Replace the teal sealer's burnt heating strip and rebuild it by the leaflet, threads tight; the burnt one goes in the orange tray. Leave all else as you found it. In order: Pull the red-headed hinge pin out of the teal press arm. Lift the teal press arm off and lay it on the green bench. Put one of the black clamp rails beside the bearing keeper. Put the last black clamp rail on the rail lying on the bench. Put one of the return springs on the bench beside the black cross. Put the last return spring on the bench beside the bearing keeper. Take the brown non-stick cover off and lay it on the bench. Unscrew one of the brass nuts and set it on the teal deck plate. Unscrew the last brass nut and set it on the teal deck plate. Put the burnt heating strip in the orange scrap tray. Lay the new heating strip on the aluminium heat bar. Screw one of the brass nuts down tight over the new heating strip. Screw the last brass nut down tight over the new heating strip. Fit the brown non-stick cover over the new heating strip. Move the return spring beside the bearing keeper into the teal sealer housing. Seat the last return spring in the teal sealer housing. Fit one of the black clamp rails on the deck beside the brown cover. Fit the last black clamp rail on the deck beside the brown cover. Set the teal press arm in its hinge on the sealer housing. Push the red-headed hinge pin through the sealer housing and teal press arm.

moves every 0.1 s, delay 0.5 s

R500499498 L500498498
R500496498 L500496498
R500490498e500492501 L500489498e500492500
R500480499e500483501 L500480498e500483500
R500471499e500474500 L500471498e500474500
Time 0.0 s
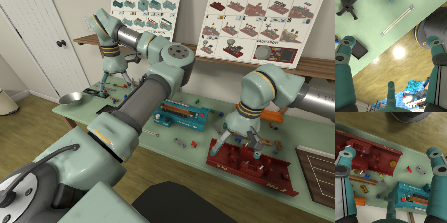C542 R555599318500600500418500557142t500418647i571541647m429541647e605543269 L448578377500600500582500443142t500582647i571459647m429459647e504536337 E534541

R500466498e499470500 L500466498e500470499
R500469498e499473500 L500469498e500472499
R500474498e500476500 L500473499e500476500
R500476499e500478501 L500475499e500477500
R501476499e500477501 L501475499e501477500
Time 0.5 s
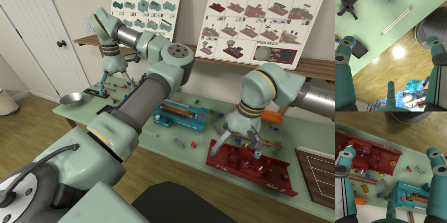C542 R555598318500600500418500557142t500418647i571541647m429541647e605541268 L448577377500600500582500443142t500582647i571459647m429459647e503534337 E534541

R501478499e500479501 L501478498e502479500
Re500487501 L500487498
L500494498
hold
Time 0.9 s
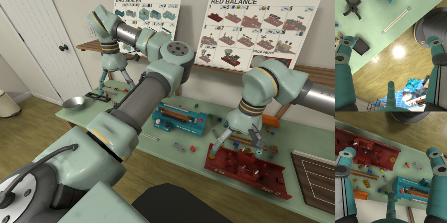C542 R555596318500600500418500557142t500418647i571541647m429541647e605541269 L448576377500600500582500443142t500582647i571459647m429459647e503533337 E534541

hold
hold
R500497498
L499498497
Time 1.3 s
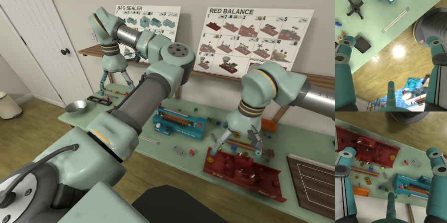C542 R555598318500600500418500557142t500418647i571541647m429541647e605543269 L448578377500600500582500443142t500582647i571459647m429459647e504536337 E534541

L495498489
L488498480
L481498469
L475498462
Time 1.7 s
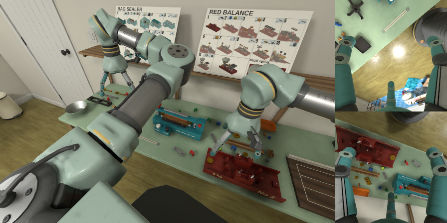C542 R555599318500600500418500557142t500418647i571541647m429541647e605543268 L448578377500600500582500443142t500582647i571459647m429459647e503535337 E534541

L476498463
L481498470
L490498482
L496499491
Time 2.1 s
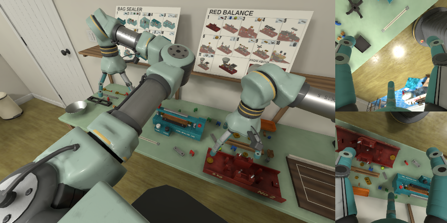C542 R555598318500600500418500557142t500418647i571541647m429541647e605543268 L446577373500600500582500443142t500582647i571459647m429459647e503536338 E534541

hold
hold
hold
hold
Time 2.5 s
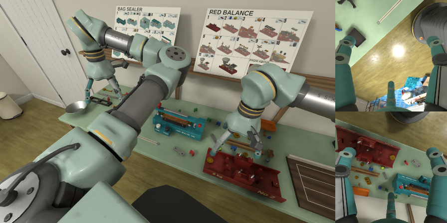C542 R555598318500600500418500557142t500418647i571541647m429541647e605543269 L438577362500600500582500443142t500582647i571459647m429459647e501538340 E534541

hold
L500497498
L500496497
hold
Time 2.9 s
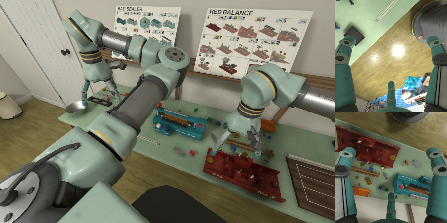C542 R555598318500600500418500557142t500418647i571541647m429541647e605543269 L437578361500600500582500443142t500582647i571459647m429459647e501538340 E534541

hold
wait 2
B500505497
B501514493
B502524488
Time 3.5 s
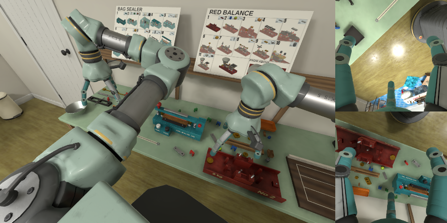C542 R555598318500600500418500557142t500418647i571541647m429541647e605543269 L437577360500600500582500443142t500582647i571459647m429459647e501538340 E534541

B504533485
B504541481
B505549477
B506555473
B507560471
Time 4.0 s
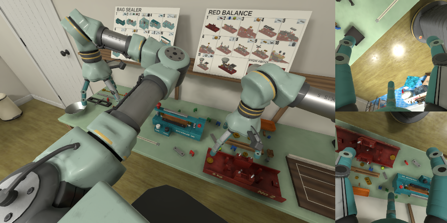C541 R555598319499600500418499557142t500418647i571541647m429541647e602543270 L437576361500600500582501443142t500582647i571459647m429459647e499538342 E534541

B507563470
B507565469
B507565468
B507564469
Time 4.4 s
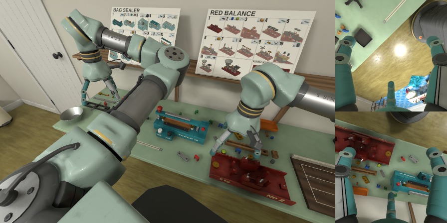C542 R555598319500600500418500557142t500418647i571541647m429541647e603543270 L437577361500600500582500443142t500582647i571459647m429459647e499538342 E534541

B507561471
B506557473
B506551475
B505545478
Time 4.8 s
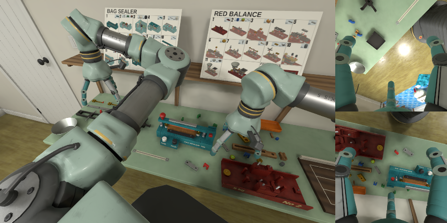C542 R555598318500600500418500557142t500418647i571541647m429541647e603543270 L437577361500600500582500443142t500582647i571459647m429459647e500538342 E534541

B504537482
B502528486
B502519491
B501509495
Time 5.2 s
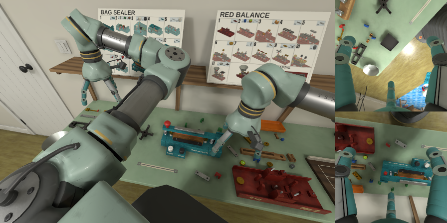C542 R556598318500600500418500557142t500418647i571541647m429541647e604543268 L438577360500600500582500443142t500582647i571459647m429459647e501538340 E534541

hold
hold
hold
hold
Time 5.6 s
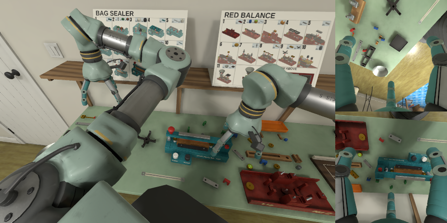C542 R556598318500600500418500557142t500418647i571541647m429541647e606543267 L438577360500600500582500443142t500582647i571459647m429459647e502537339 E534541

hold
E495503
E476512
E452523
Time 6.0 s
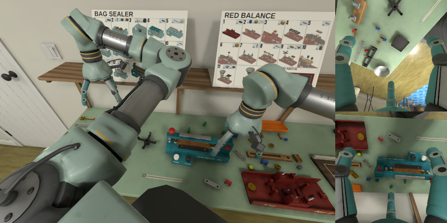C542 R556598318500600500418500557142t500418647i571541647m429541647e605543268 L438576360500600500582500443142t500582647i571459647m429459647e501537339 E534541

R502499497 L502497497 E437531
E443528
hold
hold
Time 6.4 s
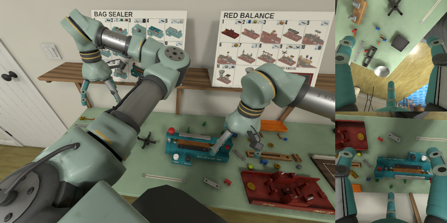C542 R554598319500600500417500556142t500418647i571541647m429541647e605543269 L436577360500600500583500444142t500582647i571459647m429459647e500537339 E534541

hold
hold
hold
hold
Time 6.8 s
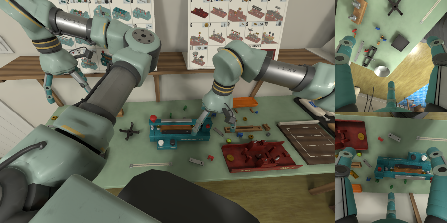C548 R533596330500600500407500536142t500418647i571541647m429541647e593540293 L409574344500600500593500464142t500582647i571459647m429459647e475535339 E521548

hold
Rt500508500i493496500m507496500 L496499487496500502500t500492500i493504500m507504500
Rt500512500i490494500m510494500 L489499474491499503500t500488500i489506500m511506500
Rt500511500i490495500m510495500 L482500458484498506500t500489500i490506500m510506500
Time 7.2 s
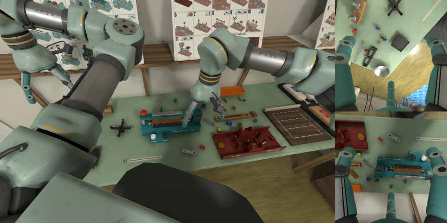C549 R529596332500600500406500533142t500418647i571541647m429541647e590540297 L404574341500600500595500467142t500582647i571459647m429459647e471535338 E519549

Rt500508499i491495499m509495499 L477500450479497507500t500492500i491505500m509505500
Rt500506500i491495500m509495500 L476497444474496508500t500494500i490506500m510506500
Rt500505500i491494500m509494500 L478492442472494508500t500495500i490506500m510506500
Rt500506500i490494500m510494500 L483485441471493509500t500494500i491505500m509505500e470551503
Rt500507500i490494500m510494500 L488479441471492509500t500493500i490506500m510506500e467553500
Rt500508500i490494500m510494500 L493472443471491509500t500492500i490506500m510506500e465552497
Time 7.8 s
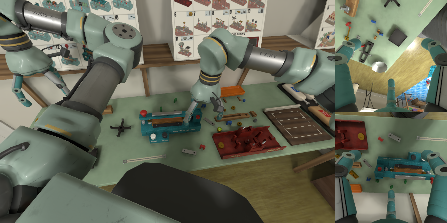C549 R529596332500600500406500533123t500430647i560535647m440535647e590540297 L400574332495599488595501469122t500570647i560465647m440465647e467542340 E519549

Rt500508500i490494500m510494500 L498467446470490509500t500492500i490506500m510506500e462549493
Rt500508500i490494500m510494500 L506461451470488509500t500492500i496502500m504502500e459548489
Rt500508500i489494500m511494500 L513458455470486510500t500491500i496502500m504502500
Rt500508500i489494500m511494500 L522455462471485511500t500492500i496502500m504502500
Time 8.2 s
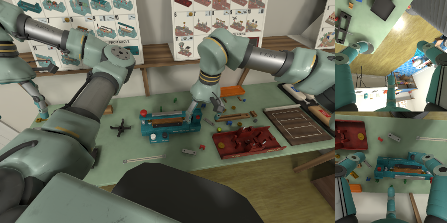C549 R529596332500600500406500533100t500438647i548528647m452528647e591540297 L392571311488589456597501475100t500562647i549472647m452472647e456559342 E519549

Rt500511500i489494500m511494500 L529455468472484512500t500500499i498501500m502501500
Rt500512500i490494500m510494500 L538456477473483513500t500489498i484510496m516510496
Rt500512500i495497500m505497500 L545459484474482515500t500496500i499501500m501501500
Rt500512500i496498500m504498500 L552465492475482517500t500495500i502499500m498499500
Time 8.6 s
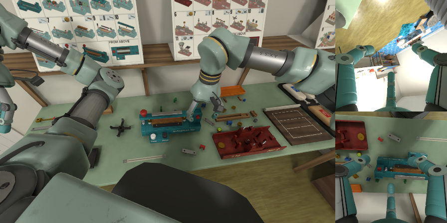C549 R529595332500600500406500533075t500448647i536521647m464521647e591540297 L392559292486566426599505486078t500552647i539477647m461477647e440576338 E519549

Rt500507499i498499499m502499499 L556472497477482519500
Rt500510497i485492494m515492494 L560481502478483521500e479524479
Rt500503500i499500500m501500500 L562489505479484522500e484524479
Rt500508498i490494496m510494496 L564498506478486523500
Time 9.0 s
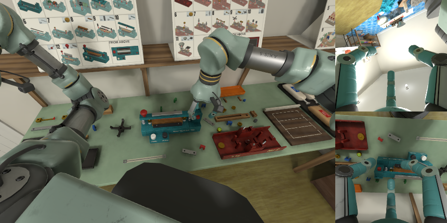C549 R530596332500600500406500533047t500462647i524514647m476514647e591540297 L402543281495536407598519502058t500543646i530483646m470483646e425588331 E519549

Rt500519492i481488487m519488487 L563505506478487524500
Rt500500501i506503502m494503502 L563513505477487525500
L558516503477488523500
Re498488499 L540512501483491516500
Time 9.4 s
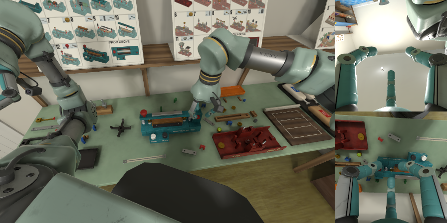C549 R530595332500600500406500533026t500474645i516509644m484509644e591540297 L422533281509510401589543513065t500541646i535480646m465480646e417596324 E519549

Re497474497 L520505499
Re495463495
Re492460494
Re490461493
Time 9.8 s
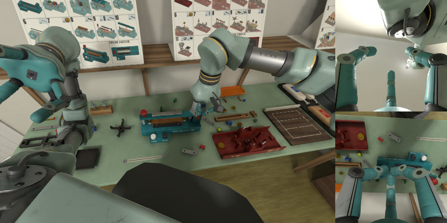C549 R529596332500600500406500533013t500482644i511506642m489506642e591540297 L445535283525489404570570510065t500541646i535480646m465480646e415607315 E519549

Re487461493
Re484461492
Re480462492
Re477464492
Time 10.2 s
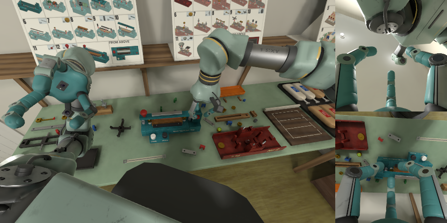C549 R529596332500600500406500533033t500475646i521512647m479512647e589529296 L452537284532481407562578505065t500541646i535480646m465480646e414610312 E519549

Re475466492
Re472467491
Re470470491
Re467472491
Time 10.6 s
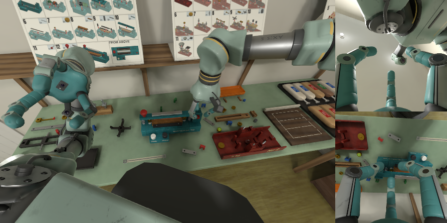C549 R529596332500600500406500533034t500475646i522512647m478512647e584515293 L452537284532481407562578505065t500541646i535480646m465480646e415610312 E519549

R502499499501501502500e473478492 L507501499498498503500
R505501500502503506500e494489494 L523506501490493509500
R508503501504505510500e517501496 L538511503483488514500
R510504502504507512500 L540511505481486514500e473510470
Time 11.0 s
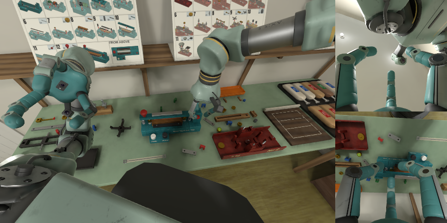C549 R529596332500600500406500533034t500475646i522512647m478512647e575503289 L452537284532481407562578505065t500541646i535480646m465480646e415610312 E519549

R510505502504507512500 L533508505485487512500e440482472
R509505502504507512500 L525506506488487510500e420457476
R507504501504506512500 L522506506490487509500e424445481
R510506503505508516500 L526508513487483510500e433437483
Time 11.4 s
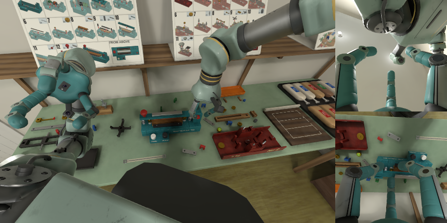C549 R530596332496600501406496535034t500475646i522512647m478512647e571497286 L457539284537477410557582503065t500541646i535480646m465480646e414614308 E519549

R515509504506511522500 L534510520485477513500e442430485
R520512506506513527500 L539513531483471515500e452430486
R520513506505513529500 L538515537483469517500e466439489
R519513507504512530500 L532517543484468517500e475450490
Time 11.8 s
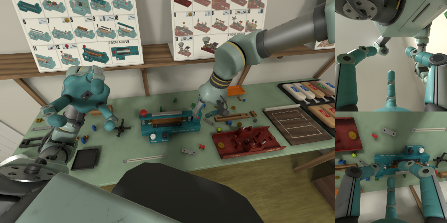C549 R532598334482598507411481542034t500475646i522512647m478512647e581500285 L468541287554468422545589495065t500541646i535480646m465480646e391604300 E519549

R516514506504512530500 L526519546484469518500e483458494
R515514506503511530500 L519522549484469518500e490466497
R514514506502510530500 L514524550483470518500e493469500
R513513505501508527500 L508524544485474516500e495475501
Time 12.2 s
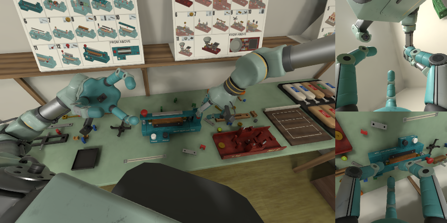C549 R537601336459590517426456550034t500475646i522512647m478512647e603512280 L481545296577466446533594489065t500541646i535480646m465480646e374581295 E519549

R510511503501507522500 L505521535487480514500e498479504
R507509502501505519500 L502518528489484512500e500483505
R504508502500504517500 L501517524489486511500
R503507502500504515500 L499516520490488510500
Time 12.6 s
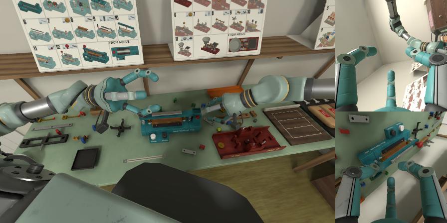C549 R541606339433569528454432557034t500475646i522512647m478512647e622538272 L490554314596479485518596480065t500541646i535480646m465480646e369568293 E519549

R503506501500504512500 L499514515491490509500
R502506500500504510500 L499513513491492508500
R503505500500504510500 L499514511491492508500
R502505501500504510500 L499514512491492508500
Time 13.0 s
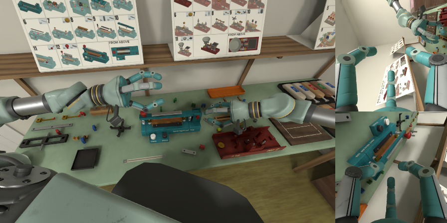C549 R544610341420549535478422559034t500475646i522512647m478512647e628559264 L492562328599495511508594468065t500541646i535480646m465480646e368561295 E519549

R502507501499507509500 L499517512490492509500
R501510501498513508500 L498522514487490512500e507488513
R500512501497518507500 L497528516483489515500
R499514501497523508500 L496534514479488519500
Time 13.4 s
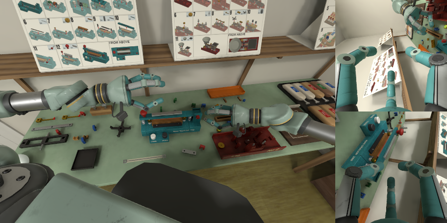C549 R545612342415537538493420560034t500475646i522512647m478512647e628570260 L492568334597508523503591458065t500541646i535480646m465480646e369555296 E519549

R498516501497527510500 L494537511476488522500
R496519500498529511500 L493538507475488524500
R494521500498530512500 L491536503474488525500
R492521500499529513500 L490533499474488526500
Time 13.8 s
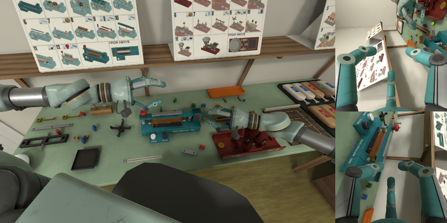C549 R546615343416528547508421561034t500475646i522512647m478512647e628578256 L491575340592522531498584446065t500541646i535480646m465480646e371551300 E519549

R491522500500529515500 L489529496474488527500
R490522500501529515500e447577468 L487524495475487528500
R489522500503529516500e435576467 L487519494476486528500
R489520501504528516500e425571467 L487514495478485528500e544467531
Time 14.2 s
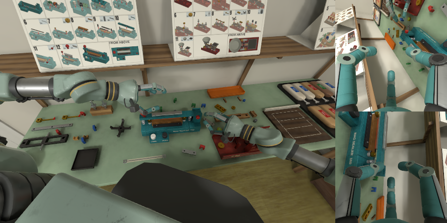C549 R545621345432521570535426557034t500475646i522512647m478512647e626592248 L488589344578554532488563424065t500541646i535480646m465480646e376545308 E519549

R490520501505527516500 L488511496480483529500
R492517500504522513500 L490508500483482529500
R494514499504517510500 L494507503486480529500
R496507499503511506500 L505510512491484523500
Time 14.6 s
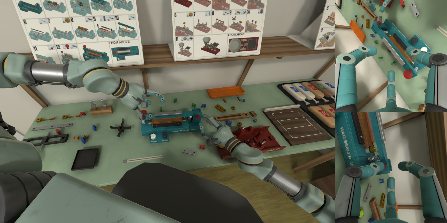C549 R543629346457512589565435540034t500475646i522512647m478512647e610618238 L483601343551584520485532406065t500541646i535480646m465480646e387537318 E519549

R498503499 L516515520
L526521528
L531524533
L533525535
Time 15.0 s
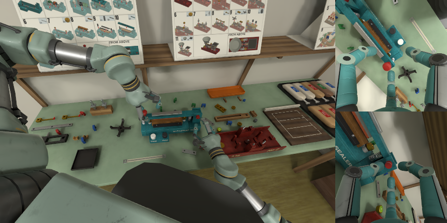C549 R541635347484503599583447515034t500475646i522512647m478512647e583636227 L478605342516599505499505400065t500541646i535480646m465480646e405526328 E519549

L533526536
L531524533
L528522530
L520515521
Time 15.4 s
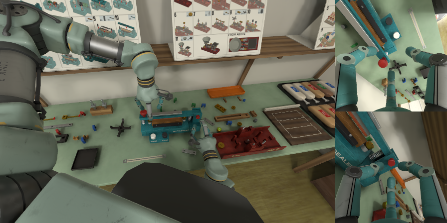C549 R540637347491500600586450508034t500475646i522512647m478512647e577639225 L483611349500600500510500400065t500541646i535480646m465480646e421527335 E519549

hold
L503501502
hold
L500498498500500500500
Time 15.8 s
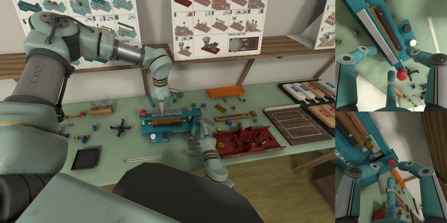C549 R540637347491500600586450508034t500475646i522512647m478512647e577639225 L494621362500600500509500400065t500541646i535480646m465480646e435534340 E519549

hold
hold
hold
L500499499
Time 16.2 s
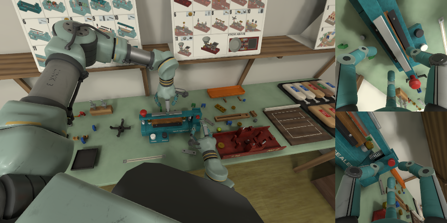C549 R540637346491500600586450508034t500475646i522512647m478512647e576639224 L498624366500600500509500400065t500541646i535480646m465480646e438536341 E519549

hold
R500497498
hold
hold
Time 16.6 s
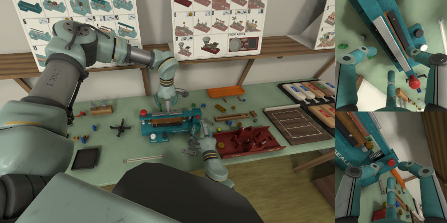C549 R540637346491500600586450508034t500475646i522512647m478512647e577639225 L498624366500600500509500400065t500541646i535480646m465480646e438536341 E519549

hold
R500500508 L501506500
R500501517 L501513500
R500501522500499500500e498497523 L501518500
R499500520e500496522 L500517501
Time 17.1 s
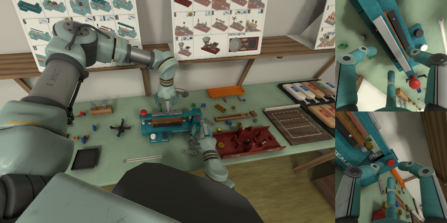C549 R540637346491500600586450508034t500475646i522512647m478512647e577639225 L498624366500600500509500400065t500541646i535480646m465480646e438537341 E519549

R499499517e500496519 L500516500
R498499514e497498517 L500515499
R499499509 L500515498
L500514498
R500498500
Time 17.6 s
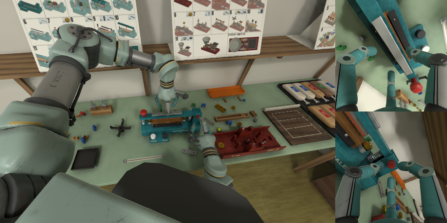C549 R540637352490500600586450508034t500475646i522512647m478512647e576638230 L498628367500600500509500400065t500541646i535480646m465480646e440540342 E519549

L500503499
hold
hold
hold
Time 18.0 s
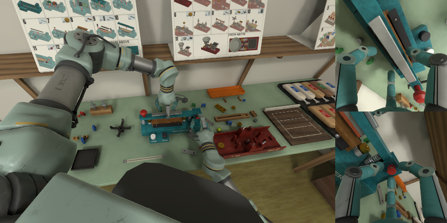C549 R539638357490500600586450509034t500475646i522512647m478512647e575637234 L498634367500600500509500400065t500541646i535480646m465480646e440544342 E519549

Rt500505500i495498500m505498500 Lt500496500i496502500m504502500
hold
Rt500505500i495497500m505498500 Lt500496500i496502500m504502500
Rt500505500i495497500m505497500 Lt500496500i496502500m504502500
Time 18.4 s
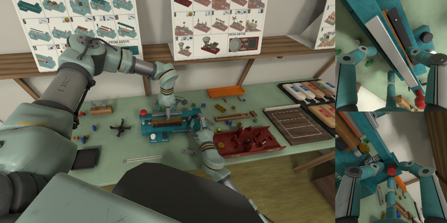C549 R539637357490500600586450509034t500475646i522512647m478512647e575637234 L498636367500600500509500400065t500541646i535480646m465480646e441545342 E519549

Rt500505500i495497500m504497500 Lt500496500i496502500m504502500
Rt500505500i495497500m504497500 Lt500501500i496502500m504502500
Rt500505500i499499499m505497500 Li496502500m504502500
Rt500506497i491494495m508495496 Li496502500m504502500
Rt500516491i477487485m521488486 Li496502500m504502500
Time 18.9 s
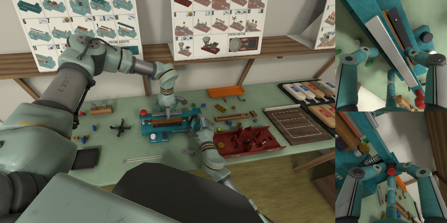C549 R539637357490500600586450509022t500481647i516510647m484510647e575637234 L498636367500600500509500400056t500537646i531482646m469482646e440545342 E519549

Rt500523485i469482477m529483477 Li496502500m504502500
Rt500520488i472484480m526485480 Li496502500m504502500
Li496502500m504502500
Li496502500m504503500
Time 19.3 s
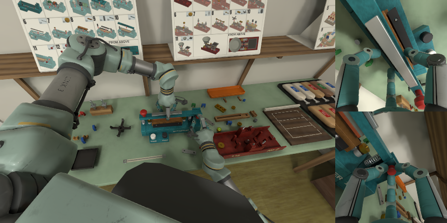C549 R539637357490500600586450509016t500485647i515509647m487508647e575637234 L498636367500600500509500400049t500538646i526485646m474485646e440545342 E519549

Li496503500m504503500
Li496503500m504503500
Li496503500m504502500
Li496502500m504502500
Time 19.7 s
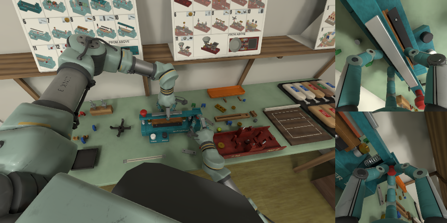C549 R539637357490500600586450509013t500486646i513508646m488507646e575637234 L498636367500600500509500400043t500538646i522487646m478487646e441545342 E519549

Li496502500m504502500
Li496502500m504502500
Li496502500m504502500
Li496503500m504503500
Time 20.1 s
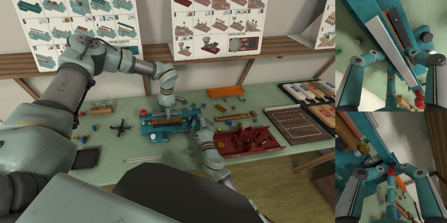C549 R539637357490500600586450509013t500486646i513508646m488507646e575637234 L498636367500600500509500400035t500538646i517490646m483490646e440545342 E519549

Li496503500m504503500
Li496503500m504503500
Li495502500m505503500
Li495503500m505503500
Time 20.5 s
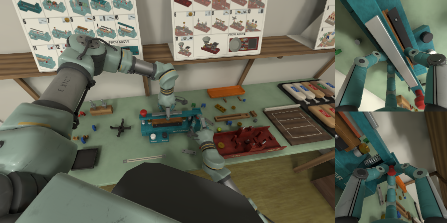C549 R539637357490500600586450509013t500486646i513508646m488507646e575637234 L498636367500600500509500400029t500538646i513492647m487492647e440545342 E519549

Li499501499
Lt500488497i486509490m514508490
Lt500475491i473516476m527516476
Lt500467486i466520466m534520465
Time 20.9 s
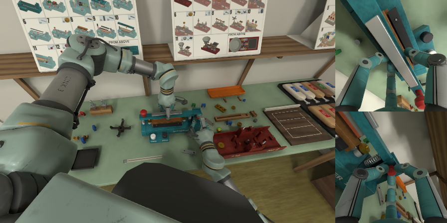C549 R539637357490500600586450509013t500486646i513508646m488507646e575637234 L498636367500600500509500400022t500538646i509495647m491495647e440545342 E519549

Li467519467m532519466
R501499495 Li467519467m533519466
R501499487
R502499480
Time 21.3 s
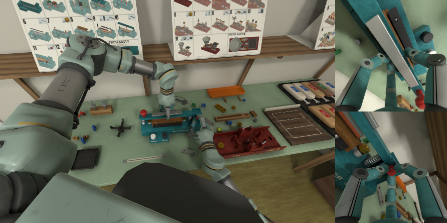C549 R539637357490500600586450509013t500486646i513508646m488507646e575637234 L498636367500600500509500400016t500536646i506497646m495497646e440545342 E519549

R503499476
R503499476t500521487i471484479m527484479
R503499476t500519488i473485480m525485480
R502497475e507499481
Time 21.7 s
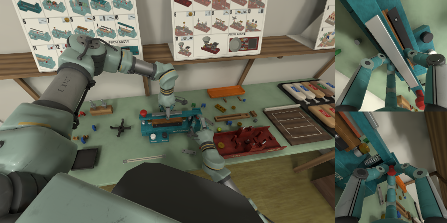C549 R539637355490500600586450509013t500486646i513508646m488507646e576638233 L498636367500600500509500400014t500535646i505497645m496497645e440545342 E519549

R503494472e510498479
R508488470e517495479
R518481470e526491479
R531474475e538485483
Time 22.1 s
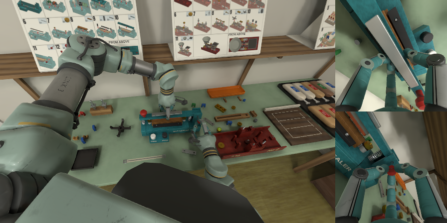C549 R540637348490500600586450509013t500486646i513508646m488507646e577638225 L498636367500600500509500400014t500535646i505497645m496497645e440545342 E519549

R543469484e547479490
R552467491e551474495
R555466495e552469497
R555466495e550466496
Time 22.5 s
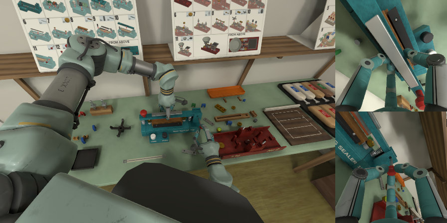C549 R543635338490501600586450509013t500486645i513508646m488507646e583637217 L498636367500600500509500400014t500535646i505497645m496497645e441545342 E519549

R554465495e548463495
R553466495e544462493
R551468495e539462492
R544472496e531466493
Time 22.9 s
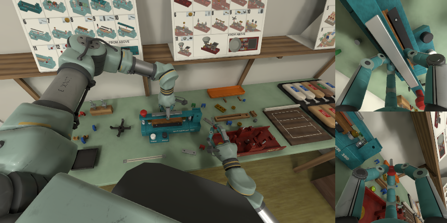C549 R559624333490500599586450509013t500486645i513508646m488507646e600628214 L498636367500600500509500400014t500535646i505497645m496497645e440545342 E519549

R534478497
R521485498
R510492498
hold
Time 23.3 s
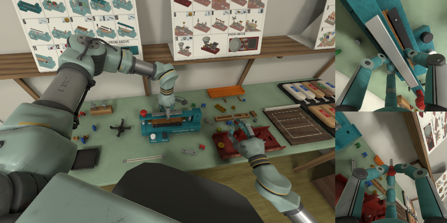C549 R578613332490500599586450509013t500486645i513508646m488507646e616615210 L498636367500600500509500400014t500535646i505497645m496497645e440545342 E519549

hold
hold
hold
hold
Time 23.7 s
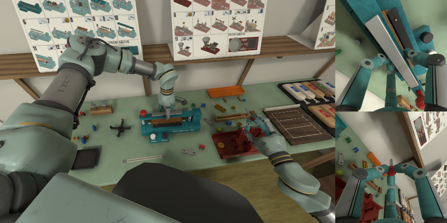C549 R587607331490500599586450509013t500486645i513508646m488507646e622608208 L498636367500600500509500400014t500535646i505497645m496497645e440545342 E519549

R499499499
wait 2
R499499499 L499494499
L499489499
L499483499
L499479498
L498476498
L498477498
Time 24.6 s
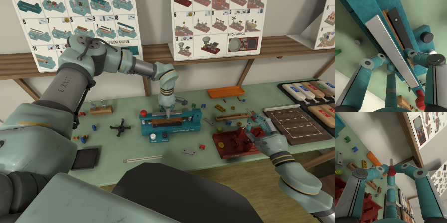C549 R588607331490500600586450509013t500486645i513508646m488507646e622608208 L498636367500600500509500400014t500535646i505497645m496497645e440545342 E519549

L498484499
hold
hold
hold
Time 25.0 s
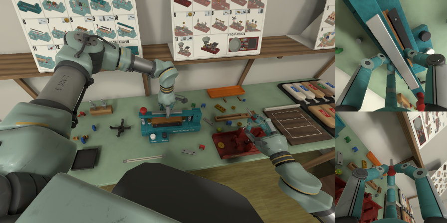C549 R587607331490500600586450509013t500486645i513508646m488507646e622608208 L498632367500600500509500400014t500535646i505497645m496497645e439541341 E519549

hold
hold
hold
Ri474485482m526486481
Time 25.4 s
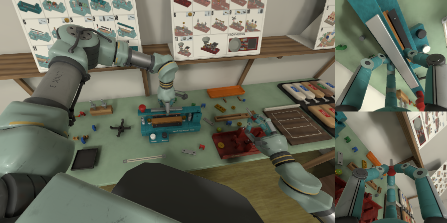C549 R587607331490500600586450509013t500486645i513508646m488507646e622608208 L498627367500600500509500400014t500535646i505497645m496497645e438539341 E519549

L498498499
hold
hold
hold
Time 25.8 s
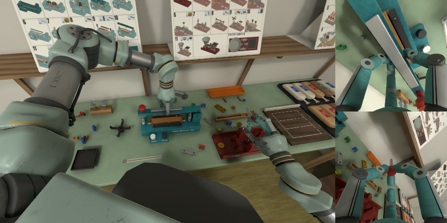C549 R587607331490500600586450509013t500486645i513508646m488507646e622608208 L498627367500600500509500400014t500535646i505497645m496497645e438539341 E519549

hold
hold
L490497492
L479497484499501500500
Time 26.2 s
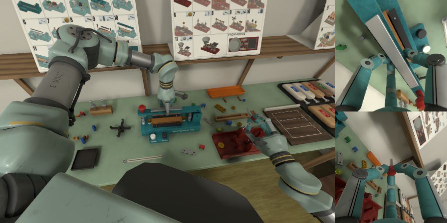C549 R587607331490500600586450509013t500486645i513508646m488507646e622608208 L497627367500600500509500400014t500535646i505497645m496497645e438539341 E519549

L463497474498502500500
L453497468
L446497463497502500500
L444498461497502500500
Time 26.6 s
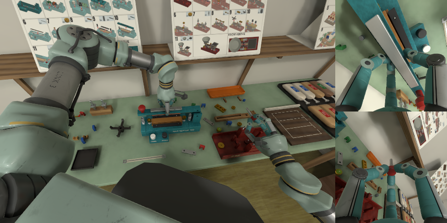C549 R587607331490500600586450509013t500486645i513508646m488507646e622608208 L497627367500600500509500400014t500535646i505497645m496497645e437539341 E519549

L444498461497502500500e444503478
L445499461497502500500e442509474
L445502462497502500500e442518470
L447508463497502500500
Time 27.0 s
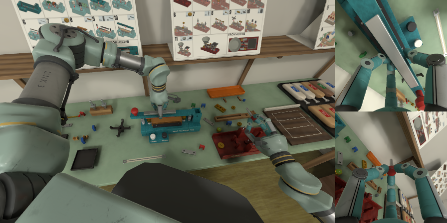C549 R587607331490500599586450509013t500486645i513508646m488507646e622608208 L485627358500600499508499400014t500535646i505497645m496497645e422537338 E519549

Ri473486481 L453519467497502500500e458524472
L463528473e470527478
L476539482499501501500
L488546491
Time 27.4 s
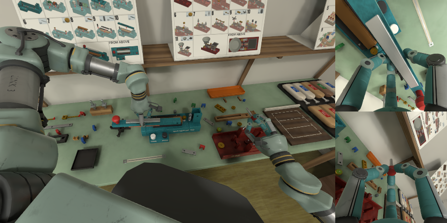C549 R588607331490500599586450509013t500486645i513508646m488507646e622608208 L465628345500600496505496400014t500535646i505497645m496497645e401539329 E519549

L496548496
L500545498
L501535498
L500526499
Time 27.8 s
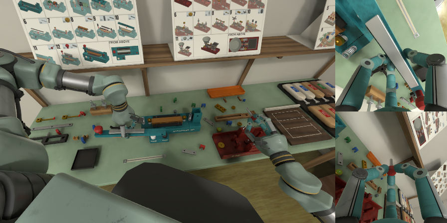C549 R588607331490500599586450509013t500486645i513508646m488507646e622608208 L450635335500600493503493400014t500535646i505497645m496497645e388548320 E519549

L500519499
L500516499
L500513499
L500510499
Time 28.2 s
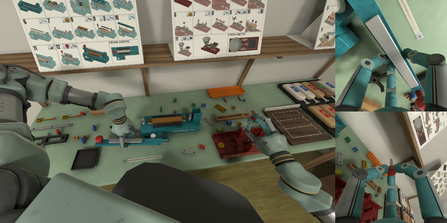C549 R588607331490500600586450509013t500486645i513508646m488507646e622608208 L448653333499600493502493400014t500535646i505497645m496497645e391557322 E519549

L500505499
Lm532519467
hold
hold
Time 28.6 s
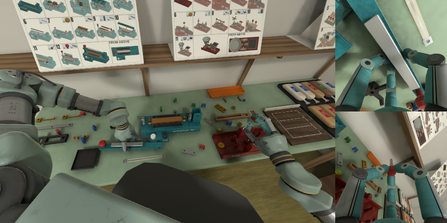C549 R588607331490500600586450509013t500486645i513508646m488507646e622608208 L448660333499600493503493400014t500535646i505497645m496497645e393561324 E519549

L500504499t500475491i474515478m526515478
Lt500491498i490506494m510506494
Lt500501500i500499500m500499500
Lt500501499i502498500m498498500
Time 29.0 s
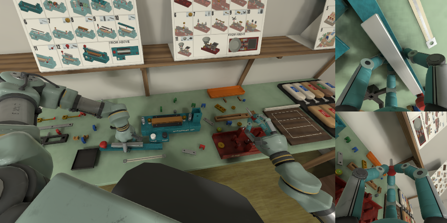C549 R588607332490500600586450509013t500486645i513508646m488507646e622608209 L448662334500600494503494400014t500535646i505498645m496498645e393561324 E519549

Lt500501499i503497500m497497500
Lt500502500i504497501m497497501
Lt500511500i521487502m479486502
L499502498t500519500i535478502m464477502
Lt500512500i539476501m460475501
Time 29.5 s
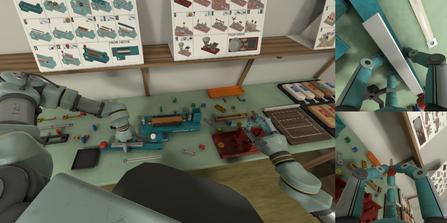C549 R588607332490500600586450509013t500486645i513508646m488507646e622608209 L448662334500600494503494400017t500539646i506498645m495498645e393561324 E519549

Lt500502500i535478500m465478499
Lt500495500i526484499m474484498
Lt500493500m483490499
Lt500493500i511493501m492496501
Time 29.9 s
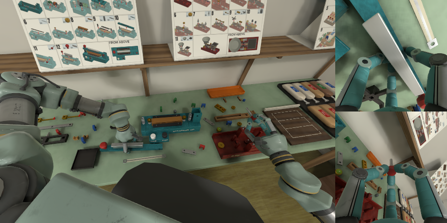C549 R588607332490500600586450509013t500486645i513508646m488507646e622608209 L448662334500600494503494400033t500546646i513494643m488494643e393562324 E519549

Lt500493501i505496503m499500503
Lt500493501i501499504m503502504
Lt500495500i498501504m506504504
Li496503504m509505503
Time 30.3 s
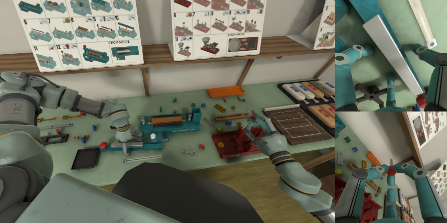C549 R588607332490500600586450509013t500486645i513508646m488507646e622608209 L448662334500600494503494400091t500552646i545474643m451471643e393562324 E519549

Li493504503m512507503
Li491505502m515508501
Li489505502m517508501
Li487506501m519509500
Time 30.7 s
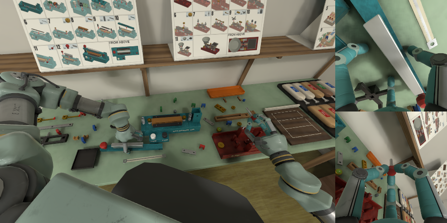C549 R588607332490500600586450509013t500486645i513508646m488507646e622608209 L448662334500600495503495400089t500543647i548471645m449470645e393561324 E519549

Li485507500m517508499
Lt500498500i484507500m514506499
Li483508499m510504499
Li482509499m504502500
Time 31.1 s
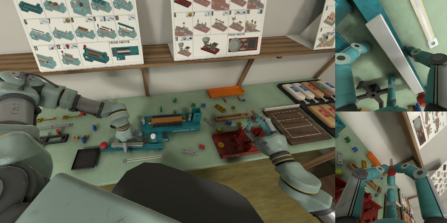C549 R588607332490500600586450509013t500486645i513508646m488507646e622608209 L448661335500600496502496400084t500542647i547474647m453474647e393561324 E519549

Lt500498500i481510498m501500500
Lt500498500i484510498m498499500
Li489507498m495499500
Lm493499501
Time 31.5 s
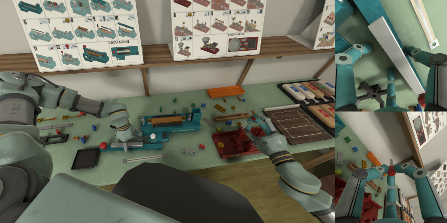C549 R588607332490500600586450509013t500486645i513508646m488507646e622608209 L449661335502600496502496400068t500542647i544474647m471482646e392561324 E519549

Li499501501m490499502
L496503496i502500501m488498502
L496497496i504499502m487498503
L496489497i506498502m487497503
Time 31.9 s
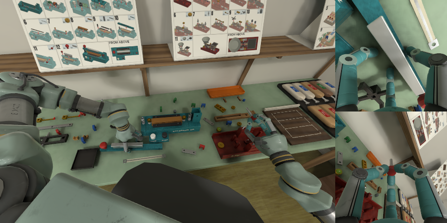C549 R588607332490500600586450509013t500486645i513508646m488507646e622608209 L448662334501600495502495400053t500541647i528483645m475482645e393561324 E519549

L497479498i507498502m489497502
L499471499t500501500i506497500m497498500
L500472498i505497500m503500499
L500478498
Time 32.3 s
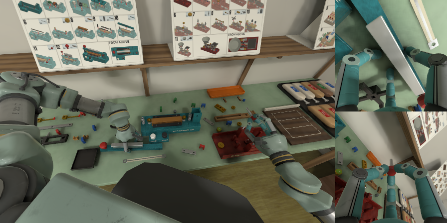C549 R588607332490500600586450509013t500486645i513508646m488507646e622608209 L448662334500600495502495400054t500541647i526484645m471482645e393561324 E519549

L500487499m504501500
hold
Lm501500500
hold
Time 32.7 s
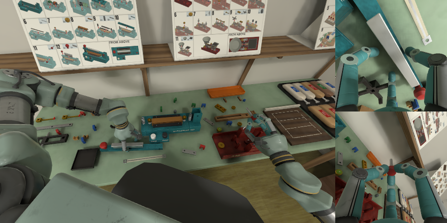C549 R588607331490500600586450509013t500486645i513508646m488507646e622608208 L448655333500600493503493400066t500540647i533481647m460479647e391557322 E519549

hold
hold
hold
hold
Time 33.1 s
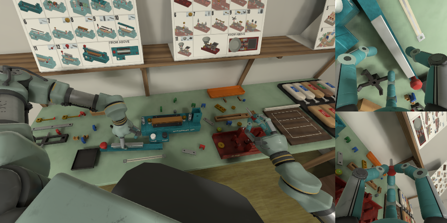C549 R588607332490500600586450509013t500486645i513508646m488507646e622608209 L448651333500600493503493400065t500541647i535480647m464480647e390555322 E519549

L501499499
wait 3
L505488500t500504500i504498500m497498500
L512479502t500512500i511494500m490494500
L530474506501499500500t500520500i517490500m483490500
L546479509502498500500t500524500i522487500m478487500
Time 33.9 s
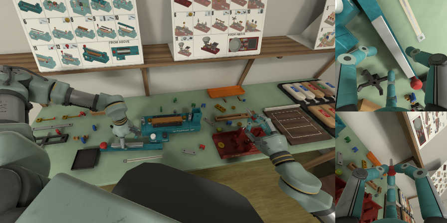C549 R588607331490500600586450509013t500486645i513508646m488507646e622608208 L448651333500600493503493400065t500541647i535480647m464480647e390555322 E519549

L560486511502498500500t500522500i523487499m477487499e551496534
L565492512503497500500t500516500i516491499m484491499e558498534
L566496512t500510499
L565498512503497500500
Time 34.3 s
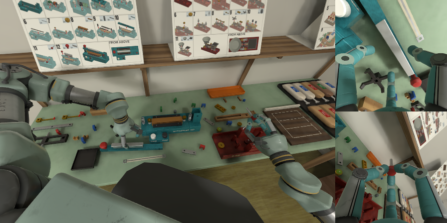C549 R588607332490500600586450509013t500486645i513508646m488507646e622608209 L452646334500600494503494400087t500553647i545474647m455474647e392553324 E519549

L563499512503498499500
L559499511503498499500
L548498509502498499500
L536498506
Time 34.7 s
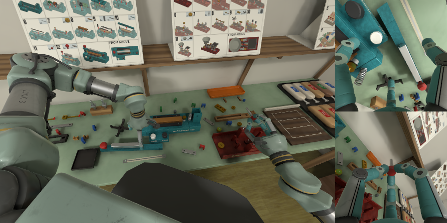C549 R588607331490500600586450509013t500486645i513508646m488507646e622608208 L473642339499600496506496400137t500577647i567462647m433462647e411552335 E519549

L519499503
L508499501
hold
hold
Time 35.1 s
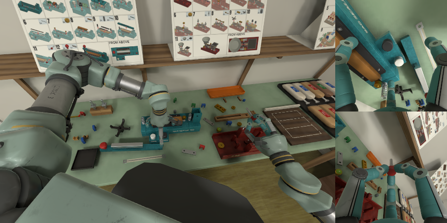C549 R587607331490500600586450509013t500486645i513508646m488507646e622608208 L495642343500600499508499400140t500579646i567461647m433461646e431554341 E519549

hold
hold
hold
L498499500
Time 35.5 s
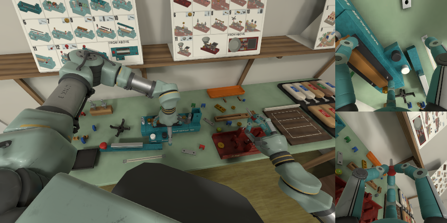C549 R587607331490500600586450509013t500486645i513508646m488507646e622608208 L500642344500600499509499400140t500579646i567461647m433461646e435555342 E519549

hold
hold
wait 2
Lt500505498i505497498m495497498
Lt500515493i514492493m486492493
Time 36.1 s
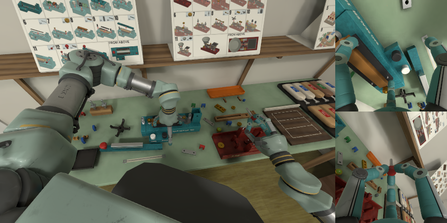C549 R587607331490500600586450509013t500486645i513508646m488507646e622608208 L500642344500600499509499400140t500579646i567461647m433461646e435555342 E519549

Lt500524486i522487487m478487487
Lt500524483i523487484m477487484
hold
Lt500507494i508495493
hold
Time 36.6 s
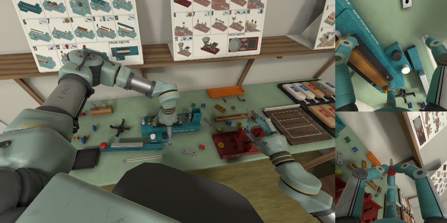C549 R587607331490500600586450509013t500486645i513508646m488507646e622608208 L499642344500600499509499400142t500585644i573458644m427458644e435555342 E519549

Li501499499
L499500499
L499505499501500500500
L499512500
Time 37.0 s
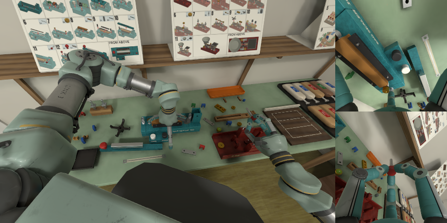C549 R587607331490500600586450509013t500486645i513508646m488507646e622608208 L499642344500600499509499400142t500608628i595446629m405446629e435555342 E519549

L499515500
L499515500
L499514499
L499512499
L499508499
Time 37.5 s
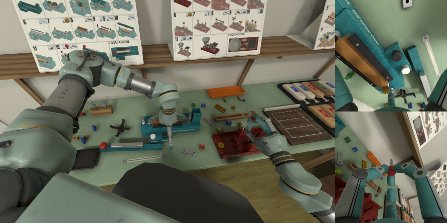C549 R587607331490500600586450509013t500486645i513508646m488507646e622608208 L499644344500600500509500400142t500609627i596445628m405446629e435556342 E519549

hold
L499500499
hold
hold
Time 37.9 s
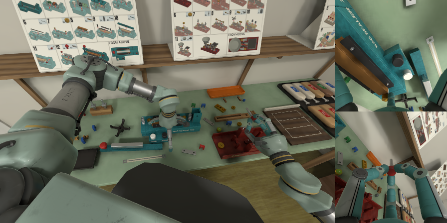C549 R587607331490500600586450509013t500486645i513508646m488507646e622608208 L499650344500600500509500400142t500609627i596445628m405446629e436559342 E519549

Lt500492507i491505506m509505506
Lt500499501i498501502m502501502
Lt500497502i496503504m505503504
Lt500493505i496502502m504502502
Lt500493505i496502502m504502502
Rt501519489m527486480 Lt500495504i498501501m503502502
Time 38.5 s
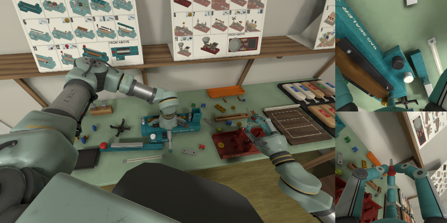C549 R587607331490500600586450509013t500486645i513508646m488507646e622608208 L499651344500600500509500400142t500609627i595445629m405446629e436560342 E519549

L499499499t500501500m501500501
Lt500498501i496502503m505503504
Lt500495503i492504506m509505506
Lt500494503i491505506m511506506
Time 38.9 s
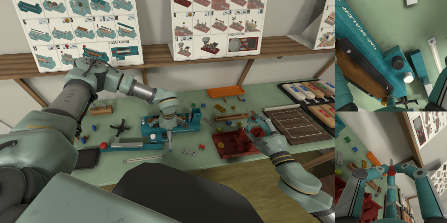C549 R588607331490500600586450509013t500486645i513508646m488507646e622608208 L499651344500600500509500400142t500601633i589449634m412449634e436560342 E519549

Lt500495503i490505506m511506506
Lt500496502i489505506m512505506
Lt500497502m511505506
hold
Lt500506497i497500501m502499501
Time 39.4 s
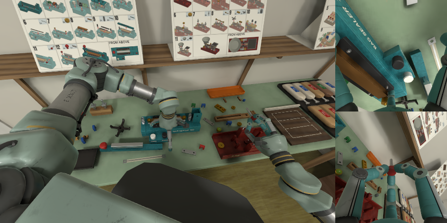C549 R588607331490500600586450509013t500486645i513508646m488507646e622608208 L499651344500600500509500400142t500596637i587450635m413451635e436560342 E519549

Li497499502
Li496500502
Li495501503m504499502
Li494501503m504500503
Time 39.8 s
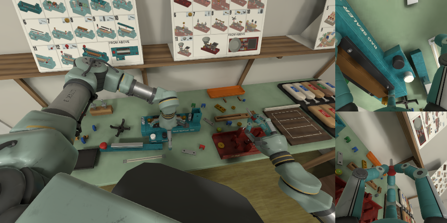C549 R588607331490500600586450509013t500486645i513508646m488507646e622608208 L499651344500600501509501400142t500591640i587452635m414452636e436560342 E519549

Lm505500503
Li493502504m505501504
Lm506502504
L499497499m507502504
L499494499i492503505m507502504
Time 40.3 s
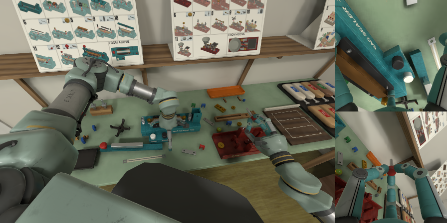C549 R587607331490500600586450509013t500486645i513508646m488507646e622608208 L499651344500600500509500400142t500598636i587450635m413450635e436560342 E519549

L499489499m507502504
L499484499m508502504
L499485499i491503505
hold
Li490503506m509502505
hold
Li490502506
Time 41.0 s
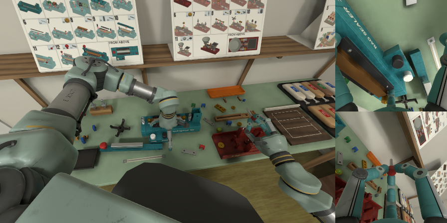C549 R588607331490500600586450509013t500486645i513508646m488507646e622608208 L499649344500600500509500400142t500598636i586451635m413451636e436558342 E519549

Lm510502505
Li489502505
L503497494m511503506
L509494485i489501505
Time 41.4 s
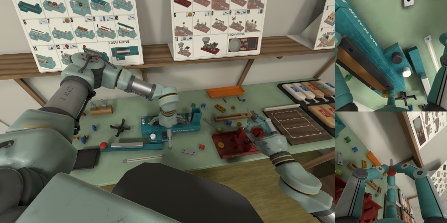C549 R588607331490500600586450509013t500486645i513508646m488507646e622608208 L499646344500600500509500400142t500598636i586452636m414451635e435557342 E519549

L518492471i489501505m512503506
L527493457501498500500
L533495447501497500500i488501505m513502506
L537497442i488501506
L537499442500497499500m513502506
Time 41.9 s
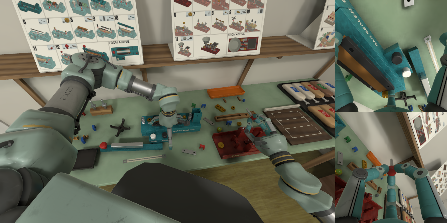C549 R588607331490500600586450509013t500486645i513508646m488507646e622608208 L500645342500600500509500400142t500598636i586452636m413451635e437557342 E519549

L538501442i487501506
L535507444500497499500m513502506
L533514448i486501507m514501507
L525526459
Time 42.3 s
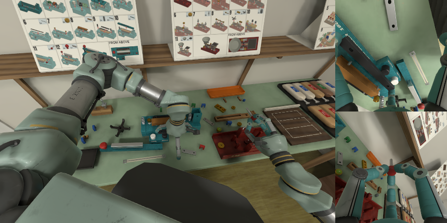C549 R587607331490500600586450509013t500486645i513508646m488507646e622608208 L511644326500600501512501401142t500598636i586452636m414452636e448558343 E519549

L516538474500499500500i485502507
L506542487
L501537495m515502507
L499527498i485503507
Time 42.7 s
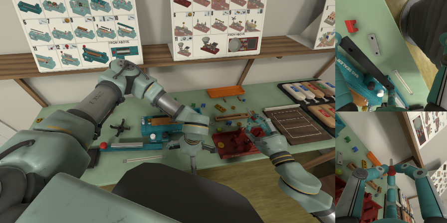C549 R587607331490500600586450509013t500486645i513508646m488507646e622608208 L524646307500600501515501401142t500598636i586451636m414452636e467564340 E519549

L499518499i484503507
L499511499m516502507
hold
Li484503507
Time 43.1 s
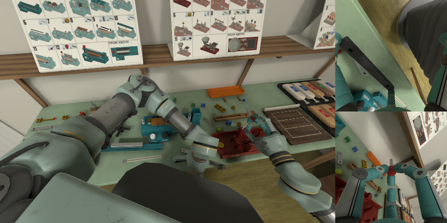C549 R587607331490500600586450509013t500486645i513508646m488507646e621608209 L528660300500600501516501401142t500598636i586451636m414451636e474575336 E519549

hold
Li484503507m518503508
hold
Lt500509493i494497503m507497504
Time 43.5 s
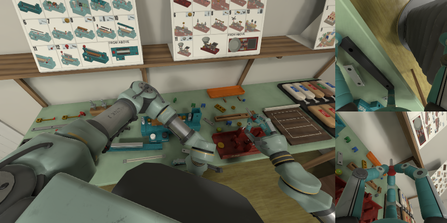C549 R587607331490500600586450509013t500486645i513508646m488507646e621608208 L528665300500600501516501401142t500598636i585451636m414451636e474578335 E519549

Lt500509492i496496502m505496502
Li497496501m504496501
Li498498501m503498501
Li499499500m501498500
Li500499500m500499500
Li501499499m499499499
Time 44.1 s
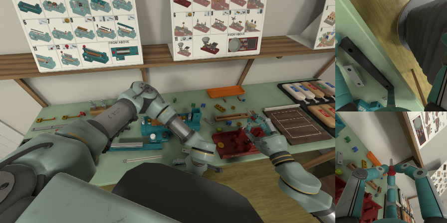C549 R587607331490500600586450509013t500486645i513508646m488507646e621608209 L528665300500600501516501401142t500604631i586448635m413448635e474578335 E519549

Li502499498m499499499
Rt501519490m527485480 L499493499i504500498m498499498
L499482500i505501497m495501497
L499467500e498481506
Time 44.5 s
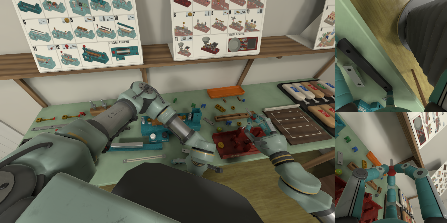C549 R587607331490500600586450509013t500486645i513508646m488507646e621608208 L528665300500600501516501401142t500607628i587446634m413445634e474579335 E519549

L499453500m496502498
L495446505
L490446517
L482456532500501500500
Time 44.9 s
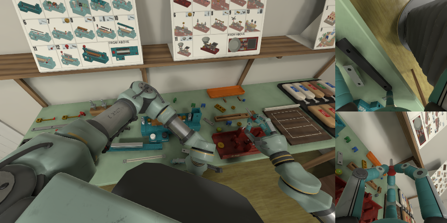C549 R587607331490500600586450509013t500486646i513508646m488507646e621608208 L528663300500600501516501401142t500607628i591445632m410444632e474577335 E519549

L475470545
L470483553500502500500
L469492556
L468496557500502500500
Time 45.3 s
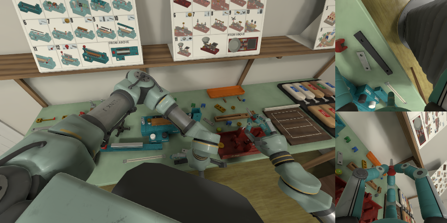C549 R587607331490500600586450509013t500486646i513508646m488507646e621608209 L527647302501600501515501401142t500607628i593446630m407447631e472566339 E519549

Rt501519489 L469498557500502500500
L469499558500502501500
L469499557500502501500
L469501556
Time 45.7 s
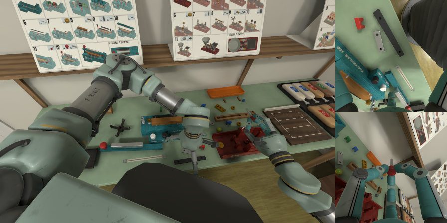C549 R587607331490500599586450509013t500486646i513508646m488507646e622608208 L518639319501600501514501401142t500607628i593446630m407447631e456556342 E519549

L470503554500502500500
L474506545
L481510533
L488510518
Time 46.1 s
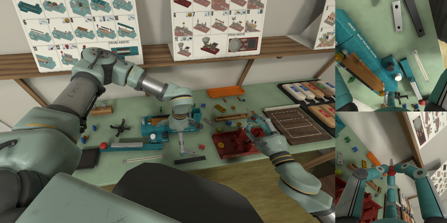C549 R588607331490500600586450509013t500486646i513508646m488507646e622608208 L508639339500600501511501401142t500607628i593446630m407447631e443553343 E519549

L495506508
hold
hold
hold
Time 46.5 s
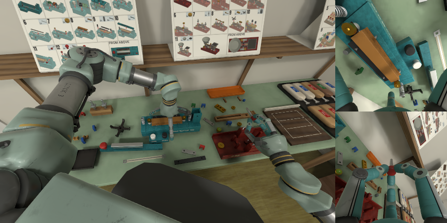C549 R588607331490500600586450509013t500486646i513508646m488507646e622608208 L499641356500600500509500400142t500607628i593446630m407447631e436553342 E519549

hold
hold
L499505499
L500512500499501500500
Rt501519489i473486482 L499516500
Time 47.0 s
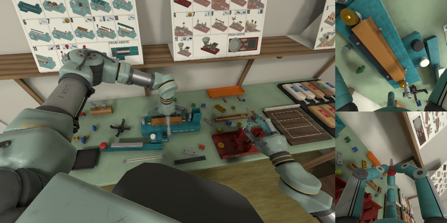C549 R587607331490500600586450509013t500486646i513508646m488507646e622608208 L498642359500600501509501400142t500607628i593446630m407447631e436554342 E519549

Rt501520489 L500515500
Rt501520489 L499514499
Rt501519489 L499512499
L499508499
L499503499
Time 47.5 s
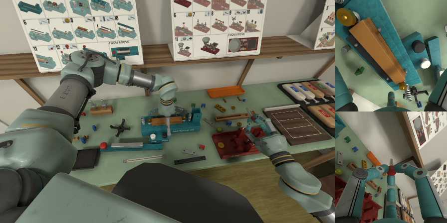C549 R588607331490500600586450509013t500486646i513508646m488507646e622608208 L498646359500600500509500400142t500607628i593446630m407447631e437556342 E519549

Rt501519489
Rt501519489
Rt501519489
Rt501519489 Lt500495505i496503503m504502503
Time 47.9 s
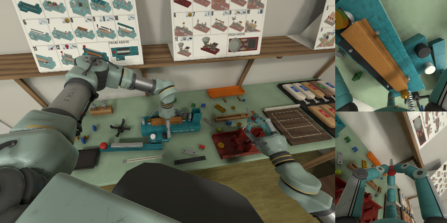C549 R587607331490500600586450509013t500486646i513508646m488507646e622608208 L498651359500600500508500400142t500607628i593446630m407447631e437560342 E519549

Rt501519489 Lt500494505i495503503m505503503
Rt501519489 Li495503503m505503503
Rt501519489 Lt500496504i495503503m505502503
Rt501519489 Lt500497503i496502503m504502503
Rt501520489 Lt500497503i500500501m501500500
Rt501520489 Lt500499500i496502503m504502503
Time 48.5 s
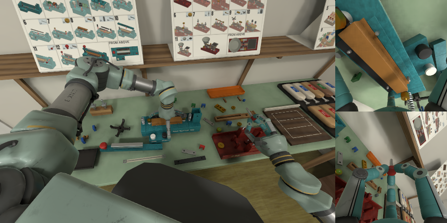C549 R587607331490500600586450509013t500486646i513508646m488507646e622608208 L498651359500600500508500400142t500603632i590448633m410448633e437560342 E519549

Rt501519489 Lt500497501i491505505m508504505
Rt501519489 Lt500495502i488507507m511506507
Rt501519489 Lm511506507
Rt501520489m526486481 Li489505506
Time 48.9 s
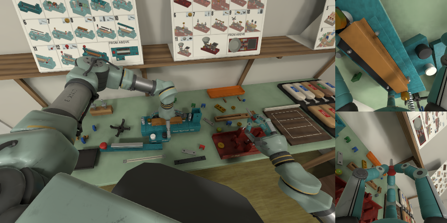C549 R587607331490500600586450509013t500486646i513508646m488507646e622608208 L498651359500600500509500400142t500598636i587450635m413450634e437560342 E519549

Rt501520489
Rt501519489
Rt501519488 Lm511504506
Rt501519489
Rt501519489
Rt501519489i473485481
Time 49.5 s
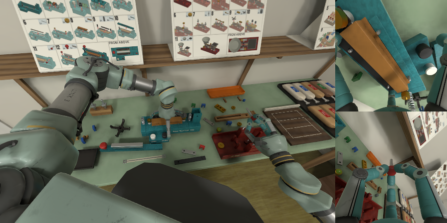C549 R587607331490500600586450509013t500486646i513508646m488507646e622608208 L498651359500600500509500400142t500593638i586453636m413452635e437560342 E519549

Rt501519489
Rt501519489
Rt501519489
Rt501519489
Rt501519489
Rt501519489 L499499498
Rt501519489 L499496498
Rt501519489 L499492498
Rt501519489 L499487498
Rt501519489 L499484498
Rt501519489 L499487498
Rt501519489
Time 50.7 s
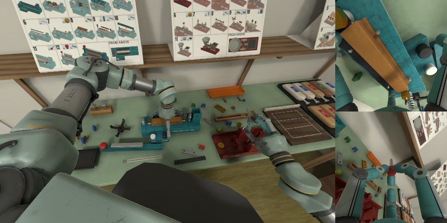C549 R587607331490500600586450509013t500486645i513508646m488507646e622608208 L498650359500600500509500400142t500593638i586453636m414452635e437559342 E519549

Rt501519489
Rt501519489
Rt501519489
Rt501519489
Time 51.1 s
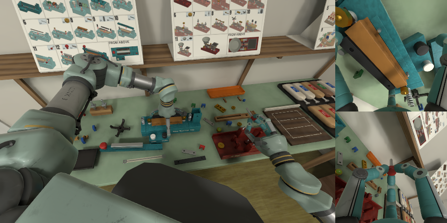C549 R587607331490500600586450509013t500486645i513508646m488507646e622608208 L498646359500600500509500400142t500593638i586454636m414453636e436557342 E519549

Rt501519489 L500497498
Rt501519489 L502488494
Rt501519489 L506480487
Rt501519489 L514476472501499500500
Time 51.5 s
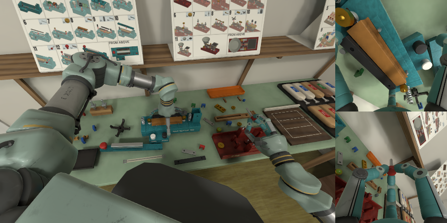C549 R588607331490500600586450509013t500486645i513508646m488507646e622608208 L498646359500600500509500400142t500593638i586454636m414453636e436556342 E519549

Rt501519489 L521480457501498500500e513493502
Rt501519489 L527487445e520498502
Rt501519489 L529493441501498500500e526503502
Rt501519489 L531496440e533505502
Rt501519489 L531498440501498500500e538507501
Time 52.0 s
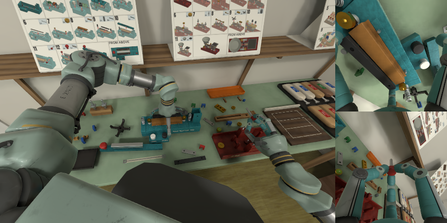C549 R587607331490500600586450509013t500486645i513508646m488507646e622608208 L499642356500600500509500400142t500593638i586454636m414453636e437553342 E519549

Rt501519489 L530500440e542510499
Rt501519489 L529500440500498500500
Rt501519489 L529504441500498500500
Rt501519489 L528512443501498500500
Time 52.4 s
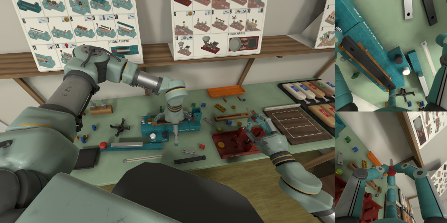C549 R587607331490500599586450509013t500486645i513508646m488507646e622607208 L509637338500600501511501401142t500593638i586454636m414454636e445552343 E519549

Rt501519489 L523524452
Rt501519489 L517533464
Rt501519489m526485481 L509542480
Rt501519489 L503546491
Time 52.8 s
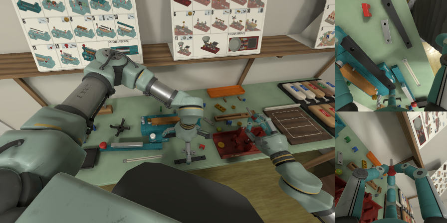C549 R587607331490500600586450509013t500486645i513508646m488507646e621608208 L519638317500600502513502401142t500593638i586454636m414454636e461556342 E519549

Rt501519489 L499540498
Rt501519489 L498531499
Rt501519489 L499520499
Rt501519489 L499513499
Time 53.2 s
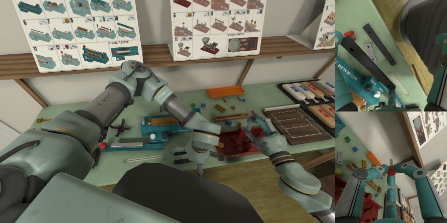C549 R587607331490500600586450509013t500486645i513508646m488507646e621608209 L527647302499600503514503401142t500593638i586454636m414454636e474566338 E519549

Rt501519489 L499506499
Rt502519489
Rt502519489
Rt502519489
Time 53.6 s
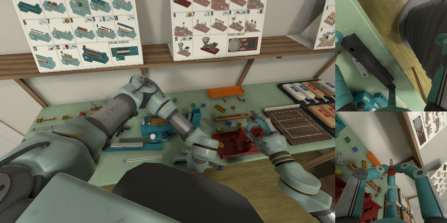C549 R587607331490500600586450509013t500486645i513508646m488507646e621608208 L528661301499600503514503401142t500593638i586454636m414454636e475575335 E519549

Rt502519489
Rt502519489 L499499500
Rt502519489 Lt500504498i494500504m506500504
Rt502519489 Lt500510494i502495499m498496499
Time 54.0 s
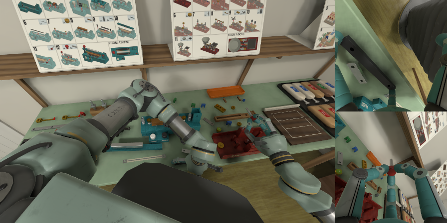C549 R587607331490500600586450509013t500486645i513508646m488507646e621608208 L528663300499600503514503401142t500593638i586454636m414454636e475577335 E519549

Rt502519489 Lt500513491i507493495m494493495
Rt502519489 Li507493494m493494494
Rt502519489 Lm495496495
Rt502519489 Li502498498m498498498
Rt502519489
Rt502519489
Rt502519489
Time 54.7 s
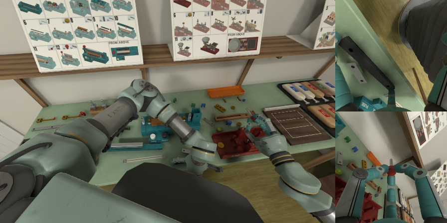C549 R587607331490500600586450509013t500486645i513508646m488507646e621608208 L528663301499600503514503401142t500604631i590449633m410448633e475577335 E519549

Rt502519489 L499498499
Rt502519489 L499492499
Rt502519489 L499485499
Rt502519489 L499477500
Rt502519489 L499473500
Rt502519489 L499475499
Rt502519489 L499480499
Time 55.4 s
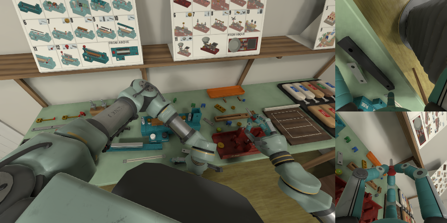C549 R587607331490500600586450509013t500486645i513508646m488507646e621608208 L528663300500600503514503401142t500607629i594446630m406446630e475576335 E519549

Rt502519489 L498488499
Rt502519489
Rt502519489
Rt502519489
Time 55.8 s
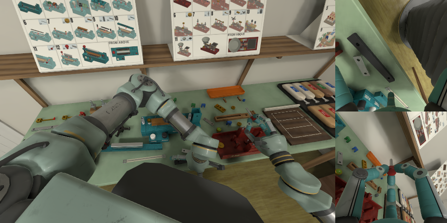C549 R587607331490500600586450509013t500486645i513508646m488507646e621608208 L528655301500600503514503401142t500607629i594446630m406446630e475570337 E519549

Rt502519489
Rt502519489 L499498499t500496503i497502502m504503503
Rt502519489 L499491499t500488509i490506507m511507508e498499501
Rt502519489 L498483500t500488510i490506507m511507508
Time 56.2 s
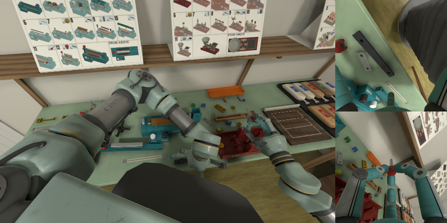C549 R587607331490500600586450509013t500486645i513508646m488507646e621608208 L528652301500600503514503401142t500607629i593446630m406446630e475568337 E519549

Rt502519489 L495475503t500489509i490506508m510506508
Rt502519489 L492470507t500490507i491506507m510506508
Rt502519489i472486480 L487467511500499500500t500489507i489506508m510506508
Rt502519489 L482468515500498500500t500490506i489506507m511506506
Rt502519489 L476472520499495500500t500491503i489506504m512507503
Rt502519489 L471478524499493500500t500493501i490506502m511506501
Rt502519489 L468485528499492500500t500494500i489506500m511506500
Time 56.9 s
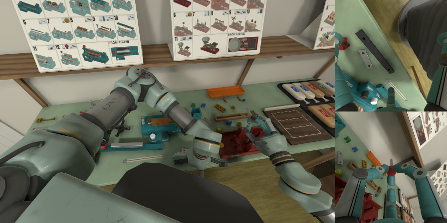C549 R587607331490500599586450509013t500486645i513508646m488507646e621608208 L527646301500600503514503401142t500593640i582452639m418453639e473564338 E519549

Rt502519489 L466491529500492500500t500496500i490506500m511506500
Rt502519489 L466495530500492500500t500495500i490506500m511506500
Rt502519489i473485480 L466497530500492500500t500490500i489506500m511506500
Rt502519489 L466498530500492500500t500490500i489506500m511506500
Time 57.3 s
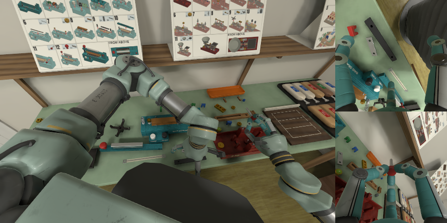C549 R587607331490500599586450509013t500486645i513508646m488507646e621608209 L521636307500600503518503402141t500580647i569460646m433461647e462556342 E519549

Rt502519489 L465499531500493500500t500491500i490506500m511506500
Rt502519489 L465499531500493500500t500492500i489506500m511506500
Rt502519489 L465499531500493500500t500491500i490506500m510506500
Rt502519489 L465499530500492500500t500490500i490506500m510506500
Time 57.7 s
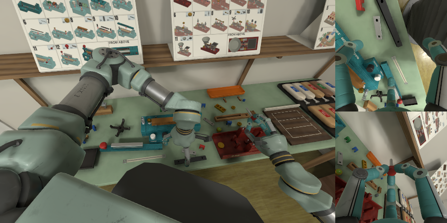C549 R587607331490500599586450509013t500486645i513508646m488507646e622608208 L510633317500600502527502404117t500573647i556468647m446469646e447553343 E519549

Rt502519489m526486481 L465499530500493500500t500490500i490506500m510506500
Rt502519489 L465499530500493500500t500490500i490506500m510506500
Rt502519489 L466499530500493500500t500490500i490506500m510506500
Rt502519489 L466499530500492500500t500488500i490506500m510506500
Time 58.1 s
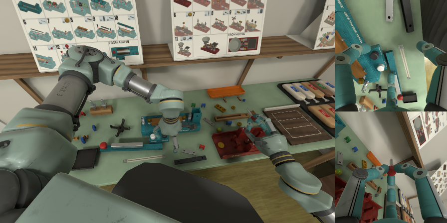C549 R588607331490500599586450509013t500486645i513508646m488507646e622608208 L498633329500600502536502407088t500560647i543475647m459476646e432551341 E519549

Rt502519489 L466499530500492500500t500488500i491505500m504503500
Rt502519489 L467499530500493500500t500487500i496503500m504503500
Rt502519489 L468499528500494500500t500487500i497502500
Rt502519489 L471499525500494500500t500496498i495503498m506503498
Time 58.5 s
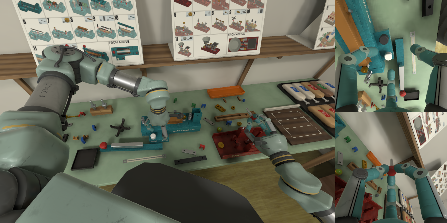C549 R588607331490500599586450509013t500486645i513508646m488507646e622608208 L486633340500600501544501410062t500548647i531482647m471483647e419550338 E519549

Rt502519489 L474499522500495500500t500484493i478513489m521512489
Rt502519489 L480498518500496500500t500497499i497502499m503502499
Rt502519489 L484498513500497500500t500485495i486508492m514508492
Rt502519489 L491498507t500505503i511493505m489493505
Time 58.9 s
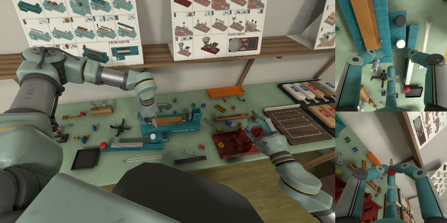C549 R588607331490500599586450509013t500486645i513508646m488507646e622608208 L475633350500600501552501414039t500532647i522487647m478488647e410550334 E519549

Rt502519489 L495499503t500504503
Rt502519489 L499499500500499500500
Rt502519489
Rt502519489 Li502499501m498499501
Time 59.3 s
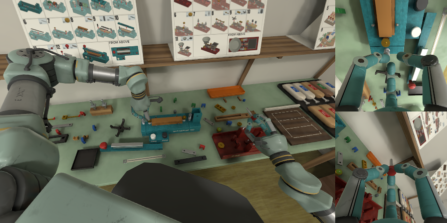C549 R588607331490500600586450509013t500486645i513508646m488507646e622608208 L467633358500600500557500418014t500521644i511494642m489494642e405549332 E519549

Rt502519489
Rt502519489
Rt502519489
Rt502519489 L501499498
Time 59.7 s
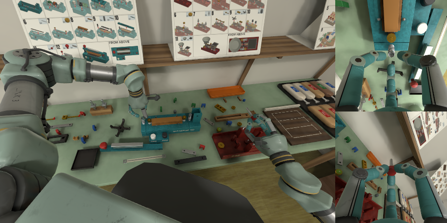C549 R588607331490500600586450509013t500486645i513508646m488507646e622608208 L465633360500600500558500419029t500524646i519489646m481489646e405549332 E519549

Rt502519489
Rt502519489
Rt502519489
Rt502519489i472485480
Rt502519489
Rt502519489 L498502499
Rt502519489 L497509500500501500500
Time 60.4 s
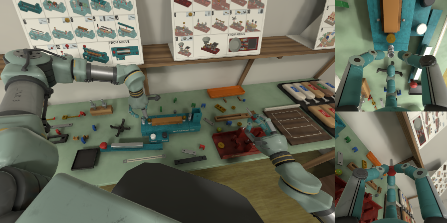C549 R588607331490500600586450509013t500486645i513508646m488507646e622608208 L465633360500600500558500419031t500524646i520488647m480488647e405550332 E519549

Rt502519489 L496516500
Rt502519489 L497518500
Rt502519489 L499514500
Rt502519489 L499508499
Rt502519489
Rt502519489
Rt502519489
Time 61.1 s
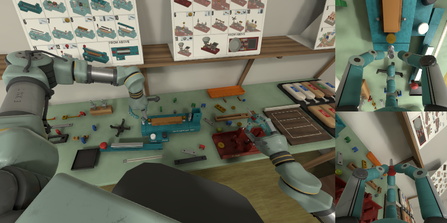C549 R588607331490500600586450509013t500486645i513508646m488507646e622608208 L464637360500600500558500418031t500524646i520488647m480488647e405552332 E519549

Rt502519489
Rt502519489 Lt500492500i493504500m507504500
Rt502519489 Lt500488500i490506500m510506500
Rt502519489 L500498499t500493500i494503500m506503500
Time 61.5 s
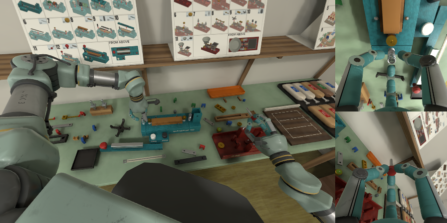C549 R588607331490500600586450509013t500486645i513508646m488507646e622608208 L464640360500600500558500418031t500524646i520488647m480488647e405553332 E519549

Rt502519489 Lt500496498i494504497m506504497
Rt502519489 Lt500494496i491506494m508505495
Rt502519489 Lt500492496i489507494m510506494
Rt502519489 Lt500495498i493504497m506503498
Rt502519489 Li494504497
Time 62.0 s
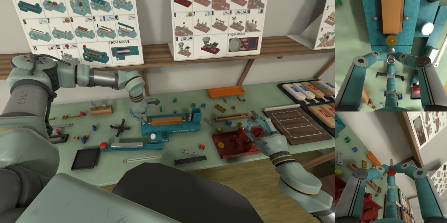C549 R588607331490500600586450509013t500486645i513508646m488507646e622608208 L464640360500600500558500418015t500515647i514492647m487492647e405553332 E519549

Rt502519489 Lt500495498
Rt502519489 Lm506503497
Rt502519489
Rt502519489
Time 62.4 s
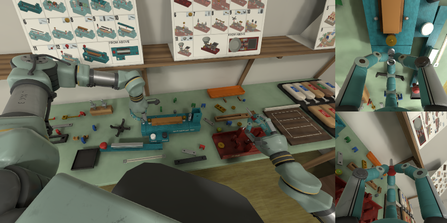C549 R588607331490500600586450509013t500486645i513508646m488507646e622608208 L464640360500600500558500418012t500515646i513493646m488493646e405553332 E519549

Rt502519489
Rt502519489
Rt502519489 L500497499
Rt502519489 L500494499
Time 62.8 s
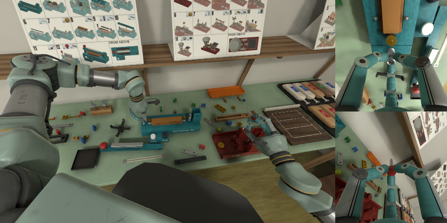C549 R588607331490500600586450509013t500486645i513508646m488507646e622608208 L464640360500600500558500418013t500515646i513493646m488493646e405553332 E519549

Rt502519489 L500491499
Rt502519489 L499488499
Rt502519489 L499487499
Rt502519489 L499486499
Rt502519489 L500488499i494505497m505503497
Rt502519489 L500492499
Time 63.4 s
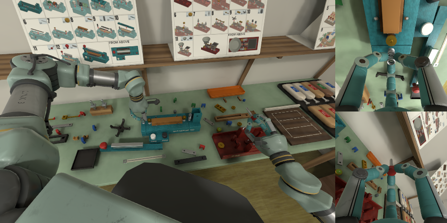C549 R588607331490500600586450509013t500486645i513508646m488507646e622608208 L464639360500600500558500418013t500515646i513493646m488493646e405553332 E519549

Rt502519489
Rt502519489
Rt502519489
Rt502519489
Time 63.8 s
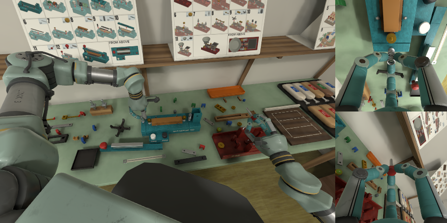C549 R588607331490500600586450509013t500486645i513508646m488507646e622608208 L464635360500600500558500418013t500515646i513493646m488493646e404550332 E519549

Rt502519489 L497497495
Rt502519489 L491493487
Rt502519489 L483493475
Rt502519489 L474496462
Rt502519489 L472508458
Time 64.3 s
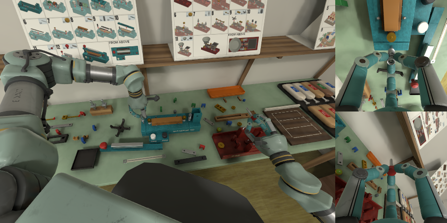C549 R588607331490500600586450509013t500486645i513508646m488507646e622608208 L464634360500600500558500418013t500515646i513493646m488493646e404550332 E519549

Rt502519489 L475522463
Rt502519489 L483536475
Rt502519489 L491544487
Rt502519489 L497542495
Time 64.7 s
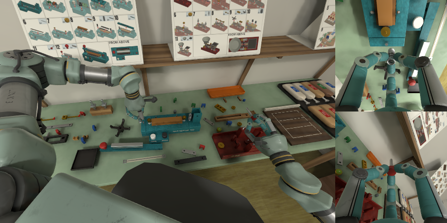C549 R588607331490500599586450509013t500486645i513508646m488507646e622608208 L459632353500600500558500418013t500515646i513493646m488493646e398549328 E519549

Rt502519489 L500533499
Rt502519489 L500523499500500500500t500493497i493506496m505504497
Rt502519489 L500515499t500494497i494505496m504503498
Rt502519489 L500509498
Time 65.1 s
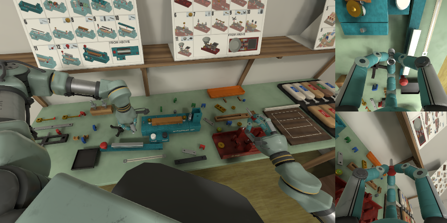C549 R588607332490500600586450509013t500486645i513508646m488507646e622608209 L453643343500600500558500418013t500515646i513493646m488493646e392555323 E519549

Rt502519489
Rt502519489
Rt502519489
Rt502519489
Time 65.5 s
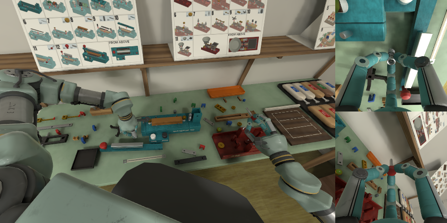C549 R588607331490500600586450509013t500486645i513508646m488507646e622608208 L452653343500600500558500418012t500515646i513493646m488494646e394560324 E519549

Rt502519489
Rt502519489 Lt500497499i497503499m502502499
Rt502519489 Lt500499500i499500500m501500500
Rt502519489 Lt500502500i501499500m499499500
Rt502519489 Lt500503500i502499500m497498500
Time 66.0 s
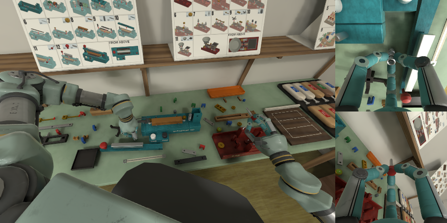C549 R588607331490500600586450509013t500486645i513508646m488507646e622608208 L452654343500600500558500418013t500515646i513493646m488494646e394561325 E519549

Rt502519489 Lt500504500i503498500m496498500
Rt502519489 Lt500505500i505497500m494497500
Rt502519489 Lt500504500m495497500
Rt502519489 Lt500503500i503498500m496497500
Rt502519489
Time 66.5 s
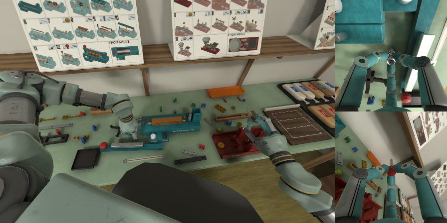C549 R588607331490500600586450509013t500486645i513508646m488507646e622608208 L452654343500600500558500418015t500517646i515492646m487493646e394561325 E519549

Rt502519489 Lt500501500i501499500
Rt502519489
Rt502519489
Rt502519489
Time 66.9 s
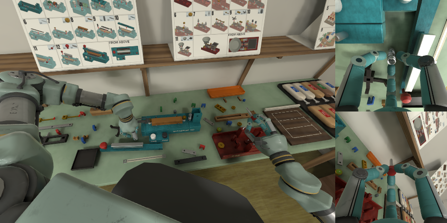C549 R588607331490500600586450509013t500486645i513508646m488507646e622608208 L452655343500600500558500418027t500522646i519490646m482490646e394561324 E519549

Rt502519489
Rt502519489 L500493499
Rt502519489 L500482499
Rt502519489 L500468499
Rt502519489 L500455499
Rt502519489 L505448501
Rt502519489 L515445504
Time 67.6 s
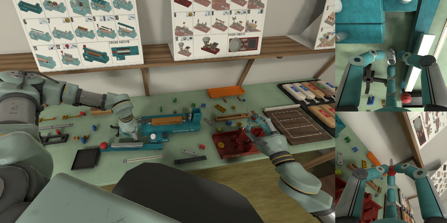C549 R588607331490500600586450509013t500486645i513508646m488507646e622608208 L452654343500600500558500418030t500523646i520489646m480488646e394561324 E519549

Rt502519489 L526453507500495500500
R500499499t502519489 L533467509500488501500
Rt502519489 L538482510500482501500
Rt502519489 L544490512500479500500e540497525
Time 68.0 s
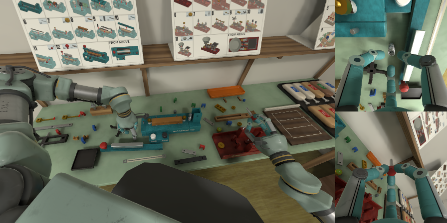C549 R588607331490500600586450509013t500486645i513508646m488507646e622608208 L453641343500600500558500418030t500523646i520489646m480488646e391554323 E519549

Rt502519489 L549495514500478500500
Rt502519489 L554497516500477500500
Rt502519489 L556498516500477500500
Rt502519489 L558498516500477499500
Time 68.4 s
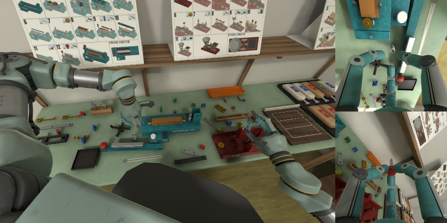C549 R588607332490500600586450509013t500486645i513508646m488507646e622608209 L463628346500600500566500425030t500523646i520489646m480488646e398549328 E519549

Rt502519489i472484480 L558499516500478499500
Rt502519489 L558499516501478499500
Rt502519489 L557499516501478500500
Rt502519489 L556499516501477500500
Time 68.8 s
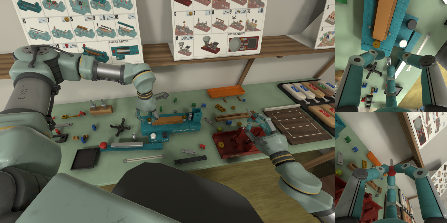C549 R587606331490500600586450509013t500486645i513508646m488507646e622607208 L481626352499600500584500446030t500523646i520489646m480488646e415549337 E519549

Rt502519489 L553499515501477500500
Rt502519489 L549501514501478499500
Rt502519489 L543503512501480499500
Rt502519489 L539505512500483499500
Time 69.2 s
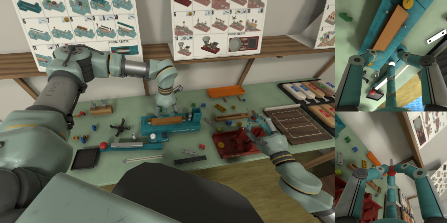C549 R587606331490500600586450509013t500486645i513508646m488507646e622607208 L502627357500600499596500471030t500523646i520489646m480488646e435551342 E519549

Rt502519489 L532509509500487500500
Rt502519489 L524514507
Rt502519489 L514513503
Rt502519489 L505508501
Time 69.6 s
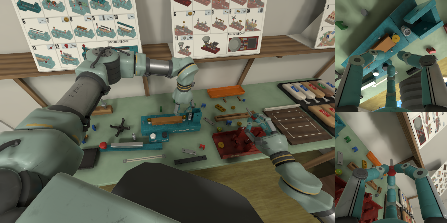C549 R587607331490500600586450509013t500486645i513508646m488507646e622607208 L520627363500600500600500498030t500523646i520489646m480488646e453554342 E519549

Rt502519489
Rt502519489
Rt502519489
Rt502519489
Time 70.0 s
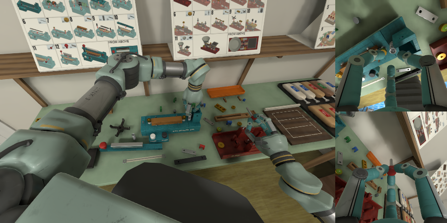C549 R587607331490500600586450509013t500486645i513508646m488507646e622607208 L529632366499600499600501509030t500523646i520489646m480488646e465558341 E519549

Rt502519489
Rt502519489
Rt502519489 L498499500
Rt502519489
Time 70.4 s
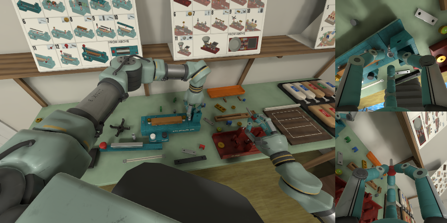C549 R587606331490500600586450509013t500486645i513508646m488507646e622607208 L530633366500600499600500509030t500523646i520489646m480488646e466559341 E519549

Rt502519489
Rt502519489
Rt502519489
Rt502519489
Rt502519489 L499499499
Rt502519489 L498506499501500499500
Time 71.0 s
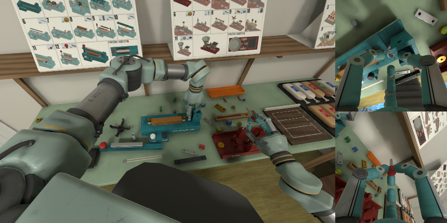C549 R587607331490500600586450509013t500486645i513508646m488507646e622607208 L530633366500600499600500509030t500523646i520489646m480488646e466559341 E519549

Rt502519489 L498513499
Rt502519489 L498518499
Rt502519489 L499516499
Rt502519489 L499511499
Rt502519489
Rt502519489
Rt502519489 Lt500502501m500500501
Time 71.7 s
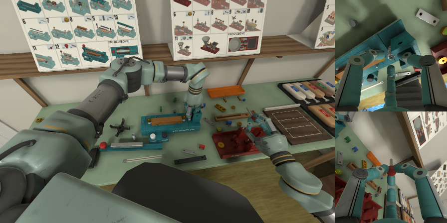C549 R587607331490500600586450509013t500486645i513508646m488507646e622607208 L530636366500600500600500509030t500523646i520489646m480488646e465561340 E519549

Rt502519489
Rt502519489 Lt500498500i497502500m503502500
Rt502519489 L499498499t500489500i490505500m510506500
Rt502519489 L499497499t500489500i490505500m510506500
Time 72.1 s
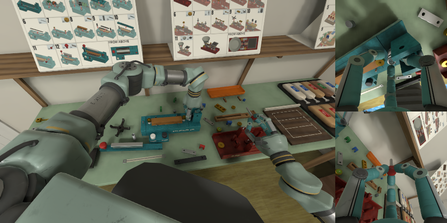C549 R587606331490500600586450509013t500486645i513508646m488507646e622607208 L530639366501600500600499509030t500522646i520489646m480488647e466563340 E519549

Rt502519489 Lt500497499i496502498m504503498
Rt502519489 Lt500495497i492505496m508505495
Rt502519489 Lt500492496i489506494m512507493
Rt502519489 Lm511505495
Rt502519489 Li490505495m510505495
Rt502519489i472485479
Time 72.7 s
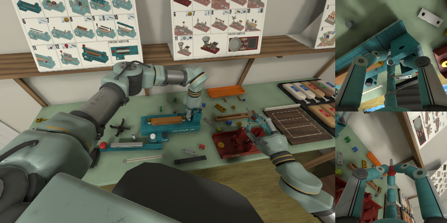C549 R587607331490500600586450509013t500486645i513508646m488507646e622607208 L530639366500600500600500509014t500514647i514492647m487492648e466563340 E519549

Rt502519489
Rt502519489
Rt502519489
Rt502519489 L499498499
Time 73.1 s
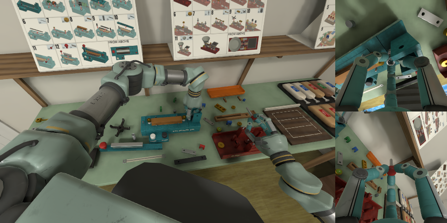C549 R587606331490500600586450509013t500486645i513508646m488507646e622607208 L530639366500600500600500509012t500514646i513493646m488493646e466563340 E519549

Rt502519489 L499496499
Rt502519489 L499492499
Rt502519489 L499489499
Rt502519489 L498487499
Rt502519489 L498486499
Rt502519489 L498486499
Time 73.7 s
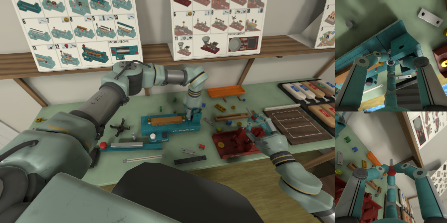C549 R587607331490500600586450509013t500486645i513508646m488507646e622607208 L530639366500600500600500509012t500514646i513493646m488493646e466563340 E519549

Rt502519489 L499490499
Rt502519489
Rt502519489
Rt502519489
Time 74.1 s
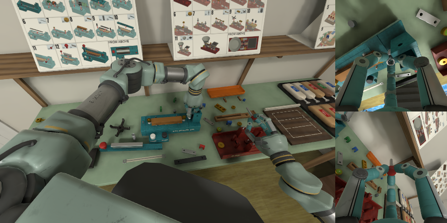C549 R587606331490500600586450509013t500486645i513508646m488507646e622607208 L530635366500600500600500509012t500514646i513493646m488493646e465560341 E519549

Rt502519489
Rt502519489 L498497498
Rt502519489 L496489495
Rt502519489 L493481490500501500500
Rt502519489 L488478479500504500500
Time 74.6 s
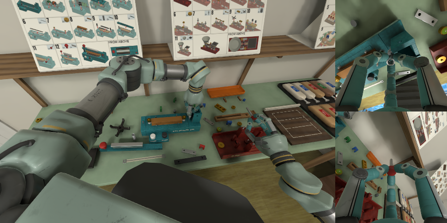C549 R587607331490500600586450509013t500486645i513508646m488507646e622607208 L530633366500600500600500509012t500514646i513493646m488493646e465559341 E519549

Rt502519489 L483481468500509500500
Rt502519489 L478487459500515500500
Rt502519489 L475492454500519500500
Rt502519489 L473496449499520500500
Rt502519489 L471499446499520500500
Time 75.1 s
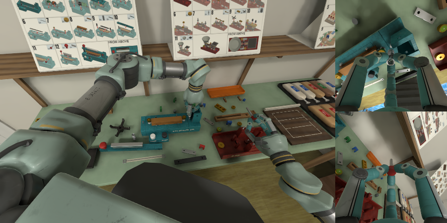C549 R587607331490500600586450509013t500486645i513508646m488507646e622607208 L528628363500600500600500508012t500514646i513493646m488493646e462555341 E519549

Rt502519489 L472502448499521500500
Rt502519489 L474506452499520501500e481505500
Rt502519489 L477513458499517501500
Rt502519489 L480522463499512501500
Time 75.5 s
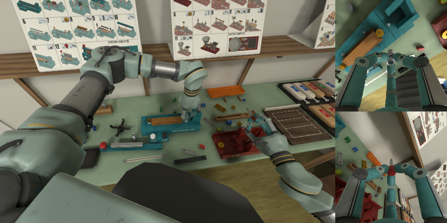C549 R587606331490500599586450509013t500486645i513508646m488507646e622607208 L520625348501600501599499487012t500514646i513493646m488493646e451552343 E519549

Rt502519489 L486532473500507500500
Rt502519489 L491541482
Rt502519489 L495546491
Rt502519489 L497545496
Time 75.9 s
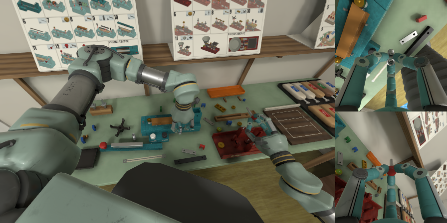C549 R587606331490500600586450509013t500486645i513508646m488507646e622607209 L511626331500600500593500464012t500514646i513493646m488493646e444552343 E519549

Rt502519489 L498536499
Rt502519489 L499527499
Rt502519489 L499517499
Rt502519489 L499512499
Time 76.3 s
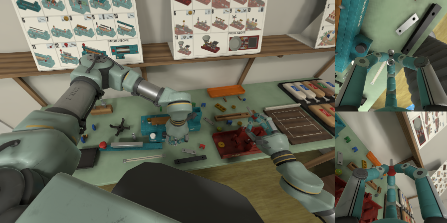C549 R587605331490500600586450509013t500486645i513508646m488507646e623607209 L508640324500600500591500458012t500514646i513493646m488493646e443561342 E519549

Rt502519489
Rt502519489
Rt502519489
Rt502519489 L499499499
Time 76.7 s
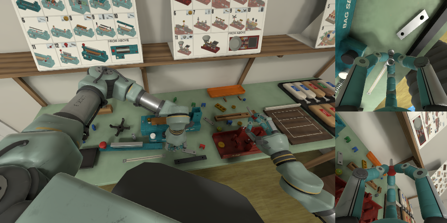C549 R587606331490500600586450509013t500486645i513508646m488507646e623607209 L507651323500600500591500459012t500514646i513493646m488493646e444568341 E519549

Rt502519489 Lt500493496i491506495m510504496
Rt502519489 Lt500494497i493505496m507503497
Rt502519489 Lt500498499i498502499m502501499
Rt502519489 Lt500501500i500499500m499500500
Rt502519489 Lt500502500i502499500m498499500
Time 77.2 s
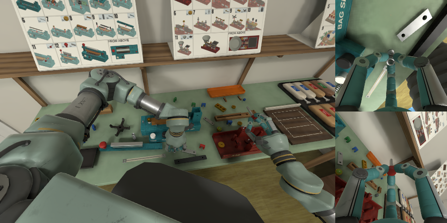C549 R587606331490500600586450509013t500486645i513508646m488507646e623607209 L507653323500600500591500459012t500514646i513493646m488493646e444570341 E519549

Rt502519489 Lt500503500i503498500m497499500
Rt502519489 Lt500504500i503498500m497498500
Rt502519489 Lt500507500i505497500m495497500
Rt502519489
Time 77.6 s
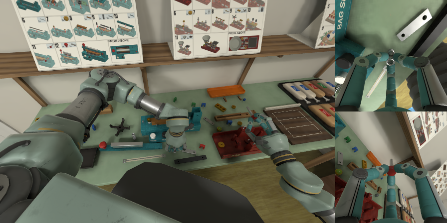C549 R587606331490500600586450509013t500486645i513508646m488507646e623607209 L507653323500600500591500459014t500514646i514493646m487492647e444570341 E519549

Rt502519489 Lm497498500
Rt502519489 Lm498499500
Rt502519489
Rt502519489 Lt500501501
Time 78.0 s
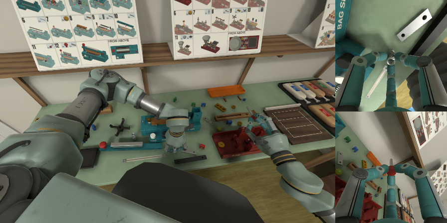C549 R587606331490500600586450509013t500486645i513508646m488507646e623607209 L507653323500600500591500459023t500519646i517490646m483490647e444570341 E519549

Rt502519489
Rt502519489
Rt502519489 L499497499
Rt502519489 L499491499
Rt502519489 L499485500
Rt502519489 L499482500
Rt502519489 L499483499
Rt502519489 L499488499
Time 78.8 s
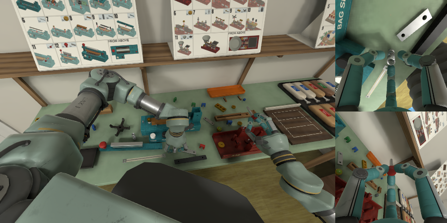C549 R587606331490500600586450509013t500486645i513508646m488507646e623607209 L507653323500600500591500459030t500524647i520489646m480488647e444570341 E519549

Rt502519489 L499493499
Rt502519489
Rt502519489
Rt502519489
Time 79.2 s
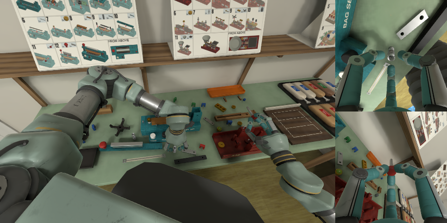C549 R587606331490500600586450509013t500486645i513508646m488507646e623607209 L507647323500600500591500459030t500524647i520489646m480488647e443566342 E519549

Rt502519489 L499498500t500504500i504498500m496498500
Rt502519489 L498491503t500512500i511493500m489494500
Rt502519489 L497483509500502500500
Rt502519489 L494479521500510500500
Rt502519489i472485480m525486482 L490481532500521500500m497498500
Rt502519489 L487486544500534500500
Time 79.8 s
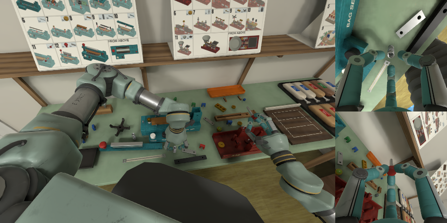C549 R587606331490500600586450509013t500486645i513508646m488507646e623607209 L507646323500600500591500459030t500524647i520489646m480488647e443565342 E519549

Rt502519489 L485491550500542500500
Rt502519489 L485495554500545500500
Rt502519489 L485498555500544500500
Rt502519489 L485499554500541500500
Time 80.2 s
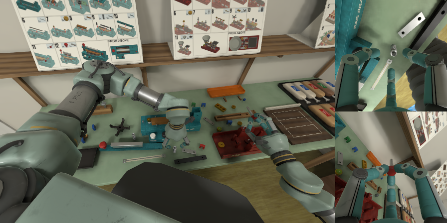C549 R587606331490500600586450509013t500486645i513508646m488507646e622607209 L506641328500600500588500453054t500535647i530482646m470483647e440559342 E519549

Rt502519489 L486498549500538500500
Rt502519489 L489498539500530500500
Rt502519489 L492498528501522500500
Rt502519489 L495499515501512500500
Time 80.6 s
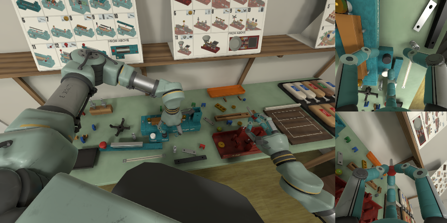C549 R587606331490500600586450509013t500486645i513508646m488507646e623607209 L502638345500600500556500417055t500536647i531482646m469482647e437552342 E519549

Rt502519489
Rt502519489
Rt502519489
Rt502519489
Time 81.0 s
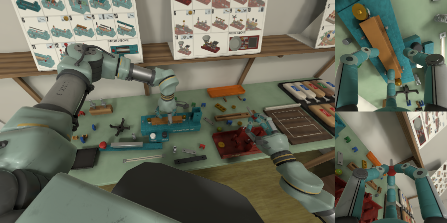C549 R587606331490500600586450509013t500486645i513508646m488507646e623607208 L498638362500600499517499401055t500536647i531482646m469482647e437550342 E519549

Rt502519489e496499501 L499500499
Rt502519489 L500506500
Rt502519489 L501513500500501499500
Rt502519489 L501519500
Rt502519489 L500519499
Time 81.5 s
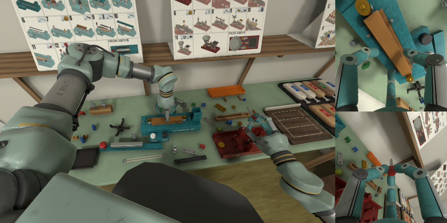C549 R587606331490500600586450509013t500486645i513508646m488507646e623607208 L497638365500600500509500400055t500536647i531482646m469482647e437550342 E519549

Rt502519489 L500511499
Rt502519489
Rt502519489
Rt502519489
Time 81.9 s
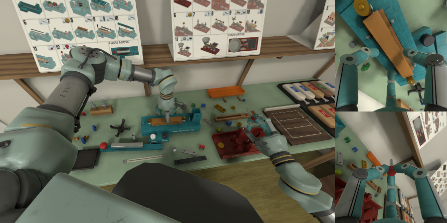C549 R587607331490500600586450509013t500486645i513508646m488507646e622608208 L498644365500600500509499400055t500536647i531482646m469482647e438554342 E519549

Rt502519489
Rt502519489 Lt500495500i497502500m504502500
Rt502519489 Lt500488500i490506500m510506500
Rt502519489 Lm510506500
Rt502519489 Lt500499499i496502500m504503500
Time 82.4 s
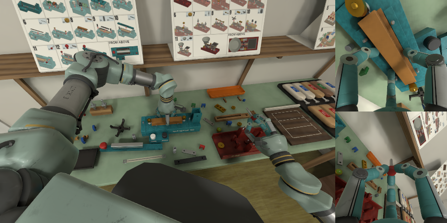C549 R587607331490500600586450509013t500486645i513508646m488507646e622608208 L498647365501600500508500400055t500536647i531482646m469482647e438556342 E519549

Rt502519489 L499500500t500501499i496503500m499500500
Rt502519489 Lt500492498i495504498m506504498
Rt502519489 Lt500486496i491507496m510506496
Rt502519489 Lt500483495i488508494m515509494
Rt502519489 Li489509495m511509495
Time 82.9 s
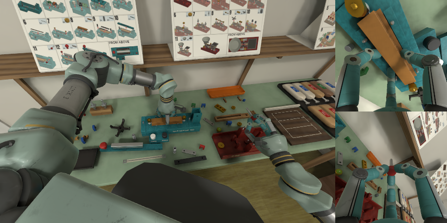C549 R587607331490500600586450509013t500486645i513508646m488507646e622608208 L498647365501600500508500400041t500529648i524485647m476485647e439556342 E519549

Rt502519489 Lt500486495i492509496m508509496
Rt502519489 Li494510496m505510496
Rt502519489 Li495510496
Rt502519489 L499498500
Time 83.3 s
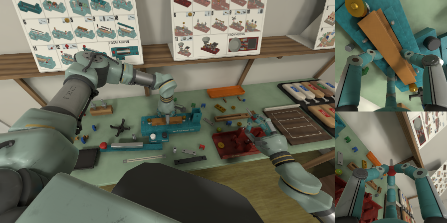C549 R587607331490500600586450509013t500486645i513508646m488507646e622608208 L498647365501600500508500400036t500528647i521486646m480486646e439556342 E519549

Rt502519489 L499495500
Rt502519489 L499490499i496510497m504510497
Rt502519489 L499485499501500500500
Rt502519489 L499481499
Rt502519489 L500480499
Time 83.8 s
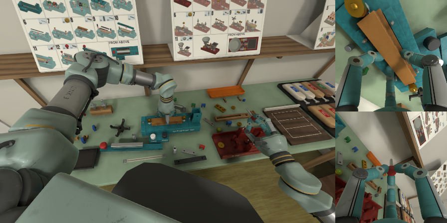C549 R587607331490500600586450509013t500486645i513508646m488507646e622608208 L498647365501600499509499400032t500528647i518486645m482487645e439556342 E519549

Rt502519489 L499481499i497511497m503511497
Rt502519489 L499486499
Rt502519489 L499492499
Rt502519489 Lt500484494i498510497m502511497
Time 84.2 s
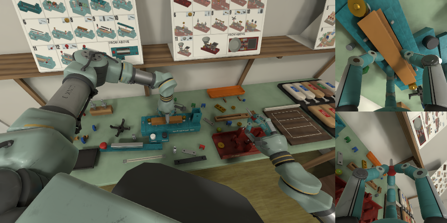C549 R587607331490500600586450509013t500486645i513508646m488507646e622608208 L498644365501600500508500400033t500529647i518487645m482487645e438553342 E519549

Rt502519489
Rt502519489
Rt502519489 L500498498
Rt502519489 L506496493
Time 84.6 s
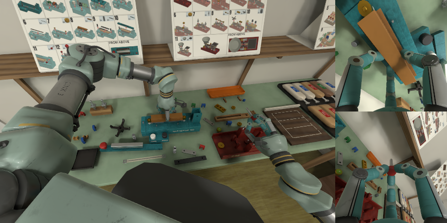C549 R587607331490500600586450509013t500486645i513508646m488507646e622608208 L498638365501600500509500400033t500529647i518487645m482488645e437550342 E519549

Rt502519489 L514493486
Rt502519489 L525493475500499500500
Rt502519489 L534494467499498500500
Rt502519489 L541497460i499511498
Rt502519489 L543501459499498500500
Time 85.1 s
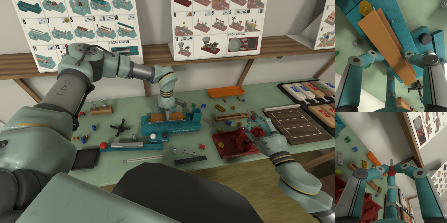C549 R587607331490500600586450509013t500486645i513508646m488507646e622608208 L498638365501600500509500400033t500529647i518487645m482488645e437550342 E519549

Rt502519489 L542508460499498500500
Rt502519489 L537516464
Rt502519489i472484479 L528527472499499500500
Rt502519489 L517536482
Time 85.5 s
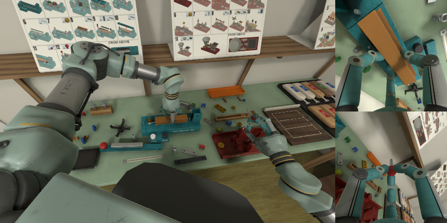C549 R587607331490500600586450509013t500486645i513508646m488507646e622608208 L507636356500600500510500400033t500529647i518487645m482488645e445549343 E519549

Rt502519489 L508542491
Rt502519489 L502542496
Rt502519489 L499534498
Rt502519489 L498525499
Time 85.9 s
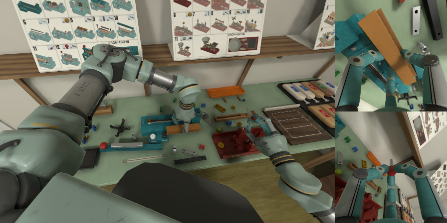C549 R587607331490500600586450509013t500486645i513508646m488507646e621608208 L521640343500600499512499401033t500529647i519488645m482488645e458554342 E519549

Rt502519489 L499515500m501510498
Rt502519489 L499511499
Rt502519489
Rt502519489
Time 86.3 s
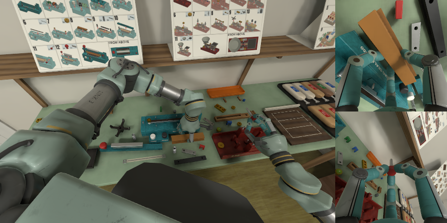C549 R587607331490500600586450509013t500486645i513508646m488507646e621608208 L525655340500600498512498401033t500529647i519488645m482488645e462564341 E519549

Rt502519489
Rt502519489
Rt502519489
Rt502519489 Lt500487495i499507498m501508498
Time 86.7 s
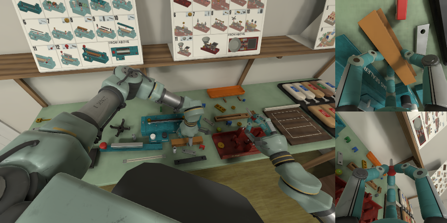C549 R587607331490500600586450509013t500486645i513508646m488507646e621608208 L525661340500600498512498401033t500529647i519488645m482488645e463568340 E519549

Rt502519489 Lt500496499i500503500m500503500
Rt502519489 Lt500501500i501500500m499500500
Rt502519489 Lt500502500i502499500m498499500
Rt502519489 Lt500503500i504499500m496499500
Rt502519489 Lt500504500i505498500m495498500
Rt502519489 Lt500507499i511495501m489495501
Rt502519489 Lt500505499i512495501m487495501
Rt502519489 Lt500501499i512495501m487495501
Rt502519489 Li509497501m490496501
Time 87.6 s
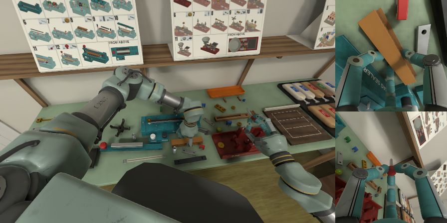C549 R587607331490500600586450509013t500486645i513508646m488507646e621608208 L525661340500600498512498401037t500532647i520486645m481486645e463568340 E519549

Rt502519489 Lt500498500
Rt502519489 Lm497499501
Rt502519489 L499498500i498501500m503502500
Rt502519489 L499492499i496502500m505502500
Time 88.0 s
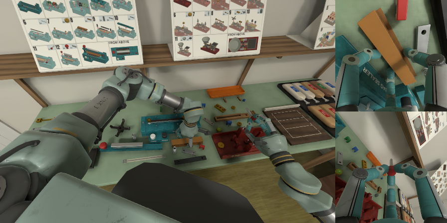C549 R587607331490500600586450509013t500486645i513508646m488507646e621608208 L525661340500600498512498401055t500538647i530482646m471483646e463568340 E519549

Rt502519489 L499485499i495502500m505502500
Rt502519489 L499481499i497501500
Rt502519489 L499482500
Rt502519489 L498487499
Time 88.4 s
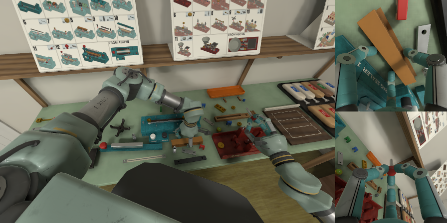C549 R587607331490500600586450509013t500486645i513508646m488507646e621608208 L525661340500600498512498401063t500536646i536480647m463480647e463568340 E519549

Rt502519489
Rt502519489
Rt502519489
Rt502519489
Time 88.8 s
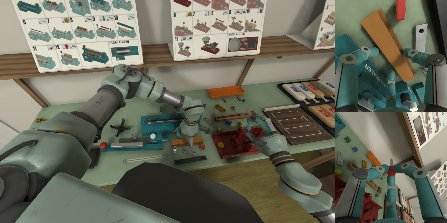C549 R587607331490500600586450509013t500486645i513508646m488507646e621608208 L525657340500600498512498401056t500536646i532482646m468482647e462564341 E519549

Rt502519489 L499497499t500496500i496502500m504502500
Rt502519489 L499487499t500489500i490506500m510506500
Rt502519489 L499474500t500490497i487507496m513507496
Rt502519489 L499457501t500498500i498501500m502501500
Rt502519489 L498447504500502500500t500498500i498501499m503502499
Rt502519489 L497446513501510497500t500484494i481511491m520512490
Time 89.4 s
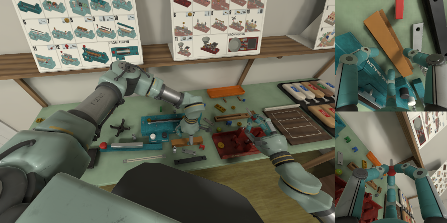C549 R587607331490500600586450509013t500486645i513508646m488507646e621608208 L525655340500600498512498401056t500536646i531482646m469482647e462563341 E519549

Rt502519489 L494454526502521494500t500499501i499500501m501501501
Rt502519489 L492470540504536491500t500493498i491505497m509505497
Rt502519489m526487481 L490485549505547489500t500507504i509495505m490494505
Rt502519489 L490500549507548489500t500504502
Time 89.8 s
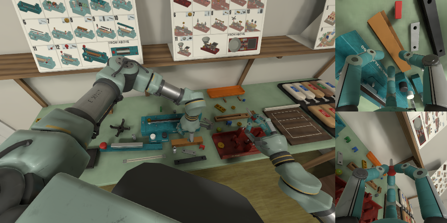C549 R587607331490500600586450509013t500486645i513508646m488507646e621608208 L525645340500600498512498401036t500527645i523487645m478487645e460555342 E519549

Rt502519489 L491511544508541490500
Rt502519489 L494518529506527493500
Rt502519489 L497521516
Rt502519489 L499514505
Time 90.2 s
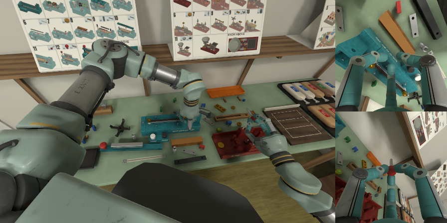C549 R587607331490500599586450509013t500486645i513508646m488507646e621608208 L523631350508600500483502401017t500519644i514492643m487493643e452546343 E519549

Rt502519489
Rt502519489 L499500499
Rt502519489
Rt502519489
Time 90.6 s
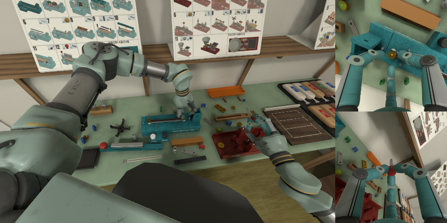C549 R587607331490500600586450509013t500486645i513508646m488508646e622608208 L522635364519598501443512419032t500524647i521488646m479488646e448552343 E519549

Rt502519489
Rt502519489 L499500499501503500500
Rt502519489 L499502499501506500500
Rt502519489 L499503499502509500500
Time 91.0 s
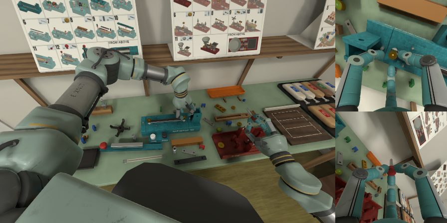C549 R587607331490500600586450509013t500486645i513508646m488508646e622608208 L522638365519598502441513420032t500524647i521488646m479488646e448553343 E519549

Rt502519489 L499504499502510500500
Rt502519489 L499505500502509500500
Rt502519489m525486481 L499507499502507500500
Rt502519489 L499509499501504500500
Rt502519489 L499510499
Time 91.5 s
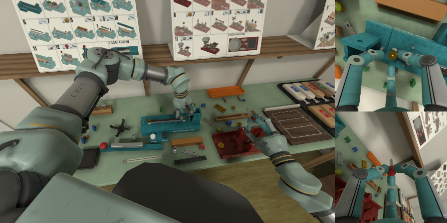C549 R587607331490500600586450509013t500486645i513508646m488508646e622608208 L522639365519598502437514423032t500524647i521488646m479488646e448554343 E519549

Rt502519489
Rt502519489i472485480 L500503499i501499500
Rt502519489 Li501498500
Rt502519489
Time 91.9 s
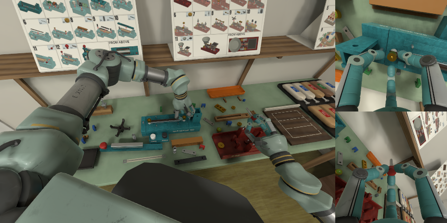C549 R587607331490500600586450509013t500486645i513508646m488507646e622608208 L522641365520598502430515430032t500524647i521488646m479488646e449555343 E519549

Rt502519489
Rt502519489 Lt500496500i498500501m503502500
Rt502519489 Lt500489500i491504501m510506500
Rt502519489 L501499499t500497499i497501499m504502499
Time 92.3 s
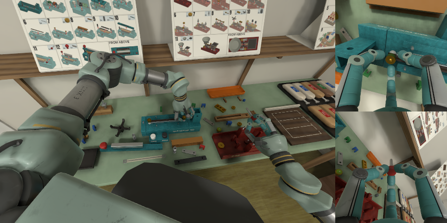C549 R587607331490500600586450509013t500486645i513508646m488507646e622608208 L522643365520598502430516430032t500524647i520489646m479488646e449557343 E519549

Rt502519489 Lt500493497i491505496m508505496
Rt502519489 Lt500491496i489506494m510506495
Rt502519489 Li490506496
Rt502519489 Lt500495498i495503498m505502498
Rt502519489
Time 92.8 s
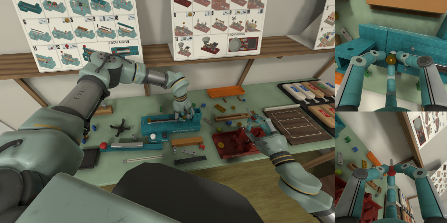C549 R587607331490500600586450509013t500486645i513508646m488507646e622608208 L522643365520598502430515430019t500518647i515491647m484491647e449557343 E519549

Rt502519489 L499499499499496500500i495504497
Rt502519489 L499499500496477499500
Rt502519489 L499499499491455499500
Rt502519489 L499498499488439498500
Rt502519489 L499498499487434499500
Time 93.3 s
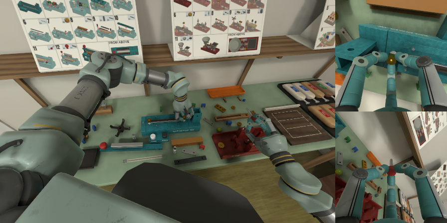C549 R587607331490500600586450509013t500486645i513508646m488507646e622608208 L522643365519598502430515430017t500517646i514492646m485492646e450557343 E519549

Rt502519489 L498499500487433499500i493500498m504507498
Rt502519489 L498499499487432499500
Rt502519489 L498499499487432498500i492499497m504508497
Rt502519489 L498499499487432498500t500494498i491499497m505508497
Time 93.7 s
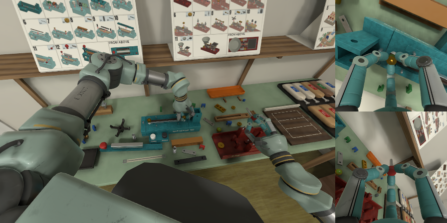C549 R587607331490500600586450509013t500486645i513508646m488507646e622608208 L522643365519598502465508407017t500517646i515494645m486490645e449558343 E519549

Rt502519489 L499499499486433498500t500493497i490500496m506509496
Rt502519489 L499499498486432498500
Rt502519489 L499499498486432498500e499516498
Rt502519489 L499499498487432498500
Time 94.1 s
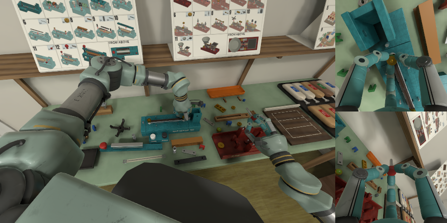C549 R587607331490500600586450509013t500486645i513508646m488507646e621608208 L522643365519598502544493411016t500517646i514494645m486490646e448560342 E519549

Rt502519489 L500499498487433498500
Rt502519489 L500499498487433499500
Rt502519489 L500499498486433499500m508509495
Rt502519489 L500499498486432498500
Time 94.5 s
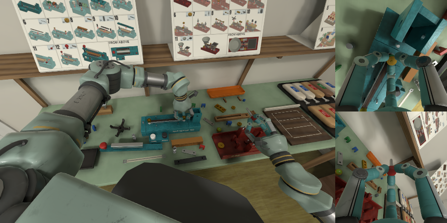C549 R587607331490500600586450509013t500486645i513508646m488507646e622608208 L522643365519598502595482474016t500517646i513494645m485491646e447564342 E519549

Rt502519489 L501499498487432498500
Rt502519489 L501499498487432498500
Rt502519489 L501499498487433498500
Rt502519489 L501499499487433498500
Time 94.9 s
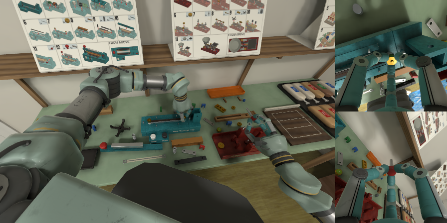C549 R587607331490500600586450509013t500486645i513508646m488507646e622608208 L522643365519598502583483553016t500516646i512493644m484492646e446569341 E519549

Rt502519489 L502499499487433498500m510508494
Rt502519489 L502499500487433498500
Rt502519489 L501499500487433498500
Rt502519489 L501500500487433498500
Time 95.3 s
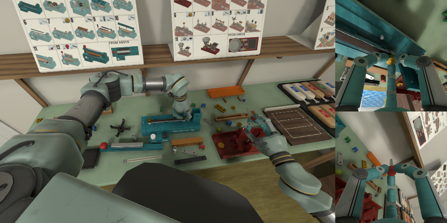C549 R587607331490500600586450509013t500486645i513508646m488507646e622608208 L522643365519598502516495599015t500516645i512493644m484492646e445573340 E519549

Rt502519489 L501500500487432498500
Rt502519489 L501500500487432498500
Rt502519489 L501500500487432498500t500496499i490502496m510507494
Rt502519489 L501500501487436498500
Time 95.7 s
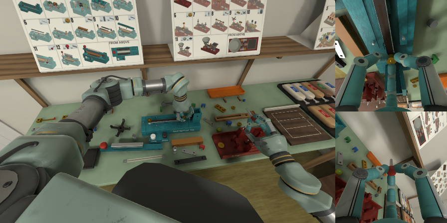C549 R588607331490500600586450509013t500486645i513508646m488507646e622608208 L522643365519598502439511579015t500515645i513492645m484493646e445578339 E519549

Rt502519489 L500500501491455499500
Rt502519489
Rt502519489
Rt502519489
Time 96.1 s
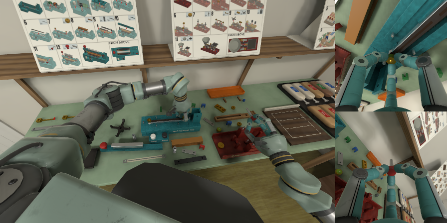C549 R588607331490500600586450509013t500486645i513508646m488507646e622608208 L522643365519598502402519507016t500515645i513492645m485492646e445584337 E519549

Rt502519489 Li489502495m510506495
Rt502519489 Lt500496498i492501496m507504496
Rt502519489 Lt500499500i497500499m503502499
Rt502519489 L500499501501504500500t500501500i501500500m499500500
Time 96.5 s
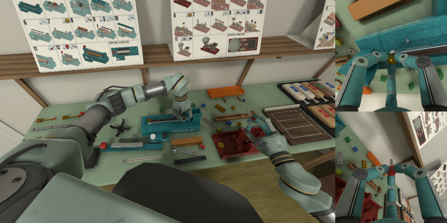C549 R587607331490500600586450509013t500486645i513508646m488507646e621608208 L522643365519598501407519467016t500516646i514492646m485493645e446587336 E519549

Rt502519489 L500499501505522500500t500502500i502499500m498499500
Rt502519489 L500498501509544500500t500503500i502498500m497499500
Rt502519489 L499498501512560500500t500504500i503497500m496498500
Rt502519489 L499498500513566501500t500504500i503498500m498499500
Rt502519489i472484480m526487482 L499498499514566501500m499499500
Rt502519489 L499499499514566501500
Rt502519489 L499499499513566501500i501499500m499499500
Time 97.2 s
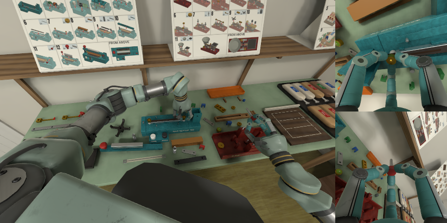C549 R587607331490500600586450509013t500486645i513508646m488507646e622608208 L522643365519598502404519480020t500518646i516492646m484492645e446585336 E519549

Rt502519489 L501498498513567502500
Rt502519489 L501498499513566502500i501499500m498497501
Rt502519489 L500498499513566502500t500501501i502499501
Rt502519489 L500500496513566501500
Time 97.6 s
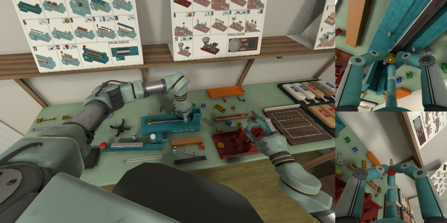C549 R587607331490500600586450509013t500486645i513508646m488508646e621608208 L522643366519598502418515556026t500522646i519489646m481492645e444579338 E519549

Rt502519489 L499499498514566501500
Rt502519489 L498499500513566501500
Rt502519489 L498499500513566502500
Rt502519489 L499499500513566501500
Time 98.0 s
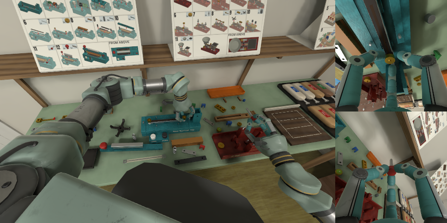C549 R587607331490500600586450509013t500486645i513508646m488508646e622608208 L522643366520598501484502599028t500523646i519489646m481492645e445574340 E519549

Rt502519489 L499499499513566501500i502500501
Rt502519489 L499499499513566501500
Rt502519489 L500499498513567501500t500502500i501500500
Rt502519489 L500499499514566502500
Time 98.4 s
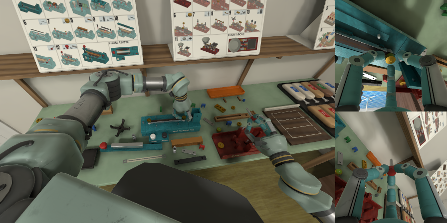C549 R587607331490500600586450509013t500486645i513508646m488508646e621608208 L522643365519598501560487579030t500524647i520488646m480489646e446569341 E519549

Rt502519489 L500498499513566501500
Rt502519489 L500499497513566501500m499499501
Rt502519489 L499499499513566501500
Rt502519489 L499499499514566501500
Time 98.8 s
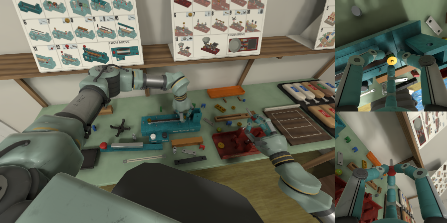C549 R588607331490500600586450509013t500486645i513508646m488508646e622608208 L522643365519598502598480510031t500523647i521488647m480489646e447565342 E519549

Rt502519489m525486481 L499499499514566502500
Rt502519489 L499500499513566502500
Rt502519489 L499500499513566502500
Rt502519489 L499501500513566501500m498498500
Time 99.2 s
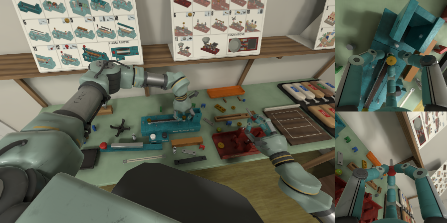C549 R587607331490500600586450509013t500486645i513508646m488508646e621608208 L522643365520598502574486435031t500524646i521488647m480489646e447562342 E519549

Rt502519489 L501500498512563501500m499499500
Rt502519489 L502500498509545501500
Rt502519489
Rt502519489
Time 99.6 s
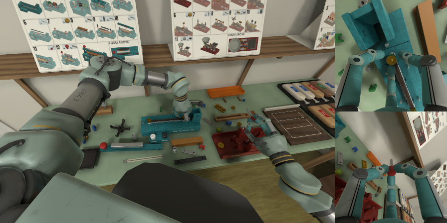C549 R587607331490500600586450509013t500486645i513508646m488507646e621608208 L522643365519598502505501400031t500524646i520487647m480489646e449558343 E519549

Rt502519489 L499499497500501500500
Rt502519489
Rt502519489 Li503503500
Rt502519489 Lt500496500i499504500m504502500
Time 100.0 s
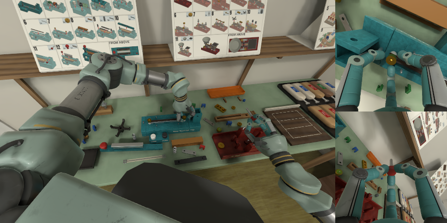C549 R587607331490500600586450509013t500486645i513508646m488507646e621608208 L522644366520598502442514420032t500524646i520487646m479487647e449557342 E519549

Rt502519489 L499499496t500489500i492507500m510506500
Rt502519489 L499498496t500497499i497504499m504503498
Rt502519489 L499498497t500495497i493506496m508505496
Rt502519489m525486482 L499498499499497500500t500496497i493504496m506504496
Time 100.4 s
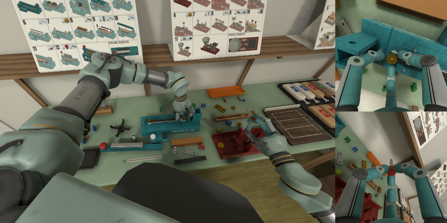C549 R587607331490500600586450509013t500486645i513508646m488507646e622608208 L522644366520598502440514421032t500524646i519486646m479487647e449557342 E519549

Rt502519489 L499499499495478500500t500498499i497502498m503501498
Rt502519489 L499499499491456499500m504502498
Rt502519489 L499498499489439499500t500498499i496502498
Rt502519489 L498498499488434499500i495501498m504504498
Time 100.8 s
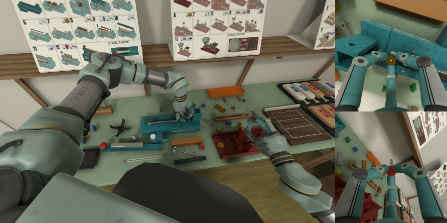C549 R587607331490500600586450509013t500486645i513508646m488507646e621608208 L522643365520598502440514421019t500518645i515491645m485491645e449557343 E519549

Rt502519489 L498499498487433499500t500497499i494500498m505505497
Rt502519489 L498500499486433498500t500497499i493499497m505506497
Rt502519489 L498499499486433498500t500496499i491500497m506507497
Rt502519489 L499499498487433498500e499514499
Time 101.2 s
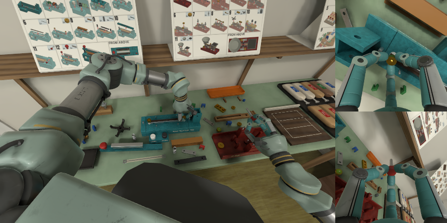C549 R587607331490500600586450509013t500486645i513508646m488507646e621608208 L522643365519598502477506403018t500518645i515493645m486490645e449558342 E519549

Rt502519489 L499499498487433499500t500496498i492500497
Rt502519489 L499500498487433499500m507506496
Rt502519489 L499499498487434498500
Rt502519489 L499500498487433498500
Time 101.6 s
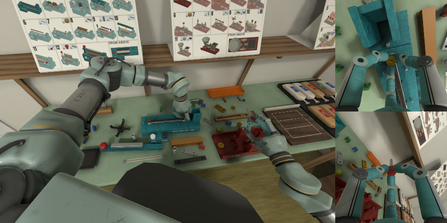C549 R587607331490500600586450509013t500486645i513508646m488507646e621608208 L522643365520598502554491417017t500517645i514493644m486491645e448561342 E519549

Rt502519489 L499499497487433498500i493500498
Rt502519489 L500500498486433498500i493499498
Rt502519489 L500499498486434498500
Rt502519489 L500500498486434498500m507506496
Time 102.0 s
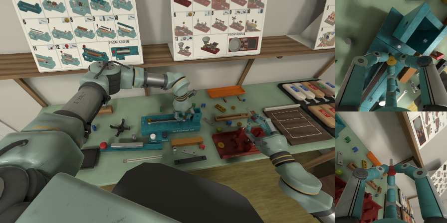C549 R587607331490500600586450509013t500486645i513508646m488507646e622608208 L522643365519598502597482484016t500517645i513493644m485491645e447564342 E519549

Rt502519489 L500499498487433499500
Rt502519489 L500499498487433499500
Rt502519489 L501499498487433499500
Rt502519489 L501499498487433498500m508506495
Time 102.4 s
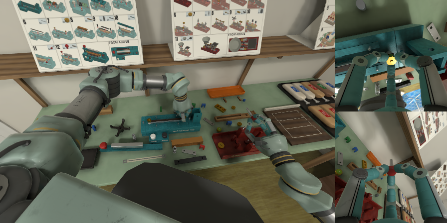C549 R587607331490500600586450509013t500486645i513508646m488507646e622608208 L522643365519598502577484562016t500517645i513493644m485492645e446569341 E519549

Rt502519489 L501499499487433498500
Rt502519489 L501499499487433498500t500497499
Rt502519489 L500499499487434498500
Rt502519489 L500500499487434498500
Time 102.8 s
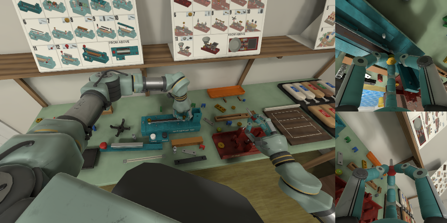C549 R587607331490500600586450509013t500486645i513508646m488507646e622608208 L522643365519598502508497600016t500516644i513492644m485492645e445573340 E519549

Rt502519489 L500499499487433498500
Rt502519489 L500500499487433498500
Rt502519489 L500499500487433498500
Rt502519489 L500499500487437498500
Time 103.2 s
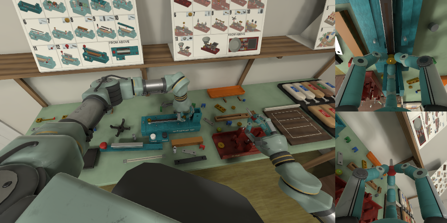C549 R587607331490500600586450509013t500486645i513508646m488507646e622608208 L522643365519598502433512574016t500516644i513492645m485492645e445578339 E519549

Rt502519489 L499499500491456499500
Rt502519489 L499500499496477499500t500497499i491501496m508505496
Rt502519489 L499500499499494500500
Rt502519489
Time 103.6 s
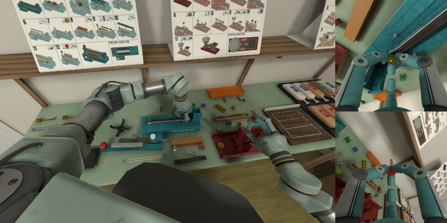C549 R587607331490500600586450509013t500486645i513508646m488507646e622608208 L522643365520598502402520500016t500516644i514492645m485492645e445584337 E519549

Rt502519489
Rt502519489 Lt500498499i494501497m506504497
Rt502519489 L499499500t500499500i498500499m502501499
Rt502519489 L499498500501504500500t500501500i501500500m499500500
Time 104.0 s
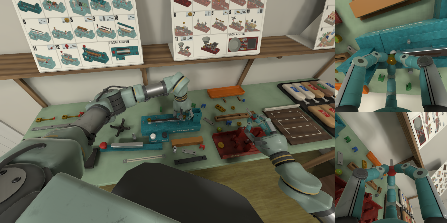C549 R587607331490500600586450509013t500486645i513508646m488507646e622608208 L522643365520598502410519461016t500517645i513491645m486492645e445587336 E519549

Rt502519489 L499498500505522500500t500502500i502499500m498499500
Rt502519489 L499498500509544500500t500503500i502498500m498499500
Rt502519489 L499498500512560501500
Rt502519489 L499498499513565501500i501499500
Rt502519489 L499498499513566501500t500502501i503499501m498498501
Rt502519489 L499498499513566501500t500503501i504499501m497498501
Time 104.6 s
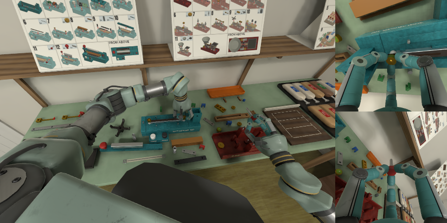C549 R587607331490500600586450509013t500486645i513508646m488507646e622608208 L522643365519598502409518464019t500518645i515491645m484491645e446586336 E519549

Rt502519489 L499498499513567502500t500503501i504499501m497498501
Rt502519489 L500498498513567502500m497496502
Rt502519489 L500499498513567502500
Rt502519489 L499499499513566501500t500501501
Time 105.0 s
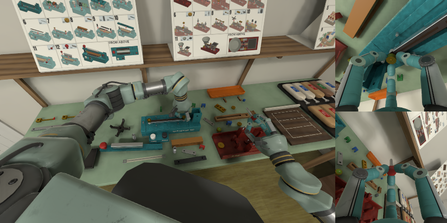C549 R587607331490500600586450509013t500486645i513508646m488507646e622608208 L522643365520598502407518532023t500520645i516489645m483491645e445581338 E519549

Rt502519489 L500499497513567501500
Rt502519489m526487482 L500498498514567501500
Rt502519489 L499498500514566501500m499500500
Rt502519489 L498499501514566501500i502504500
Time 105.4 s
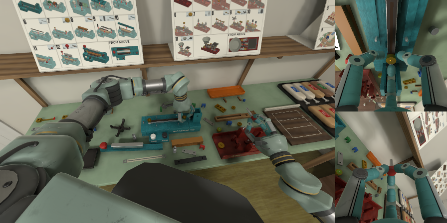C549 R587607331490500600586450509013t500486645i513508646m488507646e622608208 L522643365519598502460506591030t500523646i520488646m480490646e445575340 E519549

Rt502519489 L498499503514566501500i503505501
Rt502519489 L498499502513567501500i504505501
Rt502519489 L499499500513567501500
Rt502519489 L500499498513567501500
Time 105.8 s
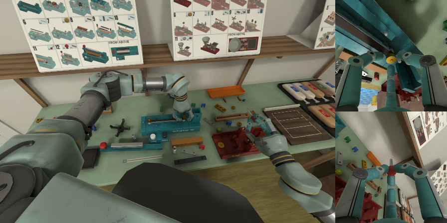C549 R587607331490500600586450509013t500486645i513508646m488508646e622608208 L522643365519598501538491592033t500524647i518482646m479488647e445570341 E519549

Rt502519489 L500499497514567502500
Rt502519489 L499498498514566502500t500501500i500499500
Rt502519489 L500499497513567501500
Rt502519489 L499499499513566501500
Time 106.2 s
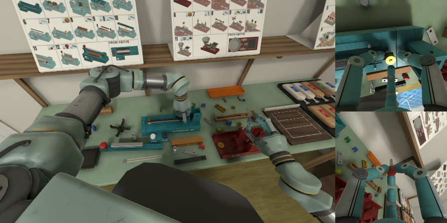C549 R587607331490500600586450509013t500486645i513508646m488508646e622608208 L522643365519598501592481534031t500523647i520488647m479488647e446566341 E519549

Rt502519489 L499498500513566501500
Rt502519489m525486482 L498499501514566501500
Rt502519489 L498499503514567501500m505493500
Rt502519489 L498500504514567501500m506489501
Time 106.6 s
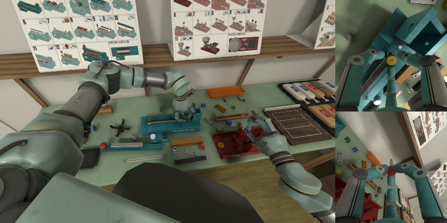C549 R587607331490500600586450509013t500486645i513508646m488508646e622608208 L522643365519598502587484454032t500524647i521488647m479488647e447562342 E519549

Rt502519489 L499501500513567501500m501496500
Rt502519489 L500500498513563501500m499500500
Rt502519489 L502499497509545501500i504501500
Rt502519489 L500498498505523501500
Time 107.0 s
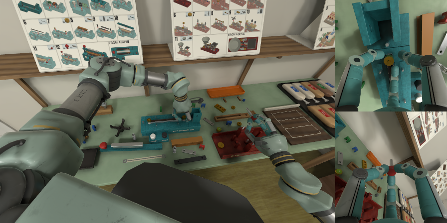C549 R587607331490500600586450509013t500486645i513508646m488507646e622608209 L522643365519598502527496404032t500525647i521488647m477494646e448559343 E519549

Rt502519489
Rt502519489
Rt502519489
Rt502519489 Lt500495500i499504501m504502500
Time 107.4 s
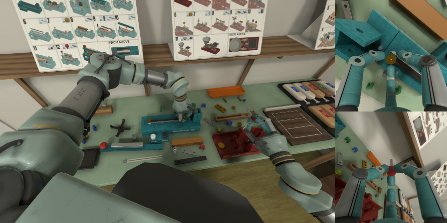C549 R587607331490500600586450509013t500486645i513508646m488507646e622608208 L522643365520598502452511413032t500525647i520488647m479487647e449557342 E519549

Rt502519489 Lt500488500i492507501m510506500
Rt502519489 L500499497t500496498i497504498m505503498
Rt502519489 Lt500493497i491506496m510506496
Rt502519489 Lt500493496i492505495m509505495
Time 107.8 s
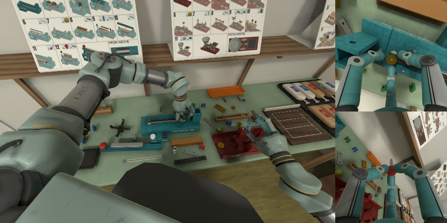C549 R587607331490500600586450509013t500486645i513508646m488507646e622608208 L522643365520598502442513420032t500525647i519486646m479488647e449557342 E519549

Rt502519489 Lt500495499i495503498m507504497
Rt502519489
Rt502519489
Rt502519489 L499498499499496500500t500496498
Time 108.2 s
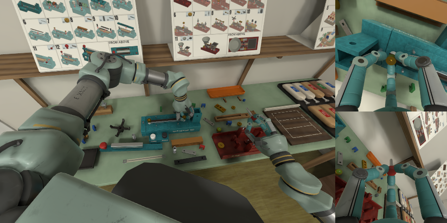C549 R587607331490500600586450509013t500486645i513508646m488507646e622608208 L522643365520598502442513420019t500518646i515491646m484491646e449557343 E519549

Rt502519489 L499498499496478499500
Rt502519489 L499499499491456499500
Rt502519489 L499499499488440499500
Rt502519489 L499498499487434499500
Rt502519489 L499498499487433499500t500495498i493502497m507507496
Rt502519489 L499499499487433498500t500494498i492501497m507508496
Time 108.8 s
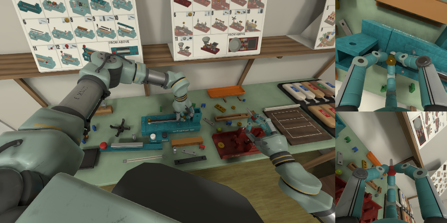C549 R587607331490500600586450509013t500486645i513508646m488507646e622608208 L522643365519598502444512418017t500517646i514492646m485491646e449557343 E519549

Rt502519489 L499499499487433498500t500495498i492500497m505509496
Rt502519489 L499499498487434498500i491500497m506509496
Rt502519489 L499499498487434499500t500493497m507510495e499514498
Rt502519489 L499499498487433499500
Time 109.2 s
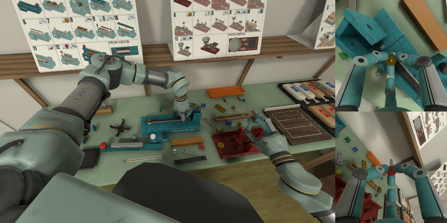C549 R587607331490500600586450509013t500486645i513508646m488507646e622608208 L522643365519598502510500400017t500517646i515494646m487489646e448559342 E519549

Rt502519489 L499499498487433499500
Rt502519489 L499499498487433498500
Rt502519489 L499499498487434498500
Rt502519489 L499499498487433498500
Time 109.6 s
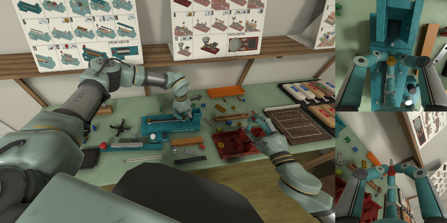C549 R587607331490500600586450509013t500486645i513508646m488507646e622608208 L522643365519598502578486439016t500516646i514493645m486490646e447562342 E519549

Rt502519489 L499498498487433498500
Rt502519489 L500498498487433498500
Rt502519489 L500498498487434498500
Rt502519489 L500499498486434498500
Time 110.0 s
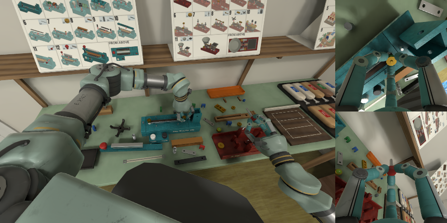C549 R587607331490500600586450509013t500486645i513508646m488507646e621608208 L522644365519598502597481517016t500516646i514493645m486492646e446567341 E519549

Rt502519489 L500499498486433498500
Rt502519489 L500499498487433498500
Rt502519489 L500499498487433499500
Rt502519489 L500499498487434498500m510506494
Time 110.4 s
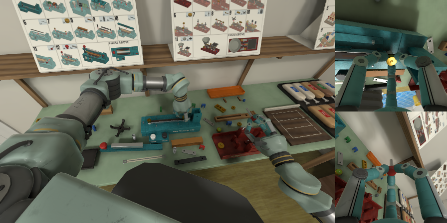C549 R587607331490500600586450509013t500486645i513508646m488507646e621608208 L522644365519598502553488584016t500516646i514493645m485493646e445571340 E519549

Rt502519489 L501499499487434498500
Rt502519489 L500499499487434498500
Rt502519489 L500499499487433498500
Rt502519489 L500499499487433498500
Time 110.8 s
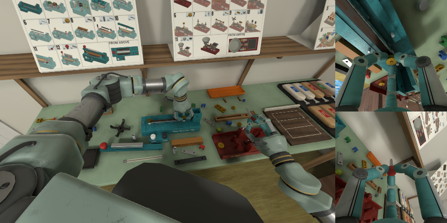C549 R587607331490500600586450509013t500486645i513508646m488507646e622608208 L522644365519598502476503597016t500516646i513493645m484493646e445576339 E519549

Rt502519489 L500499499487433498500
Rt502519489 L500499499487437498500
Rt502519489 L500499499491456499500
Rt502519489
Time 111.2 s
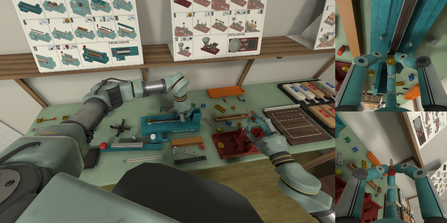C549 R587607331490500600586450509013t500486645i513508646m488507646e622608208 L522644365519598502414516548016t500515645i514492646m485492646e445581338 E519549

Rt502519489 L500499500499494500500t500495498i490502496
Rt502519489
Rt502519489
Rt502519489 Lt500496498i493501497m507506496
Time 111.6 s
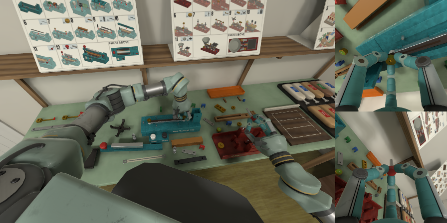C549 R587607331490500600586450509013t500486645i513508646m488507646e621608208 L522643365519598502406519470016t500515645i514492646m485492645e446587336 E519549

Rt502519489 Lt500499499i498500499m503502499
Rt502519489 L500498500501504499500t500501500i501500500m499500500
Rt502519489 L500498500505522500500t500502500i502499500m498499500
Rt502519489 L499498500509544500500t500503500i503498500m497498500
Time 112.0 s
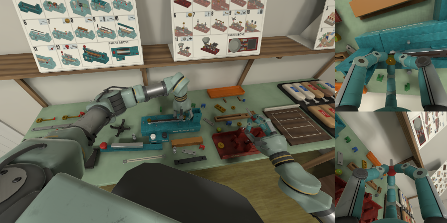C549 R587607331490500600586450509013t500486645i513508646m488507646e622608208 L522643365519598502410518460016t500515645i514492646m485492645e446587336 E519549

Rt502519489 L499498500512560501500t500503500i504497500m497497500
Rt502519489 L499498499513565501500t500505500i505497500m497497500
Rt502519489 L499498499513566501500t500504501m497498501
Rt502519489 L499498499513566501500t500503501
Rt502519489i471485480 L498498499513566502500t500502501
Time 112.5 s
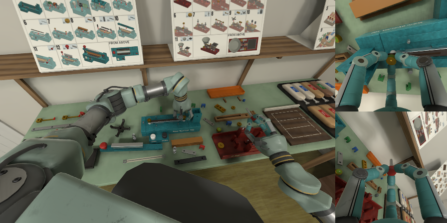C549 R587607331490500600586450509013t500486645i513508646m488507646e621608208 L522643365519598502406519473020t500518646i516491646m484491646e446585336 E519549

Rt502519489 L500499498513567502500m498496501
Rt502519489 L501499498513567502500
Rt502519489 L500499499513567501500m499499500
Rt502519489 L500499496513567501500
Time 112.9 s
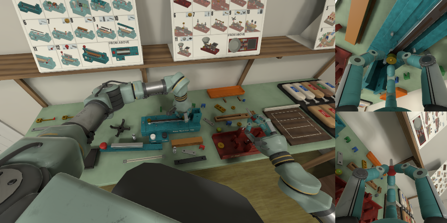C549 R587607331490500600586450509013t500486645i513508646m488507646e621608208 L522643365520598502415516550030t500523646i520488646m480490646e444580338 E519549

Rt502519489i472484479 L500499498514567501500
Rt502519489 L499499500514566501500
Rt502519489 L499499500513566501500
Rt502519489 L498499500513566501500
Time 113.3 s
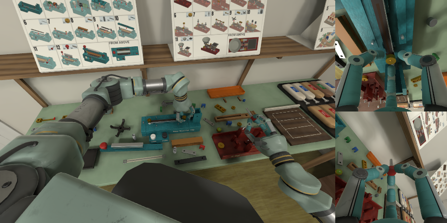C549 R587607331490500600586450509013t500486645i513508646m487507646e621608208 L522643366519598502477503597031t500525647i521488646m480491646e445574340 E519549

Rt502519489 L498499499513567501500
Rt502519489 L499498499514567501500i502499501
Rt502519489 L500498498514567501500i501500501
Rt502519489 L501499498514566502500
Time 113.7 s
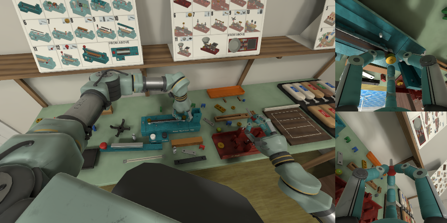C549 R587607331490500600586450509013t500486645i513508646m487507646e621608208 L522643365520598502554488583032t500525647i520488646m479488646e446569341 E519549

Rt502519489 L500499499513566502500
Rt502519489 L500499497513567502500
Rt502519489 L499499499513567501500
Rt502519489 L499498499513567501500
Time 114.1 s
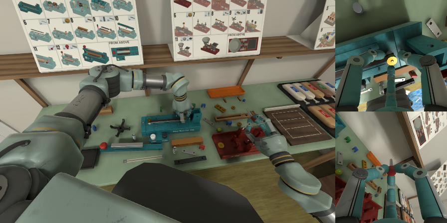C549 R587607331490500600586450509013t500486645i513508646m487507646e622608208 L522643365520598502597480516032t500524647i521488647m479488646e447565342 E519549

Rt502519489 L498498501514566501500
Rt502519489m526487482 L498499502514566501500m503496501
Rt502519489 L498500503514566501500m504492501
Rt502519489 L499500500513567501500m501498501
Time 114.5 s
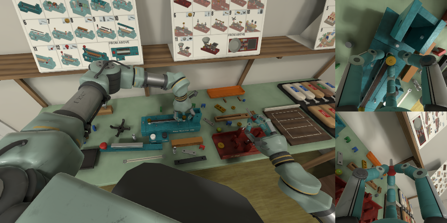C549 R587607331490500600586450509013t500486645i513508646m487507646e621608208 L522643365519598502578486438033t500524647i522488647m477490646e447562342 E519549

Rt502519489 L500500499513563501500i501500500m500497501
Rt502519489 L502499497509545501500i504500500m499500500
Rt502519489 L500499498505523501500
Rt502519489
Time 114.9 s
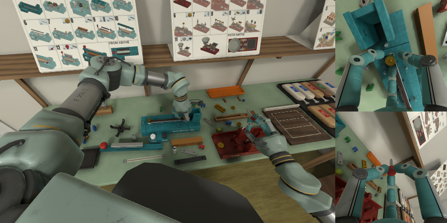C549 R587607331490500600586450509013t500486645i513508646m488507646e621608208 L522643365520598502509500400032t500525647i521488647m479490646e448559343 E519549

Rt502519489
Rt502519489 Li503502500
Rt502519489 Lt500496500i498504500m504503500
Rt502519489 Lt500488500i492508500m510506500
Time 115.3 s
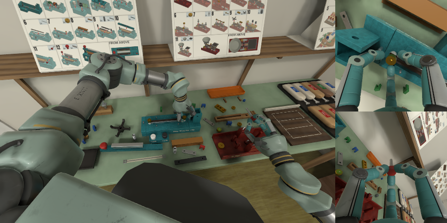C549 R587607331490500600586450509013t500486645i513508646m488507646e621608208 L522643365520598502446513417032t500525647i520487647m479487647e449557342 E519549

Rt502519489 Lt500496499i497504499m505503498
Rt502519489 Lt500493497i492506496m510505495
Rt502519489 L499499499t500493496i492505495m510506494
Rt502519489 Lt500496499i496502499m505503498
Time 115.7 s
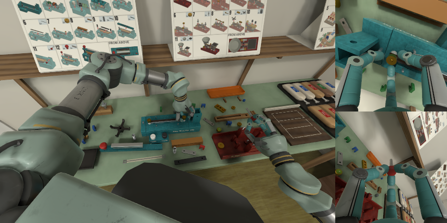C549 R587607331490500600586450509013t500486645i513508646m488507646e621608208 L522643365520598502443513419032t500524647i520486646m479488647e449557342 E519549

Rt502519489 Lt500496499i495502499m506503498
Rt502519489 Li495503498
Rt502519489 L499499499499496500500m507504497
Rt502519489 L499499499495478500500t500496498
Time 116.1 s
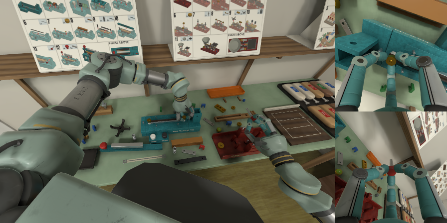C549 R587607331490500600586450509013t500486645i513508646m488507646e621608208 L522644365520598502443513419018t500517646i514492645m485491646e449557343 E519549

Rt502519489 L499499499491456499500
Rt502519489 L499499499488440499500
Rt502519489 L499499499488435498500
Rt502519489 L499499499487434499500t500495498i492502497m506506497
Rt502519489 L499499498487433498500t500494497i491501496m507508496
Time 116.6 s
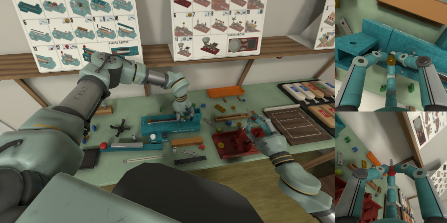C549 R587607331490500600586450509013t500486645i513508646m488507646e621608208 L522644365520598502445512417017t500517646i514492646m485491646e449557343 E519549

Rt502519489 L499499498487433499500t500495498i491500497m504509497
Rt502519489 L499499498487433498500i490500496m505509496
Rt502519489 L499499498487434498500t500494497i489501495m506510495
Rt502519489 L499499498487434498500t500493497i490501496
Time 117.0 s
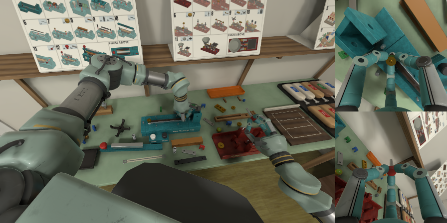C549 R587607331490500600586450509013t500486645i513508646m488507646e621608208 L522644365519598502511500401017t500517646i515494645m487489646e448559342 E519549

Rt502519489 L499499498486434498500m507509496
Rt502519489 L499499498486433498500
Rt502519489 L499499498487433498500e500516498
Rt502519489 L500499497487433499500
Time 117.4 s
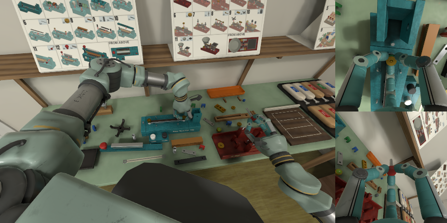C549 R587607331490500600586450509013t500486645i513508646m488507646e621608208 L522644365519598502579486440016t500517646i514494645m486491646e447562342 E519549

Rt502519489 L500499497487434499500
Rt502519489 L500499498487434498500
Rt502519489 L500499498487434498500
Rt502519489 L500499498487433498500i492500498
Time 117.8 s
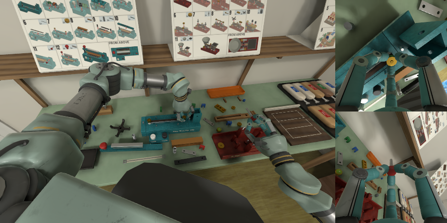C549 R587607331490500600586450509013t500486645i513508646m488507646e621608208 L522644365519598502596481518016t500517646i513494645m485492646e446566341 E519549

Rt502519489 L501499498487433498500
Rt502519489 L501499498487433498500
Rt502519489 L501499499487434498500i492501497m510507494
Rt502519489 L501499499487434498500
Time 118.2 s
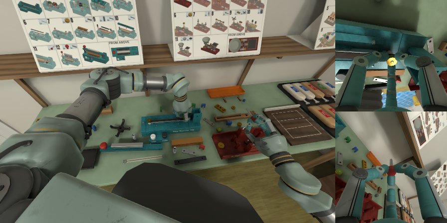C549 R587607331490500600586450509013t500486645i513508646m488507646e622608208 L522644365519598502553488584016t500517646i513494644m485492646e445571340 E519549

Rt502519489 L501499499487434498500
Rt502519489 L501499499487433498500
Rt502519489 L501499499487433498500
Rt502519489 L500499499487434498500
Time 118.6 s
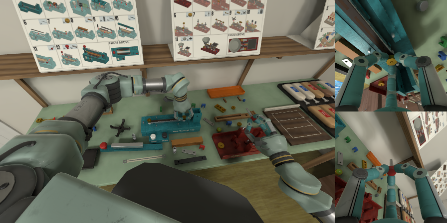C549 R587607331490500600586450509013t500486645i513508646m488507646e622608208 L522643365519598502475503597016t500516646i513493645m484493647e445576339 E519549

Rt502519489 L500499499487434498500
Rt502519489 L500499500488437498500
Rt502519489 L500499500491456499500
Rt502519489 L500499500496477499500
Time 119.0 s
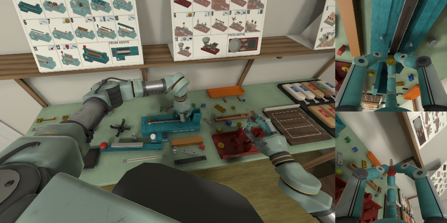C549 R587607331490500600586450509013t500486645i513508646m488507646e622608208 L522643365519598502413516547016t500516645i513492645m485492646e445581338 E519549

Rt502519489 Lt500495498i490502495
Rt502519489
Rt502519489
Rt502519489 Lt500496498i492502496m507505496
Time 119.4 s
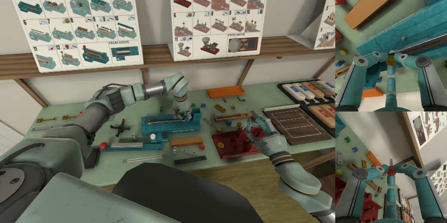C549 R587607331490500600586450509013t500486645i513508646m488507646e621608208 L522643365519598502406519470016t500516645i514492646m485492646e446586336 E519549

Rt502519489 Lt500499500i497501499m503502499
Rt502519489m525486482 L499498500501504500500t500501500i501500500m499500500
Rt502519489 L499498500504523500500t500502500i502499500m498499500
Rt502519489 L499498500508544500500t500503500i503498500m497498500
Rt502519489 L499498500512560501500t500504500i503497500m497498500
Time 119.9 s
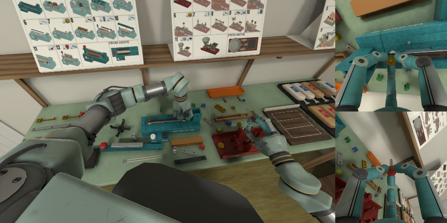C549 R587607331490500600586450509013t500486645i513508646m488507646e622608208 L522643365519598502411518459016t500516645i514492646m485492646e446587336 E519549

Rt502519489 L499498499513565501500t500505500i504497500m496497500
Rt502519489 L499498499513567501500i504497500
Rt502519489 L499499499513567501500t500503501i503498501
Rt502519489 L499499499513566501500
Rt502519489 L501499498513567501500m499496501
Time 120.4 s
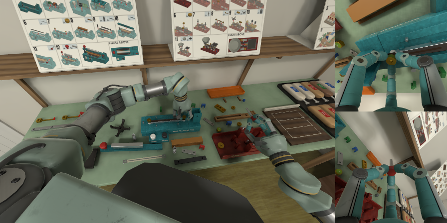C549 R587607331490500600586450509013t500486645i513508646m487507646e621608208 L522643365520598502402520490022t500519646i516491646m482491646e445584337 E519549

Rt502519489 L501499498514567502500
Rt502519489m525487482 L500498499514567502500m499499501
Rt502519489 L500499496513567502500
Rt502519489 L500498498513567502500m499498500
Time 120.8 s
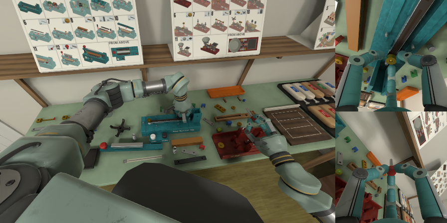C549 R587607331490500600586450509013t500486645i513508646m487507646e622608208 L521643365520598502426514566030t500524646i520488646m480492646e444578339 E519549

Rt502519489 L498498500514566501500
Rt502519489 L498499501514566501500
Rt502519489 L497499503514566501500i504508500
Rt502519489 L498499503514567501500i506508500
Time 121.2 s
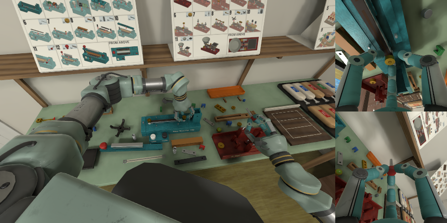C549 R587607331490500600586450509013t500486645i513508646m487507646e621608208 L522643365520598501497499600032t500525647i521487647m479489647e445573340 E519549

Rt502519489 L499499500513567501500i502502500
Rt502519489 L500498498513567501500i500499500
Rt502519489 L501499497513567502500
Rt502519489 L499498498514567502500
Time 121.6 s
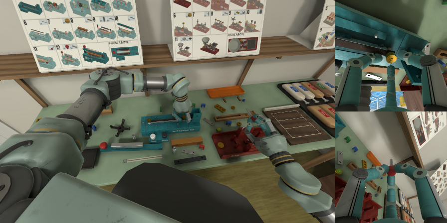C549 R587607331490500600586450509013t500486645i513508646m487507646e621608209 L522643365519598502570485570032t500525647i518485646m479488646e446568342 E519549

Rt502519489 L500499497513567501500
Rt502519489 L499499499514567501500
Rt502519489 L499499500513566501500
Rt502519489 L498499501514567501500
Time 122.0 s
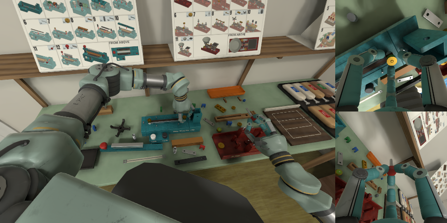C549 R587607331490500600586450509013t500486645i513508646m487507646e622608208 L522643365520598502598481495032t500524647i521488646m479488646e447564342 E519549

Rt502519489 L498499502514567501500m505493500
Rt502519489 L498499504514567501500m506489501
Rt502519489 L499500501513566502500m501497501
Rt502519489 L500500499513563501500
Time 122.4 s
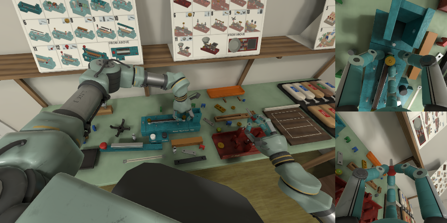C549 R587607331490500600586450509013t500486645i513508646m487507646e621608208 L522643365520598502563488424033t500524647i521488646m475492646e448561342 E519549

Rt502519489 L502499497509545501500i504501501m499501500
Rt502519489 L500499498505523501500
Rt502519489 Li501500500
Rt502519489 L499499498
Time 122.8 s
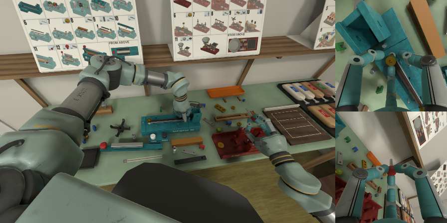C549 R587607331490500600586450509013t500486645i513508646m487507646e622608208 L521643365520598502489504401031t500524647i518487646m480487646e448558342 E519549

Rt502519489 Li502501500
Rt502519489 Lt500496500i498504500m503502500
Rt502519489 Lt500489500i492507500m510506500
Rt502519489 L499499497t500497499i497504499m504503499
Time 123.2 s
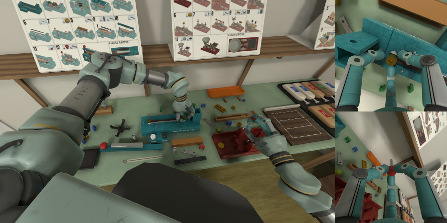C549 R587607331490500600586450509013t500486645i513508646m487507646e621608208 L522643366520598502443513419032t500524647i520487647m479487647e449557343 E519549

Rt502519489 L499499498t500493497i491505496m509505496
Rt502519489 Lt500493496i492505495m508505495
Rt502519489 Lt500495498i494503497m507504497
Rt502519489
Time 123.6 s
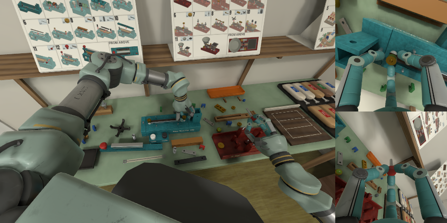C549 R587607331490500600586450509013t500486645i513508646m487507646e621608208 L522643365520598502443513419024t500520647i517490647m482489647e449557342 E519549

Rt502519489
Rt502519489 L499498499499497500500
Rt502519489 L499498499496478499500
Rt502519489 L499498499492457499500
Rt502519489 L499498499489441498500
Rt502519489 L499498499487436498500
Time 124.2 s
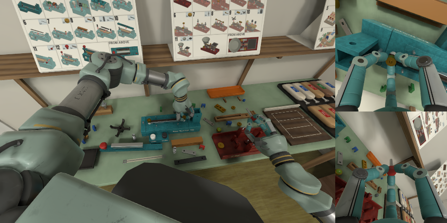C549 R587607331490500600586450509013t500486645i513508646m487507646e621608208 L522644365519598502443513419017t500517645i514492645m485491646e449557342 E519549

Rt502519489 L499498499487435498500t500495498i493502497m507506496
Rt502519489 L499499499487434499500t500494498i491502497m507507496
Rt502519489 L498499498487434499500t500496498i492501497m505509496
Rt502519489 L498499498487434498500t500495498i491501496
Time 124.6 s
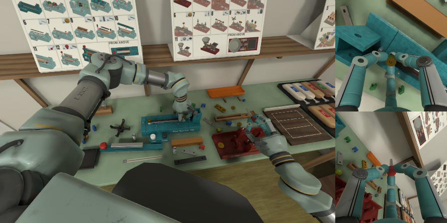C549 R587607331490500600586450509013t500486645i513508646m487507646e621608208 L522644365519598502480506402017t500517645i514493645m485490646e449558342 E519549

Rt502519489 L498499498487435498500t500494498i490502496m507509496
Rt502519489 L499499498487435498500t500493497i490501496
Rt502519489 L499499498487435499500m507508496
Rt502519489 L499499498487434498500
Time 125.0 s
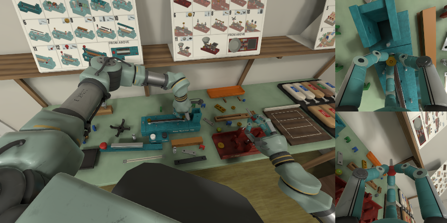C549 R587607331490500600586450509013t500486645i513508646m487507646e621608208 L522643365519598502556491417016t500516645i514494645m486489645e448560342 E519549

Rt502519489 L499499497487434498500
Rt502519489 L499499497487435498500
Rt502519489 L500499498487435498500
Rt502519489 L500499498486435498500i492500497m507508495
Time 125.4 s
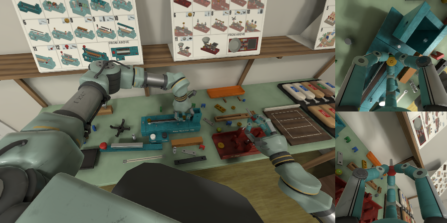C549 R587607331490500600586450509013t500486645i513508646m487507646e621608208 L522643365519598502597481483016t500517646i513494645m486490646e447564342 E519549

Rt502519489 L500499498487434498500e499519496
Rt502519489 L500499498487435498500
Rt502519489 L501499498487435499500
Rt502519489 L501499498487435498500
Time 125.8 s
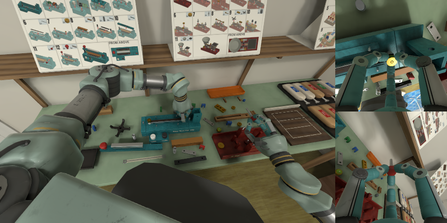C549 R587607331490500600586450509013t500486645i513508646m487507646e622608208 L522643365519598502578483560016t500517646i513494644m485491646e446567341 E519549

Rt502519489 L501499498487435498500i493501498m510507495
Rt502519489 L501499498487435498500
Rt502519489 L501499499487435498500
Rt502519489 L501500499487434498500
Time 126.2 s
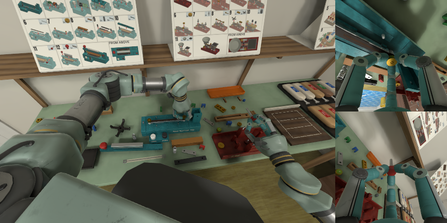C549 R587607331490500600586450509013t500486645i513508646m487507646e622608208 L521643365519598502511496599016t500516645i512493644m484492646e445573340 E519549

Rt502519489 L501500499487434498500
Rt502519489 L501500499487435498500
Rt502519489i472484479 L501500499487435499500
Rt502519489 L501500500488439500500m510506494
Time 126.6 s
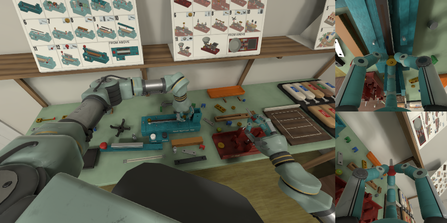C549 R587607331490500600586450509013t500486645i513508646m487507646e622608208 L522643365519598502438511577016t500516645i512492645m484492646e445578339 E519549

Rt502519489 L501500500492456504500
Rt502519489 L502500500496478510500
Rt502519489 L503499500498494514500
Rt502519489 L503499500499499515500
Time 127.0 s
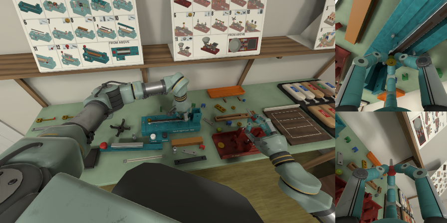C549 R587607331490500600586450509013t500486645i513508646m487507646e622608208 L522643365520598502402519507016t500515645i513492645m485492646e445584337 E519549

Rt502519489 L501499500499500511500
Rt502519489 L500499500
Rt502519489
Rt502519489
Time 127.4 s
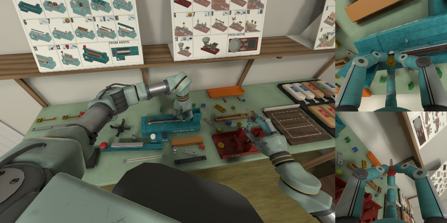C549 R588607331490500600586450509013t500486645i513508646m487507646e622608208 L522643365510600500406509468016t500515645i513492645m485491645e451583337 E519549

Rt502519489
Rt502519489 Lm510505495
Rt502519489 L499496500
Rt502519489 L499493500
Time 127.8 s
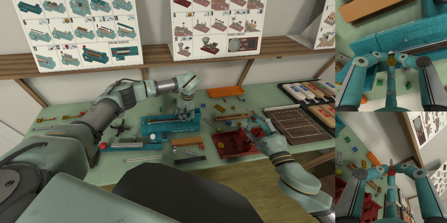C549 R587607331490500600586450509013t500486645i513508646m487507646e621608208 L522643365500600499405500468016t500516645i513492645m485492645e457580338 E519549

Rt502519489 L499490500
Rt502519489 L499488500
Rt502519489 L499487499
Rt502519489 L499488499
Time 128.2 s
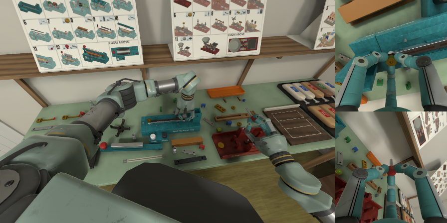C549 R587607331490500600586450509013t500486645i513508646m487507646e621608208 L522643365500600499405500468016t500516645i513492645m485491645e457580338 E519549

Rt502519489 L499491499t500496498i494501497m509504496
Rt502519489 Lt500497499i495501498m507504497
Rt502519489
Rt502519489
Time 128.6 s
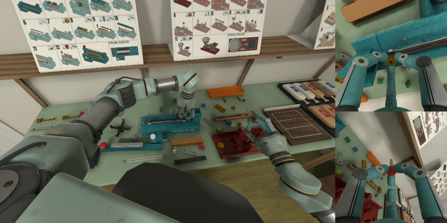C549 R587607331490500600586450509013t500486645i513508646m487507646e621608208 L522640365500600500405500468016t500516645i513492645m485491645e457578338 E519549

Rt502519489
Rt502519489 L499497499
Rt502519489 L500487498
Rt502519489 L501476497500503500500
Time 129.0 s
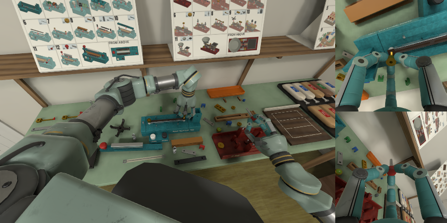C549 R587607331490500600586450509013t500486645i513508646m487507646e621608208 L522638365500600500405500468016t500516645i513492645m485491646e456577339 E519549

Rt502519489 L502475495501519500500
Rt502519489 L502482493500538500500
Rt502519489 L503491491500554500500
Rt502519489 L503495491500560500500m509504496
Rt502519489 L504497491500562499500t500496498i493502498
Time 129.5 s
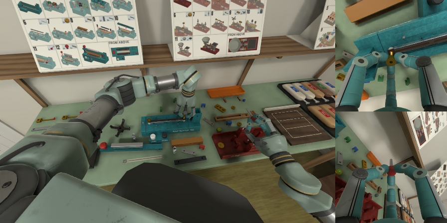C549 R587607331490500600586450509013t500486645i513508646m487507646e621608208 L522636365500600500405500468016t500516645i513492645m485491646e457575339 E519549

Rt502519489 L505498490500562499500t500495498i492502497m510505495
Rt502519489 L505499490500562499500t500494497i491503496m511506495
Rt502519489 L504500490500562500500
Rt502519489 L504503491500559500500
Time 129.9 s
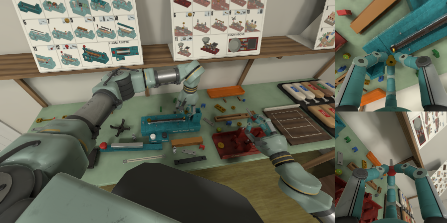C549 R587607331490500600586450509013t500486645i513508646m487507646e621608208 L524631363500600500401500513016t500516645i513492645m485491646e457568341 E519549

Rt502519489 L503508491500553500500
Rt502519489 L503523493500535500500t500495498
Rt502519489 L501537495500518500500m511506494
Rt502519489 L500541497
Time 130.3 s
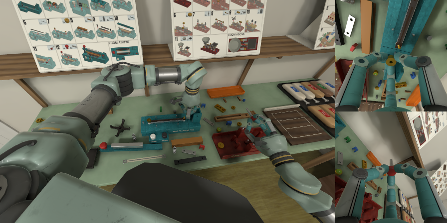C549 R587607331490500600586450509013t500486645i513508646m487507646e621608208 L526630359501600500437500578016t500515645i513492646m485491646e457564341 E519549

Rt502519489 L499533498t500498499i495501498m508504496
Rt502519489 L499522499
Rt502519489 L498514499
Rt502519489 L498507499
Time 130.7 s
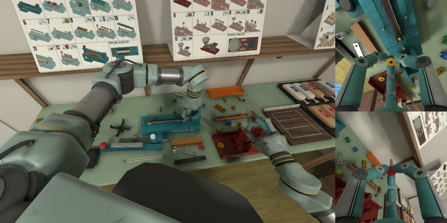C549 R587607331490500600586450509013t500486645i513508646m487507646e621608208 L527635357500600500489500599016t500515645i513492645m485490646e459566341 E519549

Rt502519489
Rt502519489
Rt502519489 Lt500496498i493501497m509505496
Rt502519489 Lt500495498i491502496
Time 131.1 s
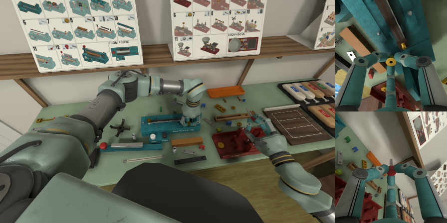C549 R587607331490500600586450509013t500486645i513508646m487507646e621608208 L527647356500600499491501600016t500516645i513492646m485491646e461572339 E519549

Rt502519489 Lt500496498i493502497m507504496
Rt502519489 Lt500499499i498501499m502501499
Rt502519489 Lt500501500i501500500m499500500
Rt502519489 Lt500503500i502499500m498499500
Rt502519489 Lt500504500i503498500m497498500
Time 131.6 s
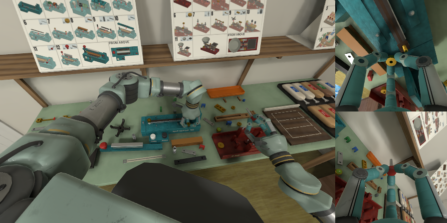C549 R587607331490500600586450509013t500486645i513508646m487507646e621608208 L527648357500600500491500600016t500516645i513492645m486491646e461572340 E519549

Rt502519489 Lt500505500i504497500m496498500
Rt502519489 L499500499t500504501i504497501m496498501
Rt502519489 Lt500504501i504497501m496498501
Rt502519489 Lm497498501
Rt502519489 Lt500503501i503498501m497498501
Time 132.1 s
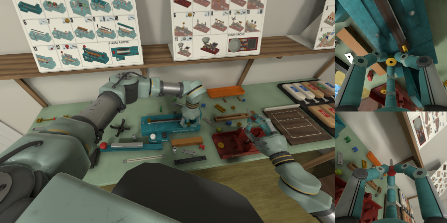C549 R587607331490500600586450509013t500486645i513508646m487507646e621608208 L527648357500600500491500600019t500518645i515492645m484490645e461572339 E519549

Rt502519489 L499498499
Rt502519489 L499489499t500502501m497498501
Rt502519489 L497478499i502498501
Rt502519489 L487468500500502500500i501499501m500500501
Rt502519489 L477467501500506500500
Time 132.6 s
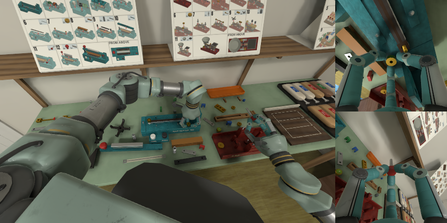C549 R587607331490500600586450509013t500486645i513508646m487507646e621608208 L527648357500600500491500600027t500521645i518490645m481488645e461572339 E519549

Rt502519489 L473476501500523500500i501500500
Rt502519489 L477487501500540500500t500501501i501500500m500501500
Rt502519489 L480495500500553500500
Rt502519489 L481496501500558500500
Rt502519489 L479497501500559500500
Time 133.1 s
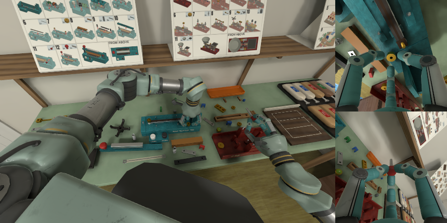C549 R587607331490500600586450509013t500486645i513508646m487507646e621608208 L525641357500600500492500600031t500523646i520488646m479487646e456567341 E519549

Rt502519489 L478497501500559500500
Rt502519489 L475498501500559500500
Rt502519489 L474498501500559500500
Rt502519489 L472498501500559500500
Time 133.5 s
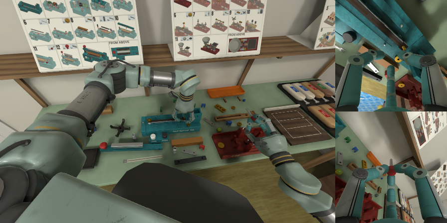C549 R587607331490500600586450509013t500486645i513508646m487507646e622608208 L518637357500600500538500592032t500524647i521488646m479488647e450561342 E519549

Rt502519489 L472498501500559500500
Rt502519489 L471499501500559500500
Rt502519489 L471499501500559500500
Rt502519489 L471499501500559501500
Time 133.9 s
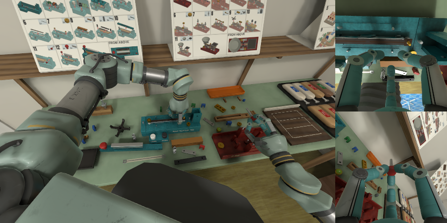C549 R587607331490500600586450509013t500486645i513508646m487507646e621608208 L510636358500600500590500544032t500524647i521488646m479488647e443556343 E519549

Rt502519489 L471498501500559500500
Rt502519489 L472499501500558500500
Rt502519489 L474499501500558500500
Rt502519489 L476500501500559501500
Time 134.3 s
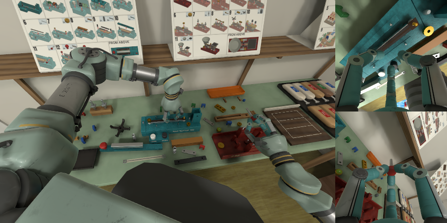C549 R587607331490500599586450509013t500486645i513508646m487507646e622608208 L501636359500600500597500474032t500524647i521488646m479488647e436551342 E519549

Rt502519489 L477499501500559501500
Rt502519489 L479499501500559500500
Rt502519489 L480499500500558500500
Rt502519489 L480500500500554500500
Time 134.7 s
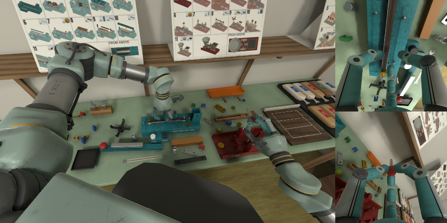C549 R587607331490500599586450509013t500486645i513508646m487507646e622608208 L491636360500600500557500418032t500524647i521488646m479488647e428548341 E519549

Rt502519489 L479501501500547500500
Rt502519489 L478502501500531500500
Rt502519489 L479505500
Rt502519489 L485503500
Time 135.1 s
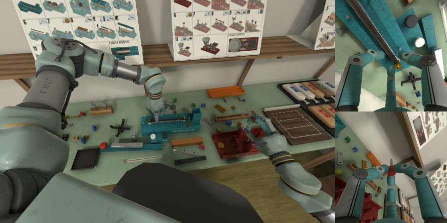C549 R587607331490500600586450509013t500486645i513508646m487507646e622608208 L483636360500600500489500401032t500524647i521488646m479488647e423544339 E519549

Rt502519489 L492502499
Rt502519489
Rt502519489m526488483
Rt502519489
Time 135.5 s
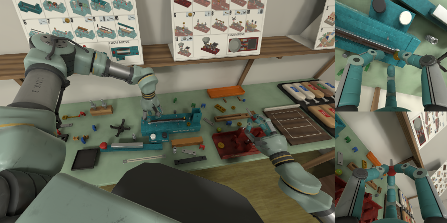C549 R587607331490500600586450509013t500486645i513508646m487507646e622608208 L476637361500600501441501419032t500524647i521488646m479488647e418543337 E519549

Rt502519489
Rt502519489
Rt502519489m526487482 L500500499500502500500
Rt502519489 L500502499500505500500
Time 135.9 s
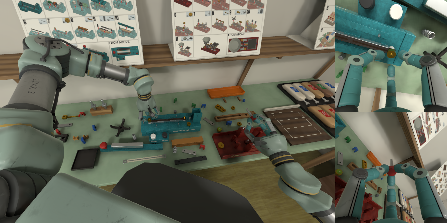C549 R588607331490500600586450509013t500486645i513508646m487507646e622608208 L473638361500600501440501420032t500524647i521488646m479488647e417543337 E519549

Rt502519489 L500505499500507500500
Rt502519489 L500507499499508500500
Rt502519489 L500509499499506500500
Rt502519489 L500511499
Rt502519489 L500510499
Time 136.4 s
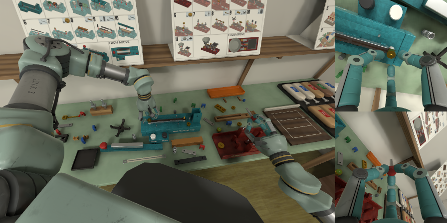C549 R587607331490500600586450509013t500486645i513508646m488508646e622608208 L473638361500600500439500420032t500524647i521488646m479488647e417544337 E519549

Rt502519489 L500506499
Rt502519489
Rt502519489 L499499499501500500500
Rt502519489
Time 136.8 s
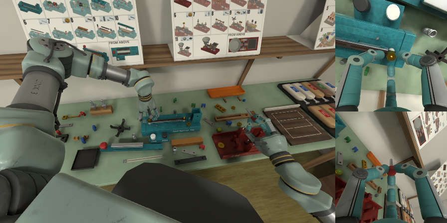C549 R587607331490500600586450509013t500486645i513508646m488508646e622608208 L474641361500600499433500426032t500524647i521488646m479488647e418546338 E519549

Rt502519489
Rt502519489
Rt502519489 Lt500491500i493504500m507504500
Rt502519489 L500499499t500498499i498501499m502501499
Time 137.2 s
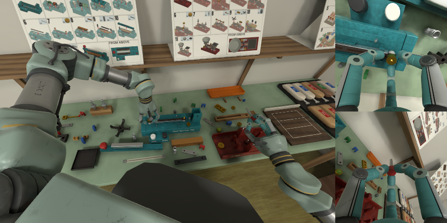C549 R587607331490500600586450509013t500486645i513508646m488508646e622608208 L474644361500600499433499426032t500524647i521488646m479488647e419547338 E519549

Rt502519489 Lt500495498i494504498m507504498
Rt502519489 Lt500495500i496502500m504502500
Rt502519489 Lt500497501i498501501m503502501
Rt502519489 Lt500503501i498501501m502501501
Rt502519489 Lt500498499i498501499m502501499
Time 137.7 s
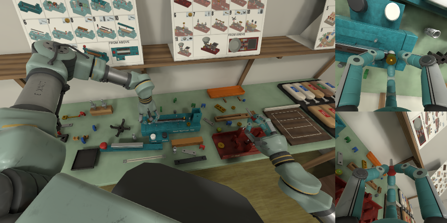C549 R587607331490500600586450509013t500486645i513508646m488508646e622608208 L473644361500600500433500426025t500520647i518489647m482489647e419547338 E519549

Rt502519489m525486482 Lt500494497i494503497m506504496
Rt502519489 L500499499500488500500t500490496i491505495m510506494
Rt502519489 L500499499500466500500i491505495
Rt502519489 L500498499500445500500
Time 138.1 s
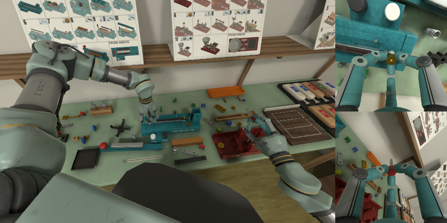C549 R588607331490500600586450509013t500486645i513508646m488508646e622608208 L474644361500600500433500426019t500519647i515491647m485491647e419547338 E519549

Rt502519489 L500498499500434500500
Rt502519489 L500498499500431500500
Rt502519489 L500498500500431500500
Rt502519489 L500499500500431500500
Rt502519489 L500499500501431500500
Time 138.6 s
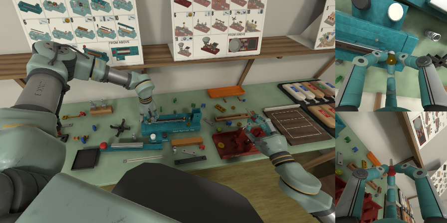C549 R588607331490500600586450509013t500486645i513508646m487507646e622608208 L474644361500600500451500413016t500517646i514493645m487492646e418548338 E519549

Rt502519489m526487482 L500498499501431500500
Rt502519489 L500498500501432500500
Rt502519489 L500499500500431500500
Rt502519489 L500499500500431500500
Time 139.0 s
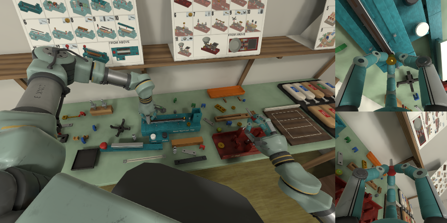C549 R588607331490500600586450509013t500486645i513508646m487507646e622608208 L474644361500600499531499405016t500517646i514493645m487492646e416552337 E519549

Rt502519489 L500499500501431500500
Rt502519489 L500498500501431500500
Rt502519489 L500499500501431500500i491503496
Rt502519489 L500499500500431500500
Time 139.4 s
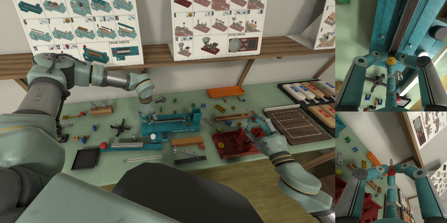C549 R588607331490500600586450509013t500486645i513508646m488508646e622608208 L474644361500600499591500459016t500517646i514492645m486492646e414556336 E519549

Rt502519489 L500499499500432500500
Rt502519489 L499499499500432500500
Rt502519489 L500499499501431500500
Rt502519489 L500499499500431500500e500511498
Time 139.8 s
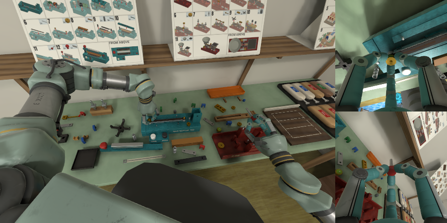C549 R588607331490500600586450509013t500486645i513508646m488508646e622608208 L474644361500600500592500540016t500516646i514492645m486491646e413560335 E519549

Rt502519489 L500499499500431500500
Rt502519489 L500499499500431500500
Rt502519489 L500499499500431500500
Rt502519489 L500499499500431500500
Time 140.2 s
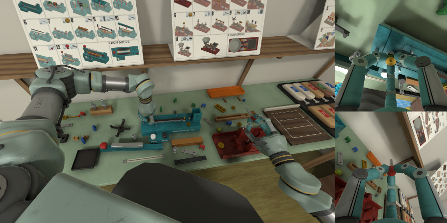C549 R588607331490500600586450509013t500486645i513508646m488508646e622608208 L474644361500600500533500595016t500516646i514491646m486491646e411565334 E519549

Rt502519489 L500499499500431500500
Rt502519489 L500499500500431500500
Rt502519489 L500499500500431500500
Rt502519489 L500499500500432500500i489503495
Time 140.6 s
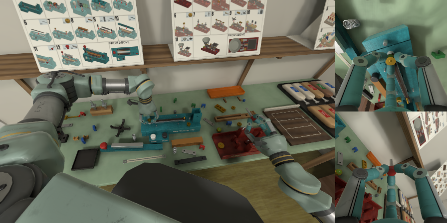C549 R588607331490500600586450509013t500486645i513508646m488508646e622608208 L474644361500600500451500587016t500516646i514491646m487491646e411569333 E519549

Rt502519489 L500499499500444500500
Rt502519489 L500499500501466500500
Rt502519489
Rt502519489
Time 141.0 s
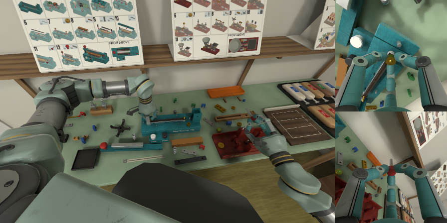C549 R588607331490500600586450509013t500486645i513508646m488508646e622608208 L473644361500600500403500522016t500516646i514491646m487491646e410575331 E519549

Rt502519489 L500499500500500500500
Rt502519489
Rt502519489 Lt500496498i494502498m504503498
Rt502519489 L500498500t500499500i500500501m501500500
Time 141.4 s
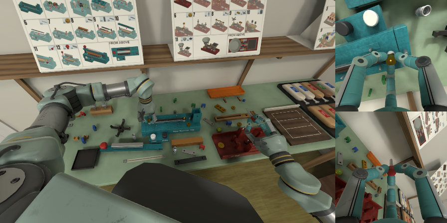C549 R588607331490500600586450509013t500486645i513508646m488508646e622608208 L473644361500600500407500463016t500516646i514491646m487492646e410578330 E519549

Rt502519489 L500498500500513500500t500501500i501499500m499499500
Rt502519489m526486482 L500498500500535500500t500503500i502498500m498499500
Rt502519489 L500498499500555500500t500503499i503498499m497498499
Rt502519489 L500498499500564500500t500505500i505497500m495497500
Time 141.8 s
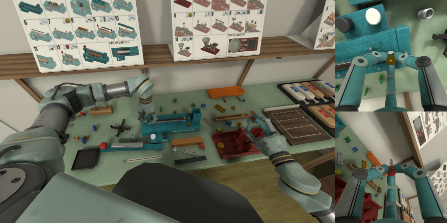C549 R588607331490500600586450509013t500486645i513508646m488508646e622608208 L473644361500600500408500462016t500516646i514491646m487492646e411578330 E519549

Rt502519489 L500498498500567500500i504498500m495497500
Rt502519489 L500498499500567500500i503499501m496498501
Rt502519489 L499498499500567500500
Rt502519489 L499499499500567500500t500501500e502483505
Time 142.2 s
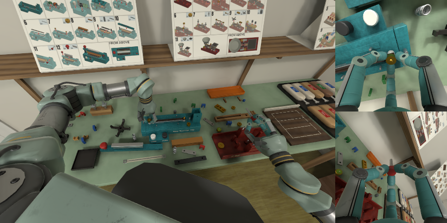C549 R588607331490500600586450509013t500486645i513508646m487508646e622608208 L474644361500600500401500484021t500519646i516490646m485491646e411576331 E519549

Rt502519489 L499499499500567500500
Rt502519489 L500499499500567500500
Rt502519489 L500498499500567500500m499500500
Rt502519489 L500498499500567500500
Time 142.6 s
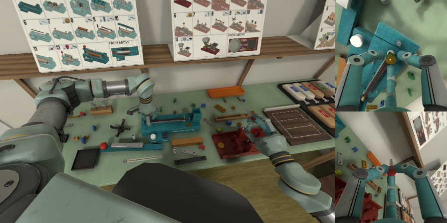C549 R587607331490500600586450509013t500486645i513508646m487508646e622608208 L474644361500600500420500560031t500523646i521488646m480488646e411571333 E519549

Rt502519489 L499498499500567500500
Rt502519489 L499499499500567500500
Rt502519489 L499499499500567500500
Rt502519489 L500499499500567500500
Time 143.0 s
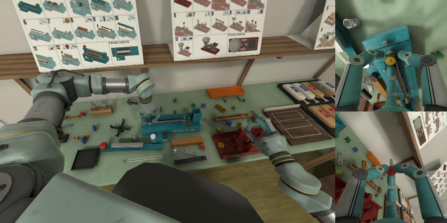C549 R587607331490500600586450509013t500486645i513508646m487508646e622608208 L474644361500600500489500599032t500524646i521488647m480488646e411565334 E519549

Rt502519489 L500499499500567500500
Rt502519489 L500498499500567500500
Rt502519489 L499498499500567500500
Rt502519489 L499498499500568500500
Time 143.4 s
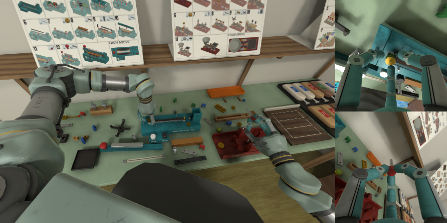C549 R587607331490500600586450509013t500486645i513508646m487508646e622608208 L474643361500600500565500576032t500524646i521488647m479488646e412561335 E519549

Rt502519489 L499499499500568500500
Rt502519489 L500499499500567500500
Rt502519489 L500499499500567500500
Rt502519489 L500499499500567500500
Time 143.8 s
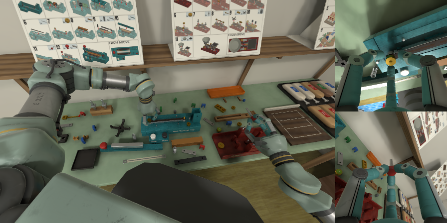C549 R587607331490500600586450509013t500486645i513508646m487508646e622608208 L474643361500600500600500506032t500524646i521488647m479488646e414557336 E519549

Rt502519489 L499499499500567500500
Rt502519489 L499499499500567500500
Rt502519489 L499500499500567500500
Rt502519489 L500500499500567500500
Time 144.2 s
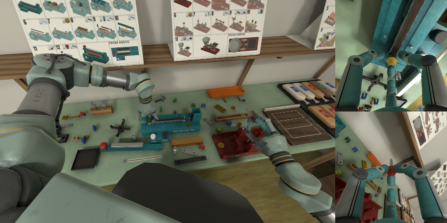C549 R587607331490500600586450509013t500486645i513508646m487508646e622608208 L474643361500600500572500431032t500524646i521488647m479488646e415553337 E519549

Rt502519489 L500500499500555500500
Rt502519489 L500499499500533501500
Rt502519489
Rt502519489 L499499499500503500500
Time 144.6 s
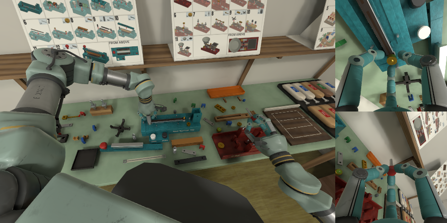C549 R587607331490500600586450509013t500486645i513508646m487508646e622608208 L474644361500600500499500400032t500524646i521488647m479488646e417550337 E519549

Rt502519489 Li501500500
Rt502519489
Rt502519489
Rt502519489 Lt500492500i493504500m507504500
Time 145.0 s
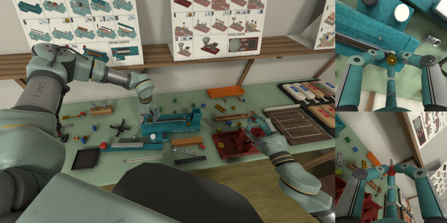C549 R587607331490500600586450509013t500486645i513508646m487508646e622608208 L474644361500600500444500417032t500524646i521488647m479488646e418548338 E519549

Rt502519489 Lt500497500i499501500m501501500
Rt502519489 Lt500496499i494503498m506503498
Rt502519489 Lt500492496i489506495m510506495
Rt502519489 L500499499500488500500t500491496i488507495m511506495
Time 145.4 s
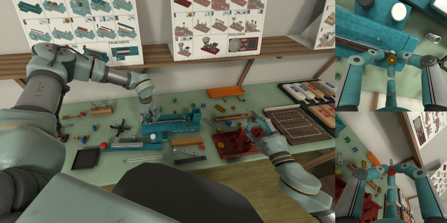C549 R587607331490500600586450509013t500486645i513508646m487508646e622608208 L474644361500600500443500418032t500524646i521488646m479488646e418548338 E519549

Rt502519489 L500499499500466500500e503501501
Rt502519489 L500498499500445500500i493504497m507504497
Rt502519489 L500498499500435500500
Rt502519489 L500498499500432500500
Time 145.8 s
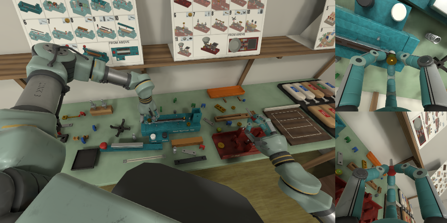C549 R587607331490500600586450509013t500486645i513508646m487508646e622608208 L474644361500600500443500418018t500518646i515492645m485492645e418548338 E519549

Rt502519489 L500499499500432500500
Rt502519489 L500499499500432500500
Rt502519489 L500499499500432500500
Rt502519489 L500499499500432500500
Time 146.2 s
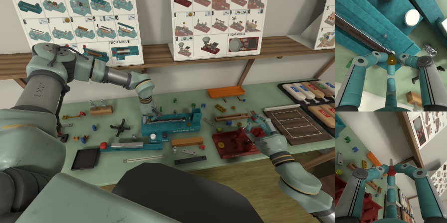C549 R587607331490500600586450509013t500486645i513508646m487508646e622608208 L474644361500600500492500400016t500517645i513492645m486492645e417549337 E519549

Rt502519489 L500499499501432500500
Rt502519489 L501499499501432500500
Rt502519489 L501499500501432500500
Rt502519489 L501499500500432500500
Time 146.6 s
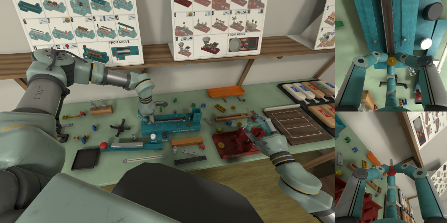C549 R588607331490500600586450509013t500486645i513508646m487508646e622608208 L474644361500600499568500426016t500517645i513492645m486492645e416553337 E519549

Rt502519489 L500499500500432500500t500495498i493506496m508506496
Rt502519489 L500499500500432500500
Rt502519489 L500499500501432500500
Rt502519489 L500499500501432500500
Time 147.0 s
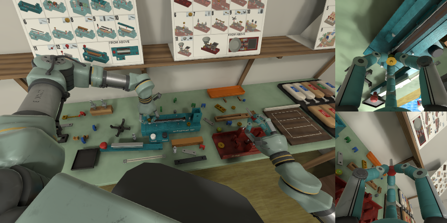C549 R588607331490500600586450509013t500486645i513508646m487508646e622608208 L474644361500600500600500500016t500517645i513492645m486491645e414557336 E519549

Rt502519489 L500499500501432500500
Rt502519489 L500499500500431500500
Rt502519489 L500499500500432500500
Rt502519489 L500499500501432500500
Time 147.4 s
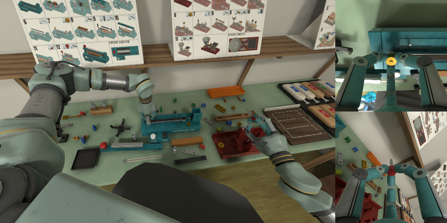C549 R588607331490500600586450509013t500486645i513508646m487508646e622608208 L474644361500600499568500573016t500517645i514492645m486491645e412561335 E519549

Rt502519489 L499499500501432500500
Rt502519489 L499499500501432500500
Rt502519489 L499499500500432500500i491504496m506506497
Rt502519489 L499499500500432500500e502511498
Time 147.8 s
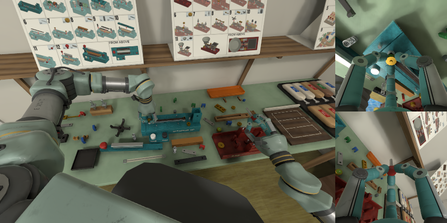C549 R588607331490500600586450509013t500486645i513508646m487508646e622608208 L474644361500600500492500600016t500517645i514492645m487492645e411566334 E519549

Rt502519489m526486481 L499499500500431500500
Rt502519489 L499499500500432500500
Rt502519489 L499500499500432500500
Rt502519489 L499499499500444500500
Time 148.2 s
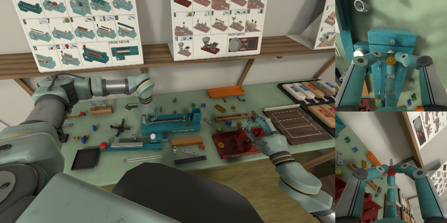C549 R587607331490500600586450509013t500486645i513508646m487508646e622608208 L474644361500600500422500562016t500517645i514492645m487492645e410571332 E519549

Rt502519489 L499499499500466500500
Rt502519489
Rt502519489
Rt502519489 Li491505495m507504496
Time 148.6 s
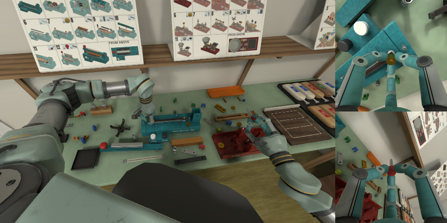C549 R588607331490500600586450509013t500486645i513508646m487507646e622608208 L474644361500600500401500484016t500517645i514492645m487493645e411576331 E519549

Rt502519489
Rt502519489 Lt500497499i495502498m504502498
Rt502519489 Lt500501500i500500501m500500501
Rt502519489 L500498499500512500500t500502500i501499500m499499500
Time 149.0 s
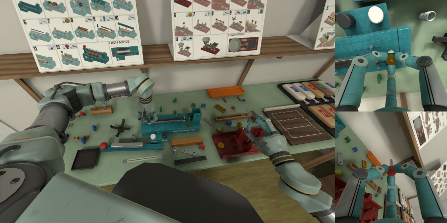C549 R587607331490500600586450509013t500486645i513508646m487507646e622608208 L474644361500600500410499456016t500517645i514492645m486493645e411578331 E519549

Rt502519489 L500498499500533500500t500503500i502499500m498499500
Rt502519489 L500498499500554500500t500503500i503498500m497498500
Rt502519489 L499498499501564500500i503499500
Rt502519489 L499498499500567500500m498499500
Rt502519489 L500499499500567500500t500501500i502499500m497499500
Rt502519489 L500499499500568500500t500502501i502498501m497498501
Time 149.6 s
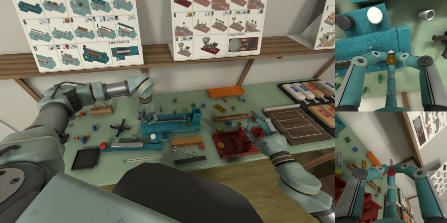C549 R587607331490500600586450509013t500486645i513508646m487507646e622608208 L474644361500600500405499469020t500519645i515491646m485492645e411577331 E519549

Rt502519489 L500499499500568500500t500502501i502498501
Rt502519489 L499498499500568500500t500502501i502499501m498498501
Rt502519489 L499498499500567500500
Rt502519489 L500498499500567500500
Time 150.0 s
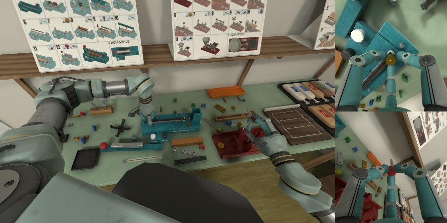C549 R588607331490500600586450509013t500486645i513508646m487507646e622608208 L473643361499600500411499545026t500522646i518490646m482490645e411572332 E519549

Rt502519489 L500499499500568500500
Rt502519489 L500499499500568500500
Rt502519489 L500498499500568500500
Rt502519489 L500498499500567500500
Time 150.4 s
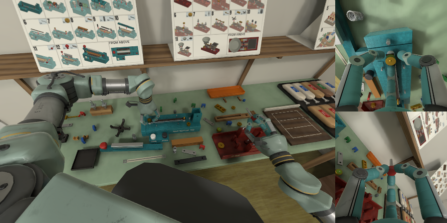C549 R587607331490500600586450509013t500486645i513508646m487507646e622608208 L473643361500600500473500596031t500524647i520488647m479488646e411567333 E519549

Rt502519489 L500498499500567500500
Rt502519489 L499499499500567500500e506486504
Rt502519489 L499499499500568500500
Rt502519489 L499499499500568500500
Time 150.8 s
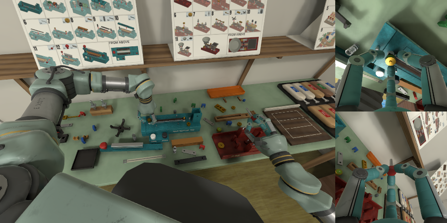C549 R587607331490500600586450509013t500486645i513508646m487507646e622608208 L474644361500600500552500586031t500524647i521488647m479488647e412563335 E519549

Rt502519489 L500498499500568500500
Rt502519489 L500499499500567500500
Rt502519489 L500498499500567500500
Rt502519489 L499499499500567500500
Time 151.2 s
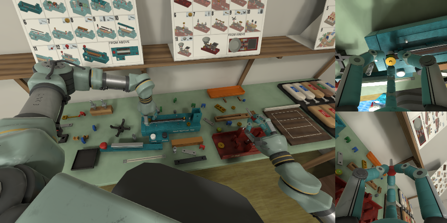C549 R587607331490500600586450509013t500486645i513508646m487507646e622608208 L474644361500600500598500521031t500524647i521488647m479488647e413558336 E519549

Rt502519489 L499498499500568500500
Rt502519489 L499499499500568500500
Rt502519489 L500499499500568500500
Rt502519489 L500500499500567500500
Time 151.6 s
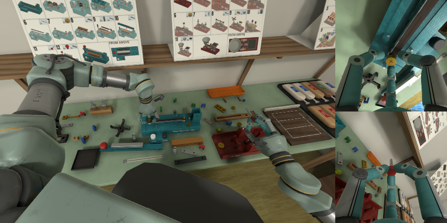C549 R588607331490500600586450509013t500486645i513508646m487507646e622608208 L474644361500600500582500443031t500524647i521488647m479488647e415554337 E519549

Rt502519489 L500500499500567500500
Rt502519489 L499500499500555500500
Rt502519489 L499499499500534501500
Rt502519489
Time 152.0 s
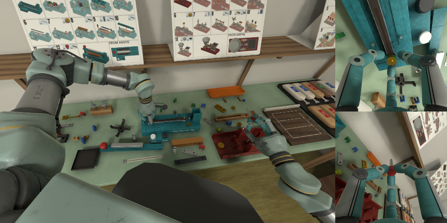C549 R587607331490500600586450509013t500486645i513508646m487507646e622608208 L474644361500600500514500401031t500524647i521488647m479488647e416551337 E519549

Rt502519489
Rt502519489 Li501499500
Rt502519489
Rt502519489 Li502499500
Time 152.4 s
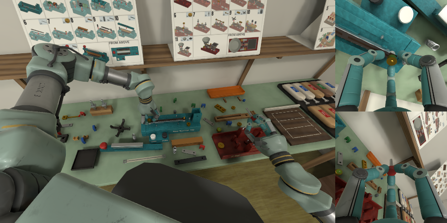C549 R587607331490500600586450509013t500486645i513508646m487507646e622608208 L474644361500600500449500414031t500524647i520488647m479488647e418548338 E519549

Rt502519489
Rt502519489 L500500499
Rt502519489
Rt502519489
Rt502519489 Li501500501
Rt502519489
Rt502519489
Rt502519489 Lt500496500i498501501m504502500
Rt502519489 Lt500489500i491505501m510505500
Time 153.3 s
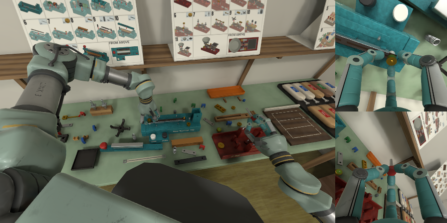C549 R587607331490500600586450509013t500486645i513508646m487507646e622608208 L474644361499600500446500416032t500524647i521488646m479488647e418548338 E519549

Rt502519489 Lt500497499i497502499m504502499
Rt502519489 Lt500494497i491505496m508505496
Rt502519489 Lt500492495i491506494m509506494
Rt502519489 Lt500494498i494504497m506505497
Rt502519489 Lt500496499i497502499m503503499
Rt502519489
Rt502519489 L500498499500496499500m503503498
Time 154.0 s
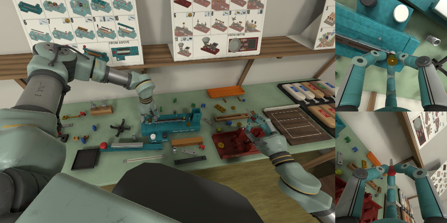C549 R587607331490500600586450509013t500486645i513508646m487507646e622608208 L474644361499600500446500416020t500518647i516491646m485491646e418548338 E519549

Rt502519489 L500499499500477499500i496503498m504504498
Rt502519489 L499499499500455500500
Rt502519489 L499499499500439500500
Rt502519489 L499498499500434500500t500495498
Rt502519489 L500499499500433500500t500494497i494503497m505505497
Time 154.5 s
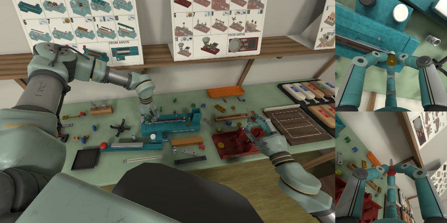C549 R587607331490500600586450509013t500486645i513508646m487507646e622608208 L474644361499600500447500415017t500517646i514492645m486491646e418548338 E519549

Rt502519489 L500499499500432500500i493504496m506506496
Rt502519489 L500499499500432500500t500494497e498510499
Rt502519489 L500498499501432500500m507506496
Rt502519489 L500498498501432500500
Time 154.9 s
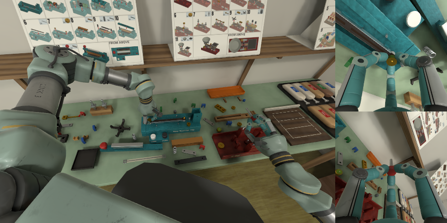C549 R587607331490500600586450509013t500486645i513508646m487507646e622608208 L474644361500600500496500400017t500517646i514492645m486491646e417551337 E519549

Rt502519489 L501499498501432500500
Rt501519490i473484480 L501499499500432500500
Rt501519490 L501499499500432500500
Rt502519489 L501498499500432500500t500495498i493505496m506508496
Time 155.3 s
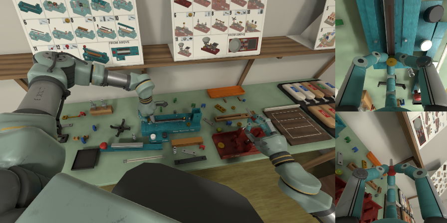C549 R588607331490500600586450509013t500486645i513508646m487507646e622608208 L474644361500600499570499429016t500517645i513492645m486491645e415554337 E519549

Rt502519489 L501498499501432500500
Rt502519489 L501499499501433500500
Rt502519489 L501499499501433500500e498509498
Rt502519489 L501499500500433499500
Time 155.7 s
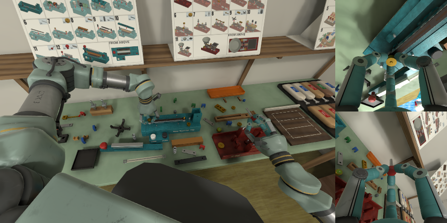C549 R588607331490500600586450509013t500486646i513508646m488507646e622608208 L474644361500600500600500503016t500516645i513492645m487491645e414558336 E519549

Rt502519489 L501498500500432499500
Rt502519489 L501499500500432500500
Rt502519489 L501499500500432500500
Rt502519489 L501499500500432500500
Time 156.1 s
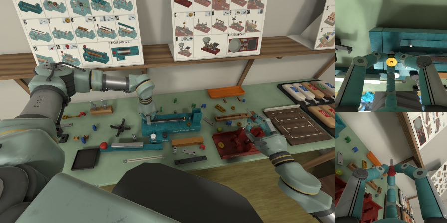C549 R588607331490500600586450509013t500486646i513508646m488507646e622608208 L474644361500600500566500575016t500516645i513492645m486491645e412563335 E519549

Rt502519489 L500499500501432500500
Rt502519489 L500499500501432500500i492505496m504507497
Rt502519489 L500499500500432500500
Rt502519489 L500499500500432500500
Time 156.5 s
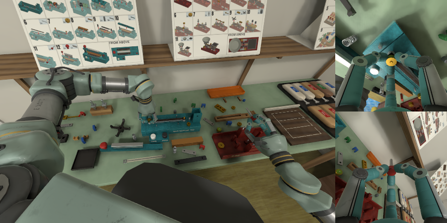C549 R588607331490500600586450509013t500486646i513508646m488507646e622608208 L474644361500600500490500599016t500517645i514492645m487491645e411567334 E519549

Rt502519489 L500499500500432500500
Rt502519489 L500499500500433500500
Rt502519489i472485480 L499499500500436500500
Rt502519489 L499499500500455500500
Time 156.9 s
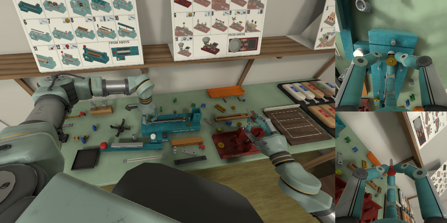C549 R588607331490500600586450509013t500486646i513508646m488507646e622608208 L474644361500600500420500560016t500517646i514492645m487492645e410572332 E519549

Rt502519489
Rt502519489
Rt502519489 L499499499500499500500
Rt502519489i473485480
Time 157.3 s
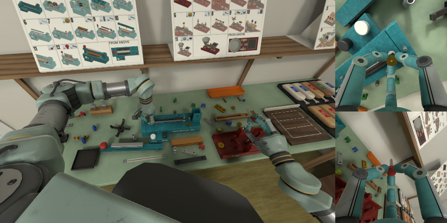C549 R588607331490500600586450509013t500486646i513508646m488507646e622608208 L474644361500600500402500482016t500517646i513493644m486492645e411577331 E519549

Rt502519489 Lt500495498i494504497m503505498
Rt502519489 Lt500496499i496503498m502504499
Rt502519489 L499498499t500499499i498501499m501501499
Rt502519489 L499497499500504500500t500501500i501500500m499500500
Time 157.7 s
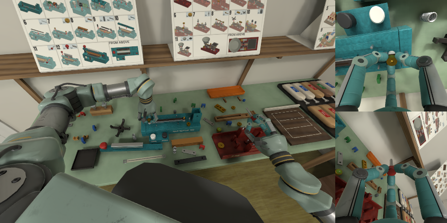C549 R587607331490500600586450509013t500486646i513508646m487507646e622608208 L474644361500600500411500454016t500517646i513493644m486492645e411579330 E519549

Rt502519489 L499497500500523500500t500502500i502499500m498499500
Rt502519489 L499497500500545500500t500503500i503499500m497499500
Rt502519489 L499498499500561500500t500503500i503499500m497498500
Rt502519489 L499498499500566500500e501481506
Rt502519489 L500499498500567500500i501499500m498499500
Rt502519489 L500499499500568500500t500502500i502498500m498499500
Rt502519489 L500499499500568500500i502498501m498499501
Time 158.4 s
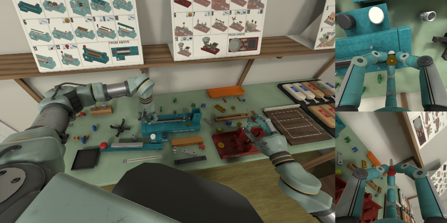C549 R587607331490500600586450509013t500486646i513508646m487507646e622608208 L474644361499600500406499467020t500519646i515491645m485491645e411577331 E519549

Rt502519489 L499498499500568500500i503498501m498499501
Rt502519489 L499498499500567500500m498499501
Rt502519489 L500498499500567500500t500501501
Rt502519489 L500499499500567500500
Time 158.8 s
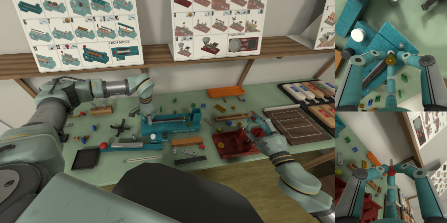C549 R588607331490500600586450509013t500486646i513508646m487507646e622608208 L474644361499600500410499544026t500522646i518490645m482490645e411571333 E519549

Rt502519489 L500499499500568500500
Rt502519489 L499499499500568500500
Rt502519489 L499499499500568500500
Rt502519489 L500498499500567500500
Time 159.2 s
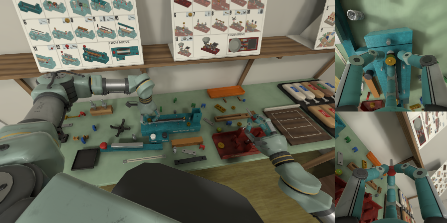C549 R587607331490500600586450509013t500486646i513508646m487507646e622608208 L473644361500600500471500596031t500524646i520488646m480488646e411566334 E519549

Rt502519489 L500498499500567500500
Rt502519489 L500499499500568500500i500500501
Rt502519489 L499499499500568500500
Rt502519489 L499499499500568500500
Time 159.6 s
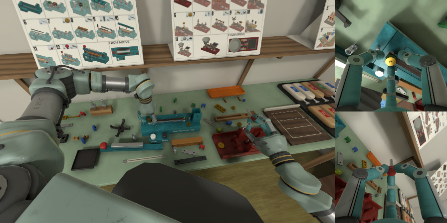C549 R587607331490500600586450509013t500486646i513508646m487507646e622608208 L474644361500600500551500586032t500525647i521488646m479488647e412562335 E519549

Rt501519489 L499498499500567500500
Rt501519489 L500498499500567500500
Rt501519488 L500498499500568500500
Rt501519488 L500499499500568500500
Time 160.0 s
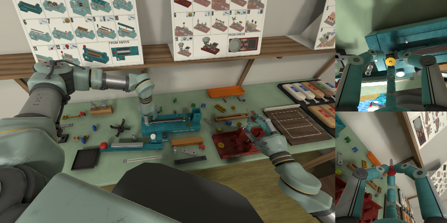C549 R587607331490500600586450509013t500486646i513508646m487507646e622608208 L474644361500600500598500522032t500525647i521488646m479488647e413558336 E519549

Rt501519489 L499499499500568500500
Rt501519489 L499499499500567500500e510488503
Rt501519489 L499499499500567500500
Rt501519489 L500500499500568500500
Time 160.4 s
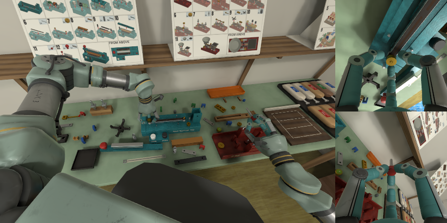C549 R587607331490500600586450509013t500486646i513508646m487507646e622608208 L474644361500600500583500444032t500525647i521488647m479488647e415554336 E519549

Rt501519489 L500500499500564500500
Rt501519489 L500500499500545500500
Rt501519489 L499500499i501500500
Rt501519489
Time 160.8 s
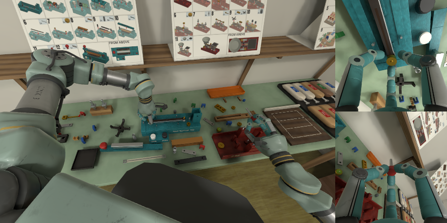C549 R587607331490500600586450509013t500486645i513508646m487507646e622608208 L474644361500600500515500401032t500525647i521488647m479488647e417550337 E519549

Rt501519489 L499499499500501500500
Rt501519489
Rt501519489
Rt501519489 Lt500495500i497502500m504502500
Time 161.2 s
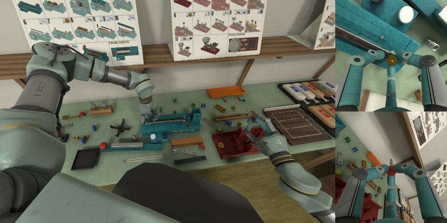C549 R587607331490500600586450509013t500486645i513508646m487507646e622608208 L474644361500600500450500414032t500525647i520488647m479488647e418548338 E519549

Rt501519489 Lt500489500i491506500m509505500
Rt501519489i473484480 Lt500496498i496503498m505502498
Rt501519489 L499500499t500493497i491506496m509505496
Rt501519489 Lt500492496i490506495m510506495
Rt501519489 Lt500493498i492504497m507504497
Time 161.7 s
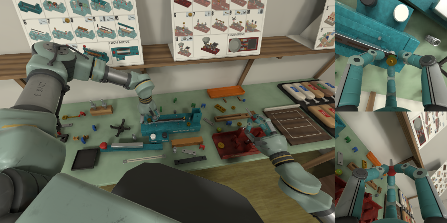C549 R587607331490500600586450509013t500486645i513508646m487507646e622608208 L474644361500600500447500415031t500523647i520488647m480488647e418548338 E519549

Rt501519489 Lm506504497
Rt501519489
Rt501519489 L499499499500496500500t500494497
Rt501519489 L499499499500477500500i492504496m507505496
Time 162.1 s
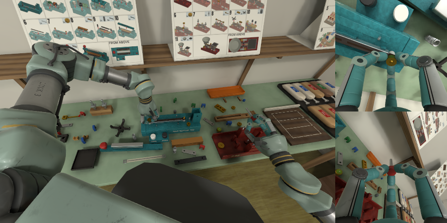C549 R587607331490500600586450509013t500486645i513508646m488507646e622608208 L474644361500600500448500415016t500517646i514492645m486492645e418548338 E519549

Rt501519489 L499499499500456500500t500493497
Rt501519489 L499499499500439500500
Rt501519489 L500498499500434500500i491504496
Rt501519489 L500498499500432500500
Rt501519489 L500499499500432500500
Rt501519489 L500499499500432500500
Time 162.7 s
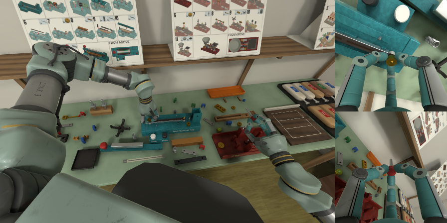C549 R587607331490500600586450509013t500486645i513508646m488507646e622608208 L473644361500600500460500408016t500517646i514492645m487492645e418549338 E519549

Rt501519490 L500498499500432500500
Rt501519490 L500498499500432500500
Rt501519489 L500498499500432500500
Rt501519489i473485480 L500498499500433500500
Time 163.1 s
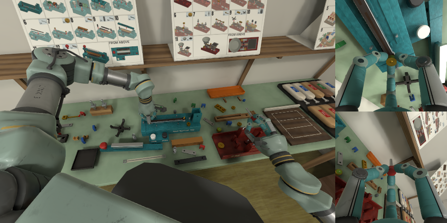C549 R587607331490500600586450509013t500486645i513508646m488507646e622608208 L474644361500600499537499407016t500517646i514492645m486492645e416552337 E519549

Rt501519489 L500499499501433500500m508507496
Rt501519489 L500498499501432500500
Rt501519489 L500498499500432500500
Rt501519489 L500499499500432500500e498510498
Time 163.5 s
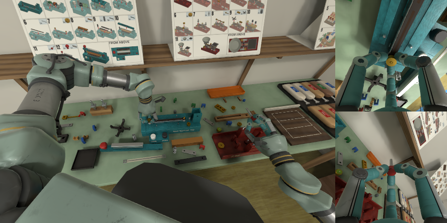C549 R587607331490500600586450509013t500486646i513508646m488507646e622608208 L474644361500600499593500464016t500516646i514492645m486491645e414556336 E519549

Rt501519489 L500499499500432500500
Rt501519489 L500499499500432500500
Rt501519489 L500498500500432500500
Rt501519489 L500498500500433500500
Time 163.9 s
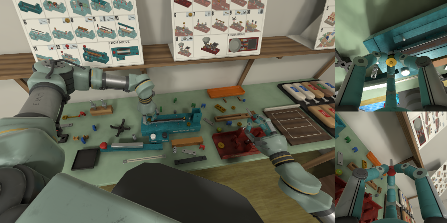C549 R588607331490500600586450509013t500486646i513508646m488507646e622608208 L474644361500600500590500544016t500516646i514492646m486492646e412560335 E519549

Rt501519489 L500498500500433500500
Rt501519489 L500499500500432500500
Rt501519489 L500499500500432500500
Rt501519489 L500498500500432500500
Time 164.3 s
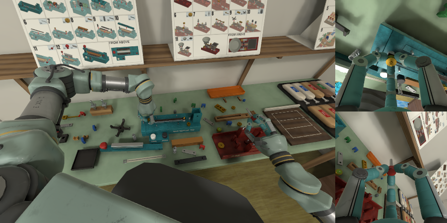C549 R588607331490500600586450509013t500486646i513508646m488507646e622608208 L473644361500600500529500596016t500516646i514492646m486492646e411564334 E519549

Rt501519489 L500498500501432500500
Rt501519489 L500498500501432500500
Rt502519489 L500499500500432500500e503512498
Rt502519489 L500499500500432500500
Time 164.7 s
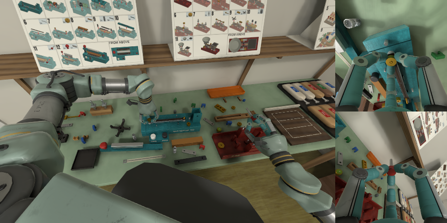C549 R588607331490500600586450509013t500486646i513508646m488507646e622608208 L474644361500600500450500587016t500516646i514492646m486492646e411569333 E519549

Rt502519489 L500498500500436500500
Rt502519489 L499499500500455500500t500494497i490504495m506507496
Rt502519489
Rt502519489
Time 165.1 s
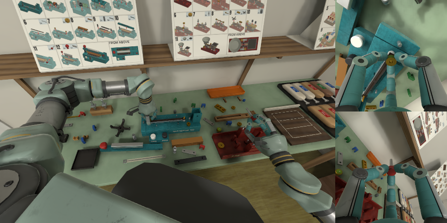C549 R588607331490500600586450509013t500486646i513508646m488507646e622608208 L474644361500600500402500522016t500516646i514492646m487492646e410574331 E519549

Rt502519489 L499498499
Rt502519489
Rt502519489 Lt500495498i493503497m505505497
Rt502519489 Lt500498499i498501499m502502499
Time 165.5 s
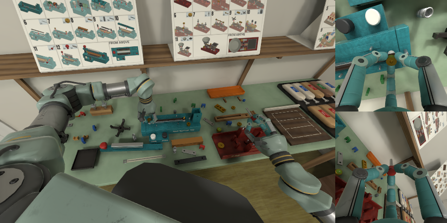C549 R588607331490500600586450509013t500486646i513508646m488507646e622608208 L474644361500600500410500456016t500517646i514492646m487492646e410578331 E519549

Rt502519489 L499497500500504500500t500501500i501500500m499500500
Rt502519489 L499497500500522500500t500502500i502499500m498499500
Rt502519489 L499497499500544500500t500503500i502498500m497499500
Rt502519489 L499498499500561500500t500504500i503498500m496498500
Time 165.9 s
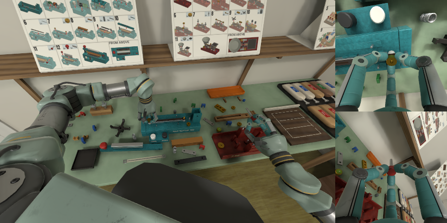C549 R587607331490500600586450509013t500486646i513508646m488507646e622608208 L474644361500600500411500454016t500517646i514492646m486492646e410578330 E519549

Rt502519489 L500499498500567500500t500504500i504497500m495497500
Rt502519489 L500499499501568500500t500503500
Rt502519489m525485482 L500498499501568500500t500502500
Rt502519489 L499498499500568500500m498499501
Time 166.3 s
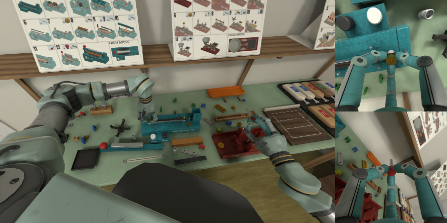C549 R587607331490500600586450509013t500486646i513508646m488507646e622608208 L473643361500600500403500474021t500520646i517491646m485492646e410576331 E519549

Rt502520489 L499498499500567500500m499499501
Rt502520489m526486482 L499499499500567500500
Rt501520489 L500499499500567500500
Rt501520489 L500499499500568500500
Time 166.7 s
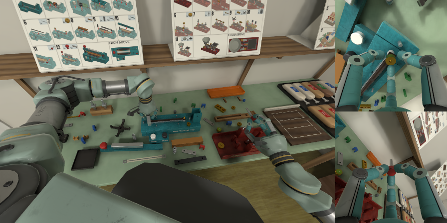C549 R587607331490500600586450509013t500486646i513508646m487507646e622608208 L474643361500600501415500553031t500524646i521488646m480489646e410571332 E519549

Rt501520489 L500498499500568500500
Rt501520489 L499499499500568500500
Rt501520489 L499499499500568500500
Rt501520489 L500499499500568500500e507485505
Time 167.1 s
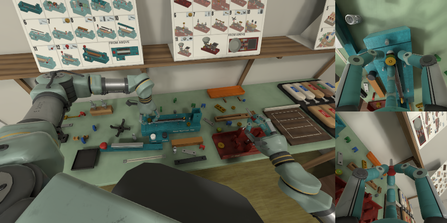C549 R587607331490500600586450509013t500486646i513508646m487507646e622608208 L473643361500600500480500598032t500524646i521488646m479488647e411566333 E519549

Rt501520489 L500498499500568500500
Rt501520489 L500498499500568500500
Rt501520489 L499498499500567500500
Rt501520489 L499499499500567500500
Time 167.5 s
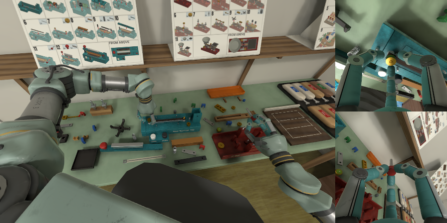C549 R587607331490500600586450509013t500486646i513508646m487507646e622608208 L473643361500600500559500581032t500524646i521488646m479488647e412562335 E519549

Rt501520489 L499499499500567500500
Rt501520489 L500499499500568500500
Rt501520489 L500498499500568500500
Rt501520489 L500498499500568500500
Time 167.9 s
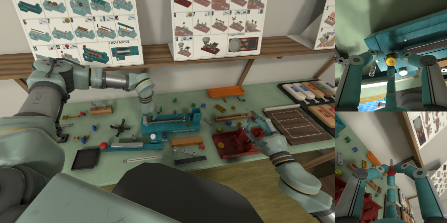C549 R587607331490500600586450509013t500486646i513508646m487507646e622608208 L473643361500600500599500512032t500524646i521488646m479488647e413557336 E519549

Rt501520489 L499499499500568500500
Rt501520489 L499499499500568500500
Rt501520489 L499500499500568500500
Rt501520489 L500500499500568500500
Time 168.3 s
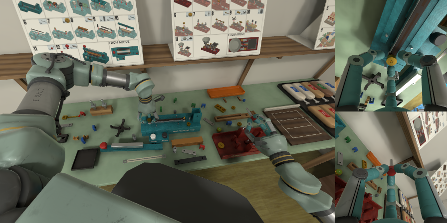C549 R587607331490500600586450509013t500486646i513508646m487507646e622608208 L474643361500600500577500436032t500524646i521488646m479488647e415553337 E519549

Rt501520489 L500500499500564500500
Rt501520489 L500499499500545500500
Rt501520489
Rt501520489
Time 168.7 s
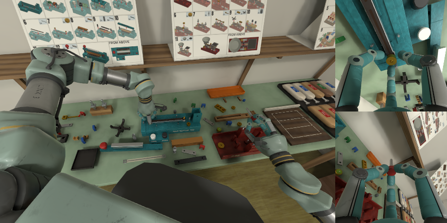C549 R587607331490500600586450509013t500486646i513508646m487507646e622608208 L473643361500600500505500400032t500524646i521488646m479488647e417550337 E519549

Rt501520489
Rt501520489
Rt501520489 Lt500496500i497502500m504502500
Rt501520489 Lt500489500i491505500m510506500
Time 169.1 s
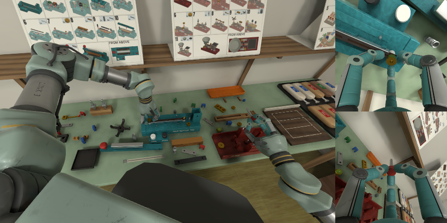C549 R587607331490500600586450509013t500486646i513508646m487507646e622608208 L473644361500600500448500415032t500524646i521488646m479488647e418548338 E519549

Rt501520489 Lt500496500i497502500m503502499
Rt501520489 Lt500496498i495503498m506504497
Rt501520489 Lt500495497i493504496m508504495
Rt501520489 Lt500493496i491505495m510505495
Rt501520489m526487482 Lm508504496
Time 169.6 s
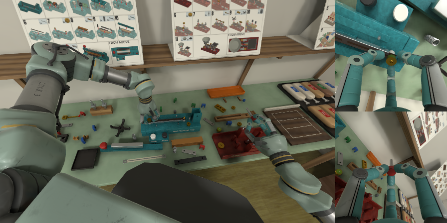C549 R587607331490500600586450509013t500486646i513508646m487507646e622608208 L473644361500600500447500415024t500520646i518490646m482490647e418548338 E519549

Rt501520489 Lt500493497m508504496
Rt501520489 L500499499500497500500
Rt501520489m526486482 L500499499500477500500
Rt501520489 L500499499500454500500
Rt501520489i473485481 L500498499500436500500
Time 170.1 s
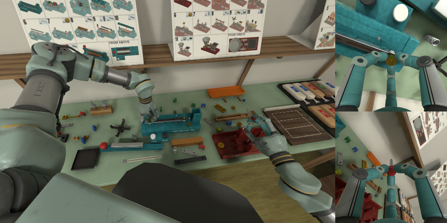C549 R587607331490500600586450509013t500486646i513508646m487507646e622608208 L473644361500600500448500415016t500517645i514492645m487492645e418548338 E519549

Rt501520489 L499498500500430500500
Rt501520489 L500499500500429500500
Rt501520489 L500499500500429500500e497508499
Rt501520488 L500498499501429500500
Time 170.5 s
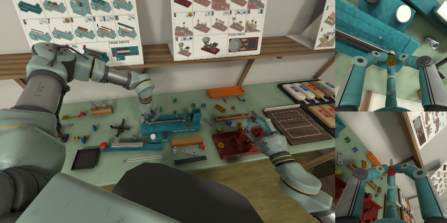C549 R587607331490500600586450509013t500486646i513508646m487507646e622608208 L474644361500600500468500405016t500517645i514492645m487492645e418549338 E519549

Rt501520488 L500499500501429500500i492503497m507506496
Rt501520488 L500499500501429500500
Rt501520489 L500499500500429499500
Rt501520489 L499499499500429500500
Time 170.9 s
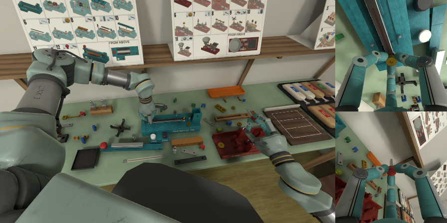C549 R588607331490500600586450509013t500486646i513508646m487507646e622608208 L473644361500600499550499414016t500517645i514493645m487492645e416552337 E519549

Rt501520489 L500499499500429500500
Rt501520489 L500499499500429500500
Rt501520489 L500499499501429500500
Rt501520488 L500499499501429500500
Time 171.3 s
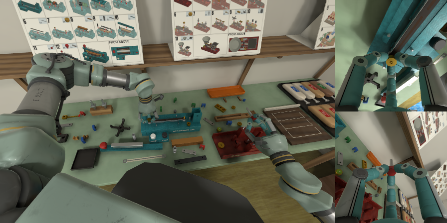C549 R587607331490500599586450509013t500486646i513508646m487507646e622608208 L474643361500600500598500482016t500517645i514493645m486492645e414555336 E519549

Rt501520488 L500499499500429500500i493503497m509507496
Rt501520488 L500499499500429500500
Rt501520489 L500499499500429500500
Rt501520489 L500499499500429500500
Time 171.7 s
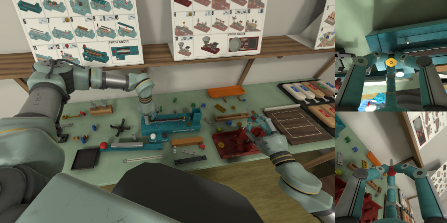C549 R588607331490500600586450509013t500486646i513508646m487507646e622608208 L473643361500600500578500563016t500516645i514492645m486492645e412560335 E519549

Rt501520489 L500499500500429500500
Rt501520489 L500499500500429500500e502512498
Rt501520488 L500499500500430500500
Rt501520488i474484481 L500499500501430500500t500495498i492502496m508507495
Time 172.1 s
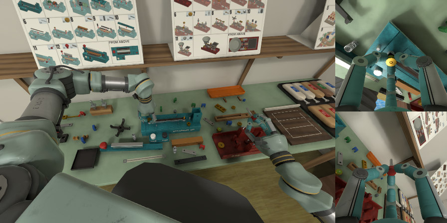C549 R588607331490500600586450509013t500486646i513508646m487507646e622608208 L474643361500600500503500600016t500516645i514492645m486492646e411565334 E519549

Rt501520488 L500499500500429500500
Rt501520488 L500499500500429500500
Rt501520488 L500499500500433500500
Rt501520488 L499499500501453500500
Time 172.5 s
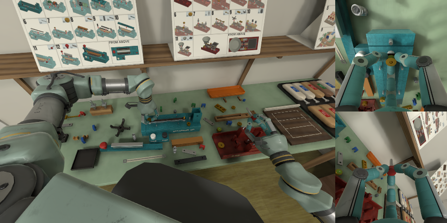C549 R588607331490500600586450509013t500486646i513508646m487507646e622608208 L474644361500600500426500568016t500516645i514492645m486492646e411570333 E519549

Rt501520488
Rt501520488 L499499499500493500500
Rt501520488
Rt501520488
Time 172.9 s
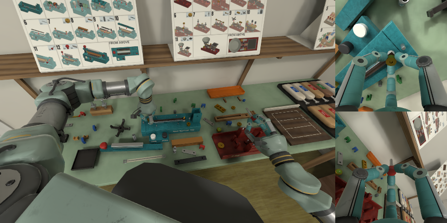C549 R588607331490500600586450509013t500486646i513508646m488507646e622608208 L474644361500600500401500490016t500517646i514492645m486493645e410575331 E519549

Rt501520488
Rt501520488 L500496500
Rt501520488 L500493500
Rt501520488i473485481 L500490500
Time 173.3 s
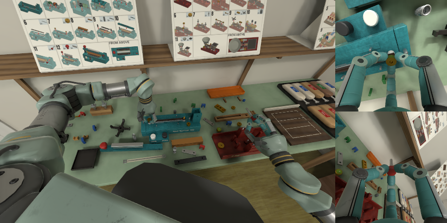C549 R587607331490500600586450509013t500486646i513508646m488507646e622608208 L473644361500600500405500468016t500517646i514492645m486493645e410577331 E519549

Rt501520488 L499488499
Rt501520488 L499488499
Rt501520489 L499488499
Rt501520489
Rt501520489 L500495499
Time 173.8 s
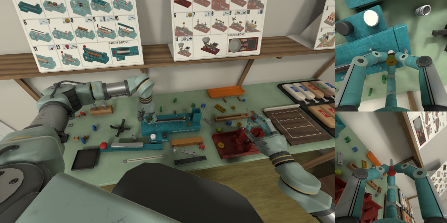C549 R588607331490500600586450509013t500486646i513508646m488507646e622608208 L474643361500600500405500469016t500517646i514492645m486493645e410576331 E519549

Rt501520488
Rt501520488
Rt501520488 Li493503497m510505495
Rt501520488 L499499498500502500500
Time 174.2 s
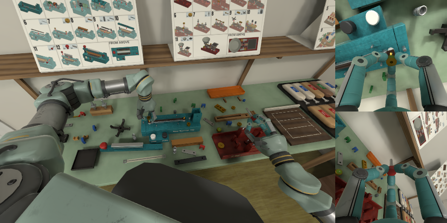C549 R588607331490500600586450509013t500486646i513508646m487507646e622608208 L473639361500600500405500469016t500517646i513492645m486493645e410574331 E519549

Rt501520488 L498499494500511500500
Rt501520488 L496499489500522500500
Rt501520489 L494499483500537500500
Rt501520489 L492500479500547499500
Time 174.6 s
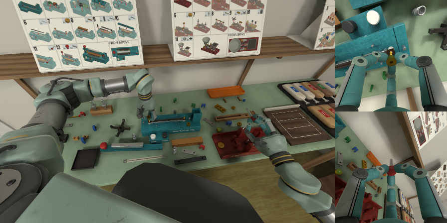C549 R587607331490500600586450509013t500486646i513508646m487507646e622608208 L474639361500600500405500469016t500517646i513492645m486493645e410574331 E519549

Rt501520488 L492507478500548499500
Rt501520488 L493515481500540499500
Rt501520488 L496521487500524500500
Rt501520488 L498522494500511500500
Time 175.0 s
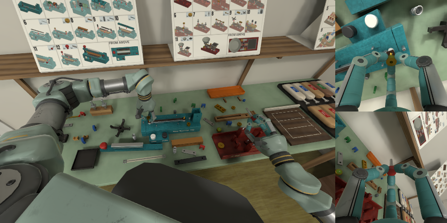C549 R587607331490500600586450509013t500486645i513508646m487507646e622608208 L473639359500600500401499484016t500517646i514492645m486492645e408573331 E519549

Rt501520488 L499518498
Rt501520488 L500513499
Rt501520488 L500507499
Rt501520488 L500502499
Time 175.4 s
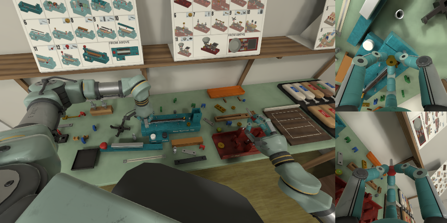C549 R588607331490500600586450509013t500486646i513508646m487507646e622608208 L470642352500600500407500537016t500517646i514492645m486492645e404573329 E519549

Rt501520488
Rt501520488
Rt501520489
Rt501520489 Lt500496498i495503498m507505496
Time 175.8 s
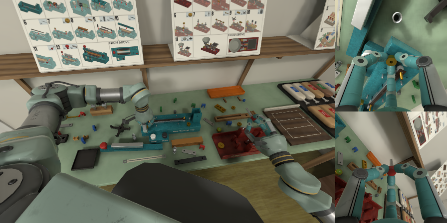C549 R588607331490500600586450509013t500486645i513508646m487507646e622608208 L470648351500600500409500542016t500517645i514492645m486492645e405575328 E519549

Rt501520488 Lt500499500i498501500m502502499
Rt501520488 Lt500501500i500499500m499500500
Rt501520488 Lt500502500i502499500m498499500
Rt501520488 Lt500504500i503498500m497498500
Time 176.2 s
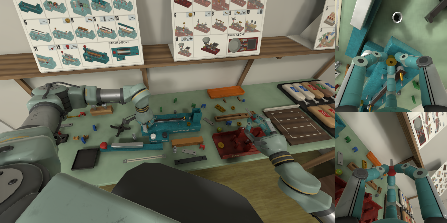C549 R588607332490500600586450509013t500486645i513508646m487507646e622608208 L470648352500600500409500542016t500517645i514492645m486492645e405575329 E519549

Rt501520488 Li503498500m497498500
Rt501520488 Lt500504501i503498501m497498501
Rt501520488 Lt500504501i503497500m497498501
Rt501520488 Lt500505501m497498501
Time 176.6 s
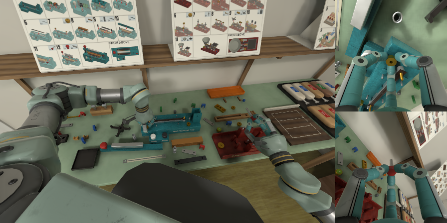C549 R588607332490500600586450509013t500486645i513508646m487507646e622608209 L470648352500600500409500542018t500518645i515492645m485492645e405575329 E519549

Rt501520488 Lt500505502i501499500m496498502
Rt501520488 L499500499m496498502
Rt501520488i474484481 L499492499t500504502i500501500
Rt501520488 L499483499t500504502m496497502e499488503
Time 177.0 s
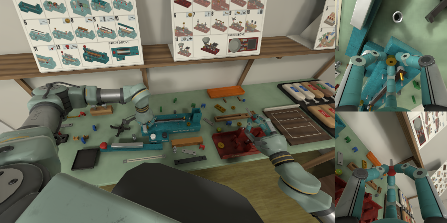C549 R588607331490500600586450509013t500486645i513508646m487507646e622608208 L470648352500600500409500542022t500519644i518490645m484491645e405575329 E519549

Rt501520488 L499477500t500502501m497498501
Rt501520488 L499476499i501499501m499499500
Rt501520488 L499484499i502499501
Rt501520488 Li502499501
Rt501520488 L500497499
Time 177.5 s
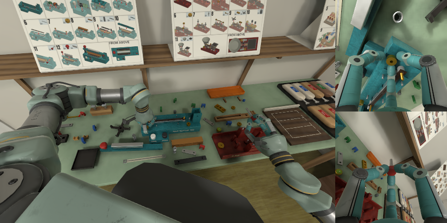C549 R588607331490500600586450509013t500486645i513508646m488507646e622608208 L470648351500600500409500542028t500523646i519489645m481489646e405574329 E519549

Rt501520488 Li501499501
Rt501520488i474485481
Rt501520488 Lm499499500
Rt501520488 Lt500508503i507496503m492495503
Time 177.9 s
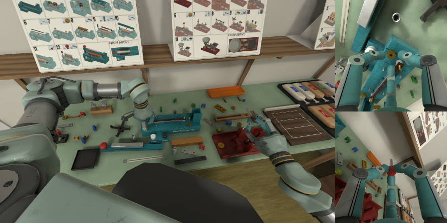C549 R588607331490500600586450509013t500486645i513508646m488508646e622608208 L470641352500600500409500542031t500524646i520489646m479488646e404570329 E519549

Rt501520488 Lt500527505i523487505m477486505
Rt501520488 Lt500542503i539477502m461478502
Rt501520488 Lt500546497i541476497m459477497
Rt501520488 Lt500531495i529483495m471484495
Rt501520488 Lt500516496
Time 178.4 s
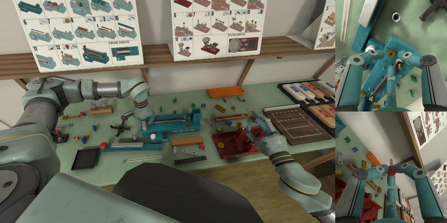C549 R588607331490500600586450509013t500486645i513508646m488508646e622608208 L470641351500600500409500542036t500526647i522487647m477487647e404570329 E519549

Rt501520488 Lm495497498
Rt501520488
Rt501520488
Rt501520488 Lt500494500i497502500m504502500
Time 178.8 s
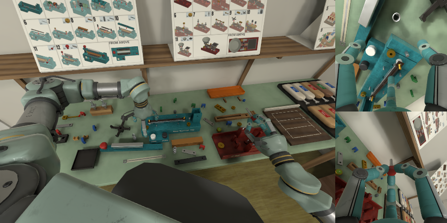C549 R588607331490500600586450509013t500486645i513508646m488508646e622608208 L470641351500600500409500542136t500577648i566462649m434462648e404570329 E519549

Rt501520488 L503497501500501500500t500487500i490506500m511506500
Rt501520488 L507496502500503500500
Rt501520488 L510494503500504500500t500491499i492505499m510505499
Rt501520488 L511495503500505500500t500494500i492505499m510505500
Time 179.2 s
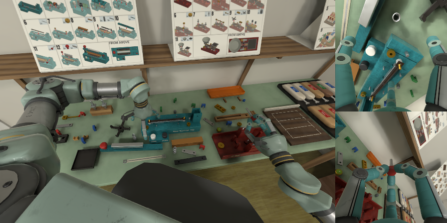C549 R588607331490500600586450509013t500486645i513508646m488508646e622608208 L470641351500600500409500542142t500582647i571459647m429459647e404570329 E519549

Rt501520488 L513495504501510500500t500495500i491505500m510506500
Rt501520488 L514496505501516500500t500495500i490506500m511506500
Rt501520488 L516497506501522500500t500494500i490506500m510506500
Rt501520488 L517498507500525500500t500493500i490506500m510506500
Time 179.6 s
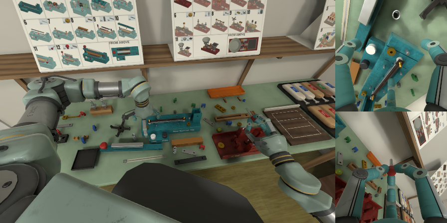C549 R588607331490500600586450509013t500486645i513508646m488508646e622608208 L472640352500600500410500544121t500569647i560465647m441466647e406570330 E519549

Rt501520488 L518498507500526500500t500492500i490506500m510506497
Rt501520488 L519498507500526500500t500491500i490506496m510506493
Rt501520488 L520499507500527500500t500491500i490506492m511506489
Rt501520488 L521499508500527500500t500491500i489506487m511507489
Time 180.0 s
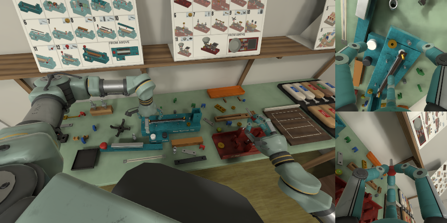C549 R588607331490500600586450509013t500486645i513508646m488508646e622608208 L477639354500600500419500558098t500561647i548472647m454473647e410569333 E519549

Rt501520488 L521500508500526500500t500489495i490506490m510506493
Rt501520488 L520501508500525500500t500488491i490505494m509506497
Rt501520488 L518502507501523500500t500488488i491505498m509505499
Rt501520488 L516502506501521500500t500488490i490506499m511506499
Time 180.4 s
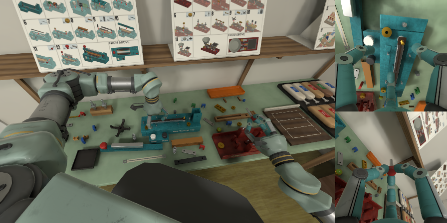C549 R587607331490500600586450509013t500486645i513508646m488508646e622608208 L484639357500600500441500581070t500551647i535480643m467481640e417567336 E519549

Rt501520488 L514503505500519500500t500491495i489506500m511506500
Rt501520488 L513504504500517499500t500493498i490506500m505503500
Rt501520488 L511506503500511499500t500495500i495503500m505503500
Rt501520488 L507507502t500496500i496502500
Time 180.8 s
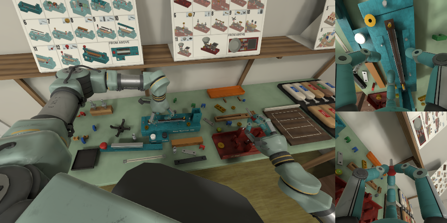C549 R587607331490500600586450509013t500486645i513508646m488508646e622608208 L491639360500600500469500595041t500536638i523487633m479488633e425566339 E519549

Rt501520488 L505508501t500494500
Rt501520488 L504508501t500487500i498501500
Rt501520488 Lt500492496i491505493m508505494
Rt501520488 L501502500t500497500i500500499m500500499
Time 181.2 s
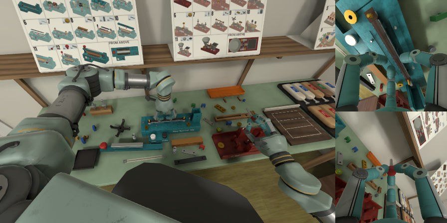C549 R587607331490500600586450509013t500486645i513508646m488508646e621608208 L496641362500600500490500599019t500525633i512493633m488493633e430566340 E519549

Rt501520488 Lt500497499i497502498m503502498
Rt501520488 Lt500490495i489506491m511506491
Rt501520488 Lt500499500i500500501m500499501
Rt501520488 L499499499t500501502i503497502m497496502
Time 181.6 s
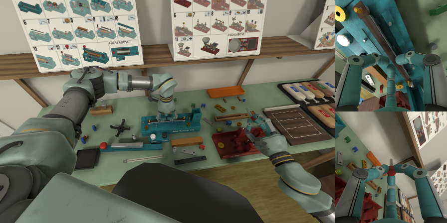C549 R587607331490500600586450509013t500486645i513508646m488508646e622608208 L498644362500600500491500600006t500514632i508495632m492495632e433568340 E519549

Rt501520488 L499502499500501500500i504497503m496496503
Rt501520488 L498506498
L498508498
L499507498
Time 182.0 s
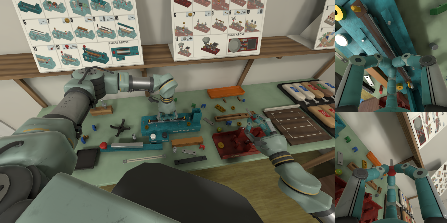C549 R587607331490500600586450509013t500486645i513508646m488508646e622608208 L498644362500600500490500600000t500510630i506497630m494498629e433568340 E519549

L499506499
L500505499
L499503499
hold
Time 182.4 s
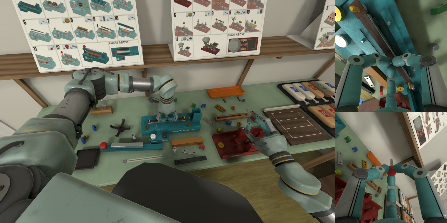C549 R587607331490500600586450509013t500486645i513508646m488508646e622608208 L498646362500600500491500600006t500512632i510495633m490494632e433569340 E519549

hold
L499500499t500505501i505497501m495497501
L499498499t500516503i514492501m486492501
L499497499t500519501i517490500m483490500
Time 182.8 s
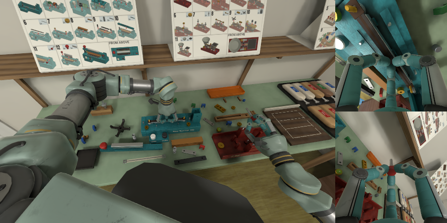C549 R587607331490500600586450509013t500486645i513508646m488508646e622608208 L498648362500600500491500600006t500512632i510495632m490494632e433570340 E519549

Li515491500m485491500
L499498497t500503499i508495500m493496500
Lt500497499i499500500m501501500
L499498497i496502500m504503500
Li496503500
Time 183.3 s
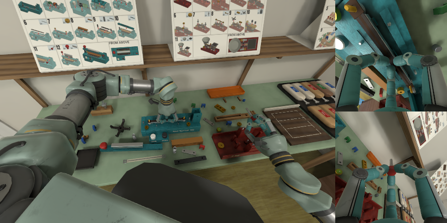C549 R587607331490500600586450509013t500486645i513508646m488508646e622608208 L498648362500600500491500600024t500521634i517490632m483490632e433570340 E519549

L499499499
L500500499
L500501499
hold
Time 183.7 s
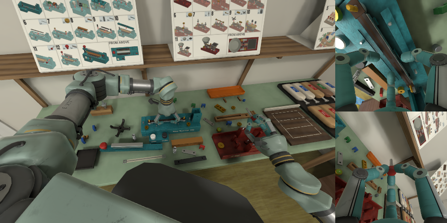C549 R587607331490500600586450509013t500486645i513508646m488508646e622608208 L498648362500600500491500600042t500528633i526485632m475485632e433570340 E519549

L499500499
hold
hold
hold
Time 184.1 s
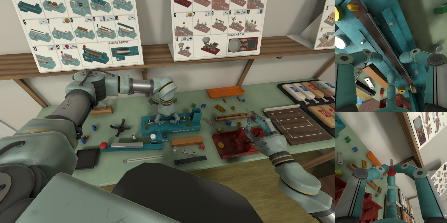C549 R587607331490500600586450509013t500486645i513508646m488508646e622608208 L498648362500600500491500600036t500526632i523487632m477487632e433570340 E519549

hold
hold
L498498500
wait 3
Lt500497500i497502500m503502500
Lt500489500i490505500m510505500
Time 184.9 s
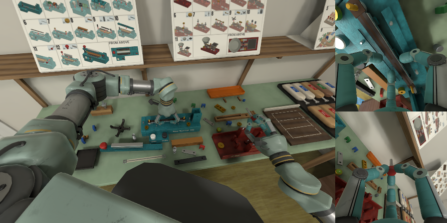C549 R587607331490500600586450509013t500486645i513508646m488508646e622608208 L498648362500600500491500600036t500526632i523487632m477487632e433570340 E519549

Li490505500m510505500
Lt500491500i494503500m506503500
Lt500501499i498501498m502501498
Lt500501498i498502498m502502498
Lt500499498i497503498m503503498
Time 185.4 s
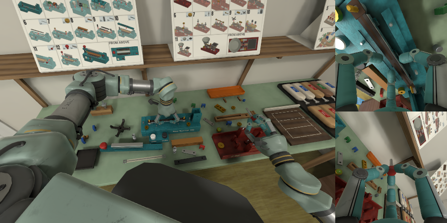C549 R587607331490500600586450509013t500486645i513508646m488508646e622608208 L497648362500600500491500600029t500522632i520489632m480489632e433570339 E519549

hold
L500499499
Lt500497499m502502499
hold
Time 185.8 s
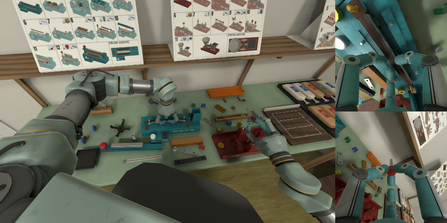C549 R587607331490500600586450509013t500486645i513508646m488508646e622608208 L497648362500600500491500600017t500518632i514491631m486491631e433570340 E519549

hold
hold
L500500499501500501500
hold
L500501498
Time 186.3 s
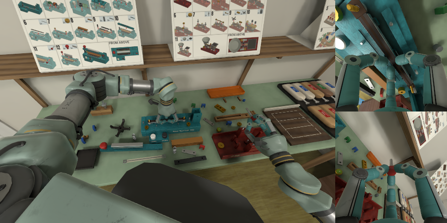C549 R587607331490500600586450509013t500486645i513508646m488508646e622608208 L498648362500600500491500600015t500518632i512492631m488492631e433570340 E519549

hold
hold
L499501499i499503500m500503500
hold
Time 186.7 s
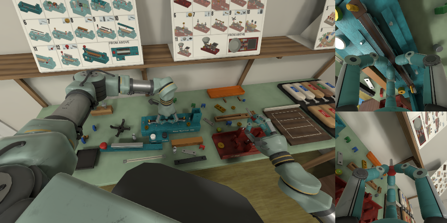C549 R587607331490500600586450509013t500486645i513508646m488508646e622608208 L498648362500600500491500600014t500518632i512492631m489492631e434570340 E519549

hold
L499498499
L499496499
L499493499
L499490499
Rt501520488i473486481 L499488499
L499487499
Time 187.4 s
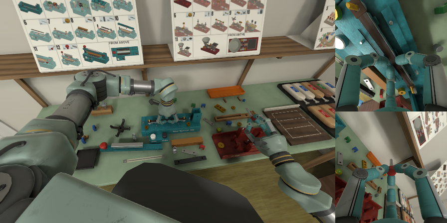C549 R587607331490500600586450509013t500486645i513508646m488508646e622608208 L498648362499600501491499600014t500518632i511492632m489492631e434570340 E519549

L499487499i500503499m499503500
L500488499
L500491499
hold
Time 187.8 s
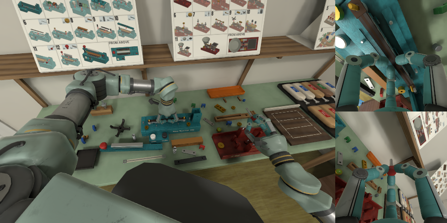C549 R587607331490500600586450509013t500486645i513508646m488508646e621608208 L498646361499600501491499600014t500518633i511492632m489493632e433569340 E519549

hold
hold
L500493492
L500486483
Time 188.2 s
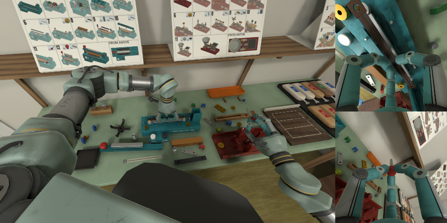C549 R587607331490500600586450509013t500487645i513508646m487508646e622608208 L498642361499600501491499600014t500518633i511493632m489493632e433566340 E519549

L502477471
L502472464
L503470461
L503471463
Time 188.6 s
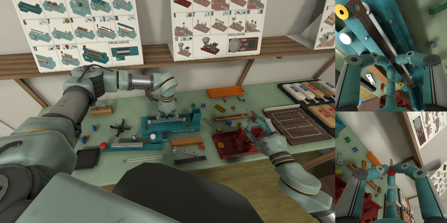C549 R587607331490500600586450509013t500487645i513508646m487508646e622608208 L498642361499600501491499600014t500518633i511493632m489493632e433566340 E519549

L503476469
L502482477
L501489487
hold
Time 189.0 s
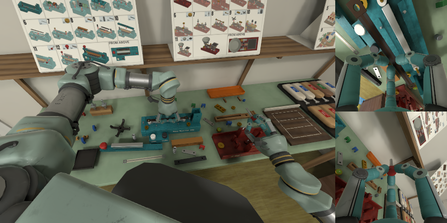C549 R587607331490500600586450509013t500487645i513508646m487508646e622608208 L499633350499600501491499600014t500518633i511493632m489493632e430562340 E519549

L499498497
hold
hold
hold
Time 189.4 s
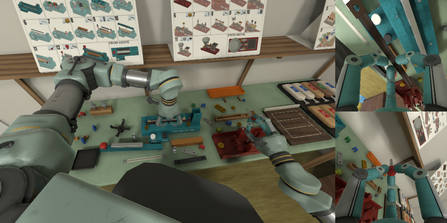C549 R587607331490500600586450509013t500487645i513508646m487508646e621608208 L500626341499600501491499600014t500518633i511493632m489493632e430559341 E519549

B503495499
L499499500 B508486498
B513475496
B519465494
Rt501519488i474485481m526486481 B524456492
B528449491
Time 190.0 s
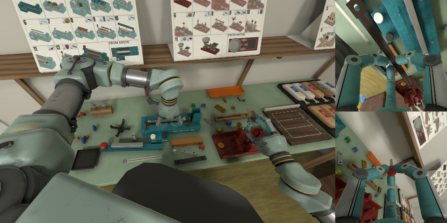C549 R587607331490500600586450509013t500487645i513508646m487508646e622608208 L500626341499600501491499600014t500518633i511493632m489493632e431558341 E519549

B530444490
B532440490
B534438490
B534437490
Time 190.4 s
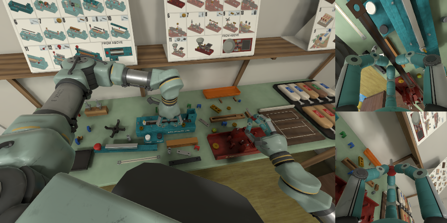C549 R589607332490500600586450509013t500487645i513508646m487508646e626608209 L501626341500600501491499600014t500518633i511493632m489493632e436559342 E519549

B533439489
B531442490
B528448491
B524455492
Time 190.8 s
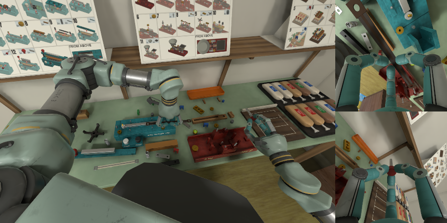C549 R588607331490500600586450509013t500486645i513508646m487508646e625608208 L500626341499600501491499600014t500518633i511493632m489493632e435559342 E519549

B520464494
B515473496
B509484497
B504493498
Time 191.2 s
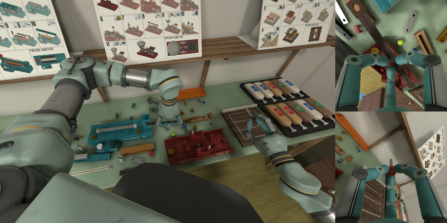C549 R587608331490500599586450509013t500486645i513508646m487508646e623608208 L499626341499600501491499600014t500518633i511493632m489493632e432558341 E519549

B504493499
B509486498
B516475496
B523466494
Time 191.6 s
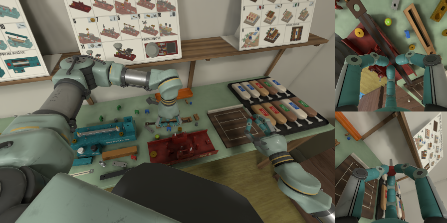C549 R586608331490500599586450509013t500486645i513508646m487508646e621608208 L499626341499600501491499600014t500518633i511493632m489493632e429558341 E519549

B528457493
B532450492
Rt501519489i474484481m527486481 B535445491
B538442490
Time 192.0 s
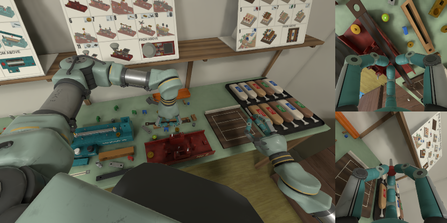C549 R588606331490500600586449508013t500486645i513508646m487508646e626608209 L501626341500600501491499600014t500518633i511493632m489493632e436559342 E519549

B539441490
B539441490
B537442490
B535445490
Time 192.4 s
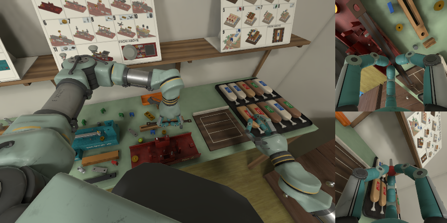C549 R588608331490500600586450509013t500486645i513508646m487508646e625608208 L500626341499600500491500600014t500518633i511493632m489493632e435559342 E519549

B532450491
B528457493
B523465494
B517474496
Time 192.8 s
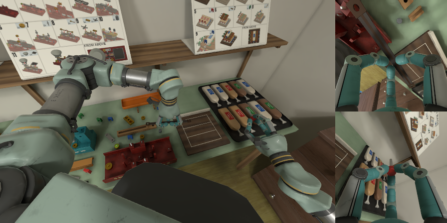C549 R587607331490500600586450509013t500486645i513508646m488508646e625608208 L500626341499600501491499600014t500518633i511493632m489493632e434558342 E519549

B511484497
hold
hold
hold
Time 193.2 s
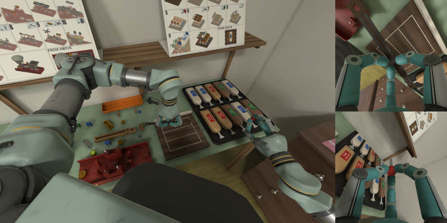C549 R587608331490500599586450509013t500486645i513508646m488508646e622608208 L499626341499600501491499600014t500518633i511493632m489493632e430558341 E519549

hold
hold
hold
hold
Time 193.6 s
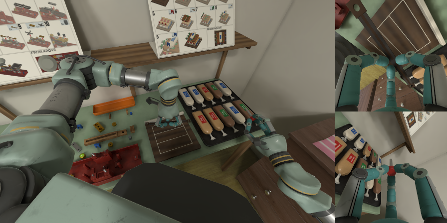C549 R586607331490500599586450509013t500486645i513508646m488508646e620608208 L499626341499600501491499600014t500518633i511493632m489493632e428558340 E519549

hold
hold
hold
hold
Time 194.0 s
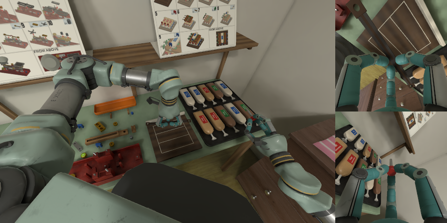C549 R588607331490500600586450509013t500486645i513508646m488508646e622608208 L500626341499600501491499600014t500518633i511493632m489493632e431559341 E519549

hold
Rt501519490i473485481m526485481 L491499503502499501500
L481499507504498502500
L467499512506497503500
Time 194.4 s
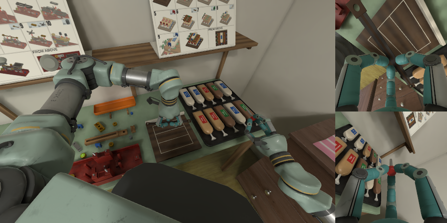C549 R587607331490500600586450509013t500486645i513508646m488508646e622608208 L500626341499600501491499600014t500518633i511493632m489493632e430558341 E519549

Rt501520489 L458498516508496503500
L449498520510496504500
L444499523511495505500
L441499524512495505500
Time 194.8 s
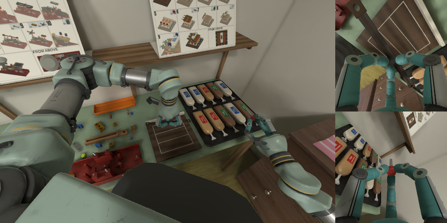C549 R587607331490500600586450509013t500486646i513508646m487507646e621608208 L497626342498600502490497600014t500518633i511493632m489493632e428558340 E519549

L440499524512494505500
L440499524512494505500
L441499523512495505500
L441499524513495505500
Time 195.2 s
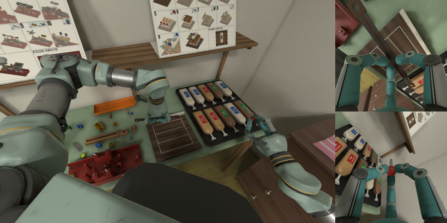C549 R587607331490500599586450509013t500486646i513508646m487507646e622608208 L481626349494599513486486598014t500518633i511493632m489493632e416555337 E519549

L441499524513495504500
L441500524513495504500
L442501523513495504500e468500474
L446503521514495504500
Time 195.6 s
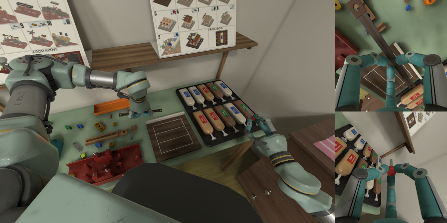C549 R588607331490500599586450509013t500486646i513508646m487507646e622608208 L461626359487596526480471594014t500518633i511493632m489493632e401554330 E519549

L451505519514495504500e480500481
L458511517512495503500e485498486
L464517514508497502500e491499491
L474521511e497504496
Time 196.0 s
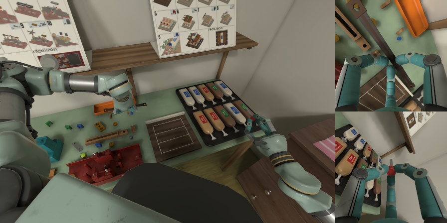C549 R588607331490500599586450509013t500486646i513508646m487507646e622608208 L440627368480590540477456587014t500518633i511493632m489493632e388554321 E519549

L484521505e501503501
L494516502e505502505
Lt500496497i501502499e504498505
L500502499
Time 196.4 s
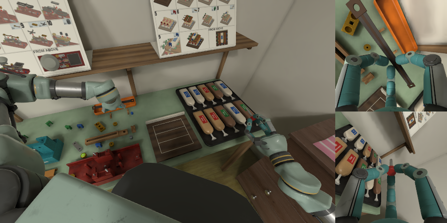C549 R588607331490500600586450509013t500486646i513508646m487507646e622608208 L424630375475582551474444578014t500518633i511493632m488493632e382553315 E519549

hold
hold
hold
hold
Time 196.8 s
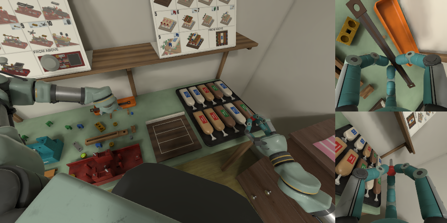C549 R588607331490500600586450509013t500486646i513508646m487507646e622608208 L420637377474582551474443578014t500518633i512493632m488493632e382554315 E519549

hold
L502499498
hold
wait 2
L497503507
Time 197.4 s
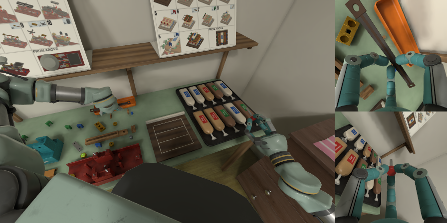C549 R588607331490500600586450509013t500486646i513508646m487507646e622608208 L420637377474582552474443578014t500518633i512493631m488493632e382554315 E519549

L494508515
L491513524500501500500
L490516529
L488518532
L487519533501501500500
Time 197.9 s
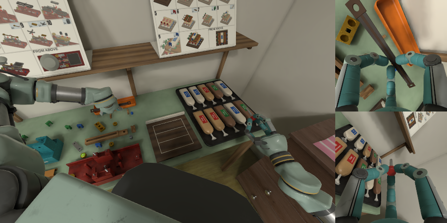C549 R588607331490500600586450509013t500486646i513508646m487507646e622608208 L420637377474582552474443578014t500518633i512493631m488493632e383554315 E519549

L487519532501502500500
L487518532
L488518532e520513515
L488518531500501499500e522514516
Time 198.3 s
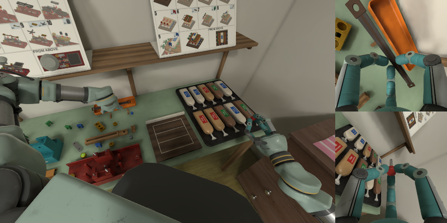C549 R588607331490500600586450509013t500486646i513508646m487507646e622608208 L417642386475582552475443578014t500518633i512493631m488493632e386557318 E519549

L491518525497501499500e522512514
L493516518494501498500e521511513
L496515511491501497500
L497513508490500496500
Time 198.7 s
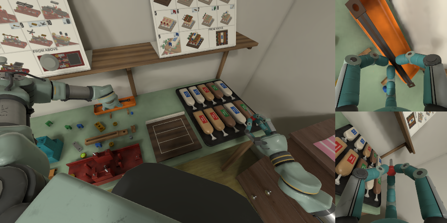C549 R588607331490500600586450509013t500486646i513508646m487507646e622608208 L413649397476582552476443578014t500518633i512493631m488493632e391561322 E519549

L497511505491500496500
L499508504493500497500
hold
L500501500
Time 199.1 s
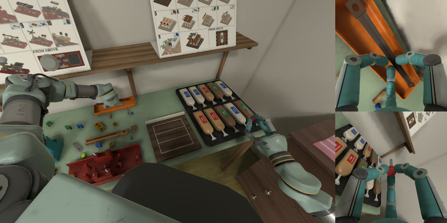C549 R588607331490500600586450509013t500486646i513508646m487507646e622608208 L410656406478585548476447581014t500518633i512493631m488493632e398565327 E519549

Rt501520488i474485481m527487481
hold
hold
hold
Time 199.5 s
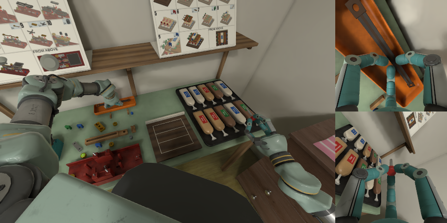C549 R588607331490500600586450509013t500486646i513508646m487507646e622608208 L409661408481590539474457586014t500518633i512493631m488493632e403568329 E519549

Lt500497498i500501500m500502499
Lt500499499m500501500
Lt500501500i501500500m499500500
Lt500502500i502499500m498499500
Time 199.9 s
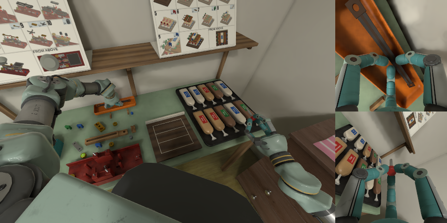C549 R588607331490500600586450509013t500486645i513508646m488508646e622608208 L409661409482590539474458587014t500518633i512493631m488493632e403568329 E519549

Lt500504500i504498500m496498500
Li505497500m494496500
Li505497501
hold
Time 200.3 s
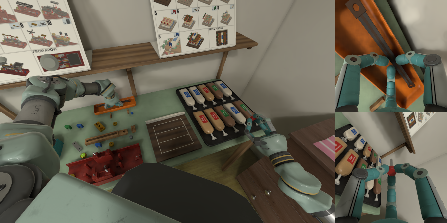C549 R588607331490500600586450509013t500486645i513508646m488508646e622608208 L409661409482590539474458587015t500519633i512493632m488493632e403568329 E519549

Lm498499501
hold
Lt500499500
hold
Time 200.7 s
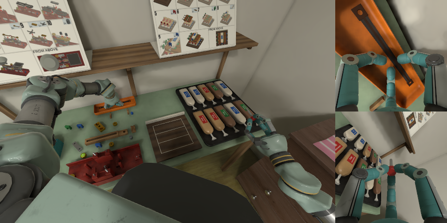C549 R588607331490500600586450509013t500486645i513508646m488508646e622608208 L409661409482590539474458587025t500522633i517490632m483490632e403568329 E519549

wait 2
L500497498
L501493496503500501500
L502489493507500502500
L503483489511500504500
L505479483514500505500
Rt501519489m526485481 L510472473511500504500
L514468462e473478482
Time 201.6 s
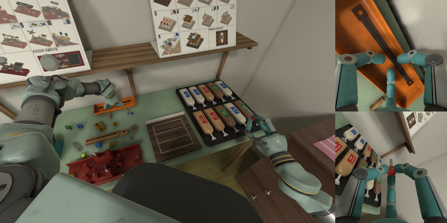C549 R588607331490500600586450509013t500486645i513508646m488508646e622608208 L409661408481590539474457587027t500522633i519489632m481489633e403568329 E519549

L516466454e475475483
L516467451
L516470452
L514472456
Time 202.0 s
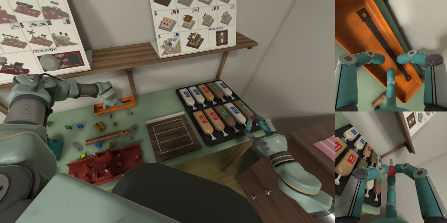C549 R588607331490500600586450509013t500486645i513508646m488508646e622608208 L410655405477584550476445580027t500522633i519489632m481489633e395563324 E519549

L512478464
L508484473
L505490485
L502495493500500500500
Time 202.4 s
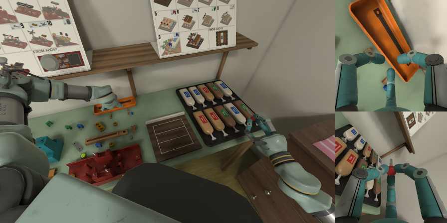C549 R588607331490500600586450509013t500486645i513508646m487507646e622608208 L415644390477582553477442578027t500522633i519489632m481489633e385555318 E519549

hold
hold
hold
L503487497
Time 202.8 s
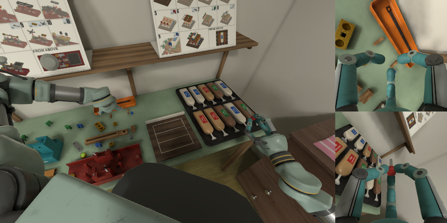C549 R588607331490500600586450509013t500486645i513508646m487507646e622608209 L419637378477582553477443578027t500522633i519489632m481489633e381553314 E519549

L506476493499502501500
L514470487495510505500
L520475481490521511500
L524482478484535518500
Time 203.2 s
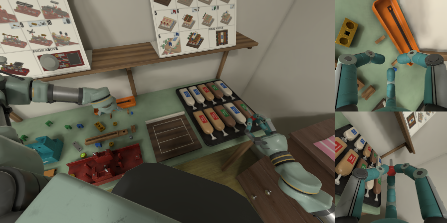C549 R588607331490500600586450509013t500486645i513508646m487507646e622608208 L419636377477582553477443578027t500522633i519489632m481489633e381553314 E519549

L525488477480545522500
L526492476478551523500
L527495475478553522500e512489512
L530496473479555520500e514491513
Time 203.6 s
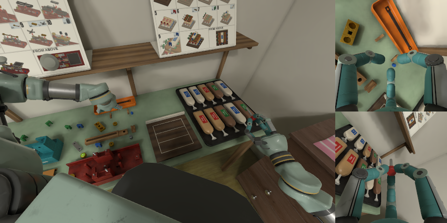C549 R588607331490500600586450509013t500486645i513508646m487507646e622608208 L423628374478583551488446583027t500522633i519489632m481489633e380549313 E519549

L532497471480556518500e514494513
L533498470480557516500e518493515
L533498469481557515500
L534498469482558513500e520493516
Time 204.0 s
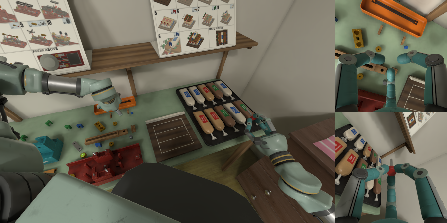C549 R588607331490500600586450509013t500486645i513508646m487507646e622608208 L432626365482589541549472582027t500522633i519489632m481489633e384544316 E519549

L534498470483559511500e521492516
L533499470484559508500e520495514
L533499470484560507500e521497515
L532499469485560505500
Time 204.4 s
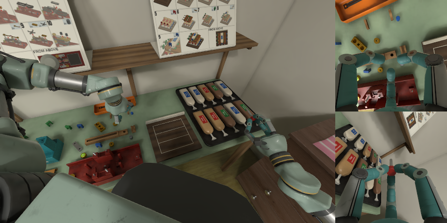C549 R588607331490500600586450509013t500486645i513508646m487507646e622608208 L444626355487595530594502534027t500522633i519489632m481489633e389541321 E519549

L533498469486560503500
L532499470487559501500
L530499472489556500500
L525499477491546499500
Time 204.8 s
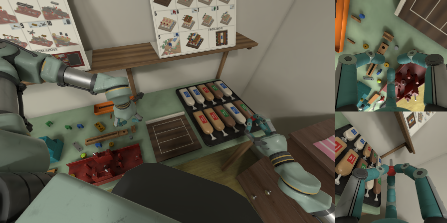C549 R588607331490500600586450509013t500486645i513508646m487507646e622608208 L455626344492598518592514463027t500522633i519489632m481489633e396539326 E519549

L518499483494534498500
L510499490496519498500
hold
hold
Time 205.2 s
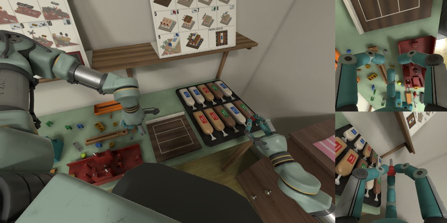C549 R588607331490500600586450509013t500486645i513508646m487507646e622608208 L467626333498600505543506410027t500522633i519489632m481489633e405537331 E519549

L499499499500500500500
hold
hold
B497505501
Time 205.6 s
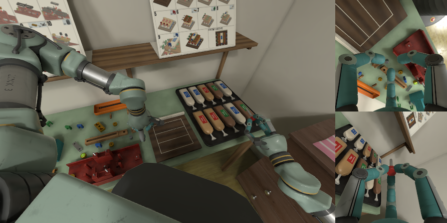C549 R587607331490500600586450509013t500486645i513508646m487507646e621608208 L472626329500600500513500401027t500522633i519489632m481489633e409536333 E519549

B491513502
B484523504
B478533506
B472541508
B467548509
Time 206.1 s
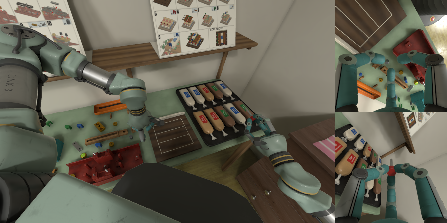C549 R587608331490500600586450509013t500486645i513508646m487507646e621608208 L472626329500600500513500401027t500522633i519489632m481489633e408536333 E519549

B464553510
B462557510
B460559510
L500499500 B460559511
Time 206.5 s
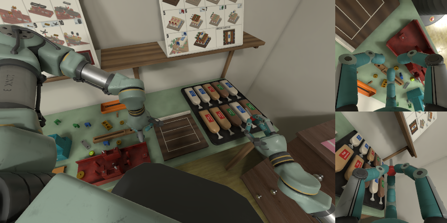C549 R586608331490500599586450509013t500486645i513508646m487507646e620608208 L470626328500600500513500401027t500522633i519489632m481489633e406536332 E519549

B461558511
B463554510
B466549508
B471542508
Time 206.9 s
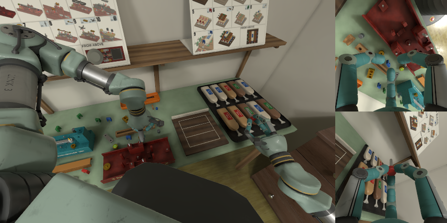C549 R587608331490500600586450509013t500486645i513508646m487507646e621608208 L472626329500600500513500401027t500522633i519489632m481489633e409536332 E519549

B477534506
B483525505
B490516503
B495508502
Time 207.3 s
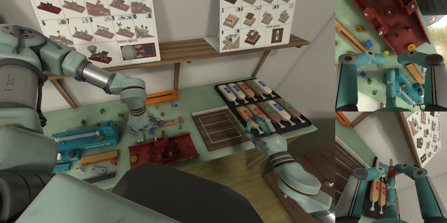C549 R588607331490500600586450509013t500486645i513508646m487507646e623608208 L472626329500600500513500401027t500522633i519489632m481489633e410536333 E519549

B496507501
B492514502
B486526504
B480536506
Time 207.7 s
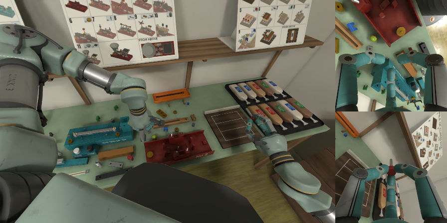C549 R589607332490500600586450509013t500486645i513508646m487507646e623608209 L473626329500600500513500401027t500522633i519489632m481489633e411536333 E519549

B476545507
B472552508
B469558509
B466561510
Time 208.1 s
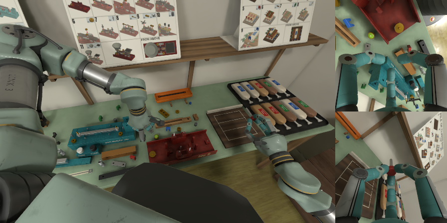C549 R586608331490500599587451509013t500486645i513508646m487507646e618608208 L471626329499600500513500401027t500522633i519489632m481489633e405536332 E518549

B466562510
B466562510
B467560510
B468557509
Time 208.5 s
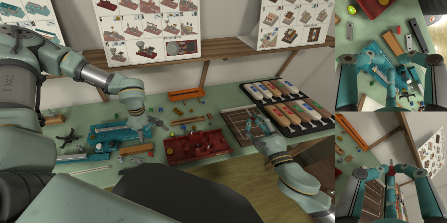C549 R587607331490500599586450509013t500486645i513508646m487507646e622608208 L472626329500600500513500401027t500522633i519489632m481489633e408536332 E519549

B471551508
B476545507
B481536506
B486527505
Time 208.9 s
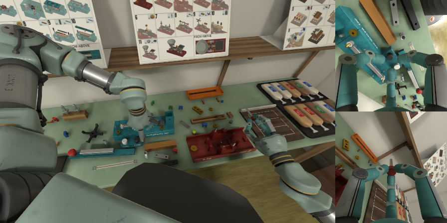C549 R588607331490500600586450509013t500486645i513508646m487507646e622608208 L472626329500600500513500401027t500522633i519489632m481489633e409536333 E519549

B491516503
hold
hold
hold
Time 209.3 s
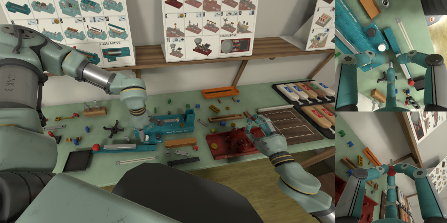C549 R588607332490500600586450509013t500486645i513508646m487507646e623608209 L473626329501600500513500401027t500522633i519489632m481489633e411536333 E519549

hold
hold
hold
hold
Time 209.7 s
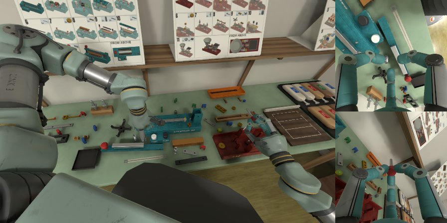C549 R588607332490500600586450509013t500486645i513508646m487507646e623608208 L473626329500600500513500401027t500522633i519489632m481489633e410536333 E519549

hold
hold
hold
hold
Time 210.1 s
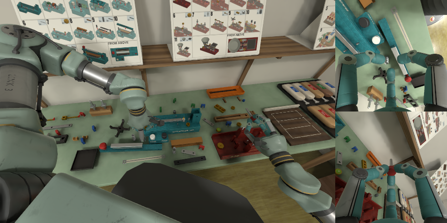C549 R587607331490500599586450509013t500486645i513508646m487507646e622608208 L472626329500600500513500401027t500522633i519489632m481489633e409536333 E519549

hold
L497499489
L495500479
L495506475
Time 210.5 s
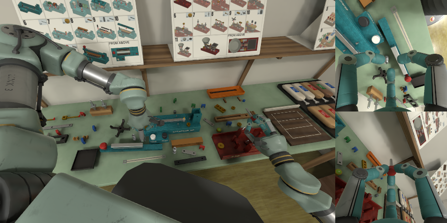C549 R588608331490500600586450509013t500486645i513508646m487507646e621608208 L472626329500600500513500401027t500522633i519489632m481489633e409536333 E519549

L497515479
L498528483
L497540484e504538506
L495547483e503545505
L495549484e501547502
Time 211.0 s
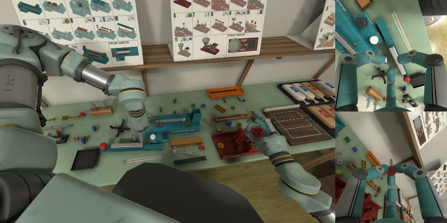C549 R588607331490500600586450509013t500486645i513508646m487507646e622608208 L471626325500600500513500401027t500522633i519489632m481489633e408537332 E519549

L496548489e504539502
L498546494
L499539498
L499529499
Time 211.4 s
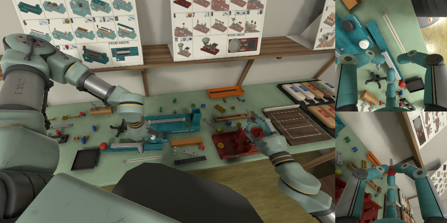C549 R588608331490500600586450509013t500486645i513508646m487507646e622608208 L470637319500600500513500401027t500522633i519489632m481489633e410548335 E519549

L500516499
hold
hold
hold
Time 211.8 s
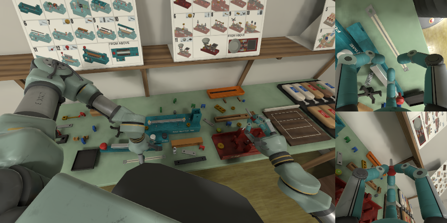C549 R588608331490500600586450509013t500486645i513508646m487507646e622608208 L469654316500600500513500401027t500522633i519489632m481489633e412561335 E519549

L498505500
L497510501
L497514501
L498512501501501499500
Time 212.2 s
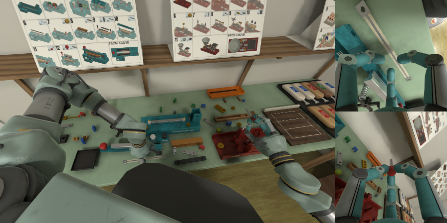C549 R588608331490500600586450509013t500486645i513508646m487507646e622608208 L469660315500600500513500401027t500522633i519489632m481489633e413564335 E519549

L499511500
L499509499
L499506499500500500500
hold
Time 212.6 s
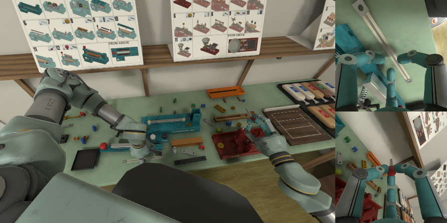C549 R588608331490500600586450509013t500486645i513508646m487507646e622608208 L468663316500600500513500401027t500522633i519489632m481489633e412566334 E519549

hold
Lt500501501
hold
Lt500497501i497502501m502502501
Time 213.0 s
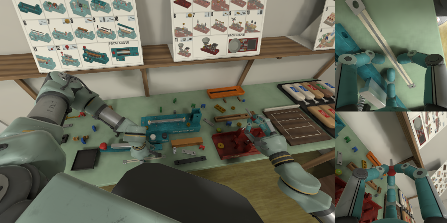C549 R588608331490500600586450509013t500486645i513508646m487507646e622608208 L468666316501600501513500401027t500521632i519489632m481489632e413568334 E519549

L499501499t500496501m503502501
L499500499i496502501m503502501
L499500499t500497500i496502500m504502500
Lt500496500i496503500m504502500
Lm504503500
Lt500500499i499502499m501501499
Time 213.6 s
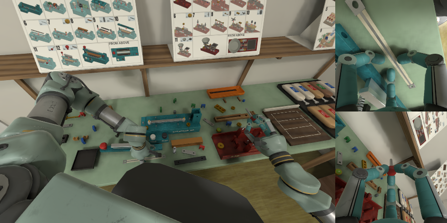C549 R588608332490500600586450509013t500486645i513508646m487507646e621608208 L468666316501600500513500401024t500520632i517490632m482489632e413568334 E519549

Lt500499498i498503497m501502498
hold
Lt500497499i497503499m501502499
Li498503500
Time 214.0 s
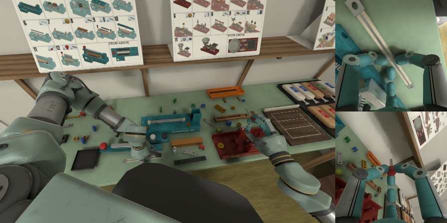C549 R588608332490500600586450509013t500486645i513508646m487507646e621608208 L468666316501600500513500401017t500517633i514491633m486491633e413568334 E519549

hold
Rm527486481
hold
hold
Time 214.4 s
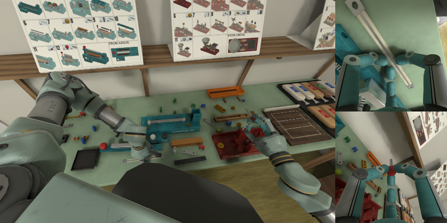C549 R588608331490500600586450509013t500486645i513508646m487507646e621608208 L468666316501600500513500401015t500517632i512492632m487491632e413568334 E519549

L499496499
L499492499
L499488499
L500486499i500503498m500503499
L500486499
L500487499i498502498m502502499
L499491499
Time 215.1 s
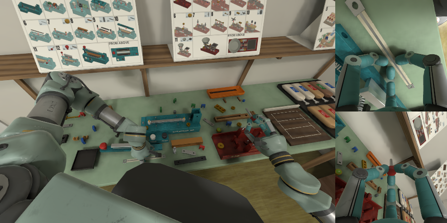C549 R588608331490500600586450509013t500486645i513508646m488508646e622608208 L468666316500600500513500401015t500517633i512492633m487492632e412568334 E519549

hold
hold
hold
hold
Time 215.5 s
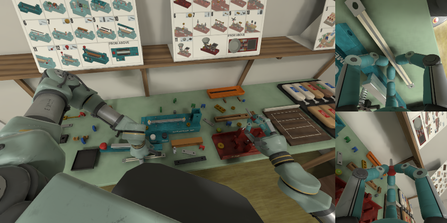C549 R588608331490500600586450509013t500486645i513508646m488508646e622608208 L468662316500600500513500401015t500518633i512492632m487492632e412565334 E519549

hold
hold
L499499500
hold
hold
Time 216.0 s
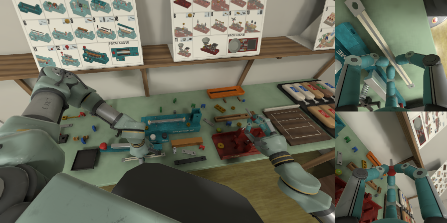C549 R588608331490500600586450509013t500486645i513508646m488508646e622608208 L468660316500600500513500401014t500518633i511492631m489492631e411564334 E519549

hold
L500489499
L501477501
L505463507
L509458513500498500500
L511464515500489500500
L510475514500479500500
L508486512500471500500
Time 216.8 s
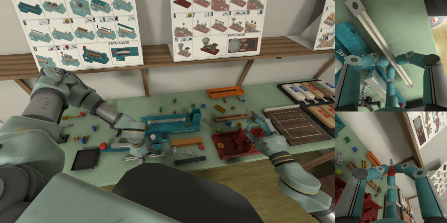C549 R588608331490500600586450509013t500486645i513508646m488508646e622608208 L468659316500600500513500401014t500518633i511492631m489492631e411562334 E519549

L507491512500467500500e502501501
L507493511500465500500
L507494511500464500500
L508494512500465500500
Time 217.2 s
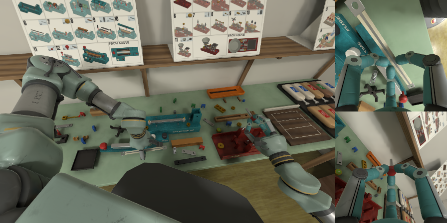C549 R588608331490500600586450509013t500486645i513508646m488508646e622608208 L471646321501600500519500402014t500518633i511492631m489492631e410554335 E519549

L509495513500465500500
L509495514500465499500
L509497514500465499500
L510497515500465499500
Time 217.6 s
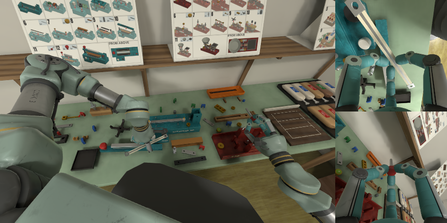C549 R588608331490500600586450509013t500486645i513508646m488508646e622608208 L474643325500600500556500417014t500518633i511492631m489492631e411555335 E519549

L510498515500465500500
L511498516500465500500
L511499517500465500500
L511499517500465500500
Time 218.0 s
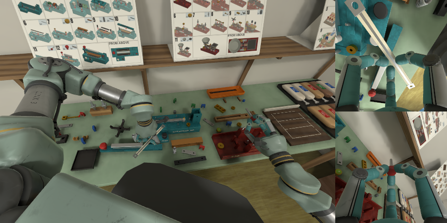C549 R587608331490500600586450509013t500486645i513508646m488508646e622608208 L477641330500600500586500448014t500518633i511492631m489492631e411558335 E519549

L511499517500465500500
L511499517500465500500
L511499517500465500500
L511499517501465499500
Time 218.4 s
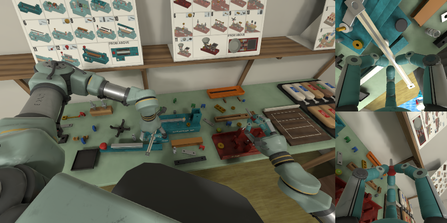C549 R588608331490500600586450509013t500486645i513508646m488508646e622608208 L481641336500600500599500489013t500518633i511492631m489492631e414561336 E519549

L511499517501465499500
L511498517501464500500
L511498516500464500500
L511498517500465500500
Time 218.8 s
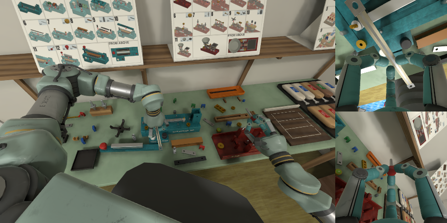C549 R587608331490500600586450509013t500486645i513508646m488508646e622608208 L485641342500600500595500531013t500518633i511492631m489492631e418564337 E519549

L511499517500465499500
L511499517500465500500
L511499517500465500500
L511498516500466500500
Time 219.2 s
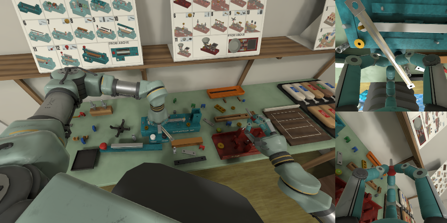C549 R587608331490500600586450509013t500486645i513508646m488508646e622608208 L489641348500600500573499569013t500518633i511492631m489492631e422567338 E519549

L510499515500468500500
L508499512500473500500
L505501509500479500500
L503503506501486499500
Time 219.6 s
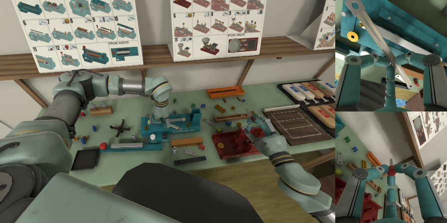C549 R587608331490500600586450509013t500486645i513508646m488508646e621608208 L493641354500600500537500593013t500518633i511492631m489492631e426570338 E519549

L502505503501492499500
hold
L500501500500499500500
hold
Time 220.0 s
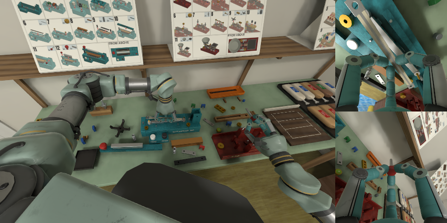C549 R587608331490500600586450509013t500486645i513508646m488508646e621608208 L497641360500600500501500600013t500518633i511492631m489492631e430572339 E519549

hold
hold
L500499500
hold
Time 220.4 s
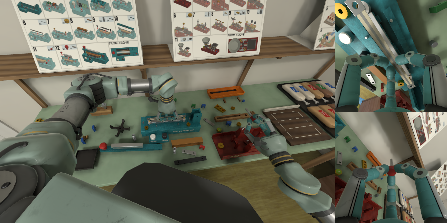C549 R587608331490500600586450509013t500486645i513508646m488508646e621608208 L498643361501600500491500600013t500518633i511492631m489492631e431574338 E519549

hold
hold
L499502499
L499506499
L499510499
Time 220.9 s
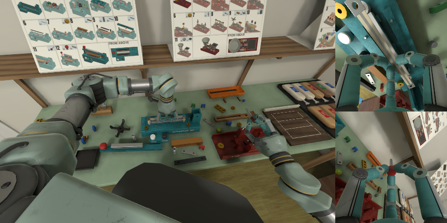C549 R587608331490500600586450509013t500486645i513508646m488508646e621608208 L498643361501600500491500600013t500518633i511492631m489492631e432574338 E519549

L499511499
L500511499
L500509499
L500506499
hold
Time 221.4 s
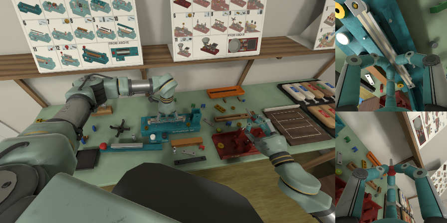C549 R587608331490500600586450509013t500486645i513508646m488508646e621608208 L498645361501600500491500600013t500518633i511492631m489492631e432575338 E519549

L499500499
hold
hold
Lt500499500i500501500m500501500
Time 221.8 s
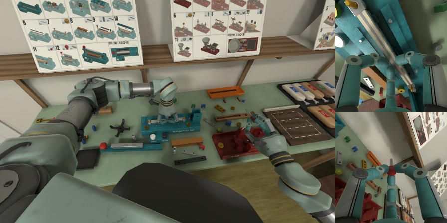C549 R587608331490500600586450509013t500486645i513508646m488508646e621608208 L498648361501600500491500600013t500518633i511492631m489492631e432577338 E519549

Lt500500501i500501500m500501500
Lt500502500i501499500m499499500
Lt500503500i503498500m497498500
Lt500505500i504498500m496498500
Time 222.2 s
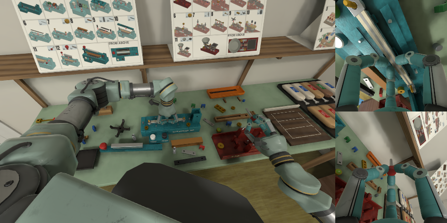C549 R587608331490500600586450509013t500486645i513508646m488508646e621608208 L498649361501600500491500600013t500517633i511492631m489492631e432577338 E519549

Lt500505500i504498500m496498500
Ri473486481m527485480 Lt500502500i505498500m496498500
Li504499501m497499501
Lm497500501
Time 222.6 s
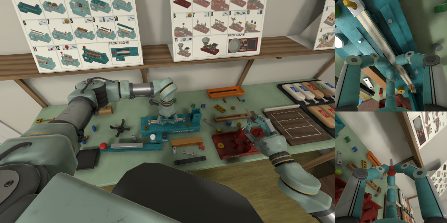C549 R587608331490500600586450509013t500486645i513508646m488508646e621608208 L498649361501600500491500600016t500518632i511491631m488491632e432577338 E519549

Li502500501
hold
hold
hold
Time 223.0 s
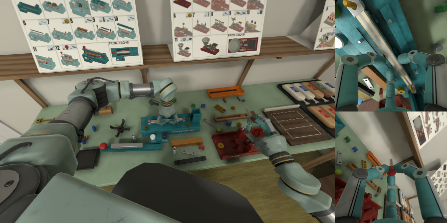C549 R587608331490500600586450509013t500486645i513508646m487507646e621608208 L498649361501600500491500600025t500522632i517489632m483489632e432577338 E519549

hold
L499496499
L499492499
L499490499
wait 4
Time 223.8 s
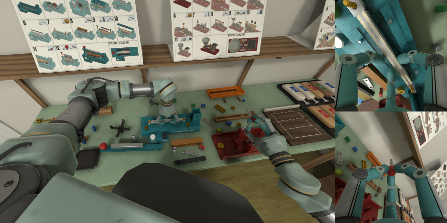C549 R587608331490500600586450509013t500486645i513508646m487507646e621608208 L498648361501600500491500600027t500522632i518489632m481489632e432577338 E519549

Lt500491500i493504500m507504500
Lt500497499i497502498m503502498
Lt500490494i486508490m514508490
Lt500497500i496503500m504502500
Li499501503
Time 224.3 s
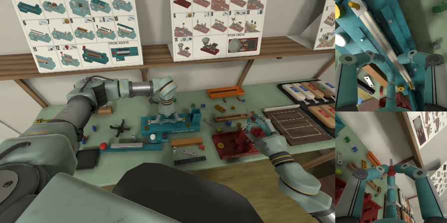C549 R587608331490500600586450509013t500486645i513508646m487507646e621608208 L498646361501600500491500600027t500522632i518489632m481489632e432576338 E519549

Lt500500503i501499505m499499505
Ri474485481 Lt500498499i497502499m503502499
Lt500488492i484509487m516509487
Lt500497499i496502498m503502498
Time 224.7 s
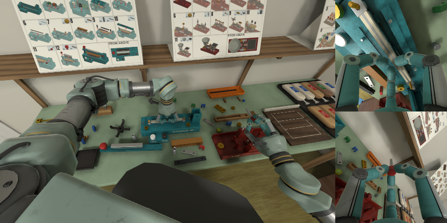C549 R587608331490500600586450509013t500486645i513508646m487507646e621608208 L498646361501600500491500600006t500513629i508495628m491495628e432576338 E519549

Lt500493497i491505494m509505494
L499500500500500501500t500503504i504497504m496497504
L497503501t500503503i504497503
L497505501499501501500
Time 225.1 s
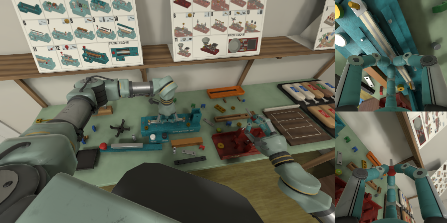C549 R587608331490500600586450509013t500486645i513508646m487507646e621608208 L498646361501600500491500600000t500510630i506497629m494497629e432576338 E519549

L497506500
L499505500
L499503500
hold
hold
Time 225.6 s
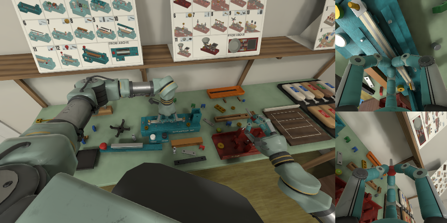C549 R587608331490500600586450509013t500486645i513508646m487507646e621608208 L498647362500600500491500600004t500511633i509495632m491495632e432576338 E519549

hold
L499502498
L499502497
hold
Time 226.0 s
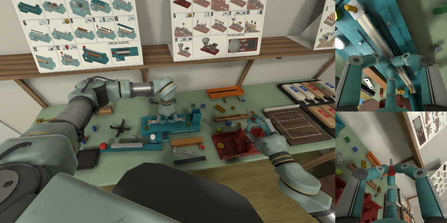C549 R587608331490500600586450509013t500486645i513508646m487507646e621608208 L498648362500600499492501600006t500511632i510494632m491494632e433577338 E519549

Li501500501m499499501
L499502499500500500500t500501502
L499498499
L499491499i501499502m498499502
L499485499
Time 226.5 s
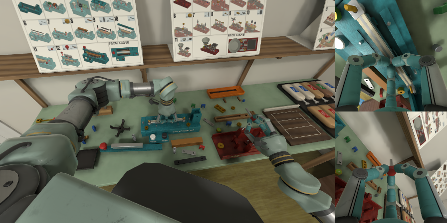C549 R587608331490500600586450509013t500486645i513508646m487507646e621608208 L498648362500600500492500600006t500511632i510495632m491495632e433577338 E519549

L499480499i499500500m500501500
L499483499t500500499i499500499m501501499
Lt500499499
hold
hold
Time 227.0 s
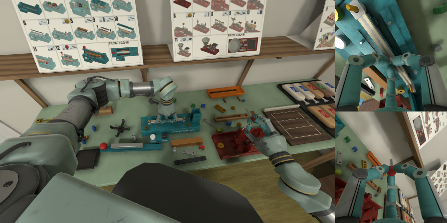C549 R587608331490500600586450509013t500486645i513508646m487507646e621608208 L498646362500600500492500600008t500512634i511494634m489494634e432575338 E519549

L499499499
hold
Lt500503502i503499502m498498502
Lt500518512i516491512m485491512
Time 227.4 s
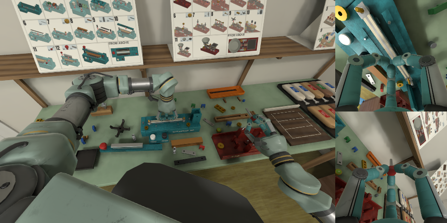C549 R587608331490500600586450509013t500486645i513508646m487507646e621608208 L498642362500600500492500600006t500511633i510494633m490494633e432573339 E519549

Lt500541517i538479517m463478517
Lt500555512i550471512m450471512
Lt500548502i544474502m455474502
Lt500531496i528484496m472484496
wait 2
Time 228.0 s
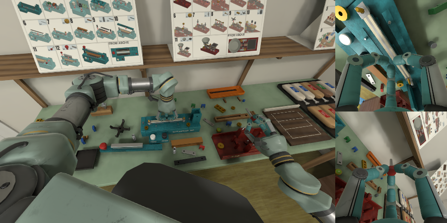C549 R587608331490500600586450509013t500486645i513508646m487507646e621608208 L498642362500600499492501600027t500522641i519489641m482489641e432573339 E519549

hold
hold
L504497498t500488500i493504500m507504500
L509495497t500487500i489506500m510506500
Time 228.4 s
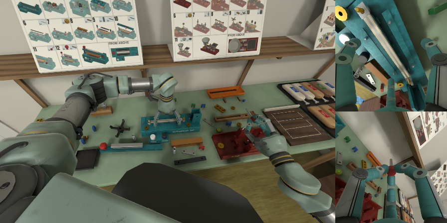C549 R587608331490500600586450509013t500486645i513508646m487507646e621608208 L498642362500600499492501600142t500579647i568460648m432460648e432573339 E519549

L513493496t500489500i490506500m510506500
L515493496t500493500i491505500m509506500
L520495495t500495500i490505500m510506500
L525497494t500495500i490505500m510506500
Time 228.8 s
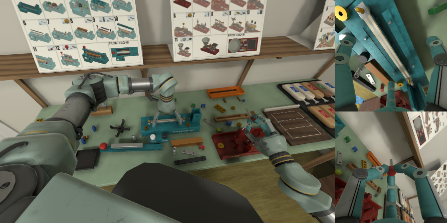C549 R587608331490500600586450509013t500486645i513508646m487507646e621608208 L498642362500600499492501600142t500581646i571459647m430459647e432573339 E519549

L529498493t500495500i491506500m510505500
L529498493t500493500i490506500m510505500
L529498493t500492500i490506500m510506500
L528499493t500492500i490506500m510506500
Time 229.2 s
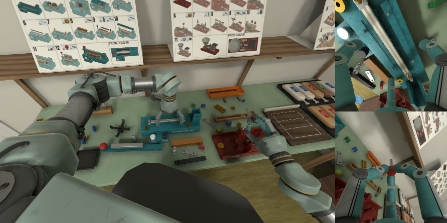C549 R587608331490500600586450509013t500486645i513508646m487507646e621608208 L502641361500600499492501600116t500566647i557467647m443467647e437572340 E519549

L528499493501499499500t500492500i490506500m510506500
L526500494t500492500i490506500m510506500
L521501495t500491500i489506500m511506500
L515502496t500489500i489506500m511506500
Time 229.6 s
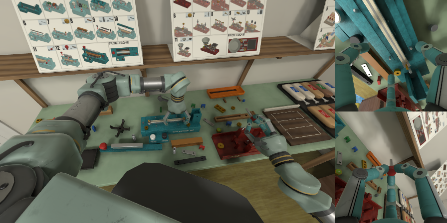C549 R587608331490500600586450509013t500486645i513508646m487507646e621608208 L512640359499600499492501600092t500559647i545474647m455474647e446573340 E519549

L511503497t500488500i489506500m510506500
L509503497t500488500i495503500m505503500
Lt500487500i496502500m504502500
L502500498t500496499i497502499m503502499
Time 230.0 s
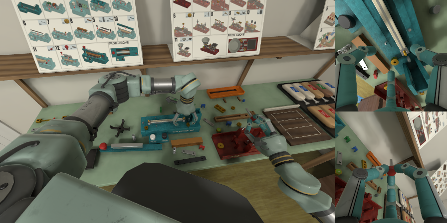C549 R587608331490500600586450509013t500486645i513508646m487507646e621608208 L522640357500600500491500600067t500548647i533481647m467481647e455573340 E519549

Lt500490496i485509493m515509493
Lt500496500i499500500m500501500
Lt500491498i490506496m510506496
Lt500481492i480511487m520511487
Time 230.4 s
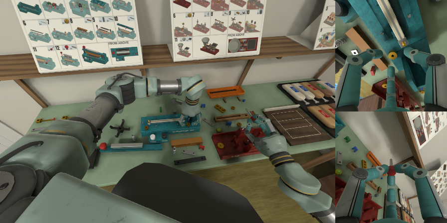C549 R587608331490500600586450509013t500486645i513508646m487507646e621608208 L527642356500600500491500600041t500534647i523487647m477487647e459574339 E519549

Lt500501501i506497502m494496502
hold
L498498500
hold
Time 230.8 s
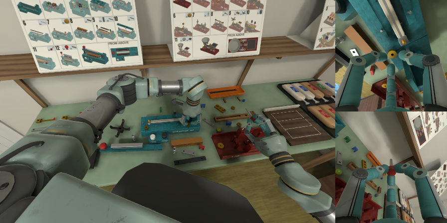C549 R587608331490500600586450509013t500486645i513508646m487507646e621608208 L527642355500600500491500600024t500524645i516491645m484491645e459574339 E519549

hold
L498499499
hold
hold
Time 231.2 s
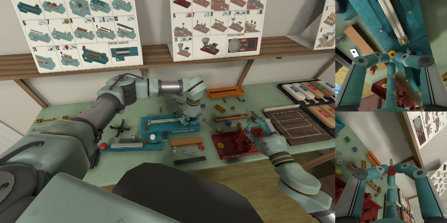C549 R587608331490500600586450509013t500486645i513508646m487507646e621608208 L527642355500600500491500600025t500522646i518490645m482490645e459574339 E519549

L499505500500501500500
L500512501
L500516501
L500515500
L499509500
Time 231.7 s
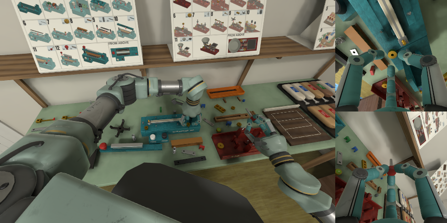C549 R587608331490500600586450509013t500486645i513508646m487507646e621608208 L527642355500600500491500600033t500524646i521488647m479488646e458574339 E519549

L499504499
hold
hold
hold
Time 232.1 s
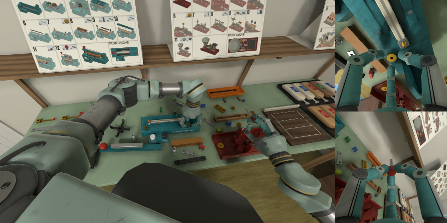C549 R587608331490500600586450509013t500486645i513508646m487507646e621608208 L527647356500600500492500600033t500524646i521488647m479488646e460577338 E519549

Lt500496500i496502500m503502500
Lt500489500i490505500m510506500
Lt500497499i495502498m504502498
Lt500494497i491505496m509505496
Lt500492496i489507494m512507494
Lm511506496
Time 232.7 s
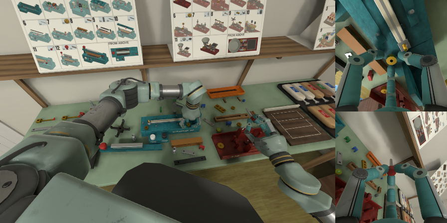C549 R587608331490500600586450509013t500486645i513508646m487507646e621608208 L527648356500600500492500600032t500524646i521488647m479488647e460578338 E519549

Li490505496
Li490504496
Ri474484481m527486480 Lm510506495
hold
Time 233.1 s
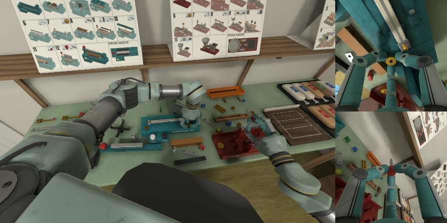C549 R587608331490500600586450509013t500486645i513508646m487507646e621608208 L527648356500600500492500600017t500517645i514492645m485492645e460578338 E519549

hold
L499494499
L499490499
L499484499
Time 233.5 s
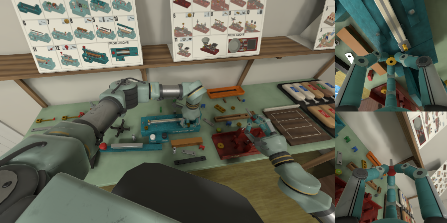C549 R587608331490500600586450509013t500486645i513508646m487507646e621608208 L527648356500600500492500600016t500516645i514493646m486492646e460578338 E519549

L498483500
L498486500
hold
L499497499
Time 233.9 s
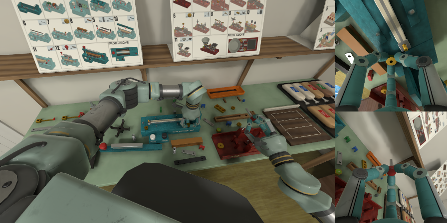C549 R587608331490500600586450509013t500486645i513508646m488508646e621608208 L527648356500600500492500600016t500516645i514493646m486492646e460577338 E519549

Lt500493498i489503495m511506494
hold
L499497499
L499488499
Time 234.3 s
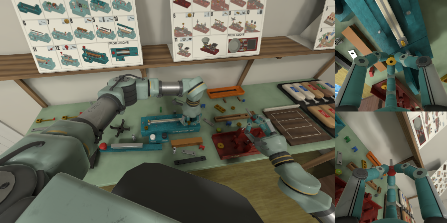C549 R587608331490500600586450509013t500486645i513508646m488508646e621608208 L527643356500600500492500600016t500516645i514493646m486492646e459575339 E519549

L499477499500499500500
L497468502500494500500
L495466504500486500500
L494474506500471500500
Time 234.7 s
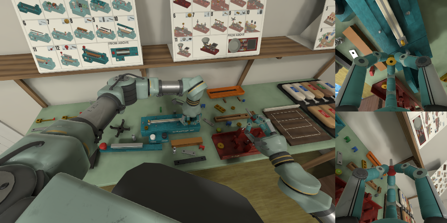C549 R587608331490500600586450509013t500486645i513508646m488508646e621608208 L527643356500600500492500600016t500516646i513492646m486492646e459575339 E519549

L494484505500458500500
L494493505499448500500
L494496506500445500500
L494498507500445500500
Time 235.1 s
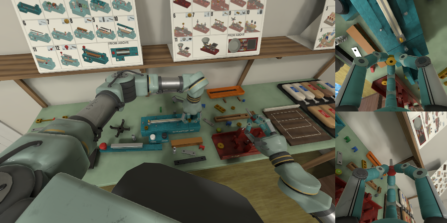C549 R587608331490500600586450509013t500486645i513508646m488508646e621608208 L527635356500600500488500599016t500516646i513492646m486492646e458569340 E519549

L493499507500445500500
L493500507500445500500
L493500506500446500500e501506499
L495501506500448500500e501501500
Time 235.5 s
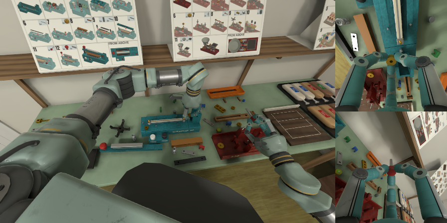C549 R587608331490500600586450509013t500486645i513508646m488508646e621608208 L525630359500600500441500581016t500516646i513492646m486492646e457570340 E519549

L495502505500453500500
L495506504500467500500
L495510504500482500500
L496509503
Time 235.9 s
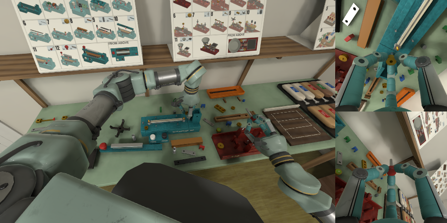C549 R587608331490500600586450509013t500486645i513508646m488508646e621608208 L523630361500600500404500527016t500516646i513492646m486492646e456574340 E519549

hold
hold
hold
Ri473486481m526485480 L499501499501500499500
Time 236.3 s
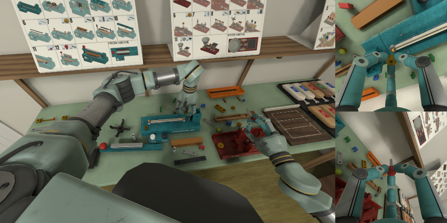C549 R587607331490500600586450509013t500486645i513508646m488508646e621608208 L522631363500600499403500476016t500516646i513492646m486492646e456575339 E519549

L498503499501499499500
L498507500
L498509499
L499511499
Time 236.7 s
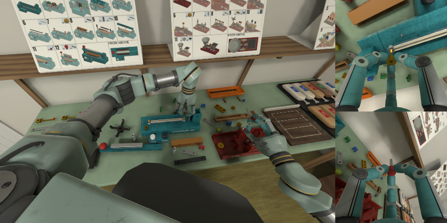C549 R587607331490500600586450509013t500486645i513508646m488508646e621608208 L522634364500600499404499473016t500516646i513492646m486492646e456576339 E519549

L499511499
L499507499
L499504499
L499502499
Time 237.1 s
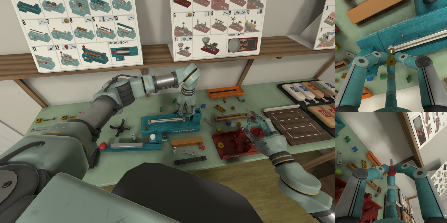C549 R587607331490500600586450509013t500486645i513508646m487507646e621608208 L522636364500600500404500473016t500516646i513492646m486492646e455577339 E519549

L498502499
L498502499
L498502499
hold
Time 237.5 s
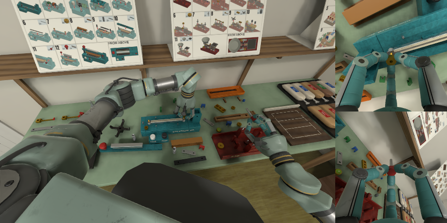C549 R587607331490500600586450509013t500486645i513508646m487507646e621608208 L522639364500600500404500473016t500516646i513492646m486492646e456579338 E519549

hold
L498505500
L498509501500500501500
L498510501
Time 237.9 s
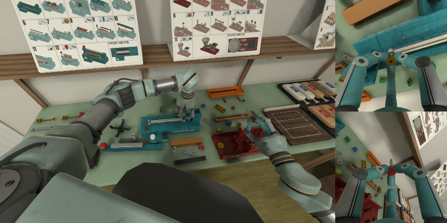C549 R587607331490500600586450509013t500486645i513508646m487507646e621608208 L522640364500600500404501473016t500516646i513492646m486492646e456580338 E519549

L499506500t500493497i490504496m512505495
L498502499
L498501499500500499500
L498501500500500495500
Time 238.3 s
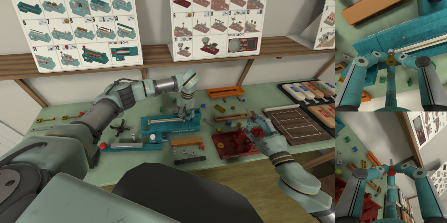C549 R587607331490500600586450509013t500486645i513508646m487507646e621608208 L521642365500600500404500473016t500516646i513492646m486492646e456581338 E519549

L498501501501500491500
L497501501501500488500
Ri474484481 L497501500502504487500
L497501500504524489500
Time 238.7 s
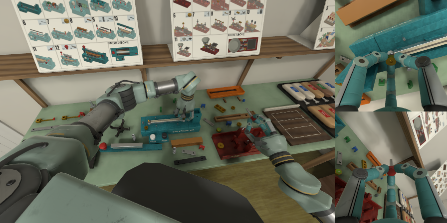C549 R587607331490500600586450509013t500486645i513508646m487507646e621608208 L521643365500600500404500473016t500516646i513492646m486491646e456581337 E519549

L498501500508547492500
L499500500512564496500t500494497i488504494m511506494
L499500500513569499500
L500500500514570500500
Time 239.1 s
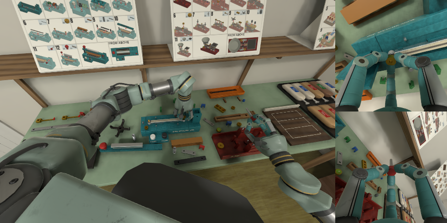C549 R587607331490500600586450509013t500486645i513508646m487507646e622608208 L522643365511599501404511473016t500515646i514492646m486491646e450585337 E519549

L500500500514570501500t500495498i490504495
L500500500514571501500
L500500500514571501500
L500500500514571501500
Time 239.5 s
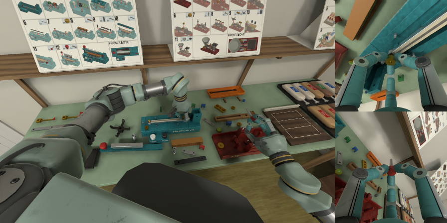C549 R588607331490500600586450509013t500486645i513508646m488507646e622608208 L521643365519598502409517537016t500515645i513491646m485491646e445583337 E519549

L500500499514571501500
L500500499514571501500i492505496m514504493
L500500499514571501500
L500500499514571501500
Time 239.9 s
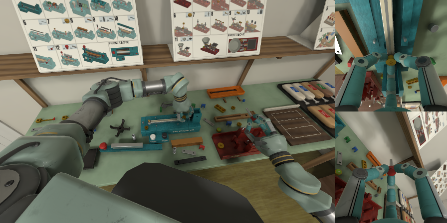C549 R587607331490500600586450509013t500486645i513508646m488507646e622608208 L521644365519598502468505595016t500516646i512491645m485492646e445577339 E519549

L499500499514570501500
L499500499514570501500
L499500499514570501500
L499500499514571501500
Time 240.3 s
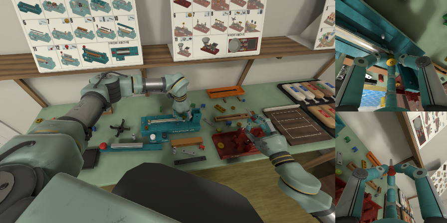C549 R587607331490500600586450509013t500486645i513508646m488507646e622608208 L521644365519598501550489586016t500516646i512491645m485492646e445572340 E519549

L499500499514571501500
L499500499514571501500t500492496i492504497m512503495
L499500499514570501500
L499500499514570501500
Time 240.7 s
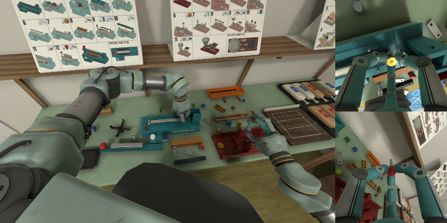C549 R587607331490500600586450509013t500486645i513508646m488507646e621608208 L521644365519598502597481518016t500517646i513492645m486492645e446567341 E519549

L499500500514571501500i489503495
L499500500514571501500
L499500500514571501500
L499500500514570501500m510505496
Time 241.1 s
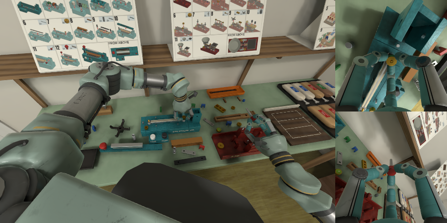C549 R587607331490500600586450509013t500486645i513508646m488507646e621608208 L521644365519598502576486437016t500517646i514493646m487492645e447563342 E519549

L499500500513566501500
L499500500509547501500
hold
hold
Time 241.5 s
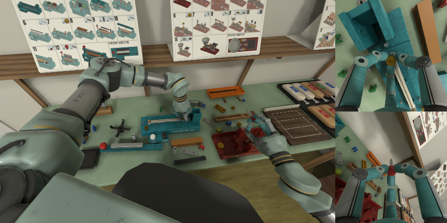C549 R587607331490500600586450509013t500486645i513508646m488507646e621608208 L521644365519598502502501400016t500516646i515492646m487491645e448560343 E519549

hold
Lt500494498i488504494
Lt500496499i491503496m508504497
L499498501t500499500i497501499m503502499
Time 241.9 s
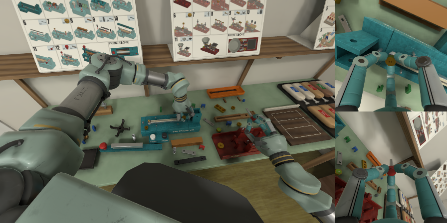C549 R587607331490500600586450509013t500486645i513508646m488507646e621608208 L522644365519598501444512418016t500515645i514492646m487491645e449558343 E519549

L499497501500496499500t500501500i501500500m499500500
L499497500496478499500t500502500i502499500m498499500
L499497500492456499500t500502499i502498500m497498500
L499498499488440499500t500503499i503497500m496497500
L499499499487435499500t500505500i504497500m496498501
L499499500487434498500t500505501i504495500m496499501
L499500499487433499500t500503501
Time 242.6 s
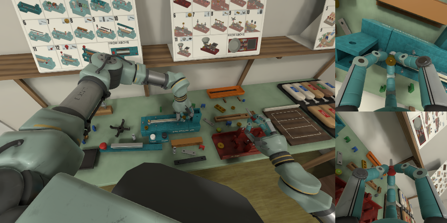C549 R587607331490500600586450509013t500486645i513508646m488507646e621608208 L522644365519598502445512417019t500518646i516492647m486491646e449558343 E519549

L499499499487433499500m498500500
L499499497486433499500i501500500m497502500
L499499496486433498500m496503500
L499499495486433498500m492507501
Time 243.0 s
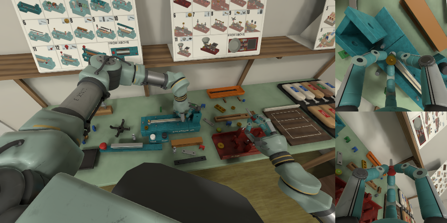C549 R587607331490500600586450509013t500486645i513508646m488507646e622608208 L522643365519598501511499401027t500522646i519489647m482488646e448560342 E519549

L499499497487434499500m493503501
L499500499487434499500
L500500500487433499500m499500500
L499500500487433499500m502499500
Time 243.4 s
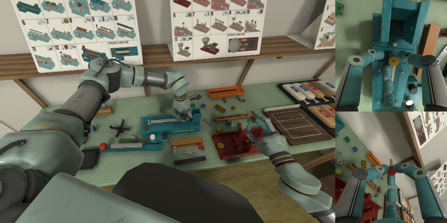C549 R587607331490500600586450509013t500486645i513508646m488507646e621608207 L521643365519598501579485440031t500524646i521488646m484485645e447563341 E519549

L498498502488433499500e499515497
Ri473486481m526486481 L499500503486433499500t500503501
L500500500486433499500t500501500
L499500497486433498500
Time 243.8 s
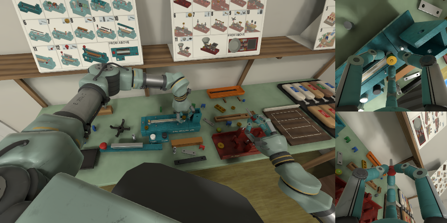C549 R587607331490500600586450509013t500486645i513508646m488507646e622608208 L522643365520598501596481518033t500524646i521488646m476489646e446567342 E519549

L499499495487434498500
L500499494486434498500i496494501
L500499496487434499500i499493501
L500500499486433499500i499494501
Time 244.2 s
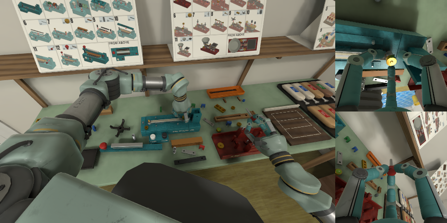C549 R587608331490500600586450509013t500486645i513508646m488507646e621608208 L521644366520598502552488584033t500524647i523490646m478488646e445572340 E519549

L501500501487433499500i500496501
L500500500487433499500i501500500
L499499500487433499500i501502500
L497500505487432499500
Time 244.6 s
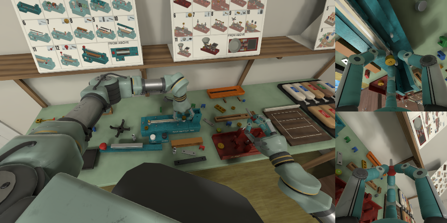C549 R587607331490500600586450509013t500486645i513508646m487507646e621608208 L521644365520598502475503597030t500525646i520490646m481487646e444577339 E519549

L499502503485433499500t500499500m493502501
L499503497486437499500m498500501
L500502492490456499500
L501502487494477499500
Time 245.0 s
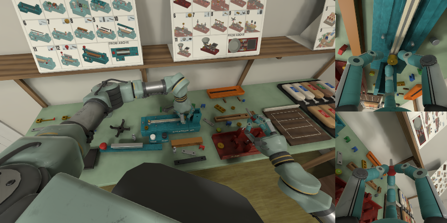C549 R587607332490500600586450509013t500486645i513508646m487507646e621608209 L522643364520598502414516548031t500526647i521486647m488483645e444582338 E519549

L504501485496493499500i496503499
Lt500504502i495504498
Lt500505503i498501500
Lt500500502i496502500m505502500
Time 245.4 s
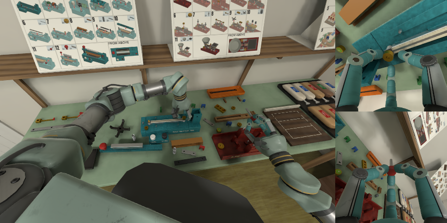C549 R587608331490500599586450509013t500486645i513508646m487507646e621608207 L521644367519598504406519471034t500524646i524486647m478488647e445586334 E519549

L499503500t500492501i491505500m510505500
L499503499t500498499i496503498m505503498
L500503498t500495498i491505496m509505496
L500502498501504500500t500494497i490506494m509505494
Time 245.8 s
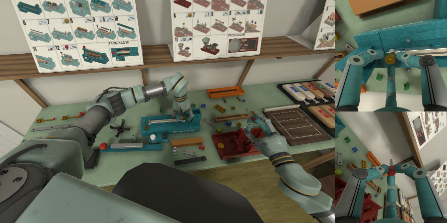C549 R587607331490500600586450509013t500486645i513508646m487507646e621608208 L521644366519598502411518459030t500521645i521488646m478488647e446588336 E519549

L500501499505523500500m508505496
L500501499509545500500
L500501499513561500500i493506496m508504496
L499501500514567501500
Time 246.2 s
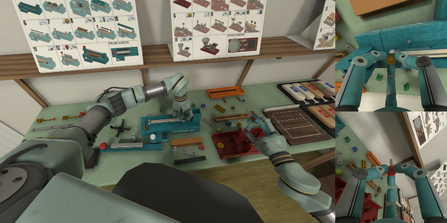C549 R588608331490500600586450509013t500486645i513508646m487507646e622608208 L522644365519598501411518458019t500517645i516491646m485491646e446588335 E519549

L499501499514568501500
L500501500514569501500
Ri474484481 L500501500513569501500
L500500500513569501500
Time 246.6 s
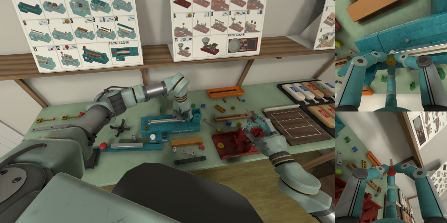C549 R587607331490500600586450509013t500486645i513508646m487507646e621608208 L522644365519598501403519488016t500516645i514491645m486493645e446585337 E519549

L499499499514568501500
L499500499514568500500
L499500499514568500500i495507498
L499499500514568501500m508503496
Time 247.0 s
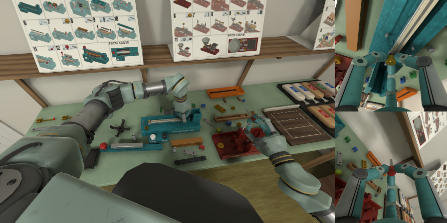C549 R588608331490500600586450509013t500486645i513508646m488507646e621608208 L522644365519598502425513564016t500516645i514491645m485492646e445579339 E519549

L499499500514567501500t500493497i498512497
L499499501514567501500i500514497m506502497
L499499502514567501500
L499499503514568501500t500491496i504514499m502503499
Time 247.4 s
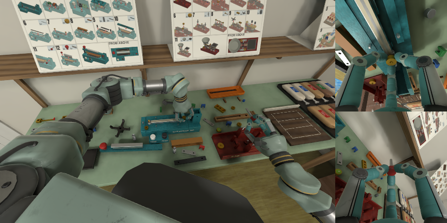C549 R587608331490500600586450509013t500486645i513508646m488507646e621608208 L522644365520598501495499600016t500517645i513489645m486493645e445574340 E519549

L499499503514568501500
L500498503514568500500
L501499502514567500500
L501498502514567500500
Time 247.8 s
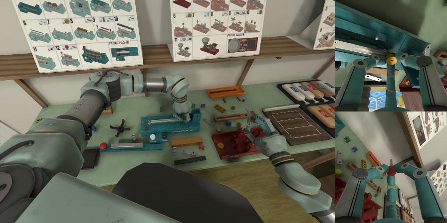C549 R587607331490500600586450509013t500486645i513508646m488507646e621608208 L522645364519598501569486571014t500518646i508487643m489492644e446570341 E519549

L502498501514568500500
L502498501514568500500
L502498501514568500500t499491495i500514497m507498498
L502498501514568500500t499492496m509495498
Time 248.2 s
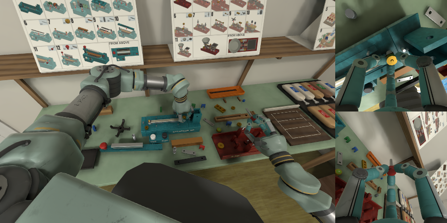C549 R588608332490500600586450509013t500486645i513508646m488507646e622608209 L521645365519598501598481497014t500518646i508487643m489492644e447565342 E519549

L502497501514568501500t499493497i497515496m510490499
L502497501514568501500t499495498m507487501
L503497500514568500500
L504498499513564500500
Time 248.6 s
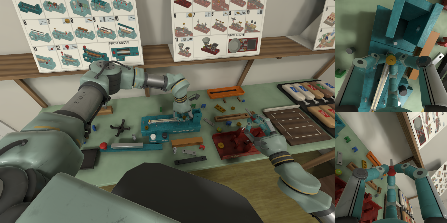C549 R588607332490500600586450509013t500486645i513508646m488507646e622608208 L521645365519598501565488425016t500516645i512487645m484499644e448562342 E519549

L503498498509545500500t499493497i494514494m501499500
L503498497505524500500
Lm501503499
hold
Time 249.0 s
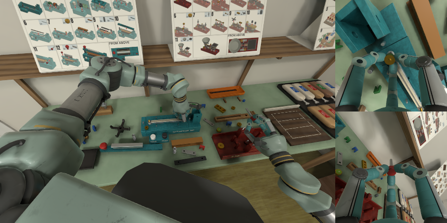C549 R588607331490500600586450509013t500486645i513508646m488507646e622608208 L521645365518598501490503401015t500516645i515488647m490494644e449559343 E519549

hold
hold
Ri473485481m526486482
Lm501502499
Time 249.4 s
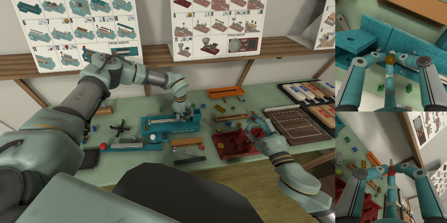C549 R587607331490500600586450509013t500486645i513508646m488507646e622608208 L521645365519598502444512418016t500516645i514489646m490491644e449557342 E519549

Lt500494497i494506496m502502499
L502498497t500498499i497501499m501501500
L502496497499496499500t500501500i500498500m500499500
L502496497495478499500t500502500i501497500m499499500
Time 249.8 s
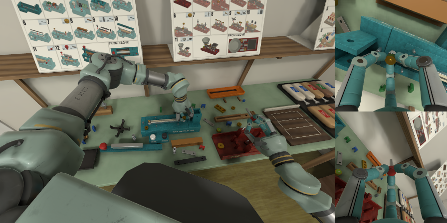C549 R587607331490500600586450509013t500486645i513508646m488507646e622608208 L521645365519598502444512418016t500516645i517494646m488491645e450557342 E519549

L501496498491456499500t500503500i503497500m498498499
L500498498488440499500t500503500i504497500m498498499
L499498498487434499500
L498499500488433499500t500501500
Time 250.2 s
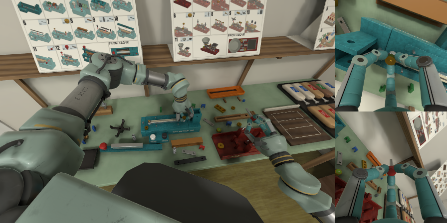C549 R587608331490500600586450509013t500486645i513508646m488507646e622608208 L522644365519598502444512418018t500517645i517493646m487491645e450557342 E519549

L497500505487432499500i500491502m502505499
L499501503485432498500i502491502m501503499
L499499501486433498500t500502501i501496501m498501501
L498498498487433498500i500498500m497500501e495514498
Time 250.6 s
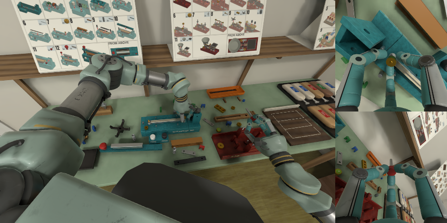C549 R587607331490500600586450509013t500486645i513508646m488507646e621608208 L522643364519598501500501400029t500521645i523500645m482484646e449559343 E519549

L499498497487434499500m496500502
L499499497487434499500
L500499499487434499500t500501500
L501500501487433499500t500502500m500499500
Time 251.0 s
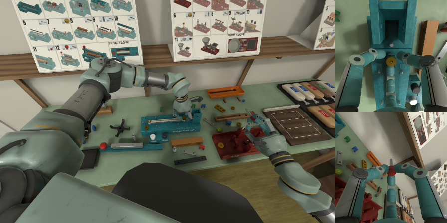C549 R587608331490500600586450509013t500486645i513508646m488507646e621608208 L522644365519598501573486433028t500521646i521489647m484488645e448562342 E519549

L500500500487433499500t500501500m500499500
L499499500487433499500m499500500
L496501505486432499500t500505502m499500500
L499501501485433499500t500502501i499499500
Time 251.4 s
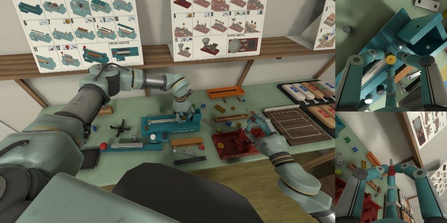C549 R588608331490500600586450509013t500486645i513508646m488507646e622608208 L522644365520598501598480508030t500522646i521488646m480488647e447566342 E519549

L499500499486433499500
L499499498487434499500i500497502
L499499497487434499500i501496502
L499499498487434498500
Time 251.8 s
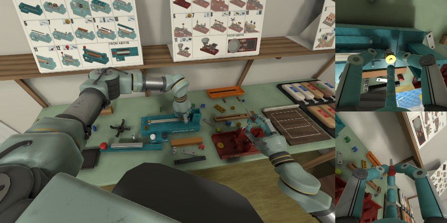C549 R587608332490500600586450509013t500486645i513508646m488507646e621608209 L522644365520598502560486579031t500523646i521490646m480488647e445571341 E519549

L500500499487433498500
L502499500487433499500i501500500m495501501
L501500499487434500500
L499499499487434499500
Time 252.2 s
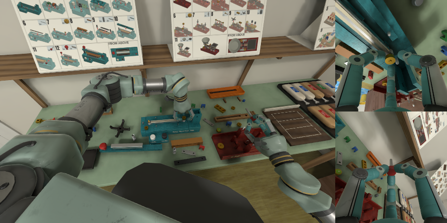C549 R587608331490500600586450509013t500486645i513508646m488507646e621608208 L522644365519598501484502599030t500524647i519489646m481487646e445575340 E519549

L497500504487432499500i500501500m495503501
L494503504484430499500t500495498m484508503
L497504498483434499500t500494498m485504503
L499503491487454499500m495502501
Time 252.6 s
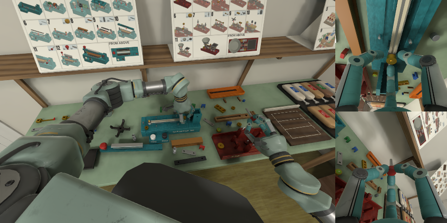C549 R587608331490500600586450509013t500486645i513508646m488507646e621608208 L523644364520598501419516557032t500524647i521487647m485483646e445581338 E519549

L502501486i498501499m499501500
Lm501500500
L501500495500498500500t500505502
Lt500505502
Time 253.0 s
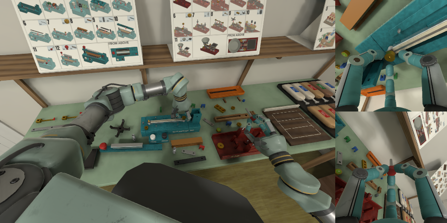C549 R587608331490501600586450509013t500486645i513508646m488507646e621608207 L521644367520598504404520480033t500524646i523487647m480487646e445585335 E519549

Lt500505502
Lt500499502i496502500m504502500
Lt500492501i490506500m510505500
L498502500t500499500i496503498m505502498
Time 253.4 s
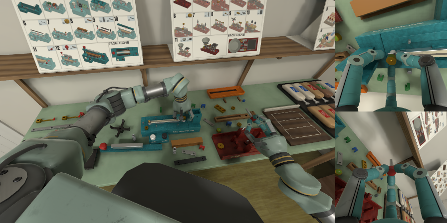C549 R587607331490500600586450509013t500486645i513508646m488507646e621608208 L522644365519598502411519459030t500521645i521488647m479488647e446588336 E519549

Lt500497498i494504496m507504496
L499502501501504500500t500496497i493504495m507505495
L499501501505523500500i494503497
L499500500509545500500t500495498i493504497m507505496
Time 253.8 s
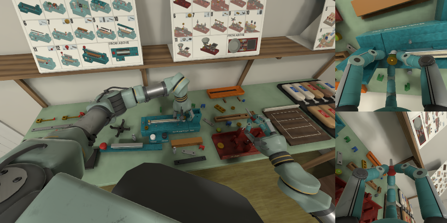C549 R588608331490500600586450509013t500486645i513508646m488507646e621608208 L522644365519598502411518458023t500519646i518490647m482490647e446587336 E519549

L499500500512561501500t500495499m508504497
L499500500513567501500
L499500501514568501500
L499500501514568500500
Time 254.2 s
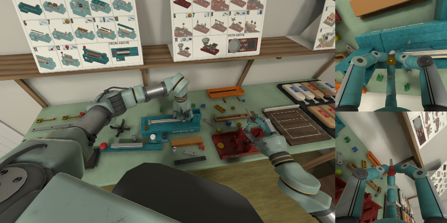C549 R587608331490500600586450509013t500486645i513508646m488507646e621608208 L522644365519598502408518464017t500517644i514492644m485492645e446587336 E519549

L500500501514568500500
L500500500514568501500
L499500500514568501500i495506498m508503496
L499499500514568501500
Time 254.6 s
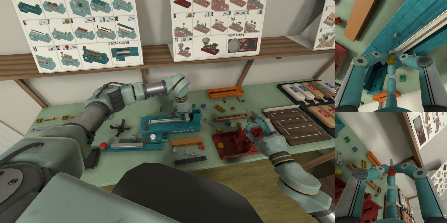C549 R588608331490500600586450509013t500486645i513508646m488507646e621608208 L522644365519598501409517539016t500516645i513491644m485492646e445582338 E519549

L499499500514568501500m508502496
L499499501514567501500i495508497
L499499501514567501500i497512496
L498499501514568501500t500493497i498516496m508502497
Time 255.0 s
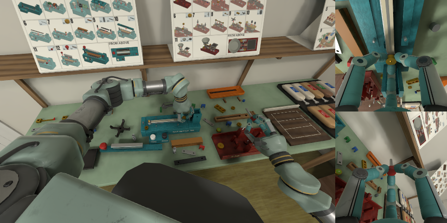C549 R587608331490500600586450509013t500486645i513508646m488507646e621608208 L522644365519598502466505594016t500516645i514491645m485493646e445576339 E519549

L498498502514568501500t500491496m506501498
L498498503514568500500i502515498m504502499
L499498504514568500500
L500498503515568500500t500492496
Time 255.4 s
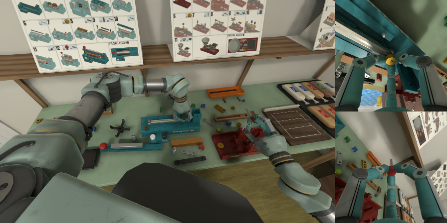C549 R587608331490500600586450509013t500486645i513508646m488507646e621608208 L522645364519598501544491589017t500517646i509485645m488493644e446572341 E519549

L501498503515568500500
L501498502514568500500
L502498502514568500500
L502498502514568500500t500490495i501514498
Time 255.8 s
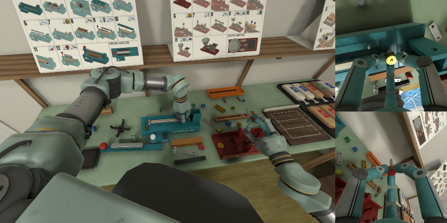C549 R588608332490500600586450509013t500486645i513508646m488507646e621608209 L522645364519598500594482528015t500518646i508487643m489492645e446567342 E519549

L502498502514568500500t500491496m508497498
L502498502514568500500i498515496m511494498
L502497502515568500500m512490498
L502497502514568500500t500494497m508489499
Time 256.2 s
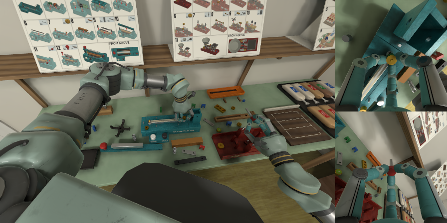C549 R588608332490500600586450509013t500486645i513508646m488507646e622608208 L521645365519598500584484448016t500517646i511488645m486496645e448563342 E519549

L504497501514569500500
L504498500513565500500
L503498498510546500500i493514494m502499500
Lm500501500
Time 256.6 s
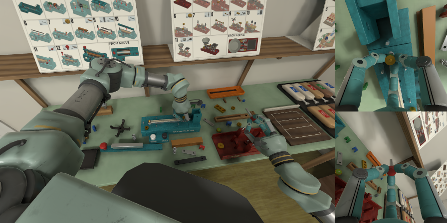C549 R588608332490500600586450509013t500486645i513508646m488507646e622608208 L521645365519598501521497402014t500515645i514488646m488499643e449560343 E519549

L502498497502508500500
L502498497
Lt500492497m501502500
hold
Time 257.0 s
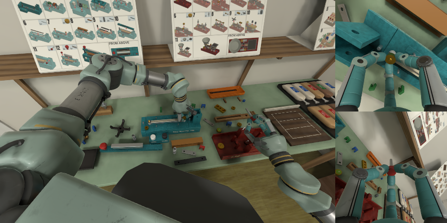C549 R587608331490500600586450509013t500486645i513508646m488507646e622608208 L521645365519598501449511415016t500517645i515489646m492489644e449558342 E519549

hold
hold
Lm500502500
hold
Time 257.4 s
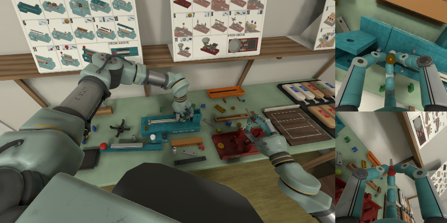C549 R587608331490500600586450509013t500486645i513508646m488507646e621608208 L521645365518598502444512418016t500517645i514489646m490490645e450557342 E519549

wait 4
Rm525485482
Lm499501500
hold
hold
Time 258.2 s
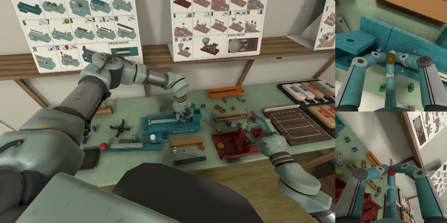C549 R587608331490500600586450509013t500486645i513508646m488507646e621608208 L521645365518598502444512418016t500517645i514489646m489492645e450557342 E519549

Lt500493497i493511494m506505495
hold
Li492511494m503502498
L502497497t500497499i497506498m501500500
L503496496t500501500i501500500m499499501
L503495496497487499500t500502500i502500500m498499501
L503496496493465498500t500503500i503499500m497498500
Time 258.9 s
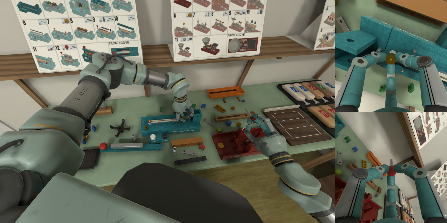C549 R587608331490500600586450509013t500486645i513508646m487507646e621608208 L521645365518598502443512418015t500517645i514489646m490493644e450557342 E519549

L501497498490445498500t500503500i504498500m498498500
L499498498488436498500m499499499
L498498500487434499500t500501500
L497499504486432499500i500492501m502505498
L499501504485432498500t500499500i501490502m503505498
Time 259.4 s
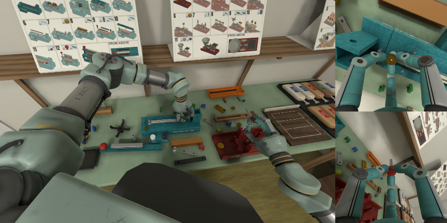C549 R587608331490500600586450509013t500486645i513508646m487507646e621608208 L522644365519598501456510411021t500520645i516488646m485491646e450557342 E519549

L499500500486433498500i501497500m503503498
L498498498487433499500
L499498497487433499500
L500498498487433499500m502503499
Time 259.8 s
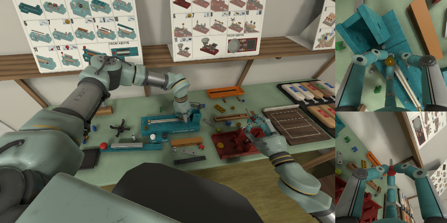C549 R588608332490500600586450509013t500486645i513508646m487507646e621608209 L522643365519598502532496405026t500522645i518489646m483489645e449560343 E519549

L500498499487434498500
L501499500487434499500t500502500m500500501e499517497
L500500500487433499500
L499500500487433499500m500499501
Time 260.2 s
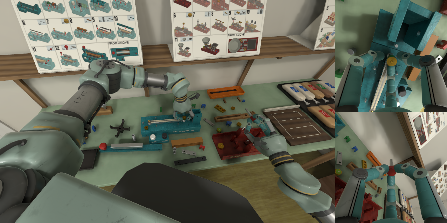C549 R587608331490500599586450509013t500486645i513508646m487507646e621608208 L522644364519598501590483460026t500521645i519486646m484490644e447563342 E519549

L496500505487432499500m500499500
L499501501485433499500t500503501i500501500m497498500
L499500499486433499500
L499499498487434499500i501499501
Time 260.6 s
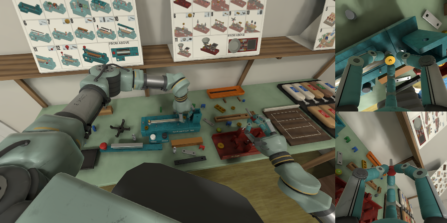C549 R587608331490500600586450509013t500486645i513508646m487507646e621608208 L523643363520598501590481539025t500519644i520486646m485491645e446568341 E519549

L499499497487434499500
Rm526486482 L499499498487434499500i502497501
L499500499487433498500i502498501
L501499501487433498500i501499500m496501501
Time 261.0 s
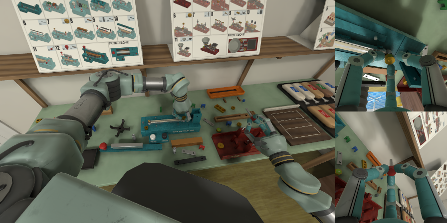C549 R587608331490500600586450509013t500486645i513508646m487507646e621608208 L522643365520598502532492594027t500522645i519488646m483489645e445572340 E519549

L501500500486433499500i500501500m495500501
L500499499487434499500t500501501m497499502
L498499502487433500500i500501500m495501502
L496502504486431499500m488506503
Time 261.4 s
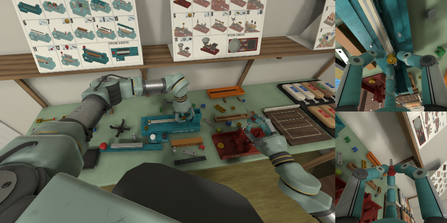C549 R588607331490500600586450509013t500486645i513508646m487507646e622608208 L522643365520598502454507589028t500522646i520486647m485489644e445577339 E519549

L498504500483431499500t500495498m488504502
L499503494486446499500t500496498m496502500
L501501488491469499500m499501500
L504500484495488499500t500499500
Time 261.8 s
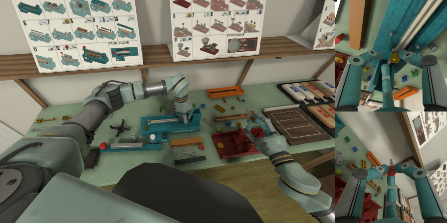C549 R587607332490500600586450509013t500486645i513508646m487507646e621608209 L522643366520598505406518529031t500528648i521487647m490485644e444583338 E519549

L503499490i499502499m501500500
Lt500503502
hold
Lt500503501
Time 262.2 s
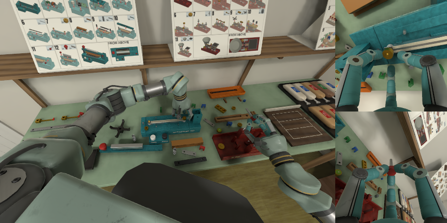C549 R587608330490500599586450509013t500486645i513508646m487507646e622608206 L522644365519598502410518462030t500520644i522486647m479488646e446587334 E519549

L498501501t500498502i497502501m503502501
L498501500t500492502i491506501m509505501
L498501501t500502501i499501500m501500500
L499502501t500501498i498502497m503502497
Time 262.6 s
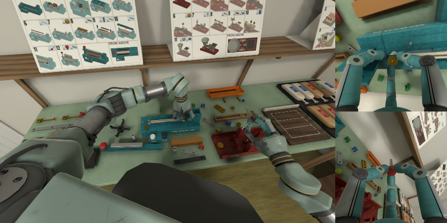C549 R587607332490500600586450509013t500486645i513508646m487507646e621608209 L522644365519598502411518459029t500521645i521488646m480488646e446588336 E519549

L500502501502506500500t500498497i496502495m505503495
L499501501505525500500t500496498i493504496m507504496
L499500500510547500500t500495499m507504497
L499500500513562500500
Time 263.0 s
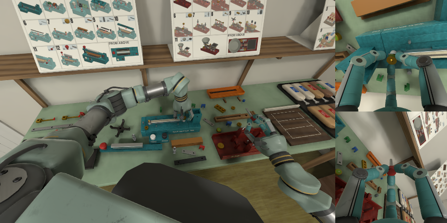C549 R588607331490500600586450509013t500486645i513508646m487507646e622608209 L522643365519598501411518458020t500517647i516491647m484491647e446587336 E519549

L499500500514567501500t500496499i495504498
L499500500514568501500
L499500500513568501500
L499499500513568501500
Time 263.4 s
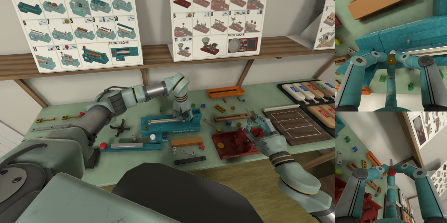C549 R587608331490500600586450509013t500486645i513508646m487507646e621608208 L522644365519598501404519481017t500517644i514491644m486492644e446586336 E519549

L499499500514567501500i495506497m507501497
L499499500514567501500m508499497
L499499500514567501500i495507497
L499499500514567501500m508499497
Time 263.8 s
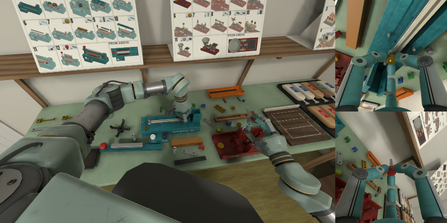C549 R587608331490500600586450509013t500486645i513508646m487507646e621608208 L522644365519598502421515559016t500517644i514491644m486493645e445580338 E519549

L499499500514567501500
L499499500514567501500i495506498
L499500501514567501500i494506497
L499499501514567501500
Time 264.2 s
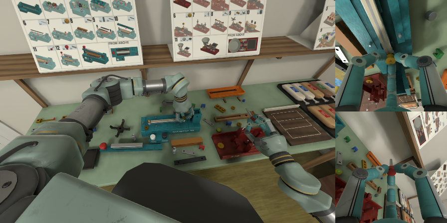C549 R587608331490500600586450509013t500486645i513508646m487507646e621608208 L522644365520598501488501599016t500516644i514491644m486493645e445575340 E519549

L499499501513567501500
L499499501513566501500m508500497
L499499501514566501500
L499500501514567501500i495505497m509500496
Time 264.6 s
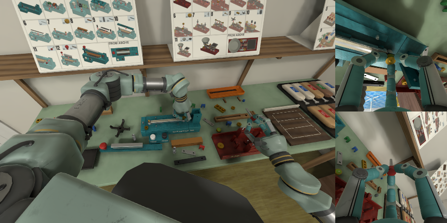C549 R587608331490500600586450509013t500486645i513508646m487507646e621608208 L522644365520598501564486576017t500516644i515491644m486492645e446570341 E519549

L499499501514567501500
L499500500514567501500m509500497
L500499501514567501500i495503497
L500499501514567501500
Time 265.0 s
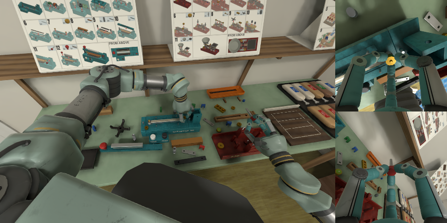C549 R588607331490500600586450509013t500486645i513508646m487507646e622608208 L522644365520598501598480504017t500516645i514492644m486492645e447566342 E519549

L500499501514567501500i494503497
L500499501514567501500
L500499501513567501500
L500499500513566501500
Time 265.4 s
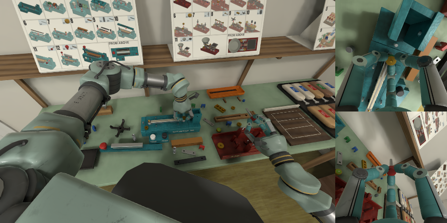C549 R587607331490500600586450509013t500486645i513508646m487507646e621608208 L522644365519598501570487430017t500517645i515493644m486492644e447562342 E519549

L501499500512561501500
L501499499509542501500t500495498i493503496m504501498
hold
L499498499502506500500i495504498m502504499
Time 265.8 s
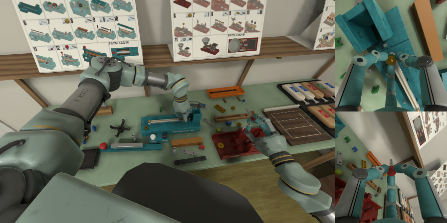C549 R587607331490500600586450509013t500486645i513508646m487507646e621608208 L522644365519598501497502400017t500517645i515493644m487492644e449559343 E519549

hold
hold
L499498500t500496498i497503498m503503498
L499497500499496499500t500499499i499501499m501501499
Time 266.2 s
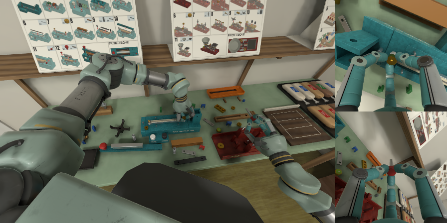C549 R587608331490500600586450509013t500486645i513508646m487507646e621608208 L522644365519598502444512418016t500517645i513491644m489490644e450557343 E519549

L499497500495478499500t500501500i501499500m499499500
L499497499491456499500t500502500i502499500m498498500
L499498499488440499500t500502500i503498500m497498500
L499498499487435499500m498499500
L498499501487433499500
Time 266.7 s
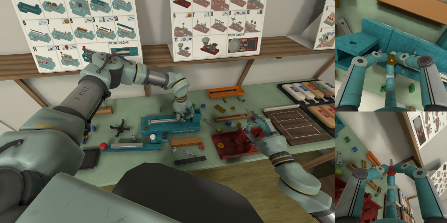C549 R587608331490500600586450509013t500486645i513508646m487507646e621608208 L522644365519598502443513419017t500518645i513491645m488490644e450557343 E519549

L499500500486433499500i502496501m498500500
L499500499487433499500t500502501i503498501m496500501
L499498499487433499500i504499502m495500502
L499498498487434499500t500503501i503499502
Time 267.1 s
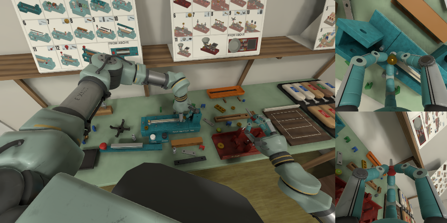C549 R587607331490500600586450509013t500486645i513508646m487507646e621608208 L522643364519598501490503401021t500521645i515495643m485488645e449559343 E519549

L499498498487434498500i502499501m497499501
L499499499488434498500m497499501
L499500499487433498500
L500500500486433499500m499500500
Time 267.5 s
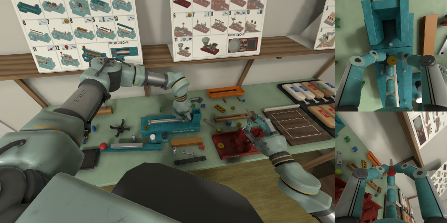C549 R587608331490500600586450509013t500486645i513508646m487507646e621608208 L522644365519598501565488425026t500522646i518489645m483488645e448562342 E519549

L500499500487433499500
L498499502488433500500i501500500
L498501504486433499500t500503501
L499500500485433499500
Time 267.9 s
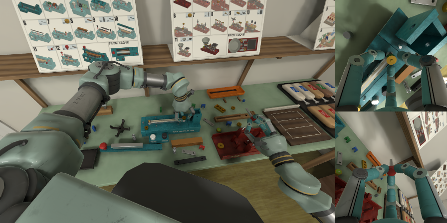C549 R587607331490500600586450509013t500486645i513508646m487507646e622608208 L522643365520598502598480497031t500524646i520488646m479488646e446565342 E519549

L499499498486433499500
L499499497486433499500i501498501
L499499497487434499500
L499499499487434498500i501498501
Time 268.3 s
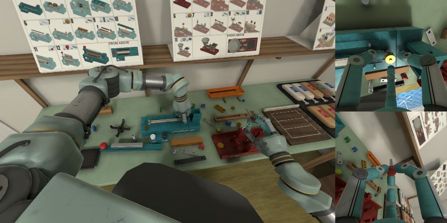C549 R588608332490500600586450509013t500486645i513508646m487507646e621608209 L522643366520598502568484571032t500524646i521488646m479488646e446569342 E519549

L500499500488434498500i501498502
L502499501487433499500i500499500m495501501e503519494
L501499499487433499500m498500501
L499499500487433499500i500501499
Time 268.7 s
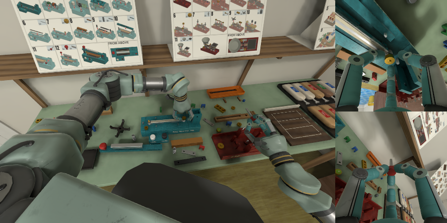C549 R587607331490500600586450509013t500486645i513508646m487507646e621608208 L522643365519598502495500600032t500524647i521489646m479488646e445573340 E519549

L496501505487432499500m495504501
L494504505484431499500m485509503
L498504502484435499500t500497499m489504502
L499502499489455500500m496502500
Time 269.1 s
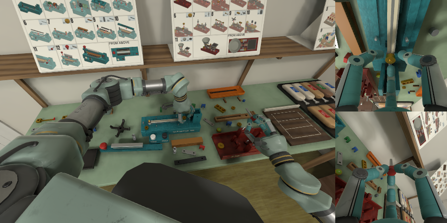C549 R588607331490500600586450509013t500486645i513508646m487507646e622608208 L522643364520598501425514565032t500524647i521487647m483484646e445580338 E519549

L500501496495477500500m499501500
Ri474484481m527487482 Lt500503502
Lt500504502
L499501499500500499500t500505502
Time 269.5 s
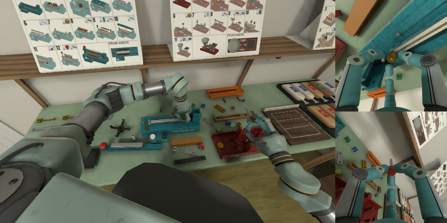C549 R587608332490500600586450509013t500486645i513508646m487507646e622608209 L522643366520598503403520489031t500523646i521488646m480487646e445585337 E519549

Lt500506502
hold
L498501499t500500502i497502500m504501500
Lt500492501i490505500m511505500
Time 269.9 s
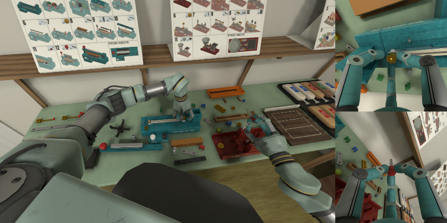C549 R587607331490500600586450509013t500486645i513508646m488508646e621608208 L522643365519598502410518459031t500521645i521488646m478488646e446586336 E519549

Lt500496501i495503500m506503500
L499502499t500499499i496502498m504502498
L500502499501505500500t500497498i495503496m505503496
L500501499505523500500t500495497i492505495m507504495
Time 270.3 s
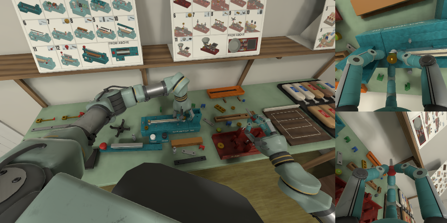C549 R587607331490500600586450509013t500486645i513508646m488508646e621608208 L522643365519598502411518459030t500521646i521488646m479488647e446587336 E519549

L500500499509545501500t500496498i493505496
L500500500512561501500t500495498i493505496m508503496
Ri473485480m526486482 L500500500513567501500i493506497
L500499500514568500500i494506497
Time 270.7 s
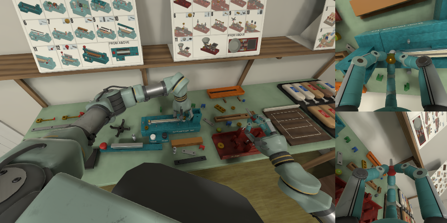C549 R588607331490500600586450509013t500486645i513508646m488508646e622608208 L522644365519598502410518459018t500517645i515491645m486492645e446587336 E519549

L499499499514568500500
L499500499514568501500
L499500500513567501500
L499500500513566502500m508502497
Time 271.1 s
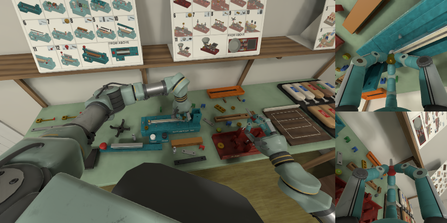C549 R587607331490500600586450509013t500486645i513508646m488508646e621608208 L522644365519598501404518520016t500516644i514491645m486493645e446582338 E519549

L499499500513566501500
L499499499514567501500t500495498
L499499500514567501500i495507497m509502496
L499499500514567501500m509501496
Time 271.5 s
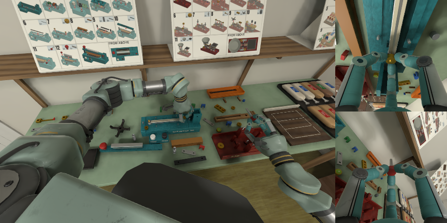C549 R587607331490500600586450509013t500486645i513508646m488508646e621608208 L522644365519598502450508586016t500516645i514491645m486493645e445577339 E519549

L499499500513567501500
L499499500513567501500
L499500501513566501500
L499499501514566501500m508501497
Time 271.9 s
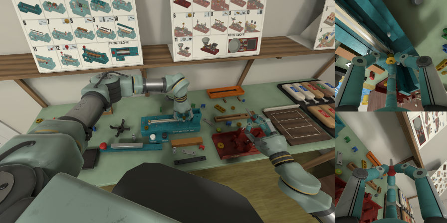C549 R587607331490500600586450509013t500486645i513508646m488508646e621608208 L522644365519598502527493596016t500516645i514491644m486493645e445572341 E519549

L499499501514566500500
L499499501514567501500m509501497
L499499501513567501500
L499499501514567501500
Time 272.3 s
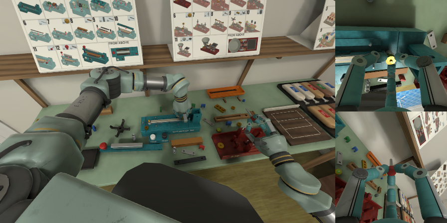C549 R587607331490500600586450509013t500486645i513508646m488508646e621608208 L522644365519598501588482545016t500516645i514491645m486493644e446567342 E519549

L499499501514567501500
L500499500514567501500t500494497i495507497m510499497
L500499500513567501500
L499499499513567501500t500494497i497505498m509499497
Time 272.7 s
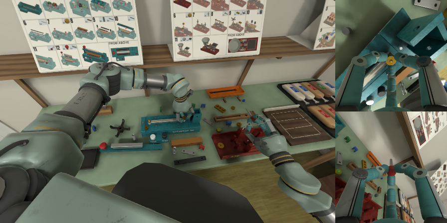C549 R587607331490500600586450509013t500486645i513508646m488508646e621608208 L522644365519598501592482465016t500516645i514491645m485493645e447563342 E519549

L499499500513567501500t500493498i495505498m510499497
L500499500514567501500t500494498i495506497m510498497
L500500499513563501500t500493497i496507497m508501497
L499500499509545501500m506503497
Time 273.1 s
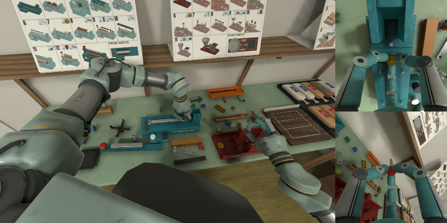C549 R587607331490500600586450509013t500486645i513508646m488508646e621608208 L522644365519598501538494408016t500517645i514493645m485494645e448560342 E519549

hold
L500499500501507500500
hold
hold
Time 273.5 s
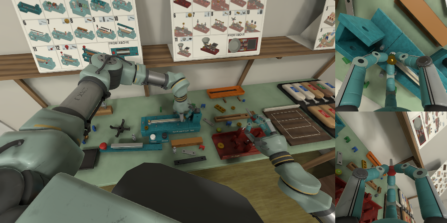C549 R587607331490500600586450509013t500486645i513508646m488508646e621608208 L522644365519598502460509409016t500517646i514493645m487491645e449558343 E519549

Rm526485481 Lt500495497i496504497m506500498
Lt500498499i498501499m502500499
Lt500501500i501500500m499500500
Lt500502500i502499500m498499500
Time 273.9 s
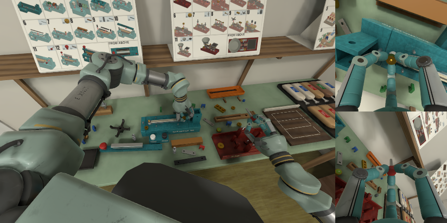C549 R587607331490500600586450509013t500486645i513508646m488508646e621608208 L522644365519598501443512419016t500517645i515493645m486493645e450557343 E519549

Lt500503500i503499500m497498500
L499499499t500503500i503498500m498498500
Li504498500
Li504498501
hold
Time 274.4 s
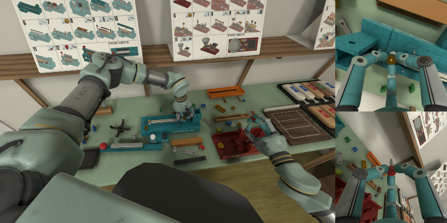C549 R587607331490500600586450509013t500486645i513508646m487507646e621608208 L522644365519598501443512419019t500519646i516492645m485493645e450557343 E519549

Li504499501
L499497498
L498488498
L495479497500498500500
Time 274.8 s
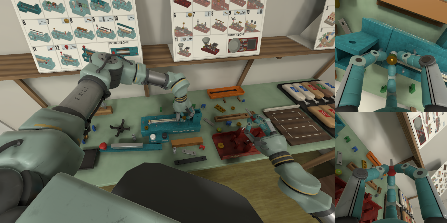C549 R587607331490500600586450509013t500486645i513508646m487507646e621608208 L522644365520598501443512419025t500522646i518490645m482491645e449557342 E519549

L486479495498489500500
L476487493496477501500m499499500
L475495493493462501500t500501500i500499500m498498501
L479498494491450501500t500502501i500499501m497498502
L484499496489443501500
L485499495489440502500i500499501m498499501
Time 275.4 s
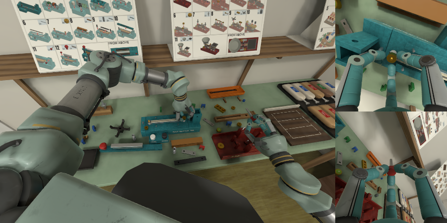C549 R587607331490500600586450509013t500486645i513508646m487507646e621608208 L521640364520598501444512418027t500522646i521490646m482491645e447554343 E519549

L484498495490440502500t500501500m499499500
L483498494490440502500
L481499494491440501500
L480499494491439501500
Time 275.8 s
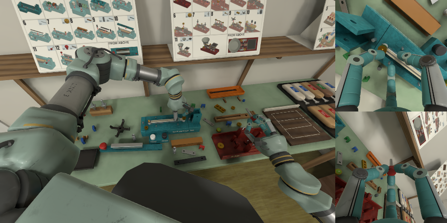C549 R587607331490500600586450509013t500486645i513508646m487507646e622608208 L514638363518598502487504401030t500523646i521489646m480489646e440553342 E519549

L479499494492439501500
L479499494492440502500
L478499494493440502500
L478498493493440502500
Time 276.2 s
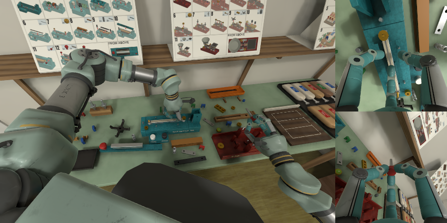C549 R587607331490500600586450509013t500486645i513508646m487507646e621608208 L508638361514599501556493417032t500524646i521488647m479488646e435555342 E519549

L477498493494439502500
L478499493494439502500
L478499493495439502500
L479499493495440502500
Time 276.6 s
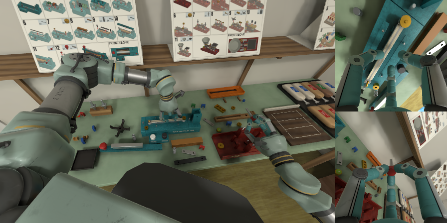C549 R587607331490500599586450509013t500486645i513508646m487507646e622608208 L501638359512599501597489477032t500524646i521488647m479488646e429557341 E519549

L479499493495440502500
L480499494496439502500
L481500494496439502500
L482500495497439502500
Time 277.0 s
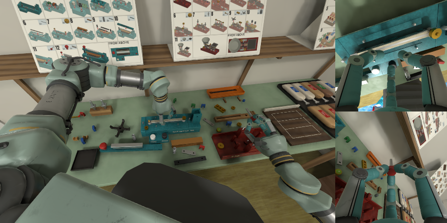C549 R587607331490500599586450509013t500486645i513508646m487507646e622608208 L493638357509600501587492549032t500524646i521488647m479488646e422560339 E519549

L482500495497439502500
L483500495498439502500
L485500495498440502500
L486500495498441502500
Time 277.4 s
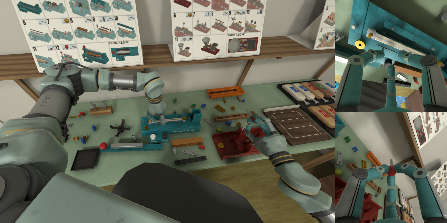C549 R587607331490500600586450509013t500486645i513508646m487507646e622608208 L486638355506600501531498595032t500524646i521488647m479488646e416564336 E519549

L484501494499445502500
L482502494499453502500
L480506494500469501500
L481509494
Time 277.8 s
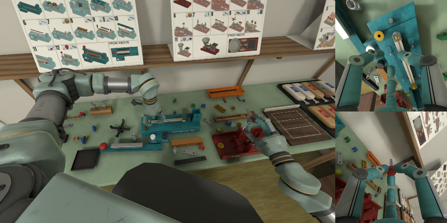C549 R587607331490500600586450509013t500486645i513508646m487507646e622608208 L480638354503600501459501591032t500524646i521488647m479488646e411568333 E519549

L487508496
hold
hold
hold
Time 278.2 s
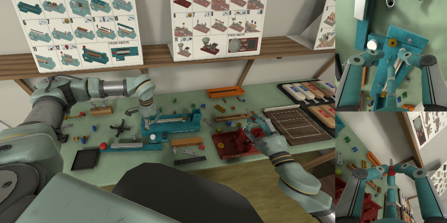C549 R587607331490500600586450509013t500486645i513508646m487507646e622608208 L474639352500600500413500549032t500524646i521488647m479488646e407572330 E519549

hold
hold
hold
L500499499
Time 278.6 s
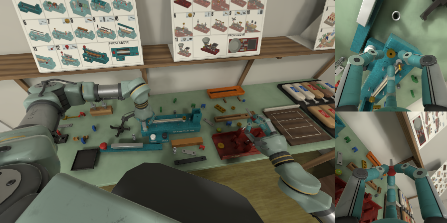C549 R588607331490500600586450509013t500486645i513508646m487507646e622608208 L470642352500600500410500543032t500524646i521488647m479488646e404573329 E519549

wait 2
L500505498500499501500
L500512497
L500516497
L500515498
L500509499
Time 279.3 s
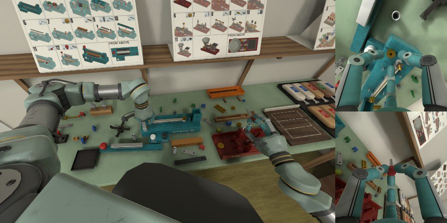C549 R588607331490500600586450509013t500486645i513508646m487507646e622608208 L470642352500600500410500543032t500524646i521488647m479488646e404573329 E519549

hold
hold
hold
Lt500492500i492504499m507504500
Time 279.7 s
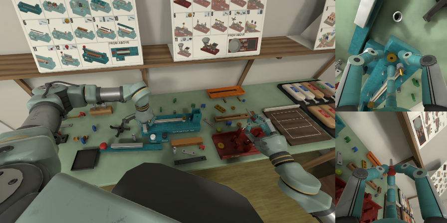C549 R588607331490500600586450509013t500486645i513508646m487507646e622608208 L470647351499600500409499542032t500524646i521488647m479488646e405576328 E519549

Lt500498500i497502499m502501500
Lt500495498i493504497m506503498
Lt500492496i489506495m510506495
Li489506495m511506495
Li492505497
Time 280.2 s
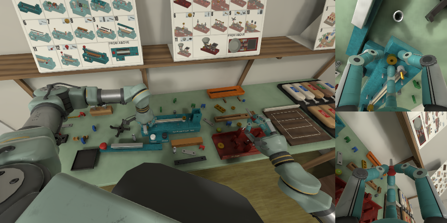C549 R588607331490500600586450509013t500486645i513508646m487507646e622608208 L471648351499600500409499542029t500523647i520489647m480489646e405576328 E519549

Lt500494498i493504497
hold
hold
hold
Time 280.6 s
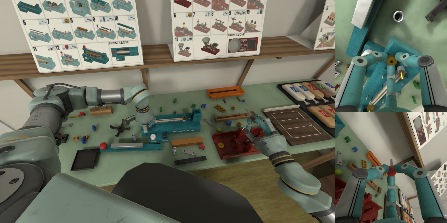C549 R588607331490500600586450509013t500486645i513508646m487507646e622608208 L470648351499600500409499542016t500517645i513493644m486492645e405576328 E519549

L500494499
L500490499
L500484500
L499483499
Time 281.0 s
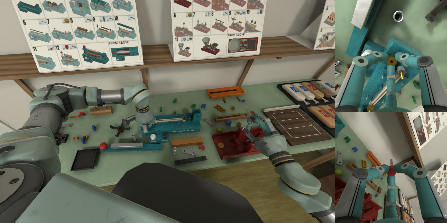C549 R588607331490500600586450509013t500486645i513508646m487507646e622608208 L470648351499600500409499542016t500517645i513493645m486492645e405576328 E519549

L499487499
L499493499
Li492503496m507505497
hold
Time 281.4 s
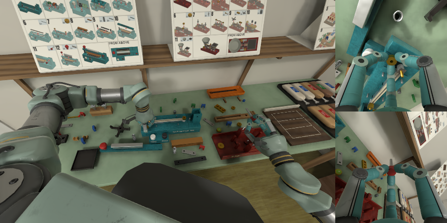C549 R588607331490500600586450509013t500486645i513508646m487507646e622608208 L471646351499600500409499542016t500517645i513493645m486492645e405575329 E519549

hold
L500487499
L500477500500498500500
L502472506500485499500
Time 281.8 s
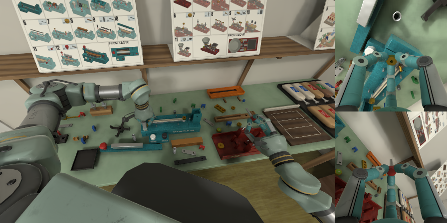C549 R588607331490500600586450509013t500486645i513508646m487507646e622608208 L470643351499600500409499542016t500517645i513493645m486492645e405573329 E519549

L504478511500470499500
L506486516500457499500e511500506
L507493517500454500500
L506497516500460500500
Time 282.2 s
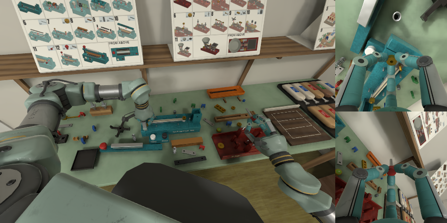C549 R588607331490500600586450509013t500486645i513508646m487507646e622608208 L471640351499600500409499542016t500517645i513492645m485492645e405572329 E519549

L504499512500470500500
L502499506500482500500m509504496
hold
hold
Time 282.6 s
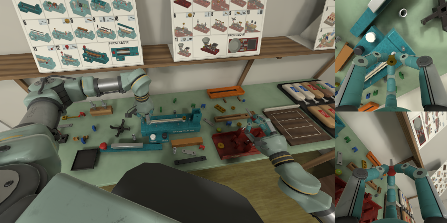C549 R588607331490500600586450509013t500486645i513508646m487507646e622608208 L472634356500600500400500500016t500517645i513492645m485492645e407571331 E519549

hold
L499500500501501500500
L499503501
L498507501
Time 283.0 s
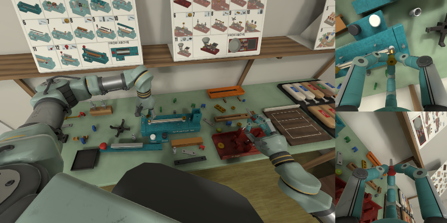C549 R587607331490500600586450509013t500486645i513508646m487507646e622608208 L474634359500600500404500472016t500517645i513492645m485492645e409572331 E519549

L499509500
L499511499
L500511499
L500508499
L500504499
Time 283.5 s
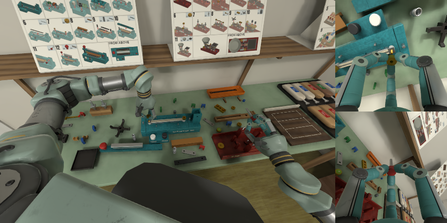C549 R588607331490500600586450509013t500486645i513508646m487507646e622608208 L473635360500600500404500472016t500517645i513492645m485491645e409573331 E519549

L500502499
L499501499
L499502499
L499502499
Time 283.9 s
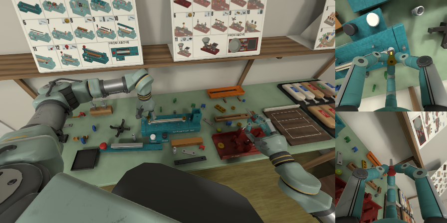C549 R588607331490500600586450509013t500486645i513508646m487507646e622608208 L473639360500600500404500473016t500517645i513492645m485491645e409575331 E519549

hold
L500500499
hold
hold
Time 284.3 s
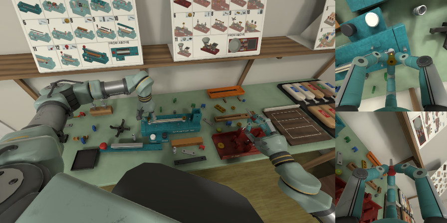C549 R587607331490500600586450509013t500486645i513508646m487507646e622608208 L473640360500600500404500473016t500517645i513492645m485491645e409576330 E519549

hold
L500501499
L500503499
L500504499
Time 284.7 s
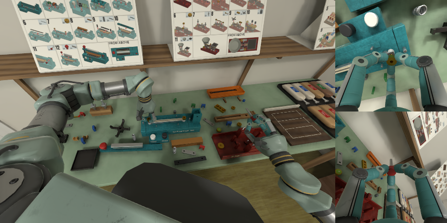C549 R587607331490500600586450509013t500486645i513508646m487507646e622608208 L473641360500600500404500473016t500517645i513492645m485491645e409576330 E519549

L500503499
L500502499
L500501499500504500500
L500500500500524500500i493503497m509505495
L500499501500547500500
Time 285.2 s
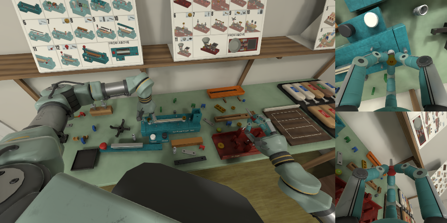C549 R587607331490500600586450509013t500486645i513508646m487507646e622608208 L473642360500600500404500473016t500517645i513492645m485491645e410577330 E519549

L499499501500564500500
L500499501500570500500
L500499501500571500500
L500499501500571500500
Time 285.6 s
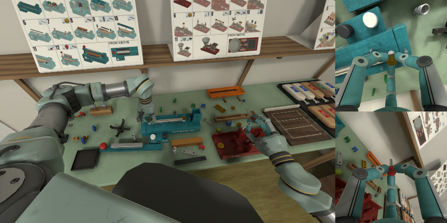C549 R588607331490500600586450509013t500486645i513508646m487507646e622608208 L474643360500600500402500480016t500517645i513492645m485492645e410577330 E519549

L500499500500571500500
L500499500500571500500i491504496m508504496
L500499500500571500500
L500499500500571500500
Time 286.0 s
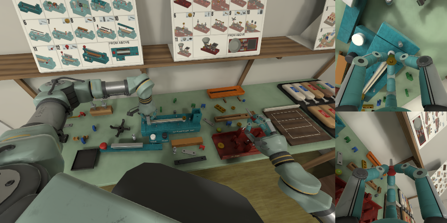C549 R588607331490500600586450509013t500486645i513508646m487507646e622608208 L474643360500600500417500556016t500517645i513492645m486492645e410572332 E519549

L501499500500571500500
L501499499500572500500
L501499499500572500500
L500499499500572499500t500496498i492506495
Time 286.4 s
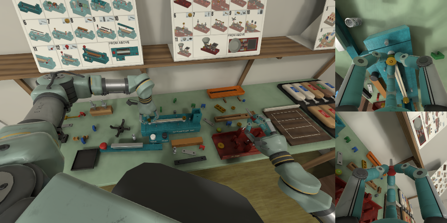C549 R588607331490500600586450509013t500486645i513508646m487507646e622608208 L473643360500600499488501599016t500517645i513491645m486492645e411567334 E519549

L500499499500571500500
L500499499500571500500e506485504
L500498499500571500500
L500499499500571500500
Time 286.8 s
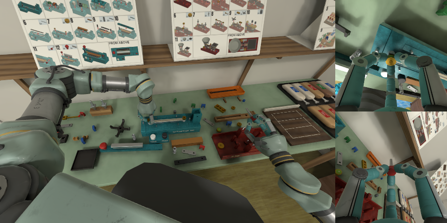C549 R588607331490500600586450509013t500486645i513508646m487507646e622608208 L474643360499600500568501573016t500516645i513491645m486491645e412562335 E519549

L500499499500571500500
L500499499500571500500
L500499499500571500500
L500499499500571500500
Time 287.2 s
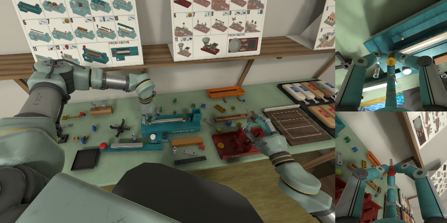C549 R588607331490500600586450509013t500486645i513508646m487507646e622608208 L473643360499600500600501496016t500517645i513492645m486492645e414557336 E519549

L500499499500572500500
L500499499500572500500
L499499499500571500500
L499499499500567500500i493504497m509503496
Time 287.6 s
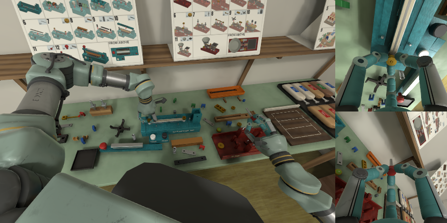C549 R587607331490500600586450509013t500486645i513508646m487507646e622608208 L474643360500600500562501422016t500517645i513492644m485492645e415553337 E519549

L499499499500547500500
L499499499500524500500
L499499500500507500500
hold
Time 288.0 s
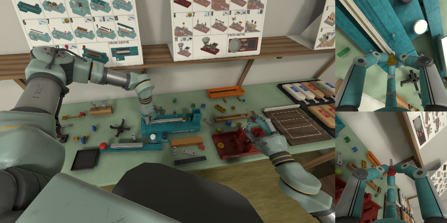C549 R587607331490500600586450509013t500486645i513508646m487507646e622608208 L474643360500600500480500402016t500517645i513492644m485492645e416549337 E519549

hold
Ri474484481m526487482 L500498500t500496498i494503497m506503497
L499498500500496500500t500499499i498501499m502501499
L499497500500477500500t500501500i501500500m499500500
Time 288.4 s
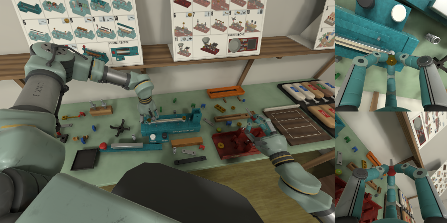C549 R587607331490500600586450509013t500486645i513508646m487507646e622608208 L473643360501600500442500418016t500517645i513492645m486492645e417548337 E519549

L499497499500455500500t500502500i502499500m498499500
L499498499500439500500t500503500i502498500m497498500
L499499498500433500500
L500499499500432500500i503497500m497498500
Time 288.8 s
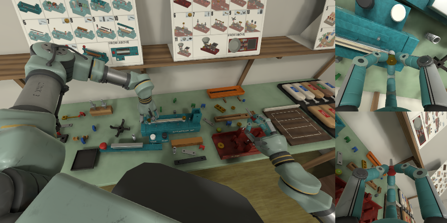C549 R587607331490500600586450509013t500486645i513508646m488508646e622608208 L474643360500600500443500418017t500518645i514493645m486492645e417548338 E519549

L500499499500432500500t500502501i504497501m497498501
L500499499500432500500t500502501m497498501
L499499499500432500500t500502501m498499501
L499499499500432500500i502499501m498499501e498508499
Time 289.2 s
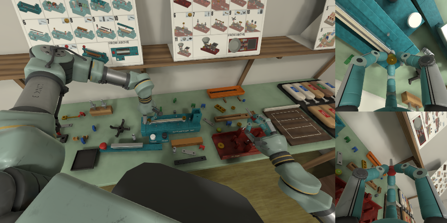C549 R587607331490500600586450509013t500486645i513508646m488508646e622608208 L473643360500600500501500400023t500521645i516491645m483490645e416550337 E519549

L499499499500432500500
L500499499501432500500t500501500
L500499499500432500500
L500499499500432500500
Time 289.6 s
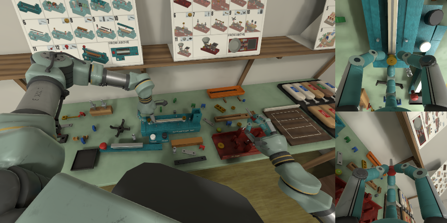C549 R587607331490500600586450509013t500486645i513508646m488508646e622608208 L474643361500600500574500433030t500523646i520489646m480488646e414554336 E519549

L500499499500432500500
L500499499500432500500
L500499499500432500500
Rm526485482 L499499499500432500500
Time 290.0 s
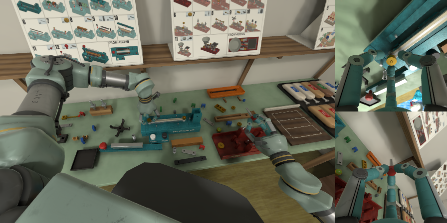C549 R587607331490500599586450509013t500486645i513508646m488508646e622608208 L473643360500600500600500509032t500524646i521488647m479488646e413557336 E519549

L499499499500432500500
L500499499500432500500
L500499499500432500500
L500499499500432500500
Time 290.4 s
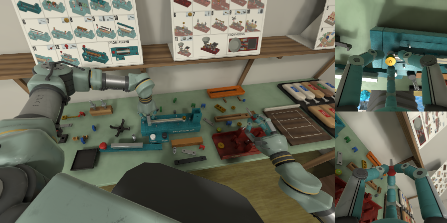C549 R587607331490500600586450509013t500486645i513508646m488508646e622608208 L474643361500600500561500579032t500525646i521488647m479488646e412562335 E519549

L499499499500432500500
L499499499500432500500
L499499499500432500500
L500499499500432500500
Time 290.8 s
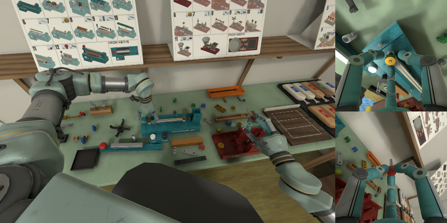C549 R588607331490500600586450509013t500486645i513508646m488507646e622608208 L474643361500600499483501599032t500525646i521488647m479488646e411567333 E519549

L500500499500432500500
L500500499500432500500e503513497
L500500499500436500500
L500500499500455500500
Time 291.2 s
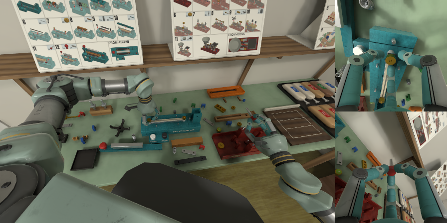C549 R587607331490500600586450509013t500486645i513508646m488507646e622608208 L473643361500600500416501554032t500525646i521488647m479488646e410572332 E519549

L500500498500477500500
hold
hold
hold
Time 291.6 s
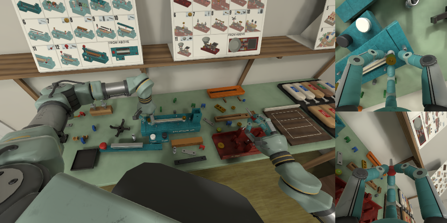C549 R588607331490500600586450509013t500486645i513508646m488507646e622608208 L473643361500600500403500476032t500525646i521488647m479488646e410577330 E519549

Lt500496500i496502500m503502500
Ri473485480 L499499500t500488500i490505500m510506500
Lt500497499i496502498m504502498
Lt500498500i498501500m502501500
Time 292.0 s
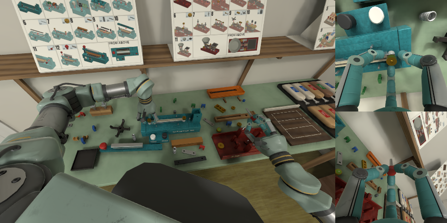C549 R588607331490500600586450509013t500486645i513508646m488507646e622608208 L474644360500600500410500457032t500525646i521488647m479488646e410579330 E519549

Lt500499500i499501500m501500500
Lt500494499i494504498m505503499
hold
hold
L499499499500504500500t500495498i494504497m504503498
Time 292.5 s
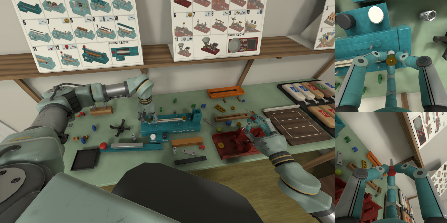C549 R587607331490500600586450509013t500486645i513508646m487507646e622608208 L473644361500600500410500457020t500519646i516490646m485491645e410579330 E519549

L500499499500523500500t500494497i493505496m505503497
L499499499500544500500m506504497
L499499499500561500500t500494497m506503497
L499498499500566500500
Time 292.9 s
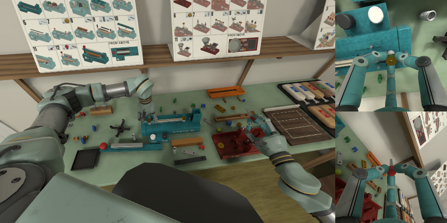C549 R588607331490500600586450509013t500486645i513508646m487507646e622608208 L473644361500600500410500457017t500517647i515491646m487492646e410579330 E519549

L499498499500567500500t500493497i492507496m507504497
L499498499500567500500i491507495m508505496
L499498500500568500500t500492497i490508495m509506496
L499498500500568500500
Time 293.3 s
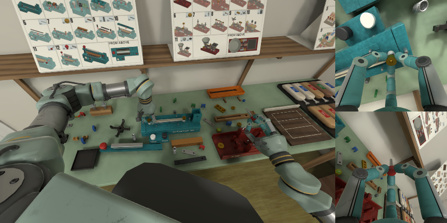C549 R588607331490500600586450509013t500486645i513508646m487507646e622608208 L473644360500600500400500498016t500517646i514491646m487492646e410576331 E519549

L500498500500568500500m509506495
L499499500500567500500
L499499500500567500500
L499498500500568500500
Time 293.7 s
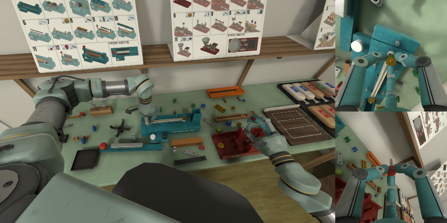C549 R587607331490500600586450509013t500486645i513508646m487507646e622608208 L473644360500600499430500571016t500516646i514490646m487492646e410571332 E519549

L500498500500568499500i491509495m510506495
L500498500500568499500
L500498500500567499500
L500498500501568500500
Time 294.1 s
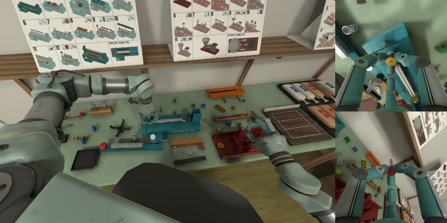C549 R587607331490500600586450509013t500486645i513508646m487507646e622608208 L473644360499600499504501600016t500516646i513490646m487492646e411566334 E519549

L500498500501568500500t500492496i492510494e508485505
L500499500501568500500
L500499500500568500500
L500498500500568500500
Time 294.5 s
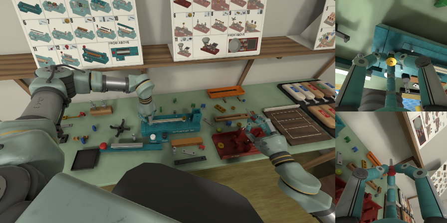C549 R588607331490500600586450509013t500486645i513508646m487507646e622608208 L473644360500600499576501565016t500516646i513491646m486492646e412562335 E519549

L500498500500568500500
L500498500500567500500
L500498499500567500500i493508495
L501498499500568500500
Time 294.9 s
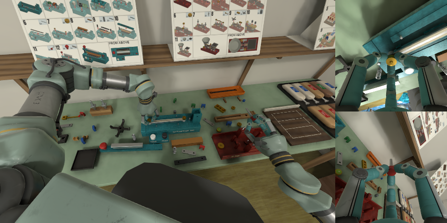C549 R588607331490500600586450509013t500486645i513508646m487507646e622608208 L473644360499600500599501489016t500516646i513491646m486492646e414557336 E519549

L501498499500568500500
L500498499500568500500
L500498499500567500500
L500498499500564500500
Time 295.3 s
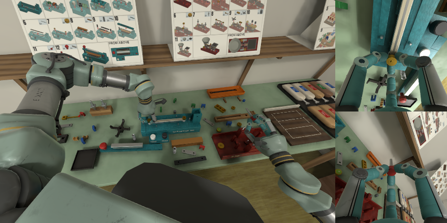C549 R588607331490500600586450509013t500486645i513508646m487507646e622608208 L473644360500600500560500420016t500517646i513492646m487493646e415553337 E519549

L500498499500545500500
L500498499500523500500
Lt500493497i494507496m507504496
Lt500494498i495506498m506503497
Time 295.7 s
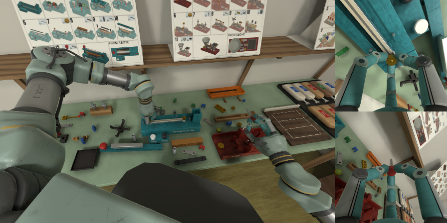C549 R587607331490500600586450509013t500486645i513508646m487507646e622608208 L473644360500600500482500402016t500517646i514492646m487492646e417550337 E519549

Li495506497
Lt500495498i496504498m504503498
Lt500498499i499501499m501501499
L500497498500496500500t500501500i501500500m499500500
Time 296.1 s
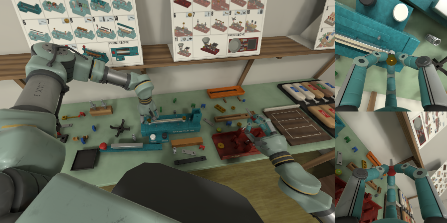C549 R587607331490500600586450509013t500486645i513508646m487507646e622608208 L473644360500600500445500416016t500517646i514492646m487492646e418548337 E519549

L500497498500478500500t500502500i502499500m498499500
Rt499519489i474485481m527486481 L500497498500456500500t500503500i503499500m498498500
L499498499500439500500t500504500i504498500m497498500
L499499499500433500500t500504500i505497500m494497500
L499499499500432500500
L499499499500432500500
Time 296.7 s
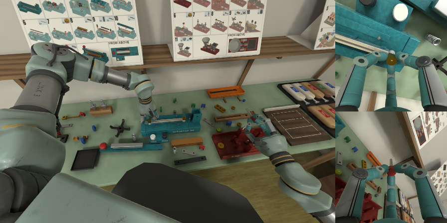C549 R587607331490500600586450509013t500486645i513508646m487507646e622608208 L474644360500600500448500415019t500519647i515491647m486492646e417548337 E519549

L499499499500432500500i501499500
L499499499501432500500t500501500e498509499
L500499499501432500500
L500499499501433500500
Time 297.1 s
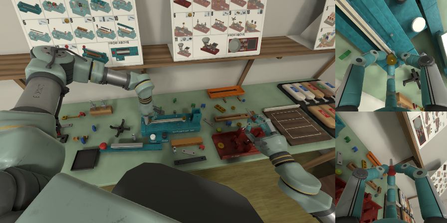C549 R587607331490500600586450509013t500486645i513508646m488508646e622608208 L473643360500600500515500401029t500523647i520489647m481489646e416551337 E519549

L500499499500432500500
L499499499500432500500
L499498499500432500500
L499499499500433500500
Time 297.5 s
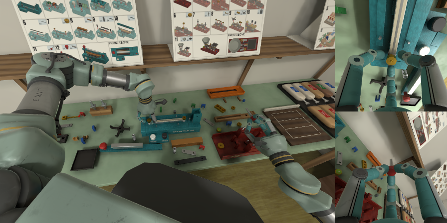C549 R587607331490500600586450509013t500486645i513508646m488508646e622608208 L473644360500600500583500444032t500524647i521488647m479488646e414555336 E519549

L500498499500433500500
L500499499500432500500
L500499499501432500500
L500499499501432500500
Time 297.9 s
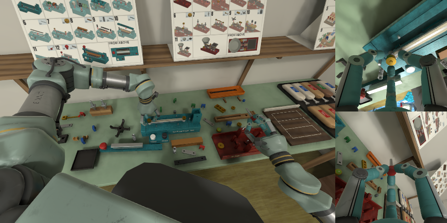C549 R587607331490500600586450509013t500486645i513508646m488508646e622608208 L473644360499600500597501523033t500525647i521488647m479488646e413559335 E519549

L500499499500432500500
L500499499500432500500
L499499499500432500500e501512498
L499499499500433500500
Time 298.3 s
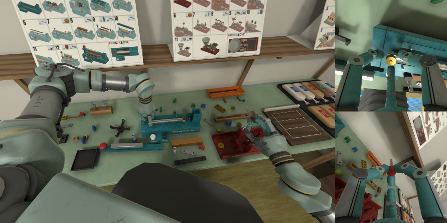C549 R587607331490500600586450509013t500486645i513508646m488508646e622608208 L473643360500600499550501587033t500525647i521488647m479488646e412564334 E519549

L499498499500433500500
L500499499500432500500
L500499499500432500500
L500500498500432500500
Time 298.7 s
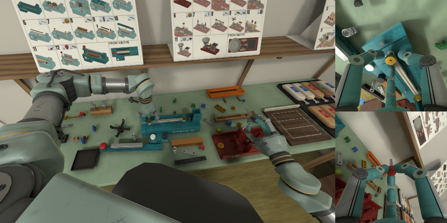C549 R587607331490500600586450509013t500486645i513508646m488508646e622608208 L473644360500600499470501595033t500525647i521488647m479488646e411568333 E519549

L500500499500433500500
L499500499500436500500
L499500499500455500500
hold
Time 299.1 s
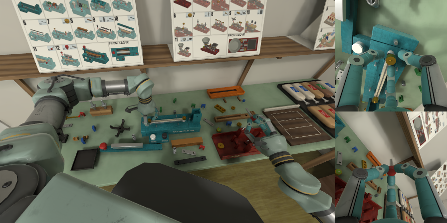C549 R588607331490500600586450509013t500486645i513508646m488508646e622608208 L473644360500600499410501543033t500525647i521488647m479488646e410573332 E519549

L500499499501494500500
hold
hold
L500499499500500500500t500495500i496502500m503502500
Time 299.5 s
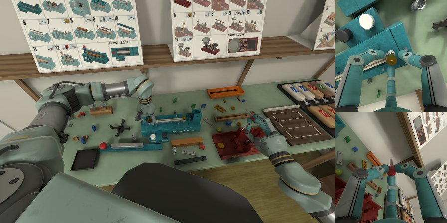C549 R587607331490500600586450509013t500486645i513508646m488508646e622608208 L473644360500600500406500466033t500525647i521488647m479488646e410579330 E519549

Lt500488500i490505500m510506500
Lt500496499i496502499m504502499
Lt500497500i498501500m502501500
Lt500498499i499500500m502501500
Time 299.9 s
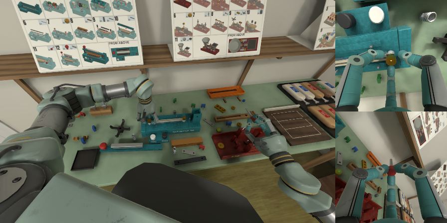C549 R588607331490500600586450509013t500486645i513508646m488508646e622608208 L473644360500600500411501455033t500525647i521488647m479488646e410579330 E519549

Lt500494498i495503498m505503498
Lt500491497i490505496m509505496
Lt500489496i488507494m511506495
Lm510506495
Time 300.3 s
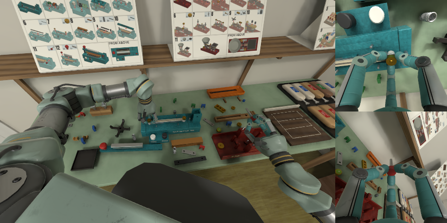C549 R588607331490500600586450509013t500486645i513508646m488508646e622608208 L473644360500600500411500455020t500518647i516491647m484491646e410579330 E519549

Li489505495
L500498499500504500500
L500498499500523500500
L500498499500545500500
L500498500500561500500t500492496i492505496m508504496
L500498500500566500500t500493496i493505496
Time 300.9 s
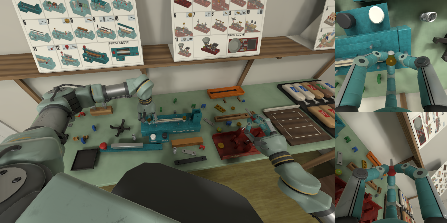C549 R588607331490500600586450509013t500486645i513508646m488508646e622608208 L473644360500600500411500455016t500516647i514492646m486492646e410579330 E519549

L500498499500567500500t500492496i492505496e504482507
L500498499500567500500t500491496i490506495m510505495
L500498499500568500500
L500498499500568500500
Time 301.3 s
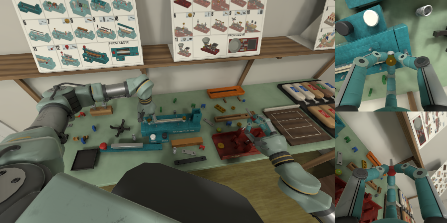C549 R588607331490500600586450509013t500486645i513508646m488508646e622608208 L473644360500600500401500486016t500516647i514492646m486492646e410576331 E519549

L500498499500568500500i490507494
L500498499500568500500
L500498499500567500500
L500498499500567500500
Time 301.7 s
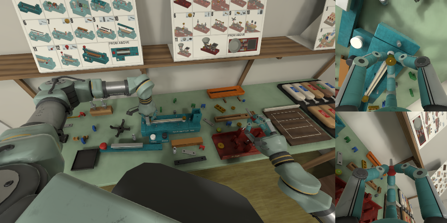C549 R588608331490500600586450509013t500486645i513508646m488508646e622608208 L473644360500600499422500562016t500516647i514491646m486492646e411571332 E519549

Rt499519489m526485480 L500498499500567500500
L500498499500568500500
L500498499500568500500
L499498499500568500500
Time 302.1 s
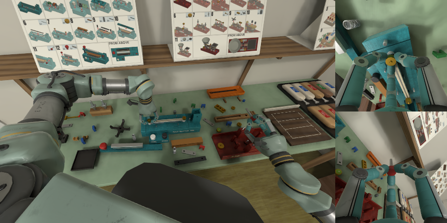C549 R588608331490500600586450509013t500486645i513508646m488508646e622608208 L473644360500600499492501600016t500515647i514491646m486492646e411566334 E519549

L500498499500568499500
L501498497499568500500i494507497m514505494
L502499494499569500500i498504499
L502499491499569501500i496501498m517509492
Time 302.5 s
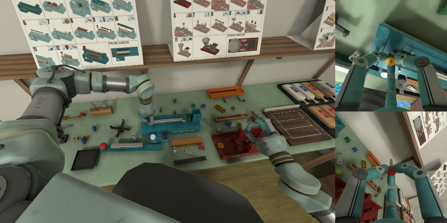C549 R587608331490500600586450509013t500486645i513508646m488507646e622608208 L474644360499600500568501574016t500515647i514491646m486492646e413562335 E519549

L501498492499569500500i497501498m512511493
L499499494499568501500i494502497m508512495
L498499496499568501500e508487504
L497499496499568501500i493502496m506512495
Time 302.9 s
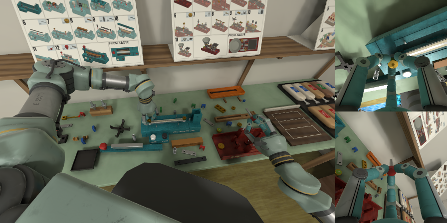C549 R588608331490500600586450509013t500486645i513508646m488507646e622608207 L473644362500600501600500502014t500515647i507497643m481488648e414557335 E519549

L496499497499567501500
L495499497499567501500
L494499498500567501500
L494499499500564501500
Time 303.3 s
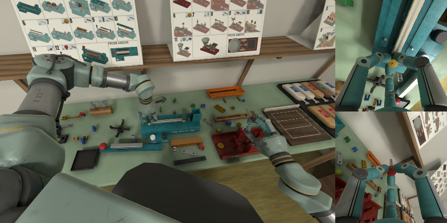C549 R587608331490500600586450509013t500486645i513508646m488507646e621608208 L474644361500600501569501427013t500515646i509497643m486487647e415553336 E519549

L494499501500544500500
L494499502500522500500
Lt501491496i493503497m505510496
hold
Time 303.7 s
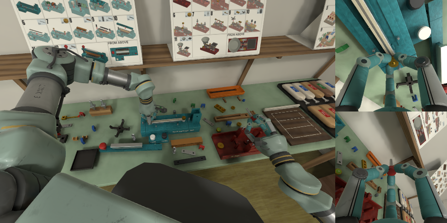C549 R587607331490500600586450509013t500486645i513508646m488507646e621608208 L474644360501600500494500400013t500516647i509497643m486488647e417549337 E519549

hold
L493498503501499501500t500495498i496501498m502505498
L492498504501496501500t500499500i500500499m500499500
L492498504501477501500t500501500i501499500m499499500
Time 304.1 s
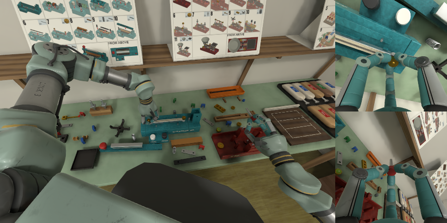C549 R587607331490500600586450509013t500486645i513508646m488507646e621608209 L474644360501600500447500415013t500516647i509497643m486488647e417548338 E519549

L494498503500454500500t500502499i500498499m497499500
L496499502500438500500t500502499i499498499m496498500
L497499501500432500500t500506499i502495499m494498500
L498500500500431501500t500506499i504493500m495500500
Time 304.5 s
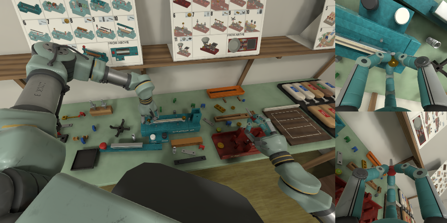C549 R587607331490500600586450509013t500486645i513508646m488507646e621608209 L474644360501600500446500416014t500517647i511497644m486488647e417547338 E519549

L499499499500431500500i506492501
L499499498500432500500t500501500i504496502m498502500
L499498499500432500500t500499500
L500499499500432500500
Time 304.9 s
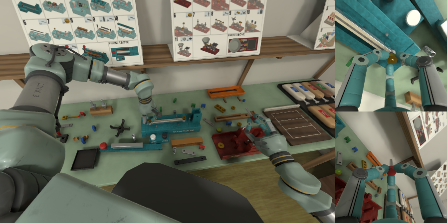C549 R587607331490500600586450509013t500486645i513508646m488507646e622608208 L473643361501600500495500400023t500521647i516495645m483486647e416550337 E519549

L500499499500432500500
L500499498500432500500e499509499
L499499499500432500500
L499499499501433500500
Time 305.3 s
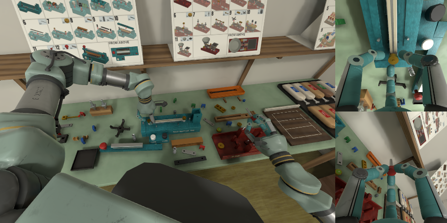C549 R587607331490500600586450509013t500486645i513508646m488507646e622608208 L473643361500600500570500429033t500526646i521488646m479487647e414554336 E519549

L499499499501433500500
L500499499500433500500
L500499499500432500500
L500499499500432500500
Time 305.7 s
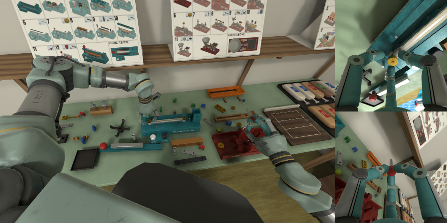C549 R588607331490500600586450509013t500486645i513508646m488507646e622608208 L473644361500600500600500504033t500525646i521488646m479488647e413557336 E519549

L499499499500432500500
L499499499500432500500
L499499499500432500500
L500499499500432500500
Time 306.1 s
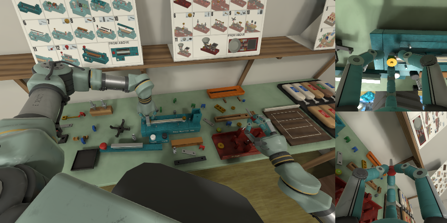C549 R588608331490500600586450509013t500486645i513508646m488507646e622608208 L473644361500600500566500575033t500525646i521488646m479488647e412562335 E519549

L500498499500433500500
L500498499500433500500
L499499499500433500500
L499500499500432500500e500512497
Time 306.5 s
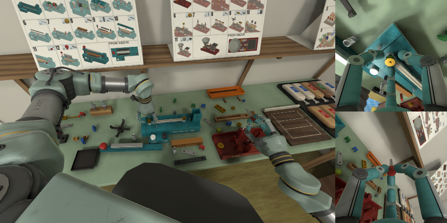C549 R587608331490500600586450509013t500486645i513508646m488507646e622608208 L473644361500600499489501599033t500525646i521488646m479488647e411567333 E519549

L500500499500432500500
L500500499500432500500
L500500499500436500500
L500500499500455500500
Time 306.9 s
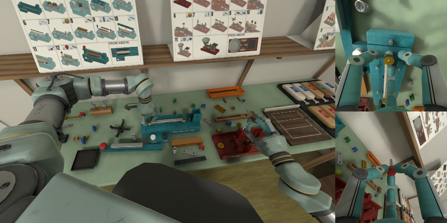C549 R587608331490500600586450509013t500486645i513508646m488507646e622608208 L473644361500600499420501560033t500525646i521488646m479488647e410572332 E519549

L500499499
hold
hold
L499499499500500500500
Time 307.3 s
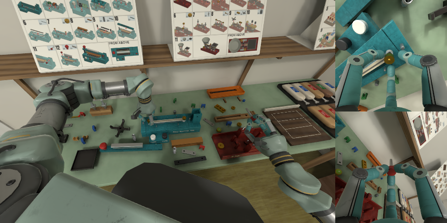C549 R587607331490500600586450509013t500486645i513508646m488507646e622608208 L473644361500600500402500482033t500525646i521488646m479488647e410576330 E519549

Lt500496500i496502500m504502500
L500499498t500488500i490505500m510506500
Lt500499500i498501499m503501499
Lt500499498i495502497m504502497
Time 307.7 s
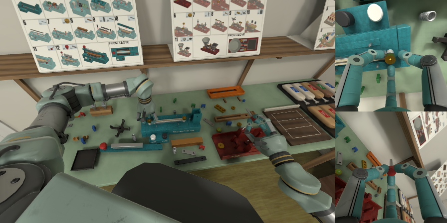C549 R587607331490500600586450509013t500486645i513508646m488507646e622608208 L473644361500600500411500455033t500525646i521488646m479488647e410578330 E519549

L500499499501503500500t500499497i493503495m505503496
L500499499500522500500t500498498i494503496m504502497
L500498499500544500500t500498499i494503497m503502498
L499498499500561500500t500499500i497502499m500500499
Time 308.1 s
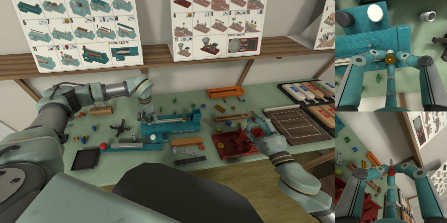C549 R588607331490500600586450509013t500486645i513508646m488507646e622608208 L473644361500600500411500455021t500518647i518490647m485491647e410578330 E519549

L499498499500567500500t500497500i496503499m502501500
L499498499500568500500i494504498m504501499
L499499499500568500500t500497499i493505497m506502498
L498499499500568500500i493506496
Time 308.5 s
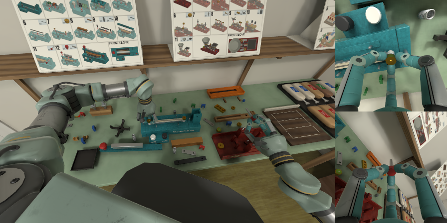C549 R588607331490500600586450509013t500486645i513508646m488507646e622608208 L473644360500600500403500475018t500518644i516491645m487493644e410577331 E519549

L498499499500568500500
L498499500500567500500i494507496m507503497
L498499500500567500500
L498499500500567500500i495507497
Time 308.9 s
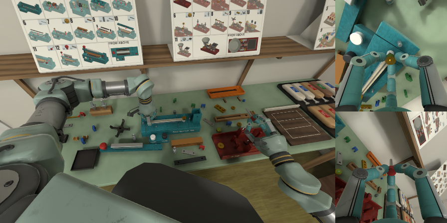C549 R587607331490500600586450509013t500486645i513508646m488507646e621608208 L473644360500600499416500553017t500517645i514489645m486493644e410571332 E519549

L498499501501568500500
L498499501501568500500e506484505
L498499501500568500500m508502496
L498498501500568500500
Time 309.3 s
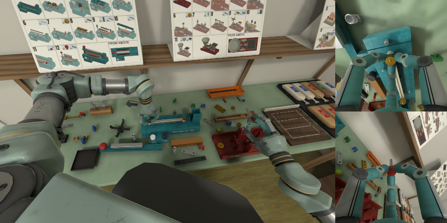C549 R587607331490500600586450509013t500486645i513508646m488507646e621608208 L473644360500600499481501598017t500516644i514489645m486493644e411567334 E519549

L498499502500568500500m509502496
L498499502501568499500
L499498502501568500500t500497499i497505498
L499498502501567500500
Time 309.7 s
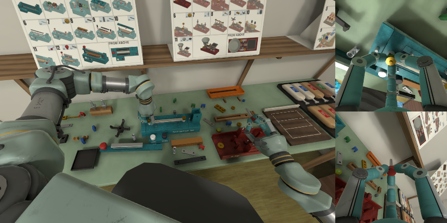C549 R587607331490500600586450509013t500486645i513508646m488507646e621608208 L473644360499600500559501581017t500517644i513490645m485494644e412562335 E519549

L500498501500567500500
L500498501500568500500t500496498
L500499501500568500500m507503497
L500499500500568500500m506504497
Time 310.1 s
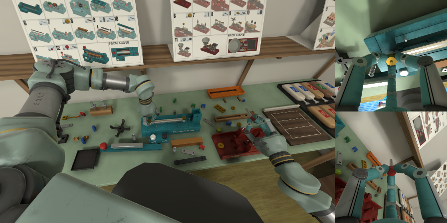C549 R588608331490500600586450509013t500486645i513508646m488507646e621608208 L473644360500600500599500511016t500518645i513491644m486493644e413558336 E519549

L500498500500568500500
L500498500500568500500
L500498499500568500500
L500498499500568500500
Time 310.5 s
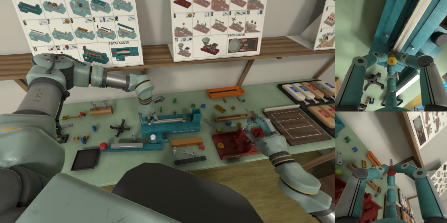C549 R588608331490500600586450509013t500486645i513508646m488507646e622608208 L473644360499600500576500435016t500518645i513492644m487493644e415554337 E519549

Rt499519489i474484481m526486481 L500499499500564500500
L499498499500545500500i497502498m504504497
hold
Li498502499m503504498
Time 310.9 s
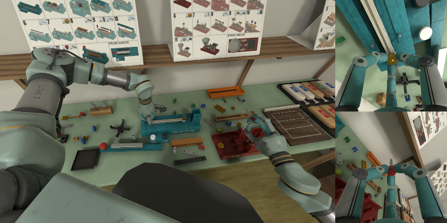C549 R587608331490500600586450509013t500486645i513508646m488507646e621608208 L473644360500600500505500400016t500519645i513492645m487493644e416550337 E519549

L499499499500501500500t500497499i500501500m501503499
hold
hold
Lt500495499i498502500m503504499
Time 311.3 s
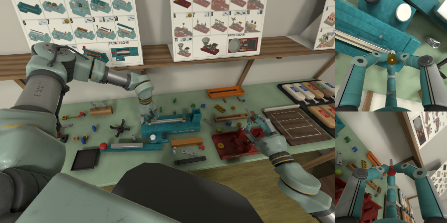C549 R587608331490500600586450509013t500486645i513508646m488507646e621608208 L473644360500600500448500415016t500518645i514491645m487493644e418548338 E519549

hold
hold
L499499499
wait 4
L499499499t500497498i499502499m502503498
L499498499500496500500t500499500i500501500m501501500
L500498499500477500500t500501500i501499500m499499500
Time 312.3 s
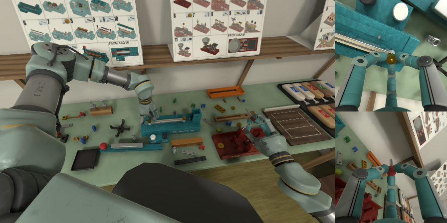C549 R587608331490500600586450509013t500486645i513508646m488507646e621608208 L473644360500600500447500415017t500518646i514491646m487494645e418548338 E519549

L500498499500455500500t500502500i502499500m498499500
L500498499500439500500t500504500i503498500m497499500
L499498499500434500500i503498500m497499500
L500498499501433500500i503498500m497498500e497508499
L500499499501433500500t500501500i503499500m496497501
L500499499501432500500t500501500
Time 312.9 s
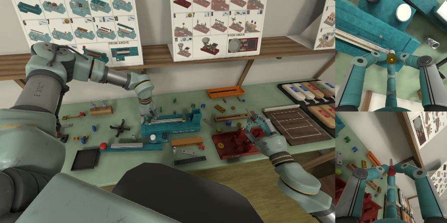C549 R587608331490500600586450509013t500486645i513508646m488507646e621608208 L473644360500600500468500405020t500520646i516490646m486492645e417549337 E519549

L499499499500432499500m497498501
L499499499500432499500t500501501i501500501m498498501
L499498499500432500500
Rt499519489i473485481 L500499499500432500500
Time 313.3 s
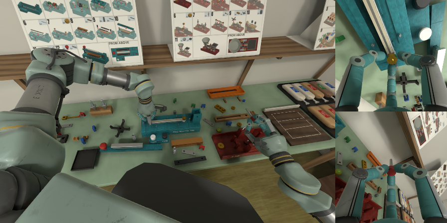C549 R587607331490500600586450509013t500486645i513508646m488507646e622608208 L473644360499600500546501411027t500523646i519488646m482491645e416551337 E519549

L500499499500433500500
L500499499500433500500
L500498499500433500500e500510499
L500498499500432500500
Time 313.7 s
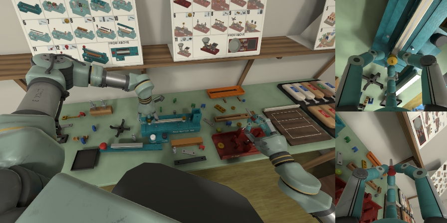C549 R587607331490500600586450509013t500486645i513508646m488507646e622608208 L473644360500600500596500473032t500524647i521488647m479488646e414556336 E519549

L499499499501432500500
L499499499500432500500
L499499499500433500500
L500499499500432500500
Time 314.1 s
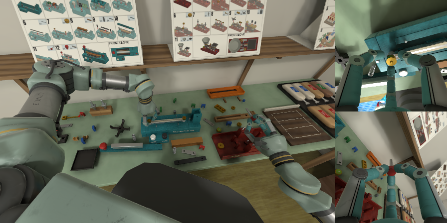C549 R587607331490500600586450509013t500486645i513508646m488507646e622608208 L473644360500600499585501552032t500524647i521488647m479488646e413560335 E519549

L500499499500432500500
L500499498500432500500
L500499499500433500500
L499499499500433500500
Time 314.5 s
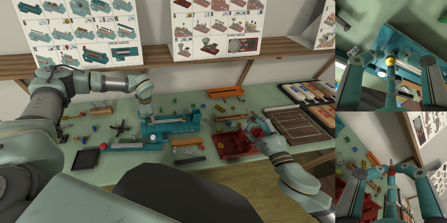C549 R588608331490500600586450509013t500486645i513508646m488507646e622608208 L473644360500600499520501598032t500524647i521488647m479488646e411564334 E519549

L499499499500433500500e501512498
L499499499500432500500
L500500499500432500500
L500500499500432500500
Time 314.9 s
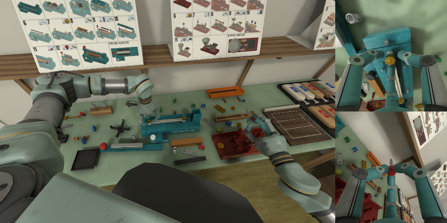C549 R587608331490500600586450509013t500486645i513508646m488507646e622608208 L473644360500600499442501581032t500524647i521488647m479488646e410569333 E519549

L500500499500436500500
L500500499500455500500
hold
hold
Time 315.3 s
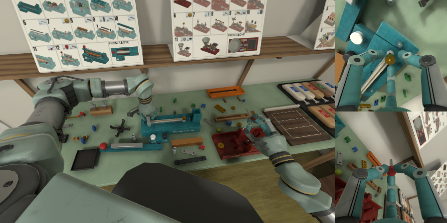C549 R587607331490500600586450509013t500486645i513508646m488507646e622608208 L473644360500600500401500513032t500524647i521488647m479488646e410573331 E519549

hold
L499498499500500500500
Lt500495500i496502500m503502500
Lt500489500i490505500m509506500
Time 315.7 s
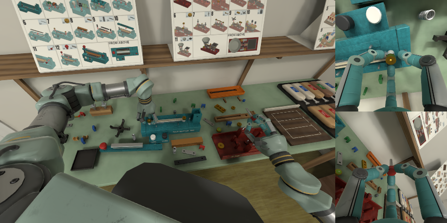C549 R587607331490500600586450509013t500486645i513508646m488507646e622608208 L473644360500600500411500455032t500524647i521488647m479488646e410578330 E519549

L500498498t500496498i495503498m504503498
Lt500497499i499501499m502501500
L500499499501504500500i497501499m501500500
Rt499519489m525485482 L500499499500523500500t500494499i493504498m505502499
L500499499500545500500t500492497i490505496m508505496
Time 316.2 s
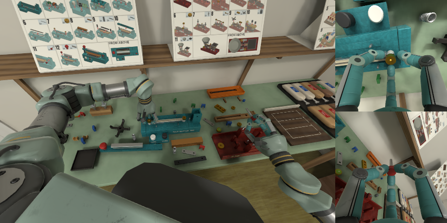C549 R588607331490500600586450509013t500486645i513508646m488507646e622608208 L473644360500600500411500454024t500519647i518490647m482490647e410578330 E519549

L500499500500561500500t500495499i494504498m505503498
L499499500500566500500t500495498i494505497m506503497
L499498500500567500500t500494497m507503497
L499499500500567500500t500493497i492507496m508503497
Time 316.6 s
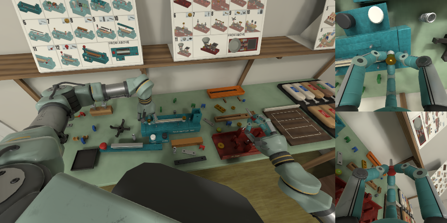C549 R588607331490500600586450509013t500486645i513508646m488507646e622608208 L473644360500600500408500461018t500517646i515491647m485492646e410577330 E519549

L499499500500568500500t500493497i491508495m509504496
L500499499500568500500t500492497i489508494m510506495
L499498499500568500500i489509494
L499498499500568500500t500492496i489509493e505485505
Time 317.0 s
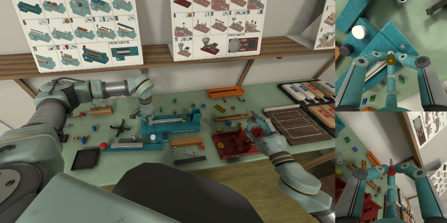C549 R588607331490500600586450509013t500486645i513508646m487507646e622608208 L473644360500600500406500535016t500516646i514491647m486492646e410572332 E519549

L499499499500568500500
L499499500500568500500
L499499500500568500500
L499498500500568500500
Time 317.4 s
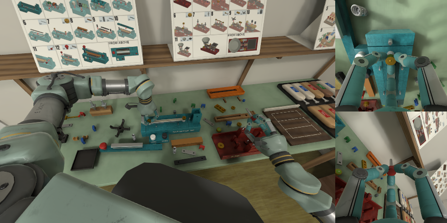C549 R587607331490500600586450509013t500486645i513508646m487507646e622608208 L473644360500600499462500592016t500515646i514491647m486492646e411568333 E519549

L499498500500568500500i491509495m511504495
L499498500500567500500
L500498500500567500500
L501498497500568499500i495508496m513505494
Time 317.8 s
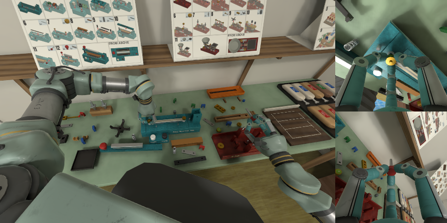C549 R587608331490500600586450509013t500486645i513508646m487507646e621608208 L473644360499600499542501591016t500515646i513491646m485492646e412563335 E519549

L501498494499569500500i498501499m516506493e507485504
L501499491499569500500i501497501m518508492
L499499494499569501500t499492496i497495500m514511492
L498499496499568500500t499491496i494497499m513512492
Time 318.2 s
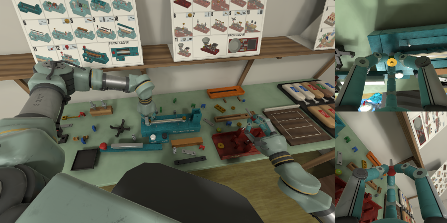C549 R588608331490500600586450509013t500486645i513508646m487507646e622608208 L473644361499600501595501532015t500516646i510496644m481491648e413559335 E519549

L498499498499568500500t499492496i492500497
L498499499500568500500t499492497m512509493
L497499499500568501500
L497499499500568501500
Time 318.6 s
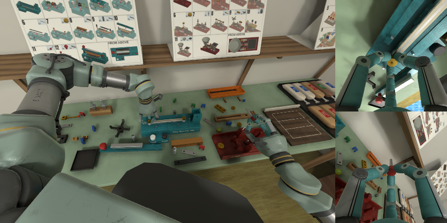C549 R587607331490500600586450509013t500486645i513508646m487507646e621608208 L473644360500600501588501452015t500515646i513496645m485490647e414553336 E519549

L497499499500568500500t499490496m515506493
L498499500500564500500t499491496i493506497m514503494
L499499500500545500500t499491496i494509497m515500494
L499499500500523500500t499491496i495512496m515499494
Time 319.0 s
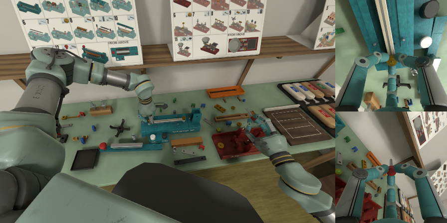C549 R587607331490500600586450509013t500486645i513508646m487507646e622608208 L474644360500600500524500403016t500516647i512493645m483494647e416550337 E519549

L499499500500507500500t499491496m515498494
L499499500t499491495i495513495
Lt499490495m513501494
Lt499492497i496509497m509502496
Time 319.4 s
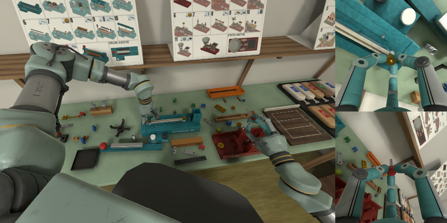C549 R588607331490500600586450509013t500486645i513508646m487507646e622608208 L473644360500600500452500412016t500516647i511488646m484497646e418547338 E519549

Lt500497499i498502499m503501499
Lt500501500i500499500m499500500
Lt500501500i502498500m497499500
Lt500503500i503498500m497499500
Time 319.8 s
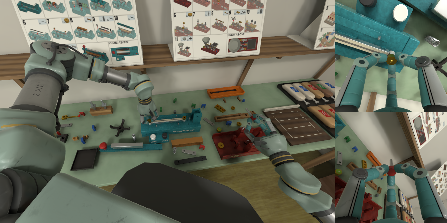C549 R587607331490500600586450509013t500486645i513508646m487507646e622608208 L473644360501600500447500415016t500517647i512490646m486493646e418547338 E519549

Lt500503500i504498500m496498500
Lt500511499i511496500m490494500
Rt499519489m526486482 Lt500516499i516494500m486491500
Li515495500
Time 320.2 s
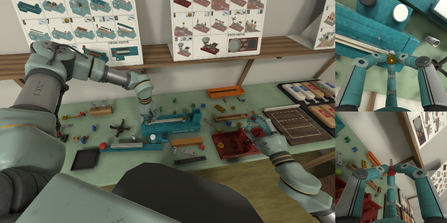C549 R587607331490500600586450509013t500486645i513508646m487507646e622608208 L473644360500600500447500415019t500519647i513488646m485493646e418547338 E519549

Li509497500
Lt500502500m497497500
hold
hold
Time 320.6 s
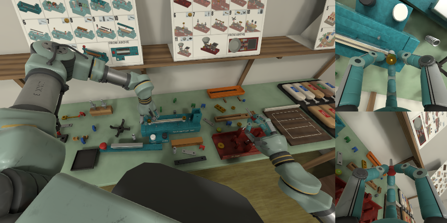C549 R587607331490500600586450509013t500486645i513508646m487507646e622608208 L473644360500600500446500416040t500529647i523485646m476487646e418547338 E519549

hold
hold
hold
L500497499
L502490498500499500500
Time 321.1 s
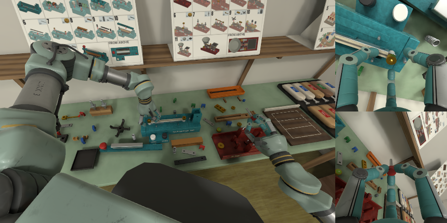C549 R587607331490500600586450509013t500486645i513508646m487507646e622608208 L473644360500600500446500416056t500536646i531482646m469482646e418547338 E519549

L508483496500497500500
L523484490500491500500
L539490483500485500500
L552497479500480500500
L557499477500478500500
L557499476500478500500
L556499477500478500500
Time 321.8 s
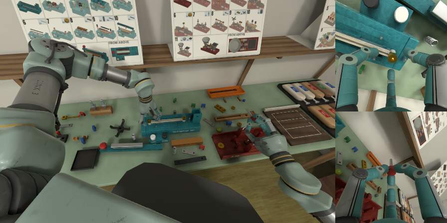C549 R588607331490500600586450509013t500486645i513508646m487507646e622608208 L476640359501600500450500413056t500536646i531482646m469482646e419545338 E519549

L553500478500478500500
L550503479500478500500
L544506481501478499500
L538511483501479499500
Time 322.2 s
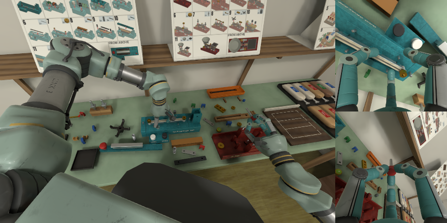C549 R587607331490500600586450509013t500486645i513508646m487507646e622608208 L495639352500600500473500404056t500536646i531482646m469482646e434546341 E519549

L532520486500485499500
L528528488
L519531492
L509527495
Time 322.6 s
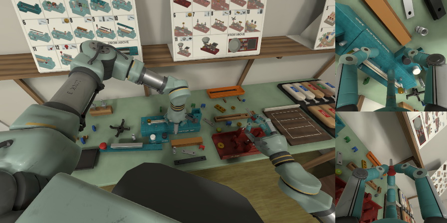C549 R587607331490500600586450509013t500486645i513508646m487507646e621608208 L513641344500600500499500400056t500536646i531482646m469482646e450550343 E519549

L502517498
hold
hold
hold
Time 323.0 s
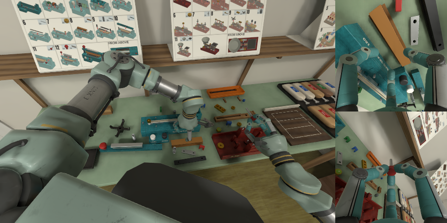C549 R587607331490500600586450509013t500486645i513508646m487507646e621608208 L524649340500600500513500401056t500536646i531482646m469482646e461558342 E519549

hold
hold
hold
L498499500
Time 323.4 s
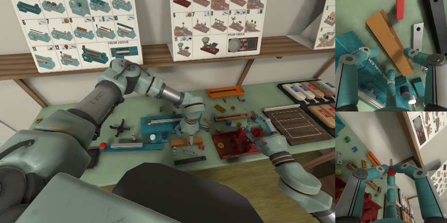C549 R587607331490500600586450509013t500486645i513508646m487507646e621608208 L525654340500600500512500401056t500536646i531482646m469482646e462562341 E519549

hold
hold
L498498499
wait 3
L499505499
L500510498
L500514498
L500513499
L499512499
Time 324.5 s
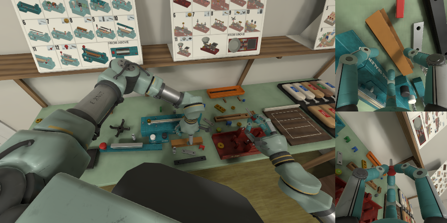C549 R587607331490500600586450509013t500486645i513508646m487507646e621608208 L524654340500600500512500401056t500536646i531482646m469482646e462561341 E519549

L499511499
L498507499
hold
hold
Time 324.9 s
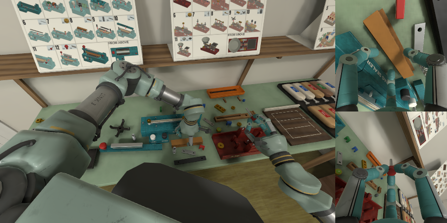C549 R587607331490500600586450509013t500486645i513508646m487507646e621608208 L524657339500600500512500401056t500536646i531482646m469482646e463564341 E519549

hold
Lt500492500i493504500m506504500
Lt500488500i490506500m509505500
Lt500489500i490506500m510505500
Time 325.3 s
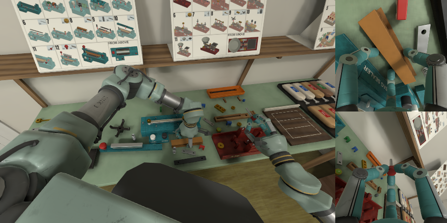C549 R587607331490500600586450509013t500486645i513508646m487507646e621608208 L524661339500600500512500401056t500536646i531482646m469482646e463567340 E519549

Lt500499499i498503499m501500500
Lt500495497i495506496m503503498
Lt500491495i490509494m507507495
Lt500490496i490508495m509506495
Lt500489497i491507497m510507496
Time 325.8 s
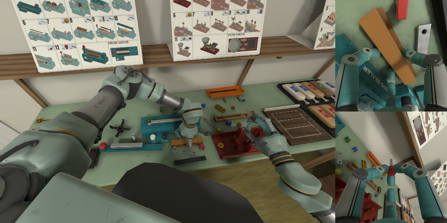C549 R587607331490500600586450509013t500486645i513508646m487507646e621608208 L524661339500600500512500401044t500530647i526483647m474485646e463567340 E519549

Lm507506498
Lt500488497i496507499m504506499
Lt500489496i494506497m506506497
hold
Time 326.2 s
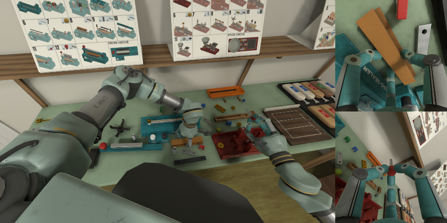C549 R587607331490500600586450509013t500486645i513508646m487507646e621608208 L524661339500600500512500401037t500529646i521486644m478486644e463567340 E519549

hold
L499495499
L499490499
L499484500
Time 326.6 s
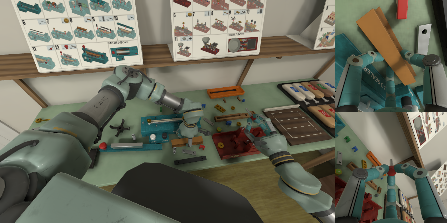C549 R587607331490500600586450509013t500486645i513508646m487507646e621608208 L524661339500600500512500401033t500528646i518486645m481486644e463567340 E519549

L499482500
L499487499500500501500
L499492499
hold
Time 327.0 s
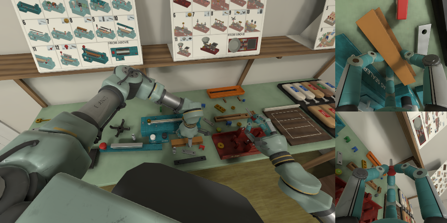C549 R587607331490500600586450509013t500486645i513508646m487507646e621608208 L524661339500600500512500401032t500528646i517486644m482486644e463566340 E519549

hold
Li496508498m504507498
L498497499
L498487499
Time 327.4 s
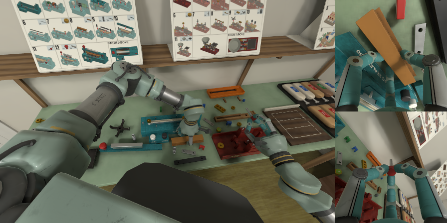C549 R587607331490500600586450509013t500486645i513508646m487507646e621608208 L524656339500600500512500401032t500528646i517486644m482486644e463563341 E519549

L497473501i495507497m505506498
L491458507
L482450515
Rt499519489i474484480 L469455526500501499500
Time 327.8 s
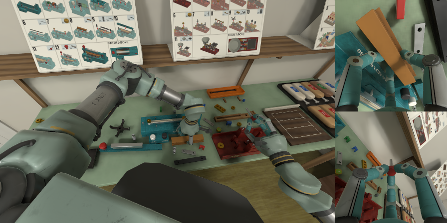C549 R587607331490500600586450509013t500486645i513508646m487507646e621608208 L524656339499600500512500401033t500528646i518486644m482486644e463562341 E519549

L458467535500502499500
L451483541
L450493542500502500500
L455500538
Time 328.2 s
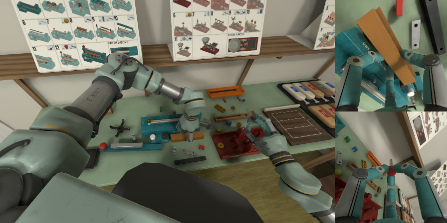C549 R587607331490500600586450509013t500486645i513508646m487507646e621608208 L522644342499600500512500401032t500528646i517486644m482486644e459554342 E519549

L463503531
L476507519
L488509508
L497508501
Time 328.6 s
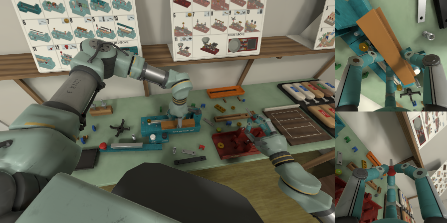C549 R587607331490500599586450509013t500486645i513508646m488507646e622608208 L507636355501600500510500401032t500528646i517486644m482486644e444547343 E519549

hold
hold
hold
hold
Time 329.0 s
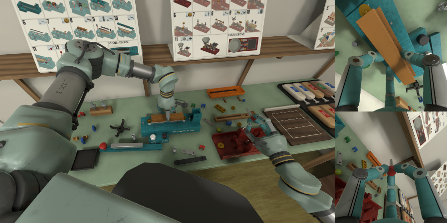C549 R587607331490500600586450509013t500486645i513508646m488507646e622608208 L498638364500600500510500400032t500528646i517486644m482486644e437549342 E519549

Lm504507497
hold
hold
L500498499
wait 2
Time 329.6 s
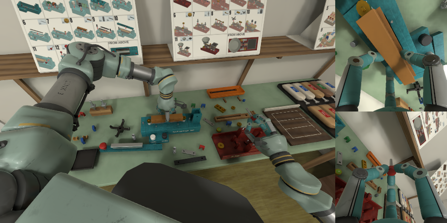C549 R587607331490500600586450509013t500486645i513508646m488507646e622608208 L498640364500600500510500400032t500528646i517486644m482486644e437549342 E519549

hold
L498498499
L497498499
L496498499500499500500
L497499499
L498502499
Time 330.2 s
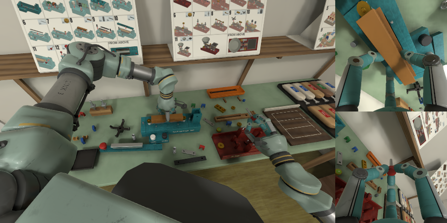C549 R587607331490500600586450509013t500486645i513508646m488507646e622608208 L498639364500600500510500400032t500528646i517486644m483486644e438549342 E519549

L499506499
L499510499
L499511499
L499510499
L499510499
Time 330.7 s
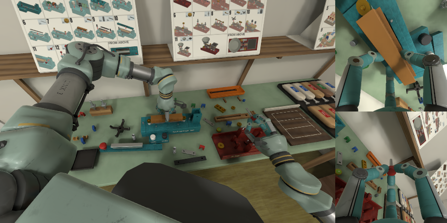C549 R587607331490500600586450509013t500486645i513508646m488507646e622608208 L497639364500600500510500401032t500528646i517486644m483486644e437549342 E519549

L499510499
L499510499
L500506499
hold
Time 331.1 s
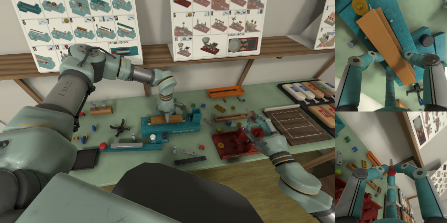C549 R587607331490500600586450509013t500486645i513508646m488507646e622608208 L497643364500600500510500401032t500528646i517486644m483486644e438552342 E519549

hold
L499500499
hold
Lt500492497i497505498m503505498
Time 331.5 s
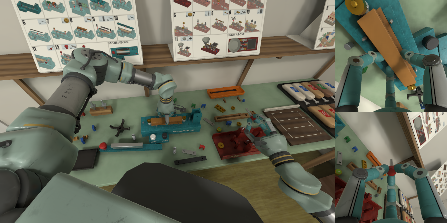C549 R587607331490500600586450509013t500486645i513508646m488507646e622608208 L497647364500600500510500401032t500529646i517486644m483487643e438554342 E519549

L499500499500500500500t500497499i499502499m501502499
Lt500501500i501500500m499500500
Lt500502500i502499500m498499500
Lt500504500i503499500m497499500
Lt500505500i504499500m496499500
Lt500508501i511497502m490497502
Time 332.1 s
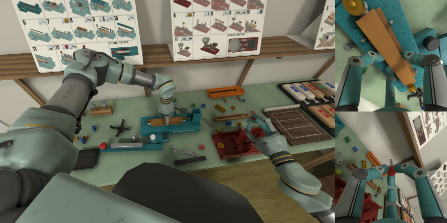C549 R587607331490500600586450509013t500486645i513508646m488507646e622608208 L497647364500600500510500401032t500528646i517486644m483486644e438555342 E519549

Lt500508501m490498502
Lt500508502i508498502m492498502
Li505499501
Lt500504501i504500501m497499501
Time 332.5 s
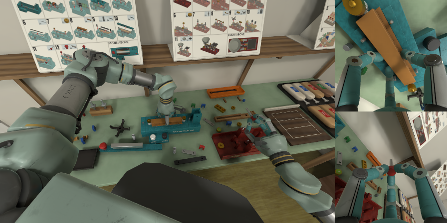C549 R587607331490500600586450509013t500486645i513508646m488507646e622608208 L497647364500600500510500401037t500531645i519484644m481484644e438555342 E519549

L499500499i504500501m497500501
L499499499t500500501i502500501
L499493499t500494499i494504499m506504499
L499486499t500486496i485508495m514508495
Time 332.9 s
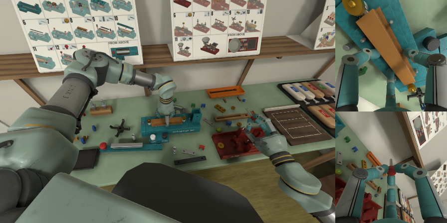C549 R587607331490500600586450509013t500486645i513508646m488507646e622608208 L497647364500600500510500401054t500538646i529482646m471482646e438555342 E519549

L499481499t500498499i501499500m499499500
L499482499t500503501m493497501
Rt499519489i473485481 L499487499
Lm496498501
hold
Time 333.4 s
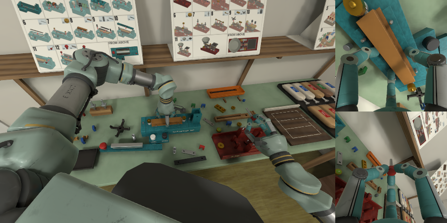C549 R587607331490500600586450509013t500486645i513508646m488507646e622608208 L497646364500600500510500401050t500536647i528484646m472484646e438553342 E519549

hold
L502499487500491500500t500496500i496502500m503502500
L506499473500481500500t500488500i490506500m510506500
L511499455500468500500i490506500m510506500
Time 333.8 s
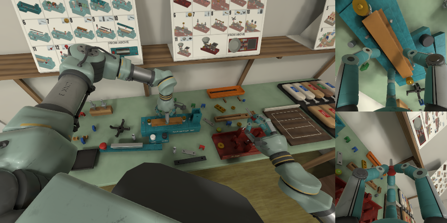C549 R587607331490500600586450509013t500486645i513508646m488507646e622608208 L497641364500600500510500401054t500535647i530482646m469483646e437550342 E519549

L514499443500459500500t500495498i493504498m507504498
L516499436500453500500t500482492i477513488m523513488e505518500
L516501435500449500500t500495499i494504498m506503498e509524500
L515504440500451499500t500486494i483510491m517509491e510525500
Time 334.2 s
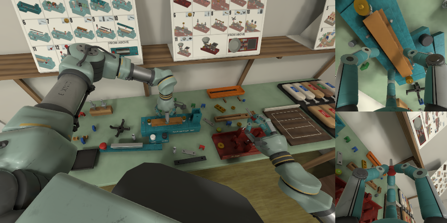C549 R587607331490500600586450509013t500486645i513508646m487507646e622608208 L497641362500600500515500401051t500533647i529483647m470483646e437550342 E519549

L513508447500456499500t500508504i511494506m490494506e516527499
L509513460499470499500e514526498
L506516473499484500500t500510505e512522498
L502514486
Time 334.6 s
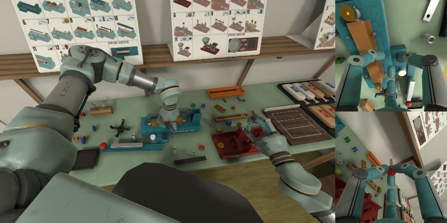C549 R587607331490500600586450509013t500486645i513508646m487507646e621608208 L502641343500600500560500420013t500516642i511493641m488493641e438555342 E519549

hold
hold
hold
hold
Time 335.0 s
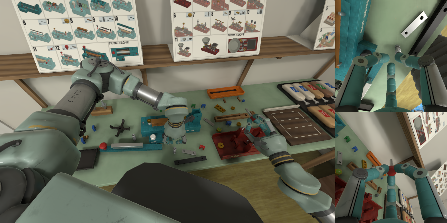C549 R587608331490500600586450509013t500486645i513508646m487507646e621608208 L507645325500600500590500456024t500521646i517490645m483490645e443564342 E519549

hold
L499506500
L498513500
L498518499
L498516499
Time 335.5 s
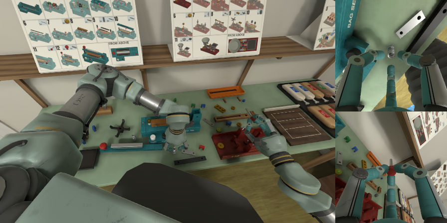C549 R587608331490500600586450509013t500486645i513508646m487507646e621608208 L507648323500600500591500458030t500523647i520488646m480488646e444566342 E519549

L499510499
hold
hold
hold
Lt500495500i497502500m503502500
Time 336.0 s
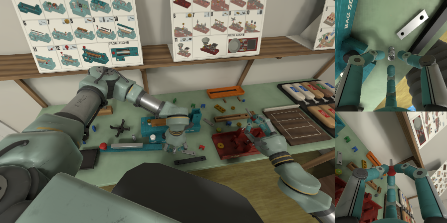C549 R587608331490500600586450509013t500486645i513508646m487507646e621608208 L507653323500600500591500458030t500523647i520488646m480488646e444569341 E519549

Lt500488500i490506500m510506500
Lt500489500i490506500m510506500
Lt500496498i495503498m504503498
Lt500494497i492504496m508504496
Lt500491495i489506493m511506493
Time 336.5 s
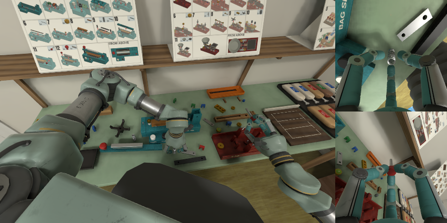C549 R587608331490500600586450509013t500486645i513508646m487507646e621608208 L507655323500600500591500458030t500523647i520488647m480488646e444570341 E519549

hold
Lt500493497
Lm510505495
Rt499519489i473485480 Li490505495
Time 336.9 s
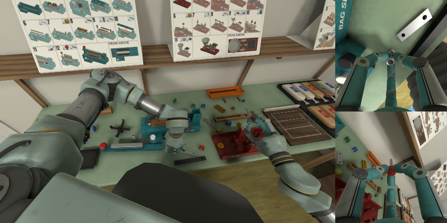C549 R587608331490500600586450509013t500486645i513508646m487507646e621608208 L507655323500600500591500458014t500514647i514493647m486493647e444570341 E519549

hold
hold
L499495500
L499490500
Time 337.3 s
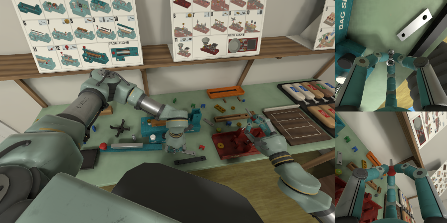C549 R587608331490500600586450509013t500486645i513508646m487507646e621608208 L507655323500600500591500458012t500513646i513493646m487493646e444570341 E519549

L499485500
L499483499
L499487499
Rt499519489
hold
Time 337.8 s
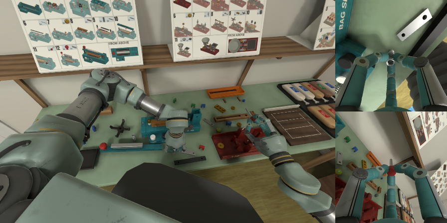C549 R587608331490500600586450509013t500486645i513508646m487507646e621608208 L507653323500600500591500458012t500513646i513493646m487493646e444569341 E519549

Rt499519489
Rt499519489
Rt499519489 L499497499
Rt499519489 L499488499
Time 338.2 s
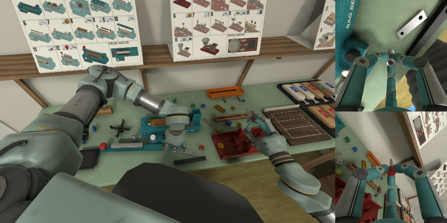C549 R587608331490500600586450509013t500486645i513508646m487507646e621608208 L507649323500600500591500458012t500513646i513493646m487493646e443566342 E519549

Rt499519489 L500476501
Rt499519489 L502461505
Rt499519489 L505452511501499500500
Rt499519489 L510452520501495500500
Rt499519489 L514459528500491500500
Rt499519489 L519471537500485500500
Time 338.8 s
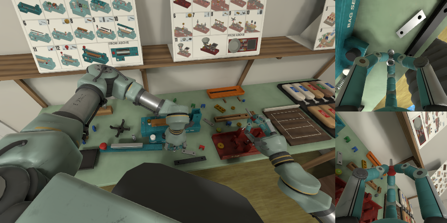C549 R587608331490500600586450509013t500486645i513508646m487507646e621608208 L507646323500600500591500458012t500513646i513493646m487493646e443564342 E519549

Rt499519489 L522480543500482500500
Rt499519489 L525489548500480500500
Rt499519489 L526494551500479500500
Rt499519489 L526498550501479500500
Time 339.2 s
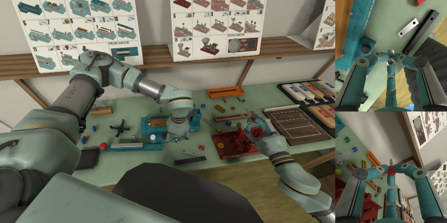C549 R587608331490500600586450509013t500486645i513508646m487507646e621608208 L510631329500600501593500463012t500513646i513493646m487493646e444553343 E519549

Rt499519489 L523501547501480500500
Rt499519489 L521504542501483500500
Rt499519489 L518507537501487499500
Rt499519489 L513515526501492499500
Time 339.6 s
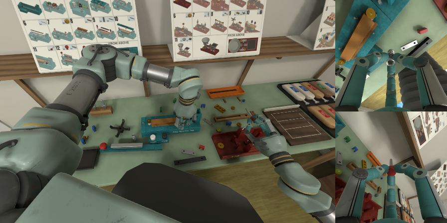C549 R587608331490500600586450509013t500486645i513508646m487507646e621608208 L519626346500600500599500485012t500513646i513493646m487493646e451551343 E519549

Rt499519489 L507521516
Rt499519489 L502522506
Rt499519489 L500517502
Rt499519489 L499508500
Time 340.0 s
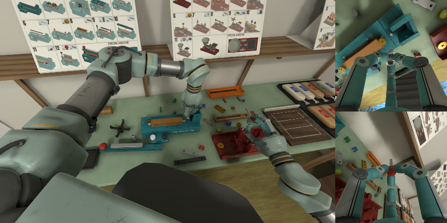C549 R587608331490500600586450509013t500486645i513508646m487507646e621608208 L527627361499600500600501507012t500513646i513493646m487493646e461553342 E519549

Rt499519489 L499503499
Rt499519489
Rt499519489
Rt499519489
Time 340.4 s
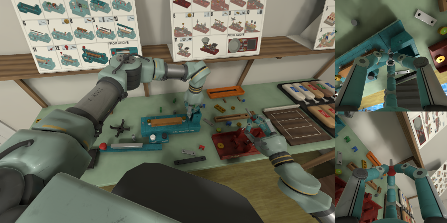C549 R587608331490500600586450509013t500486645i513508646m487507646e621608208 L530634366500600500600500510012t500513646i513493646m487493646e465558341 E519549

Rt499519489
Rt499519489
Rt499519489
Rt499519489 L498498499
Rt499519489
Rt499519489
Rt499519489
Rt499519489
Rt499519489
Rt499519489 L499499499
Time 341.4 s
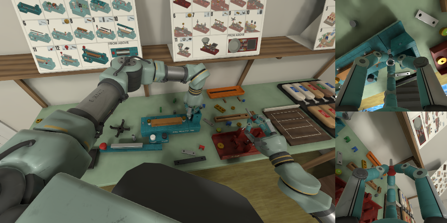C549 R587608331490500600586450509013t500486645i513508646m487507646e621608208 L530635366500600501600500510012t500513646i513493646m487493646e465559341 E519549

Rt499519489 L499500498
Rt499519489 L499500497499500500500
Rt499519489i474484481
Rt499519489 L499501499
Rt499519489 L499504499
Rt499519489 L499508499
Rt499519489 L499509499
Rt499519489 L498510499
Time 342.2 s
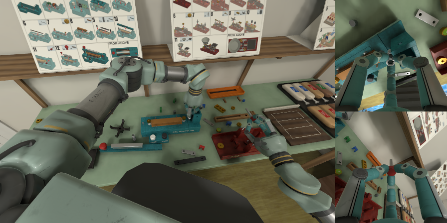C549 R587608331490500600586450509013t500486645i513508646m487507646e621608208 L530636365500600500600500510012t500513646i513493646m487493646e466559341 E519549

Rt499519489 L498509499
Rt499519489 L498507499
Rt499519489
Rt499519489
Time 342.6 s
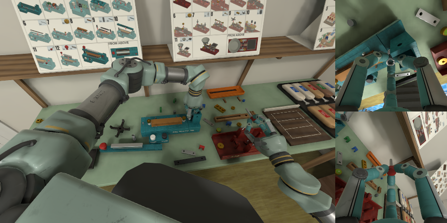C549 R587608331490500600586450509013t500486645i513508646m488507646e621608208 L530638365500600500600500510012t500513646i513493646m487493646e466561340 E519549

Rt499519489 L499499499
Rt499519489
Rt499519489
Rt499519489
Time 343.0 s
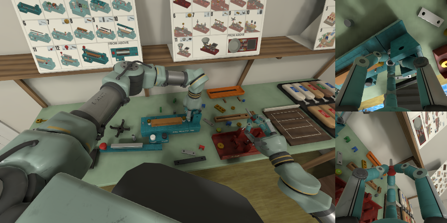C549 R587608331490500600586450509013t500486645i513508646m488507646e621608208 L530641365500600500600500510012t500513646i513493646m487493646e466563340 E519549

Rt499519489 Lt500494497i493504496m507504496
Rt499519489 Lt500498499i498501499m503501499
Rt499519489 Lt500501500i501500500m499500500
Rt499519489 Lt500502500i502499500m498499500
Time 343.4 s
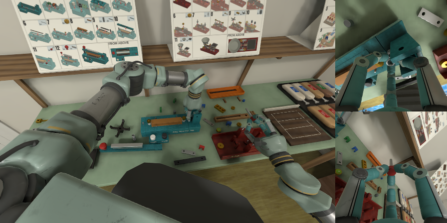C549 R587608331490500600586450509013t500486645i513508646m488507646e621608208 L530641365500600500600500510014t500514646i514493646m486493646e467563340 E519549

Rt499519489 Lt500503500i503498500m497498500
Rt499519489 Lt500504500i503498500m497498500
Rt499519489 Lt500508500i505497500m495497500
Rt499519489 L499499499t500509500
Rt499519489 Lt500509501
Rt499519489 Lt500508502m498499501
Rt499519489 Lt500508502
Rt499519489
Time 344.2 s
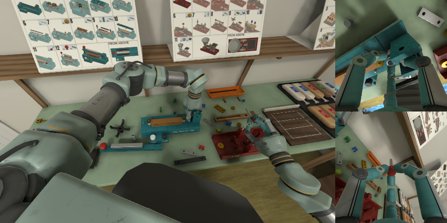C549 R587608331490500600586450509013t500486645i513508646m488507646e621608208 L530641365500600500600500510021t500517646i517490646m483490646e466563340 E519549

Rt499519489 Lt500507501
Rt499519489 Lt500507502
Rt499519489 L502497499
Rt499519489 L502488499t500507502
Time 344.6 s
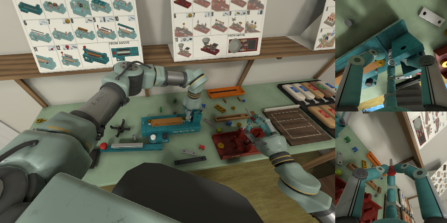C549 R588608331490500600586450509013t500486645i513508646m488507646e622608208 L530641365501600500600499510029t500522646i520489646m479488647e466563340 E519549

Rt499519489 L501478498
Rt499519489i473485481 L491469495
Rt499519489 L478468493500502501500t500498500
Rt499519489 L467476490500508500500t500495499
Rt499519489 L462486489500515500500t500495499
Rt499519489 L458494487500520500500
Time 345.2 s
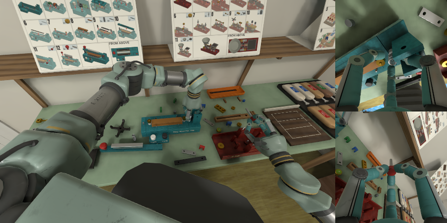C549 R588608331490500600586450509013t500486645i513508646m488507646e621608208 L530639365501600500600499510033t500527647i520489646m479488647e466561340 E519549

Rt499519489 L455497486500522500500
Rt499519489 L449498485500522500500
Rt499519489 L445499483500522500500
Rt499519489 L442499482500522500500
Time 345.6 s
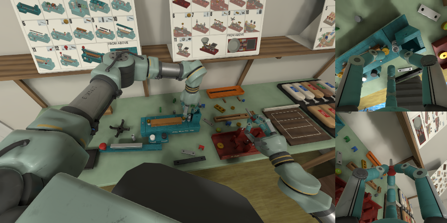C549 R587608331490500599586450509013t500486645i513508646m487507646e621608208 L522630363500600500600500504032t500526647i520489646m479488647e454554342 E519549

Rt499519489 L442499482499522500500
Rt499519489 L441499482499523501500
Rt499519489 L442499482499523501500
Rt499519489 L443499482500522500500
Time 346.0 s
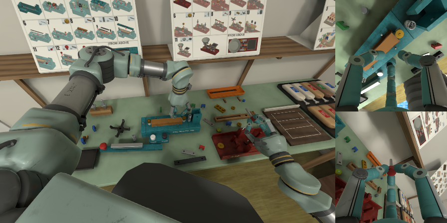C549 R587608331490500599586450509013t500486645i513508646m487507646e621608208 L507629359500600501598500478031t500524647i520489646m479488647e437551342 E519549

Rt499519489 L444500482500522500500
Rt499519489 L447502484500522500500
Rt499519489 L451506485500522501500
Rt499519489 L458512487500520501500
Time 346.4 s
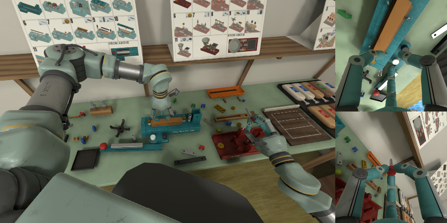C549 R587608331490500599586450509013t500486645i513508646m487507646e621608208 L487629353500600500588500453031t500524647i520489646m479488647e418548338 E519549

Rt499519489 L464518488500517500500
Rt499519489 L470529490499511500500
Rt499519489 L476537492
Rt499519489 L485537495
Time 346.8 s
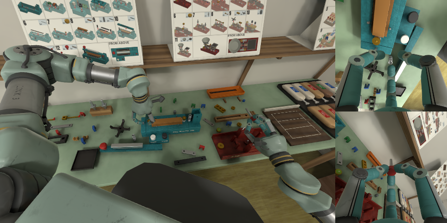C549 R588608331490500599586450509013t500486645i513508646m487507646e622608208 L467630347501600500572500431031t500524647i520489646m479488647e401547330 E519549

Rt499519489 L493530497
Rt499519489 L498517498501500500500
Rt499519489 L500507499
Rt499519489
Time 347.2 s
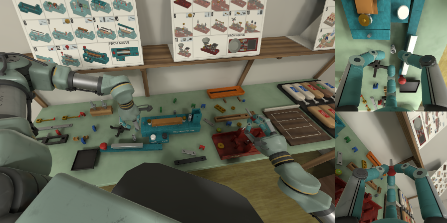C549 R588608331490500600586450509013t500486645i513508646m487507646e622608208 L455638344501600500558500418031t500524647i520489646m479488647e393551324 E519549

Rt499519489
Rt499519489
Rt499519489
Rt499519489
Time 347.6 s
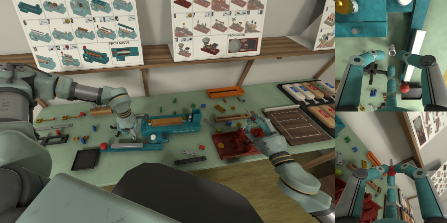C549 R588608331490500600586450509013t500486645i513508646m487507646e622608208 L452648343500600500557500418031t500524647i520489646m479488647e393556324 E519549

Rt499519489 L501499499
Rt499519489
Rt499519489 L501499499
Rt499519489
Rt499519489
Rt499519489
Rt499519489
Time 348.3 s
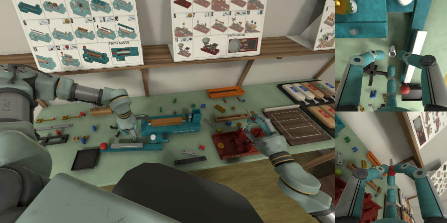C549 R588608331490500600586450509013t500486645i513508646m487507646e622608208 L452648343500600500557500418031t500524647i520489646m479488647e393556324 E519549

Rt499519489 L501502499
Rt499519489 L504509499
Rt499519489 L504515498
Rt499519489 L503518498
Rt499519489 L501514499
Rt499519489
Rt499519489
Rt499519489
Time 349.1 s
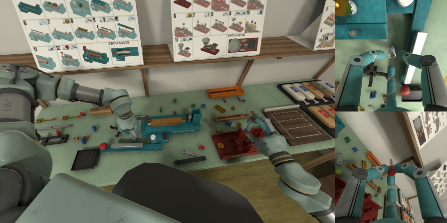C549 R588608331490500600586450509013t500486645i513508646m487507646e622608208 L453650343500600500557500418031t500524647i520489646m479488647e394557325 E519549

Rt499519489
Rt499519489
Rt499519489 Lt500491500i494503501m508504500
Rt499519489 Lt500487500i490505501m511506500
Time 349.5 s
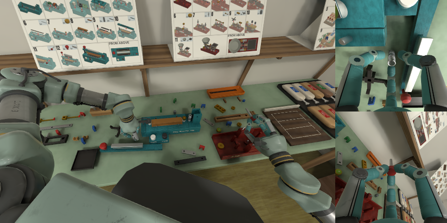C549 R588608331490500600586450509013t500486645i513508646m487507646e622608208 L454655343500600500557500418031t500524647i520489646m479488647e395559326 E519549

Rt499519489 Lt500491499i492504500m508504499
Rt499519489 Lt500495498i494503497m507504497
Rt499519489 Lt500494496i491505494m510505494
Rt499519489 Lt500491495i488507493m512507493
Rt499519489 Lt500492496i489506494m511506494
Rt499519489
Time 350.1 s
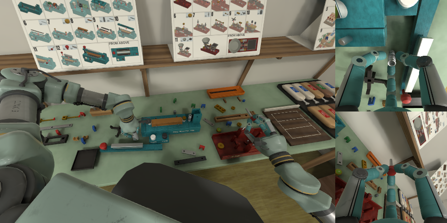C549 R588608331490500600586450509013t500486645i513508646m487507646e622608208 L454655343500600500557500418015t500515647i514492648m486492647e395559326 E519549

Rt499519489
Rt499519489
Rt499519489
Rt499519489
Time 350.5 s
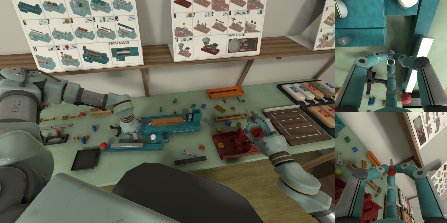C549 R588608331490500600586450509013t500486645i513508646m487507646e622608208 L454655343500600500557500418012t500513646i513493646m488493646e395559326 E519549

Rt499519489
Rt499519489
Rt499519489 L500497499
Rt499519489 L500494499
Rt499519489 L500490499
Rt499519489 L500487499
Rt499519489 L500486499
Rt499519489 L500485499
Rt499519489 L499488499
Rt499519489 L499492499
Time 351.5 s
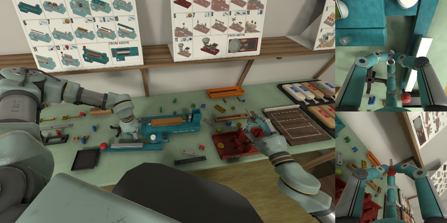C549 R588608331490500600586450509013t500486645i513508646m487507646e622608208 L454653343500600500557500418012t500513646i513493646m488493646e395559326 E519549

Rt499519489
Rt499519489
Rt499519489
Rt499519489
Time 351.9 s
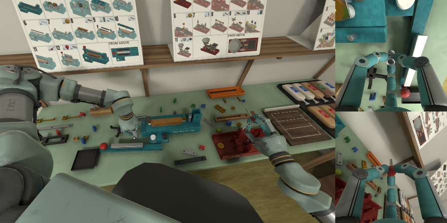C549 R588608331490500600586450509013t500486645i513508646m487507646e622608208 L454649343501600500557500418012t500513646i513493646m488493646e394556325 E519549

Rt499519489 L500493499
Rt499519489 L500484499
Rt499519489 L503472502
Rt499519489 L507462508500499501500
Rt499519489 L514463518
Rt499519489 L522472529
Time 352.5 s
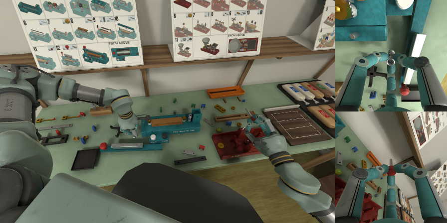C549 R588608331490500600586450509013t500486645i513508646m487507646e622608208 L454648343500600500557500418012t500513646i513493646m488493646e394556325 E519549

Rt499519489 L526485535
Rt499519489 L524494533
Rt499519489 L518500524
Rt499519489 L511504514
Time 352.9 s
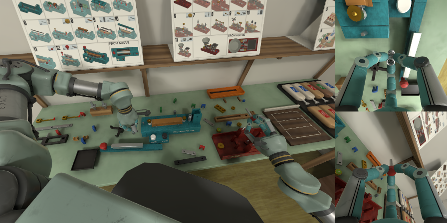C549 R588608331490500600586450509013t500486645i513508646m487507646e622608208 L456637346500600500558500418012t500513646i513493646m488493646e394551325 E519549

Rt499519489 L505504506
Rt499519489
Rt499519489
Rt499519489 Lt500493497i490507495
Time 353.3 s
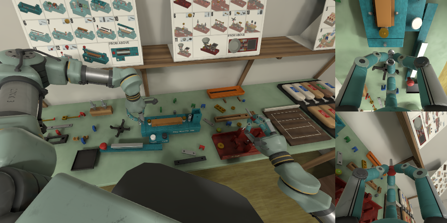C549 R587608331490500600586450509013t500486645i513508646m487507646e621608208 L464634357499600500558500419012t500513646i513493646m488493646e403549331 E519549

Rt499519489
Rt499519489
Rt499519489 L499500499
Rt499519489 L499500499500499500500
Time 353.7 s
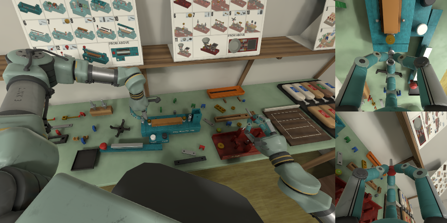C549 R587608331490500600586450509013t500486645i513508646m487507646e622608208 L465635359500600500558500418012t500513646i513493646m488493646e406550332 E519549

Rt499519489
Rt499519489 L499499499
Rt499519489 L499501499i488506494
Rt499519489 L499504499
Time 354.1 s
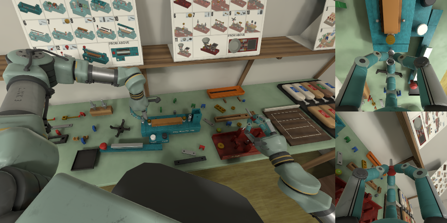C549 R588608331490500600586450509013t500486645i513508646m487507646e622608208 L465635359500600500558500418012t500514646i514493646m488494646e406550332 E519549

Rt499519489 L499507499
Rt499519489 L500509499
Rt499519489 L500510499
Rt499519489 L500513499
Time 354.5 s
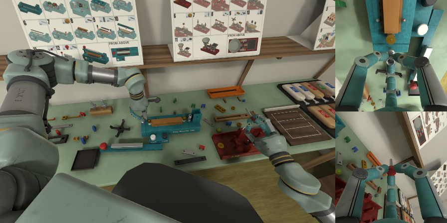C549 R588608331490500600586450509013t500486645i513508646m487507646e622608208 L465636359500600500559500419012t500514646i514493646m488494646e406550332 E519549

Rt499519489 L499512499m509503496
Rt499519489
Rt499519489 L499500499
Rt499519489
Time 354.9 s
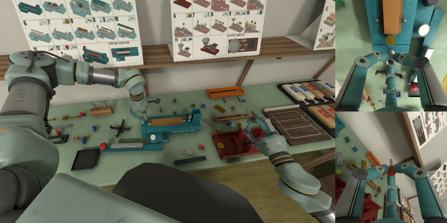C549 R588608331490500600586450509013t500486645i513508646m487507646e621608208 L465638359500600500559500419011t500513646i513493646m488495645e406551333 E519549

Rt499519489
Rt499519489
Rt499519489 Lt500496498i494503497m505502498
Rt499519489 Lt500501500i499500500m501500500
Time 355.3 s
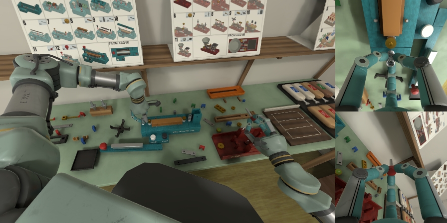C549 R587608331490500600586450509013t500486645i513508646m487507646e622608208 L465641358500600500559500419011t500514646i513493646m488495646e406553332 E519549

Rt499519489 Lt500502500i501499500m499499500
Rt499519489 Lt500503500i502499500m498499500
Rt499519489 Lt500503500i503498500m497498500
Rt499519489 Lt500506500i506497500m494496500
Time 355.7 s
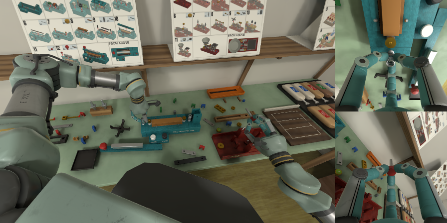C549 R588608331490500600586450509013t500486645i513508646m487507646e622608208 L465641359500600500559500419012t500514646i514493646m488494646e406553333 E519549

Rt499519489 Lt500506500i504497500m494496500
Rt499519489 Li503498500
Rt499519489
Rt499519489 Lm499498501
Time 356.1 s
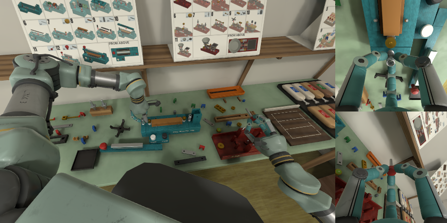C549 R588608331490500600586450509013t500486645i513508646m487507646e622608208 L465641359500600500559500419017t500517646i516491647m486493646e406553333 E519549

Rt499519489
Rt499519489 Lm500499500
Rt499519489
Rt499519489
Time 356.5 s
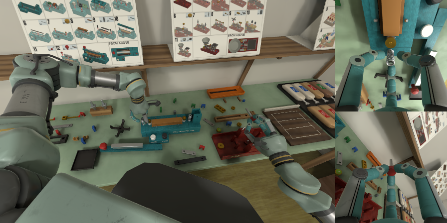C549 R588608331490500600586450509013t500486645i513508646m487507646e622608208 L465641359500600500559500419030t500523646i520488647m480489647e406553333 E519549

Rt499519489 L500495499
Rt499519489 L500488499
Rt499519489 L500482499
Rt498519489 L500481499
Rt498519489 L500485498
Rt498519489
Rt498519489 L499496499
Rt498519489
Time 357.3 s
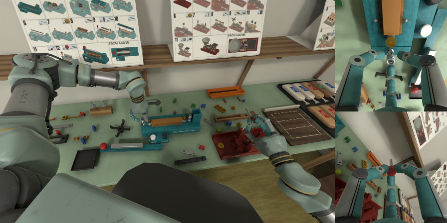C549 R588608331490500600586450509013t500486645i513508646m487507646e622608208 L465638359500600500559500419030t500523646i520488647m480488646e406552332 E519549

Rt498519489
Rt498519489
Rt498519489 Lt500505502i504498501m496498502
Rt498519489 Lt500527505i523487504m477487505
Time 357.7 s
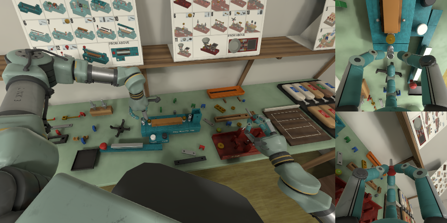C549 R588608331490500600586450509013t500486645i513508646m487507646e622608208 L465635359500600500558500419030t500523646i520488647m480488646e405550332 E519549

Rt498519489 Lt500558498i550471498m449471498
Rt498519489 Lt500571484i564463484m436463484
Rt498519489 Lt500556478i553469477m447469477
Rt498519489 Lt500531482
Rt498519489 Lt500510492
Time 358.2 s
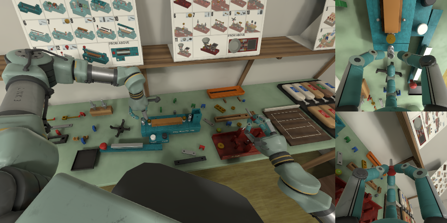C549 R588608331490500600586450509013t500486645i513508646m487507646e622608208 L465635359500600500559500419036t500526648i523487648m478487648e405550332 E519549

Rt498519489 Lt500506494
Rt498519489 Lt500504495
Rt498519489
Rt498519489
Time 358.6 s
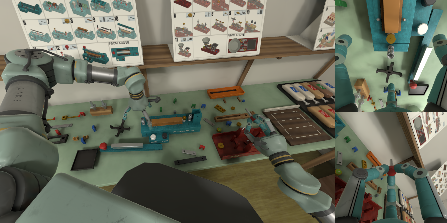C549 R588608331490500600586450509013t500486645i513508646m487507646e622608208 L465635359500600500559500419142t500602634i588449635m412449635e405550332 E519549

Rt498519489 L504498494500501500500t500498501i497502502m502502502
Rt498519489 L513498487500503500500t500493505i490506508m510506508
Rt498519489 L525498476500506500500t500497502i496502503m504502503
Rt498519489 L536499466500508500500t500501500i503498498m499499499
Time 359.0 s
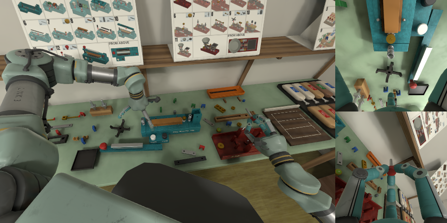C549 R588608331490500600586450509013t500486645i513508646m487507646e622608208 L465635359500600500559500419142t500609627i595445629m405445629e405550332 E519549

Rt498519489 L543499459500509499500
Rt498519489 L547499455500510499500
Rt498519489 L548499454500510500500
Rt498519489 L548499453500511500500m499500499e549502516
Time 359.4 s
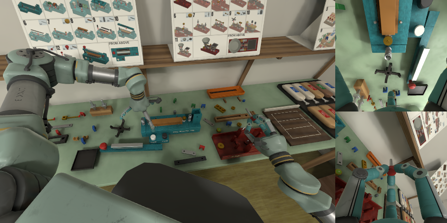C549 R588608331490500600586450509013t500486645i513508646m487507646e622608208 L469635355500600500556500417142t500604631i588449634m411449634e407550333 E519549

Rt498519489 L548499453499511500500e553503515
Rt498519489 L548498454499511499500e555503511
Rt498519489 L548499454499510499500
Rt498519489 L548498454500510499500
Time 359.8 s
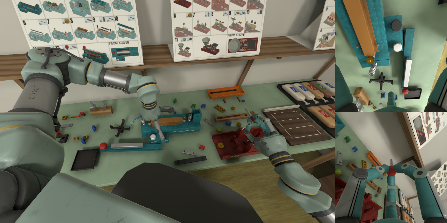C549 R588608331490500600586450509013t500486645i513508646m487507646e621608208 L484635341500600500546500411142t500607629i594446630m407446631e419551338 E519549

Rt498519489 L547501454500511500500
Rt498519489 L547504454500512500500
Rt498519489 L544511456500511500500
Rt498519489 L540520461500510499500
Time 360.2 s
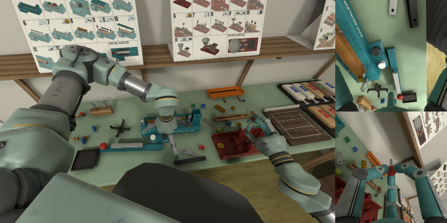C549 R587608331490500600586450509013t500486645i513508646m487507646e621608208 L501635324500600500534500406142t500607629i594446630m406446630e438551342 E519549

Rt498519489 L531531469500507499500
Rt498519489 L521540477
Rt498519489 L512541486
Rt498519489 L505536493500501499500
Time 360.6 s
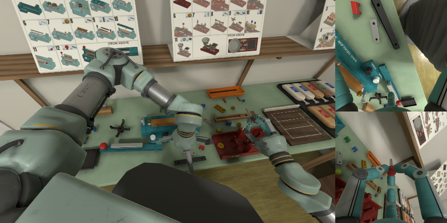C549 R587608331490500600586450509013t500486645i513508646m487507646e621608208 L518636309499600500521500402142t500607629i594446630m407446630e461555342 E519549

Rt498519489 L501525498
Rt498519489
Rt498519489
Rt498519489
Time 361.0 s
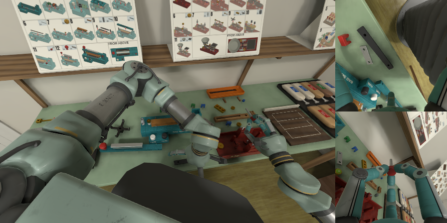C549 R587608331490500600586450509013t500486645i513508646m487507646e621608208 L527649300500600500515500401142t500607629i594446630m407446630e474565338 E519549

Rt498519489
Rt498519489
Rt498519489
Rt498519489
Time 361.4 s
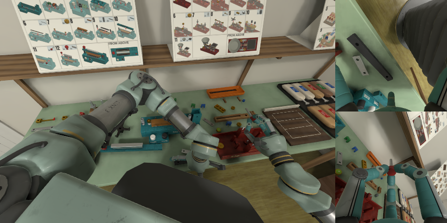C549 R587608331490500600586450509013t500486645i513508646m487507646e621608208 L528656299500600500514500401142t500607629i594446630m407446630e475570337 E519549

Rt498519489 L498499500
Rt498519489
Rt498519489
Rt498519489 L498499499
Rt498519489
Rt498519489
Rt498519489 L499500499
Rt498519489 L499505500500499500500
Rt498519489i474484481 L500511501
Rt498519489 L499515501
Rt498519489 L499516500
Rt498519489 L499514500501500500500
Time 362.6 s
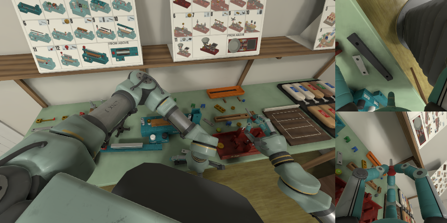C549 R587608331490500600586450509013t500486645i513508646m487507646e621608208 L527656299500600500514500401142t500607629i594446630m407446630e474570337 E519549

Rt498519489 L499513500
Rt498519489 L499508499
Rt498519489
Rt498519489
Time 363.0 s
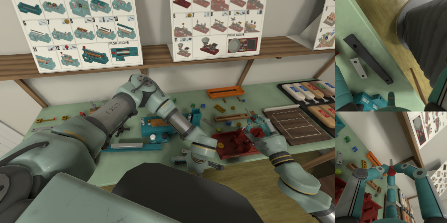C549 R587608331490500600586450509013t500486645i513508646m488507646e621608208 L528660300500600499515499401142t500607629i594446630m407446630e474573336 E519549

Rt498519489
Rt498519489
Rt498519489 Lt500497502i498501502m504502503
Rt498519489 Lt500490507i491505506m505503503
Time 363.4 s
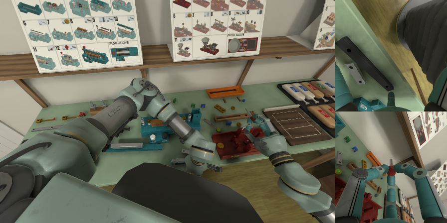C549 R587608331490500600586450509013t500486645i513508646m488507646e621608208 L528664300500600500515500401142t500607629i594446630m407446630e475576335 E519549

Rt498519489 Lt500492506m505503503
Rt498519489 Li498501501m505502503
Rt498519489 Lt500501499i502499498m501500501
Rt498519489 Lt500499500i498501501m505502503
Rt498519489 Lt500495503i493504505m509505506
Rt498519489 Lt500494504i491505506m510506507
Rt498519489 Lt500494504i490505506m511506507
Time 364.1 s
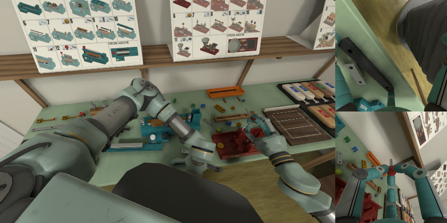C549 R587608331490500600586450509013t500486645i513508646m488507646e621608208 L528664300500600500515500401142t500599635i588449634m412449634e475576335 E519549

Rt498519489 Lt500496502
Rt498519489
Rt498519489 Lt500505498i497499501m502499501
Rt498519489 Lm503498501
Rt498519489 Li496499502
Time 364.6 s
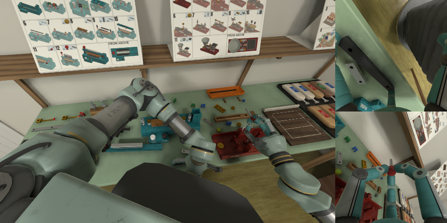C549 R587608331490500600586450509013t500486645i513508646m488507646e621608208 L528664300500600501515501401142t500594638i587452635m414452636e475575335 E519549

Rt498519489 Li495499503m504499502
Rt498519489 Lm505500502
Rt498519489i473485481 Li494500504m505500503
Rt498519489m526485482 Li493501504m506500504
Rt498519489 Lm506501504
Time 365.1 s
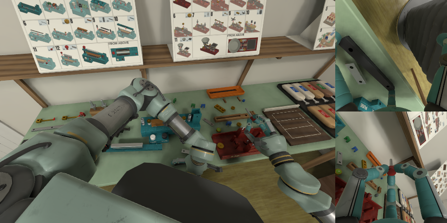C549 R587608331490500600586450509013t500486645i513508646m488507646e621608208 L528664300500600501515501401142t500597637i587451635m413451635e475576335 E519549

Rt498519489m526485481 Li492502504m507501504
Rt498519489 Li492502504m507502504
Rt498519489 L499496500m508502504
Rt498519489 L499491499i492503505
Rt498519489 L499486499i491503505m509502505
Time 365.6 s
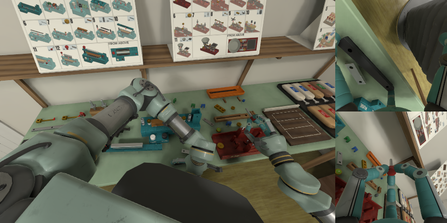C549 R587608331490500600586450509013t500486645i513508646m487507646e621608208 L528664300500600501515501401142t500597637i587450635m413450635e475576335 E519549

Rt498519489 L499484499m509502505
Rt498519489 L498488499i490502505
Rt498519489 Lm510503505
Rt498519489 Li490502505
Rt498519489 Lm511503506
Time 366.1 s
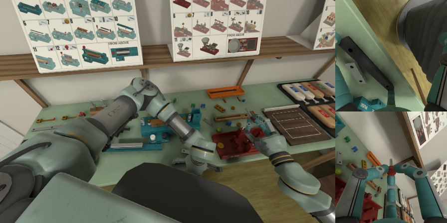C549 R587608331490500600586450509013t500486645i513508646m487507646e621608208 L528663300500600500515501401142t500598637i586451635m414450635e475574336 E519549

Rt498519489i474484481 Li489502506
Rt498519489 L499497500m511502506
Rt498519489 L499487500i488502506m512502506
Rt498519489 L498475502
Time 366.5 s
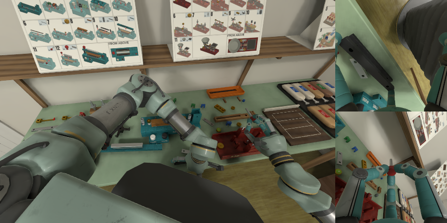C549 R587608331490500600586450509013t500486645i513508646m487507646e621608208 L527659300500600500515500401142t500598637i586451636m414451635e475572336 E519549

Rt498519489 L494461509e488473509
Rt498519489 L489454519i487502506m513502506e479468511
Rt498519489 L481457534e465466513
Rt498519489 L475467545500501500500m513502507
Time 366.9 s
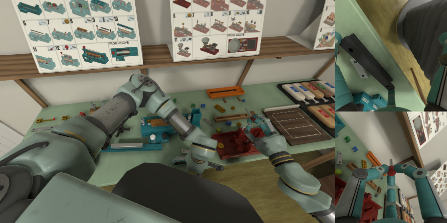C549 R587608331490500600586450509013t500486645i513508646m487507646e621608208 L527659300500600500515500401142t500597637i586451636m414451636e475571336 E519549

Rt498519489 L471480553500502500500i486501506m514502507
Rt498519489 L469490556
Rt498519489 L469496557501502501500m515502507
Rt498519489 L469498558
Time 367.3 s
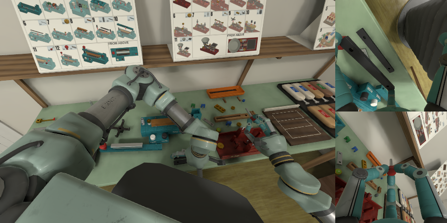C549 R587608331490500600586450509013t500486645i513508646m487507646e621608208 L525646304500600500515500401142t500597637i586451636m414451636e468561340 E519549

Rt498519489 L469499557i486502507
Rt498519489 L469500557501501500500i485502507m516502507
Rt498519489 L469501556
Rt498519489 L471504553501502500500
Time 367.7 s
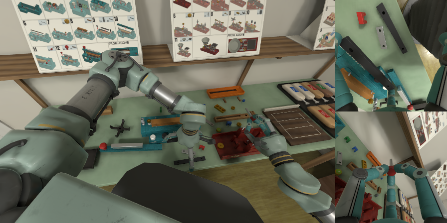C549 R587608331490500599586450509013t500486645i513508646m487507646e621608208 L516639322500600500513500401142t500597637i586451636m414451636e452554343 E519549

Rt498519489 L476510542m516502508
Rt498519489 L483516529i484503508m517502508
Rt498519489 L491518514501500500500
Rt498519489 L496515506i483503508
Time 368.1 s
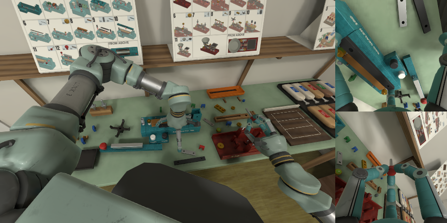C549 R587608331490500600586450509013t500486645i513508646m487507646e621608208 L506640343500600501512501401142t500597637i586451636m414451636e441551343 E519549

Rt498519489i474485481 L499509500
Rt498519489 Lm518502508
Rt498519489 Li482503508
Rt498519489 Lm518503507
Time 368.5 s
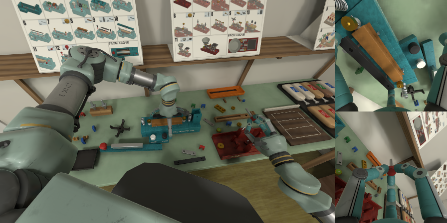C549 R587608331490500600586450509013t500486645i513508646m487507646e621608208 L499644357500600501510501401142t500597637i586451636m414451636e437554342 E519549

Rt498519489
Rt498519489 Li481503509
Rt498519489 L499497499499500500500m518503508
Rt498519489 Li480504509
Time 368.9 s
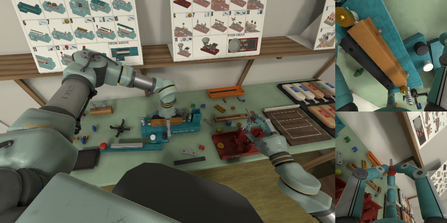C549 R587608331490500600586450509013t500486645i513508646m487507646e621608208 L498647358500600502510502401142t500597637i586451636m415451636e437556342 E519549

Rt498519489 L499497500
Rt498519489 Lm519503509
Rt498519489 L499502500
Rt498519489 L499506499i480504509
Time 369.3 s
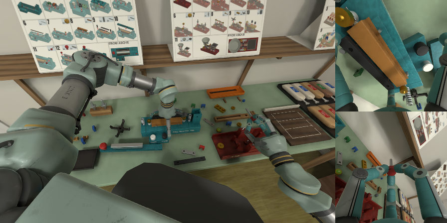C549 R587608331490500600586450509013t500486645i513508646m487507646e621608208 L498647358500600502510502401142t500597637i586451636m415451636e437556342 E519549

Rt498519489 L499510499i479504509m520504509
Rt498519489 L498510499
Rt498519489 Lm521504509
Rt498519489 L499502499
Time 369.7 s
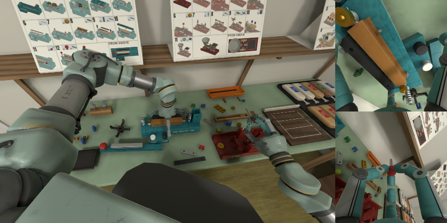C549 R587608331490500600586450509013t500486645i513508646m487507646e621608208 L498647358500600501511501401142t500597637i586451636m414451636e437555342 E519549

Rt498519489 Li478504509
Rt498519489
Rt498519489 Lm522504509
Rt498519489
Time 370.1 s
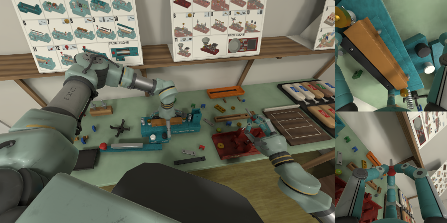C549 R587608331490500600586450509013t500486645i513508646m487507646e621608208 L498650358499600501511501401142t500597637i585451636m414451636e438558342 E519549

Rt498519489
Rt498519489 L499497499i478504509
Rt498519489 L499493499i477504509m523505510
Rt498519489 L499489499499500500500
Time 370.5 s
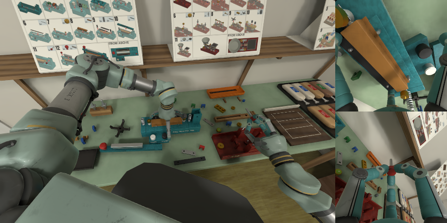C549 R587608331490500600586450509013t500486645i513508646m487507646e621608208 L498651358500600501511501401142t500597637i585451636m414451636e438558342 E519549

Rt498519489 L499487498
Rt498519489 L499489498
Rt498519489 Lm524505510
Rt498519489 Li477504509
Rt498519489m527486481
Rt498519489 Lm525504510
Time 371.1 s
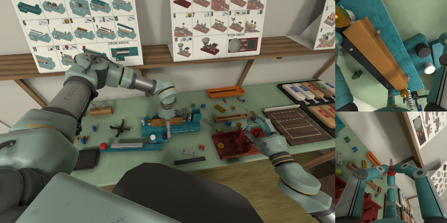C549 R587608331490500600586450509013t500486645i513508646m487507646e621608208 L498649358500600500510500401142t500597637i585451636m414451636e438556342 E519549

Rt498519489 Li476504509
Rt498519489 L499499500501500499500
Rt498519489
Rt498519489 L499499501501500499500m526504510
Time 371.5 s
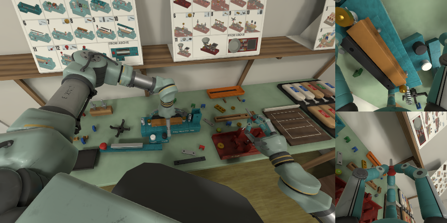C549 R587608331490500600586450509013t500486645i513508646m487507646e621608208 L498647358499600500510500401142t500597637i585451636m414451636e437555342 E519549

Rt498519489
Rt498519489m527485481 L499501500
Rt498519489 L499504499m527505510
Rt498519489 L499508499
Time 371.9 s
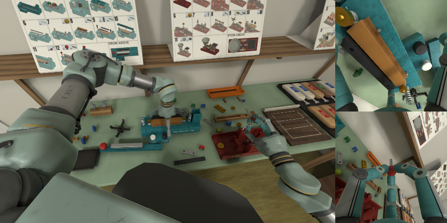C549 R587608331490500600586450509013t500486645i513508646m488508646e621608208 L498647358500600500510500401142t500597637i585451636m414451636e437555342 E519549

Rt498519489 L500510499i475504509
Rt498519489 L499508499m527504510
Rt498519489 L499504499i474504510
Rt498519489
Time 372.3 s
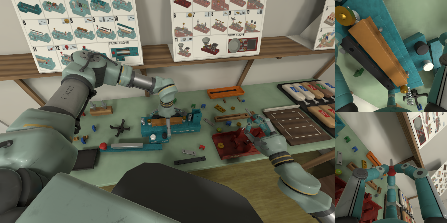C549 R587608331490500600586450509013t500486645i513508646m488507646e621608208 L498647358500600501510501401142t500597637i585451636m414451636e437556342 E519549

Rt498519489
Rt498519489
Rt498519489 Li473504511
Rt498519489 L500497499
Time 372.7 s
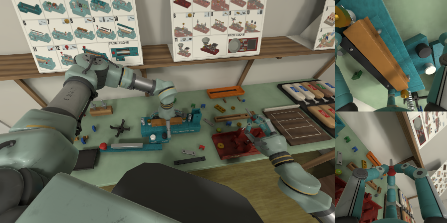C549 R587608331490500600586450509013t500486645i513508646m488507646e621608208 L498651358500600501510501401142t500597637i586451636m415452636e438558342 E519549

Rt498519489 L500493499
Rt498519489 L500489498i472505511m527503510
Rt498519489 L499487498501500500500m528503510
Rt498519489 L499489498
Rt498519489
Rt498519489 Li471505511
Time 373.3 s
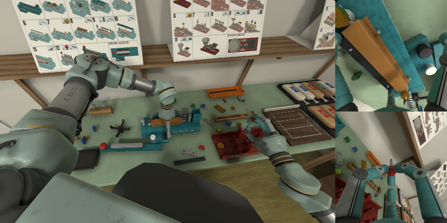C549 R587608331490500600586450509013t500486645i513508646m488507646e621608208 L498650358500600501510501401142t500597637i586451636m415452636e438558342 E519549

Rt498519489
Rt498519489
Rt498519489
Rt498519489 L500499500
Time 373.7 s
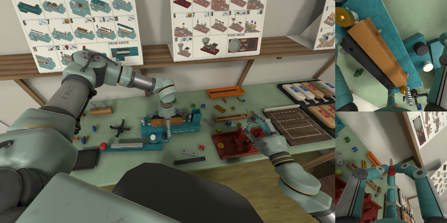C549 R587608331490500600586450509013t500486645i513508646m488507646e621608208 L498647358500600502510502401142t500597637i585451636m415451636e437555342 E519549

Rt498519489 L500499500501499501500i470505511
Rt498519489m527485480 L500500500501499502500m529503510
Rt498519489
Rt498519489 L499501500
Rt498519489 L499504500i469505511
Rt498519489 L499508499
Rt498519489 L499510499
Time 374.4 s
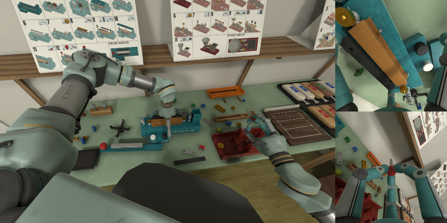C549 R587608331490500600586450509013t500486645i513508646m488507646e621608208 L498647358499600502511502401142t500597637i585451636m415451636e438555342 E519549

Rt498519489 L499509499m529503511
Rt498519489
Rt498519489 Li468505511
Rt498519489 L499500499m530504511
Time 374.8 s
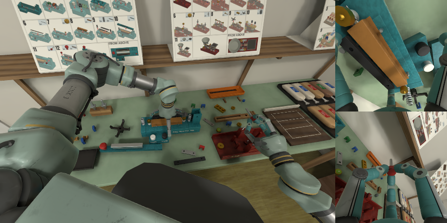C549 R587608331490500600586450509013t500486645i513508646m488507646e621608208 L498648359498600502511503401142t500597637i585451636m415451636e439556342 E519549

Rt498519489
Rt498519489
Rt498519489 Lt500508493i478500509m521499508
Rt498519489 Lt500510492i481498508m517497507
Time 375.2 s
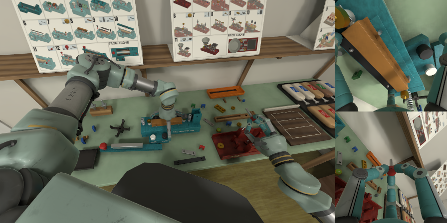C549 R587608331490500600586450509013t500486645i513508646m488507646e621608208 L498651359499600503511503401142t500597637i585451636m415451636e439558342 E519549

Rt498519489 Li483497507m516497506
Rt498519489 Lt500503497i485497507m514497506
Rt498519489 Li487497507m512498506
Rt498519489 Li488498506m511498505
Rt498519489 Li490498505m509498504
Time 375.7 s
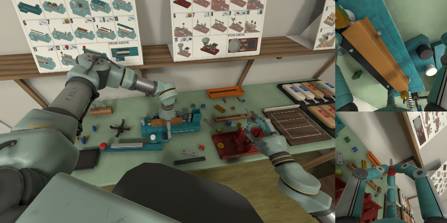C549 R587608331490500600586450509013t500486645i513508646m488507646e621608208 L498651358499600503511503401142t500604632i585450636m414449636e439558342 E519549

Rt498519489 Li491498503m507498503
Rt498519489 L499494502i493498502m506498502
Rt498519489 L499483502i494498502m504498502
Rt498519489 L502471496i496497501m503498501
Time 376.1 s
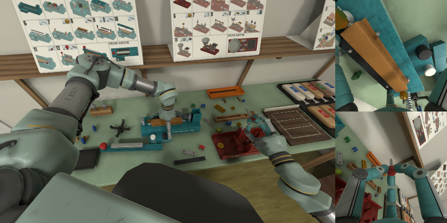C549 R587608332490500600586450509013t500486645i513508646m488507646e621608208 L498651358499600503511503401142t500607629i586447636m414447636e439558343 E519549

Rt498519489 L507464483i501499499m499499499
Rt498519489 L515468466i510501494m492501495
Rt498519489 L522478452499499500500i511501494m491501494
Rt498519489 L527489443m492501495
Rt498519489 L530496441499498499500i504500497
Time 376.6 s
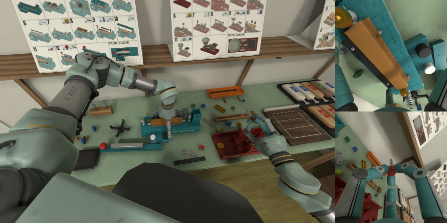C549 R587608331490500600586450509013t500486645i513508646m488507646e621608208 L498647358498600503511503401142t500607629i582445637m417445637e438555342 E519549

Rt498519489 L530498440499499499500m498500499
Rt498519489 L530499439498499499500
Rt498519489 L529500439
Rt498519489 L529502439499499499500
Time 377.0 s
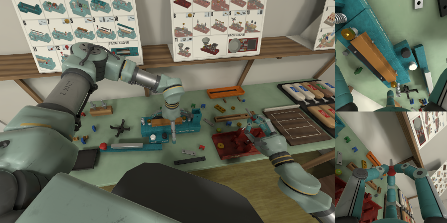C549 R587608331490500600586450509013t500486645i513508646m488507646e621608208 L505638344499600502512502401142t500607629i592446632m408446631e442550343 E519549

Rt498519489 L528509442499499500500
Rt498519489 L526517446499499499500
Rt498519489 L521528456
Rt498519489 L515538467499499499500
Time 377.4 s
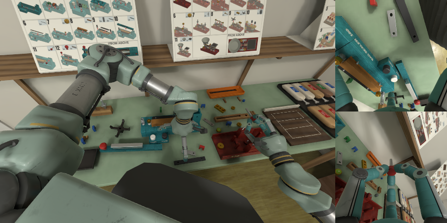C549 R587608331490500600586450509013t500486645i513508646m488507646e621608208 L516638323499600501513501401142t500607629i593446631m406446630e455552342 E519549

Rt498519489 L508541480
Rt498519489 L503537490
Rt498519489 L500525496
Rt498519489
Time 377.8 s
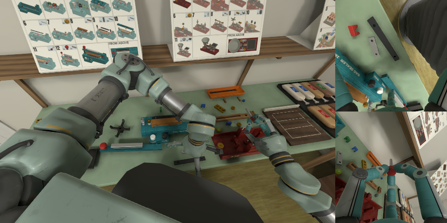C549 R587608331490500600586450509013t500486645i513508646m488507646e621608208 L525644304500600500514500401142t500607629i593446631m406446630e470559340 E519549

Rt498519489
Rt498519489
Rt498519489
Rt498519489
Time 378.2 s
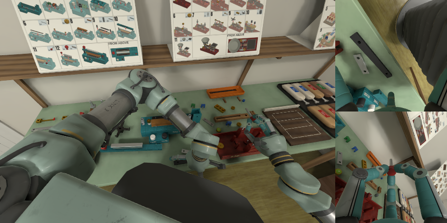C549 R587608331490500600586450509013t500486645i513508646m488507646e621608208 L527657299500600499515499401142t500607629i593446631m406446630e475570337 E519549

Rt498519489m527484480 L499502501
Rt498519489 L498509503501501500500
Rt498519489 L498514504
Rt498519489 L498515503e496514498
Rt498519489 L499514501e498514497
Rt498519489 L499513500
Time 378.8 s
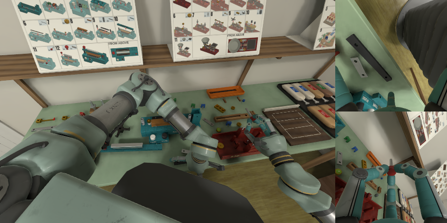C549 R587608331490500600586450509013t500486645i513508646m488507646e621608208 L528658299500600499515499401142t500607629i593446631m406446630e475571336 E519549

Rt498519489 L499510499
Rt498519489 L499505500
Rt498519489
Rt498519489m527485480
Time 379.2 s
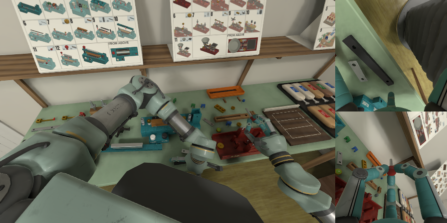C549 R587608331490500600586450509013t500486645i513508646m487507646e621608208 L527663300500600500514500401142t500607629i593446631m406446630e474575336 E519549

Rt498519489
Rt498519489
Rt498519489 Lt500495504i495503503m508504505
Rt498519489 L499499499m509505506
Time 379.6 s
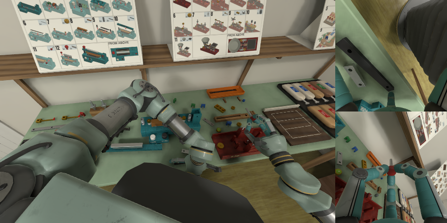C549 R587607331490500600586450509013t500486645i513508646m487507646e621608208 L527666301500600500514500401142t500607629i593446631m406446630e475577335 E519549

Rt498519489 Lt500495504i495503503m504503502
Rt498519489 Lt500496504i496503504m504503503
Rt498519489 Lt500496503i499500500m500501500
Rt498519489 Lt500501500i499501501m501501501
Rt498519489 Lt500499500i495503503m505503503
Rt498519489 Lt500496502i491505506m509505506
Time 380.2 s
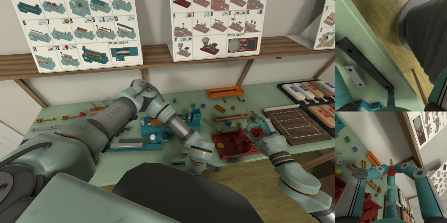C549 R587608331490500600586450509013t500486645i513508646m487507646e621608208 L527666301500600500514500401142t500603632i588449634m412449634e475577335 E519549

Rt498519489 Lt500494503i488506507m512506507
Rt498519489 Li489506507
Rt498519489 Lt500496502i488506507m512506507
Rt498519489
Rt498519489
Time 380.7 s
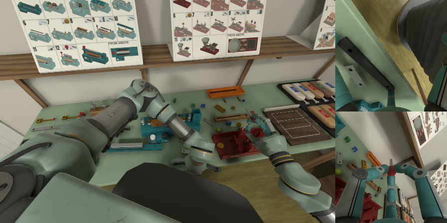C549 R587608331490500600586450509013t500486645i513508646m487507646e621608208 L527666301500600501514501401142t500600635i588450634m413450634e475577335 E519549

Rt498519489 Lt500499501
Rt498519489
Rt498519489
Rt498519489
Rt498519489
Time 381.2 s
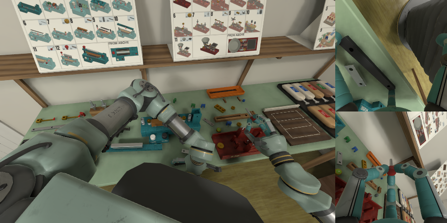C549 R587608331490500600586450509013t500486645i513508646m487507646e621608208 L528666301500600501514501401142t500592639i586452635m414453635e475577335 E519549

Rt498519489
Rt498519489
Rt498519489
Rt498519489
Rt498519489
Rt498519489
Rt498519489 L498498498
Rt498519489 L498495498
Rt498519489 L499490499
Rt498519489 L499485500
Rt498519489 L499485500
Rt498519489
Rt498519489
Rt498519489
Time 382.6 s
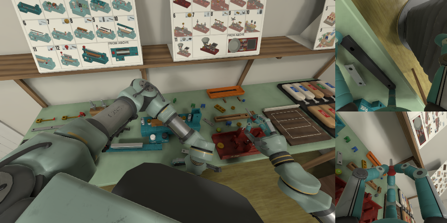C549 R587608331490500600586450509013t500486645i513508646m487507646e621608208 L527665300500600501514501401142t500592639i586454636m414454636e475576335 E519549

Rt498519489 Lt500505498i498497501m502497501
Rt498519489 Lm502496501
Rt498519489 L499492500i497496501
Rt498519489 L498481501m504498502
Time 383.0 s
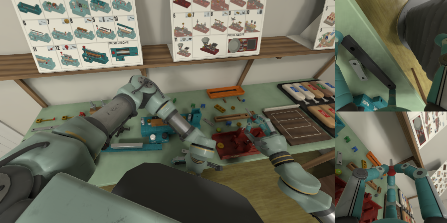C549 R587607331490500600586450509013t500486645i513508646m487507646e621608208 L527661300500600500514500401142t500592639i586454636m414454636e474573336 E519549

Rt498519489 L494468508i496499502
Rt498519489 L486460520i495500502m505500502
Rt498519489 L477462533500501500500i495501503m505501503
Rt498519489 L469471545500502500500m506501503
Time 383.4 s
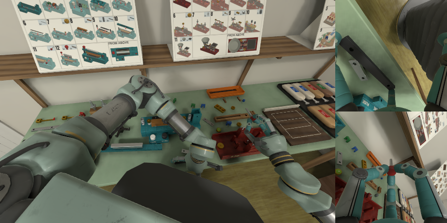C549 R587608331490500600586450509013t500486645i513508646m487507646e621608208 L527661300500600500514500401142t500597637i587451635m413450635e474573336 E519549

Rt498519489 L464483551501502500500i494502503m506502503
Rt498519489 L462492554501502500500i494502504
Rt498519489 L462497555501502500500i493502504m507502504
Rt498519489 L462498556501502500500i493502504m507502504
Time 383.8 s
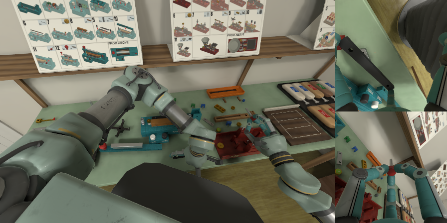C549 R587608331490500600586450509013t500486645i513508646m487507646e621608208 L524649306500600501514501401142t500597637i586449635m413449635e468563340 E519549

Rt498519489 L465498552501502500500
Rt498519489 L468499545i492502504m508502504
Rt498519489 L476501534501501500500i492502504
Rt498519489 L484504522
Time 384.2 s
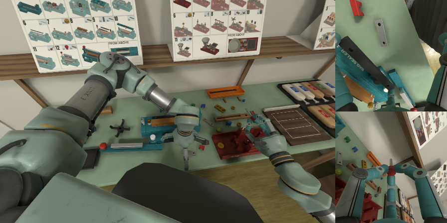C549 R587607331490500599586450509013t500486645i513508646m487507646e621608208 L512645325500600501511501401142t500597637i586450635m414450635e451556343 E519549

Rt498519489 L492505511i491502505m509502505
Rt498519489
Rt498519489
Rt498519489 L499499499i490502505m510502505
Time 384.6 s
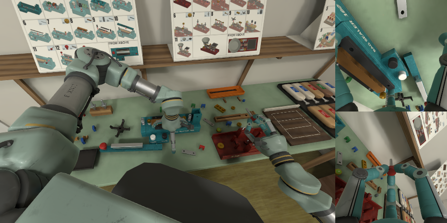C549 R587607331490500600586450509013t500486645i513508646m487507646e622608208 L501645342501600502509502400142t500597637i586451635m414451635e438553342 E519549

Rt498519489 Lm510502506
Rt498519489
Rt498519489 Li489502506m511503506
Rt498519489 L500499497499499501500
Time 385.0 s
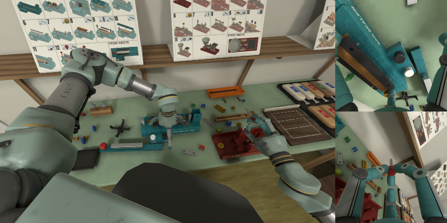C549 R587607331490500600586450509013t500486645i513508646m487507646e621608208 L499647345500600502509502400142t500597637i586451636m414451635e437554342 E519549

Rt498519489 L501499496
Rt498519489 L501499497499499501500m512502506
Rt498519489 L500498498i488503506
Rt498519489
Rt498519489 Lm512502506
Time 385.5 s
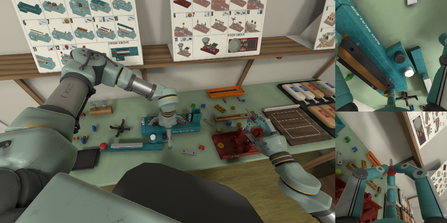C549 R587607331490500600586450509013t500486645i513508646m487507646e621608208 L499647345500600502509502400142t500597637i586451636m414451636e437554342 E519549

Rt498519489 Li487502506
Rt498519489 L499499499i487502506m513502506
Rt498519489
Rt498519489 L499499500499500500500i487502506
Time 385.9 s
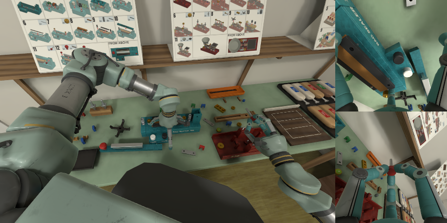C549 R587607331490500600586450509013t500486645i513508646m487507646e621608208 L499647344499600501510501401142t500597637i586451636m414452636e438554342 E519549

Rt498519489 Li486502506m514502506
Rt498519489 L499499500
Rt498519489 L499501499i486502507
Rt498519489 L499505499
Rt498519489 L499509499i485502507m515501507
Rt498519489 L499510499
Rt498519489 L499508499
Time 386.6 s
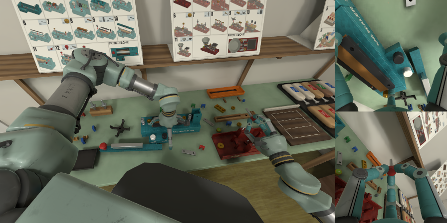C549 R587607331490500600586450509013t500486645i513508646m487507646e621608208 L499647344499600500510500401142t500597637i586452636m414452636e438554342 E519549

Rt498519489 Li484502507
Rt498519489 L499501499
Rt498519489 Lm516502507
Rt498519489
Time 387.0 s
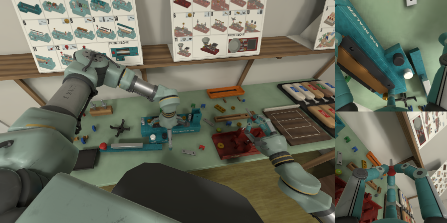C549 R587607331490500600586450509013t500486645i513508646m487507646e621608208 L499650344499600500510500401142t500597637i586451636m415451636e439556342 E519549

Rt498519489 Li483503508m516503508
Rt498519489 Lt500509492i493497503m507498503
Rt498519489 Lt500510492i496496502m504496502
Rt498519489 Li497495501m502495501
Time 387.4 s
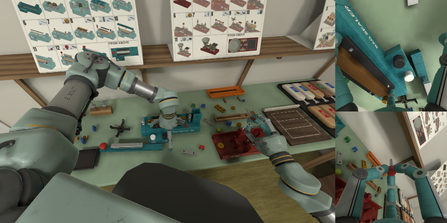C549 R587607331490500600586450509013t500486645i513508646m487507646e621608208 L499651344500600500510500401142t500597637i586451636m414451636e439557342 E519549

Rt498519489 Li498496500m501496500
Rt498519489 Lt500501499i499497500m500497499
Rt498519489 Li501497499m499497498
Rt498519489 L499499502i502497498m498497497
Rt498519489 Li502498498m497497497
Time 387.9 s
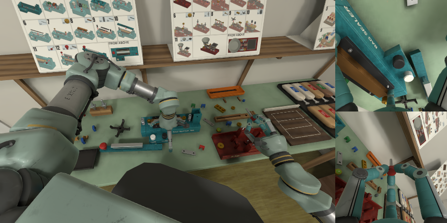C549 R587607331490500600586450509013t500486645i513508646m487507646e621608208 L499651344499600500510500401142t500606630i587448635m413448635e439557342 E519549

Rt498519489 L499495501i503498497m496497496
Rt498519489 L499488501i504498496m495496495
Rt498519489 L499480501i504498496m494496495
Rt498519489 L500473501i503498497m495497496
Rt498519489 L499473500i503499498
Rt498519489 L499476500i503499498m498500498
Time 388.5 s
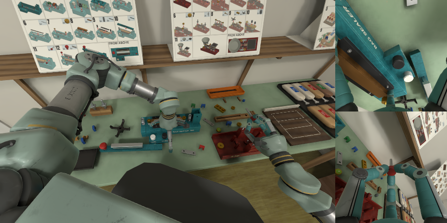C549 R587607331490500600586450509013t500486645i513508646m487507646e621608208 L499651344499600500510500401142t500607629i589446634m412447634e439557342 E519549

Rt498519489 L499484499i501501500m500502501
Rt498519489 Lm501502501
Rt498519489 Li499501501
Rt498519489
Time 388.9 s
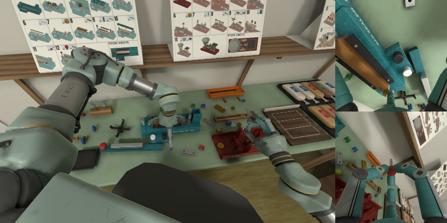C549 R587607331490500600586450509013t500486645i513508646m487507646e621608208 L499643344499600500510500401142t500607629i593445630m406443629e437551342 E519549

Rt498519489
Rt498519489
Rt498519489 L495499498t500492507i493504504m507505505
Rt498519489 L489499497t500488509i490506507m511507508
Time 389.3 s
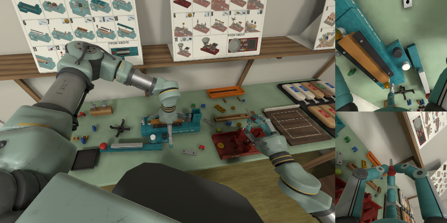C549 R587608331490500600586450509013t500486645i513508646m487507646e621608208 L499640344499600500510500401142t500607629i594446630m406445630e437549342 E519549

Rt498519489 L481499496t500487510i490506507m511506508
Rt498519489 L476499494500501500500t500488509i491506507m509505507
Rt498519489 L471499493t500490507i489507508m511506508
Rt498519489 L468499492t500489507i490506508m511506508
Rt498519489 L465498492500501500500t500490504i490505506m510506506
Rt498519489 L462498491500502500500t500492502i490506503m511506503
Rt498519489 L461499490t500493500i489506501m510506501
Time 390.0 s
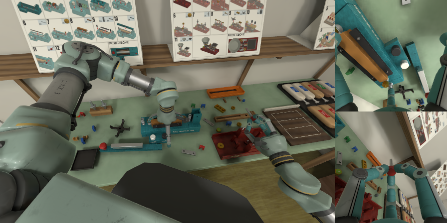C549 R587607331490500600586450509013t500486645i513508646m487507646e621608208 L496640343499600500510500401142t500595639i584451637m417452638e432548341 E519549

Rt498519489 L461500490500502500500i489506500m510506500
Rt498519489 L461500490500502500500t500496500i490506500m509506500
Rt498519489 L461500491t500492500i489506500m510506500
Rt498519489 L461501490500502500500t500490500i489506500m510506500
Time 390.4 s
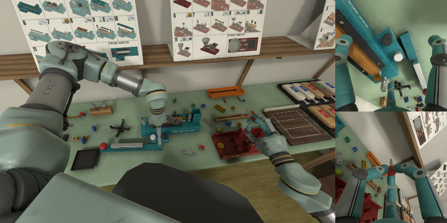C549 R587607331490500599586450509013t500486645i513508646m487507646e621608208 L485639341499600500509500400142t500581647i572458646m429459646e421547339 E519549

Rt498519489 L462504491t500491500i489506500m510506500e464509480
Rt498519489 L464506491500502500500t500492500i489506500m510506500e463513478
Rt498519489 L465509491500502500500t500492500i489506500m510506500
Rt498519489 L469513492t500491500i490506500m510506500
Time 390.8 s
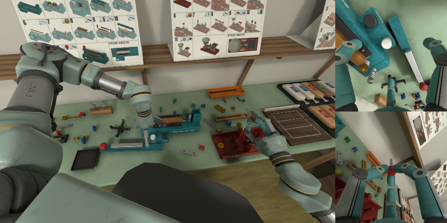C549 R588607331490500599586450509013t500486645i513508646m487507646e622608208 L471640338499600500506500400122t500574647i558467646m442467647e408547334 E519549

Rt498519489 L474517493500501500500t500491500i496503500m509505500
Rt498519489 L482519495t500490500i496503500m504502500e487516489
Rt498519489 L487520496t500491500m503502500e492519492
Rt498519489 L491518497t500489500
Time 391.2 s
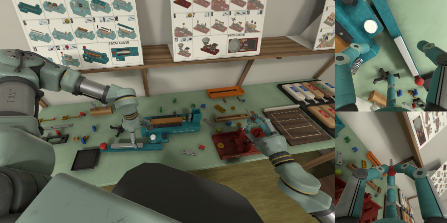C549 R588608331490500599586450509013t500486645i513508646m487507646e622609208 L458642335500600500504500400094t500562647i544474646m454474647e395550326 E519549

Rt498519489 L495515498t500490499i486508497m515508497
Rt498519489 L498511499t500498500i499500500m501500500
Rt498519489 L500506499t500499500
Rt498519489
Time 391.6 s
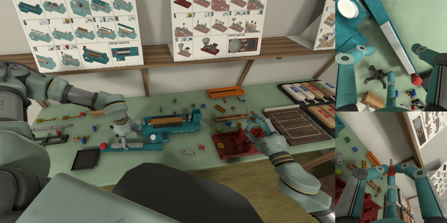C549 R588607331490500600586450509013t500486645i513508646m487507646e622608208 L450648333500600500503500400074t500550647i537479647m463479647e389555321 E519549

Rt498519489
Rt498519489
Rt498519489
Rt498519489
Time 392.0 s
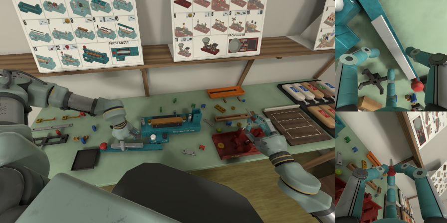C549 R588607331490500600586450509013t500486645i513508646m487507646e622608208 L448653333500600500503500400059t500541646i531482646m469482646e389558321 E519549

Rt498519489 L500499499
Rt498519489 L501499499
Rt498519489
Rt498519489
Rt498519489
Rt498519489
Rt498519489
Rt498519489 L500500498
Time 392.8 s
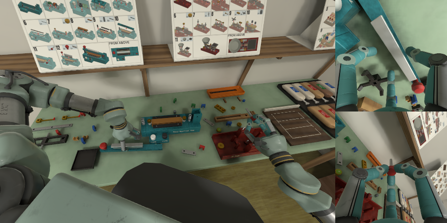C549 R588607331490500600586450509013t500486645i513508646m487507646e622608208 L448654333500600500503500400065t500541647i535479646m465480647e389558321 E519549

Rt498519489i474485482 L499505497
Rt498519489 L499512497
Rt498519489 L499515497
Rt498519489 L500515498
Rt498519489 L500514498
Rt498519489 L500513499
Rt498519489 L500508499
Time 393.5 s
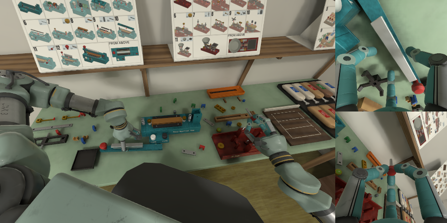C549 R588607331490500600586450509013t500486645i513508646m487507646e622608208 L448655333500600500503500400065t500541647i535479646m465480647e389559321 E519549

Rt498519489 L500503499
Rt498519489
Rt498519489
Rt498519489 Lm499500500
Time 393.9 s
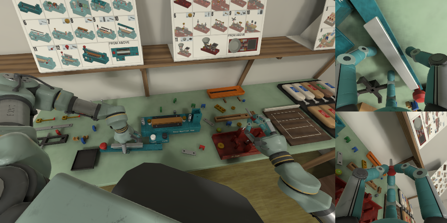C549 R588607331490500600586450509013t500486645i513508646m488507646e622608208 L448661332500600500503500400065t500541647i535479646m465480647e391562322 E519549

Rt498519489 Lt500496500i497502500m504502500
Rt498519489 Lt500495500i496503500m504503500
Rt498519489 Lt500495500
Rt498519489 Lt500495500i496502500m504503500
Rt498519489 Lt500495500i496502500m505503500
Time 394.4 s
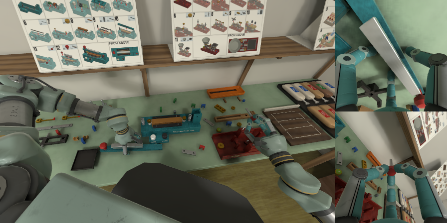C549 R588607331490500600586450509013t500486645i513508646m488507646e622608208 L448662332500600500503500400065t500541647i535479646m465480647e391563322 E519549

Rt498519489 Lt500500499i496502500
Rt498519489 Lt500501500i496502500m505503500
Rt498519489 Li496502500m505503500
Rt498519489 Li496502500
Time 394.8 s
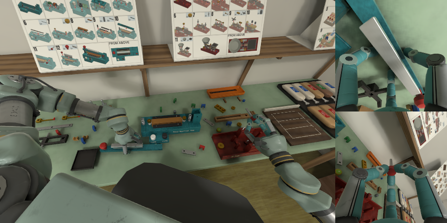C549 R588607331490500600586450509013t500486645i513508646m488507646e622608208 L448662332500600500503500400056t500536647i531482646m468482647e391563322 E519549

Rt498519489 Li496502500m505502500
Rt498519489 Li496502500m505502500
Rt498519489 Li496503500m505502500
Rt498519489 Li496503500m504503500
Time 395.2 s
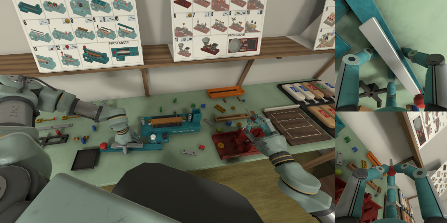C549 R588607331490500600586450509013t500486645i513508646m488507646e622608208 L448662332500600500503500400049t500536647i527485646m473485647e391563322 E519549

Rt498519489 Li496503500m504503500
Rt498519489 Li496502500m504503500
Rt498519489 Li496502500m505503500
Rt498519489 Li496502500m505503500
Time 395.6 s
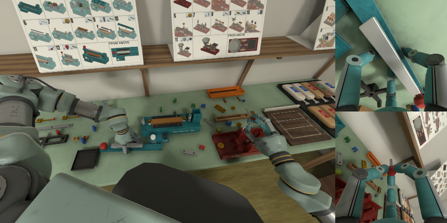C549 R588607331490500600586450509013t500486645i513508646m488507646e622608208 L448662332500600500503500400041t500536647i522487646m478487647e391563322 E519549

Rt498519489m528485479 Li496502500m505503500
Rt498519489 Li496502500m505503500
Rt498519489 Li496502500m505503500
Rt498519489 L500499499i496503500m505503500
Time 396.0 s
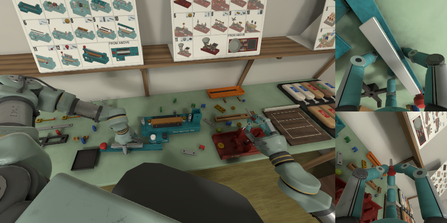C549 R588607331490500600586450509013t500486645i513508646m488507646e622608208 L448662332500600500503500400034t500536647i517490647m483490647e391563322 E519549

Rt498519489 L500496499i496503500m501500500
Rt498519489 L500493499i495503500
Rt498519489 L500489499i495503500
Rt498519489 L500486499i494504499
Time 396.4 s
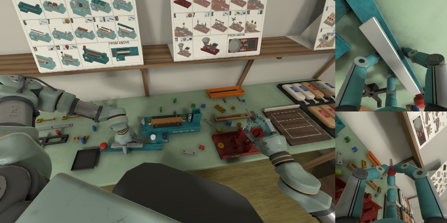C549 R588607331490500600586450509013t500486645i513508646m488508646e622608208 L448662332500600500503500400027t500536647i513492647m488493647e391563322 E519549

Rt498519489 L500485499t500498499i497502498m502502499
Rt498519489 L500485499t500486496i485510489m516510490
Rt498519489 Lt500474490i474516476m529517477
Rt498519489m527484479 L500494499t500469485i468518467m534519468
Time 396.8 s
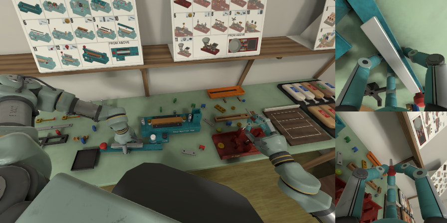C549 R588608331490500600586450509013t500486645i513508646m488508646e622608208 L448661332500600500503500400024t500536647i509494648m489493647e391562322 E519549

Rt498519489 Lt500477489i469514470m532515471
Rt498519489 Li468514471m532514471
Rt498519489
Rt498519489 Lt500483492i474512479m526511480
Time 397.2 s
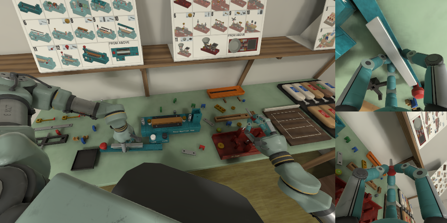C549 R588607331490500600586450509013t500486645i513508646m488508646e622608208 L448656332500600500503500400007t500525644i504502643m493500644e389560321 E519549

Rt498519489i474485481 Lt500494498i491504494m510504494
Rt498519489 Lt500501500i501500500m500500499
Rt498519489 Lt500502500i502499500m499499500
Rt498519489 Lt500502499i502499499m498499499
Rt498519489 Lt500503500i503498499m498499499
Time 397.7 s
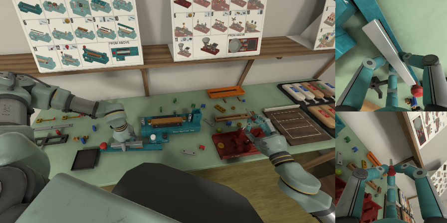C549 R588607331490500600586450509013t500486645i513508646m488507646e622608208 L448656332500600500503500400005t500523643i503502643m494501644e389559321 E519549

Rt498519489 Lt500515502i518488502m482488502
Rt498519489 Lt500527502i531479502m473481502
Rt498519489 Li529480502m477484502
Rt498519489 Lt500509501i516489501m487490501
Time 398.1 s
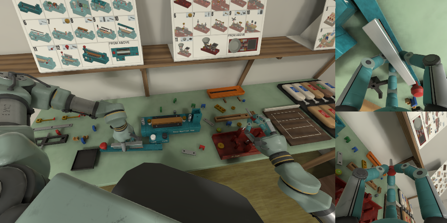C549 R588607331490500600586450509013t500486645i513508646m488507646e622608208 L448656332500600500503500400011t500526644i506501644m491499644e389559321 E519549

Rt498519489m527485480 Lt500497501i505496501
Rt498519489 Lt500492501
Rt498519489 Lt500492500
Rt498519489 L500495499t500494500
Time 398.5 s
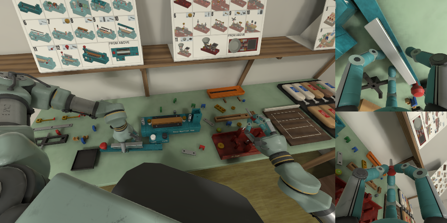C549 R588607331490500600586450509013t500486645i513508646m488507646e622608208 L448656332500600500503500400063t500550646i531483646m469484646e389559321 E519549

Rt498519489 L500492499
Rt498519489 L500492499
Rt498519489
Rt498519489
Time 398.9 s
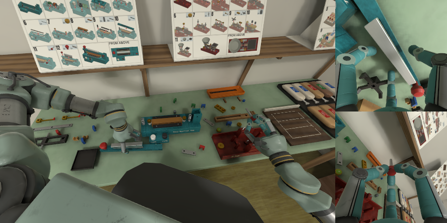C549 R588607331490500600586450509013t500486645i513508646m488507646e622608208 L448656332500600500503500400068t500545647i536479647m465480647e389559321 E519549

Rt498519489
Rt498519489
Rt498519489
Rt498519489 L500505500
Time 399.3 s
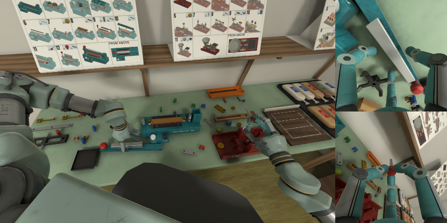C549 R588607331490500600586450509013t500486645i513508646m488507646e622608208 L448654332500600500503500400066t500541647i536479647m465480647e389559321 E519549

Rt498519489 L500511501
Rt498519489 L499515501499500500500
Rt498519489 L499515500
Rt498519489 L500514499
Rt498519489 L500512498
Rt498519489 L500508499
Rt498519489
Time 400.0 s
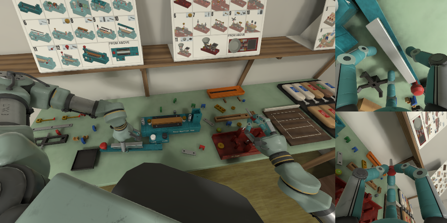C549 R588607331490500600586450509013t500486645i513508646m488507646e622608208 L448656333500600500503500400066t500541647i536479647m465480647e390560321 E519549

Rt498519489 L500500499
Rt498519489
Rt498519489
Rt498519489 Lt500496500i496502500m504502500
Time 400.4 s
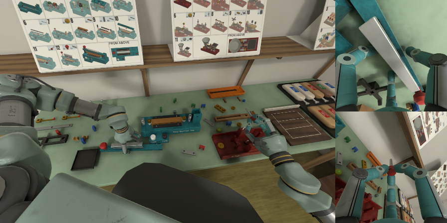C549 R588607331490500600586450509013t500486645i513508646m488507646e622608208 L448662333500600499503499400066t500541647i536479647m465480647e391563322 E519549

Rt498519489 L500498499t500495500i495503500
Rt498519489 L500497499t500495500m505502500
Rt498519489 Lt500495500i495503500m505503500
Rt498519489 Lt500499500i495503500m505503500
Rt498519489 Li495503500m504503500
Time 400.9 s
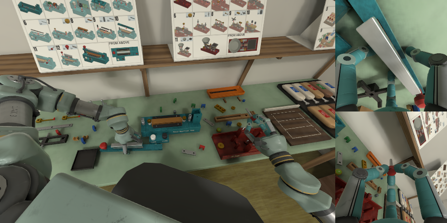C549 R588608331490500600586450509013t500486645i513508646m488507646e622608208 L448662333500600499503499400065t500540647i535480647m465480647e391563322 E519549

Rt498519489 Lt500501500i495503500m505503500
Rt498519489 Li495503500m505503500
Rt498519489 Li495503500m505503500
Rt498519489 Li495503500m505503500
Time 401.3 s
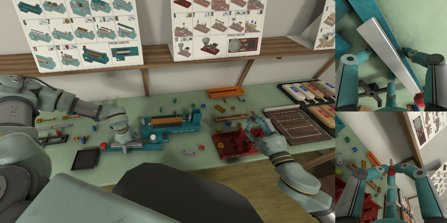C549 R588607331490500600586450509013t500486645i513508646m488507646e622608208 L448662333500600499503499400052t500536647i529483647m471483647e391563322 E519549

Rt498519489 Li495503500m505503500
Rt498519489 Li495503500m505503500
Rt498519489 Li495503500m505503500
Rt498519489 Li495503500m505503500
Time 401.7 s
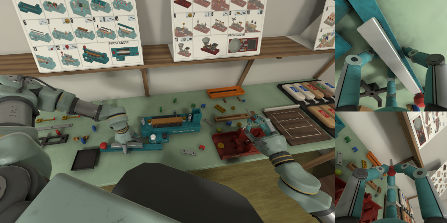C549 R588607331490500600586450509013t500486645i513508646m488507646e622608208 L448662333500600499503499400044t500537647i523487647m477487647e391563322 E519549

Rt498519489 Li495503500m505503500
Rt498519489 Li495503500m505503500
Rt498519489m527484480 Li495503500m505503500
Rt498519489 Li495503500m505503500
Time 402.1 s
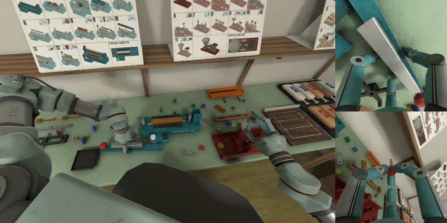C549 R588607331490500600586450509013t500486645i513508646m488507646e622608208 L448662333500600499503499400035t500537647i517490647m482490647e391563322 E519549

Rt498519489 Li495503500m505503500
Rt498519489 Li494503499m506503499
Rt498519489 Li499501499m506504499
Rt498519489 Lt500490498i490506494m510506494
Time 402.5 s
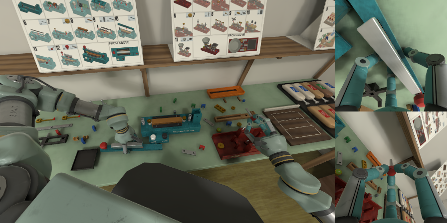C549 R588607331490500600586450509013t500486645i513508646m488507646e622608208 L448662333500600499503499400026t500537647i512493647m488493647e391563322 E519549

Rt498519489 Lt500478492i477514482m522514482
Rt498519489 Lt500467486i466520468m532519468
Rt498519489 L500498499t500467484i466520465m533520465
Rt498519489 L500494499t500467485i466520466m533520466
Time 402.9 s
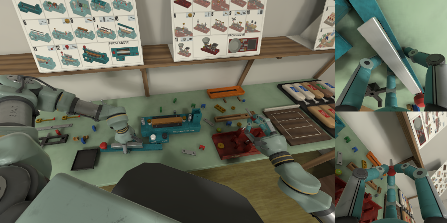C549 R588607331490500600586450509013t500486645i513508646m488507646e622608208 L448662333500600499503499400020t500537647i507495647m493495648e391563322 E519549

Rt498519489 L500491499
Rt498519489 L500487499
Rt498519489 L500485499
Rt498519489 L500483499
Rt498519489 L500484499
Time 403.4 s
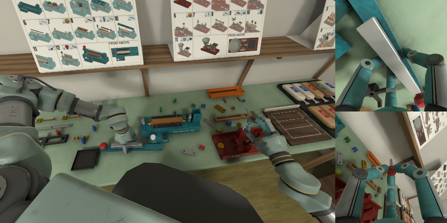C549 R588607331490500600586450509013t500486645i513508646m488507646e622608208 L448662333500600499503499400014t500534646i505496646m495496646e391563322 E519549

Rt498519489 L500488499
Rt498519489
Rt498519489
Rt498519489
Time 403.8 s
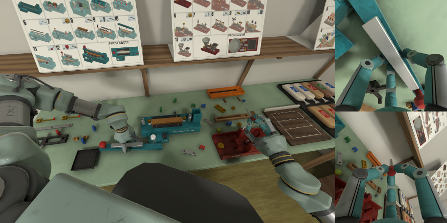C549 R588607331490500600586450509013t500486645i513508646m488507646e622608208 L448658333500600500503500400014t500534646i505496646m495496646e390560321 E519549

Rt498519489
R498500499t498519489 L500495499
R489504499t498519489 L500485499
R477509500t498519489 L500472499
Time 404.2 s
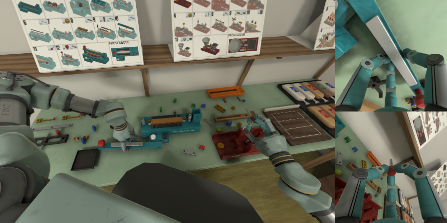C549 R588607331490500600586450509013t500486645i513508646m488507646e622608208 L448655333500600500503500400014t500534646i505496646m495496646e389559321 E519549

R462516500t498519489 L503456501e495478497
R451520500t498519489i473485481 L507446504
R444524500500501500500t498519489e461537515 L516443510501500500500
R442525501t498519489 L526447516
R442526502t498519489m527485480 L538458524503499500500
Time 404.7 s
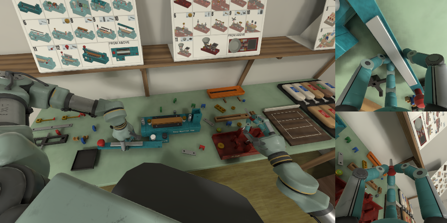C549 R584609332490500599586450509013t500486645i513508646m488507646e620611209 L448651333500600500503500400014t500534646i505496646m495496646e388557320 E519549

R443527503499500500500t498519489 L546470530504498501500
R446527504t498519489e450529511 L551483533505497501500
R452528507t498519489e453524511 L553491534505497501500
R463528511t498519489e460518511 L554496534505497500500
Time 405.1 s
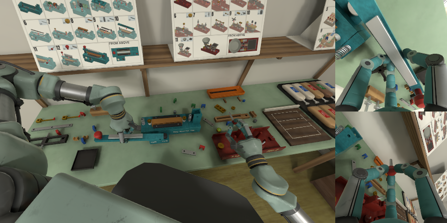C549 R566617332491500600586450508013t500486645i513508646m488507646e608623213 L453634336500600500503500400014t500534646i505496646m495496646e389549321 E519549

R474528514500500500500t498519489e466513511 L554497534505498500500
R486524515t498519489e476508511 L554497534505498500500
R493520514t498519489e483505510 L551497532505498500500
R499511509t498519489 L544498527504498500500
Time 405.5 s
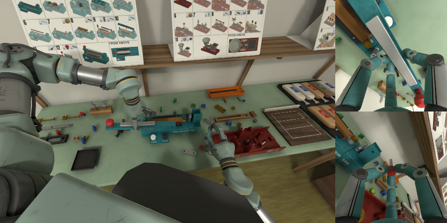C549 R547627334491501600586450508013t500486645i513508646m488507646e590634216 L469626347499600505506505400014t500534646i505496646m495496646e404544331 E519549

R500504503t498519489 L534499520504498500500
Rt498519489 L521502512
R500499498t498519489 L511504506
Rt498519489
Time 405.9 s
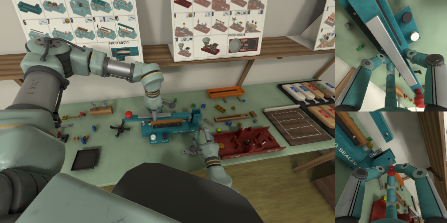C549 R540637340491501600586450508013t500486645i513508646m488507646e579638219 L488626359498599511508511401014t500534646i505496646m496496646e424545339 E519549

Rt498519489 L501500500
Rt498519489
Rt498519489
Rt498519489
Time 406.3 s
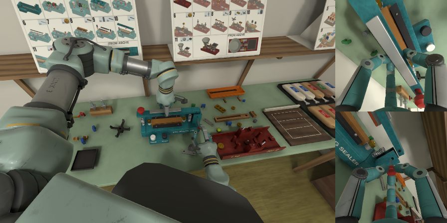C549 R540638341491501600586450508013t500486645i513508646m488507646e578638220 L497628365498599514510514402014t500534646i505496646m496496646e433546341 E519549

Rt498519489
Rt498519489
R501498499t498519489
Rt498519489
R501497499t498519489 L500497498
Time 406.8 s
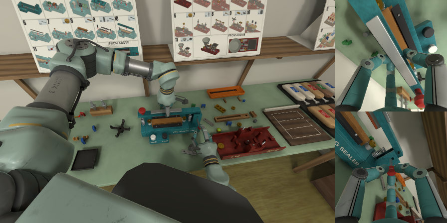C549 R540638341491501600586450508013t500486645i513508646m488507646e578638220 L497629366498599514510514402014t500534646i505496646m496496646e434547341 E519549

Rt498519489
Rt498519489
Rt498519489
Rt498519489
Rt498519489 L500497499497500499500
Rt498519489 L500496499494500499500
Rt498519489 L500496499493500498500
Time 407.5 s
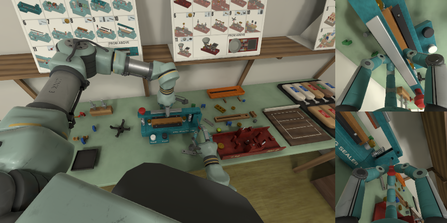C549 R540638341491501600586450508013t500486645i513508646m488507646e578638220 L497629366498599514510514402014t500534646i505496646m496496646e434547341 E519549

R500499499t498519489 L500497498
Rt498519489 L500499498
Rt498519489 L500500498
Rt498519489 L501500498
Rt498519489 L501499497
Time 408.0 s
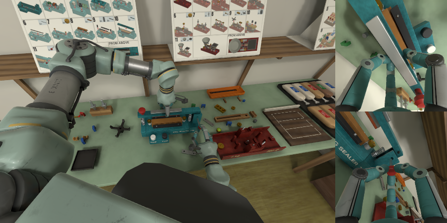C549 R540638341491501600586450508013t500486645i513508646m488507646e578638220 L497628366499600509510509401014t500534646i505496646m496496646e434547341 E519549

Rt498519489
Rt498519489 L500498497
Rt498519489 L500499497
Rt498519489 L500500498499500500500
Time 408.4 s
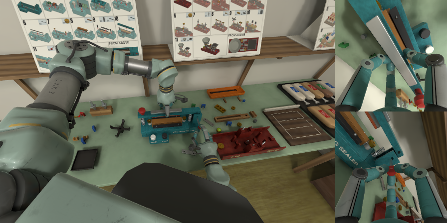C549 R540638341491501600586450508013t500486645i513508646m488507646e578638220 L497629365500600508510507401014t500534646i505496646m496496646e433548341 E519549

Rt498519489 L500501499497500500500
Rt498519489 L500503500495500500500
Rt498519489 L501504501494500499500
Rt498519489 L501506501494500499500
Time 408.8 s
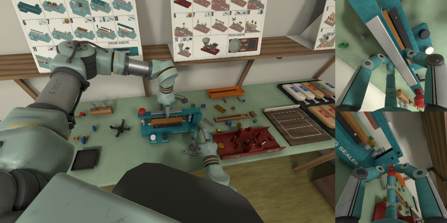C549 R540638341491501600586450508013t500486645i513508646m488507646e578638220 L498630365500600508510508401014t500534646i505496646m496496646e433548341 E519549

Rt498519489 L501506501495500499500
Rt498519489 L501507500496500500500
Rt498519489 L501506499
Rt498519489 L501504499
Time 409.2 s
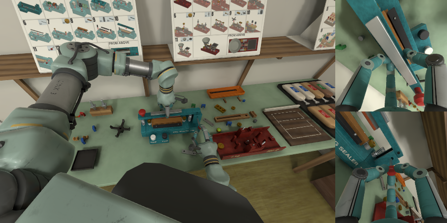C549 R540638341491501600586450508013t500486645i513508646m488507646e578638220 L498631365500600503510503401014t500534646i505496646m495496646e434550341 E519549

Rt498519489
Rt498519489 L500500499
Rt498519489
Rt498519489 L500498498499500500500
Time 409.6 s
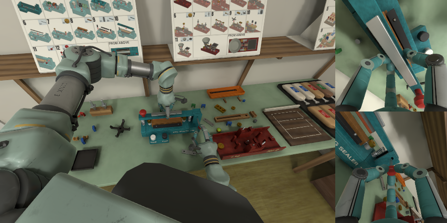C549 R540638341491501600586450508013t500486645i513508646m488507646e578638220 L498635365501600497510497401014t500534646i505496646m496496646e436552342 E519549

Rt498519489
Rt498519489
Rt498519489
Rt498519489
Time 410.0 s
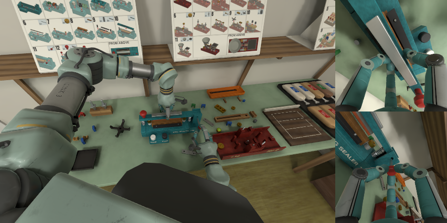C549 R540638341491501600586450508013t500486645i513508646m488507646e578638220 L498636366501600498510497401014t500534646i505496646m496496646e436553342 E519549

Rt498519489
Rt498519489
Rt498519489
R501498499501500500500t498519489
R502498499502499500500t498519489
R502498499t498519489
R501498499t498519489
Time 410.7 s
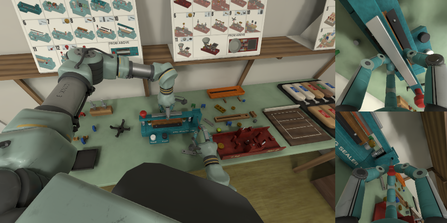C549 R540638341491501600586450508013t500486645i513508646m488507646e578638220 L498636365501600497510497401014t500534646i505496646m495496646e436553342 E519549

R500498500501500500500t498519489
R500498502t498519489i473485480
R500498504t498519489
R500498505t498519489
R499498507t498519489
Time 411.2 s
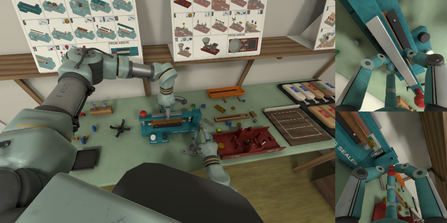C549 R540638341490499600586450508013t500486645i513508646m488507646e578638219 L498636365501600497510497401014t500534646i505496646m495496646e436553342 E519549

R498499510t498519489
R498499513t498519489
R498499515t498519489
R498498515t498519489
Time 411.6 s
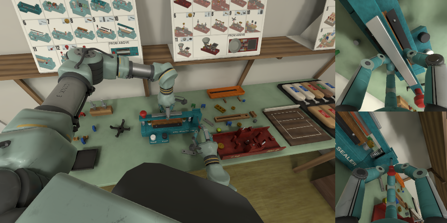C549 R540637342490499600586450508013t500486645i513508646m488507646e578639221 L498636366501600497510497401014t500534646i505496646m496496646e436553342 E519549

R498498515t498519489
R498498514t498519489e499498518
R499498513t498519489
R499498511t498519489
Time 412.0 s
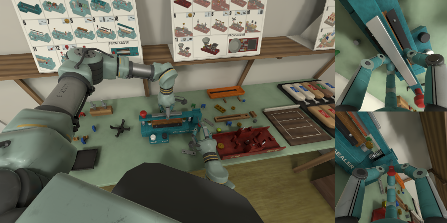C549 R540638346491499600586450508013t500486645i513508646m488507646e576639225 L498636365501600497510497401014t500534646i505496646m495496646e436553342 E519549

R499498508t498519489
R499498506t498519489
R499498505t498519489
R499498504t498519489
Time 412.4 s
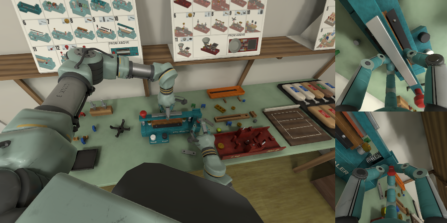C549 R539637352491499600586450508013t500486645i513508646m488507646e575638230 L498636365501600497510497401014t500534646i505496646m496496646e436553342 E519549

Rt498519489
Rt498520489i472485479m528483479
Rt498523486i469483475m531482475
R500498499t498526484i466481471m534480471
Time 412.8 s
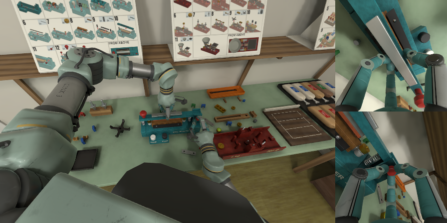C549 R539637355491499600586450508013t500486645i513508646m488507646e574638233 L498636365501600497510497401014t500534646i505496646m496496646e436553341 E519549

Rt498526483 Lt500469486i468520468m532520468
Rt499513493i482490489m518489489 L500498499t500484495i482511487m517511487
Rt500499500i500500501m500500501 Lt500501500i499500500m501500500
Rt500498500i501501500m499501500 Lt500502500i501499500m499499500
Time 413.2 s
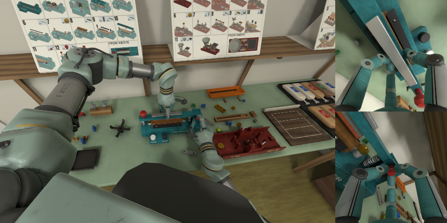C549 R539637356491499600586450508013t500486645i513508646m487507646e574638233 L498636365501600497510497401014t500534646i505496646m496496646e436553341 E519549

Rt500498500i502501500m498502500 L500498498t500502500i502499500m498499500
Rt500497500i503502499m498502499 Lt500502500i503499499m498499499
Rt500491500i508504500m493505500 Lt500508500i511494500m489494500
Rt500488500i511506500m488507500 Lt500517500i527485500m472485500
Rt500489500m487508500 Lt500513500
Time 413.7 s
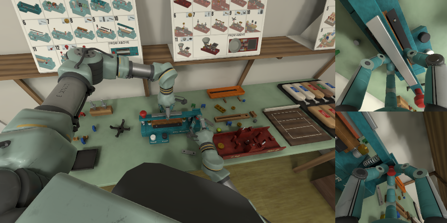C549 R539637356491499600586450508016t500485646i513508647m486507647e574638233 L498636366501600497510497401018t500536646i506495647m494495647e436553342 E519549

Rt500494501m489507500 Lt500505500i517491500m483491500
Rm492504500 Lt500497500
Ri501500500 Lt500494500
Rm502499501 Lt500493500m499500500
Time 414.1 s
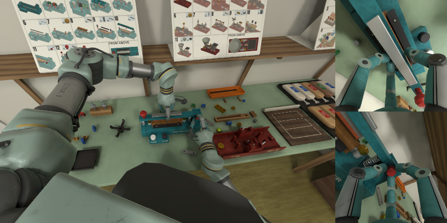C549 R539637356490499600586450508027t500478646i519511646m482511646e574638234 L498636366501600497510497401032t500542646i513491646m488491646e436553342 E519549

Rm505497501 Lt500493500
Lt500494500
R501498492 L500491499
R502499482m503499500 L500480499
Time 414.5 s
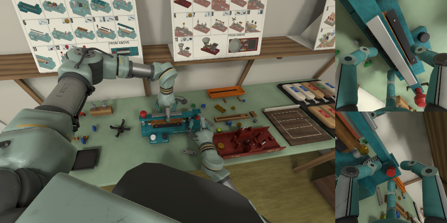C549 R539637356490499600586450508048t500470647i526515646m469518646e574638234 L498636366501600497510496401069t500549647i534480647m466480647e436553342 E519549

R505497472m503498499 L500467498
R510493468m501499500e517499476 L499459496
R522484473e530493482 L495456489
R534474482e543485491 L490454480
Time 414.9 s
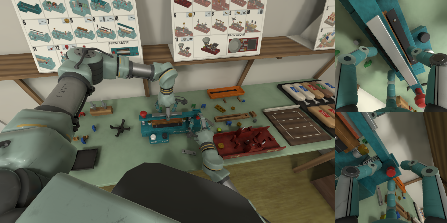C549 R539637356491499600586450508046t500470647i526515646m472516647e574638233 L498636366501600497510496401064t500541647i534480647m466480647e436553342 E519549

R544466492e550479499 L486454471
R547462496e552474502 L483455465
R542466497e545475502 L483461466
R533473497e534479501 L485469471
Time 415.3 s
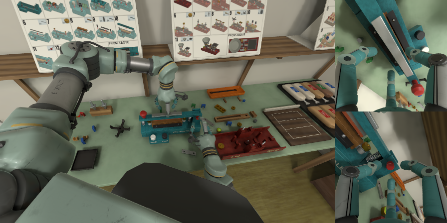C549 R541636347490499600586450508044t500470647i526515646m474515647e580638225 L498625365501600497510497401064t500540647i534480647m466480647e434545341 E519549

R520483498e521487501 L490480481
R510491499
L499497497500500500500
L500499499
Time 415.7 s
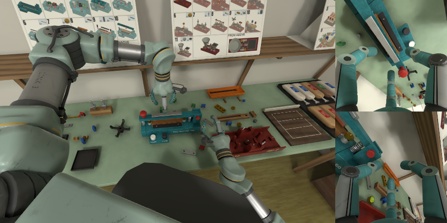C549 R556625344490499600586450508044t500470647i526515646m474515647e597630224 L493609356501600497510497401064t500540647i534480647m466480647e424535338 E519549

hold
hold
hold
hold
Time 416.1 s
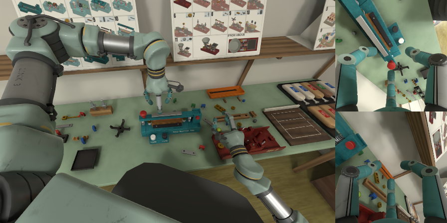C549 R563620344490499600586450508044t500470647i526515646m474515647e603626224 L490603350501600497510497401064t500540647i534480647m466480647e421532337 E519549

R499499499
hold
R499499499
hold
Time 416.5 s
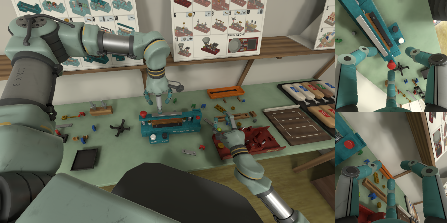C549 R563620344490499600586450508044t500470647i526515646m474515647e603626224 L490603350501600497510497401064t500540647i534480647m466480647e421532337 E519549

hold
hold
hold
hold
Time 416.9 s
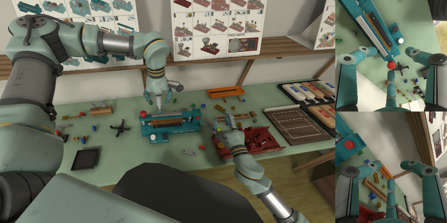C549 R563620344490499600586450508044t500470647i526515646m474515647e602626224 L490603350501600497510497401064t500540647i534480647m466480647e421532337 E519549

hold
hold
hold
hold
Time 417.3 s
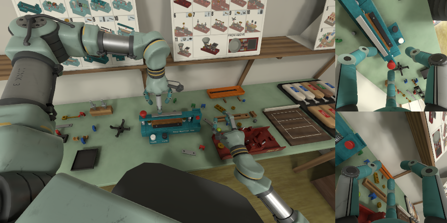C549 R563620344490499600586450508044t500470647i526515646m474515647e602626224 L490603350501600497510497401064t500540647i534480647m466480647e421532337 E519549

done
